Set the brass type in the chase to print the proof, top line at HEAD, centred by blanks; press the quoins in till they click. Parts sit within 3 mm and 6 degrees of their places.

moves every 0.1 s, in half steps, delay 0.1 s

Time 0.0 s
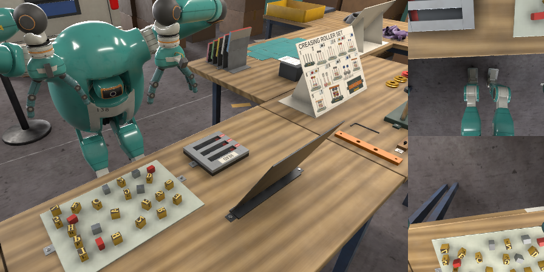C535 R397601432500600499583501556126t500425646i512574647m488574647e324556424 L477600452500600500417500444126t500575645i512426647m488426647e509554518

hold
B502502500
B507508500
B514515500
B521522500
B526528499
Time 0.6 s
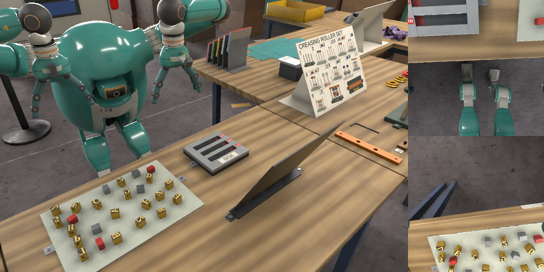C535 R402601431500600499583500556126t500425646i512574647m488574647e329556423 L483600451500600500417500444126t500575645i512426647m488426647e513554517

B529531499
B530533499
B530532500
B528530500
B524526500
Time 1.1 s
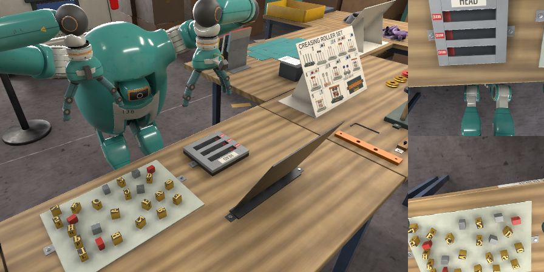C535 R426601428500600499583501556126t500425646i512574647m488574647e351556419 L506600447500600500417500444126t500575645i512426647m488426647e536554513

B519521499
B513514500
hold
hold
hold
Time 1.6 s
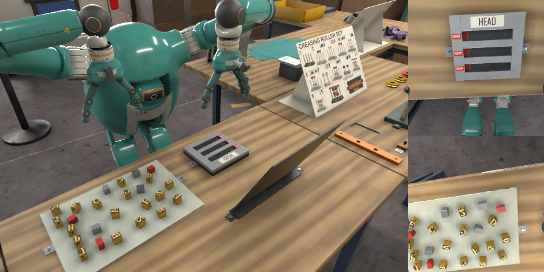C535 R437601426499600500583501556126t500425646i512574647m488574647e364556417 L518601445500600500417500444126t500575645i512426647m488426647e549554511

hold
hold
hold
hold
hold
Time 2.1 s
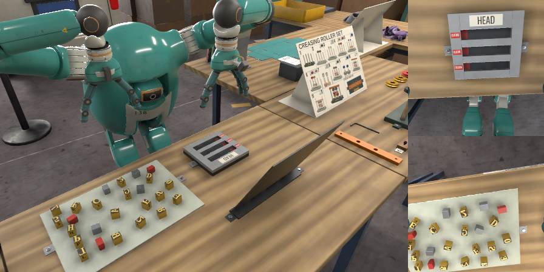C535 R436601426500600499583501556126t500425646i512574647m488574647e363556417 L517600445500600500417500444126t500575645i512426647m488426647e549554511

hold
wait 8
R502504498500502500500t500506500i500494500m500494500 L503498505
R505508493500506500500t500512500i500488500m500488500 L511496514
R509516486500512500500t500511500i500489500m500489500 L525492529
R515522478500520500500t500509499i500490499m500490499 L539490546
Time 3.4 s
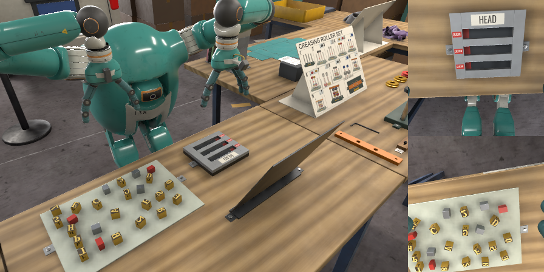C535 R436602425500600500584501554118t500431646i512567647m488567647e364557417 L518600446500600500417500444126t500575645i512426647m488426647e549554513

R520528471502526500500t500507500i500489500m500489500 L551486562
R521532466502530498500t500506500i500489500m500489500 L559482571
R523538466500532498500t500506500i500488500m500488500 L562482572
R523540464500532498500t500507500i500489500m500489500 L562482572e523500581
R523542466500530498500t500507500i500489500m500489500 L560482574
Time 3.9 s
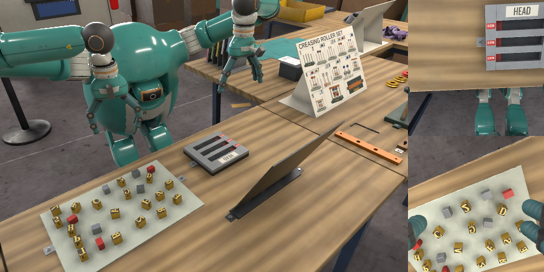C535 R441610417500600500595500532089t500444646i512550647m488550647e367559415 L531596463500600499417500444126t500575645i512426647m488426647e558555531

R521544466502530500500t500508500i500488500m500488500 L558482573
R523546464502530500500t500509500i500488500m500488500 L554484564
R523546464500532498500t500509500i500488500m500488500 L545486551
R523544464500532498500t500509500i500488500m500488500e519510492 L530490534
R523542466500530498500t500510500i500488500m500488500 L514496517
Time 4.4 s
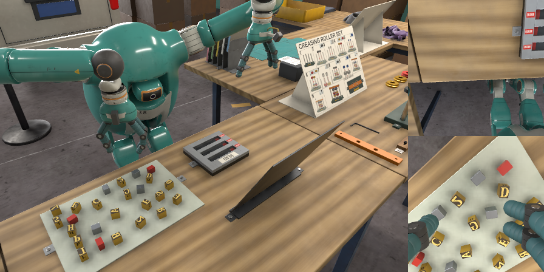C535 R448622408501600501600499503060t500456646i512533647m488533647e372564411 L546591481500600499417500444126t500575645i512426647m488426647e561557550

R521538466500530498500t500512500i500494500m500494500 L505498505
R521536465500530498500t500512500i500495500m500495500
R520528469500528498500t500513500
R517524476500522498500t500502499i500496499m500496499
R511516483498514498500t500505498i500495498m500495498
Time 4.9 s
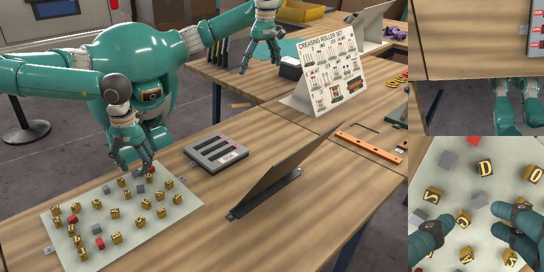C535 R453632399503600501597497475031t500473646i512522647m488522647e378567409 L548591483500600500417500444126t500575645i512426647m488426647e562558552

R504510491500508500500t500503500i500500499m500500499
R502504498500504500500i500502501m500502501
hold
Rt500501500
R500500500
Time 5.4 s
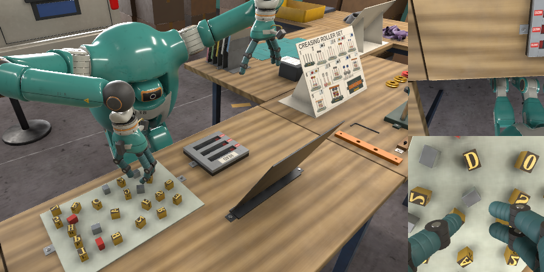C535 R455635396503600500595497468026t500477646i512521647m488521647e380568409 L548591483500600500417500444126t500575645i512426647m488426647e562558552

R500504500
R498518502500496500500
R497532503
R496538501500496500500
R497536503500494500500e500508498
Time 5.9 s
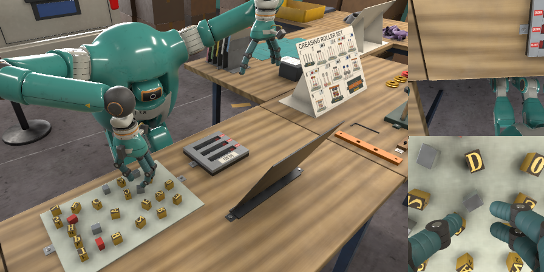C535 R455639397503600500595497470026t500478646i512521647m488521647e380570408 L548591483500600500417500444126t500575645i512426647m488426647e562558552

R497530503e498506498
R498524500e500508498
R500518500e500508498
R500514500e502502500
R500504500e498498500
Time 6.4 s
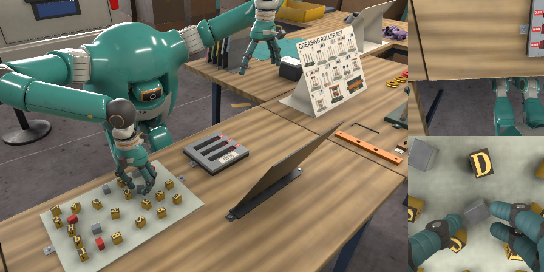C535 R454646397503600500596497472026t500478645i512521647m488521647e380573407 L548591483500600500417500444126t500575645i512426647m488426647e562558552

hold
hold
Rt500504500i500495500m500495500
Rt500505500i500494500m500494500
Rt500505500i500494500m500494500
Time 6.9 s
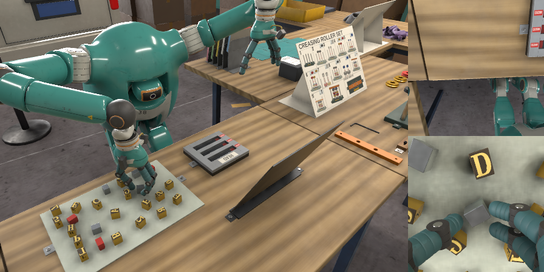C535 R454647397503600500596497472022t500480645i512519647m488519647e380572407 L548591483500600500417500444126t500575645i512426647m488426647e562557552

Rt500505500i500494500m500494500
Rt500501500i500499500m500494500
Rt500503499i500496498m500498499
Rt500506497i500494497m500497498
Rt500508497i500492497m500497498
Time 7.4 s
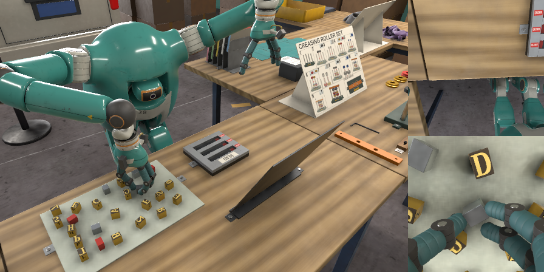C535 R454647397503600500596497472014t500483646i512516647m488512647e380572407 L548591483500600500417500444126t500575645i512426647m488426647e562557552

hold
Ri500491497m500498499
hold
hold
R500488500
R500472500
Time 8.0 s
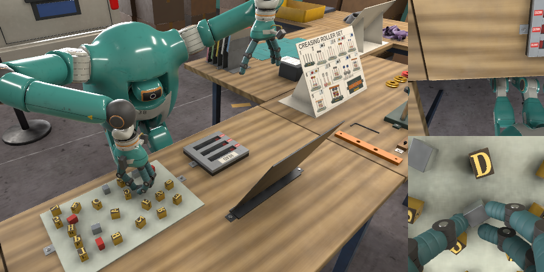C535 R454647397503600500596497472011t500484645i512516647m488509645e380572407 L548591483500600500417500444126t500575645i512426647m488426647e562557552

R502456500500498500500
R505448503500494500500
R519450512500478500500
R538462524498458502500
R564478539497432505500e567486499
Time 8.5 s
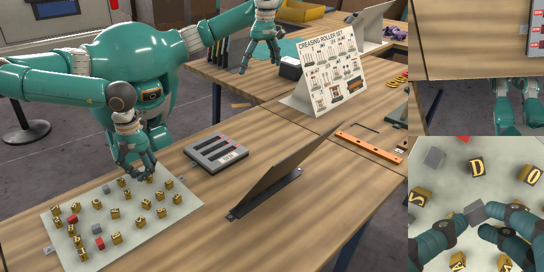C535 R458634400503600500599497489011t500484645i512516647m488509645e383568408 L548591483500600500417500444126t500575645i512426647m488426647e562557552

R583492551495410505500
R593498559493398504500
R598500560492392502500
R598502560492390502500e600508514
R596500560492392500500e593500522
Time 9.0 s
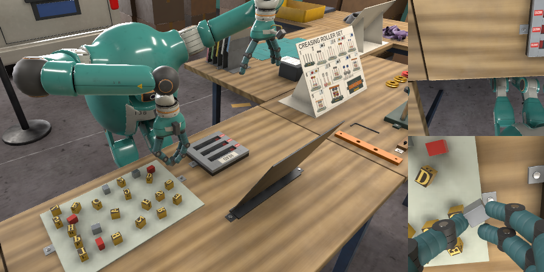C535 R480633413501600497575502566011t500484645i512516647m488509645e403569409 L548591483500600500417500444126t500575645i512426647m488426647e562558552

R596502560491394498500e588506525
R591506557493396497500e580514525
R575510549495412497500e565518524
R557512536497432497500e550516519
R535514521497460497500
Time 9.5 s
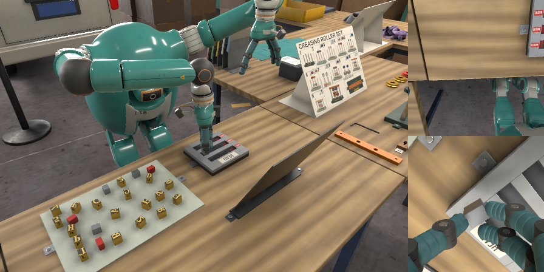C535 R504635428506600494494506600011t500484645i512516647m488509645e426571415 L548591483500600500417500444126t500575645i512426647m488426647e562558552

R514510509498482498500
R503506503500494500500
hold
hold
hold
R502514498498500500500
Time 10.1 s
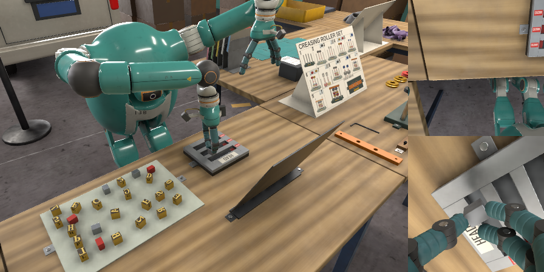C535 R507637430508600494481507598011t500484645i512516647m488509645e430573417 L548591483500600500417500444126t500575645i512426647m488426647e562558552

R503528497
R503528497498500500500
R502518500
R498510502
R497504503
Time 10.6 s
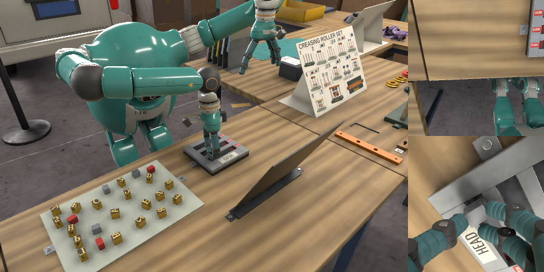C535 R508642429508599493481508598011t500484645i512516647m488509645e431576417 L548591483500600500417500444126t500575645i512426647m488426647e562558552

R498502500502500502500
R498502500507500505500
R502502498513500511500
R503504495518500516500
R503504495515500513500
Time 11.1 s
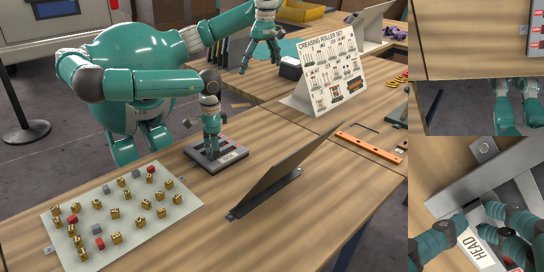C535 R507643430504600498480503598011t500484645i512516647m488509645e432578417 L548591483500600500417500444126t500575645i512426647m488426647e562558552

R501500496510500508500
R499500496
hold
R500500498
hold
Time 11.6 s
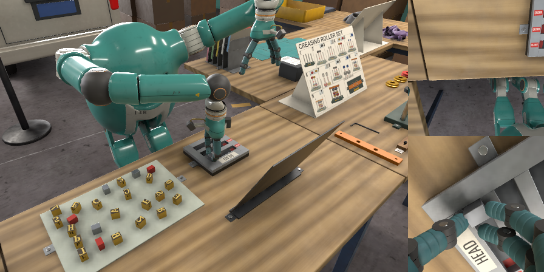C535 R507643429497600506480493598011t500484645i512516647m488509645e435580419 L548591483500600500417500444126t500575645i512426647m488426647e562558552

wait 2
Rt500503499i500495498
R498498500t500499500i500499500
Rt500498500i500501500m500502500
R500496502t500497500i500503500m500503500
R500488502t500497500i500503500m500504500
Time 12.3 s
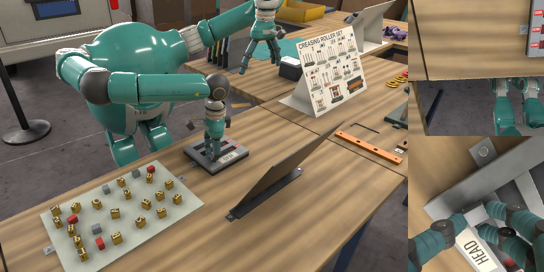C535 R507643429497600506481493598014t500482645i512518647m488509645e435580419 L548591483500600500417500444126t500575645i512426647m488426647e562558552

R498480500t500499500i500501500
R493474497t500498500i500502499m500507501
R486472491500498500500t500498500m500507501e487480495
R462478478500494500500m500507501e463478482
R436490463500492500500m500504501
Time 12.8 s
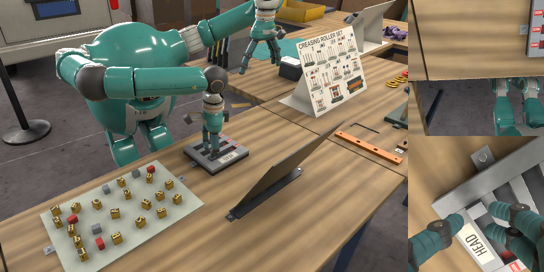C535 R505637427497600506479494598022t500479645i512520646m488517645e433577418 L548591483500600500417500444126t500575645i512426647m488426647e562558552

R413498452500490500500
R399500443500486500500
R392500439498486500500e392492467
R394500440498486500500
R394500442500486500500
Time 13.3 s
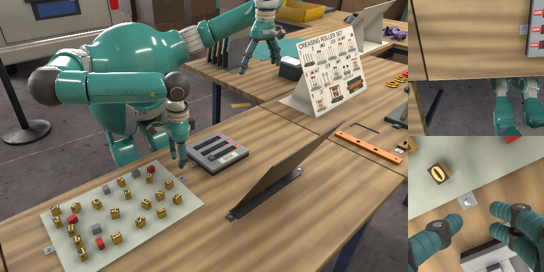C535 R479636413497600504469495595025t500479645i512521646m488520646e410575409 L548591483500600500417500444126t500575645i512426647m488426647e562558552

R394502440500486500500
R394500438500486500500e398496501
R394500438498486500500e403492508
R394502440498486498500e407496513
R394504442500486500500
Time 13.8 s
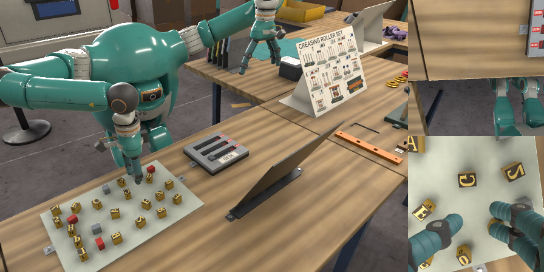C535 R450636396497600503456496590025t500479645i512521646m488520646e381574407 L548591483500600500417500444126t500575645i512426647m488426647e562558552

R406504446500486500500
R422508454498488500500
R450508470
R476506485500498500500
R493504495500498500500
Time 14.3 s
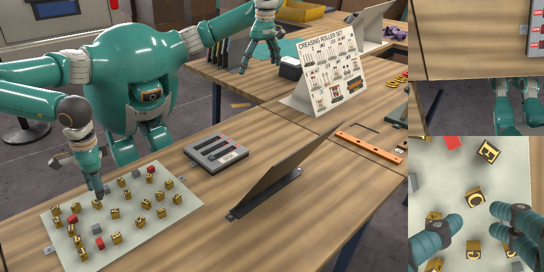C535 R430638385497600502448497585025t500479645i512521646m488520646e363575411 L548591483500600500417500444126t500575645i512426647m488426647e562558552

hold
R500500500
hold
R500502500
R500514500
R500526500
R500532500
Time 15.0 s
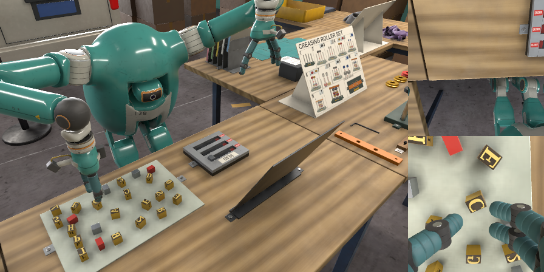C535 R429639385497600502447497585025t500479645i512521646m488520646e362576411 L548591483500600500417500444126t500575645i512426647m488426647e562558552

R500532500
R500524500
R500514500
R500506500
hold
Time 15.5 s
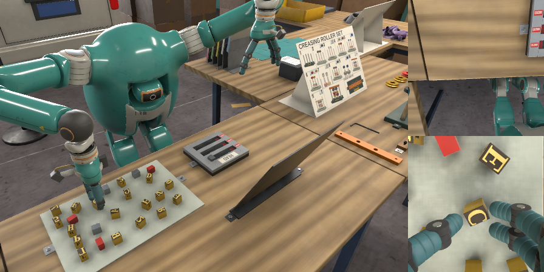C535 R429646385497600502447497585025t500479645i512521646m488520646e362578411 L548591483500600500417500444126t500575645i512426647m488426647e562558552

hold
Rt500505500i500496500m500496500
hold
R500500500t500505500i500496500m500496500
Rt500505500i500496500m500496500
Rt500500501i500500501m500496500
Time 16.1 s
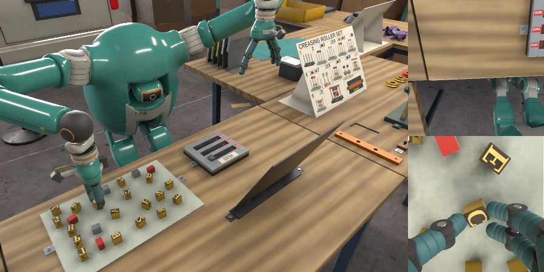C535 R429646385497600502447497585017t500483645i512518646m488517646e362578411 L548591483500600500417500444126t500575645i512426647m488426647e562558552

Rt500499500m500496500
Ri500500499m500496500
Rt500504499i500496499m500500499
Rt500508498i500494498m500498499
Rt500510497i500493498m500497499
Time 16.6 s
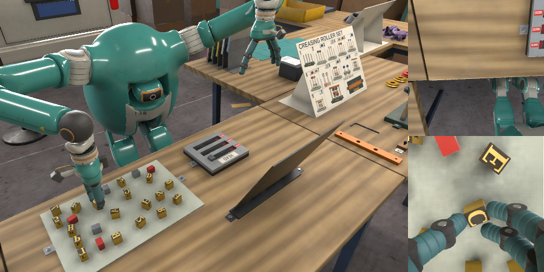C535 R429646385497600502447497585013t500484646i512518647m488512646e362578411 L548591483500600500417500444126t500575645i512426647m488426647e562558552

Rt500508497i500492498m500497499
Ri500491497
hold
hold
R500488500e502488502
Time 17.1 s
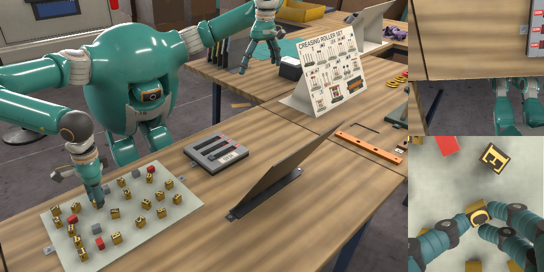C535 R429646385497600502447497585010t500487645i512518647m488509645e362578411 L548591483500600500417500444126t500575645i512426647m488426647e562558552

R500474500
R502458502
R505450505
R521454512500502500500
R540466524500504500500
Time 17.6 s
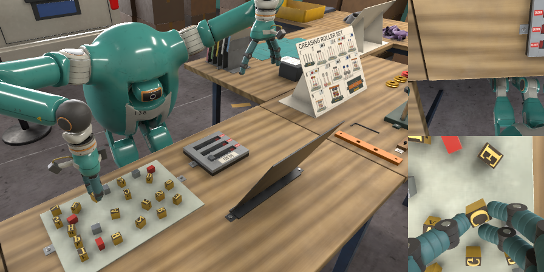C535 R430638385497600502447497585010t500487645i512518647m488509645e362575411 L548591483500600500417500444126t500575645i512426647m488426647e562558552

R569482540498506498500
R592494553497508497500e562492484
R604498560497510497500
R604500562497510497500
R604502562497510497500
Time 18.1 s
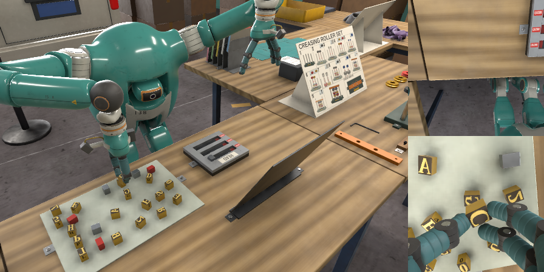C535 R450634396499600500453500588010t500487645i512518647m488509645e376573408 L548591483500600500417500444126t500575645i512426647m488426647e562557552

R606500562497510497500e598496498
R606498562497510497500
R607500564497510497500
R607500564497510495500
R606500562497510495500e607496527
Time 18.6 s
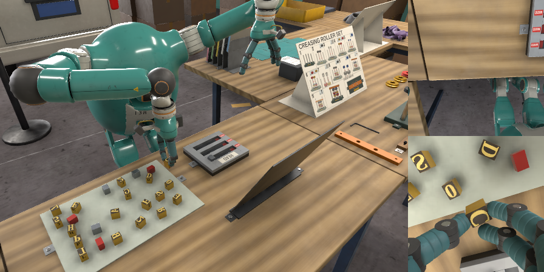C535 R479634413502600497461503592010t500487645i512518647m488509645e403573408 L548591483500600500417500444126t500575645i512426647m488426647e562558552

R606502560495510497500e603494536
R602506559495510497500e602502542
R585510550497508497500e585508540
R564512537497506497500e561506533
R538512522
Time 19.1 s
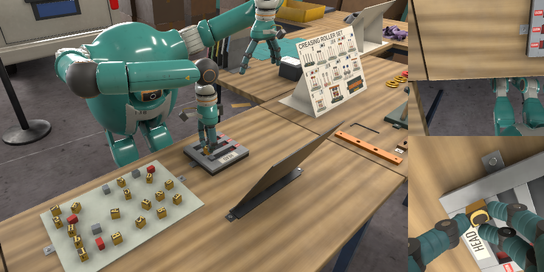C535 R508636430504600494470507595010t500487645i512518647m488509645e434574419 L548591483500600500417500444126t500575645i512426647m488426647e562558552

R516510509
hold
R500502500
Rt500505498i500489496
hold
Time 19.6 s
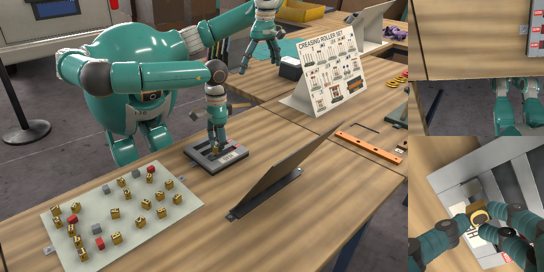C535 R511637432505600493471508595010t500487645i512518647m488509645e436575420 L548591483500600500417500444126t500575645i512426647m488426647e562558552

R500502500
R500510498500502498500
R498520500
R498520500
R500514500
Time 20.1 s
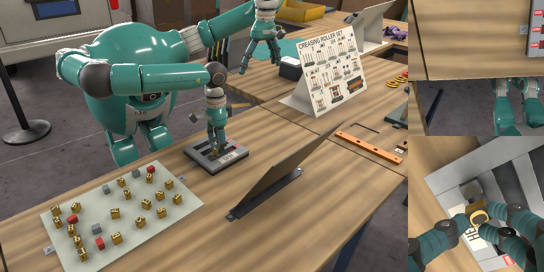C535 R511640432506600492472509596010t500486645i512518647m488509645e435576420 L548591483500600500417500444126t500575645i512426647m488426647e562558552

R500508502
R498504502
R498502502502500502500
R498502500507502505500
R501502496515500511500
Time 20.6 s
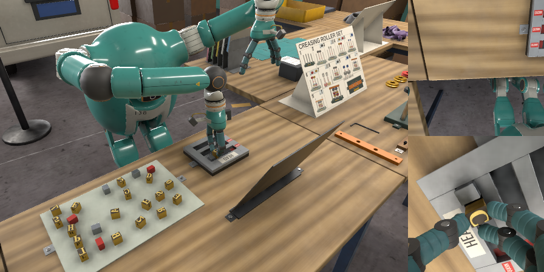C535 R511642433506600493472508596010t500486645i512518647m488509645e435577419 L548591483500600500417500444126t500575645i512426647m488426647e562558552

R503506493518500516500
R500506492515500513500
R498502492510500508500
R496500493
hold
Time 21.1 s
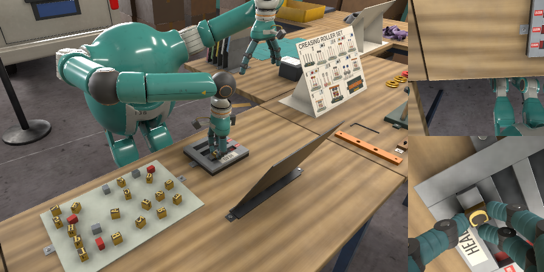C535 R511643431495600506472493596010t500486645i512517647m488509645e439581422 L548591483500600500417500444126t500575645i512426647m488426647e562558552

hold
R500500498
hold
hold
R498500500t500505499i500493498
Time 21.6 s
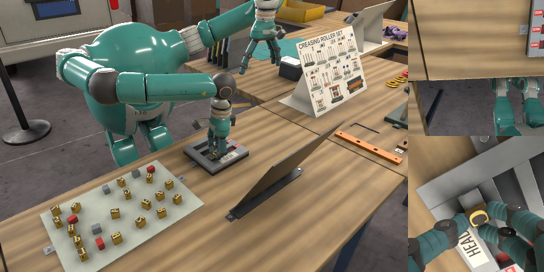C535 R510643431495600506472493596010t500486645i512517647m488509645e439581421 L548591483500600500417500444126t500575645i512426647m488426647e562558552

Rt500502499i500497499
Rt500499500i500501500m500501500
R500496500t500498500i500502500m500502500
R500488500t500496500i500503500m500504500
R498478500t500500499i500499500m500501500
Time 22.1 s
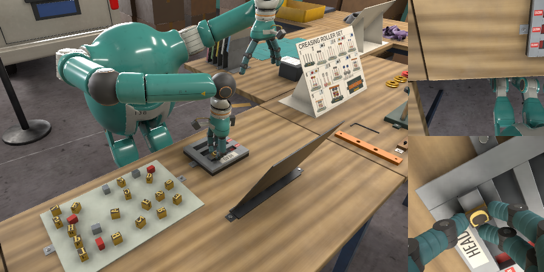C535 R510643431495600506472493596013t500484646i512519647m488510645e439581421 L548591483500600500417500444126t500575645i512426647m488426647e562558552

R495472497500504500500t500495500i500503500m500507501
R488472491500512500500i500501499m500507501
R467480473500528500500m500507501e460480478
R442490454500544500500m500505501e436482463
R422496436500560498500e414486454
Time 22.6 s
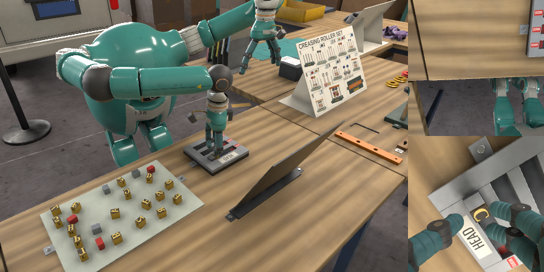C535 R507637428496600506483493598023t500479646i512521646m488518646e435577419 L548591483500600500417500444126t500575645i512426647m488426647e562558552

R409500426500572500500e401492455
R406500423500578500500e395492462
R406502423500578500500e399490472
R405500423498578500500
R405498423498576500500
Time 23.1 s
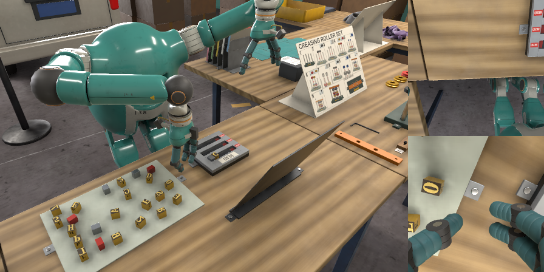C535 R483636408501600506546494588025t500479646i512521646m488520646e408574408 L548591483500600500417500444126t500575645i512426647m488426647e562558552

R406500423500576500500
R406502423500578502500
R406502423500578502500e425492505
R409502424498576502500e432494507
R419504432498568502500e445496509
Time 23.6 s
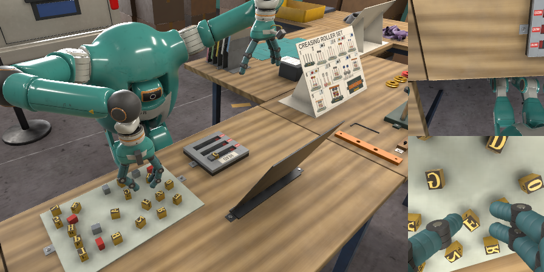C535 R457637388504600503594495535025t500478646i512521646m488520646e384573407 L548591483500600500417500444126t500575645i512426647m488426647e562558552

R432510444500556502500
R457508463500536500500
R477506481500518500500
hold
hold
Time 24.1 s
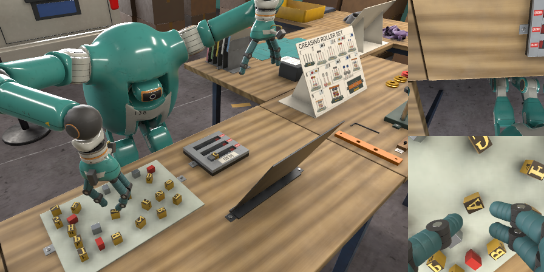C535 R442638375504600501600496492025t500478646i512521646m488520646e374573408 L548591483500600500417500444126t500575645i512426647m488426647e562558552

hold
R500500500
R500502500
R500514500
R500526502498502500500
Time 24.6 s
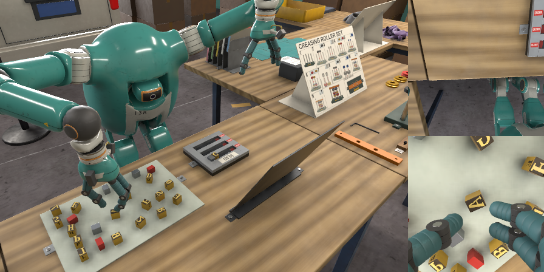C535 R442639375504600501600496491025t500478646i512521646m488520646e374574408 L548591483500600500417500444126t500575645i512426647m488426647e562558552

R500532502
R500532500
R500524500
R500514500
R500506500
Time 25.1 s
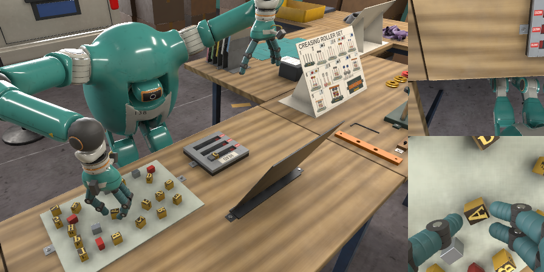C535 R442646375504600500599496491025t500478646i512521646m488520646e374576408 L548591483500600500417500444126t500575645i512426647m488426647e562558552

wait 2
Rt500505500i500496501m500496501
hold
Rt500505500i500496500m500495500
Rt500505500i500494500m500494500
Rt500505500i500499500m500494500
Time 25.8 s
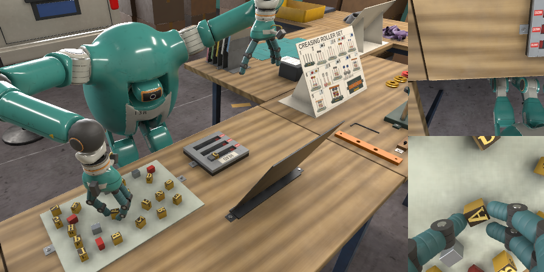C535 R442646375504600500599496491017t500483646i512518647m488517647e374577408 L548591483500600500417500444126t500575645i512426647m488426647e562558552

Rt500502499i500498499m500499499
Rt500504498i500496498m500498499
Rt500507497i500492497m500497498
Rt500507497
Rt500507497i500491497m500496498
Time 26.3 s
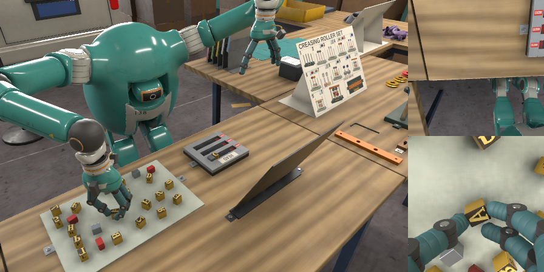C535 R442646375504600500599496491012t500485645i512518647m488512646e374577408 L548591483500600500417500444126t500575645i512426647m488426647e562558552

Rm500498499
Rt500506498
hold
R500492500
R500482500
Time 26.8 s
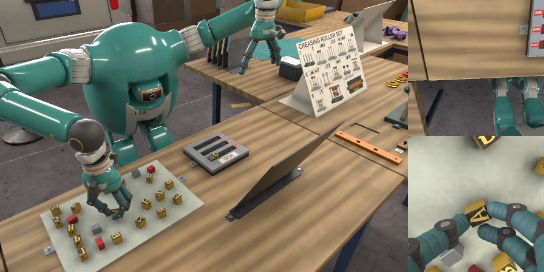C535 R442647375504600500599496491010t500486645i512518647m488509644e374577408 L548591483500600500417500444126t500575645i512426647m488426647e562558552

R500466500
R502454502500498502500
R510452510500492502500e507476505
R528460524500480502500
R551474542498462502500
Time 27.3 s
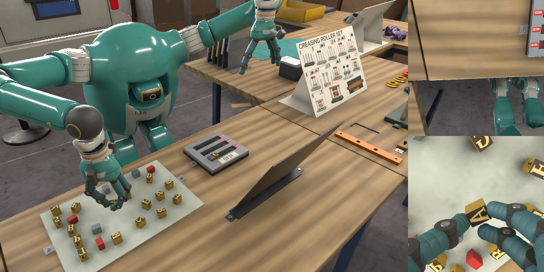C535 R443637375503600501600497493010t500486645i512518647m488509644e374573408 L548591483500600500417500444126t500575645i512426647m488426647e562558552

R573490559498444502500
R586498573498432502500
R594500577497428503500e579494496
R596502579497426503500e586492501
R596500581497426503500
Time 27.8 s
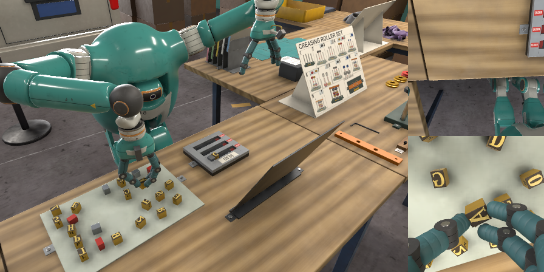C535 R462634391501600500590499544010t500486645i512518647m488509644e389572407 L548591483500600500417500444126t500575645i512426647m488426647e562558552

R596498581496426501500
R594500579496428501500
R596500579496426499500e591502522
R594500579496426499500e591500529
R594502577496428499500e590504535
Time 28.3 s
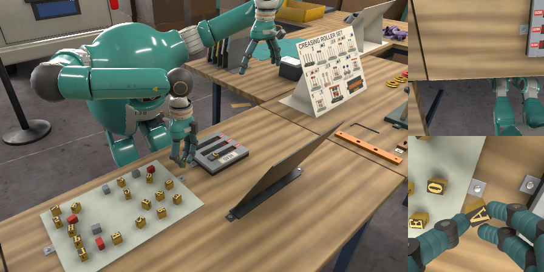C535 R488634413500600497540503591010t500486645i512518647m488509644e414572410 L548591483500600500417500444126t500575645i512426647m488426647e562558552

R591508576498428498500e589510539
R583506569497434497500 L500500500
R566514557497448497500
R545512537498466498500
R522512517500482498500
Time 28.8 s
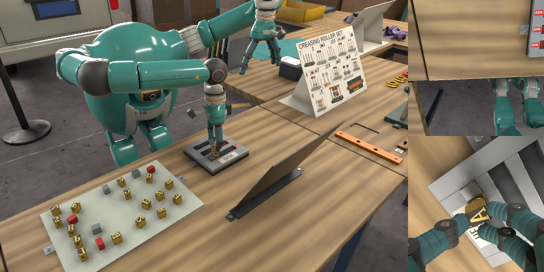C535 R512636432504600495480506598010t500486645i512518647m488509644e436575420 L548591483500600500417500444126t500575645i512426647m488426647e562558552

R508508506500492498500
hold
hold
hold
R500508500498502500500
R500518500497502503500
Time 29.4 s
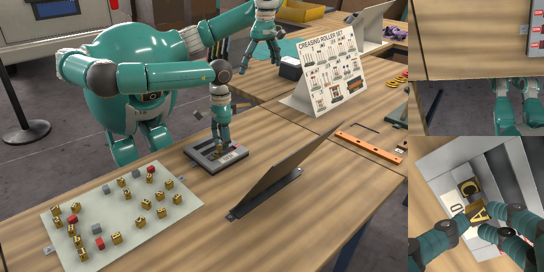C535 R515638435505600495471506596010t500486645i512518647m488509644e439576422 L548591483500600500417500444126t500575645i512426647m488426647e562558552

R500520500
R500516500
R498510500
hold
R498502502502500502500
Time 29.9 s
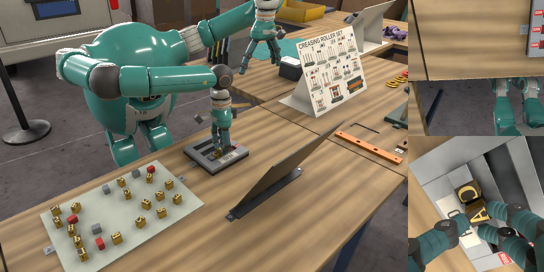C535 R515642435504600493472508596010t500486645i512518647m488509644e440578422 L548591483500600500417500444126t500575645i512426647m488426647e562558552

R498502502507500505500
R500506498513500511500
R502506491518500514500
R500504492515500513500
R498500492510500508500
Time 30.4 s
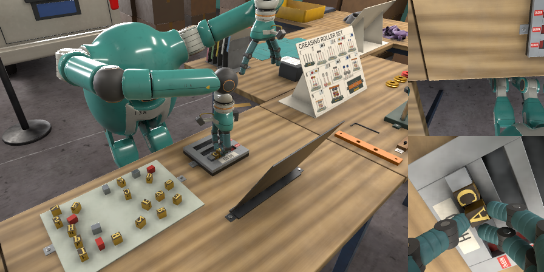C535 R514643434497600502472497596010t500486645i512518647m488509644e442581424 L548591483500600500417500444126t500575645i512426647m488426647e562558552

R497500495
R497500495
hold
hold
hold
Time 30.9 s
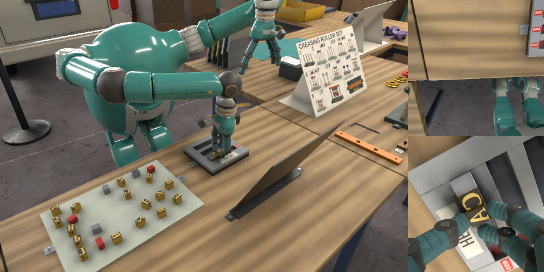C535 R514643433493600507472492596010t500486645i512518647m488509644e443582425 L548591483500600500417500444126t500575645i512426647m488426647e562558552

R500500500t500503499i500495498
R498500500t500499500i500499500
R498498500t500498500i500501500m500502500
R500496500t500497500i500503500m500503500
R500488502t500497500i500504500m500505500e503486503
R500480502t500501500i500500499m500501500
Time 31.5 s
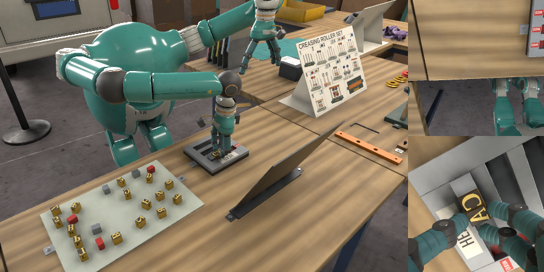C535 R513643433494600506472492596014t500484645i512520647m488510644e443582424 L548591483500600500417500444126t500575645i512426647m488426647e562558552

R498472498500506500500t500496500i500502500m500507501
R495470495500516500500t500496500i500499500m500507502
R485480487500540500500m500507502
R477492479500568500500t500498500
R469498470500592500500m500503501e454488469
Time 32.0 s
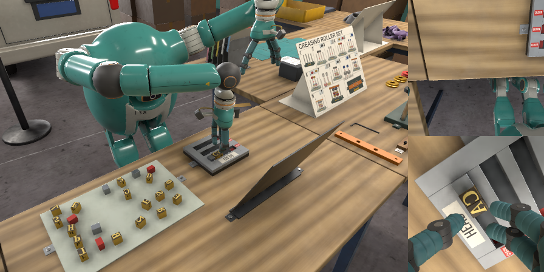C535 R512637432495600507487492599023t500479645i512521647m488518646e441578423 L548591483500600500417500444126t500575645i512426647m488426647e562558552

R462498468500606500500e445482467
R459498466500614500500m500501500e441482468
R459500464500616500500e442482472
R461502466500616500500e450486477
R461498466498616500500e451478482
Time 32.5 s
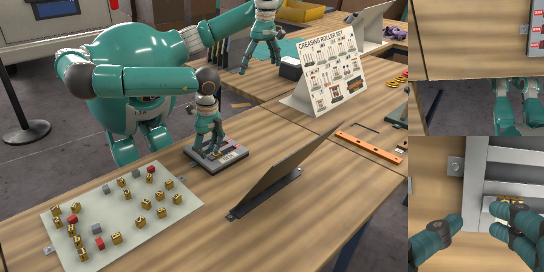C535 R502636423502600508574493567024t500479645i512520647m488520647e427574415 L548591483500600500417500444126t500575645i512426647m488426647e562558552

R461502466498616502500e456482487
R461498466500614502500e461482490
R461502466500614502500e461482492
R461500466500616502500e464478496
R463498465500616500500e469480497
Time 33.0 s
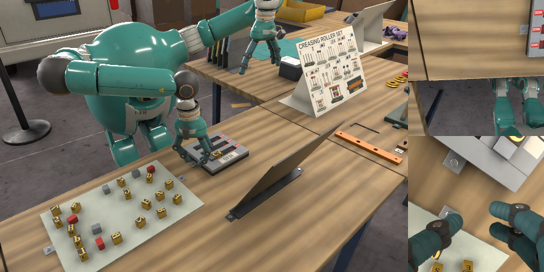C535 R491636413506600500590495457024t500479645i512520647m488520647e413567411 L548591483500600500417500444126t500575645i512426647m488426647e562558552

R461498466500616502500e471482498
R461498466500616502500e473482500
R461502466502614502500e475486499
R463500465502614500500e478484501
R463500465500616500500
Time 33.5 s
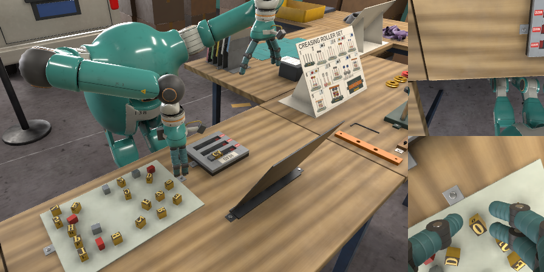C535 R481636404503600496515496401025t500479645i512520647m488520647e407564411 L548591483500600500417500444126t500575645i512426647m488426647e562558552

R463500465500614502500
R463502465502612502500
R466506469502602500500e484494500
R472508476500584500500e486492501
R482508484500556500500e494498499
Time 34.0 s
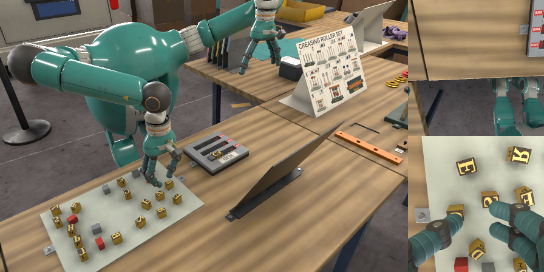C535 R471637395498600497423496436025t500479645i512520647m488520647e401562411 L548591483500600500417500444126t500575645i512426647m488426647e562558552

R492506492500528500500e498502498
R497504497500512500500e500500500
hold
hold
hold
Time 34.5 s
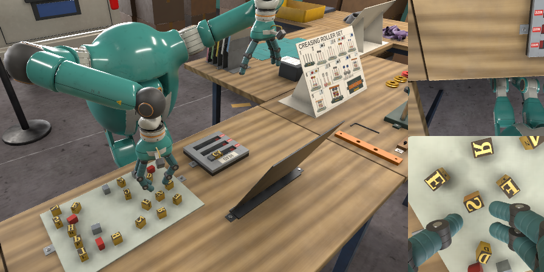C535 R469638393497600497408496461025t500479645i512520647m488520647e400561411 L548591483500600500417500444126t500575645i512426647m488426647e562558552

R502514500
R502526502
R502532502
R500532500500502498500
R500524500
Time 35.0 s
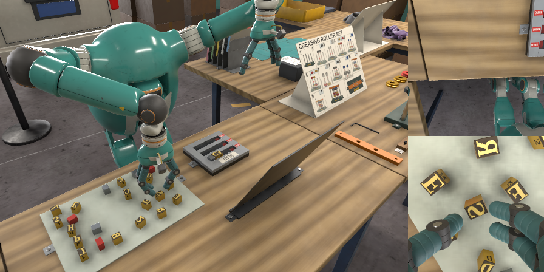C535 R469643393497600497408496461025t500479645i512520647m488520647e401563410 L548591483500600500417500444126t500575645i512426647m488426647e562558552

R500514500
R500508500
hold
hold
Rt500504500i500495500m500496500
Rt500505500i500494500m500495500
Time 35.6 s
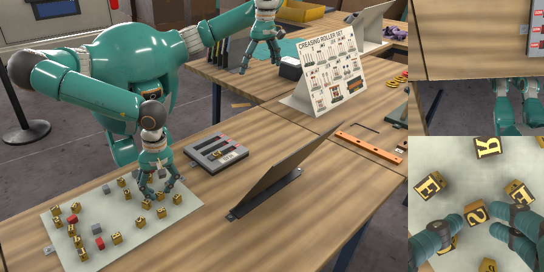C535 R469646393498600497408497461025t500479645i512520647m488520647e401565410 L548591483500600500417500444126t500575645i512426647m488426647e562558552

Rt500505500i500494500m500495500
Rt500505500i500494500m500495500
Rt500499500i500499499m500495500
Rt500499500m500495500
R500500500t500504498i500495498m500499499
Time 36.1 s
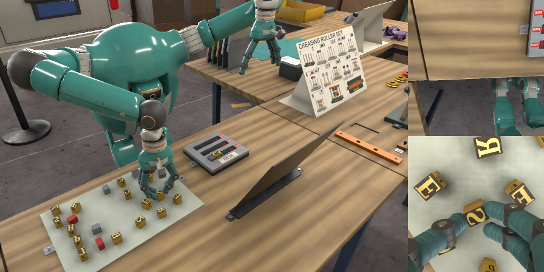C535 R469646393498600497408497461015t500483646i512516648m488514647e401565410 L548591483500600500417500444126t500575645i512426647m488426647e562558552

Rt500509497i500493498m500498498
Rt500510497i500492498m500497498
Ri500491497
Rt500507498i500490497
hold
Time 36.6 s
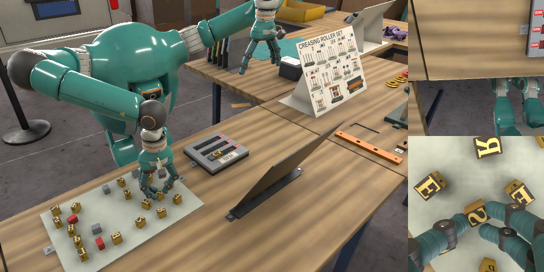C535 R469646393498600497408497461011t500485645i512517647m488509645e401565410 L548591483500600500417500444126t500575645i512426647m488426647e562558552

hold
R500488500
R500472500
R500458500500498500500
R503450503500494500500
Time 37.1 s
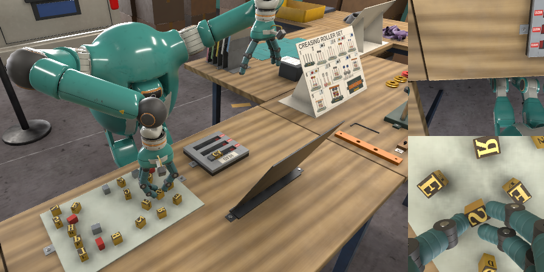C535 R469644393498600497408497461010t500485645i512517648m488509645e400564410 L548591483500600500417500444126t500575645i512426647m488426647e562558552

R510454508500478500500e502480508
R516468515502456500500e508486506
R526482525502428500500e511496504
R534494531502406500500e520508499
R537500537502396500500e524512499
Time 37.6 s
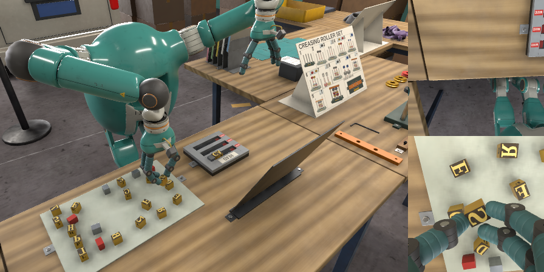C535 R473634396499600498425498433010t500485645i512517648m488509645e401560411 L548591483500600500417500444126t500575645i512426647m488426647e562558552

R539502536502390500500e529514500
R541500538502388500500e533516501
R541500538504388501500e537520502
R539500536502388502500e540514505
R539502536502390502500e545512508
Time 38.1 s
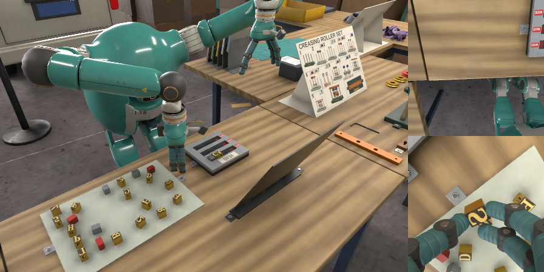C535 R484634406500600500517500402010t500485645i512517648m488509645e410564411 L548591483500600500417500444126t500575645i512426647m488426647e562558552

R541498538500388502500
R541500538500388502500
R539500536501390504500e548516514
R539500538499390504500e547510518
R541500538498388502500e546506520
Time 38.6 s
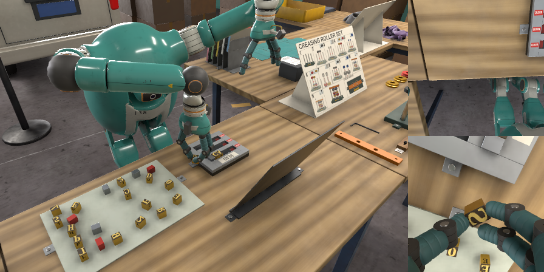C535 R494634416496600501594504465010t500485645i512517648m488509645e422569414 L548591483500600500417500444126t500575645i512426647m488426647e562558552

R539502538498388502500e543510519
R541496538498388502500e542506521
R539500538497390503500e540506522
R539500538496388501500e537506520
R539500536496390501500e533506519
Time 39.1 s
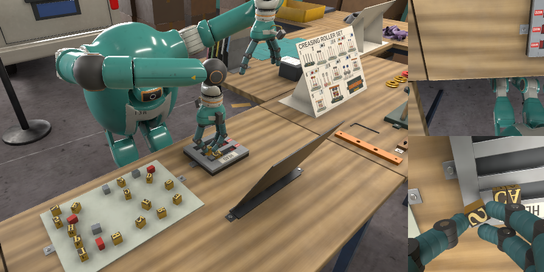C535 R505634427496600495577506563010t500485645i512517648m488509645e434571420 L548591483500600500417500444126t500575645i512426647m488426647e562558552

R537502537496390501500e529510518 Le498494502
R537506537498394500500e526512517
R531512530498410498500e521514512
R524516523498430498500e514514507
R513510513500460498500
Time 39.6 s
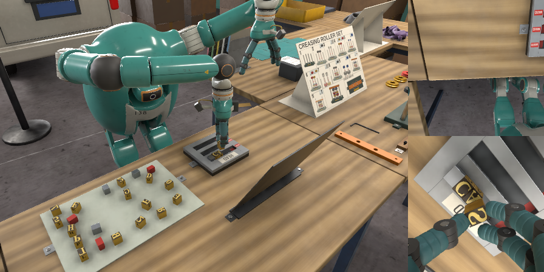C535 R515635436502600492492508599010t500485645i512517648m488509645e441574425 L548591483500600500417500444126t500575645i512426647m488426647e562558552

R505510505500482500500
R502506500
R500502500
hold
hold
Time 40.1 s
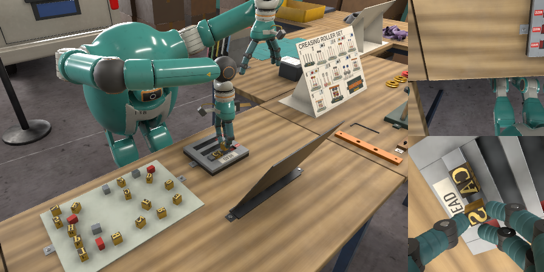C535 R517637438505600492473509596010t500485645i512517648m488509645e442575425 L548591483500600500417500444126t500575645i512426647m488426647e562557552

R500508498500496500500
R502518498500494502500
R502520498
R500516500
R498510502
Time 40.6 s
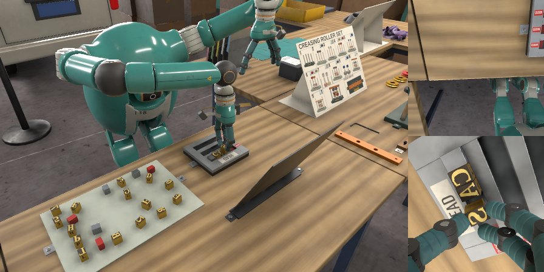C535 R518641438504600492470509595010t500485645i512517648m488509645e443577425 L548591483500600500417500444126t500575645i512426647m488426647e562557552

hold
R498502502502500502500t500505498i500488496
R498502502507500505500
R502504498513500511500
R503506493518500514500
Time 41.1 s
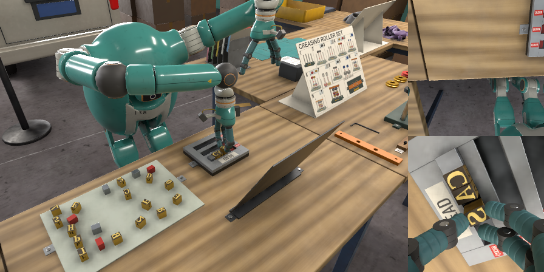C535 R517642438502600496470505595010t500485645i512516647m488509645e443578425 L548591483500600500417500444126t500575645i512426647m488426647e562557552

R500506492515500513500
R498504490510500508500
R496500493
R497500497
hold
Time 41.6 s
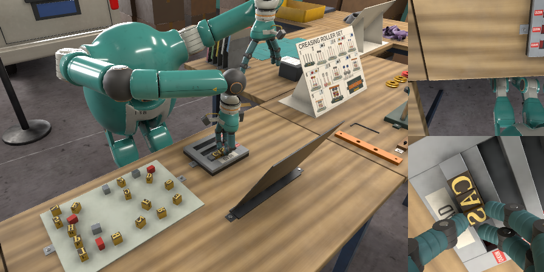C535 R517643436493600506470493595011t500484645i512516647m488509645e446582428 L548591483500600500417500444126t500575645i512426647m488426647e562557552

hold
hold
Rt500503499i500495498
Rt500499500i500499500
R498498500t500498500i500501500m500502500
R498494500t500497500i500503500m500503500
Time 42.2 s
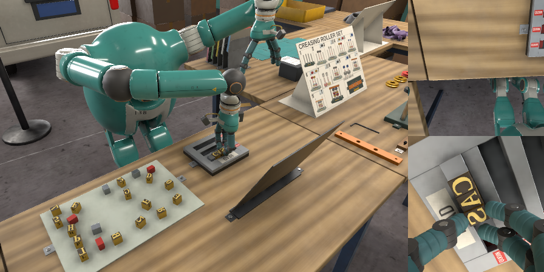C535 R517643436493600505470493595012t500484646i512517648m488509645e446582427 L548591483500600500417500444126t500575645i512426647m488426647e562557552

R500488500t500497500i500504500m500505501
R500480500t500501500i500501500m500502501
R495474497t500497500i500503499m500507501
R485472489500502500500i500502499m500507501
R463480472500508500500i500501499m500507501e463480472
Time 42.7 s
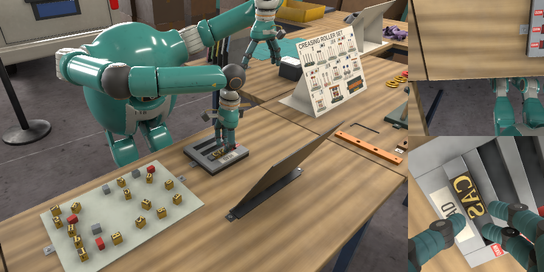C535 R516639436494600505470493595018t500481646i512520648m488513645e445580427 L548591483500600500417500444126t500575645i512426647m488426647e562557552

R440490452500512500500e438484455
R417496435500516500500e417490443
R403500426500518500500e398494441
R398502423500520500500e396498448
R400498420500520500500e394498459
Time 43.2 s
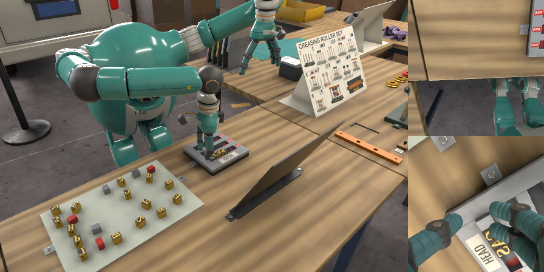C535 R496636420495600505483494598025t500478646i512521647m488520646e421576412 L548591483500600500417500444126t500575645i512426647m488426647e562558552

R400500420500520500500e396496468
R400498422500518498500e396496477
R398502423500518500500e400500484
R400500420498520500500e410496492
R400500420498520500500
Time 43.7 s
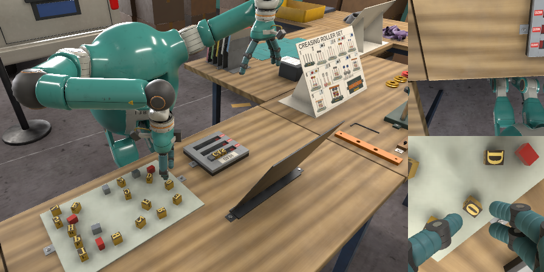C535 R471636401497600505500495600025t500478646i512521647m488520646e399575406 L548591483500600500417500444126t500575645i512426647m488426647e562557552

R400498420498520500500
R400500420500520500500
R400500420500518498500
R400502422498518498500e437498512
R402502422498520500500e450492514
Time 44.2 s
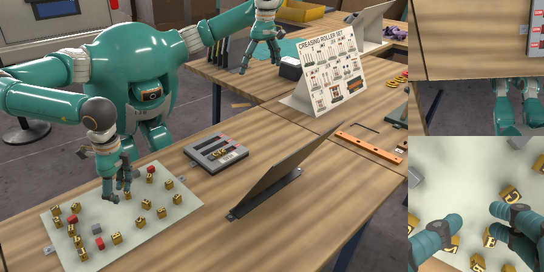C535 R443636379499600505518495598025t500478646i512521647m488520646e376576407 L548591483500600500417500444126t500575645i512426647m488426647e561557553

R413504432498518500500
R427508443498514500500
R452510462498508500500
R477506481498504500500
R492502494
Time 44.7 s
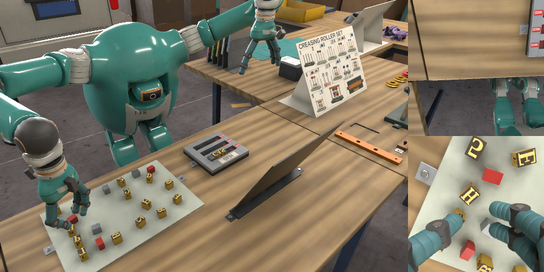C535 R422637362500600504532496595025t500478646i512521647m488520646e366576410 L548591483500600500417500444126t500575645i512426647m488426647e561557552

R498500498
hold
hold
R500514500500496500500
R498528502500494500500
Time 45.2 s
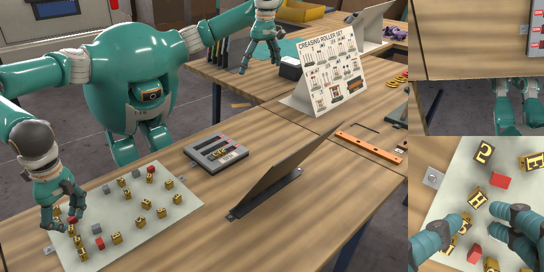C535 R421638361500600503532497595025t500478646i512521647m488520646e366577410 L548591483500600500417500444126t500575645i512426647m488426647e561557552

R498536502502492500500
R498534500500492500500
R498526500
R498516500500498500500
R500506500
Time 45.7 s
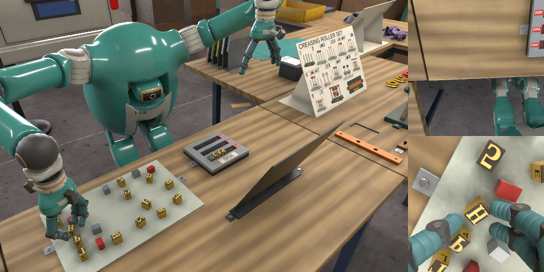C535 R420646362499600504526497596025t500478646i512521647m488520646e365580409 L548591483500600500417500444126t500575645i512426647m488426647e562557552

hold
Rt500505500i500496500m500496500
Ri500495500
Rt500505500i500495500m500495500
Rt500506500i500495500m500495500
Rt500501500i500500499m500495500
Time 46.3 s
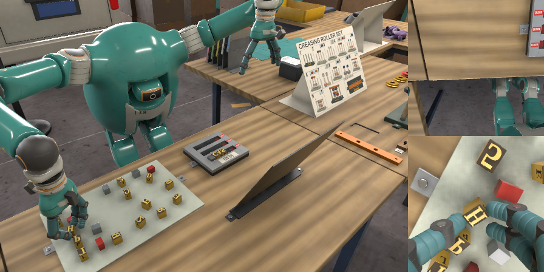C535 R420646362499600504526497596018t500482646i512518647m488516646e366580409 L548591483500600500417500444126t500575645i512426647m488426647e561557552

Rt500500499i500500499m500495500
Rt500504499i500496499m500499500
Rt500508498i500493499m500498499
Rt500510497i500491498m500497498
hold
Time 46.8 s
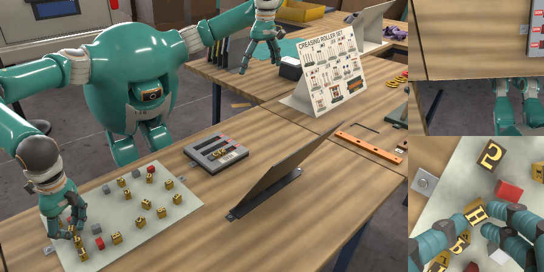C535 R420646362499600504526497596012t500485646i512518647m488511646e366580409 L548591483500600500417500444126t500575645i512426647m488426647e561557552

Ri500490497
hold
hold
R500488500
R500474500
R500458502
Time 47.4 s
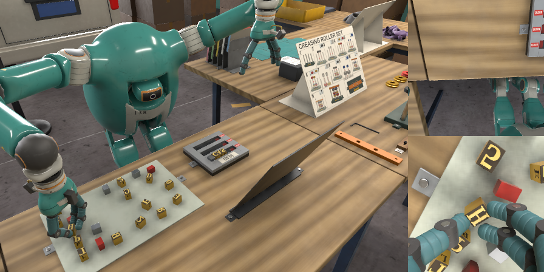C535 R420645362499600504526497596010t500486646i512518647m488509645e366580409 L548591483500600500417500444126t500575645i512426647m488426647e561557552

R505450505
R520454516500498500500
R540464532498494500500e514482499
R567482552498492500500e522484497
R587494568498490498500e533490492
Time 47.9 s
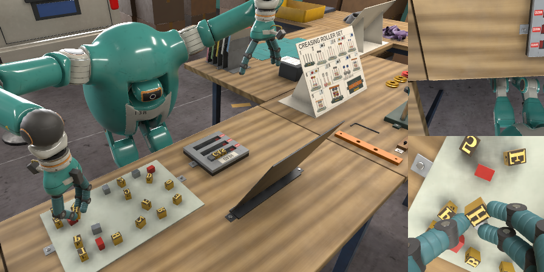C535 R426634367499600503524498597010t500486645i512518647m488509645e367576410 L548591483500600500417500444126t500575645i512426647m488426647e562558552

R598498578498488498500
R600500580498486498500
R602498579496486499500
R605500581496488499500e574494491
R603500581498488498500e579494494
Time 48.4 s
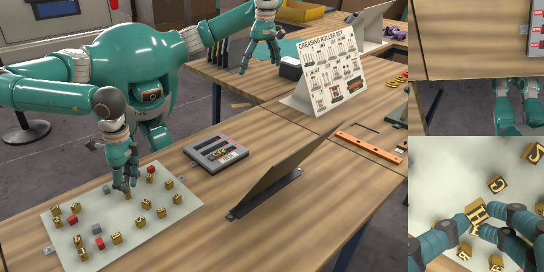C535 R456634390500600499511501599010t500486645i512518647m488509645e383574407 L548591483500600500417500444126t500575645i512426647m488426647e562558552

R601500582497486497500e584496497
R600500578497488497500e587498503
R602500579497488497500e592496510
R602500579498488498500
R602498579496486499500
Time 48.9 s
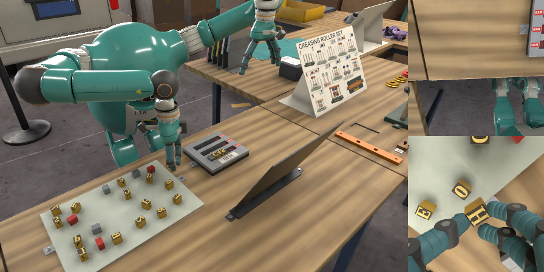C535 R481634409503600496501504600010t500486645i512518647m488509645e403573407 L548591483500600500417500444126t500575645i512426647m488426647e562558552

R600500580495486497500i500489496
R600500580497488497500e600498541
R600502578497488497500e597496550
R597506576497488497500e595500556
R582510563497490497500e579510552
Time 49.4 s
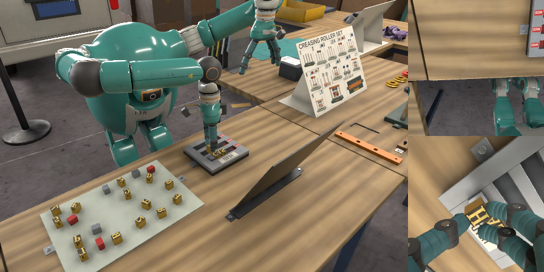C535 R509634431505600494488507599010t500486645i512518647m488509645e431573418 L548591483500600500417500444126t500575645i512426647m488426647e561558552

R562512547497492497500e554510541
R535512527e534510525
R515510511500498498500
hold
hold
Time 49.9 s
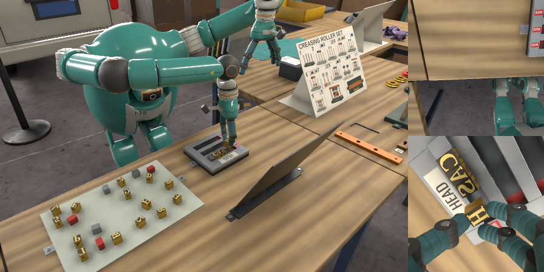C535 R521637440507600493484508598010t500486645i512518647m488509645e445576427 L548591483500600500417500444126t500575645i512426647m488426647e562558552

hold
R498510498
R498520498498502500500
R498522498
R500516500
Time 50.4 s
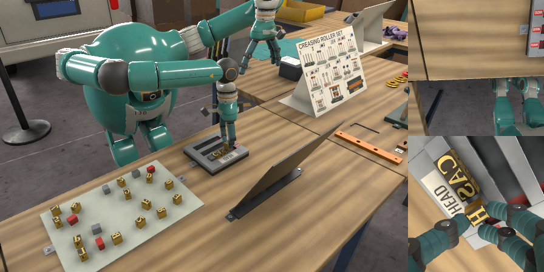C535 R521640440507599492485509598010t500486645i512518647m488509645e444577427 L548591483500600500417500444126t500575645i512426647m488426647e562558552

R498510500
R498504502
R498502502502500502500
R498500502507500505500
R501502496515500511500
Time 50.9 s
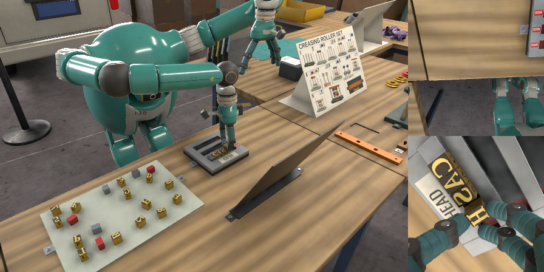C535 R520642440506600493485508598010t500486646i512518647m488509645e445578426 L548591483500600500417500444126t500575645i512426647m488426647e562558552

R503506493518500514500
R502506491515500513500
R498504492510500508500
R496502493
R497502495
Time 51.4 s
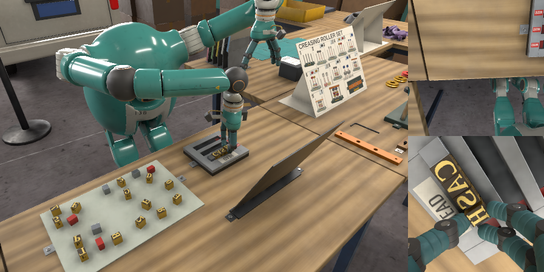C535 R520643439496600506485494599010t500486645i512518647m488509645e448582429 L548591483500600500417500444126t500575645i512426647m488426647e562558552

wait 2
Rt500506498i500488496
hold
Rt500504498i500491497
R498500500t500502499i500497499
R498498500t500499500i500501500m500501500
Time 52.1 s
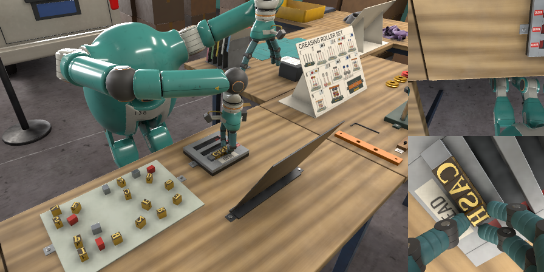C535 R520643438496600505484494599011t500485645i512518647m488509645e448582429 L548591483500600500417500444126t500575645i512426647m488426647e562558552

Rt500498500i500502500m500502500
R498494500t500497500i500503500m500504500
R500488500t500496500i500503500m500505500
R500480500i500503500
R494474499t500496500i500501499m500506501
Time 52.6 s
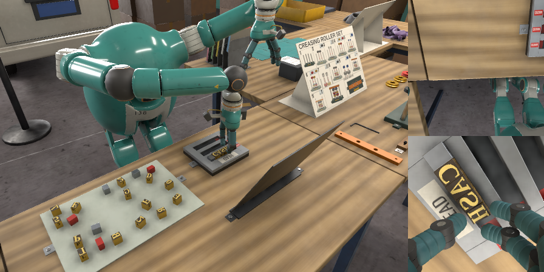C535 R519641438496600505485494599018t500482646i512522648m488513645e447582429 L548591483500600500417500444126t500575645i512426647m488426647e562558552

R482470494i500499500m500506502e485476489
R457478481500498500500i500498500m500505502e460478468
R429490467i500499500m500504501e435488447
R401500455500496500500e409494435
R386500448e389490435
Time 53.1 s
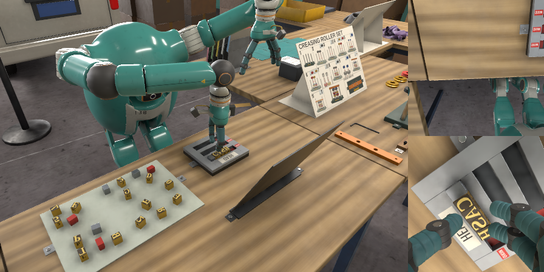C535 R505636432497600504483495598025t500478646i512521647m488520647e433577418 L548591483500600500417500444126t500575645i512426647m488426647e562558552

R377500446500496500500
R377500446500496502500
R379500446500496502500
R379500446500496500500e378494479
R379500446500494500500e375490490
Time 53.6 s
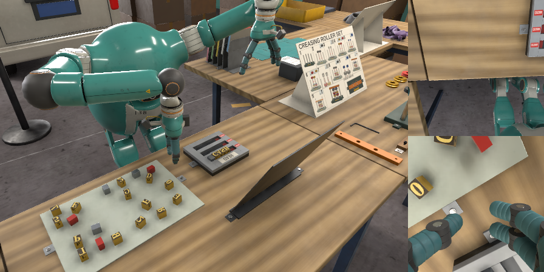C535 R471636417497600503479496598025t500478646i512521647m488521647e399576406 L548591483500600500417500444126t500575645i512426647m488426647e562557552

R379500446e375496500
R381502445500496500500e377500510
R383504447500496500500e384494520
R395508452500496500500
R413510460500496500500
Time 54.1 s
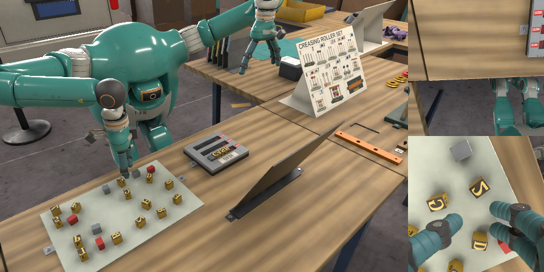C535 R442637403498600503475496597025t500478646i512521647m488521647e372575408 L548591483500600500417500444126t500575645i512426647m488426647e562557552

R444508472
R472508486
R491504496
hold
R500500500
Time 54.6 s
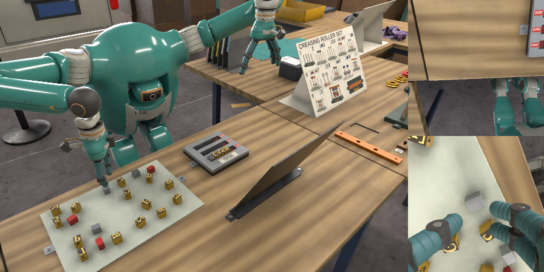C535 R431638399498600503474496597025t500478646i512521647m488521647e360575412 L548591483500600500417500444126t500575645i512426647m488426647e562558552

hold
R500502500
R502514500
R502526498500502500500
R500532498500504500500
R500532500500504500500
R502526500
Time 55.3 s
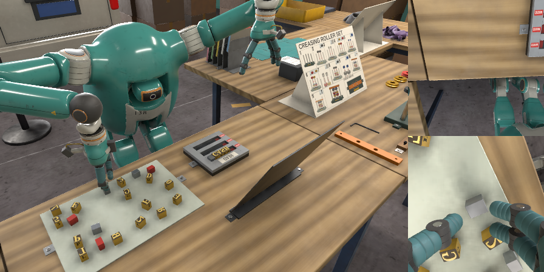C535 R431643398498600503475496597025t500478646i512521647m488521647e360577412 L548591483500600500417500444126t500575645i512426647m488426647e562558552

R500516500
R500506500
R500502500
Rt500505500i500495500m500496500
Ri500494500m500495500
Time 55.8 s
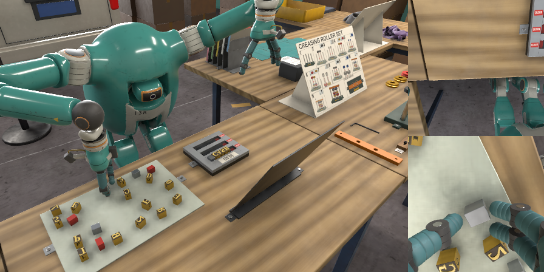C535 R432647398498600503476496597025t500478646i512521647m488521647e361578411 L548591483500600500417500444126t500575645i512426647m488426647e562558552

Rt500505500i500494500m500495500
Rt500505500i500494499m500495500
Rt500501500i500499499m500495500
Rm500495500
Rt500504499i500496499m500499500
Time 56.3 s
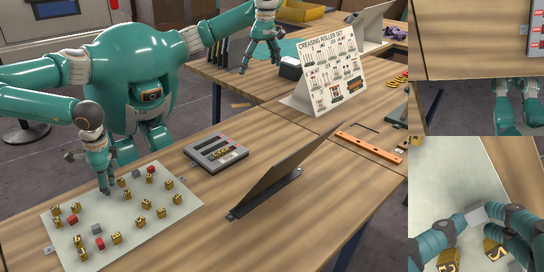C535 R432647398498600503476497597015t500483646i512517647m488514647e361578411 L548591483500600500417500444126t500575645i512426647m488426647e562558552

Rt500507497i500493498m500498498
Rt500509496i500491497m500497498
Rt500508497
Ri500490497
hold
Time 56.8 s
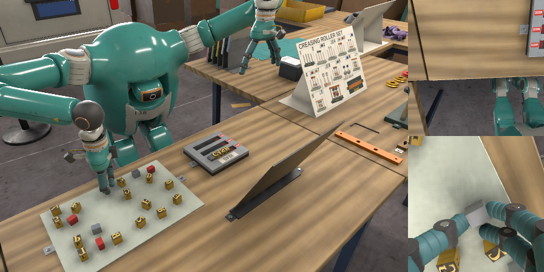C535 R432647398498600503476497597010t500486645i512517647m488509645e361578411 L548591483500600500417500444126t500575645i512426647m488426647e562558552

hold
R500486500
R500472500
R502458502
R505452505
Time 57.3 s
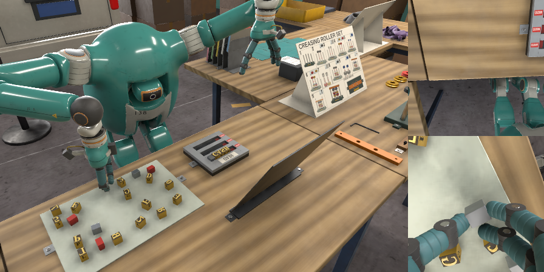C535 R432643398498600503476497597010t500486645i512517647m488509645e360577412 L548591483500600500417500444126t500575645i512426647m488426647e562558552

R523456511498500500500
R546466522e541484489
R578480538498500498500
R604494550497500497500
R615500556497498497500
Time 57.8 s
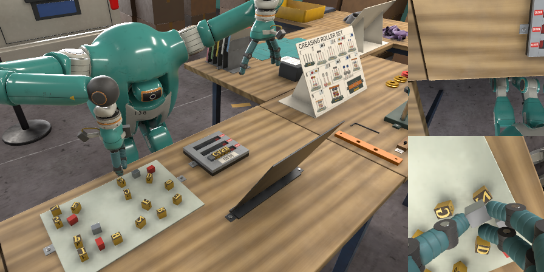C535 R445634405499600501476498597010t500486645i512517647m488509645e369574409 L548591483500600500417500444126t500575645i512426647m488426647e562558552

R618500557497498497500e614500486
R618500559497498497500e618496496
R620500557495500497500e620498505
R620500557495500497500e622502515
R620500559497498495500e616500525
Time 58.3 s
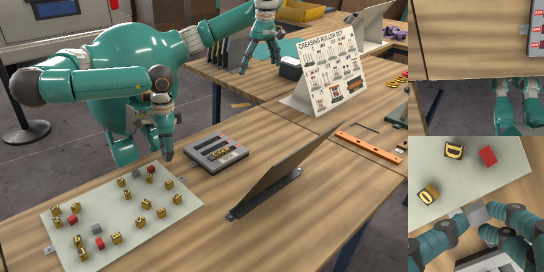C535 R477634420501600498475502597010t500486645i512517647m488509645e400574407 L548591483500600500417500444126t500575645i512426647m488426647e562558552

R618502559497498495500
R620500557
R620502557497500497500
R615504556495498495500e605506564
R595510546495498495500e581504559
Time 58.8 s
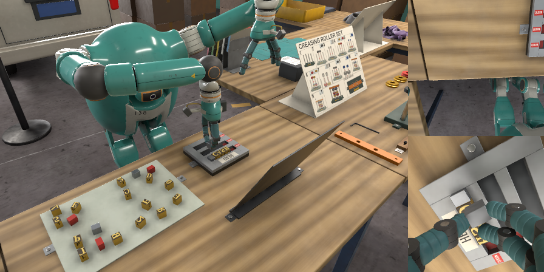C535 R510635436504600496474505597010t500486645i512517647m488509645e433576418 L548591483500600500417500444126t500575645i512426647m488426647e562558552

R571514533e561508550
R543514519499500496500
R518510508
R504504501
Rt500505498i500489496
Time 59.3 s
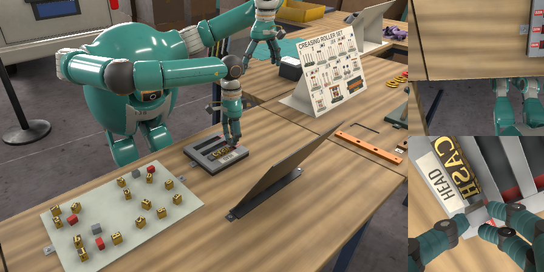C535 R523638442506600494474507596010t500486645i512517647m488509645e447578429 L548591483500600500417500444126t500575645i512426647m488426647e562558552

hold
hold
R500510500
R498520500498502500500
R498522500
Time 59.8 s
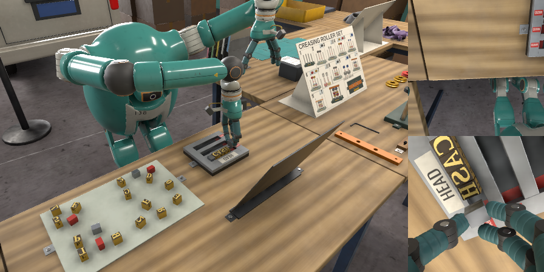C535 R523639442506600494474508596010t500485645i512517647m488509645e447578429 L548591483500600500417500444126t500575645i512426647m488426647e562558552

R500516500
R500508500
R498502502
R498500502502500502500
R498500500505500505500
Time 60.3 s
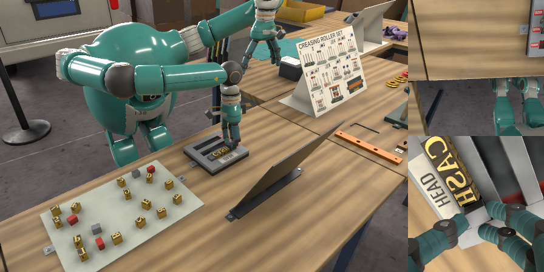C535 R523642443506600493475508596010t500485645i512517647m488509645e447580429 L548591483500600500417500444126t500575645i512426647m488426647e562558552

R501504496513500511500
R503506493518500514500
R500504492515500513500
R498498492510500508500
R497498495
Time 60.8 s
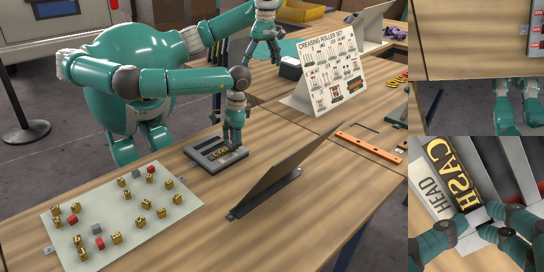C535 R523643441496600505475494597010t500485645i512517647m488509645e451583432 L548591483500600500417500444126t500575645i512426647m488426647e562558552

R497500497
hold
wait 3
R497500497
hold
hold
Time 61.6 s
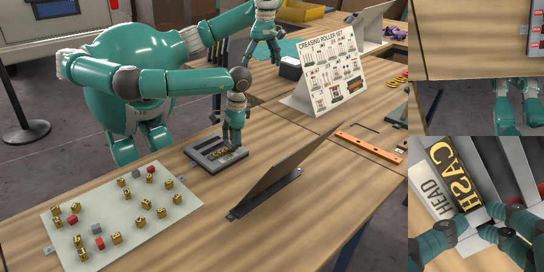C535 R522643441495600506475493596010t500485645i512517647m488509645e451584432 L548591483500600500417500444126t500575645i512426647m488426647e562558552

R498500498t500504499i500492497
Rt500501500i500497499
R498498498t500499500i500501500m500501500
R498496498t500498500i500502500m500502500
R498488500t500497500i500503500m500504500
R498480500t500500499i500499500m500501500
R495472497500506500500t500496500i500503500m500507501
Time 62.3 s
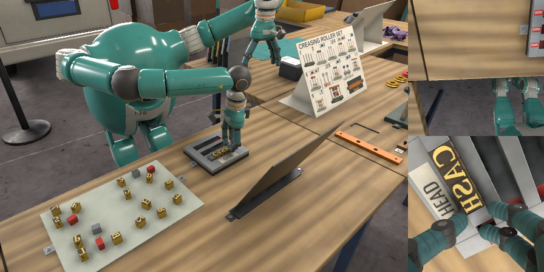C535 R522642441495600506475493597015t500483646i512519647m488511645e450583431 L548591483500600500417500444126t500575645i512426647m488426647e562558552

R489470488502514500500t500496500i500502499m500508501e485478489
R468480468503534497500i500502499m500508501
R447490447503556493500
R428498426502576491500m500502501
R415500415502588491500e387492427
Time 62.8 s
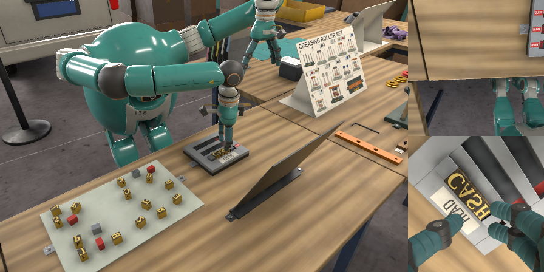C535 R516636434500600507499493600024t500479645i512521646m488520646e441579424 L548591484500600500417500444126t500575645i512426647m488426647e562558552

R410500412500592492500i500499500e379488439
R413500413500594490500e383486453
R412500411498596490500e390486466
R410500412496596493500e401486478
R413498413495594495500
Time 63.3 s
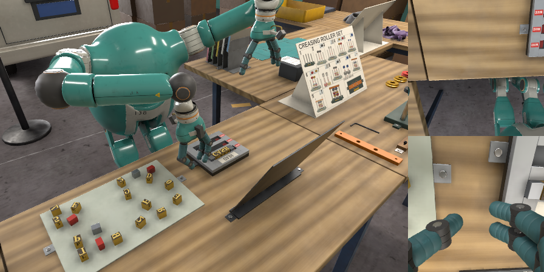C535 R492636410513599500574490566025t500479645i512521646m488520647e410576408 L548591483500600500417500444126t500575645i512426647m488426647e562558552

R413502413493594495500
R414500413491594496500
R414500413491594498500
R416502412492594500500e460492503
R416500410492596502500e472488504
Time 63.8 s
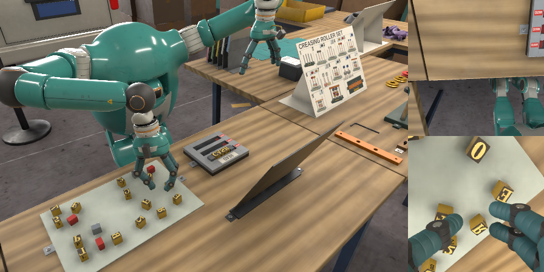C535 R468636386510598481598487486024t500479645i512520646m488520647e389574406 L548591483500600500417500444126t500575645i512426647m488426647e562557552

R416498410491596504500
R418498410491594504500
R416502409491594506500
R418502412494592508500
R429504422494582508500e532510497
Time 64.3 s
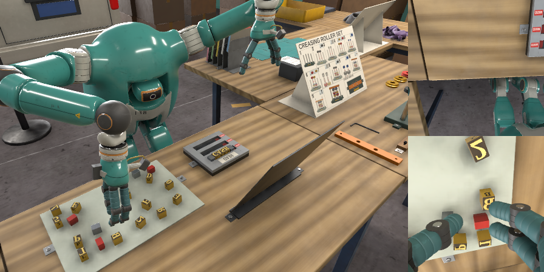C535 R445636361485596475551486415024t500479645i512520646m488520647e385574407 L548591483500600500417500444126t500575645i512426647m488426647e562558552

R442508435495568507500e540510497
R462506457497544505500
R481506478498522502500
R492502492498508500500
hold
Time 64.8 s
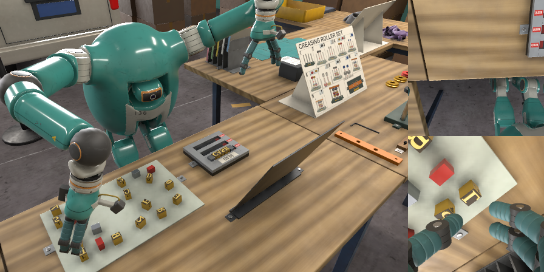C535 R431638347470594485501484401024t500479645i512520646m488520647e393577406 L548591483500600500417500444126t500575645i512426647m488426647e562558552

hold
R502500500
R502502500
R502512500
R502526502
R502532502
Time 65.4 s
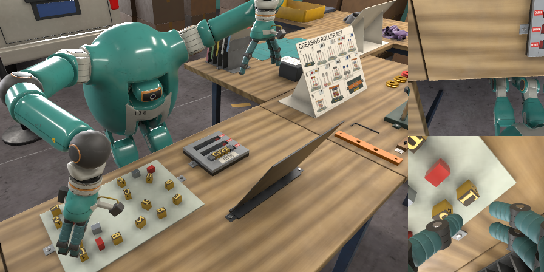C535 R431639347469594484501484401024t500479645i512520646m488520647e393577406 L548591483500600500417500444126t500575645i512426647m488426647e562558552

R502532502
R502524502
R500514502
R500506500
hold
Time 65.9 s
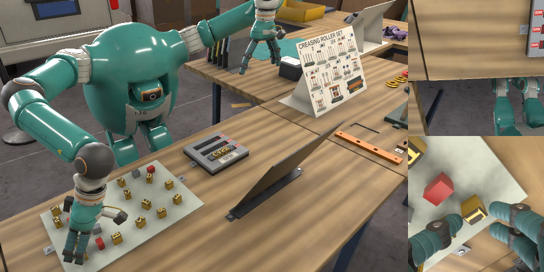C535 R431646347469594484501484401025t500479645i512520646m488520647e393581405 L548591483500600500417500444126t500575645i512426647m488426647e562558552

hold
Rt500504500i500496500m500496500
Rt500505500m500495500
Rt500505500i500495500m500495500
Rt500505500i500495500m500495500
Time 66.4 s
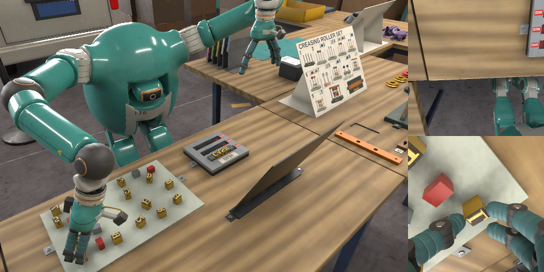C535 R431646347469594484501484401018t500482645i512518647m488517647e393581405 L548591483500600500417500444126t500575645i512426647m488426647e562558552

Rt500499500i500501500m500495500
Rt500501500i500499500m500499500
R500502500t500505498i500496498m500498499
Rt500508497i500493498m500497498
Rt500508497i500493498m500496498
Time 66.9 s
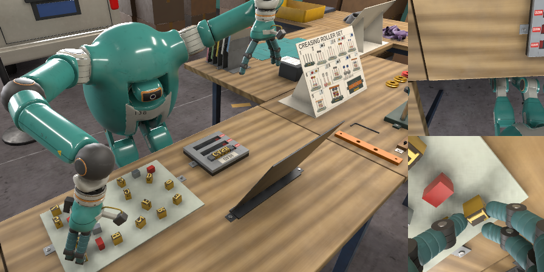C535 R431646347469594484501484401014t500484645i512517647m488512646e393581405 L548591483500600500417500444126t500575645i512426647m488426647e562558552

R500500500i500492498
hold
Ri500491497
hold
R500498500
R500488500
R500474500
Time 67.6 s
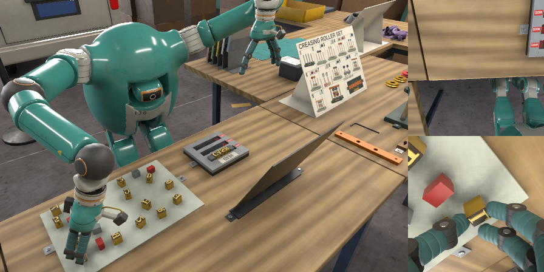C535 R431646347469594484501484401011t500485645i512517647m488509645e393581405 L548591483500600500417500444126t500575645i512426647m488426647e562558552

R500458502
R503448505500494500500
R517452521500478502500
R530466542502458502500e476470503
R551482568502430502500e463470508
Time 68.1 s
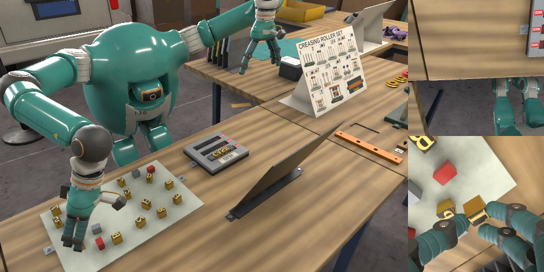C535 R433636349470594482508484402011t500485645i512517647m488509645e392576406 L548591483500600500417500444126t500575645i512426647m488426647e562558552

R565494588503408503500e463480507
R572504600503396505500e470490505
R577498603503390503500e481488504
R577502605503388503500e491488504
R577500603501390504500
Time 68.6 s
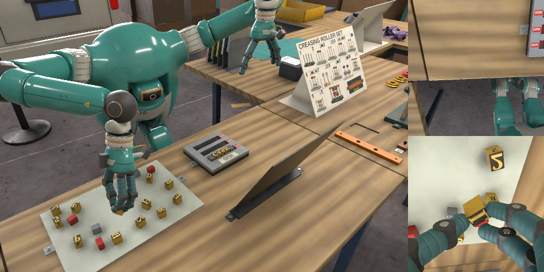C535 R450633372490594466580487441011t500485645i512517647m488509645e384571407 L548591483500600500417500444126t500575645i512426647m488426647e562558552

R575502602501390504500
R577502602501388504500
R578502599499390504500e526500498
R578500601497390503500e536502498
R578500601497388503500e540506497
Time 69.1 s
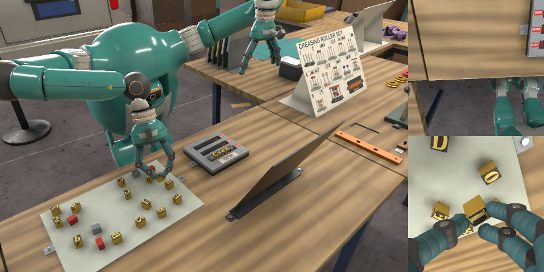C535 R474633402523594474587492549011t500485645i512517647m488509645e389570407 L548591483500600500417500444126t500575645i512426647m488426647e561557552

R578502597497390503500e553510498
R579502595496390501500e564514500
R577504593498394498500e570520502
R565510579498410498500
R550514558498432498500
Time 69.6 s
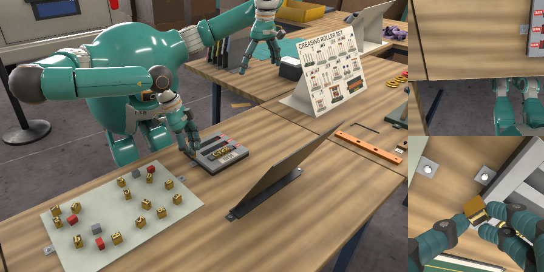C535 R496634429534594503506495600011t500485645i512518647m488509645e406575408 L548591483500600500417500444126t500575645i512426647m488426647e562558552

R528514533498460498500
R511510514500482498500
R503504503500494498500
hold
hold
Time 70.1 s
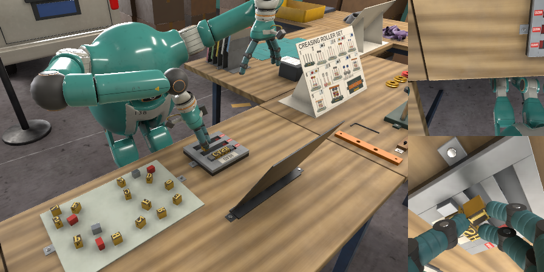C535 R501637436533594511479496598011t500485645i512517647m488509645e410578408 L548591483500600500417500444126t500575645i512426647m488426647e562558552

R498510500
R496520501500502498500
R496520501
R498514500
R500508500
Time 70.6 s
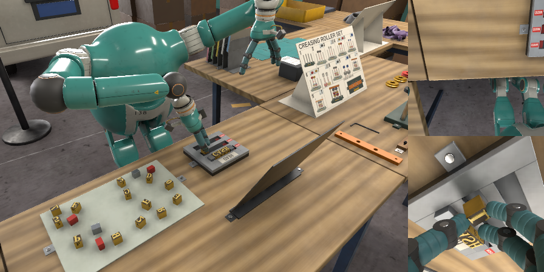C535 R501640436534593510480497598011t500485645i512517647m488509645e410579408 L548591483500600500417500444126t500575645i512426647m488426647e562558552

R500504502
R498502502502500502500t500505499i500490497
R498502500507500505500
R501504496513500511500
R505506493518500516500
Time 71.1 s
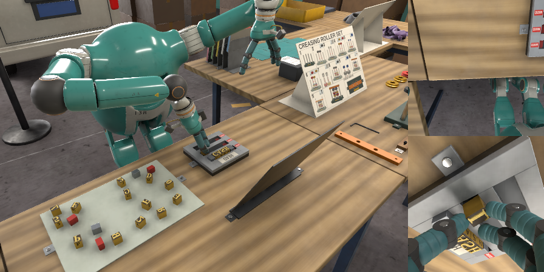C535 R500641436533594512480494598011t500485646i512517647m488509645e410580408 L548591483500600500417500444126t500575645i512426647m488426647e562558552

R505506495515500513500e517506504
R503504495510500506500
R499500496503500503500
R497502497
hold
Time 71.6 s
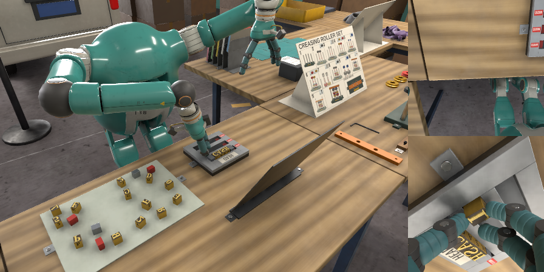C535 R501643435524594523481482596011t500485646i512517647m488509645e414582408 L548591483500600500417500444126t500575645i512426647m488426647e562557552

hold
Rt500503499i500495498
R498500500t500499500i500499500
R498498500t500498500i500501500m500502500
R500496500t500497500i500502500m500503500
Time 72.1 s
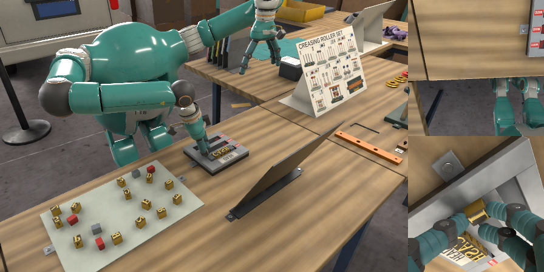C535 R500643435524594522481482597012t500484646i512518647m488509645e413582408 L548591483500600500417500444126t500575645i512426647m488426647e562557552

R500488500t500496500i500504500m500505500
R500480500t500500499i500500499m500501500
R493474497500502500500t500496500i500502500m500506501
R483474489500504502500i500501500m500507502
R459482472499510504500i500501500
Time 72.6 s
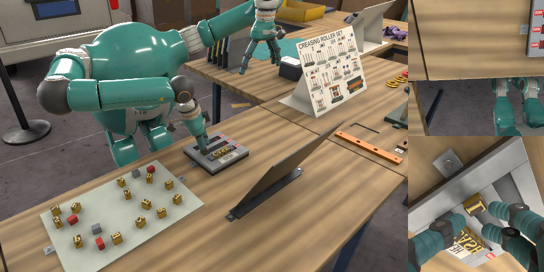C535 R500639435524594522482482597018t500481645i512520647m488513645e412580408 L548591483500600500417500444126t500575645i512426647m488426647e562557552

R432490456495516507500t500499500m500504501e436478490
R406496439494522510500e411480489
R392498430494524510500m500502500e396484493
R385500426494526512500e395488497
R385502426495526513500e403486508
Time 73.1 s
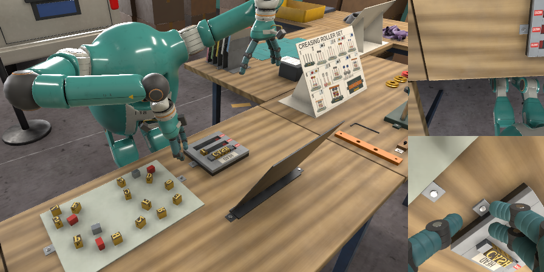C535 R480636422521597515498485599025t500478646i512521647m488520646e393576406 L548591483500600500417500444126t500575645i512426647m488426647e561557552

R385502426497526513500e407490513
R387500425497526513500e414492518
R384500424497526515500e417490523
R386498423497526513500
R387502425497526513500
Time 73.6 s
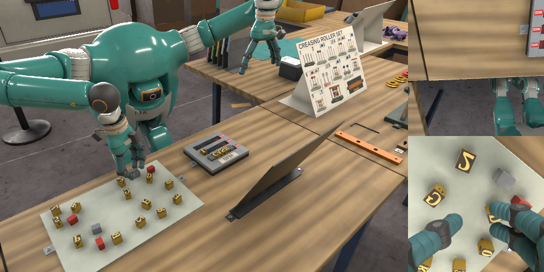C535 R448636401512599507524490597025t500478646i512521647m488521646e368573410 L548591483500600500417500444126t500575645i512426647m488426647e562558552

R389504427497526513500
R400506432499524513500
R417508443500520510500
R446510463500512508500
R471508482499506504500
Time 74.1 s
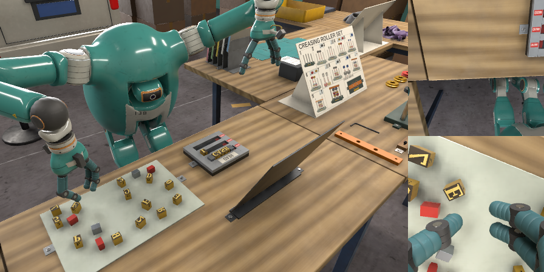C535 R420637383503600504546495589025t500478646i512521647m488521646e353574416 L548591483500600500417500444126t500575645i512426647m488426647e562558552

hold
hold
R502500500
hold
R500500500
hold
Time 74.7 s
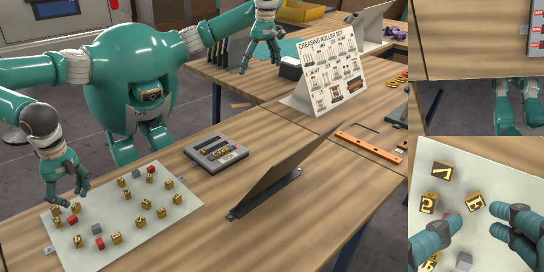C535 R416638380501600504549497587025t500478646i512521647m488521646e352574416 L548591483500600500417500444126t500575645i512426647m488426647e562558552

hold
R500500502
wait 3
R500514500e502496500
R500526498500498502500
R500532498
R500534500500498500500
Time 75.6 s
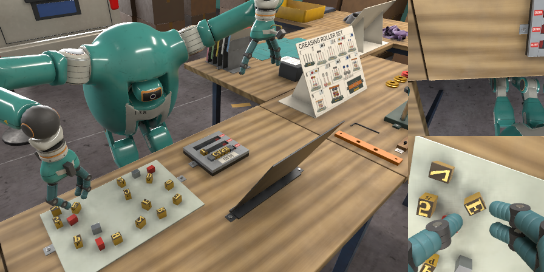C535 R416641380500600504548497588025t500478646i512521647m488521646e352574416 L548591483500600500417500444126t500575645i512426647m488426647e561557552

R500524500
R498514500
hold
R500502500
Rt500504500i500495500m500496500
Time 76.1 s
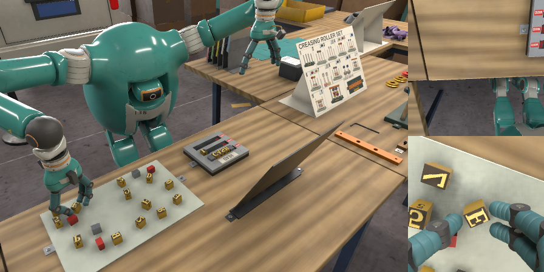C535 R416647380500600504547497588025t500478646i512521647m488521646e353575416 L548591483500600500417500444126t500575645i512426647m488426647e562557552

Rt500505500i500494500m500495500
Rt500505500i500494500
Rt500505500i500494500m500495500
Rt500501500i500499499m500495500
Rt500500499m500495500
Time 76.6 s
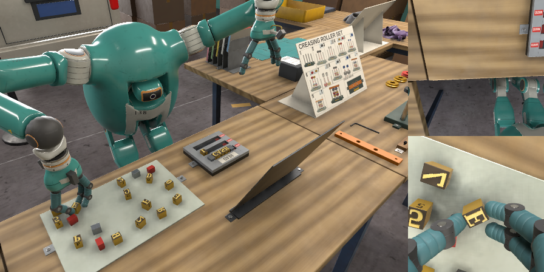C535 R416647380500600504547497588016t500483646i512516648m488516646e353575416 L548591483500600500417500444126t500575645i512426647m488426647e562557552

Rt500503499i500496499m500500499
Rt500507498i500493498m500499499
Rt500510497i500491497m500497498
Ri500491497
hold
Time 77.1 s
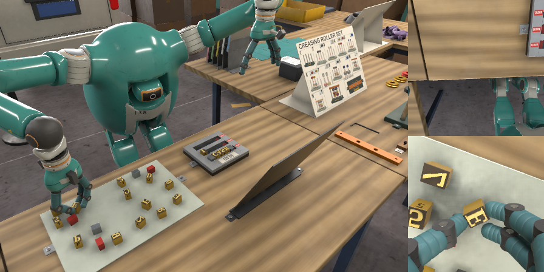C535 R416647380500600504547497588012t500484645i512516647m488512645e353575416 L548591483500600500417500444126t500575645i512426647m488426647e562557552

Ri500490497
Rt500507497
hold
hold
R500486500
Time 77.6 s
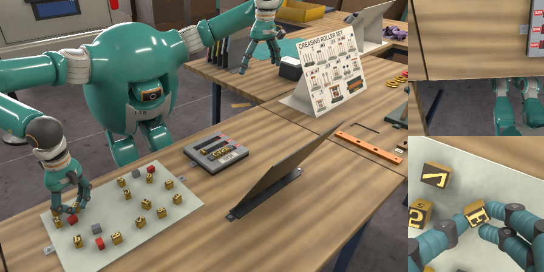C535 R416647380500600504547497588010t500485645i512517647m488509644e353575416 L548591483500600500417500444126t500575645i512426647m488426647e562557552

R500472500
R500458500
R505452503500498500500
R522454514500494500500
R541466528498490500500
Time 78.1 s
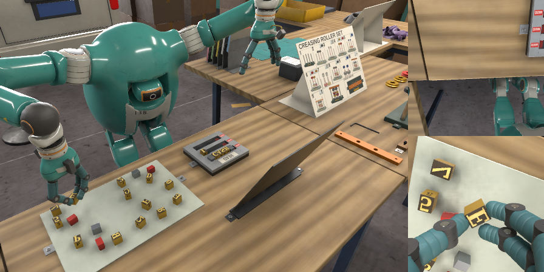C535 R417637381501600503546497589010t500485645i512517648m488509644e352573416 L548591483500600500417500444126t500575645i512426647m488426647e562557552

R566480545496484501500
R585494559496480501500e550492478
R599500566496476501500e566490475
R602500569496474499500
R602500571496474499500
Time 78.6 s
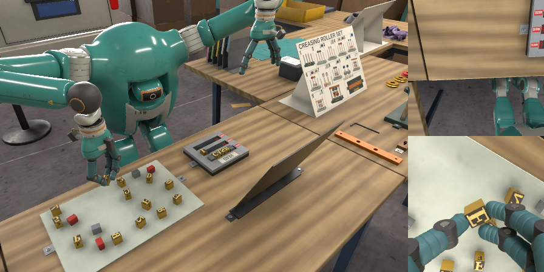C535 R438634395500600500530500595010t500485645i512517648m488509644e363571412 L548591483500600500417500444126t500575645i512426647m488426647e561557552

R602498569496476499500
R600500569496476499500e593498485
R600500568495476497500e595492493
R601500567495476497500t500506498i500489496e602494499
R601500567495474497500e604498505
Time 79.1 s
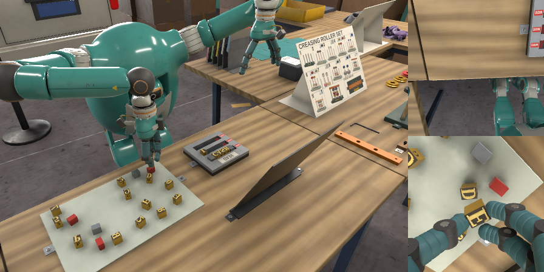C535 R466634413502600495507505600010t500485645i512517648m488509644e388571407 L548591483500600500417500444126t500575645i512426647m488426647e561557552

R600500569497474497500e607504512
R602498569497476497500e605500521
R600504568495476497500e603502528
R597504564495476495500e596502533
R580510554497480497500
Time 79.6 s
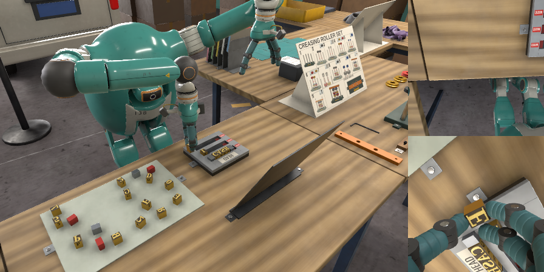C535 R493634432505600492484508598011t500485645i512517647m488509644e417571412 L548591483500600500417500444126t500575645i512426647m488426647e562558552

R560514540497486497500
R536514523499492496500
R514510509500496498500
R503504503
hold
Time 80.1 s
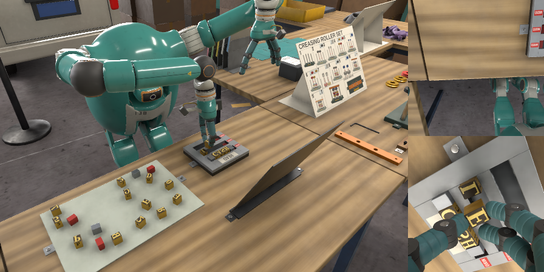C535 R505637440508599492475510596011t500485645i512517647m488509644e431573418 L548591483500600500417500444126t500575645i512426647m488426647e562558552

R500500500
hold
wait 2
R500510500
R500520500498502500500
R500522500
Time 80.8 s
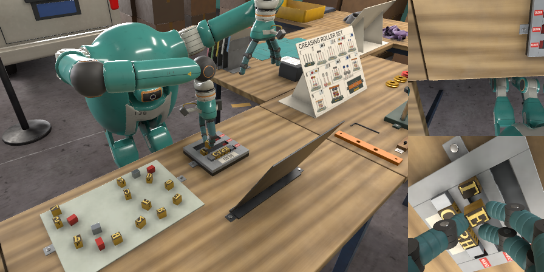C535 R505638440508599492475510596011t500485645i512517647m488509644e431574418 L548591483500600500417500444126t500575645i512426647m488426647e562558552

R500516502
R498508502
hold
R498500500503500503500
R498500500508500506500
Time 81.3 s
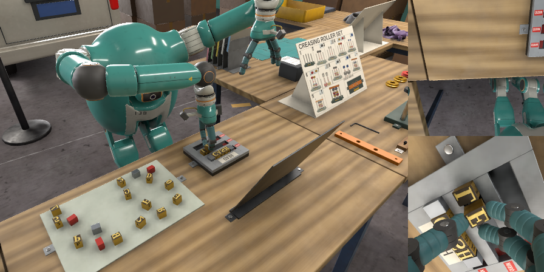C535 R505642440508599491476511596011t500485645i512517647m488509644e432576417 L548591483500600500417500444126t500575645i512426647m488426647e562558552

R502502498515500511500
R503506493518500514500
R500506492515500513500
R498502492510500508500
R497500495
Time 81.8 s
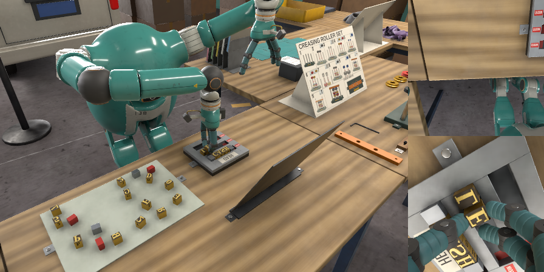C535 R505643439498600503475497597011t500485645i512517647m488509644e434579418 L548591483500600500417500444126t500575645i512426647m488426647e562558552

R497502497
hold
hold
hold
Rt500503499i500494498
R498498500t500499500i500499500e498494500
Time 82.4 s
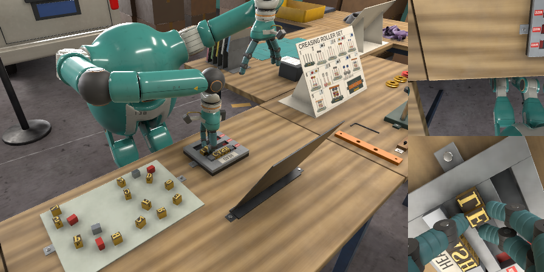C535 R504643438497600504475495597010t500485645i512517647m488509644e434580418 L548591483500600500417500444126t500575645i512426647m488426647e562558552

Rt500498500i500501500m500502500e500490502
R498496500t500497500i500503500m500503500
R498488500t500497500i500504500m500505501
R500478498t500501500i500500499m500501500
R495472497500502500500t500497500i500503500m500505501
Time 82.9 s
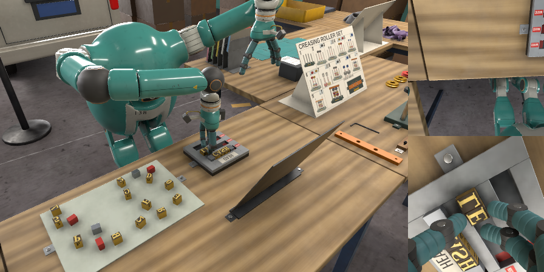C535 R504642438496600504475495597017t500482645i512520648m488512645e434578418 L548591483500600500417500444126t500575645i512426647m488426647e562558552

R486472491500508500500i500501499m500506501
R461480474500522500500t500496500m500507501
R434490455500536500500m500505501
R410498438500548500500e405486460
R398500429500556500500
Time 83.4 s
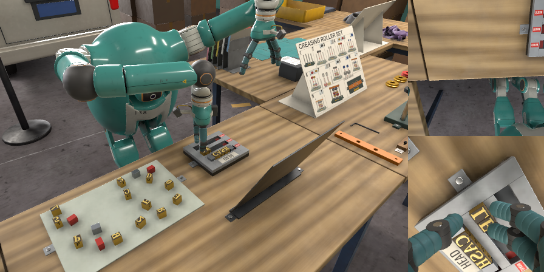C535 R496636433498600504491495599024t500478646i512521647m488519646e425575414 L548591483500600500417500444126t500575645i512426647m488426647e562558552

R393500426500560500500
R393504426500558500500
R403508434498552500500e395494491
R420508446498544500500
R447508465500530502500
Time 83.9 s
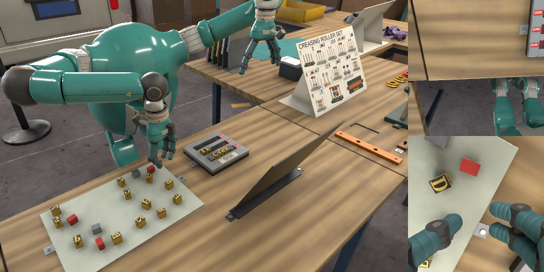C535 R468637414501600504542496591025t500478646i512521647m488520646e393573407 L548591483500600500417500444126t500575645i512426647m488426647e562558552

R473508482500514502500
R492504492
R500500498500502500500
R500500500
hold
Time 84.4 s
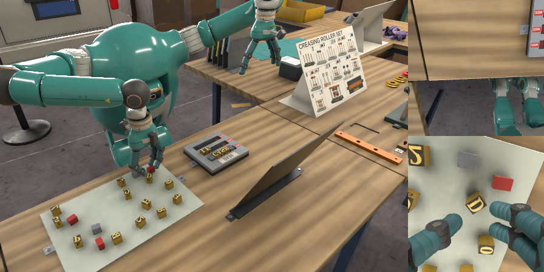C535 R460638408501600504555497584025t500478646i512521647m488520646e386573407 L548591483500600500417500444126t500575645i512426647m488426647e562558552

R500502500
R502512500
R502526500
R500532500
R500530500
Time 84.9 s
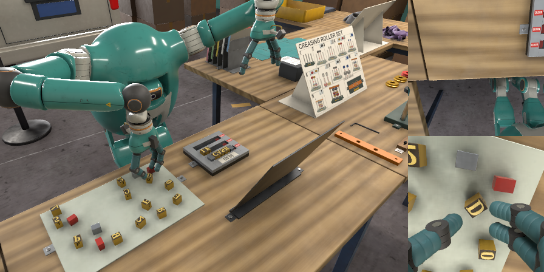C535 R460642408501600504555496583025t500478646i512521647m488520646e386575406 L548591483500600500417500444126t500575645i512426647m488426647e562558552

R500524500
R500516500
hold
hold
R500500500t500504500i500496500m500497500
Rt500505500i500495500m500496500
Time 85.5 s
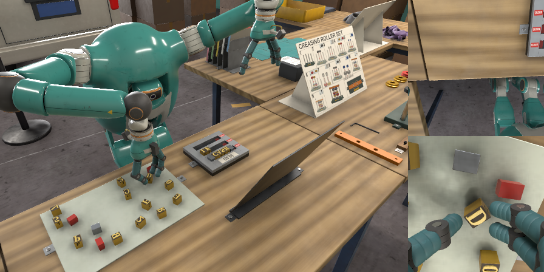C535 R460646408501600504555497583025t500478646i512521647m488520646e386577406 L548591483500600500417500444126t500575645i512426647m488426647e562558552

Rt500505500i500495500
Rt500505500i500495500m500496500
Rt500501500i500499500m500496501
Rm500496501
Rt500499499i500500499m500495500
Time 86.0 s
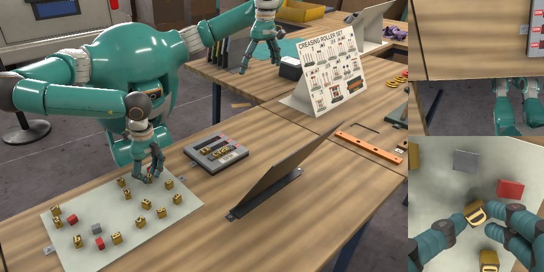C535 R460646408501600504555497583016t500483646i512517647m488515647e386577406 L548591483500600500417500444126t500575645i512426647m488426647e562558552

Rt500504499i500496499m500499499
Rt500508498i500493498m500498498
Rt500510497i500492498m500497498
Rt500508497
Ri500491497
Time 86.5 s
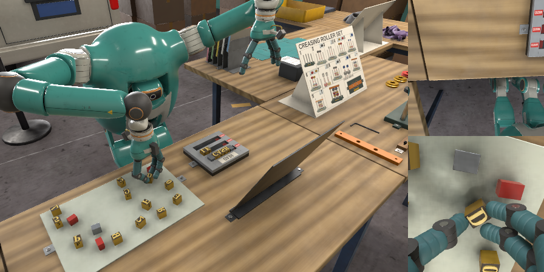C535 R460646408501600504555497583012t500485645i512517647m488511645e386577406 L548591483500600500417500444126t500575645i512426647m488426647e562558552

Rt500506498i500490497
hold
hold
R500488500
R500474500
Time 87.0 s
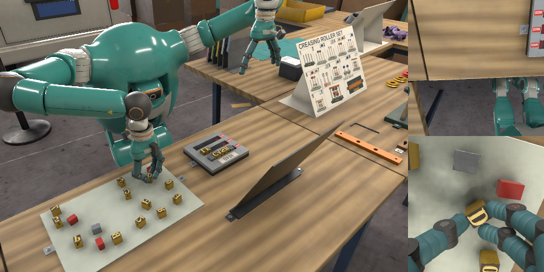C535 R460646408501600504555497583011t500485645i512517647m488509645e386577406 L548591483500600500417500444126t500575645i512426647m488426647e562558552

R502458500e499476506
R507450505500498500500
R522454515498490500500
R542468531496480501500
R571482549494468499500
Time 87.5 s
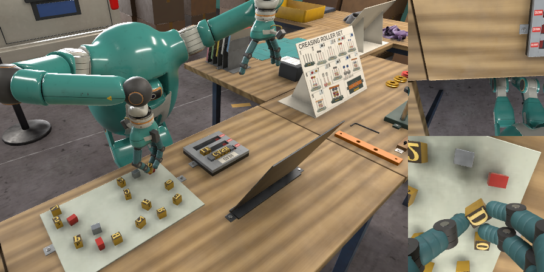C535 R462636410501600503552497585011t500485645i512517647m488509645e388572407 L548591483500600500417500444126t500575645i512426647m488426647e562557552

R593494565492458500500e598496508
R605500572492452500500e611494518
R608500576491450498500e615496527
R608504578493450495500e610500534
R603506575493452495500
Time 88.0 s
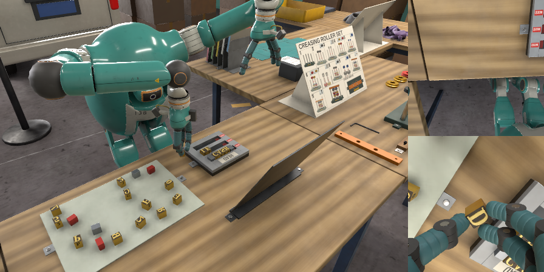C535 R487634426501600497516503599011t500485645i512517647m488509645e414571411 L548591483500600500417500444126t500575645i512426647m488426647e562558552

R588512562495460495500
R568514548497468495500
R539512526497482497500
R515510511500492498500
R502504502
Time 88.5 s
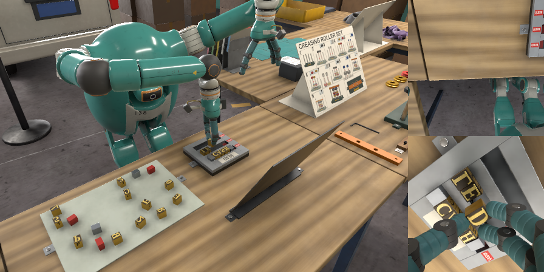C535 R508637441506600494483507598011t500485645i512517647m488509645e435574420 L548591483500600500417500444126t500575645i512426647m488426647e562558552

R500502500
hold
hold
R498510502495502497500
R499518504493504495500
R498520502
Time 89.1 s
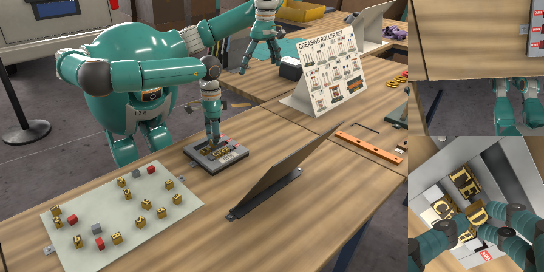C535 R508638442507599492483509598011t500485645i512517647m488509645e435574420 L548591483500600500417500444126t500575645i512426647m488426647e562558552

R498516500
hold
R500502502
R498502502503500503500
R498502500508500506500
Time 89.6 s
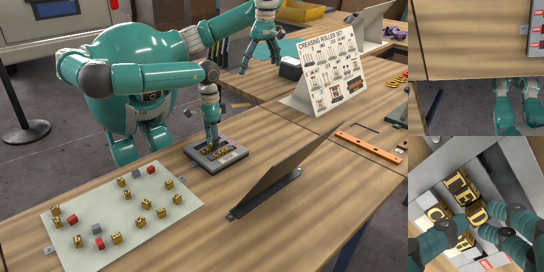C535 R508641442508599491484511598011t500485645i512518647m488509645e435576419 L548591483500600500417500444126t500575645i512426647m488426647e562558552

R501504496513500511500e507504505
R503506493518500514500
R502506491515500511500
R498504492510500508500
R497502495
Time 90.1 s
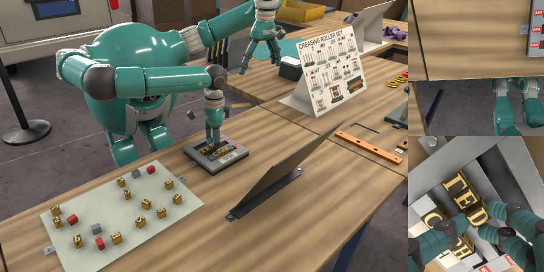C535 R508643441499600502484498599011t500485645i512518647m488509645e437578420 L548591483500600500417500444126t500575645i512426647m488426647e562558552

R497500497
hold
R500500498
hold
hold
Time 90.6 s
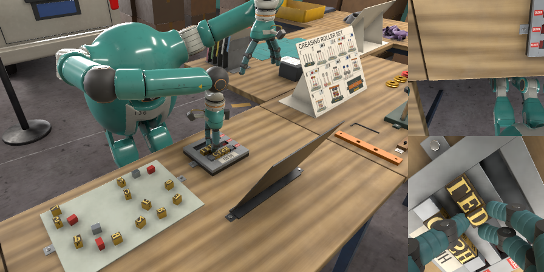C535 R507643441497600504484495599011t500485645i512518647m488509645e437579420 L548591483500600500417500444126t500575645i512426647m488426647e562558552

hold
Rt500504499i500492497
R498498500t500501500i500497499
Rt500499500i500501500m500501500
R500496500t500498500i500502500m500502500
R500488500t500497500i500503500m500504500
R498480500500502500500t500500499i500499500m500501500
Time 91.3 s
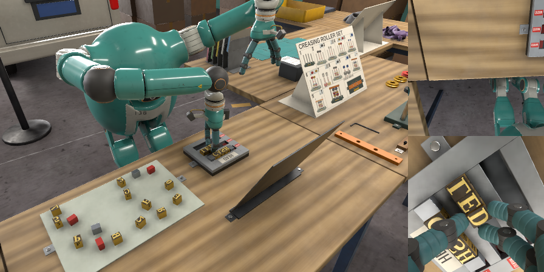C535 R507643440497600504484496599013t500484646i512519648m488510645e437579420 L548591483500600500417500444126t500575645i512426647m488426647e562558552

R496472499500506500500t500495500i500504500m500506501
R490470494500516500500i500501499m500507501
R473478480500540500500m500508501
R455490465500566500500m500505501e444482472
R438498455502590500500m500503501e428482465
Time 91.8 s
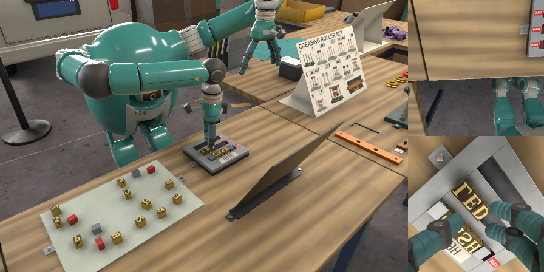C535 R504636439498600504499496600023t500479646i512521647m488517646e433575418 L548591484500600500417500444126t500575645i512426647m488426647e562558552

R428500447502606500500e416484464
R424502444500612500500e412486467
R425498443500614500500e413482477
R426500445500612502500e416486482
R426498445500614502500e415482489
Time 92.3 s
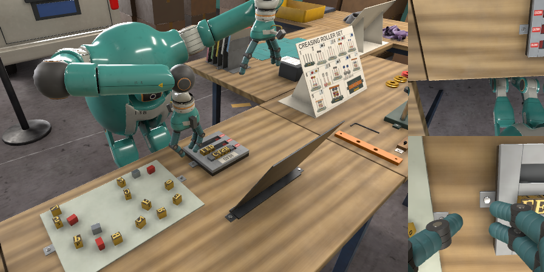C535 R486636424503600504581496558025t500478646i512521647m488520647e411571410 L548591483500600500417500444126t500575645i512426647m488426647e562558552

R425500443500614500500
R425500443500614500500
R424502446502614502500
R425500443500614502500e430488506
R425502443500612502500e434490509
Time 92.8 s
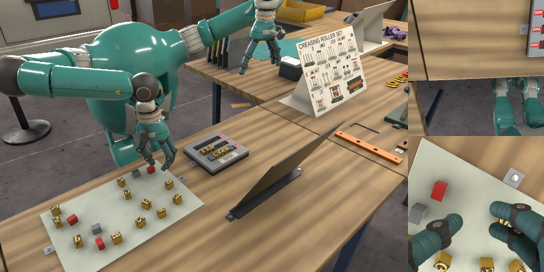C535 R465636409505600500590496457025t500478646i512521647m488520647e389568408 L548591483500600500417500444126t500575645i512426647m488426647e561557553

R428502445500612500500e437494510
R436506451500600500500e449498510
R448508461500582500500e461498509
R465508473500554502500
R482506486500528502500
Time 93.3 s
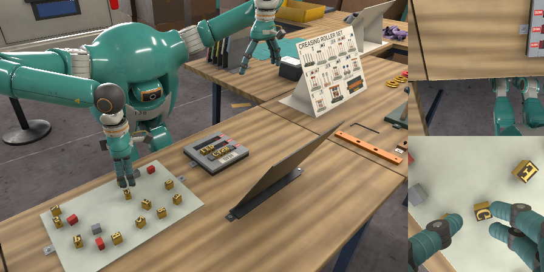C535 R447637395502600497518496402025t500478646i512521647m488520647e373566410 L548591483500600500417500444126t500575645i512426647m488426647e562558552

R493504495500512500500
hold
hold
R502514500500496500500
R504528499
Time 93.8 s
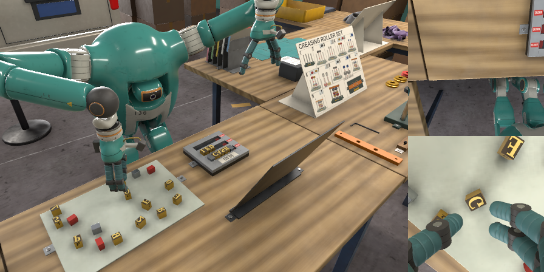C535 R445638394502600496505496400025t500478646i512521647m488520647e372567411 L548591483500600500417500444126t500575645i512426647m488426647e562558552

R502534500500494502500
R502530500
R502524500
R500514500
R500508500
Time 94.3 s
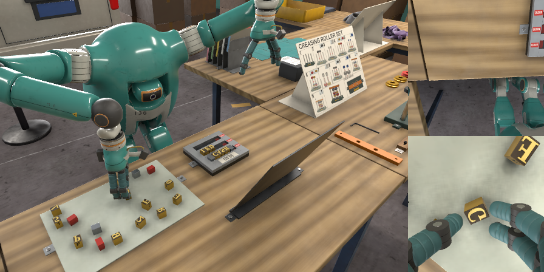C535 R445646393501600497508497400025t500478646i512521647m488520647e373569409 L548591483500600500417500444126t500575645i512426647m488426647e562558552

R500502500
hold
Rt500505500i500496500m500496500
Ri500495500m500495500
Rt500505500i500495500m500495500
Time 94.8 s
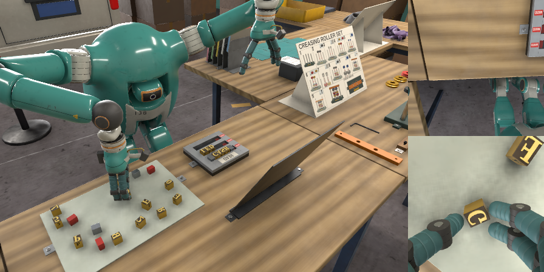C535 R445646394501600497508497400021t500481646i512520647m488518647e373570409 L548591483500600500417500444126t500575645i512426647m488426647e562558552

Rt500505500i500495500m500495500
Rt500501500i500499500m500495500
Rt500502499i500498499m500499499
Rt500505498i500496498m500498499
Rt500508497i500493498m500497498
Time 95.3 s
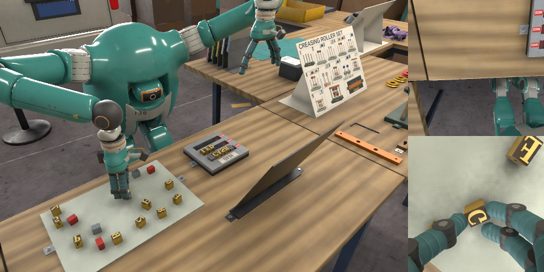C535 R445646394501600497508497400014t500484646i512517647m488512646e373570409 L548591483500600500417500444126t500575645i512426647m488426647e562558552

Rt500508497i500493498
Ri500492498m500497499
hold
Ri500491497
hold
R500498500
R500488500
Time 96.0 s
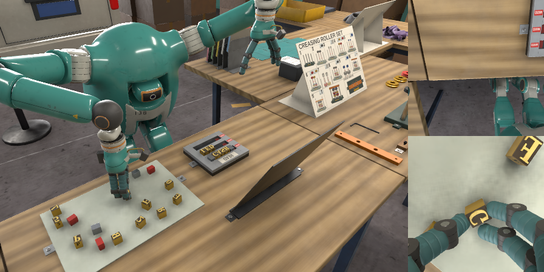C535 R445646394501600497508497400010t500486645i512518647m488509645e373570409 L548591483500600500417500444126t500575645i512426647m488426647e562558552

R500474500500498500500
R500458500
R503450503500494500500
R515454513502478500500
R530466522502458500500e522486499
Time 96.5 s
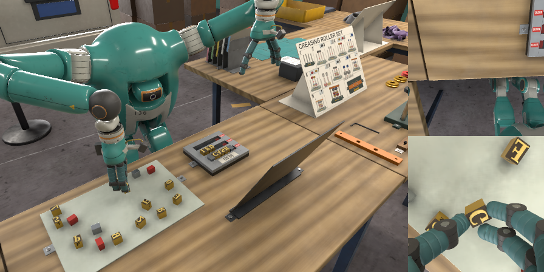C535 R445638394501600497510497401010t500486645i512518647m488509645e372567410 L548591483500600500417500444126t500575645i512426647m488426647e562558552

R549482536500430502500e544490494
R564492549501408504500e564494492
R573500557503396503500e574500491
R575500559501392504500
R575500559499390504500
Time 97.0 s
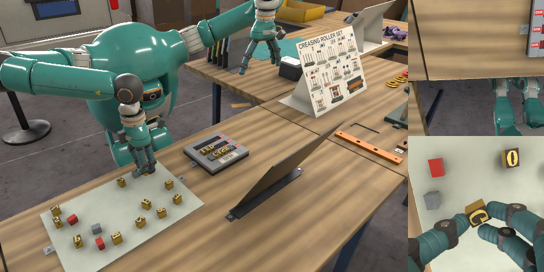C535 R459633404501600500571499430010t500486645i512518647m488509645e385565409 L548591483500600500417500444126t500575645i512426647m488426647e562558552

R577500558499390504500e589508502
R577500560499390504500e586502509
R575500561498388502500e585504513
R575498561497388503500e584508518
R575500559497390503500e583510522
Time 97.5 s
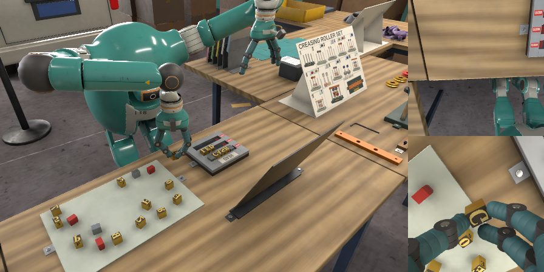C535 R480633421498600498597503526010t500486645i512518647m488509645e408567410 L548591483500600500417500444126t500575645i512426647m488426647e561557552

R575500559496390501500e578510525
R575500559496390499500e574512528
R573504557494392499500e571512531
R570506556494394499500e565510532
R560508548496410499500
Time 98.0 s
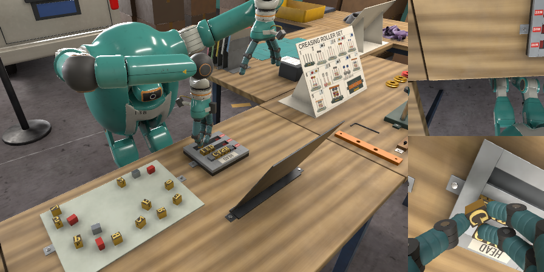C535 R501634437501600492528507596010t500486645i512518647m488509645e429570418 L548591483500600500417500444126t500575645i512426647m488426647e562558552

R545512537498432498500
R525512521500460498500
R510512508500482498500t500505498i500490496
hold
hold
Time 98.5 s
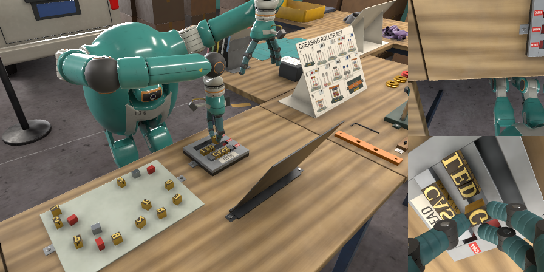C535 R511637445506600492475509596010t500486645i512517647m488509645e438574422 L548591483500600500417500444126t500575645i512426647m488426647e562558552

hold
R500510500498498498500
R500520502495496497500
R500520502496496499500
R500514500
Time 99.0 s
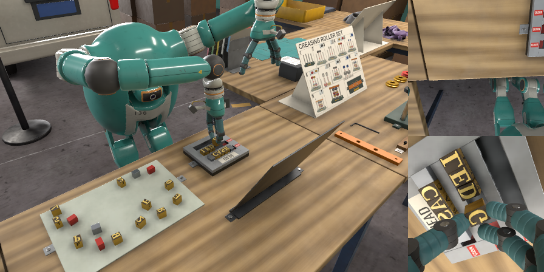C535 R511639445508599490473511596010t500485645i512517647m488509645e438575422 L548591483500600500417500444126t500575645i512426647m488426647e562558552

R500510500
hold
R498500502502500502500
R498500502508500506500
R500504498515500511500
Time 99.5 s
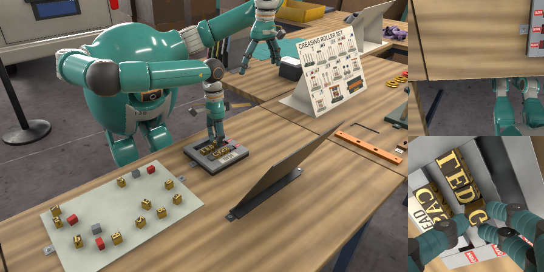C535 R511641445507599490472511595010t500485645i512517647m488509645e439576422 L548591483500600500417500444126t500575645i512426647m488426647e562558552

R503506493518500514500
R500506492515500513500
R498504492510500508500
R497504495
R497502497e496494499
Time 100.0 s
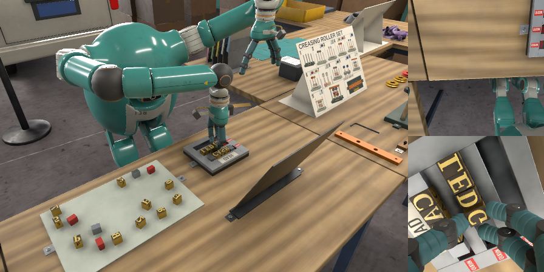C535 R511643444497600503472496596010t500485645i512517646m488509645e441580423 L548591483500600500417500444126t500575645i512426647m488426647e562558552

hold
hold
hold
hold
Rt500505499i500493498
R498498500t500502499i500498499
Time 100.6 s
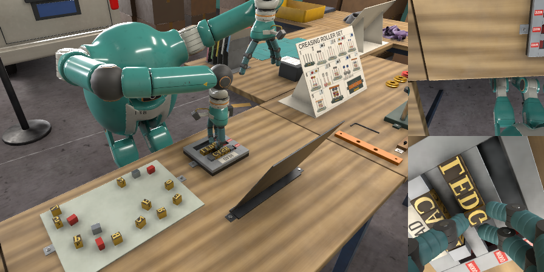C535 R510643444497600503472496596010t500485645i512517646m488509645e440579423 L548591483500600500417500444126t500575645i512426647m488426647e562557552

Rt500499500i500501500m500501500
R498496500t500498500i500502500m500502500
R498488500t500497500i500503500m500504500
R500478500500502500500t500500499i500499500m500501500
R500472498500506500500t500496500i500503500m500507501
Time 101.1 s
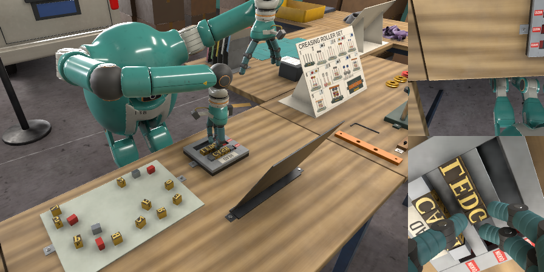C535 R510642444497600503472496596015t500483645i512519647m488510645e440578423 L548591483500600500417500444126t500575645i512426647m488426647e562557552

R497472495500516500500i500501500m500507501
R492480483500540500500m500508502
R486490473500564500500t500498500m500505501e481486488
R479496462500588500500e471486482
R476498456500602500500e462490478
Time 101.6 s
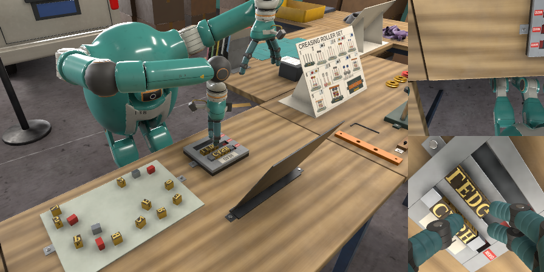C535 R508636439498600504509497600024t500479645i512521647m488519646e435574420 L548591483500600500417500444126t500575645i512426647m488426647e562558552

R473500453502608500500e460492476
R473500453500610500500m500501500e459484481
R473502455500612500500e463484484
R475498454500610500500e466486485
R475502454500610500500e464490488
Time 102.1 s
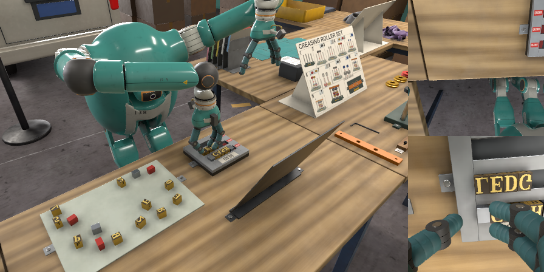C535 R502636428502600503584497554025t500478645i512521647m488521646e427571416 L548591483500600500417500444126t500575645i512426647m488426647e561557552

R475498452500610500500e469484491
R475498452500612500500e472486492
R475500454500610500500e474488494
R473502455500610500500e478488495
R475496454500610500500e477484497
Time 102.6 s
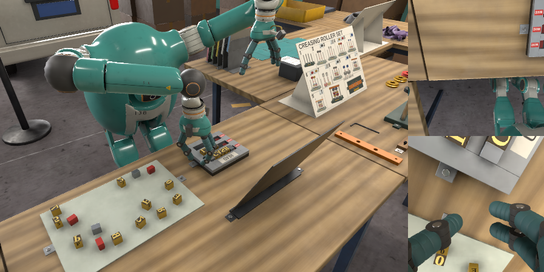C535 R495636415504600500589497455025t500478645i512521647m488521646e419568413 L548591483500600500417500444126t500575645i512426647m488426647e562558552

R473500455500610500500e481486498
R475500454500612500500e484486500
R477500454500612500500
R475500452500612500500
R473502453500610502500
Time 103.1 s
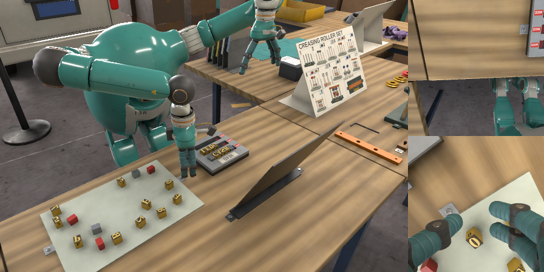C535 R487636401501600497496497400025t500478645i512521647m488521646e413564412 L548591483500600500417500444126t500575645i512426647m488426647e562558552

R475502454500608500500e496492501
R479506460500598500500e497490503
R484508467500580500500
R489508478500552500500
R493508489500528500500
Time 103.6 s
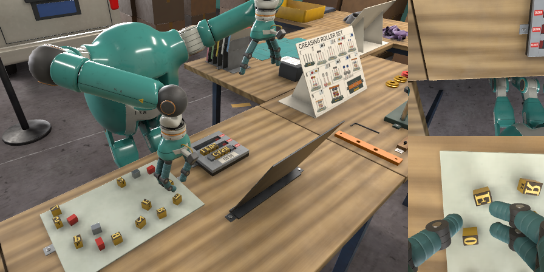C535 R482637391498600497424497435025t500478645i512521647m488521646e412563412 L548591483500600500417500444126t500575645i512426647m488426647e562557552

hold
hold
hold
R502512500498500500500
R502526498
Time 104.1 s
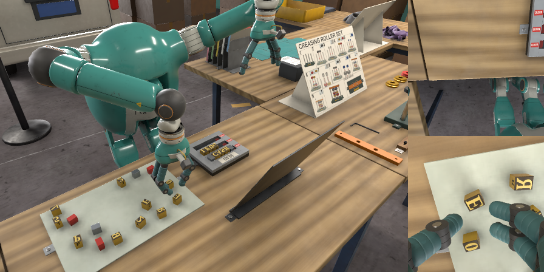C535 R481638390498600497417497445025t500478645i512521647m488521646e412564412 L548591483500600500417500444126t500575645i512426647m488426647e562557552

R502534500
R502532500
R502524500
R500516500
hold
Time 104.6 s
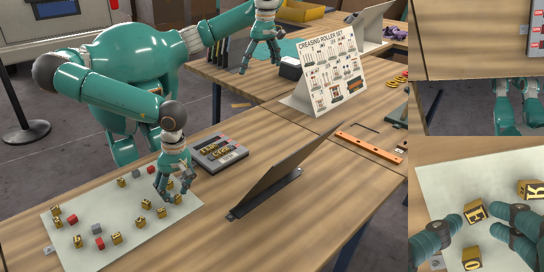C535 R481646390497600497417496445025t500478645i512521647m488521646e413568411 L548591483500600500417500444126t500575645i512426647m488426647e562557552

hold
hold
Rt500504500i500495500m500496500
hold
Rt500504500i500495500m500496500
Rt500504500i500494500m500495500
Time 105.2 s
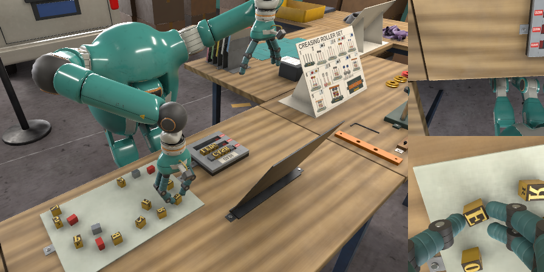C535 R481646390497600497417496445019t500482645i512517647m488518646e413568411 L548591483500600500417500444126t500575645i512426647m488426647e562557552

Rt500499500i500499499
Rt500499500i500500499m500495500
Rm500495500
Rt500504499i500496499m500499499
Rt500507498i500493499m500498499
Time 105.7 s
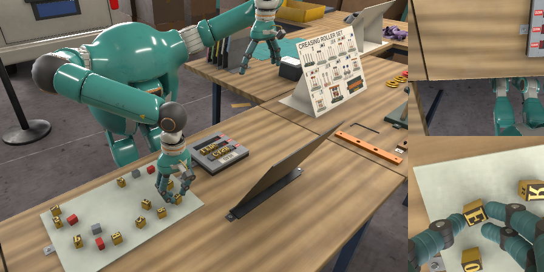C535 R481646390497600497417496445015t500482645i512516647m488511646e413568411 L548591483500600500417500444126t500575645i512426647m488426647e562557552

Rt500509497i500492498m500498498
hold
Ri500492497m500498499
Rt500506498i500491497
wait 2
R500488500
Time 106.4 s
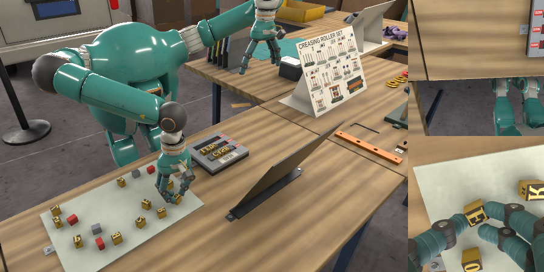C535 R481646390497600497417496445011t500484645i512516647m488509644e413568411 L548591483500600500417500444126t500575645i512426647m488426647e562557552

R500474500
R502458500
R500450502500496500500
R507452511500478498500e498472509
R511464520502458500500
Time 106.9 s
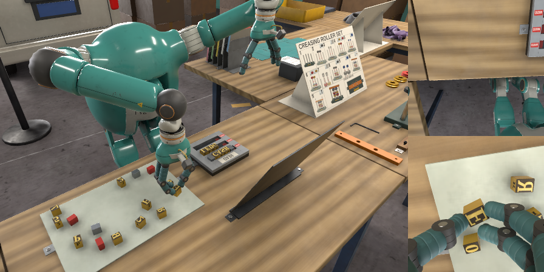C535 R481637390498600496418496442011t500484645i512516647m488509644e412565412 L548591483500600500417500444126t500575645i512426647m488426647e562557552

R518480533502432500500
R524496542502410500500
R527502545502400502500e511508502
R527500547504396501500e519506504
R530498549504394501500e519510504
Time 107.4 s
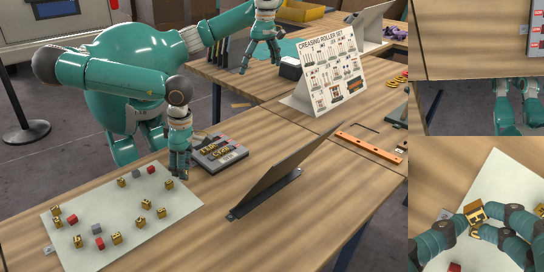C535 R487634400500600498480498402011t500484645i512516647m488509644e414564413 L548591483500600500417500444126t500575645i512426647m488426647e562557552

R528500549502394502500e523514503
R530500549502392502500e528508508
R527502547503392503500
R527500547501394504500
R528500549500394502500
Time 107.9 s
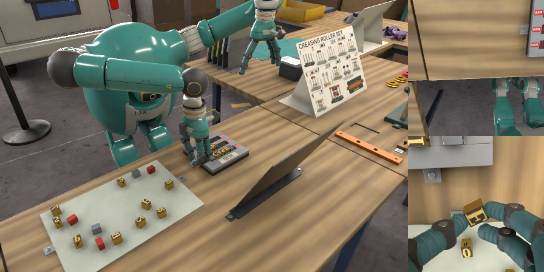C535 R495634413498600501571502430011t500484645i512516647m488509644e421566415 L548591483500600500417500444126t500575645i512426647m488426647e562558552

R530500549501394504500e537506516
R528500549499394504500e541502519
R530500549498394502500e537504518
R528502549498394502500e535508517
R527500547497394503500e533508517
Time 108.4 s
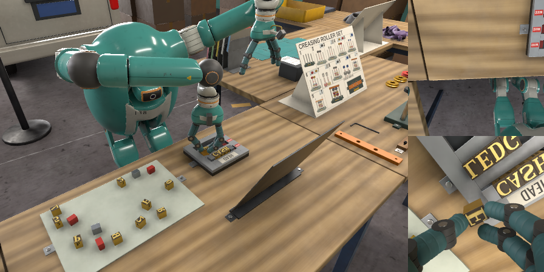C535 R503634427496600497597505522011t500484645i512516647m488509644e430569419 L548591483500600500417500444126t500575645i512426647m488426647e562558552

R528500549497392503500e531506518
R528500549497392503500e529504518
R526500550497394503500e524502517
R525504548496394501500e524504515
R527504545498398498500
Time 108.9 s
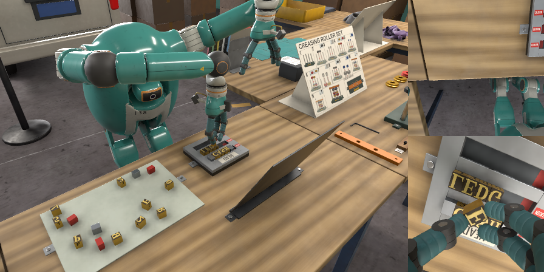C535 R510634440499600491535508593011t500484645i512516647m488509644e438570424 L548591483500600500417500444126t500575645i512426647m488426647e562558552

R521510538498414498500
R515514529498436500500
R510514516498462500500
R504510507500484500500t500505498i500490496
R500506502500494500500
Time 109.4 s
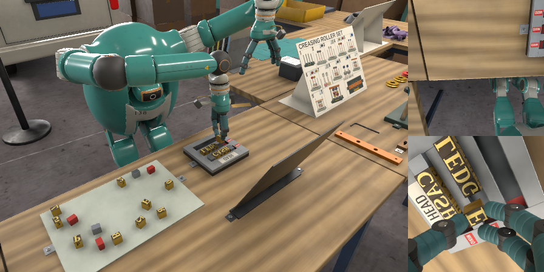C535 R515637447505599491475510596011t500484645i512516647m488509644e442573426 L548591483500600500417500444126t500575645i512426647m488426647e562558552

hold
R500500500
hold
R500500500
R498510502497502497500
R498518502
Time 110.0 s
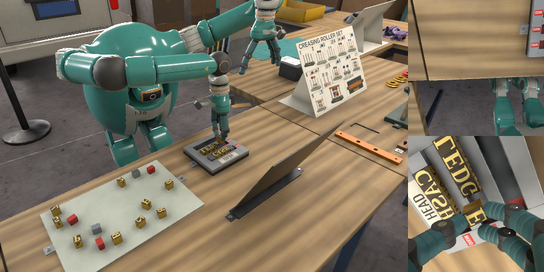C535 R515637448506599491474510596011t500484645i512515647m488509644e442574426 L548591483500600500417500444126t500575645i512426647m488426647e562558552

R498518500498502498500
R498516500e502500502
hold
R498502502
R498502502504500501500
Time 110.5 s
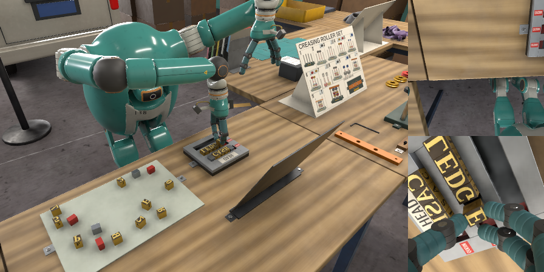C535 R514641448507599489475512596011t500484645i512515647m488509644e442575425 L548591483500600500417500444126t500575645i512426647m488426647e562557552

R498502500507500505500
R501502496513500511500
R503504493518500514500
R500506492515500513500
R498506492510500508500
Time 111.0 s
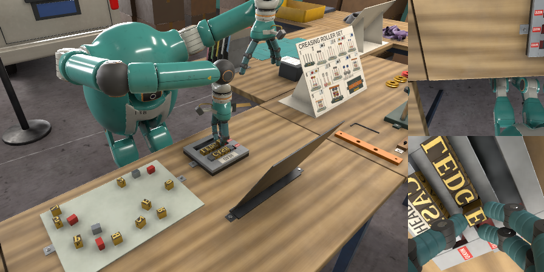C535 R514642447499600500475500597011t500483645i512515647m488509644e444578426 L548591483500600500417500444126t500575645i512426647m488426647e562557552

R497504495
R497502497
hold
R500500498
hold
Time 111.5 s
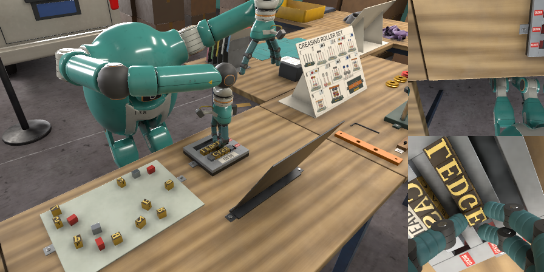C535 R513643446496600503475496597011t500483645i512515647m488509644e444579426 L548591483500600500417500444126t500575645i512426647m488426647e562557552

hold
Rt500503499i500495498
R498498500t500501500i500499500
Rt500498500i500501500m500502500
R500496502t500497500i500503500m500503500
R500488502m500503500
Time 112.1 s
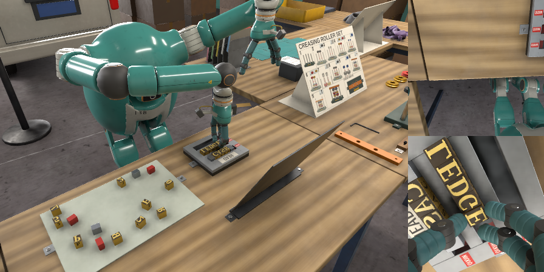C535 R513643446496600503475497597013t500482645i512516647m488509644e444579425 L548591483500600500417500444126t500575645i512426647m488426647e562557552

R500478500t500501500i500499500m500501500
R496472493500504500500t500498500i500503500m500505501
R490470484500510500500m500507501
R477480460500526500500m500507502
R462490431500544500500m500505501e451486466
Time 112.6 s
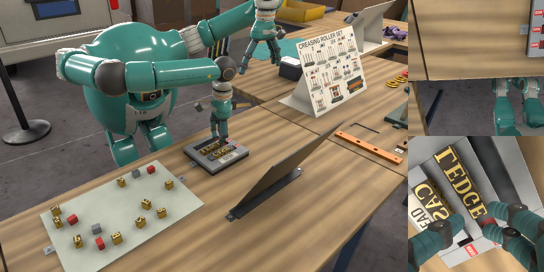C535 R512637445497600503478497598020t500480645i512519647m488515645e442576425 L548591483500600500417500444126t500575645i512426647m488426647e562557552

R446498406500562500500t500499500m500503501e432488456
R438498391500570500500m500502501e422494454
R433500384500574500500e418500457
R434496384500576498500m500501500e420496465
R434500384500576500500e428498473
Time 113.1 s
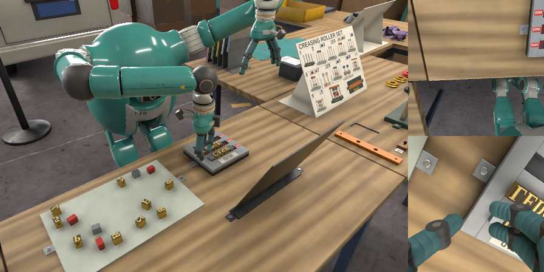C535 R498636420499600504534497594025t500478645i512521647m488520647e424574414 L548591483500600500417500444126t500575645i512426647m488426647e562558552

R434500384500576500500e436498480
R434500384500576500500
R435506386500574500500
R442508400498564500500
R452508415498554498500
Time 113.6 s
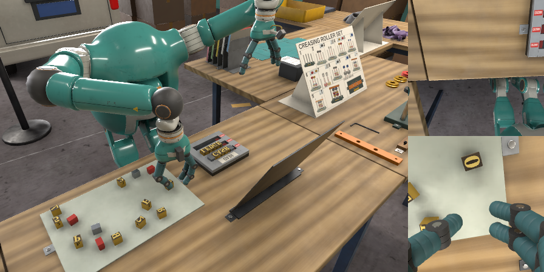C535 R480636388502600504587496549025t500478645i512521647m488520646e408575408 L548591483500600500417500444126t500575645i512426647m488426647e561557553

R469508444498536498500
R483506471500518500500
R496502491500506500500
hold
hold
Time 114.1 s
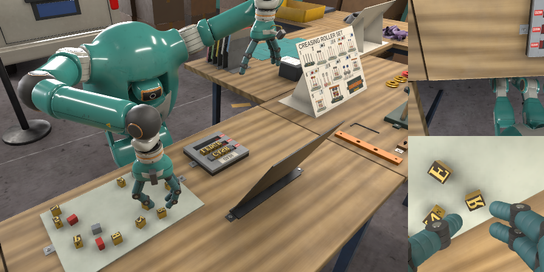C535 R472638375503600502598496521025t500478645i512521647m488520646e404577407 L548591483500600500417500444126t500575645i512426647m488426647e561557553

hold
R498514502500502500500e500496500
R498528502e500504498
R498534500498502500500
R498534500
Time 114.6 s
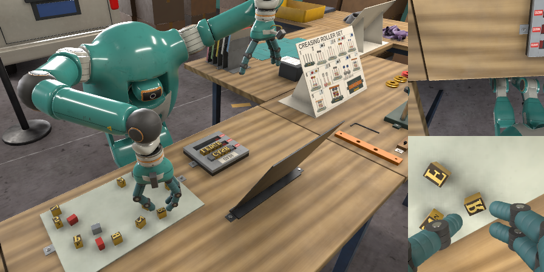C535 R472642375503600502598496520025t500478645i512521647m488520646e404577407 L548591483500600500417500444126t500575645i512426647m488426647e561557553

R500520500500502500500
R500514502
R500508500
hold
R500500500
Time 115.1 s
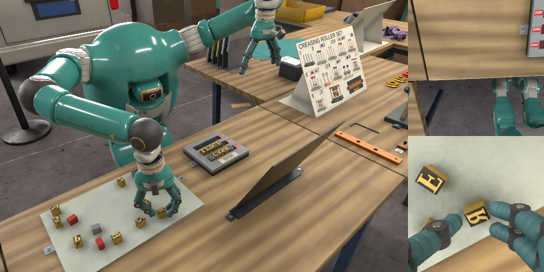C535 R472646375503600502598497519025t500478645i512521647m488520646e403580406 L548591483500600500417500444126t500575645i512426647m488426647e562557552

Rt500504500i500495500m500496500
Rm500495500
Rt500504500i500494500
Rt500504500i500494500m500495500
Rt500502500i500499499m500495500
Rt500499500i500500499m500495500
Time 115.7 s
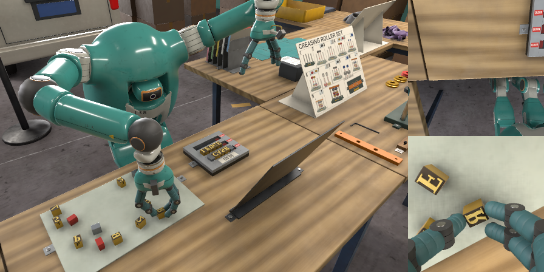C535 R472646375503600502598497519016t500482645i512516647m488515646e403580406 L548591483500600500417500444126t500575645i512426647m488426647e562557552

Rt500502500i500496499m500500499
Rt500505498i500493498m500499499
Rt500509497i500491498m500497498
hold
hold
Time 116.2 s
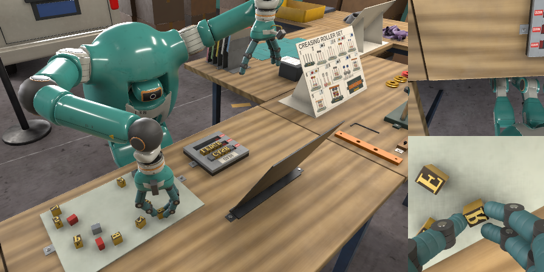C535 R472646375503600502598497519013t500483645i512516647m488511645e403580406 L548591483500600500417500444126t500575645i512426647m488426647e562557552

Rt500506498i500491497
hold
hold
R500488500
R500474500
R500456502
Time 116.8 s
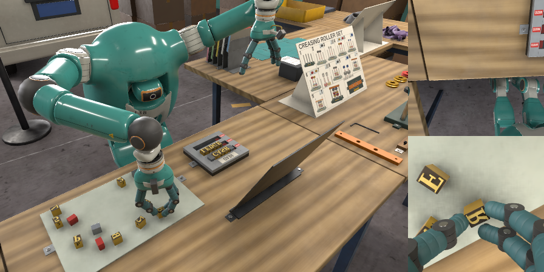C535 R472645375503600502598497519011t500484645i512516647m488509644e403580406 L548591483500600500417500444126t500575645i512426647m488426647e562557552

R503448505500496500500
R514454524498484500500
R527468545498472502500
R546482574497454505500e529480510
R559494597497440505500e538486512
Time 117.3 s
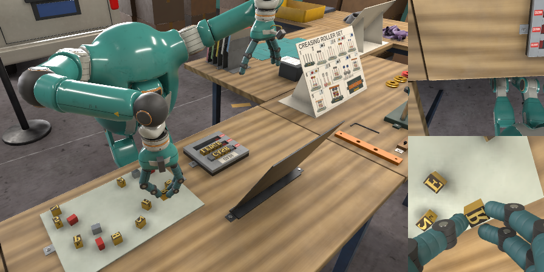C535 R476634382502600501594498534011t500484645i512516647m488509644e405575407 L548591483500600500417500444126t500575645i512426647m488426647e562557552

R566498610495432503500e548490514
R569500613495428503500e555492518
R569500615494426501500e563492523
R569502615494428501500e565496526
R569500615494428499500e567496532
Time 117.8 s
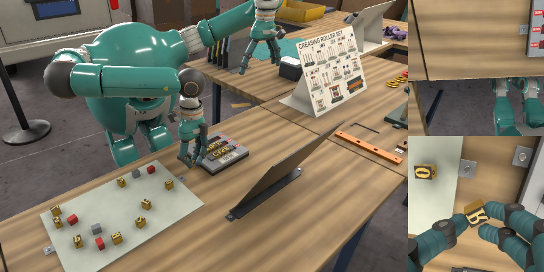C535 R494634412500600496553503585011t500484645i512516647m488509644e418572412 L548591483500600500417500444126t500575645i512426647m488426647e561557552

R567502614496428499500e568498536
R567502614496428499500
R566506608495432497500
R555512590497444497500
R542514568497456497500
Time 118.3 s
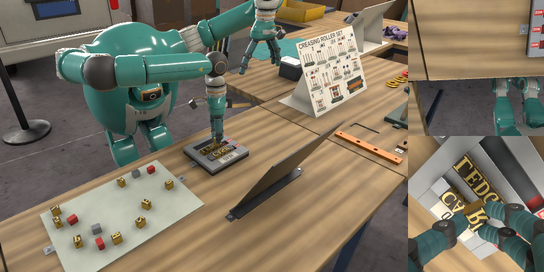C535 R513635443505600493490508599011t500484645i512516647m488509644e438572422 L548591483500600500417500444126t500575645i512426647m488426647e561557552

R524514542498474498500
R510510516500490500500
hold
R500502500
R498500500500500498500
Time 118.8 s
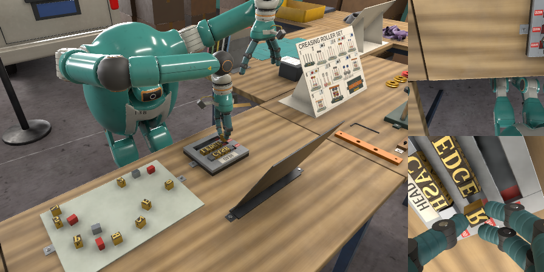C535 R518637450507600493474509596011t500484645i512516647m488509644e444574427 L548591483500600500417500444126t500575645i512426647m488426647e562557552

hold
R500498500500500500500
hold
hold
R500510500498502500500e503496503
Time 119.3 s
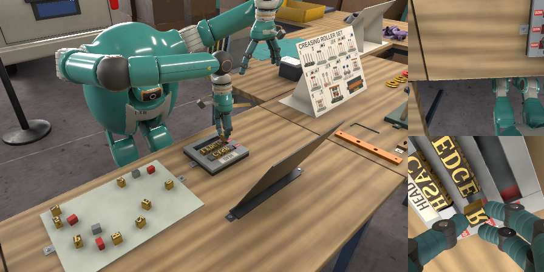C535 R517637450507599493474509596011t500484645i512516647m488509644e444574427 L548591483500600500417500444126t500575645i512426647m488426647e562557552

R500520500496504501500
R500520500
R500514500
R498510500
hold
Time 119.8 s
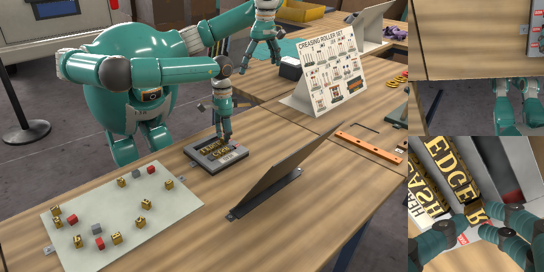C535 R517641450507599491476510596011t500484645i512516647m488509644e445575428 L548591483500600500417500444126t500575645i512426647m488426647e562558552

R498502500502500502500
R498502500508500506500
R500504498513500511500
R503506495518500514500
R503506493515500513500
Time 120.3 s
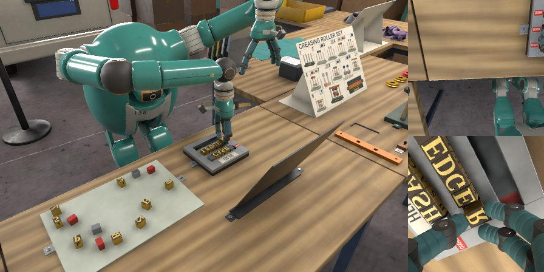C535 R517642450501600498475502597011t500484645i512516647m488509644e446577428 L548591483500600500417500444126t500575645i512426647m488426647e562558552

R498506492510500508500
R496502493t500505498i500490496
R497500495
hold
hold
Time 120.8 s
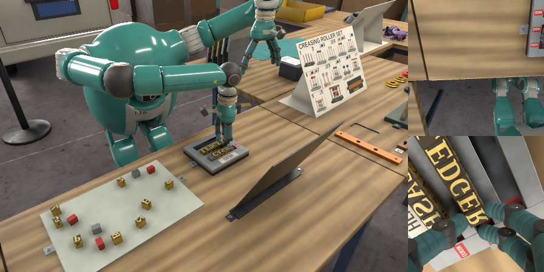C535 R516643449496600504475495597011t500484645i512516647m488509644e447580428 L548591483500600500417500444126t500575645i512426647m488426647e562558552

R500500500t500504499i500493498
R498498500t500501499i500498499
Rt500499500i500501500m500501500
R500496500t500498500i500502500m500502500
R500488500t500497500i500503500m500504500
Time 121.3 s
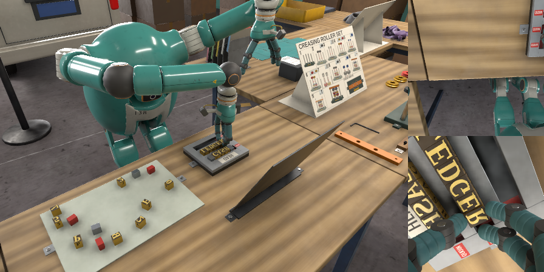C535 R516643449496600504475495597013t500483645i512517647m488509644e447580428 L548591483500600500417500444126t500575645i512426647m488426647e562558552

R498478500t500500499i500500499m500501500
R493472497500504500500t500497500i500504500m500506501
R486472493500510500500i500503500m500507502
R461480480500522500500m500507502e463478472
R433490466500536500500m500505501e436476453
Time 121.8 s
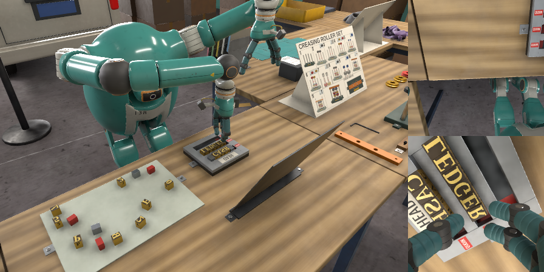C535 R514637448496600504481495598022t500479645i512521647m488516646e445577427 L548591483500600500417500444126t500575645i512426647m488426647e562558552

R411496453500552500500
R395498446500560500500m500502500
R389502443500564500500i500500499
R389500443500564500500e379488456
R391500445500564500500e380486470
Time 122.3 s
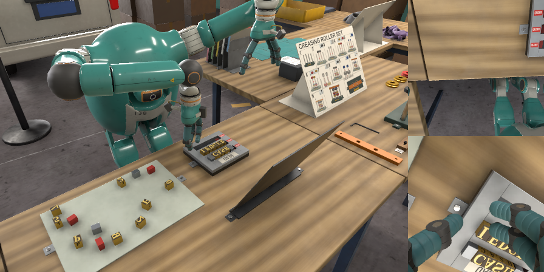C535 R488636434500600504532496595024t500479645i512521647m488520646e420573412 L548591483500600500417500444126t500575645i512426647m488426647e562558552

R391500443500564502500e379486481
R391504443500564502500e378494489
R393504444500562502500e381496499
R404506450500556500500e395494508
R421512459500546500500
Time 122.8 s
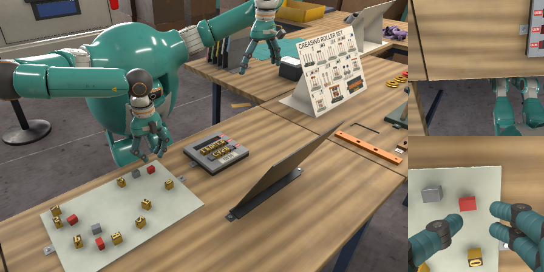C535 R458637419502600503579496561025t500479645i512521646m488520646e387570407 L548591483500600500417500444126t500575645i512426647m488426647e562558552

R449510473500530502500
R472508486500516502500
hold
R498502498
hold
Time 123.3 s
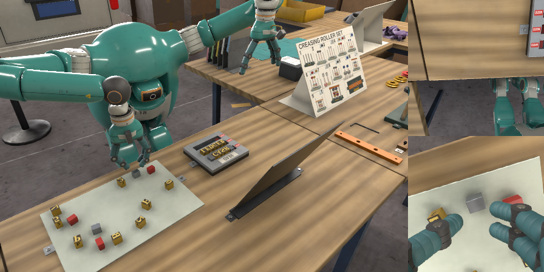C535 R448638414503600503590497544025t500479645i512521646m488520646e373570409 L548591483500600500417500444126t500575645i512426647m488426647e562558552

hold
R502514500500502500500
R502526500
R500532500500502500500
R500530500
R500524500
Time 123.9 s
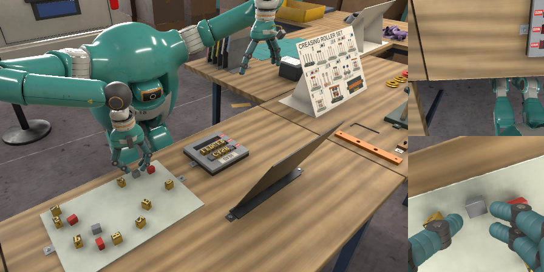C535 R448643413502600503590497543025t500479645i512521646m488520646e374572409 L548591483500600500417500444126t500575645i512426647m488426647e562557552

R502516500
hold
R500502500
Rt500503500i500497500m500496500
Rt500504500i500496500
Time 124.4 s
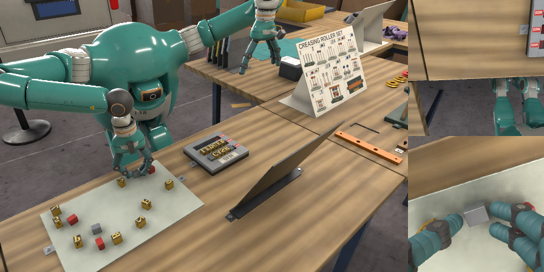C535 R449647413502600503590497543025t500479645i512521646m488520646e374574408 L548591483500600500417500444126t500575645i512426647m488426647e562557552

Rt500504500m500496500
Rt500504500i500496500m500496500
Rt500504500i500496500m500496500
Rt500499500i500501500m500496500
Ri500501500m500496500
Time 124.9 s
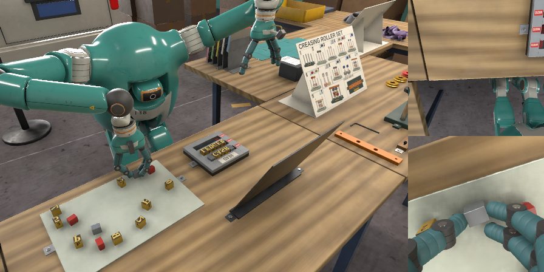C535 R449647413503600503590497543015t500484645i512517647m488515646e374574408 L548591483500600500417500444126t500575645i512426647m488426647e562557552

Rt500503499i500497499m500499499
Rt500507498i500494499m500498499
Rt500509497i500493498m500497498
hold
Rt500506498i500492498
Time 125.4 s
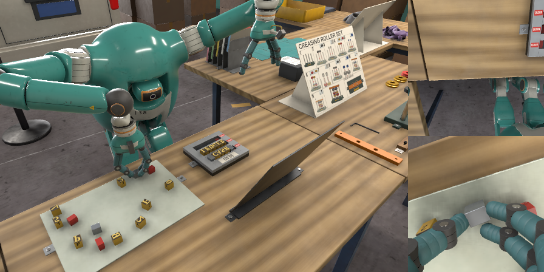C535 R449647413503600503590497543011t500485645i512517647m488511645e374574408 L548591483500600500417500444126t500575645i512426647m488426647e562557552

Rm500499500
hold
Ri500492497
R500498500
R500488500
R500474500
R500458500
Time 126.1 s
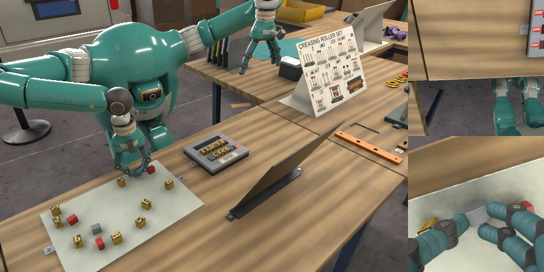C535 R449645413502600503590497543010t500486645i512517647m488509645e374574408 L548591483500600500417500444126t500575645i512426647m488426647e562558552

R507450503498496500500
R522454514498482502500e523476501
R543466527498462502500e551480497
R570482546495438503500e587490493
R591496559493420504500e611498493
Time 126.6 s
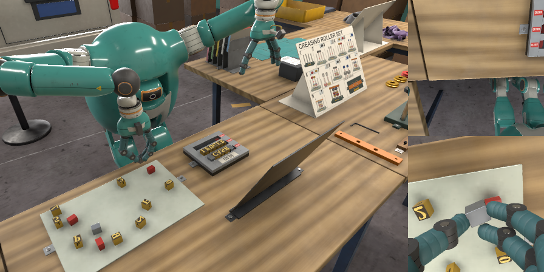C535 R458634419500600501575499566010t500486645i512517647m488509645e384569408 L548591483500600500417500444126t500575645i512426647m488426647e562558552

R606498568492408502500e626498502
R608502570492404502500
R606504570492404500500
R601506567491408498500
R587512558493422495500e589508529
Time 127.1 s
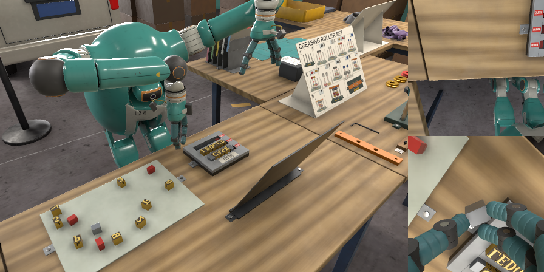C535 R483635436501600495506505600010t500486645i512518647m488509645e411569410 L548591483500600500417500444126t500575645i512426647m488426647e562558552

R565514543495440497500
R538512524497464497500
R517510511500484498500
hold
R500502500
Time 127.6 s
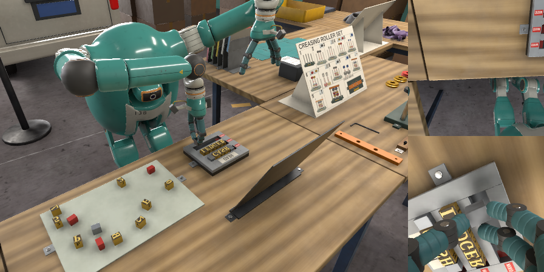C535 R496638444505600492468509594010t500486645i512518647m488509645e427572416 L548591483500600500417500444126t500575645i512426647m488426647e562558552

hold
hold
R498510500500500498500
R497520503
R498520500500502498500
R500514500
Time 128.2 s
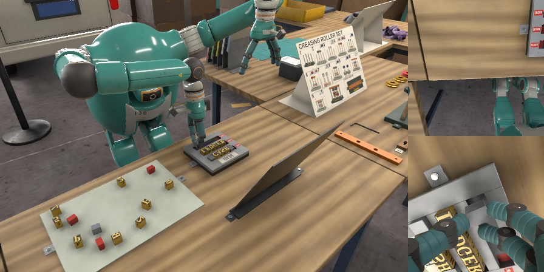C535 R496640444506600492468509594010t500486645i512518647m488509645e426573415 L548591483500600500417500444126t500575645i512426647m488426647e562558552

R498508502i500491497
R498504502
R498502502503500503500
R498502502508500506500
R502502498515500511500
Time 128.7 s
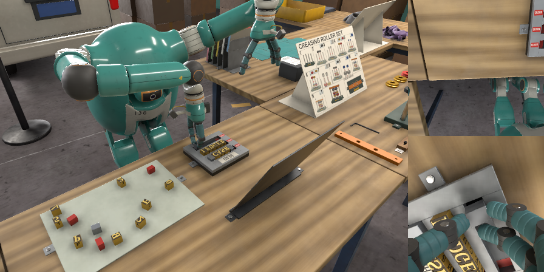C535 R496642445505600493469508595010t500486645i512517647m488509645e427575415 L548591483500600500417500444126t500575645i512426647m488426647e562558552

R503504493518500514500
R503504493515500511500
R501500496510500508500
hold
R500500498
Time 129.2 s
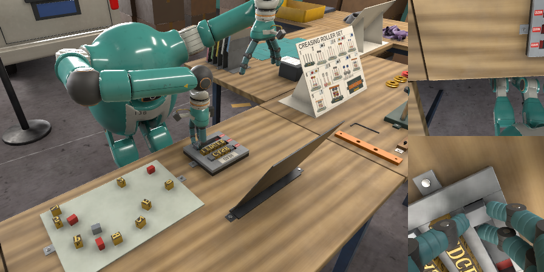C535 R496643444495600506469493595010t500486645i512517647m488509645e428578415 L548591483500600500417500444126t500575645i512426647m488426647e562558552

hold
hold
R500500498
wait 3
R500500500t500503499i500495498
R498498502t500499500i500499500
Rt500498500i500501500m500502500
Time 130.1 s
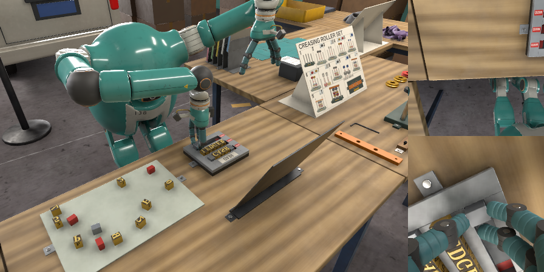C535 R495643443495600506469493595011t500485645i512518647m488509645e428578415 L548591483500600500417500444126t500575645i512426647m488426647e562558552

R500496500t500497500i500503500m500503500
R500488500t500497500i500503500m500504500
R500480500t500501500i500500499m500501500e501482504
R495474497t500497500i500502500m500506501
R485472489500498500500t500496500i500501500m500507501
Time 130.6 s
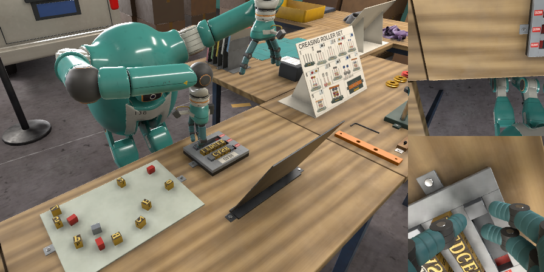C535 R495640443495600506469493595016t500483645i512520647m488512645e428576415 L548591483500600500417500444126t500575645i512426647m488426647e562558552

R461478474500496500500i500501500m500507501
R435490457500496500500m500505501
R412498440500494498500e404494467
R400500429498492498500
R393500426498492498500
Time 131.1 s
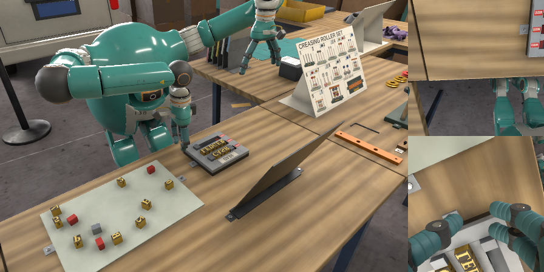C535 R480636432496600504465495593024t500479645i512521647m488520646e414574410 L548591483500600500417500444126t500575645i512426647m488426647e562558552

R393500426500492500500
R393502426500492500500e378500497
R395504428498492498500e387496507
R405506435498494498500e401496514
R422508446500494500500
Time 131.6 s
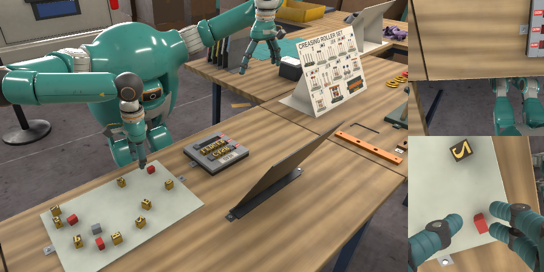C535 R451636412498600502458497591025t500478645i512521647m488520646e381574407 L548591483500600500417500444126t500575645i512426647m488426647e562557552

R451510466
R475506481
R490504494498500500500
hold
hold
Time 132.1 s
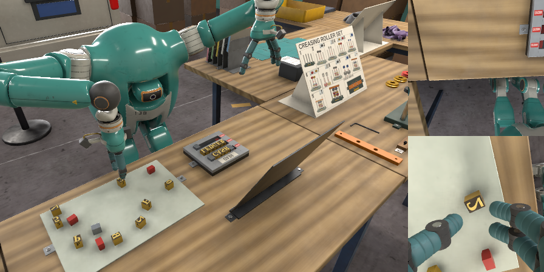C535 R441638406497600502456497590025t500478645i512521647m488520646e368574410 L548591483500600500417500444126t500575645i512426647m488426647e562558552

hold
R502514498
R502526498
R500532498500498500500
R500532500
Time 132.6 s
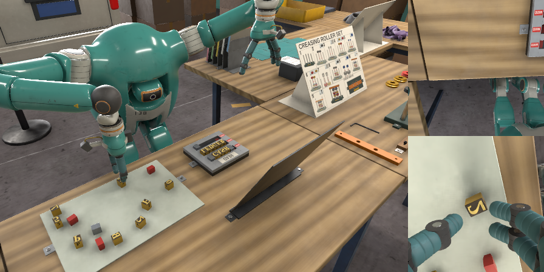C535 R441642405497600502456497590025t500478645i512521647m488520646e368575409 L548591483500600500417500444126t500575645i512426647m488426647e562558552

R500524500
R500514500
hold
R500502500
Rt500503500i500496500m500497500
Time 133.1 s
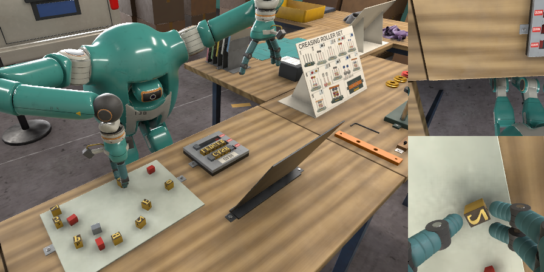C535 R441646405497600502455497589025t500478645i512521647m488520646e369578409 L548591483500600500417500444126t500575645i512426647m488426647e562558552

Rt500504500i500495500m500496500
Ri500495500
Rt500504500i500495500m500496500
Rt500504501i500495500m500496501
Rt500499500i500500499m500496500
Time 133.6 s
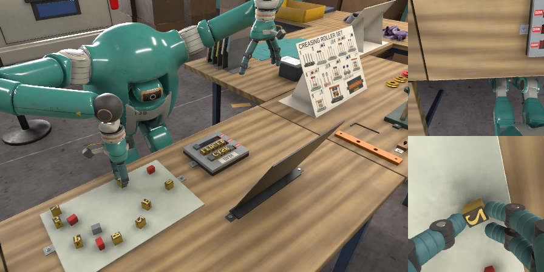C535 R441646405497600502455497589016t500482645i512516647m488515646e369578409 L548591483500600500417500444126t500575645i512426647m488426647e562558552

Ri500500499m500495500
Rt500504498i500496498m500499499
Rt500508498i500493499m500498499
Rt500510497i500492498m500497498
Rt500508498i500491498
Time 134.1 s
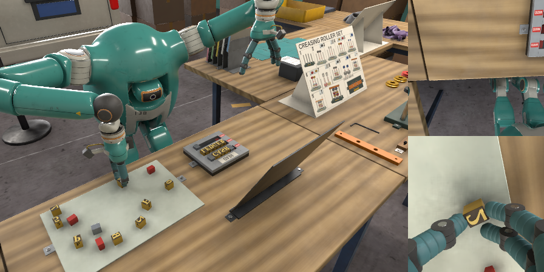C535 R441646405497600502455497589012t500484645i512516647m488511646e369578409 L548591483500600500417500444126t500575645i512426647m488426647e562558552

Ri500491497
Rt500506498i500490497
hold
hold
R500488500
R500474500
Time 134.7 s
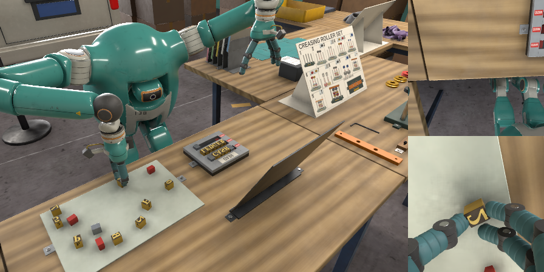C535 R441646405497600502455497589010t500485645i512516647m488509644e369578409 L548591483500600500417500444126t500575645i512426647m488426647e562558552

R502458500
R505450503
R522452515500502500500
R542466531500504498500e534484494
R569482550497506497500e561484490
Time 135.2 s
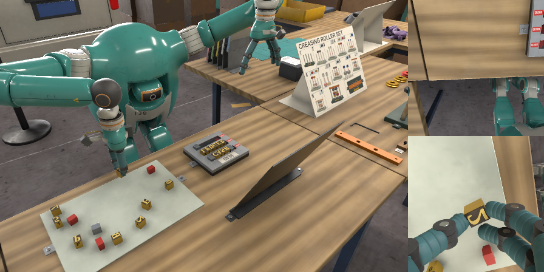C535 R443636407498600502456497590010t500485645i512516647m488509644e370574409 L548591483500600500417500444126t500575645i512426647m488426647e562558552

R589494566495508497500e585492487
R601500573495510497500e606496490
R606500576495510495500e610494497
R606500578494510493500e614494507
R606500576494510493500e617496516
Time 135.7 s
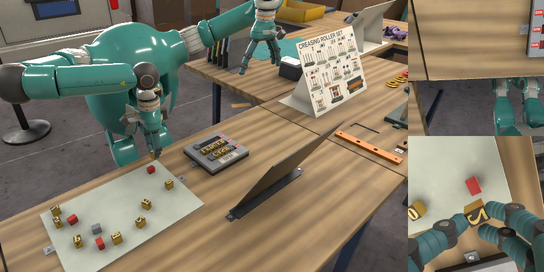C535 R467634424501600498463502593010t500485645i512516647m488509644e394572407 L548591483500600500417500444126t500575645i512426647m488426647e562558552

R606502576495510495500e619498526
R601506573495510495500e612500534
R586510562497508495500e592500536
R564512547497506497500
R537512526497504497500
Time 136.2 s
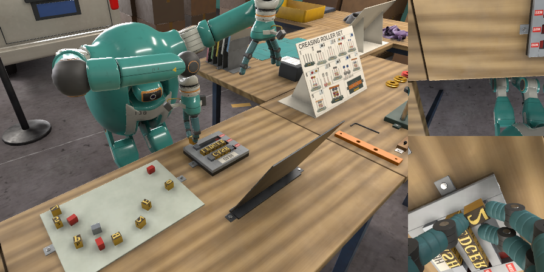C535 R494635444505600493471508595010t500485645i512516647m488509644e424571415 L548591483500600500417500444126t500575645i512426647m488426647e562558552

R515510511
hold
R500502500
hold
hold
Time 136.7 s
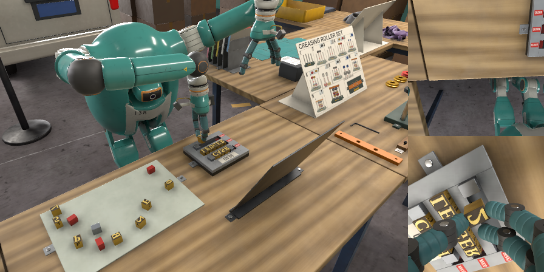C535 R499637447507599492473510596010t500485645i512516647m488509644e430572417 L548591483500600500417500444126t500575645i512426647m488426647e561558552

R500508500500502498500
R500518500
R498520500
R498516500
Rt500505498i500489496
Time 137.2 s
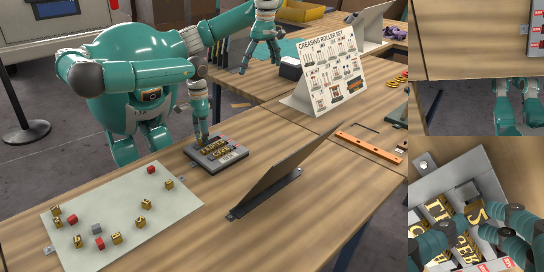C535 R499641447507599492474510596010t500485645i512516647m488509644e430574417 L548591483500600500417500444126t500575645i512426647m488426647e562558552

R498502500
R498500502502500502500
R498502502505502505500
R502504498513500511500
R503506493518500514500
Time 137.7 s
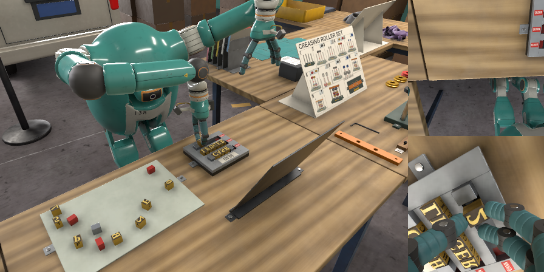C535 R499641448505600494474507596011t500484645i512516647m488509644e430575417 L548591483500600500417500444126t500575645i512426647m488426647e562558552

R500506492515500513500
R498504490510500508500
R498502492
R497502495
hold
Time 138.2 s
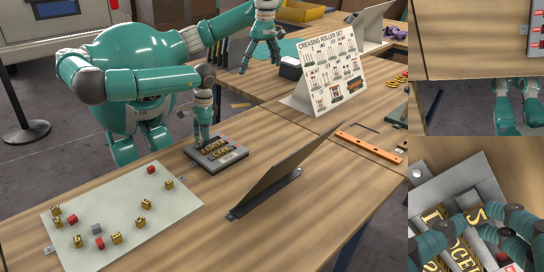C535 R498643446496600505474495596011t500484645i512516647m488509644e431579417 L548591483500600500417500444126t500575645i512426647m488426647e562558552

hold
hold
Rt500503499i500495498
R498498500t500499500i500499500
Rt500498500i500501500m500502500
R498496500t500497500i500502500m500503500
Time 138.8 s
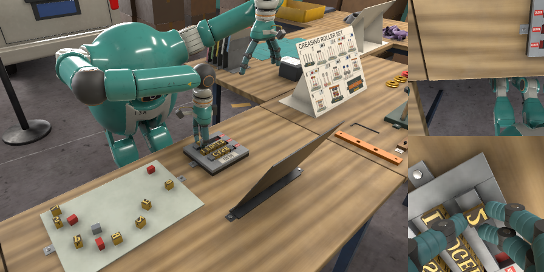C535 R498643446497600504474495596012t500483645i512517647m488509644e431579416 L548591483500600500417500444126t500575645i512426647m488426647e562558552

R500488500t500497500i500503500m500504500
R500480500t500501500i500500499m500501500
R499474494500506500500t500497500i500503500m500506501
R493472485500514500500m500507502
R480478459500536500500i500502500m500507502e464480486
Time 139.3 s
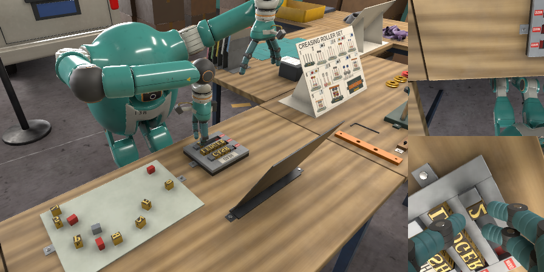C535 R498638445497600504477495597019t500480645i512519647m488514645e430577416 L548591483500600500417500444126t500575645i512426647m488426647e562558552

R466488434500558500500m500505501e448486477
R453496410500580500500e428488471
R445502394498594500500
R442502388498600500500
R444504390498598500500
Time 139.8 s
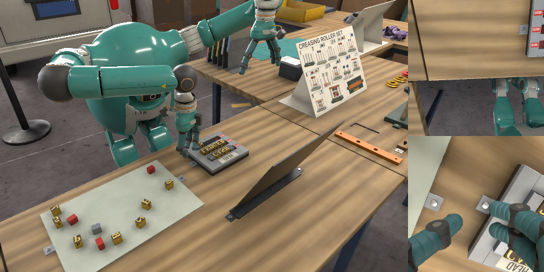C535 R486636423500600505543496590025t500478645i512520647m488520646e415573410 L548591483500600500417500444126t500575645i512426647m488426647e562557552

R451506400498588500500e440496487
R459508417498574500500e455496494
R471506447500548500500
R486506473500526500500
R495504489
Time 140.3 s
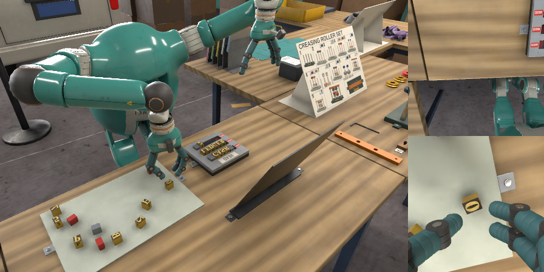C535 R475638402502600503589496545025t500478645i512520647m488520646e400573407 L548591483500600500417500444126t500575645i512426647m488426647e562558552

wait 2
R500500502
R500502502
R500514502500502500500
R500526502
R500532502
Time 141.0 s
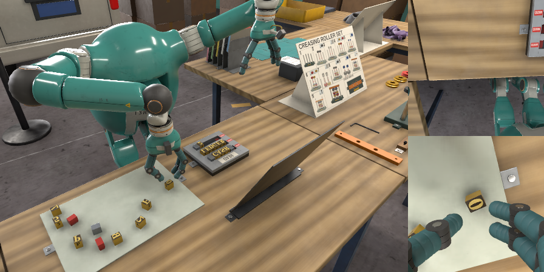C535 R475639401502600503591497542025t500478645i512520647m488520646e400574407 L548591483500600500417500444126t500575645i512426647m488426647e562558552

R498532502
R498524500
R500514500
R500506500500502500500
R500502500
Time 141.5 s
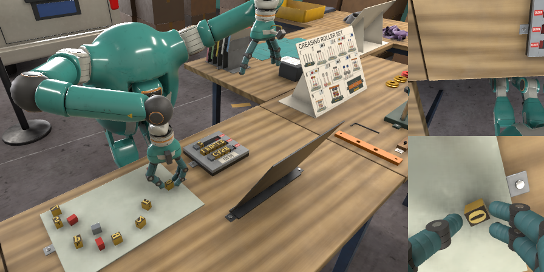C535 R475646401502600503591497542025t500478645i512520647m488520646e400577406 L548591483500600500417500444126t500575645i512426647m488426647e562558552

hold
Rt500504500i500495499m500496500
Rt500505500i500494499
Rm500496500
Rt500505500i500495500m500496500
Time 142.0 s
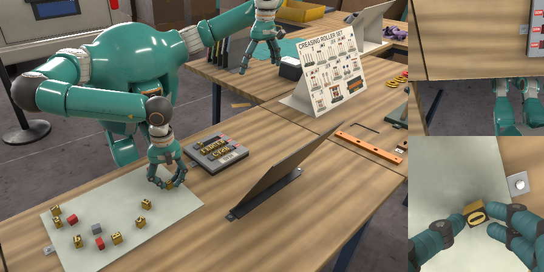C535 R475646401502600503591497541018t500482645i512517646m488517646e400578406 L548591483500600500417500444126t500575645i512426647m488426647e562558552

Rt500499500i500501500m500496500
Rt500499500m500496500
Rm500495500
Rt500505498i500496499m500499499
Rt500508498i500494499m500498499
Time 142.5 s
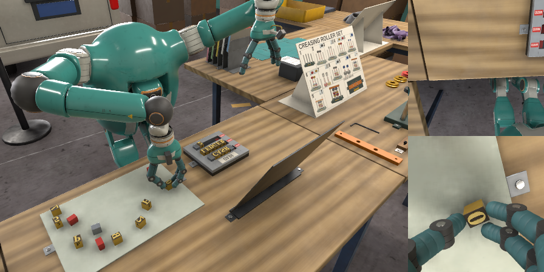C535 R475646401502600503591497541016t500482646i512517647m488512646e400578406 L548591483500600500417500444126t500575645i512426647m488426647e562558552

Rt500509497i500493498m500498498
Ri500493498
Rt500506498i500491497m500498499
hold
hold
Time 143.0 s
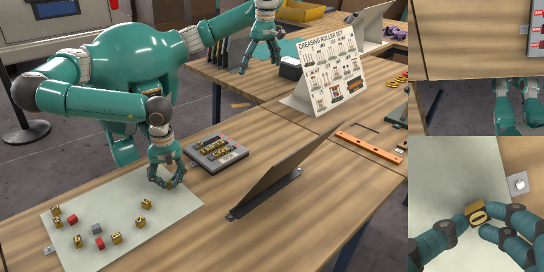C535 R475646401502600503591497541011t500485645i512517647m488509644e400578406 L548591483500600500417500444126t500575645i512426647m488426647e562558552

R500488500
R500474500
R500456502500498500500
R503450505498494500500e501472504
R513454522498482500500e512474508
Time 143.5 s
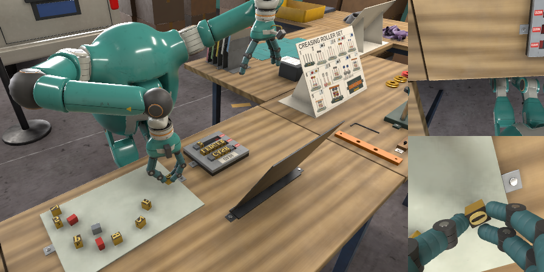C535 R475640402502600503591497542010t500485645i512517647m488509644e400575407 L548591483500600500417500444126t500575645i512426647m488426647e562558552

R524466544498464502500e525480509
R541482571495440503500e545488510
R554494594493420504500e561492515
R559500607492410502500e574494520
R560504611492408502500e577500523
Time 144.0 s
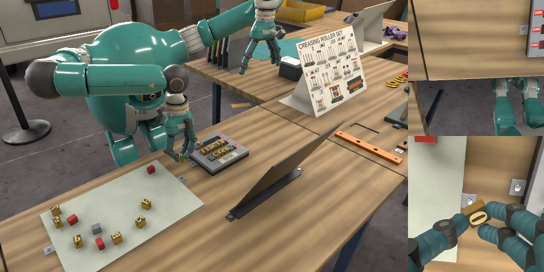C535 R485634419500600499558501581010t500485645i512517647m488509644e409570409 L548591483500600500417500444126t500575645i512426647m488426647e561557552

R562502611493408497500e578502527
R557506606493410497500e573502531
R547512588495424497500
R538514567497442497500
R523514540498466498500
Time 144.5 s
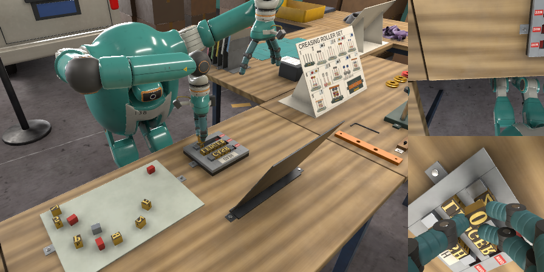C535 R501636447505600494479507597010t500485645i512517647m488509644e431572418 L548591483500600500417500444126t500575645i512426647m488426647e562558552

R508510517500486500500
R501504504500496500500
hold
R500500500
hold
R500502500
R502510500
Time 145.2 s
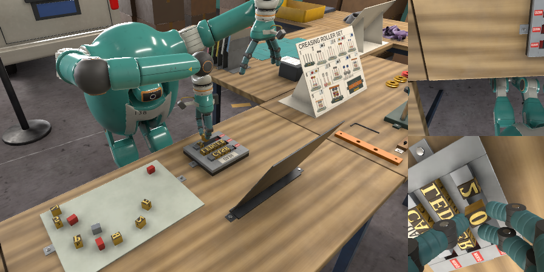C535 R502637450506600494472507596010t500485645i512517647m488509644e433573419 L548591483500600500417500444126t500575645i512426647m488426647e562558552

R502518500
R502518500
R500516500500502500500
hold
R498504500
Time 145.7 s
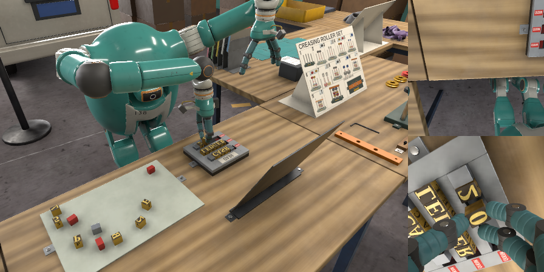C535 R502641450505600494473507596010t500485645i512517647m488509644e434575419 L548591483500600500417500444126t500575645i512426647m488426647e562558552

R498502502503500503500
R498502500508500506500
R502504498513500511500
R503504493518500514500
R500504492515500513500
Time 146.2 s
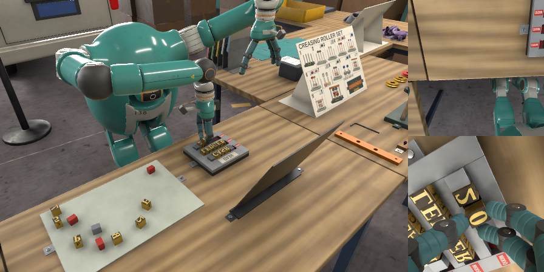C535 R502642450501600499473501596010t500485645i512517647m488509644e434577419 L548591483500600500417500444126t500575645i512426647m488426647e562558552

R498504490510500508500e500504500
R496502493
hold
Rt500504498i500490496
R500500498
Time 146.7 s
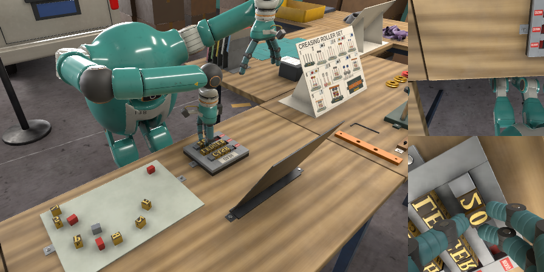C535 R501643448494600507473491596010t500485645i512517647m488509644e435579419 L548591483500600500417500444126t500575645i512426647m488426647e561557552

hold
hold
R500500500t500504499i500493497
Rt500501500i500498499
R500498500t500499500i500501500m500501500
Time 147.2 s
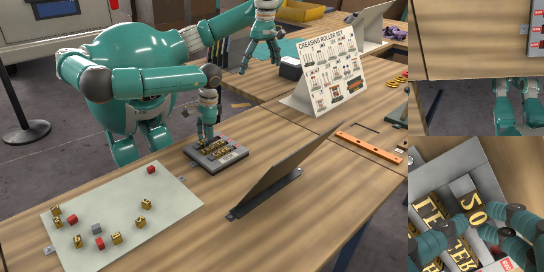C535 R501643448494600507473492596011t500485645i512517646m488509644e435579419 L548591483500600500417500444126t500575645i512426647m488426647e562557552

R500496500t500498500i500502500m500502500
R500488500t500497500i500502500m500504500
R498480500t500499500i500499500m500501500
R497472495500502500500t500496500i500502500m500506501
R493470485500506500500i500501500m500507501
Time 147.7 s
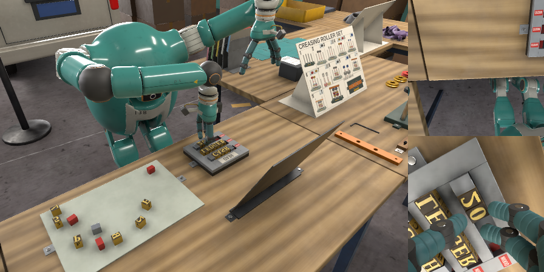C535 R501640448494600507473492596015t500483645i512519647m488511644e435577419 L548591483500600500417500444126t500575645i512426647m488426647e561557552

R480480459500518500500m500508502
R466492434500530500500t500498500
R455498412500538498500m500503501e433496466
R448498397498546498500t500499501e421492467
R444498390498548498500m500501500e426494472
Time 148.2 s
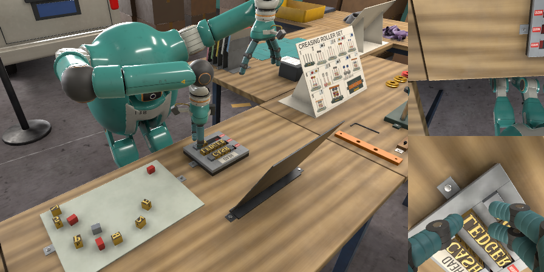C535 R495636434496600508493492599024t500479645i512520647m488519646e424575414 L548591483500600500417500444126t500575645i512426647m488426647e562558552

R444500388498548500500e427496478
R444502388498550500500
R446498387498550498500
R446500389498548500500
R446500391496548501500
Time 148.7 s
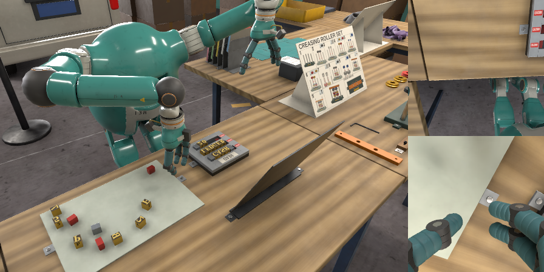C535 R479636404500600507539494592025t500478646i512520647m488520646e405575407 L548591483500600500417500444126t500575645i512426647m488426647e562558552

R446502389496550501500e466502495
R444504392496548501500e473500498
R451506402498542500500e487506497
R461506419498536500500e496506499
R473510447498524500500
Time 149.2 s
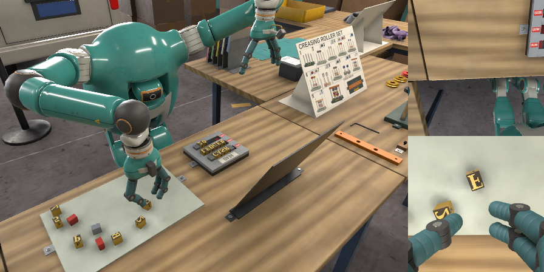C535 R465636375502600504574496567025t500478646i512520647m488520646e397576406 L548591483500600500417500444126t500575645i512426647m488426647e562558552

R488504474498512500500
R496508491
hold
hold
hold
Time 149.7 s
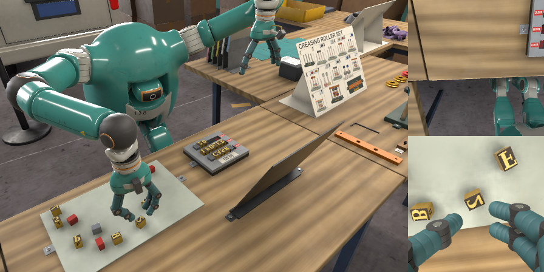C535 R461638367502600504582496557025t500478646i512520647m488520646e397578406 L548591483500600500417500444126t500575645i512426647m488426647e562558552

R498512502
R497526503
R497534503500498500500
R498532500
R498522500
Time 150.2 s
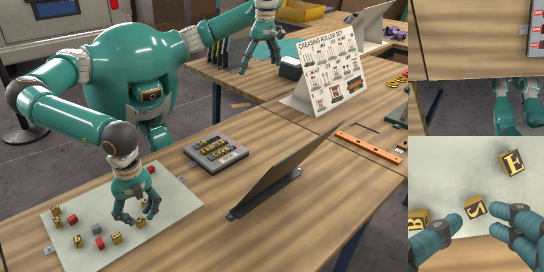C535 R460644368502600503581497558025t500478646i512520647m488520646e396581405 L548591483500600500417500444126t500575645i512426647m488426647e562558552

R500514502
R500506500
hold
R500500500
Rt500505500i500496500m500496500
Rt500506500i500495500
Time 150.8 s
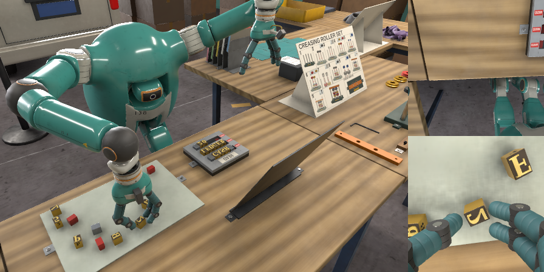C535 R460646368502600503581497558025t500478646i512520647m488520646e396581405 L548591483500600500417500444126t500575645i512426647m488426647e562558552

Rt500506500i500495500m500496500
Rt500506500i500495500m500496500
Rt500501499i500500499m500496500
Rt500500499i500500499m500496500
Rm500496500
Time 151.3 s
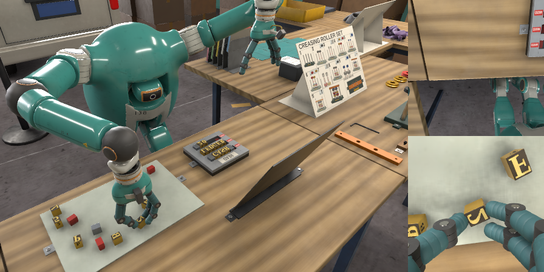C535 R460646368502600503581497558015t500484646i512517647m488515646e396581405 L548591483500600500417500444126t500575645i512426647m488426647e562558552

Rt500505498i500496499m500499499
Rt500509498i500493499m500498499
Rt500510497i500492498m500497498
Rm500498499
Rt500506498i500490497
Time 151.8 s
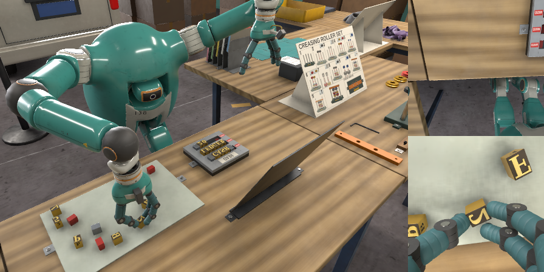C535 R460646368502600503581497558011t500486645i512518647m488511645e396581405 L548591483500600500417500444126t500575645i512426647m488426647e562558552

hold
hold
R500488500
R500472500
R500456502
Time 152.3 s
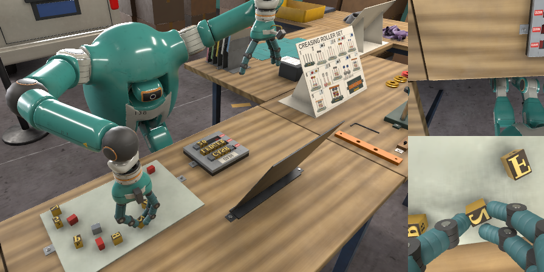C535 R460646368502600503581497558010t500486645i512518647m488510645e396581405 L548591483500600500417500444126t500575645i512426647m488426647e562558552

R504448507498498500500
R511454522498490500500
R522464544498480500500e501476504
R539482571498470500500e507478505
R550494593497462503500e515484505
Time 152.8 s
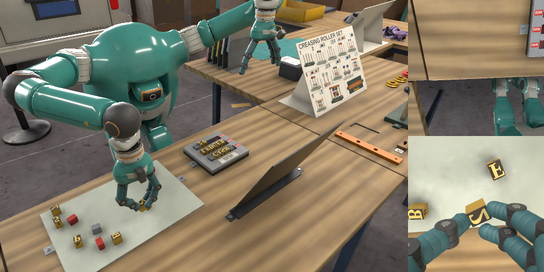C535 R464633375502600502575498566010t500486645i512518647m488510645e396574406 L548591483500600500417500444126t500575645i512426647m488426647e562558552

R557500606497456503500e526490504
R558502612496454501500e534494505
R558500612496452501500e543492507
R558500610496452501500e552492511
R560500611496454499500e558492513
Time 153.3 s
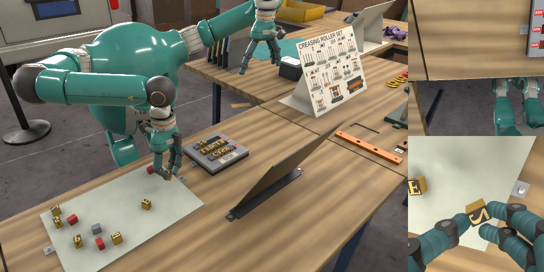C535 R478633401500600498545502589010t500486645i512518647m488510645e403572408 L548591483500600500417500444126t500575645i512426647m488426647e562557552

R560502611496454499500e564494518
R558500610496454499500e568496521
R558502610496454499500e572498527
R557504608498454498500e573498533
R555506604498456498500
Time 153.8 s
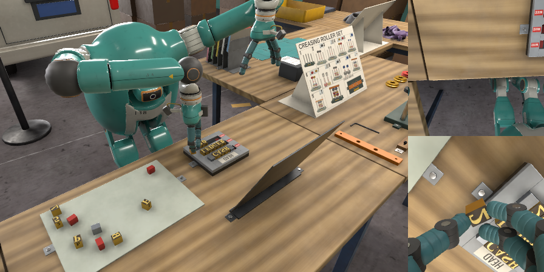C535 R494634431503600494503506600010t500486645i512518647m488510645e421571413 L548591483500600500417500444126t500575645i512426647m488426647e562558552

R547510588498462498500
R536514566498472498500
R519514539500484498500
R508510517500492498500
hold
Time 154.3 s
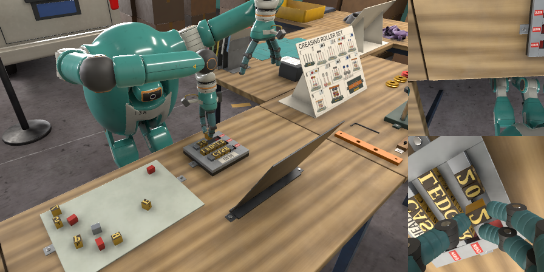C535 R505636452506600493473508596010t500486645i512518647m488510645e436572421 L548591483500600500417500444126t500575645i512426647m488426647e562558552

hold
hold
R500500500
R500502500
R500510500
R502518498502502502500
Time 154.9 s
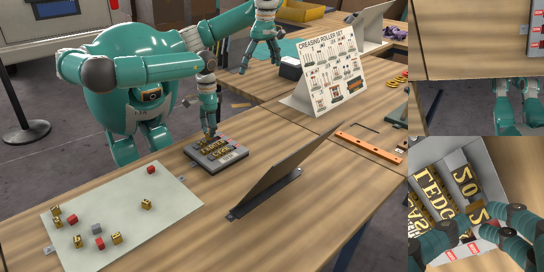C535 R505637452506600493472509595010t500486645i512518647m488510645e436573421 L548591483500600500417500444126t500575645i512426647m488426647e562558552

R502518500
R500514500
R498508500
R498504500
R498502502503500503500i500489496
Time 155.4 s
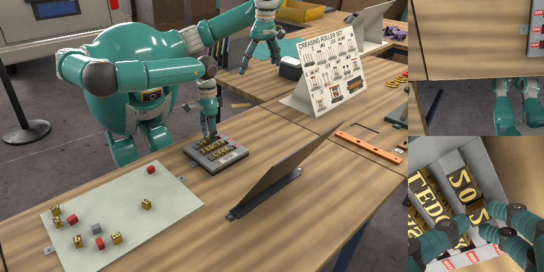C535 R505641452506600494472507596010t500486645i512518647m488510645e437575421 L548591483500600500417500444126t500575645i512426647m488426647e562558552

R498502502508500506500
R502504498513500511500
R503506493518498514500e509512504
R500506492515498511500
R498504492510500508500
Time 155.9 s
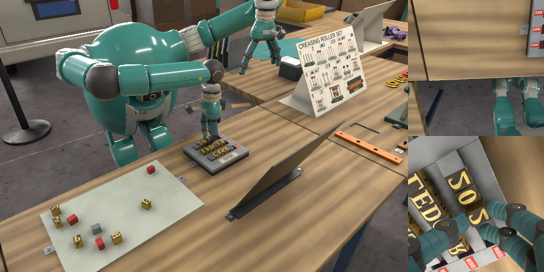C535 R505642451497600504471495596010t500486645i512517647m488510645e438578421 L548591483500600500417500444126t500575645i512426647m488426647e562558552

R496502493
hold
hold
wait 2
Rt500504499i500492497
R498498500t500501499i500497499
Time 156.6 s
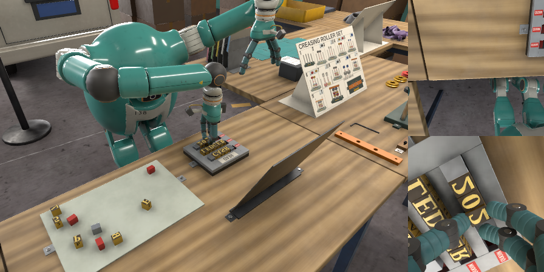C535 R505643450494600507472491596010t500486645i512518647m488510645e438579421 L548591483500600500417500444126t500575645i512426647m488426647e562558552

Rt500499500i500501500m500501500
R500496500t500498500i500502500m500502500
R500488500t500497500i500503500m500504500
R500480500t500500499i500499500m500501500
R495474497500506500500t500495500i500504500m500506501
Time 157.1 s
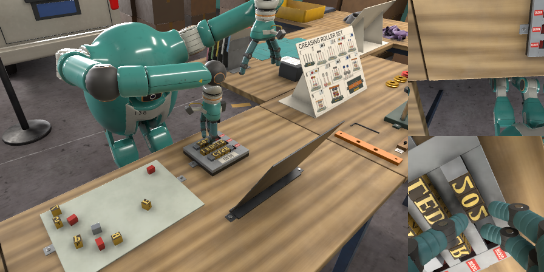C535 R504641451494600507472491596016t500483646i512520647m488512645e438578421 L548591483500600500417500444126t500575645i512426647m488426647e562558552

R488472492500516500500t500495500i500501499m500507501
R469478480500538500500m500507501
R449490466500564500500e439482467
R432498454500586500500e417480459
R424500448500600500500m500502501e405480460
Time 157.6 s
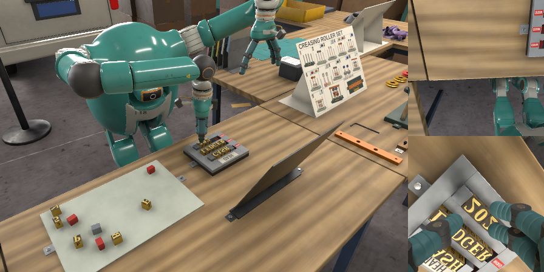C535 R494636444498600508517492598024t500478645i512521646m488519646e425573415 L548591483500600500417500444126t500575645i512426647m488426647e562557552

R420500445500608500500e396480466
R418498445500608500500
R418500445500608502500
R418502445500608502500
R420500445498608502500e405480499
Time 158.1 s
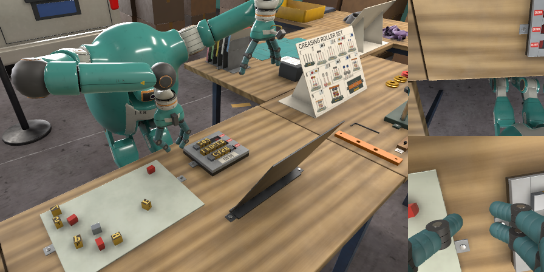C535 R474636430505600506588492547025t500478645i512521646m488521647e402569408 L548591483500600500417500444126t500575645i512426647m488426647e562557552

R420500446500608502500
R420498446500608502500
R420500445500608502500
R420500445500608502500
R420500445502608502500e425494521
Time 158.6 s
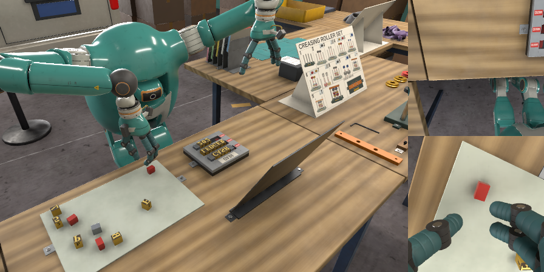C535 R453636415507600499587493451025t500478645i512521646m488521647e377567410 L548591483500600500417500444126t500575645i512426647m488426647e562557552

R420500445502608502500e432494524
R420500446500608502500e434502523
R420500445500608502500e442504524
R420500445502608502500e446504525
R422500444502606502500e452506523
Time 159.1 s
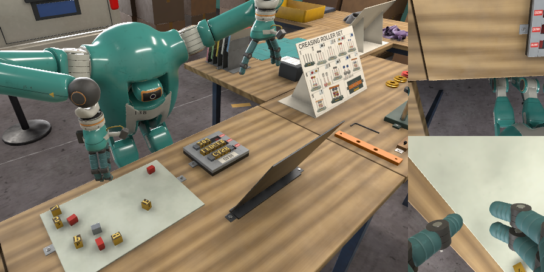C535 R430636400503600495504495400025t500478645i512521646m488521647e358567416 L548591483500600500417500444126t500575645i512426647m488426647e562557552

R422500444502606502500e454504525
R422502444502606500500
R422502446502606500500
R429508451502596500500
R444510460500578500500
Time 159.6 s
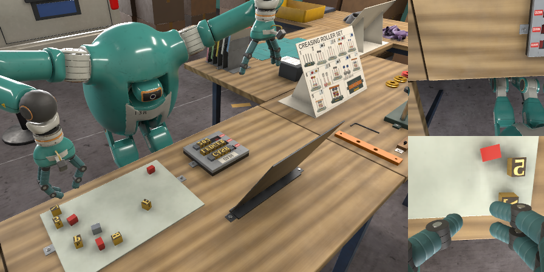C535 R409636385498600497418497442025t500478645i512521646m488521647e346568422 L548591483500600500417500444126t500575645i512426647m488426647e562558552

R463510474500550502500
R480506486500526502500
R493504495
R498502498498502500500
hold
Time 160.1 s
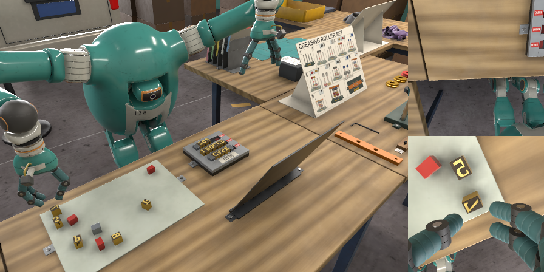C535 R401638380497600498404496472025t500478645i512521646m488521647e343570424 L548591483500600500417500444126t500575645i512426647m488426647e562558552

hold
R504512501
R505526503
R505532503
R502532502
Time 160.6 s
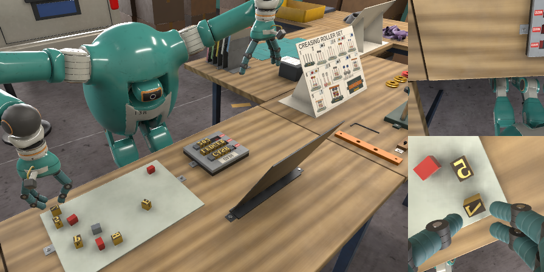C535 R402642380497600497404496472025t500478645i512521646m488521647e343570423 L548591483500600500417500444126t500575645i512426647m488426647e562558552

R502524502
R502514500
R500506500
hold
Rt500504500i500497500m500496500
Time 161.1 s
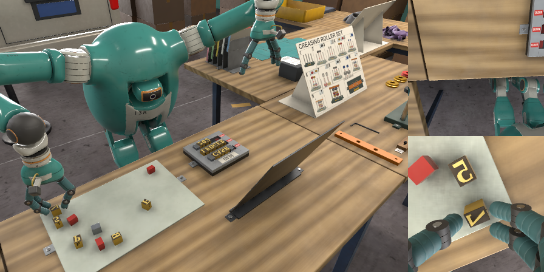C535 R402646380497600497404496472025t500478645i512521646m488521647e344571423 L548591483500600500417500444126t500575645i512426647m488426647e562558552

R500500500t500505500i500496500m500495500
Rt500505500i500496500m500495500
Rt500505500i500496500m500495500
Rt500505500i500496500m500495500
Rt500499500i500501500m500495500
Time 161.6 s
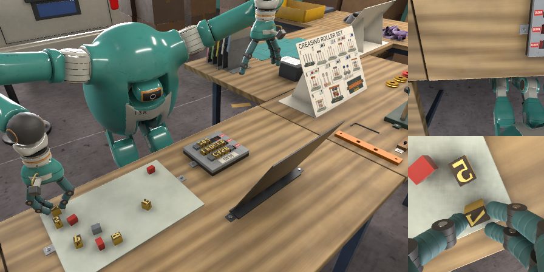C535 R402646380497600497404496472015t500484646i512518647m488515647e344571423 L548591483500600500417500444126t500575645i512426647m488426647e562558552

Rt500503499i500497499m500499499
Rt500506497i500495498m500497498
Rt500508497i500493498m500497498
hold
Ri500492498
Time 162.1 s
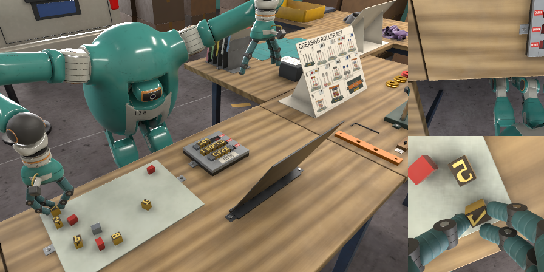C535 R402646380497600497404496472011t500486645i512518647m488510645e344571423 L548591483500600500417500444126t500575645i512426647m488426647e562558552

Rm500499500
Rm500499500
R500498500
R500488500
R500474500
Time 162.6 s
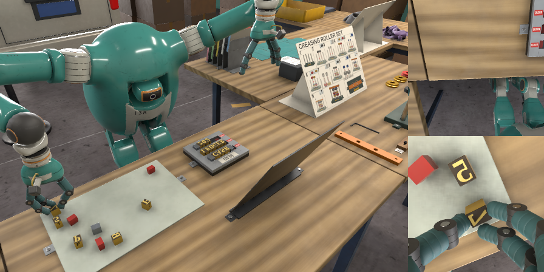C535 R402646380497600497404496472010t500486645i512518647m488509645e344571423 L548591483500600500417500444126t500575645i512426647m488426647e562558552

R500458502
R505448503502494500500
R519454512502476500500
R536464525500456498500
R556480540500428498500i500491497m500499500e522488489
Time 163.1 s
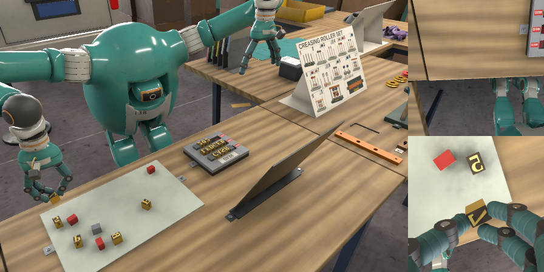C535 R405635382498600498408497461010t500486645i512518647m488508645e344569423 L548591483500600500417500444126t500575645i512426647m488426647e562558552

R574492553502404500500e533484482
R585500559502392500500
R588502560502388500500
R588500562504386499500
R588498562504386499500
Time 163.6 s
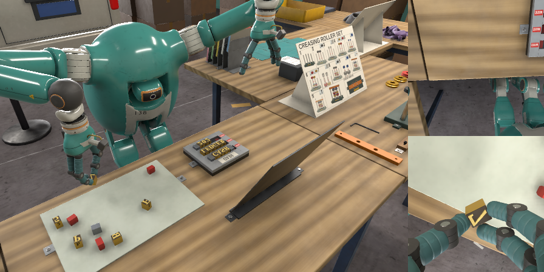C535 R426633397500600499477499403009t500486645i512518647m488508645e353567418 L548591483500600500417500444126t500575645i512426647m488426647e562558552

R588498562502386500500e576488472
R588500562502386502500
R590500562502386502500
R590500562502386502500
R588498562500386500500e598498488
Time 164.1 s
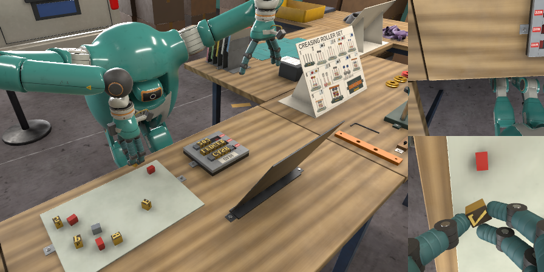C535 R451633414498600501575502433009t500486645i512518647m488508645e375565410 L548591483500600500417500444126t500575645i512426647m488426647e562557552

R588498560498386500500e601498495
R588500562498386502500e603500501
R588502562498386502500e604508507
R588500562498386500500e600508514
R588498562498386500500e599512520
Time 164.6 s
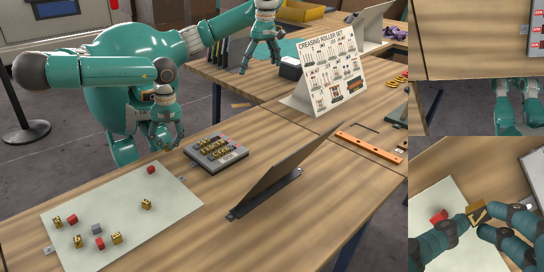C535 R475633431496600498594504533009t500486645i512518647m488508645e403566410 L548591483500600500417500444126t500575645i512426647m488426647e562558552

R588498562498386500500t500505499i500490497e596512527
R588500562498386500500e592514532
R588504562498386498500e584514536
R583506557498392498500e576514538
R568508548498408498500t500507498
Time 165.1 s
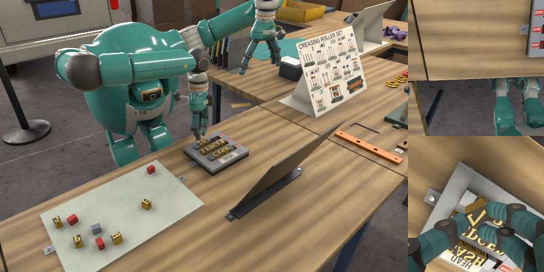C535 R499634447501600494517506598010t500486646i512517647m488508645e429570418 L548591483500600500417500444126t500575645i512426647m488426647e562558552

R552512537498430498500
R532514522498458498500
R514510509500482498500
R502506502
hold
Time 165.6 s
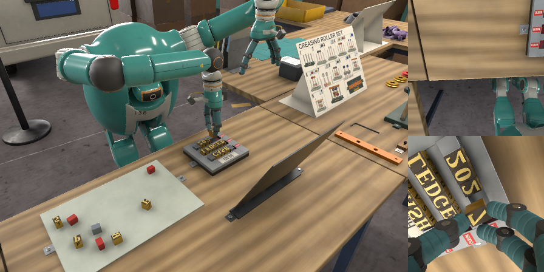C535 R509636454504600494472507596009t500486646i512518647m488508645e440573424 L548591483500600500417500444126t500575645i512426647m488426647e562558552

hold
hold
R500510500498500498500
R498520502496500499500
R498522502496500499500
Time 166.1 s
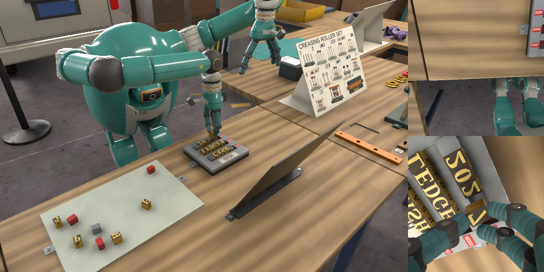C535 R509638454505600493472508596009t500486646i512518647m488508645e440574424 L548591483500600500417500444126t500575645i512426647m488426647e562558552

R500516500
R500508500
R498504502
R498502502503500503500
R498500500508500506500
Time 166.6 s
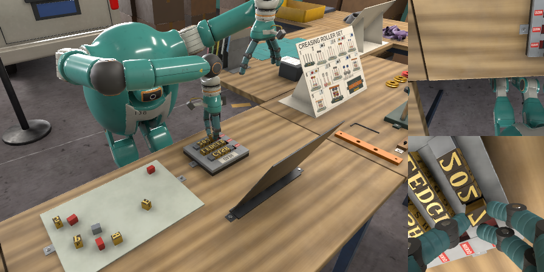C535 R508641455505600492472509596009t500486646i512518647m488508645e441576424 L548591483500600500417500444126t500575645i512426647m488426647e562558552

R502502498513500511500
R503506493518500514500
R500506492515500513500
R498504492510500508500e502502502
R497502495e498500498
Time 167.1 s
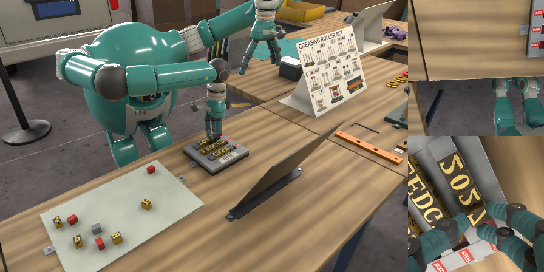C535 R508642454494600504472495596009t500486646i512518647m488508645e442579424 L548591483500600500417500444126t500575645i512426647m488426647e562558552

R497500495e495498497
R497502497
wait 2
Ri500489496
Rt500504498i500492497
Rt500501499i500497499
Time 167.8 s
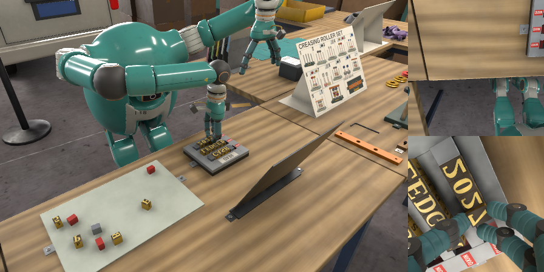C535 R508643453494600505472494596009t500486646i512518647m488508645e442579424 L548591483500600500417500444126t500575645i512426647m488426647e562557552

R498498500t500499500i500501500m500501500
Rt500498500i500502500m500503500
R498494500t500497500i500503500m500504500
R500488500t500496500i500504500m500505500
R500480500t500495500i500503500m500506501
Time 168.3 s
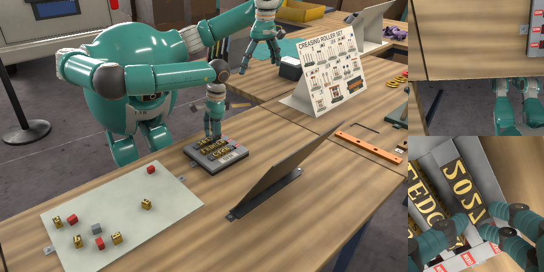C535 R507642453494600505472494596015t500483646i512521647m488510645e442579424 L548591483500600500417500444126t500575645i512426647m488426647e562557552

R497474497500502500500t500495500m500508502
R489472488500508500500i500499499m500507501
R472480465500520500500m500505501
R452490443500532500500i500498500
R435496422500542500500i500499500e421494452
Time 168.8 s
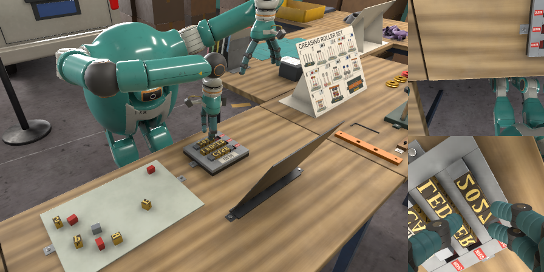C535 R503636448494600505482494598025t500478646i512522647m488519646e438576421 L548591484500600500417500444126t500575645i512426647m488426647e562557552

R426498408500548498500m500501500e404494450
R423500405500552498500e402496457
R423500405500552500500e404494467
R423500405500552500500e404492475
R421502405500552500500
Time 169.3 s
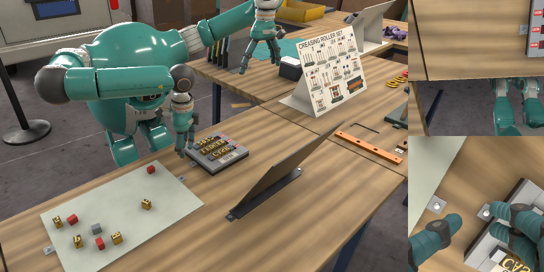C535 R481636420499600506533495594026t500478646i512521647m488520646e408574408 L548591483500600500417500444126t500575645i512426647m488426647e562557552

R421500405500552500500
R420498403498552500500
R423498405498552500500e422498499
R423500405498552500500e431494503
R423500405498552500500
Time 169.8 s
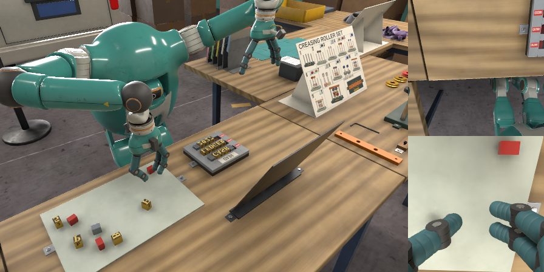C535 R459636394502600505574495567026t500478646i512521647m488520646e385574407 L548591483500600500417500444126t500575645i512426647m488426647e561557552

R423500405498552500500
R422502403498552500500
R423506407498550500500
R432508417498546500500e475498506
R446510432498538500500e484500504
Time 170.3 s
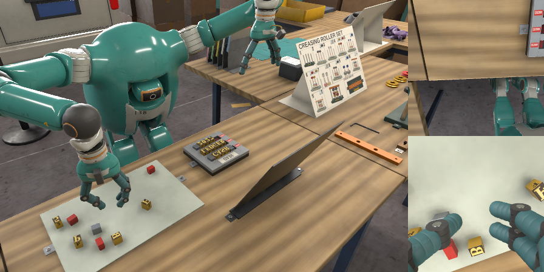C535 R440636371503600503595496530026t500478646i512521647m488520646e375575408 L548591483500600500417500444126t500575645i512426647m488426647e562557552

R465510455498524500500
R481510478500512502500
R494502491
hold
R502502500498500500500
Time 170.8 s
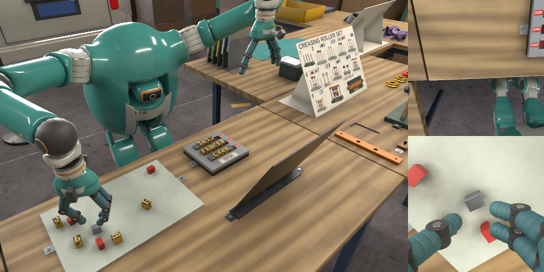C535 R433638363503600502599497514026t500478646i512521647m488520646e373576408 L548591483500600500417500444126t500575645i512426647m488426647e562558552

hold
R500500500
R500502502
R498512502
R498524500
R498532500
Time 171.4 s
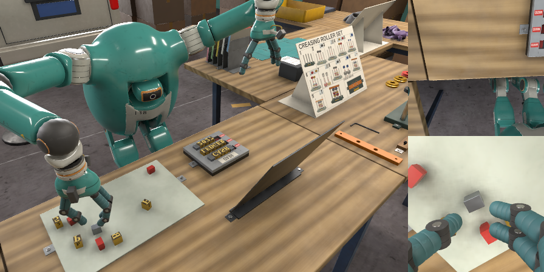C535 R434640363503600501599497514026t500478646i512521647m488520646e373576408 L548591483500600500417500444126t500575645i512426647m488426647e562558552

R498532502
R498524502
R498516500
hold
hold
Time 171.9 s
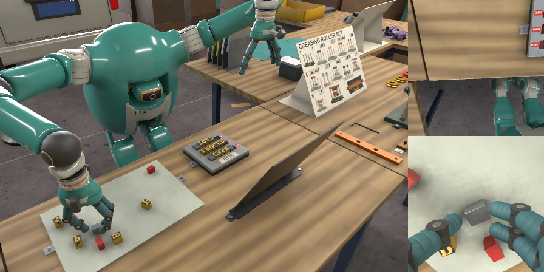C535 R433647363503600502599497514026t500478646i512521647m488520646e372579407 L548591483500600500417500444126t500575645i512426647m488426647e562558552

Rt500505500i500496500m500496500
Rt500506500i500495500
Rt500506500i500495500m500495500
Rt500506500i500495500m500495500
Rt500501499i500499499m500495500
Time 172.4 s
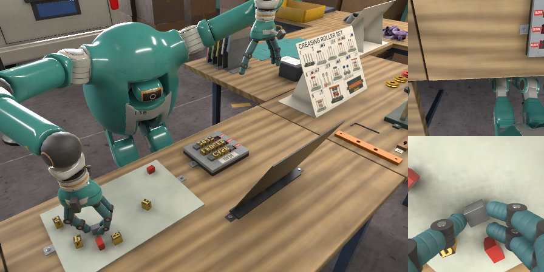C535 R433647363503600502599497514017t500483646i512517647m488517646e372579407 L548591483500600500417500444126t500575645i512426647m488426647e562558552

Rt500500499i500500499m500495500
Rt500504499i500497499m500500499
Rt500508498i500494499m500499499
Rt500510497i500492498m500497498
Ri500491497
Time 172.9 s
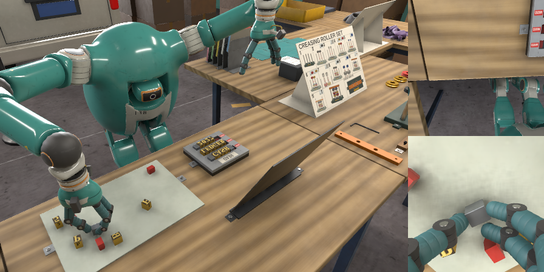C535 R433647363503600502599497514013t500485646i512518647m488512646e372579407 L548591483500600500417500444126t500575645i512426647m488426647e562558552

Ri500490497
hold
hold
R500488500
R500474500
R502458502
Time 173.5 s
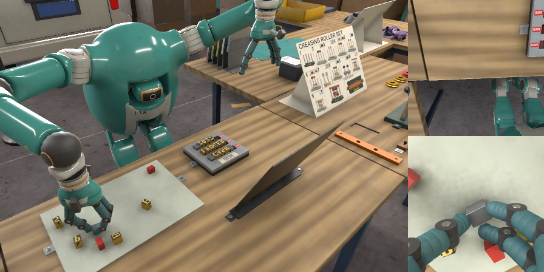C535 R433646363503600502599497514010t500486645i512518647m488509644e372579407 L548591483500600500417500444126t500575645i512426647m488426647e562558552

R505448505502498500500
R517452519500490500500e507478503
R531464538500480502500e507478505
R551482562498468502500e515484501
R570494581498458502500
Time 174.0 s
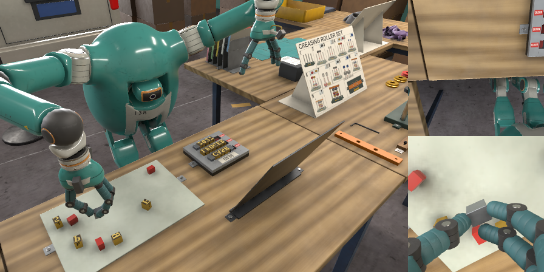C535 R437634368503600502598497521010t500487645i512518647m488509644e373574408 L548591483500600500417500444126t500575645i512426647m488426647e562558552

R578500591498454502500
R581500594498450502500
R580500597497450503500e554492496
R580498597497450503500e563490498
R580500597498450502500e572492500
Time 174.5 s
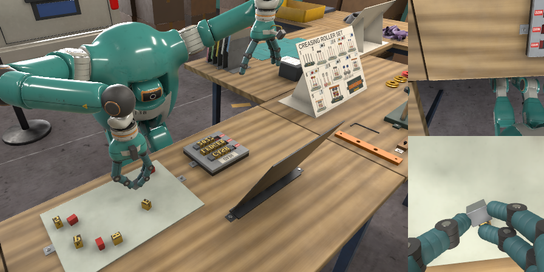C535 R457634391500600500580500560010t500487645i512518647m488509644e384573407 L548591483500600500417500444126t500575645i512426647m488426647e562557552

R581500596498450502500
R581498594496450501500
R579500595496450501500t500506498i500489496
R579500595498450500500e586498517
R579500595498450498500e590494527
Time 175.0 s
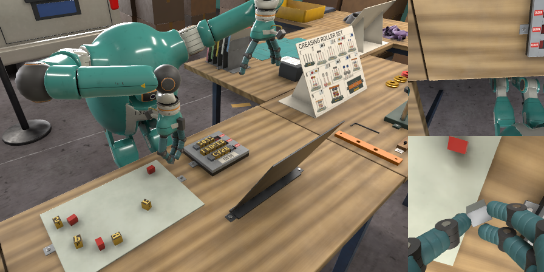C535 R479633417499600496543504590010t500487645i512518647m488509644e406572408 L548591483500600500417500444126t500575645i512426647m488426647e562558552

R579500595498450498500e592496532
R579502595496450499500e591498539
R579502593496452499500
R576504589497454497500
R564510576497460497500
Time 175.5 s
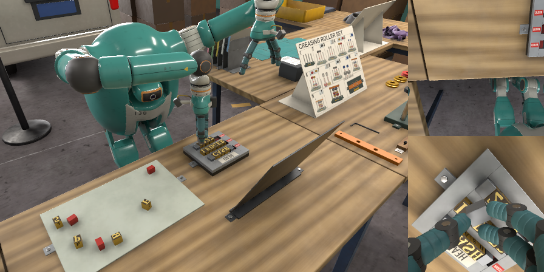C535 R501634443501600493497507600010t500486646i512518647m488509644e432571418 L548591483500600500417500444126t500575645i512426647m488426647e562558552

R548514557498470498500
R528512533500482498500
R511510514500492498500
hold
hold
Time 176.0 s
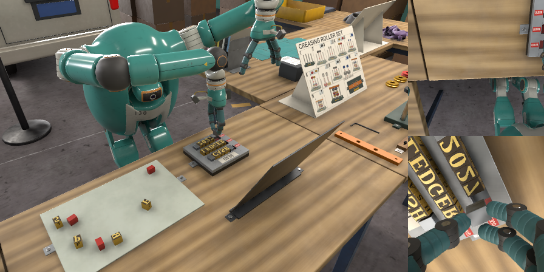C535 R512637456505600492474509596010t500486646i512518647m488509644e444574427 L548591483500600500417500444126t500575645i512426647m488426647e562558552

R500500500
hold
R500502500
R498512500500496498500
R497520503499494496500e495502495
R497520503499496496500
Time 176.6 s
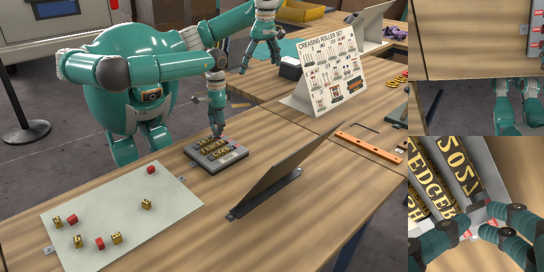C535 R512638457505600492473509596010t500486646i512518647m488509644e443575426 L548591483500600500417500444126t500575645i512426647m488426647e562558552

R498514500500498498500
R498510500
hold
R498500502502500502500
R498502502507500505500
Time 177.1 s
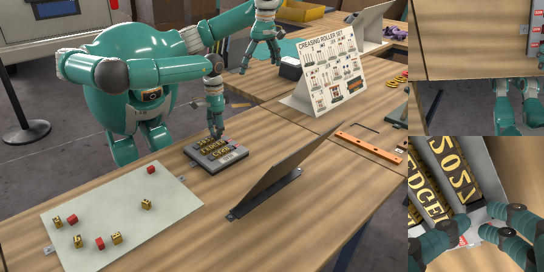C535 R511641457507599492471510595010t500486646i512518647m488509644e443576425 L548591483500600500417500444126t500575645i512426647m488426647e562557552

R502504498513500511500
R503506493518500516500
R500506492515500513500
R498502492510500508500
R497500495
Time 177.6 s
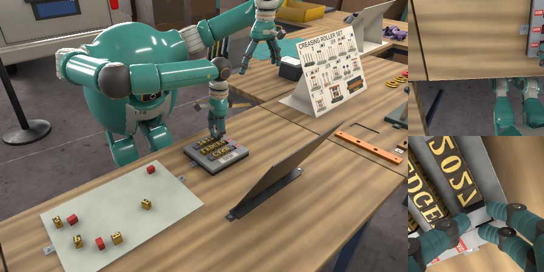C535 R511643456498600503470496595010t500486646i512518647m488509644e444580426 L548591483500600500417500444126t500575645i512426647m488426647e562557552

R497500497
hold
hold
hold
Rt500503499i500495498
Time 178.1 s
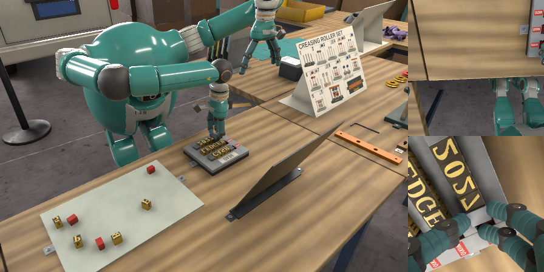C535 R511643456496600505470494595010t500486646i512518647m488509644e444580425 L548591483500600500417500444126t500575645i512426647m488426647e561557552

R498498500t500499500i500499500
Rt500498500i500501500m500502500
R500496500t500497500i500503500m500503500
R500488500t500497500i500504500m500505501
R500480500t500501500i500500499m500501500
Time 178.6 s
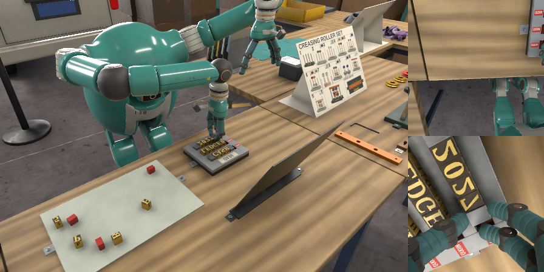C535 R511642456496600505470494595013t500484646i512519647m488510644e444580425 L548591483500600500417500444126t500575645i512426647m488426647e562557552

R495474497500504500500t500494500i500503500m500506501
R486472491500512500500t500495500i500500499m500506501
R463478474500530500500m500507502e461476474
R438490455500550500500i500499500
R416498439500568500500
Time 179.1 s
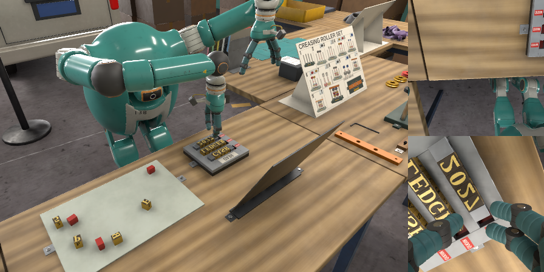C535 R507636453497600505481494598024t500478646i512521646m488518646e439576423 L548591484500600500417500444126t500575645i512426647m488426647e562557552

R404500430500578500500
R399500427498584500500m500501500e385486453
R397500427498584502500e381484464
R397500427500584502500e379488474
R401504426500584502500e386490485
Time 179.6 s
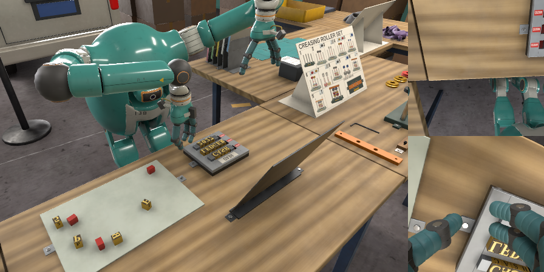C535 R482636434501600504550496586025t500478646i512521647m488520647e410572409 L548591483500600500417500444126t500575645i512426647m488426647e562558552

R411510434500576502500
R426510447500562502500
R453508466498540502500
R475508481498520502500
R492504494500508500500
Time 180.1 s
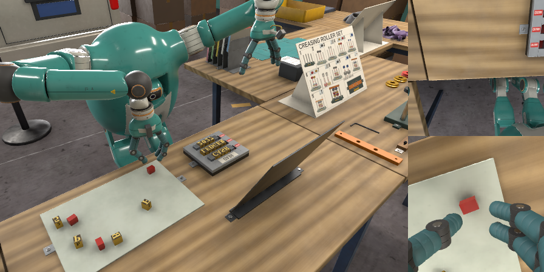C535 R460638419503600503591496541025t500478646i512521647m488520647e385572407 L548591483500600500417500444126t500575645i512426647m488426647e562558552

R500502498500502500500
hold
hold
R500514500
R502526500
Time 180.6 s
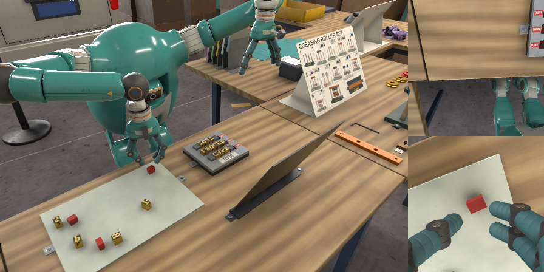C535 R459638418503600502593497538025t500478646i512521647m488520647e384572407 L548591483500600500417500444126t500575645i512426647m488426647e562558552

R502532500
R502530498
R500524498
R500516500
hold
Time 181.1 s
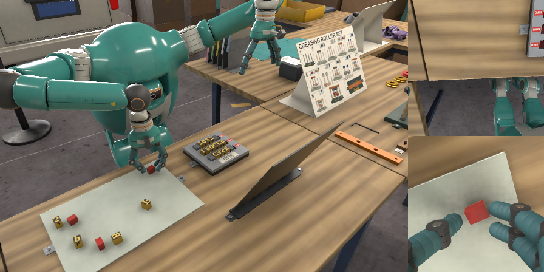C535 R459646418502600503593497538025t500478646i512521647m488520647e385576406 L548591483500600500417500444126t500575645i512426647m488426647e562558552

hold
hold
Rt500506500i500495500m500495500
hold
Rt500506500i500494500m500495500
Rt500506500i500494500m500495500
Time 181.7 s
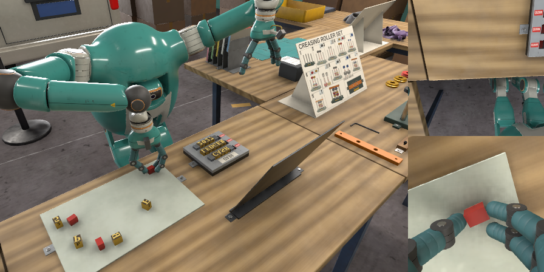C535 R459647418502600503593497538017t500483646i512517647m488517647e385576406 L548591483500600500417500444126t500575645i512426647m488426647e562558552

Rt500501500i500499500m500495500
Rt500503499i500497499m500499500
Rt500506498i500494498m500498499
Rt500509496i500492497m500496498
Rt500509496i500491497
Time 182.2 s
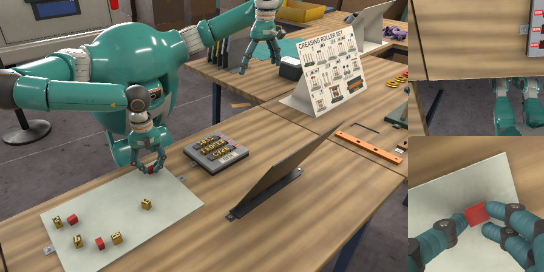C535 R459646418502600503593497538013t500485646i512517648m488512646e385576406 L548591483500600500417500444126t500575645i512426647m488426647e562558552

Rt500509497i500490497m500496499
hold
Rt500507497i500489496
Rt500507497
R500494500
R500482500e499484504
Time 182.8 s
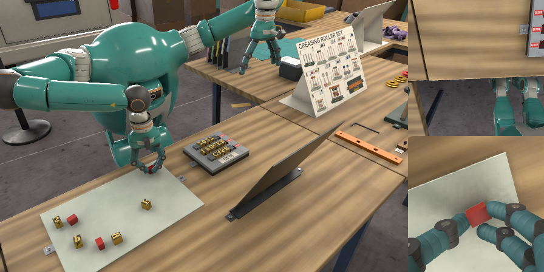C535 R459646418502600503593497538009t500486645i512517648m488508645e385576406 L548591483500600500417500444126t500575645i512426647m488426647e562558552

R502466500500498500500
R502452502
R513450505500492500500
R534458515498478500500
R563474527497460503500
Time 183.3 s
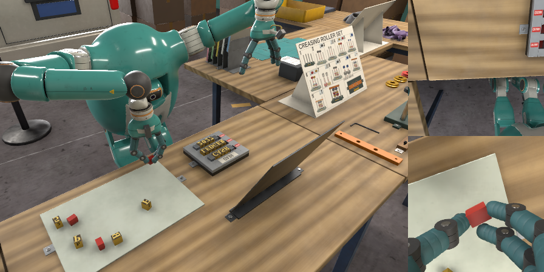C535 R461636418502600502590497543009t500486645i512517648m488508645e385571407 L548591483500600500417500444126t500575645i512426647m488426647e562558552

R592490536495444503500e602494505
R613498544494430501500e622498515
R620498549494426499500
R623502552494424499500
R622498550491424498500
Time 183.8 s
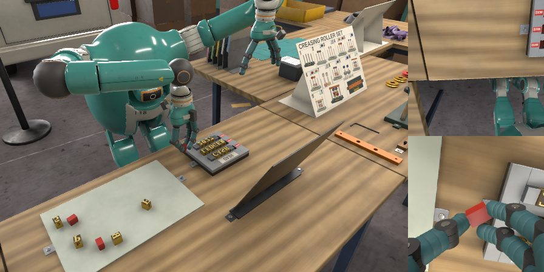C535 R489634429500600499552501586009t500486645i512517648m488508645e413571410 L548591483500600500417500444126t500575645i512426647m488426647e562558552

R622500550493422497500e611506557
R620502549493422495500
R608508543495432495500
R588514535495444495500
R558514522497462497500
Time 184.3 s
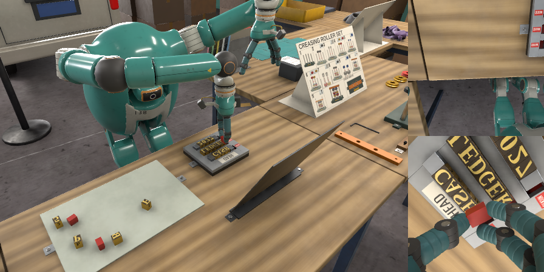C535 R522635443505600495483506598009t500486645i512517648m488508645e446576429 L548591483500600500417500444126t500575645i512426647m488426647e562557552

R531512511497480497500
hold
R502502500500498498500
hold
R500500500
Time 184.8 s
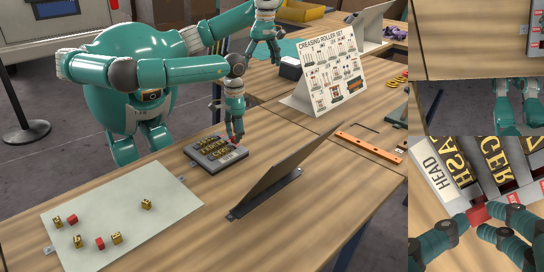C535 R526637444507600494473507596009t500486645i512517648m488508645e449577431 L548591483500600500417500444126t500575645i512426647m488426647e561557552

hold
R498506500500502500500
R498518500498504502500
R500524500
R500520500
R498514498
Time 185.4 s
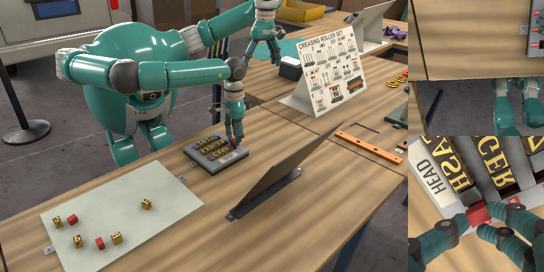C535 R526641445506600494475507597009t500486645i512517648m488508645e450579432 L548591483500600500417500444126t500575645i512426647m488426647e561557552

R496506501
R497506503502502502500
R500506502508500506500
R504506499512500509500
R505508497515500513500
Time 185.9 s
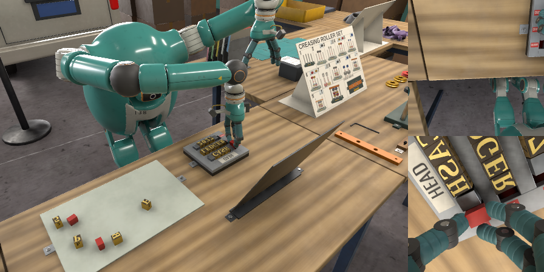C535 R525642444503600497475504597009t500485646i512517647m488508645e450581432 L548591483500600500417500444126t500575645i512426647m488426647e562557552

R505508497515500513500
R503508497512500509500
hold
R500506500502500502500t500506499
hold
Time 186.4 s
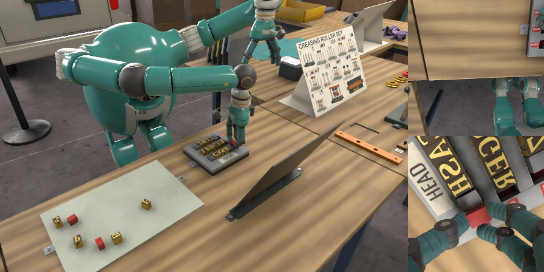C535 R526642444495600507476492597009t500486645i512517647m488508645e454584436 L548591483500600500417500444126t500575645i512426647m488426647e562557552

R502506502
hold
hold
R500502500
R500498500
R500498498e500490500
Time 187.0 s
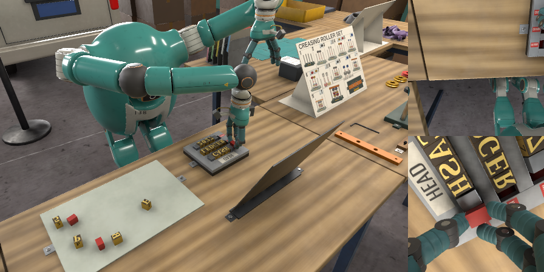C535 R526642444495600507476492597009t500486646i512517647m488508645e454584436 L548591483500600500417500444126t500575645i512426647m488426647e562557552

R497498497
hold
R498500498
R500502500
R500506500
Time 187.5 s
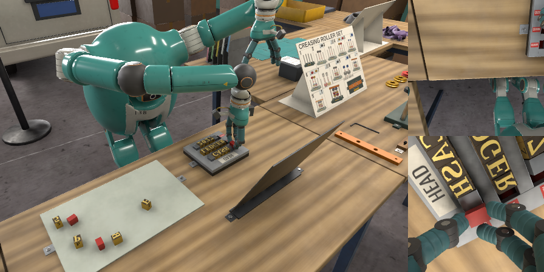C535 R525642443495600507476492597010t500485646i512517647m488508645e454582436 L548591483500600500417500444126t500575645i512426647m488426647e562557552

R500506500
R500506500
hold
hold
hold
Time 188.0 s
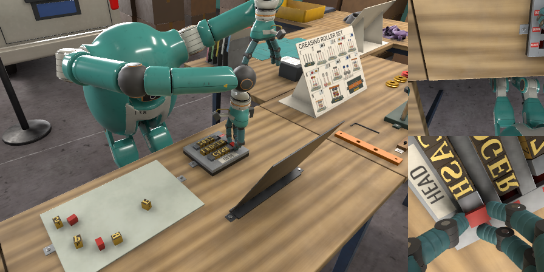C535 R525643443495600507476492597009t500485646i512517647m488508645e454583436 L548591483500600500417500444126t500575645i512426647m488426647e562557552

Rt500504499i500494499
R498498502t500501500i500499500
Rt500498500i500501500m500502500
R498496502t500497499i500503499m500503500
R498486502t500496499i500504499m500505500
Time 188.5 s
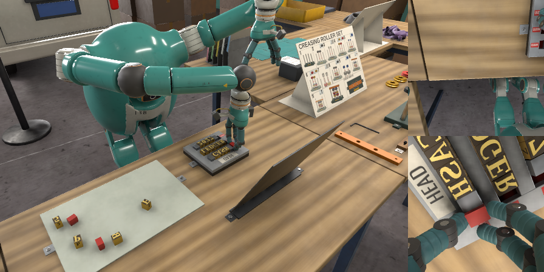C535 R525643444495600507476492597012t500484647i512518648m488508645e454583435 L548591483500600500417500444126t500575645i512426647m488426647e562557552

R498474502502498502500t500495500i500505500m500508501
R494474510506496501500t500497500i500502500m500508501
R490482519512494499500i500498500m500506501
R488494519512494499500
R491504516510494500500m500502501
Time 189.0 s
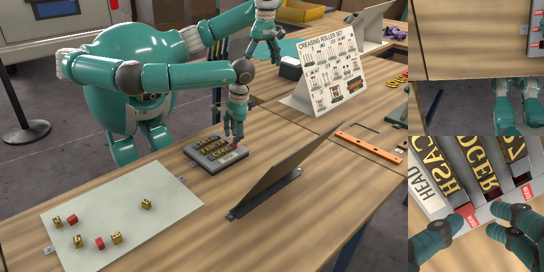C535 R524638446495599513473486595023t500479646i512521647m488517646e453581434 L548591483500600500417500444126t500575645i512426647m488426647e562557552

R496512509
R499516504
R500516500
R500516500
R500520500
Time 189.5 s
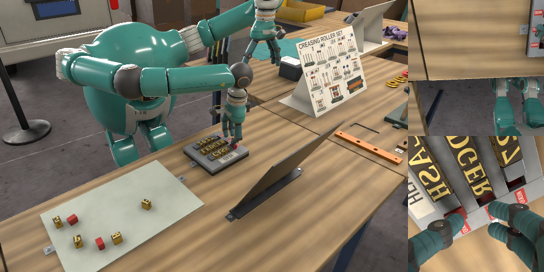C535 R523640448495599516471483594022t500480645i512519647m488519647e452583433 L548591483500600500417500444126t500575645i512426647m488426647e562557552

R498526502
R498528502502500502500
R499528504t500496502
R497528507
R497528507t500494503
Rt500493504
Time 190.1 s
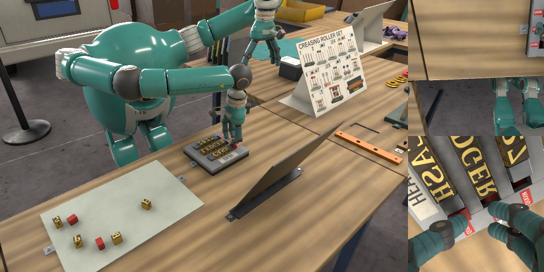C535 R523641447496599515471485594019t500483643i512519647m488519647e451584433 L548591483500600500417500444126t500575645i512426647m488426647e562557552

Rt500492504
R497524507t500491505
R497508507
R497492507t500490505
R499482504
R500476498t500494502e498482502
R494480493t500502499
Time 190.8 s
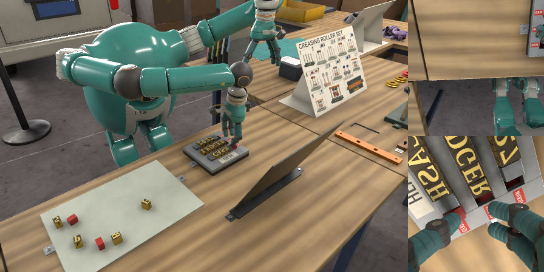C535 R523639448495599516471483594027t500475648i512519647m488519647e452583433 L548591483500600500417500444126t500575645i512426647m488426647e562558552

R486488483t500504498i500501500m500502500
R466496459498498500500t500504498
R444498435498496498500t500502498
R426498416498496498500e426496435
R417498406498496500500e416492439
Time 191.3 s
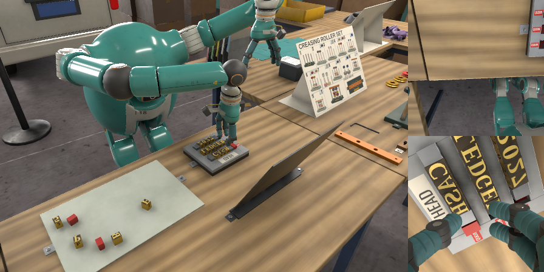C535 R516636440495599515469484594025t500478646i512520647m488521647e444581426 L548591484500600500417500444126t500575645i512426647m488426647e562558552

R414500403496496501500e414494446
R414502403496496499500e415498452
R414502403496496499500e417500459
R414502401496496501500e417502468
R416498402496496501500e425498476
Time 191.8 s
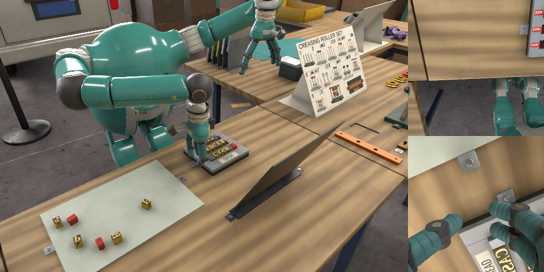C535 R493636414496599511466488593025t500478645i512520647m488521647e421580411 L548591483500600500417500444126t500575645i512426647m488426647e562558552

R414500403496496499500e428496480
R416498400496496499500
R414502403496496499500
R416500402496496499500
R414500401496496499500
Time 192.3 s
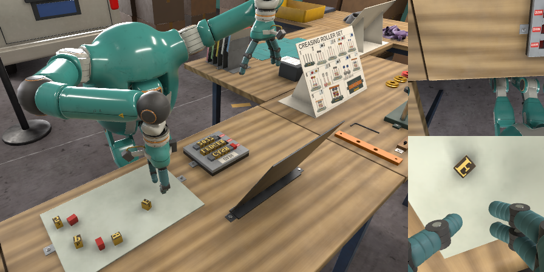C535 R469636387496600508462491592025t500478645i512520647m488521647e401580406 L548591483500600500417500444126t500575645i512426647m488426647e562557552

R416502402494496499500e458498497
R416504402494496499500e465496500
R425506415496496499500
R438510428496496499500
R461510454
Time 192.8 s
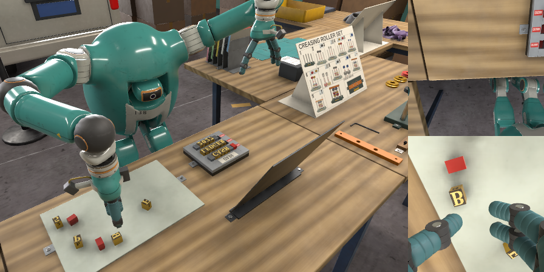C535 R447636361497600504459495591025t500478645i512520647m488521647e390581405 L548591483500600500417500444126t500575645i512426647m488426647e561557552

R480506476
R494504491
R500502498
hold
hold
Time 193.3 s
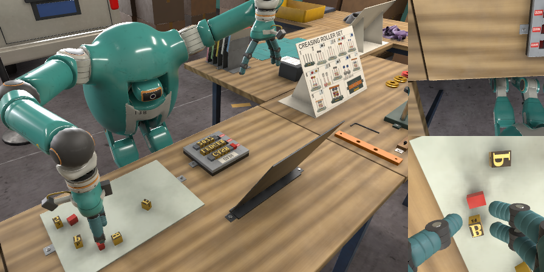C535 R441638354497600503458496591025t500478645i512520647m488521647e390582405 L548591483500600500417500444126t500575645i512426647m488426647e562557552

R498514500
R496528501
R496534501500502500500
R498532500
R498524500
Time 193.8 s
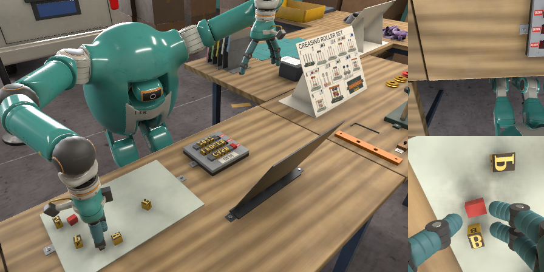C535 R440644354497600503459496591025t500478645i512520647m488521647e389584405 L548591483500600500417500444126t500575645i512426647m488426647e562557552

R500516500
hold
R500502500
Rt500504500i500495500m500495500
Ri500494500m500494500
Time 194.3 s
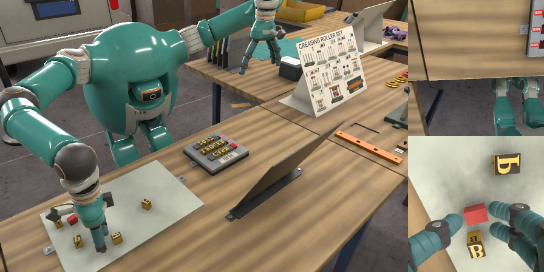C535 R440647354497600503459497591025t500478645i512520647m488521647e388586405 L548591483500600500417500444126t500575645i512426647m488426647e561557552

Rt500504500
Rt500504500i500494500m500494500
Rt500499500i500499500m500494500
Rt500502499i500497499m500499499
Rt500505498i500495498m500498498
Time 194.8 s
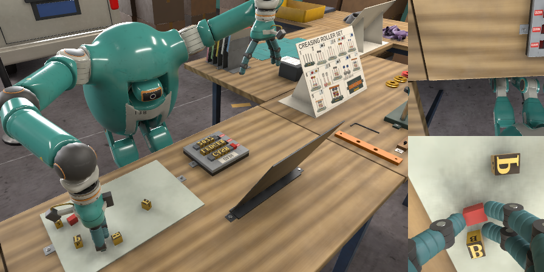C535 R440647354497600503459496591015t500481646i512516648m488512647e388586405 L548591483500600500417500444126t500575645i512426647m488426647e561557552

Rt500508497i500493497m500497498
hold
Rt500507498i500493497
Ri500492497
hold
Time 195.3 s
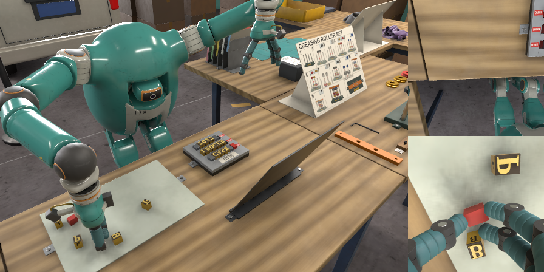C535 R440647354497600503459497591011t500484645i512516647m488509645e388586405 L548591483500600500417500444126t500575645i512426647m488426647e561557552

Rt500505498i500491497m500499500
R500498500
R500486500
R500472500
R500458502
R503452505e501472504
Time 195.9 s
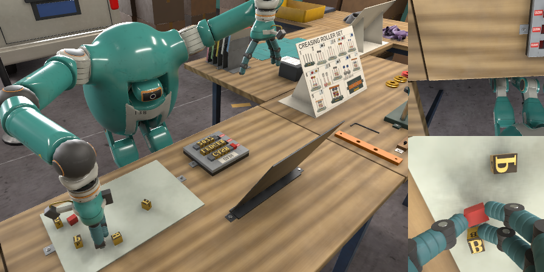C535 R440644354497600502459497591011t500484645i512516647m488509645e388585405 L548591483500600500417500444126t500575645i512426647m488426647e562557552

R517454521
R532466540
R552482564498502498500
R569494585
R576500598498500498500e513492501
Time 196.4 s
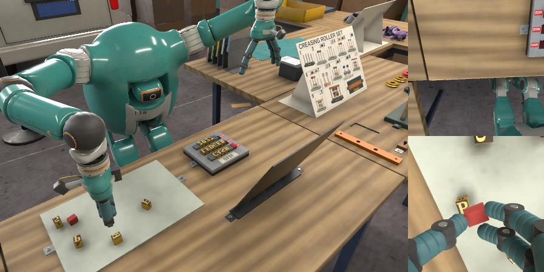C535 R447634363498600501459498591011t500484645i512516647m488508645e388579405 L548591483500600500417500444126t500575645i512426647m488426647e562558552

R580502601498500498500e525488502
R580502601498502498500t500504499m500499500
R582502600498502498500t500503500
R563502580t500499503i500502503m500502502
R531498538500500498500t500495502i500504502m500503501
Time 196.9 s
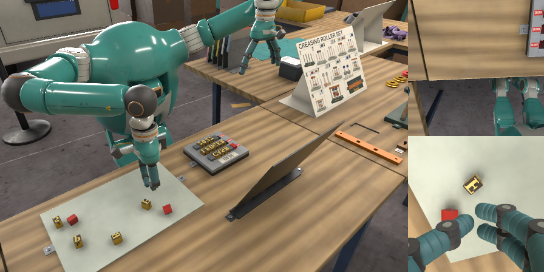C535 R469634389499600498460502592000t500490643i512507644m488508645e396578406 L548591483500600500417500444126t500575645i512426647m488426647e561557553

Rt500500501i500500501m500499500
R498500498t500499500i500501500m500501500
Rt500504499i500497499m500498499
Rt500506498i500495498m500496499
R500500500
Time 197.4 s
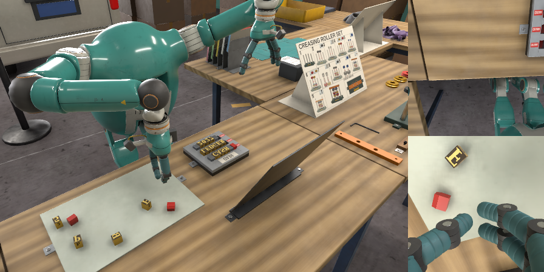C535 R472634394500600498460502592003t500488645i512509646m488509646e399578406 L548591483500600500417500444126t500575645i512426647m488426647e561557553

Rt500499500i500502500m500502500
Rt500489502i500511502m500511502
Rt500485502i500515502m500514502
Rm500511501
hold
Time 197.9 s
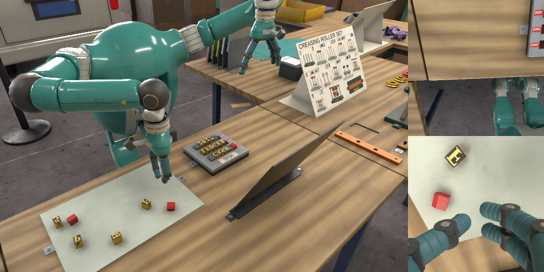C535 R473634394500600498460502592018t500481645i512516646m488517647e399578406 L548591483500600500417500444126t500575645i512426647m488426647e561557553

hold
hold
hold
R502500500498496502500
R504500499500488508500
R505500497499474521500
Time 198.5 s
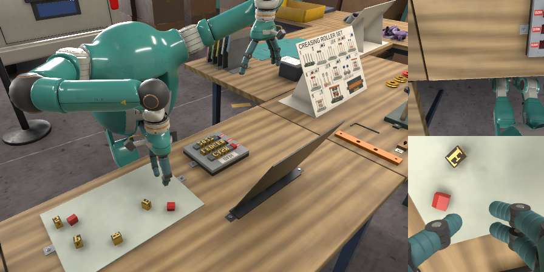C535 R473634394499600497459502591025t500478645i512521647m488521647e399578406 L548591483500600500417500444126t500575645i512426647m488426647e561557553

R509500496495458532500
R511500495489446541500
R513502495484438545500e578488525
R514502497477434544500e573470531
R512500497472434541500e559458532
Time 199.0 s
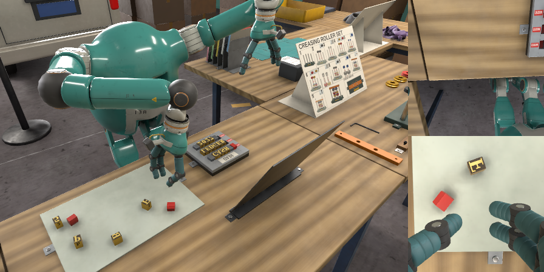C535 R474634393472595485427490568026t500478645i512521647m488521647e416576410 L548591483500600500417500444126t500575645i512426647m488426647e561557553

R508502498468436538500e544456529
R505504497463436535500e530472522
R505502497460436530500e521466522
R503506497456436524500e511460520
R503502495455436518500
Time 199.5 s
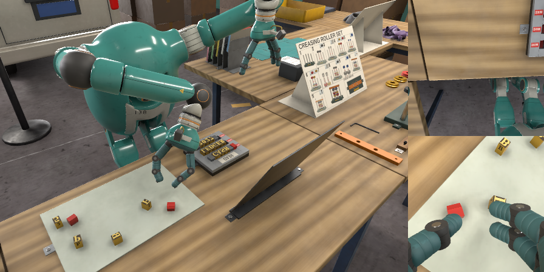C535 R477634391466570437406473520026t500478645i512521647m488521647e427567417 L548591483500600500417500444126t500575645i512426647m488426647e562557552

R501508496460444513500
R501514496469458507500
R502520498478470503500
R500526500490486500500
R500528500498496498500
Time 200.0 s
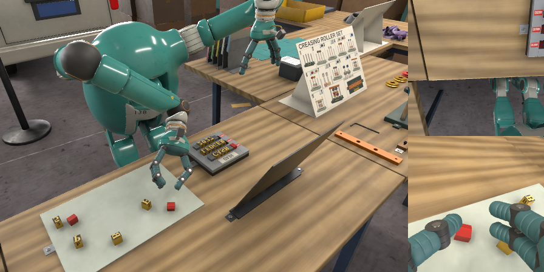C535 R478637390498541409408464486026t500478645i512521647m488521647e428564419 L548591483500600500417500444126t500575645i512426647m488426647e561557553

R500522500
R502514500500500500500
hold
R500502500
hold
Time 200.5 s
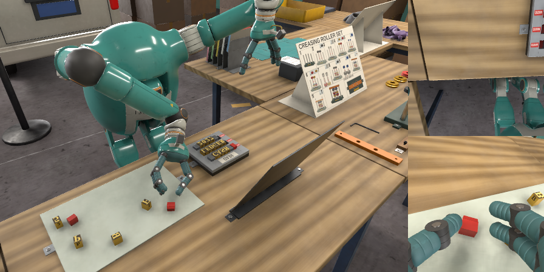C535 R479641390499541409408464485026t500478645i512521647m488521647e429567419 L548591483500600500417500444126t500575645i512426647m488426647e561557553

hold
R504508499
R505516497
R505520493
R501520487
R501520485
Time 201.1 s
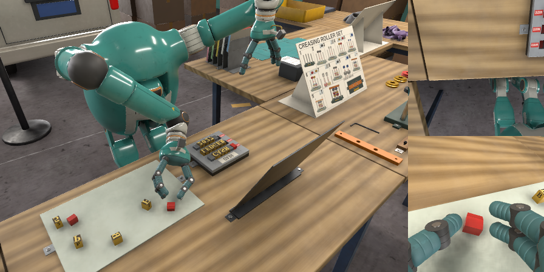C535 R479644389499541409408465486026t500478645i512521647m488521647e430569419 L548591483500600500417500444126t500575645i512426647m488426647e561557553

R499518488
R500514492
R501510494
hold
hold
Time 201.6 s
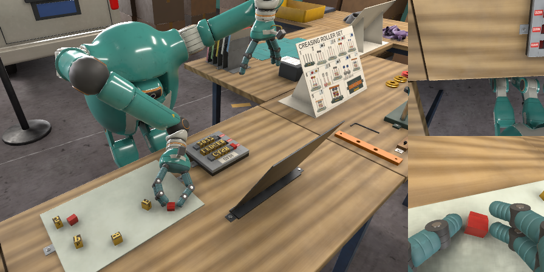C535 R479648386499541409408465486025t500478645i512521647m488521647e431572418 L548591483500600500417500444126t500575645i512426647m488426647e561557553

Rt500504500i500496500m500496500
Ri500495500m500495500
Rt500504500i500495500m500495500
R500500500t500504500i500495500m500495500
Rt500504500i500495500m500495500
Rt500499500i500495500m500500499
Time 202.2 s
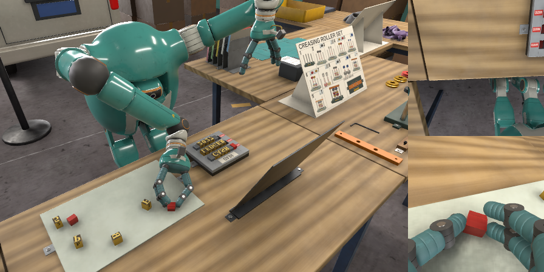C535 R479648386499541409408464485016t500482645i512515647m488516647e431572418 L548591483500600500417500444126t500575645i512426647m488426647e561557553

Rt500503499i500499499m500497498
Rt500506497i500498498m500494497
Rt500508497i500497498m500493498
hold
Rm500493498
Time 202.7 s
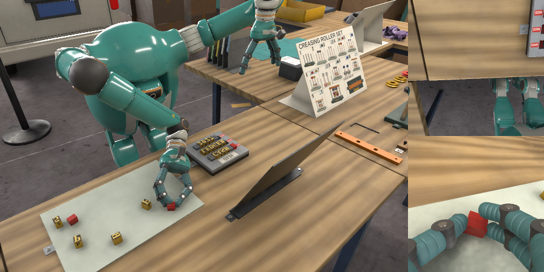C535 R479648386499541409408464485012t500484645i512510645m488516647e431572418 L548591483500600500417500444126t500575645i512426647m488426647e561557553

Rm500492498
hold
R500498500
R500486500
R500472500
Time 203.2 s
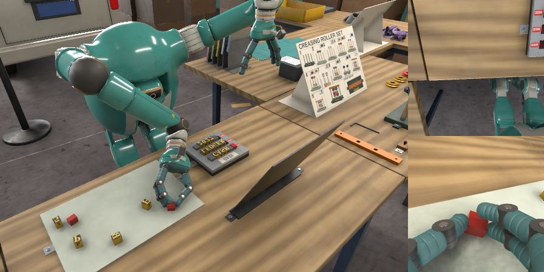C535 R479648386499541409408464485011t500485645i512509645m488517647e431572418 L548591483500600500417500444126t500575645i512426647m488426647e561557553

R500458500
R500448500
R500450500502502502500
R500458500506506501500m500491497
R502474500516520498500
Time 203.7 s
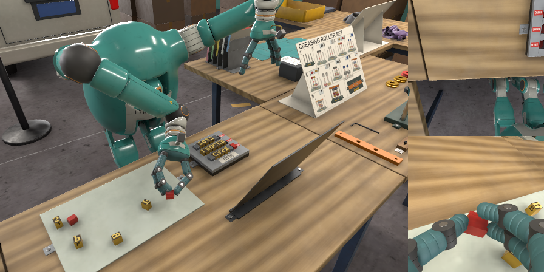C535 R479636386498542409408464486011t500485645i512509645m488517647e427564418 L548591483500600500417500444126t500575645i512426647m488426647e561557553

R502490500528534496500
R504496499541546493500
R503496497550556486500
R501494496553560480500
R499496496551560474500e494516491
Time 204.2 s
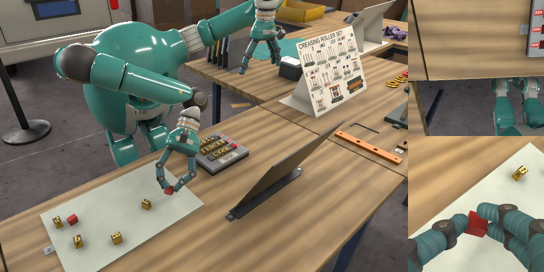C535 R479634386471571436405472513011t500485645i512509645m488516647e427564418 L548591483500600500417500444126t500575645i512426647m488426647e561557553

R497496495548562467500
R497496495543562462500
R494498493540562458500
R495498495534560453500
R493500495529562448500e415508468
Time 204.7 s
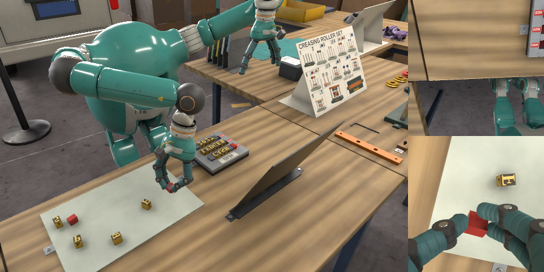C535 R478634386482598493422490561011t500485645i512509645m488516647e417571412 L548591483500600500417500444126t500575645i512426647m488426647e561557553

R491500498523560448500
R490500500517558449500
R490506502512552454500
R494516501507536466500
R498526500503522479500
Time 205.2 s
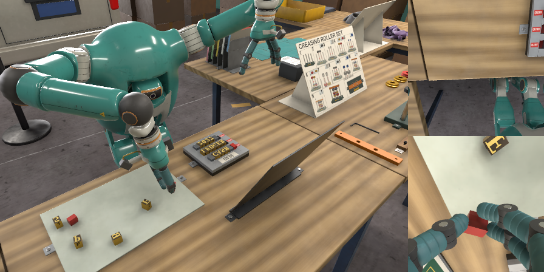C535 R477635386523597505457506590011t500485645i512509645m488516647e395573407 L548591483500600500417500444126t500575645i512426647m488426647e561557553

R500532500
R500536500500502498500
R500530500e502504500
R498522500500500500500e502500500
R500518500t500504499m500490496e500504500
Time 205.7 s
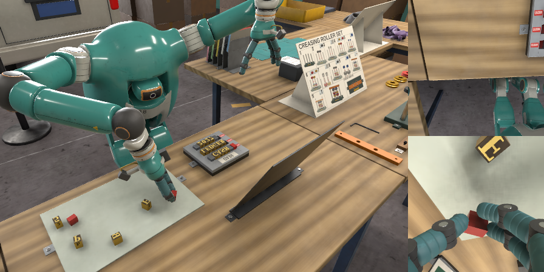C535 R477642386530595504464508593011t500485645i512509645m488516647e389577406 L548591483500600500417500444126t500575645i512426647m488426647e561557553

R498522500e502512498 Le500502498
R502506500
hold
hold
R500500500
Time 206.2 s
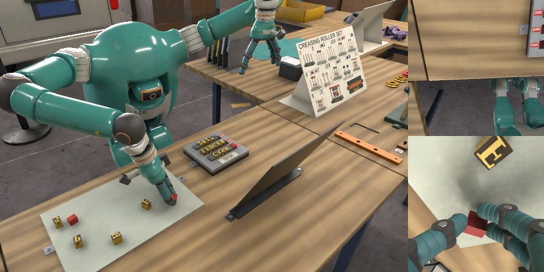C535 R477646386530595504464508593011t500484645i512509645m488516646e389578406 L548591483500600500417500444126t500575645i512426647m488426647e561557553

hold
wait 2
R500502500
R500504498
R500504498
R500504500
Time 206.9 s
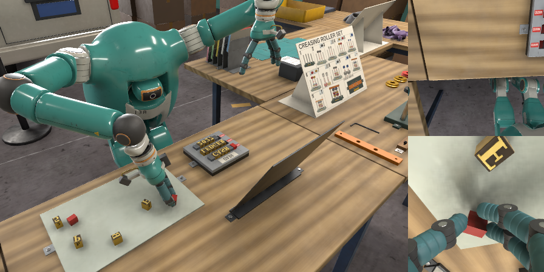C535 R477646386530595504464507593011t500484645i512509645m488516646e389578406 L548591483500600500417500444126t500575645i512426647m488426647e561557553

hold
R500502500
R500504500
hold
R500502500
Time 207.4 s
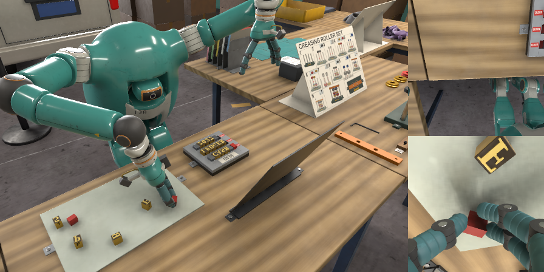C535 R477647386530595504464507593011t500484645i512509645m488516646e389579406 L548591483500600500417500444126t500575645i512426647m488426647e561557553

R500502500
R500504500
R500504500
R500500500
hold
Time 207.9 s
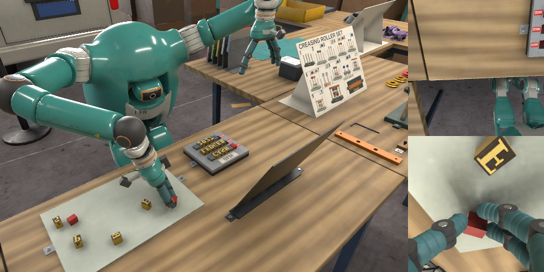C535 R477648386530595504464508593011t500484645i512509645m488516646e389579405 L548591483500600500417500444126t500575645i512426647m488426647e561557553

hold
hold
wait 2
R500498500t500503499m500496499
Rt500499500m500499500
R500498500t500498500i500502500m500501500
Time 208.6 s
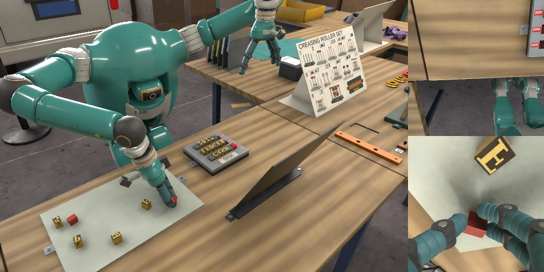C535 R477648386530595504464508593012t500484645i512509645m488516647e389579405 L548591483500600500417500444126t500575645i512426647m488426647e561557553

R500496500t500497500i500503500m500503500
Rt500497500i500505501m500504500
R500494500t500495500i500509501m500505500
R498484500t500497500i500509501
R496472499t500498500i500507501
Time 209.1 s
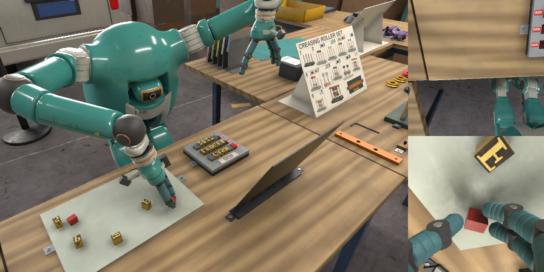C535 R477646386530595504464508593023t500478645i512516646m488521647e389579406 L548591483500600500417500444126t500575645i512426647m488426647e561557553

R494466499i500504501
R494468499
R498480500i500502500
hold
R500500500i500501500
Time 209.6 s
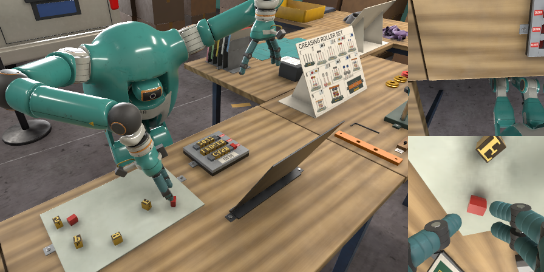C535 R476639386530595504464508593027t500477645i512522646m488522647e388576406 L548591483500600500417500444126t500575645i512426647m488426647e561557553

hold
Rm500499499
R502498500500506502500t500504499i500498500m500496499
R502496500499512504500t500500501i500501500m500499500
R506496501501528512500t500503499i500498499m500498499
R511496502503544520500t500499500i500499500m500501500e546478504
R516498500506558527500e565478506
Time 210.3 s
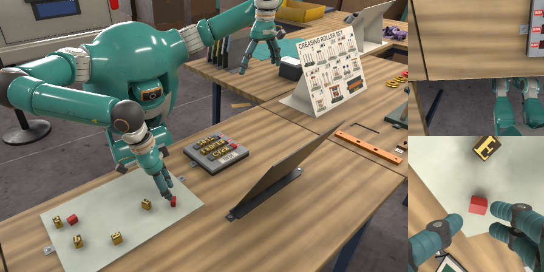C535 R476639386526597501474506596025t500479645i512521646m488520646e390574406 L548591483500600500417500444126t500575645i512426647m488426647e561557553

R516498498509566529500i500500501m500501501e576484509
R514502499512562526500e572494510
R514498497511552520500
R508500498507534513500
R504498499503518505500
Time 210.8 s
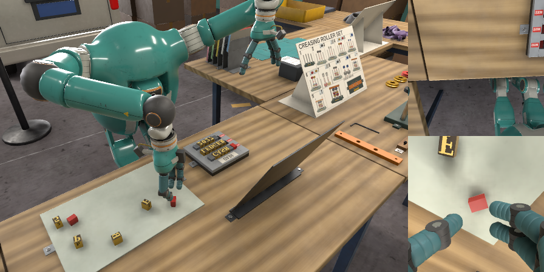C535 R480638385502600502530497595025t500478645i512521647m488521647e409571409 L548591483500600500417500444126t500575645i512426647m488426647e561557553

R500500500502508502500
hold
hold
R500514502
R500528502500498502500
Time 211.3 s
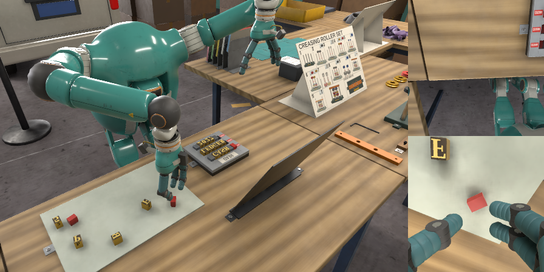C535 R480638385500600504536497593025t500478645i512521647m488521647e410572409 L548591483500600500417500444126t500575645i512426647m488426647e561557553

R500534502
R502530500500498500500
R502524502
R500514500
R500506500
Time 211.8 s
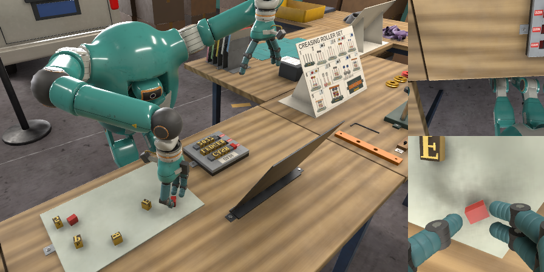C535 R480646386500600504534497594025t500478645i512521647m488521647e411576409 L548591483500600500417500444126t500575645i512426647m488426647e561557553

hold
Rt500503501i500495500m500495500
Rt500504501i500494500
Rt500505500i500494500m500494500
Rt500506500i500494500m500494500
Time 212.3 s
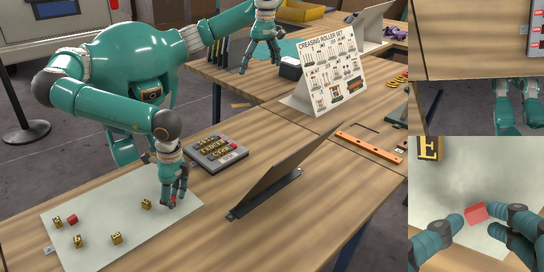C535 R480647386500600504534497594020t500480646i512518647m488518647e411576409 L548591483500600500417500444126t500575645i512426647m488426647e561557553

Rt500501500i500499500m500494500
Rt500503499i500497499m500499499
Rt500506497i500494497m500498498
Rt500509497i500492497m500497498
Rt500508497
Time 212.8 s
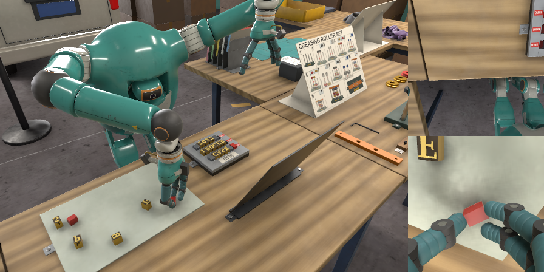C535 R480647386500600504534497594013t500483646i512516647m488512646e411576409 L548591483500600500417500444126t500575645i512426647m488426647e561557553

Ri500491497
hold
hold
R500488500
R500474500
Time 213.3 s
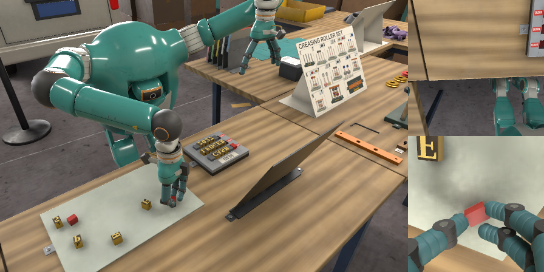C535 R480646386500600504534497594011t500485645i512516647m488509645e411576409 L548591483500600500417500444126t500575645i512426647m488426647e561557553

R500458502e497476505
R503450505500498500500e499466506
R511454520498494500500e506474507
R523464540498490500500e510478510
R540482567496484501500
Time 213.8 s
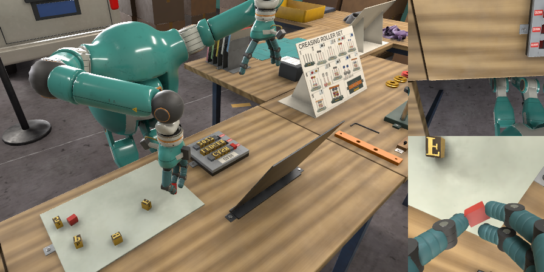C535 R482635389500600503531497595011t500485645i512516647m488509645e411570410 L548591483500600500417500444126t500575645i512426647m488426647e561557553

R551494587494478501500
R557500598494474501500
R560502599496472499500e549486524
R560502603496472499500
R558500602496474499500
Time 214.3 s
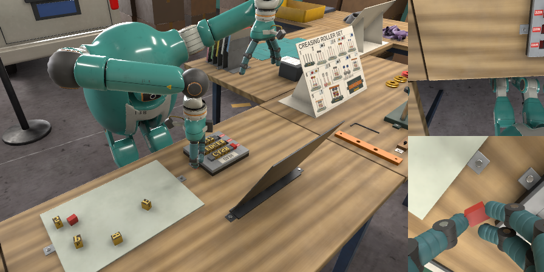C535 R496634413500600498509502600011t500485645i512516647m488509645e421566415 L548591483500600500417500444126t500575645i512426647m488426647e561557553

R560498603496472499500
R560502601496472499500e565494543
R560504599495474497500e566492548
R557506596495474497500
R547512582495478497500
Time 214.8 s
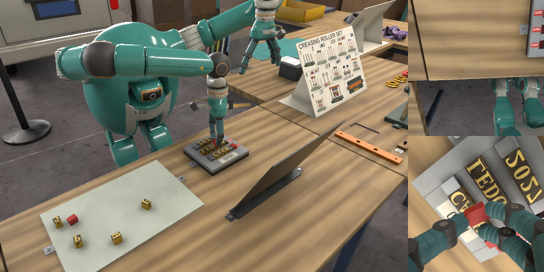C535 R512634440502600493484507599011t500485645i512516647m488509645e438565425 L548591483500600500417500444126t500575645i512426647m488426647e561557553

R537514561498484498500
R520512534498490498500
R509510514
R503506503
hold
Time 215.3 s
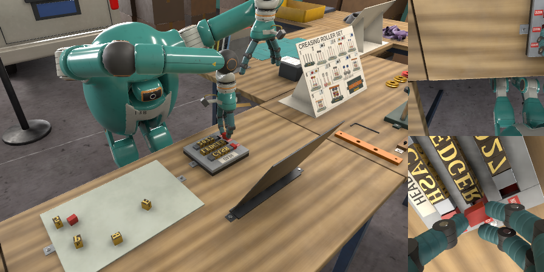C535 R519637452504600491474510596011t500485645i512516647m488509645e447567433 L548591483500600500417500444126t500575645i512426647m488426647e561557552

hold
hold
R500508502502500498500
R503516503503502495500
R500518502
R500516500
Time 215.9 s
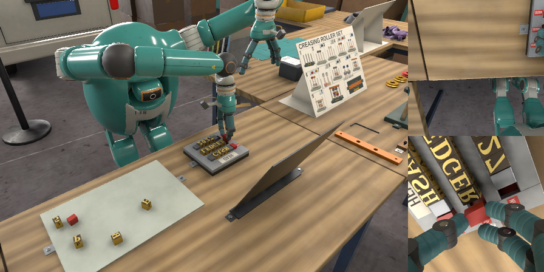C535 R520640452506600492475509596011t500485645i512516647m488509645e447569432 L548591483500600500417500444126t500575645i512426647m488426647e561557553

R498510500
R497506503
R498506502505500503500
R500508500510500508500e507512503
R503508497515500513500e514516509
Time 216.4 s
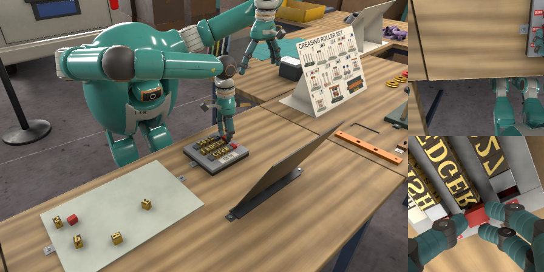C535 R519641452505600495475506597011t500484645i512516647m488509645e447570431 L548591483500600500417500444126t500575645i512426647m488426647e561557553

R505510497518500514500
R503510497513500511500
R502508500508498506500
R502508500
R502508500502500502500
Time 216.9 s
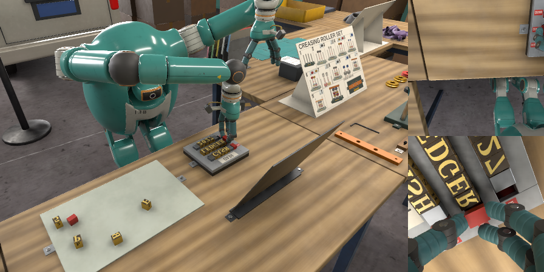C535 R520642452496600505475494596010t500485645i512516647m488509645e450574433 L548591483500600500417500444126t500575645i512426647m488426647e561557553

Rt500505499m500499500
hold
hold
R500502500
R500498500
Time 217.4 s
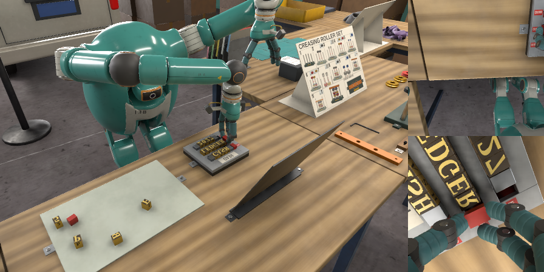C535 R520642452495600506475493596010t500485645i512516647m488508645e450574434 L548591483500600500417500444126t500575645i512426647m488426647e561557553

R500496500
R500498498
R498500498
R498504498
R500506498
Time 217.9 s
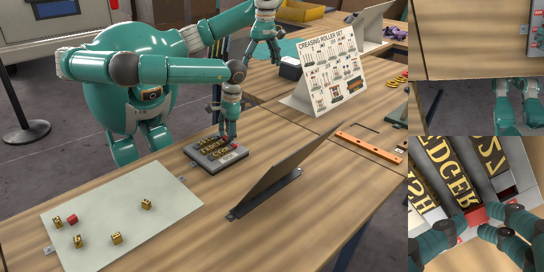C535 R520642451495600506475493596011t500484646i512516647m488508645e450574433 L548591483500600500417500444126t500575645i512426647m488426647e561557553

R500508500
hold
hold
hold
hold
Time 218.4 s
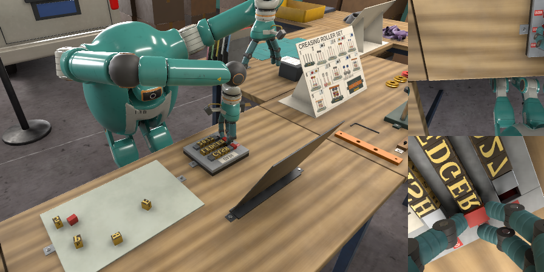C535 R520643451495600506475493596010t500484646i512516647m488508645e450575433 L548591483500600500417500444126t500575645i512426647m488426647e561557553

Rt500503499i500495499
Rt500501500i500500501
R498498502t500498500i500501500m500502500
R498494502t500497500i500503499m500503500
R498486502t500496499i500504499m500505500
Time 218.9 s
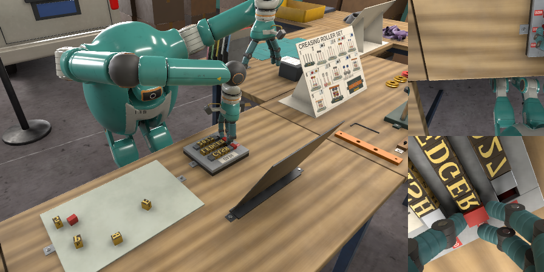C535 R519643452495600506474493596013t500482646i512517648m488509645e450575433 L548591483500600500417500444126t500575645i512426647m488426647e561557553

R498476502502500500500
R494476510508498500500i500501500m500505501
R489484515513496501500m500505501
R489496517513494501500m500505501
R491504514512494499500t500501500m500504501
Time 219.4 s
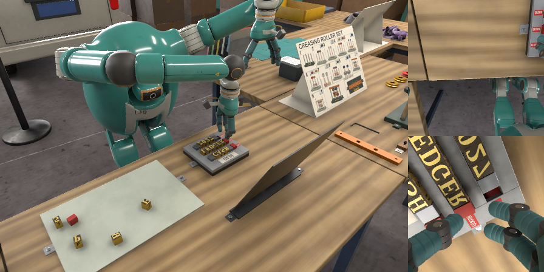C535 R518638454495599512473487595021t500479645i512520647m488516646e448573432 L548591483500600500417500444126t500575645i512426647m488426647e561557553

R494510510
R498514502
R500518500
R500518500e500502500
R500520500
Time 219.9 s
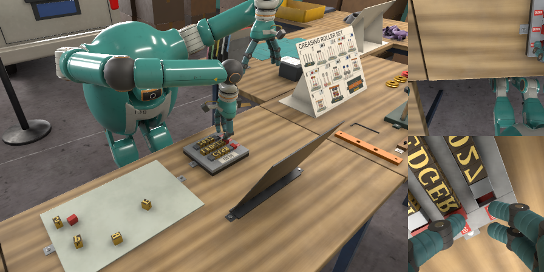C535 R517640456495599516471483594020t500482644i512520647m488519646e447576430 L548591483500600500417500444126t500575645i512426647m488426647e561557553

R498524502t500497502
R499526504t500495503
R499528504t500494504
R497528507t500493504
Rt500491504
Rt500490505
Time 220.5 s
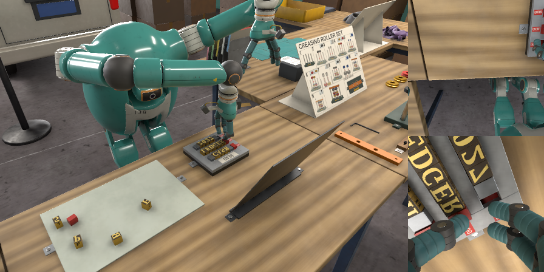C535 R517641455496599515471485594017t500485643i512520647m488519646e447575430 L548591483500600500417500444126t500575645i512426647m488426647e561557553

Rt500489505
R497524507t500488505
R497510507t500487506
R499494506t500487505
R498484502t500488504
R500476498
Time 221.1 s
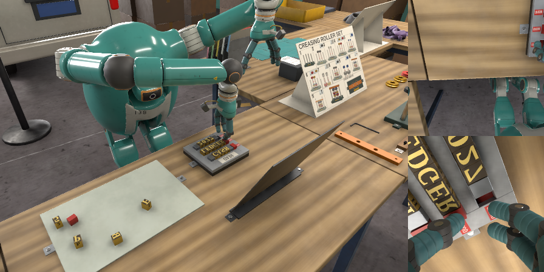C535 R517640456495599515470484594023t500479647i512520647m488519646e448575430 L548591484500600500417500444126t500575645i512426647m488426647e561557553

R492480494502502500500t500502499
R483490488500506500500t500506498i500501500m500502501
R462496468500514500500t500506497m500502500e460482468
R439496446498522500500t500504498
R420496430498528500500m500501500
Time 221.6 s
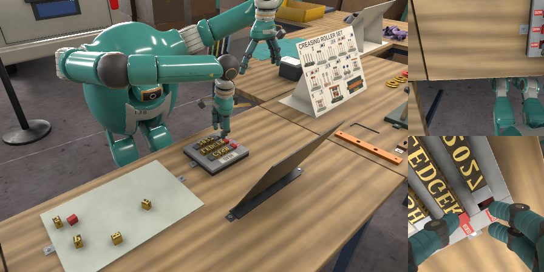C535 R513636452496599516475484596027t500476647i512520647m488520647e443572426 L548591484500600500417500444126t500575645i512426647m488426647e561557553

R409500424498530500500
R406500421496532501500e394486450
R406502419496532501500e393482461
R406500419496532501500e392486469
R404500419497534503500e398496476
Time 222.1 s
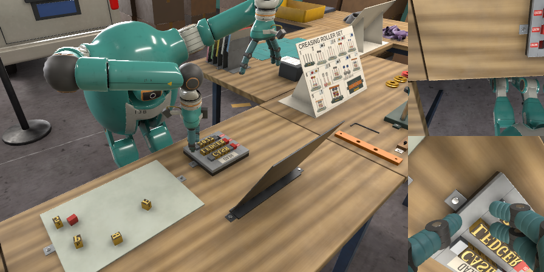C535 R489636432501599513503487599026t500478646i512521647m488521647e416568412 L548591483500600500417500444126t500575645i512426647m488426647e561557553

R406498419497534503500e396494485
R408502420498532502500e400496492
R408500420496532501500e405496499
R406500421497532503500e411500504
R406500419497532503500e414500509
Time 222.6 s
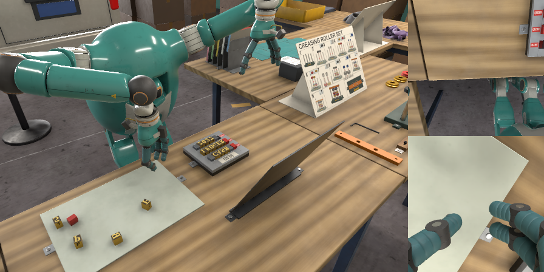C535 R463636410503600509534490594026t500478646i512521647m488521647e388566408 L548591483500600500417500444126t500575645i512426647m488426647e561557553

R408500419497532503500
R408500420497532503500
R408500420497532503500
R408502419497532503500
R410504420497532505500e455502517
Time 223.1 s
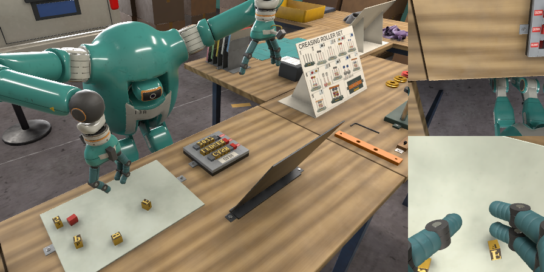C535 R438636388503600505561494579026t500478646i512521647m488521647e367568412 L548591483500600500417500444126t500575645i512426647m488426647e561557553

R418508428498528502500e470502511
R433508441498522502500
R455510463498516502500
R479508480498508502500
R494504491
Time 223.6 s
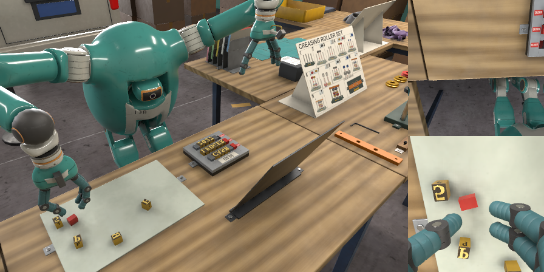C535 R418638371502600504578496563026t500478646i512521647m488521647e358569414 L548591483500600500417500444126t500575645i512426647m488426647e561557553

hold
hold
hold
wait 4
R500514500
R500528500500500498500
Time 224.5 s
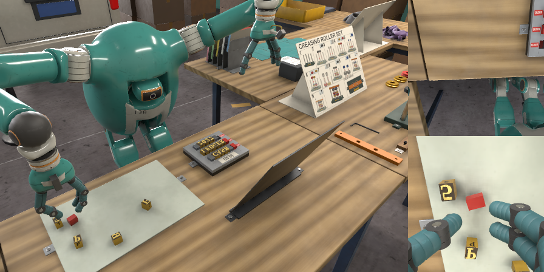C535 R417638370501600503578497562026t500478646i512521647m488521647e359570414 L548591483500600500417500444126t500575645i512426647m488426647e561557553

R500534502
R500530502
R500524500
R500516500
hold
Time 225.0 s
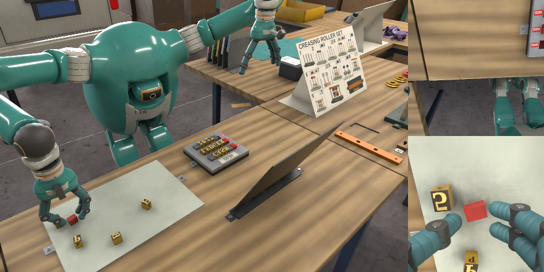C535 R417645370502600503578496562026t500478646i512521647m488521647e358572414 L548591483500600500417500444126t500575645i512426647m488426647e561557553

hold
Rt500505500i500495500m500496500
Ri500494500m500495500
Rt500505500i500494500m500495500
Rt500505500i500494500m500495500
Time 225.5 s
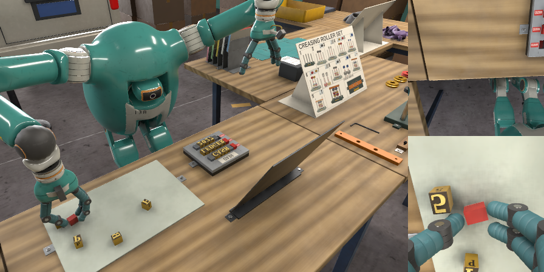C535 R417646370502600503578496562019t500481646i512518647m488518647e358572414 L548591483500600500417500444126t500575645i512426647m488426647e561557553

Rt500501500i500499500m500495500
Rm500495500
Rt500505498i500495498m500498499
R500502500t500508497i500492497m500497498
Rt500509497i500491497m500497498
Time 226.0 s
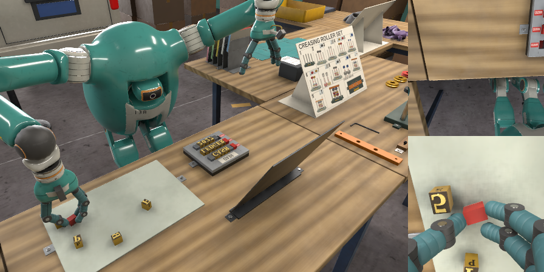C535 R417646370502600503578496562013t500483646i512516647m488511646e358572414 L548591483500600500417500444126t500575645i512426647m488426647e561557553

hold
Ri500491497
hold
hold
R500488500
R500474500
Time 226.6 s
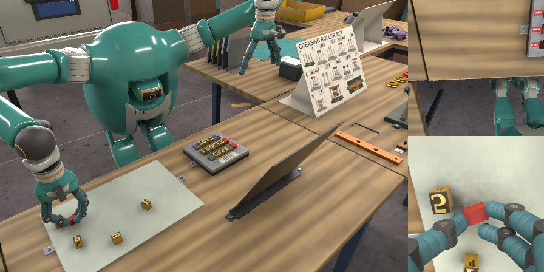C535 R417646370502600503578496562010t500485645i512516647m488509645e358572414 L548591483500600500417500444126t500575645i512426647m488426647e561557553

R500458500
R505448505500498500500
R519454518500492500500e505482503
R539466536498486500500e513478501
R565482561497476503500
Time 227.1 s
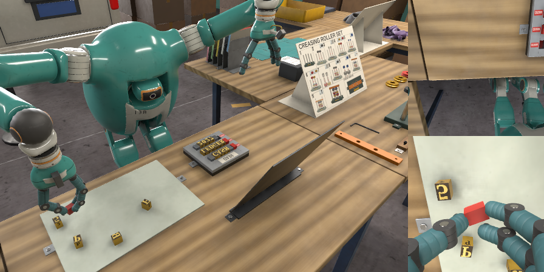C535 R419636372502600503577496564010t500485645i512516647m488509645e358569415 L548591483500600500417500444126t500575645i512426647m488426647e561557553

R584492579497468503500
R594498587498464502500
R597500591498462500500
R599502592496462501500e570488484
R599500592496462501500e581482488
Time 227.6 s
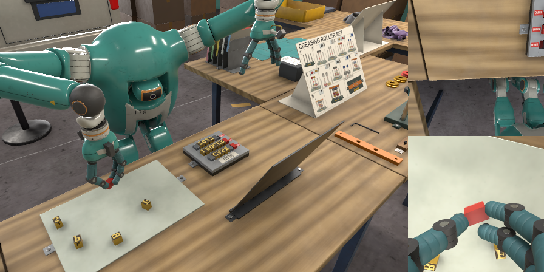C535 R441634392500600500555500584010t500485645i512516647m488509645e369567411 L548591483500600500417500444126t500575645i512426647m488426647e561557553

R599500592496464499500e586486491
R597500593496462499500e595492495
R597500591496462499500e601490502
R599500590498462498500
R599500590498464498500
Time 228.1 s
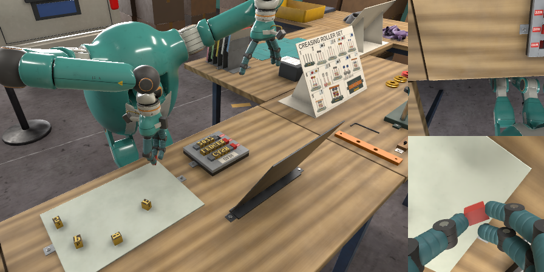C535 R468634417501600496522504597010t500485645i512516647m488509645e394563410 L548591483500600500417500444126t500575645i512426647m488426647e561557553

R597500591496464499500e611496526
R597500591496462499500e611496536
R597500591497462497500e606504541
R596502589497464497500e604506550
R593506585497464497500e597508556
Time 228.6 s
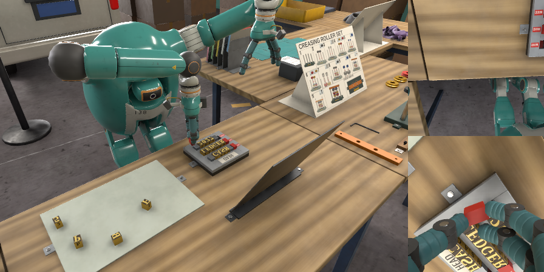C535 R495634442504600493487507599010t500485645i512516647m488509645e425563418 L548591483500600500417500444126t500575645i512426647m488426647e561557553

R579512574497470497500
R560514556497476497500
R535510529500486498500
R513510511
R503506503500498498500
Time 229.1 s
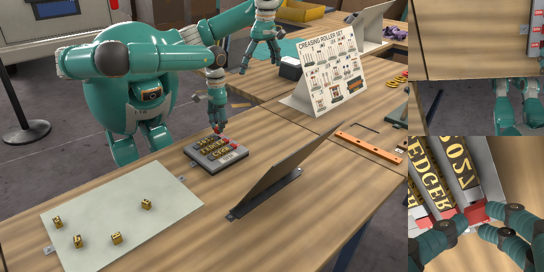C535 R513636459507599492463510593010t500485645i512516647m488509645e444566430 L548591484500600500417500444126t500575645i512426647m488426647e561557553

Rt500506498i500490496
hold
hold
hold
hold
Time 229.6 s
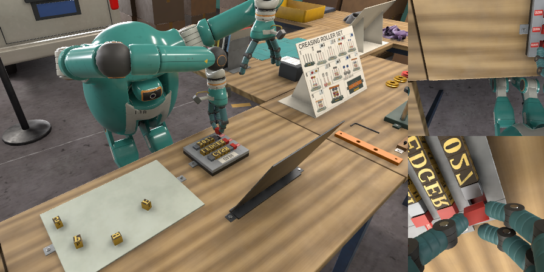C535 R514637460508599492463510592011t500485645i512516647m488509645e444567430 L548591483500600500417500444126t500575645i512426647m488426647e561557553

R498500498
hold
hold
hold
R502510500
R502518500500502500500
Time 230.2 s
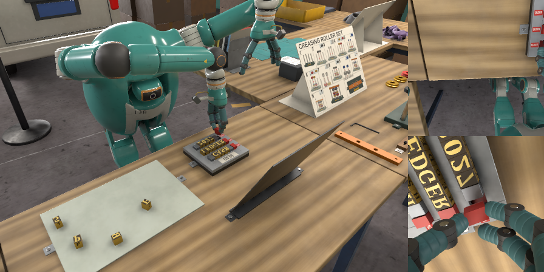C535 R513637459508599492463510592011t500485645i512516647m488509645e444567429 L548591483500600500417500444126t500575645i512426647m488426647e561557553

R500520498
R498514498
R496510501
hold
R498502500505500503500
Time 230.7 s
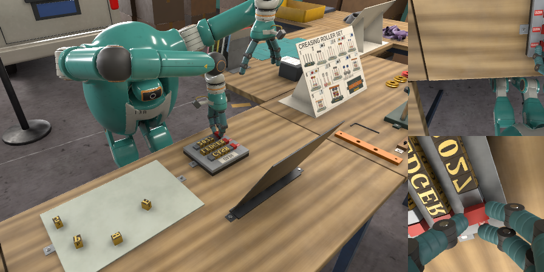C535 R513641460508599492463510593011t500485645i512516647m488509645e444569429 L548591483500600500417500444126t500575645i512426647m488426647e561557553

R502502500510500506500
R503504497515500511500
R505504495518500514500
R505504495513500511500e507512505
R503504497508500506500
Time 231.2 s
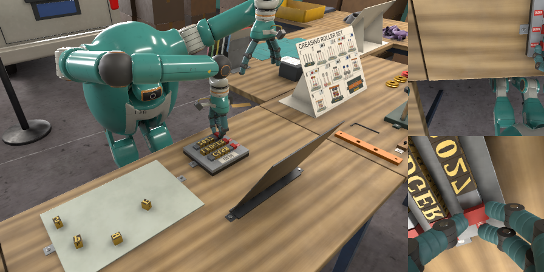C535 R513642459500600502463498593011t500484645i512516647m488509645e446573429 L548591483500600500417500444126t500575645i512426647m488426647e561557553

hold
hold
hold
Rt500505498i500492498
R500498502t500502499i500497499
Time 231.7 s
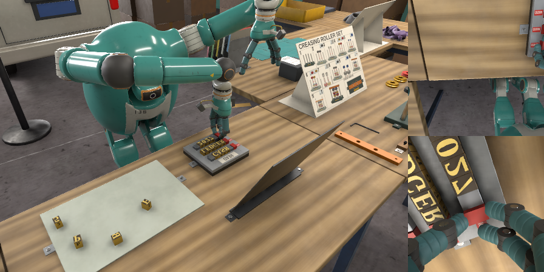C535 R514643459497600506463494593011t500484645i512516647m488509645e446574429 L548591483500600500417500444126t500575645i512426647m488426647e561557553

Rt500499500i500501500m500501500
R498496502t500498500i500502500m500502500
R498486502t500497500i500503500m500504500
R497476503502502502500t500497500i500503499m500504500
R494476508507506503500i500502500m500506501
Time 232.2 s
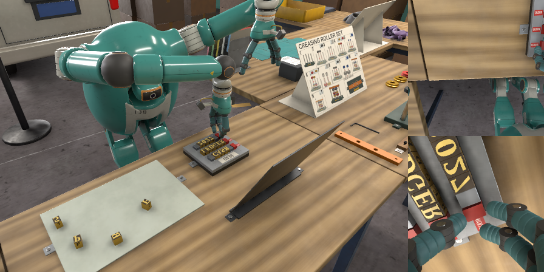C535 R514640459497600506463493593016t500482646i512519647m488511645e446573430 L548591483500600500417500444126t500575645i512426647m488426647e561557553

R491482512511508504500m500506502
R489494517513508503500i500499500
R491504514513508503500m500503501
R494512508m500502500
R498514502
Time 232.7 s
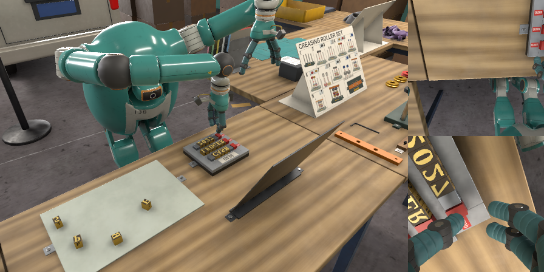C535 R511638463495599516470483594021t500480646i512519647m488518646e445573428 L548591483500600500417500444126t500575645i512426647m488426647e561557553

R500516500m500501500
R500516500
R500520500
R500524500t500498501
R498526502e504508501
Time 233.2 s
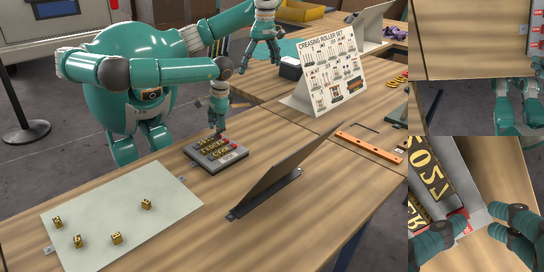C535 R511641462496599515471484594018t500483644i512519647m488519646e445575427 L548591483500600500417500444126t500575645i512426647m488426647e561557553

R497528505t500494502
R497528507t500492503
Rt500491504
Rt500490505
Rt500490506
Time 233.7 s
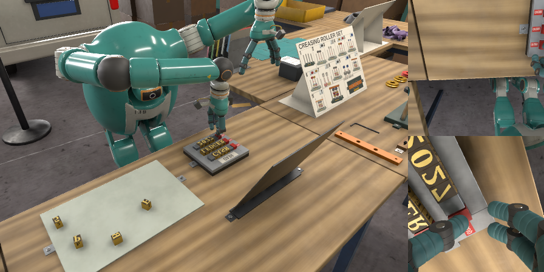C535 R511641462496599515471485594018t500484642i512519647m488519646e445575427 L548591483500600500417500444126t500575645i512426647m488426647e561557553

R497522507t500489506
R497508507t500488506
R497492507t500487506
R498482502
R500472498
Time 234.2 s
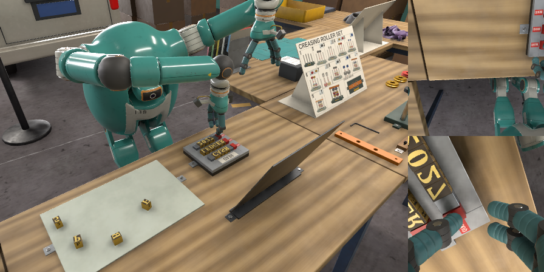C535 R511639463495599515470484594027t500475648i512519647m488519646e445574428 L548591484500600500417500444126t500575645i512426647m488426647e561557553

R499460494t500503498
R495448487498500500500t500505497i500502500m500503500e490468500
R487436472494500499500t500497497i500511500m500511500e477454497
R480430457491500496500t500488498i500516499m500516500
R475428444489500496500t500489499
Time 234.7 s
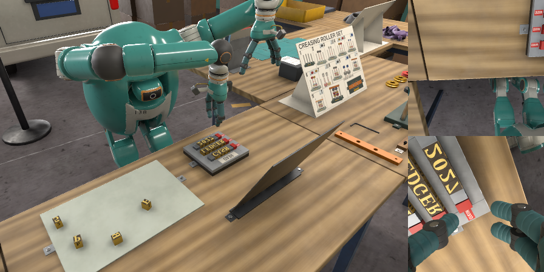C535 R509626458496599513470486595035t500473646i512525647m488525647e442567427 L548591483500600500417500444126t500575645i512426647m488426647e561557553

R471430437487500497500i500508500
R471436437487500497500
R474448442487500497500
R482466457491500498500e474476496
R487480472494500499500
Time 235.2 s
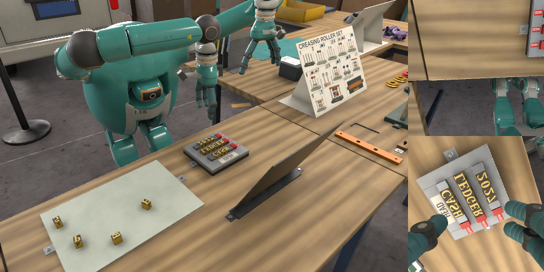C535 R502609442500600502470498595054t500464645i512535647m488535646e431558423 L548591483500600500417500444126t500575645i512426647m488426647e561557553

R495492487
R499496496
hold
hold
hold
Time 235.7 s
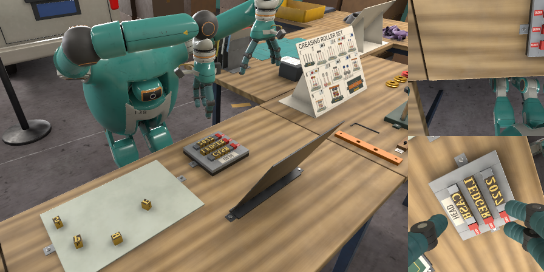C535 R501607439500600500470500595054t500464645i512536647m488535646e429556423 L548591483500600500417500444126t500575645i512426647m488426647e561557553

hold
hold
hold
hold
hold
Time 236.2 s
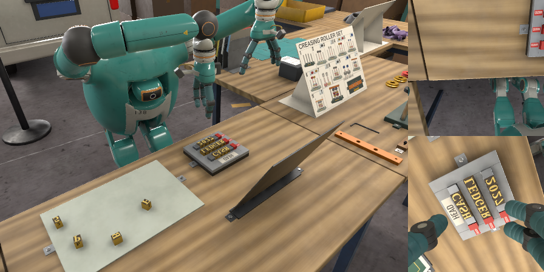C535 R501607440500600500470500595054t500464645i512536647m488535646e429556423 L548591483500600500417500444126t500575645i512426647m488426647e561557553

done
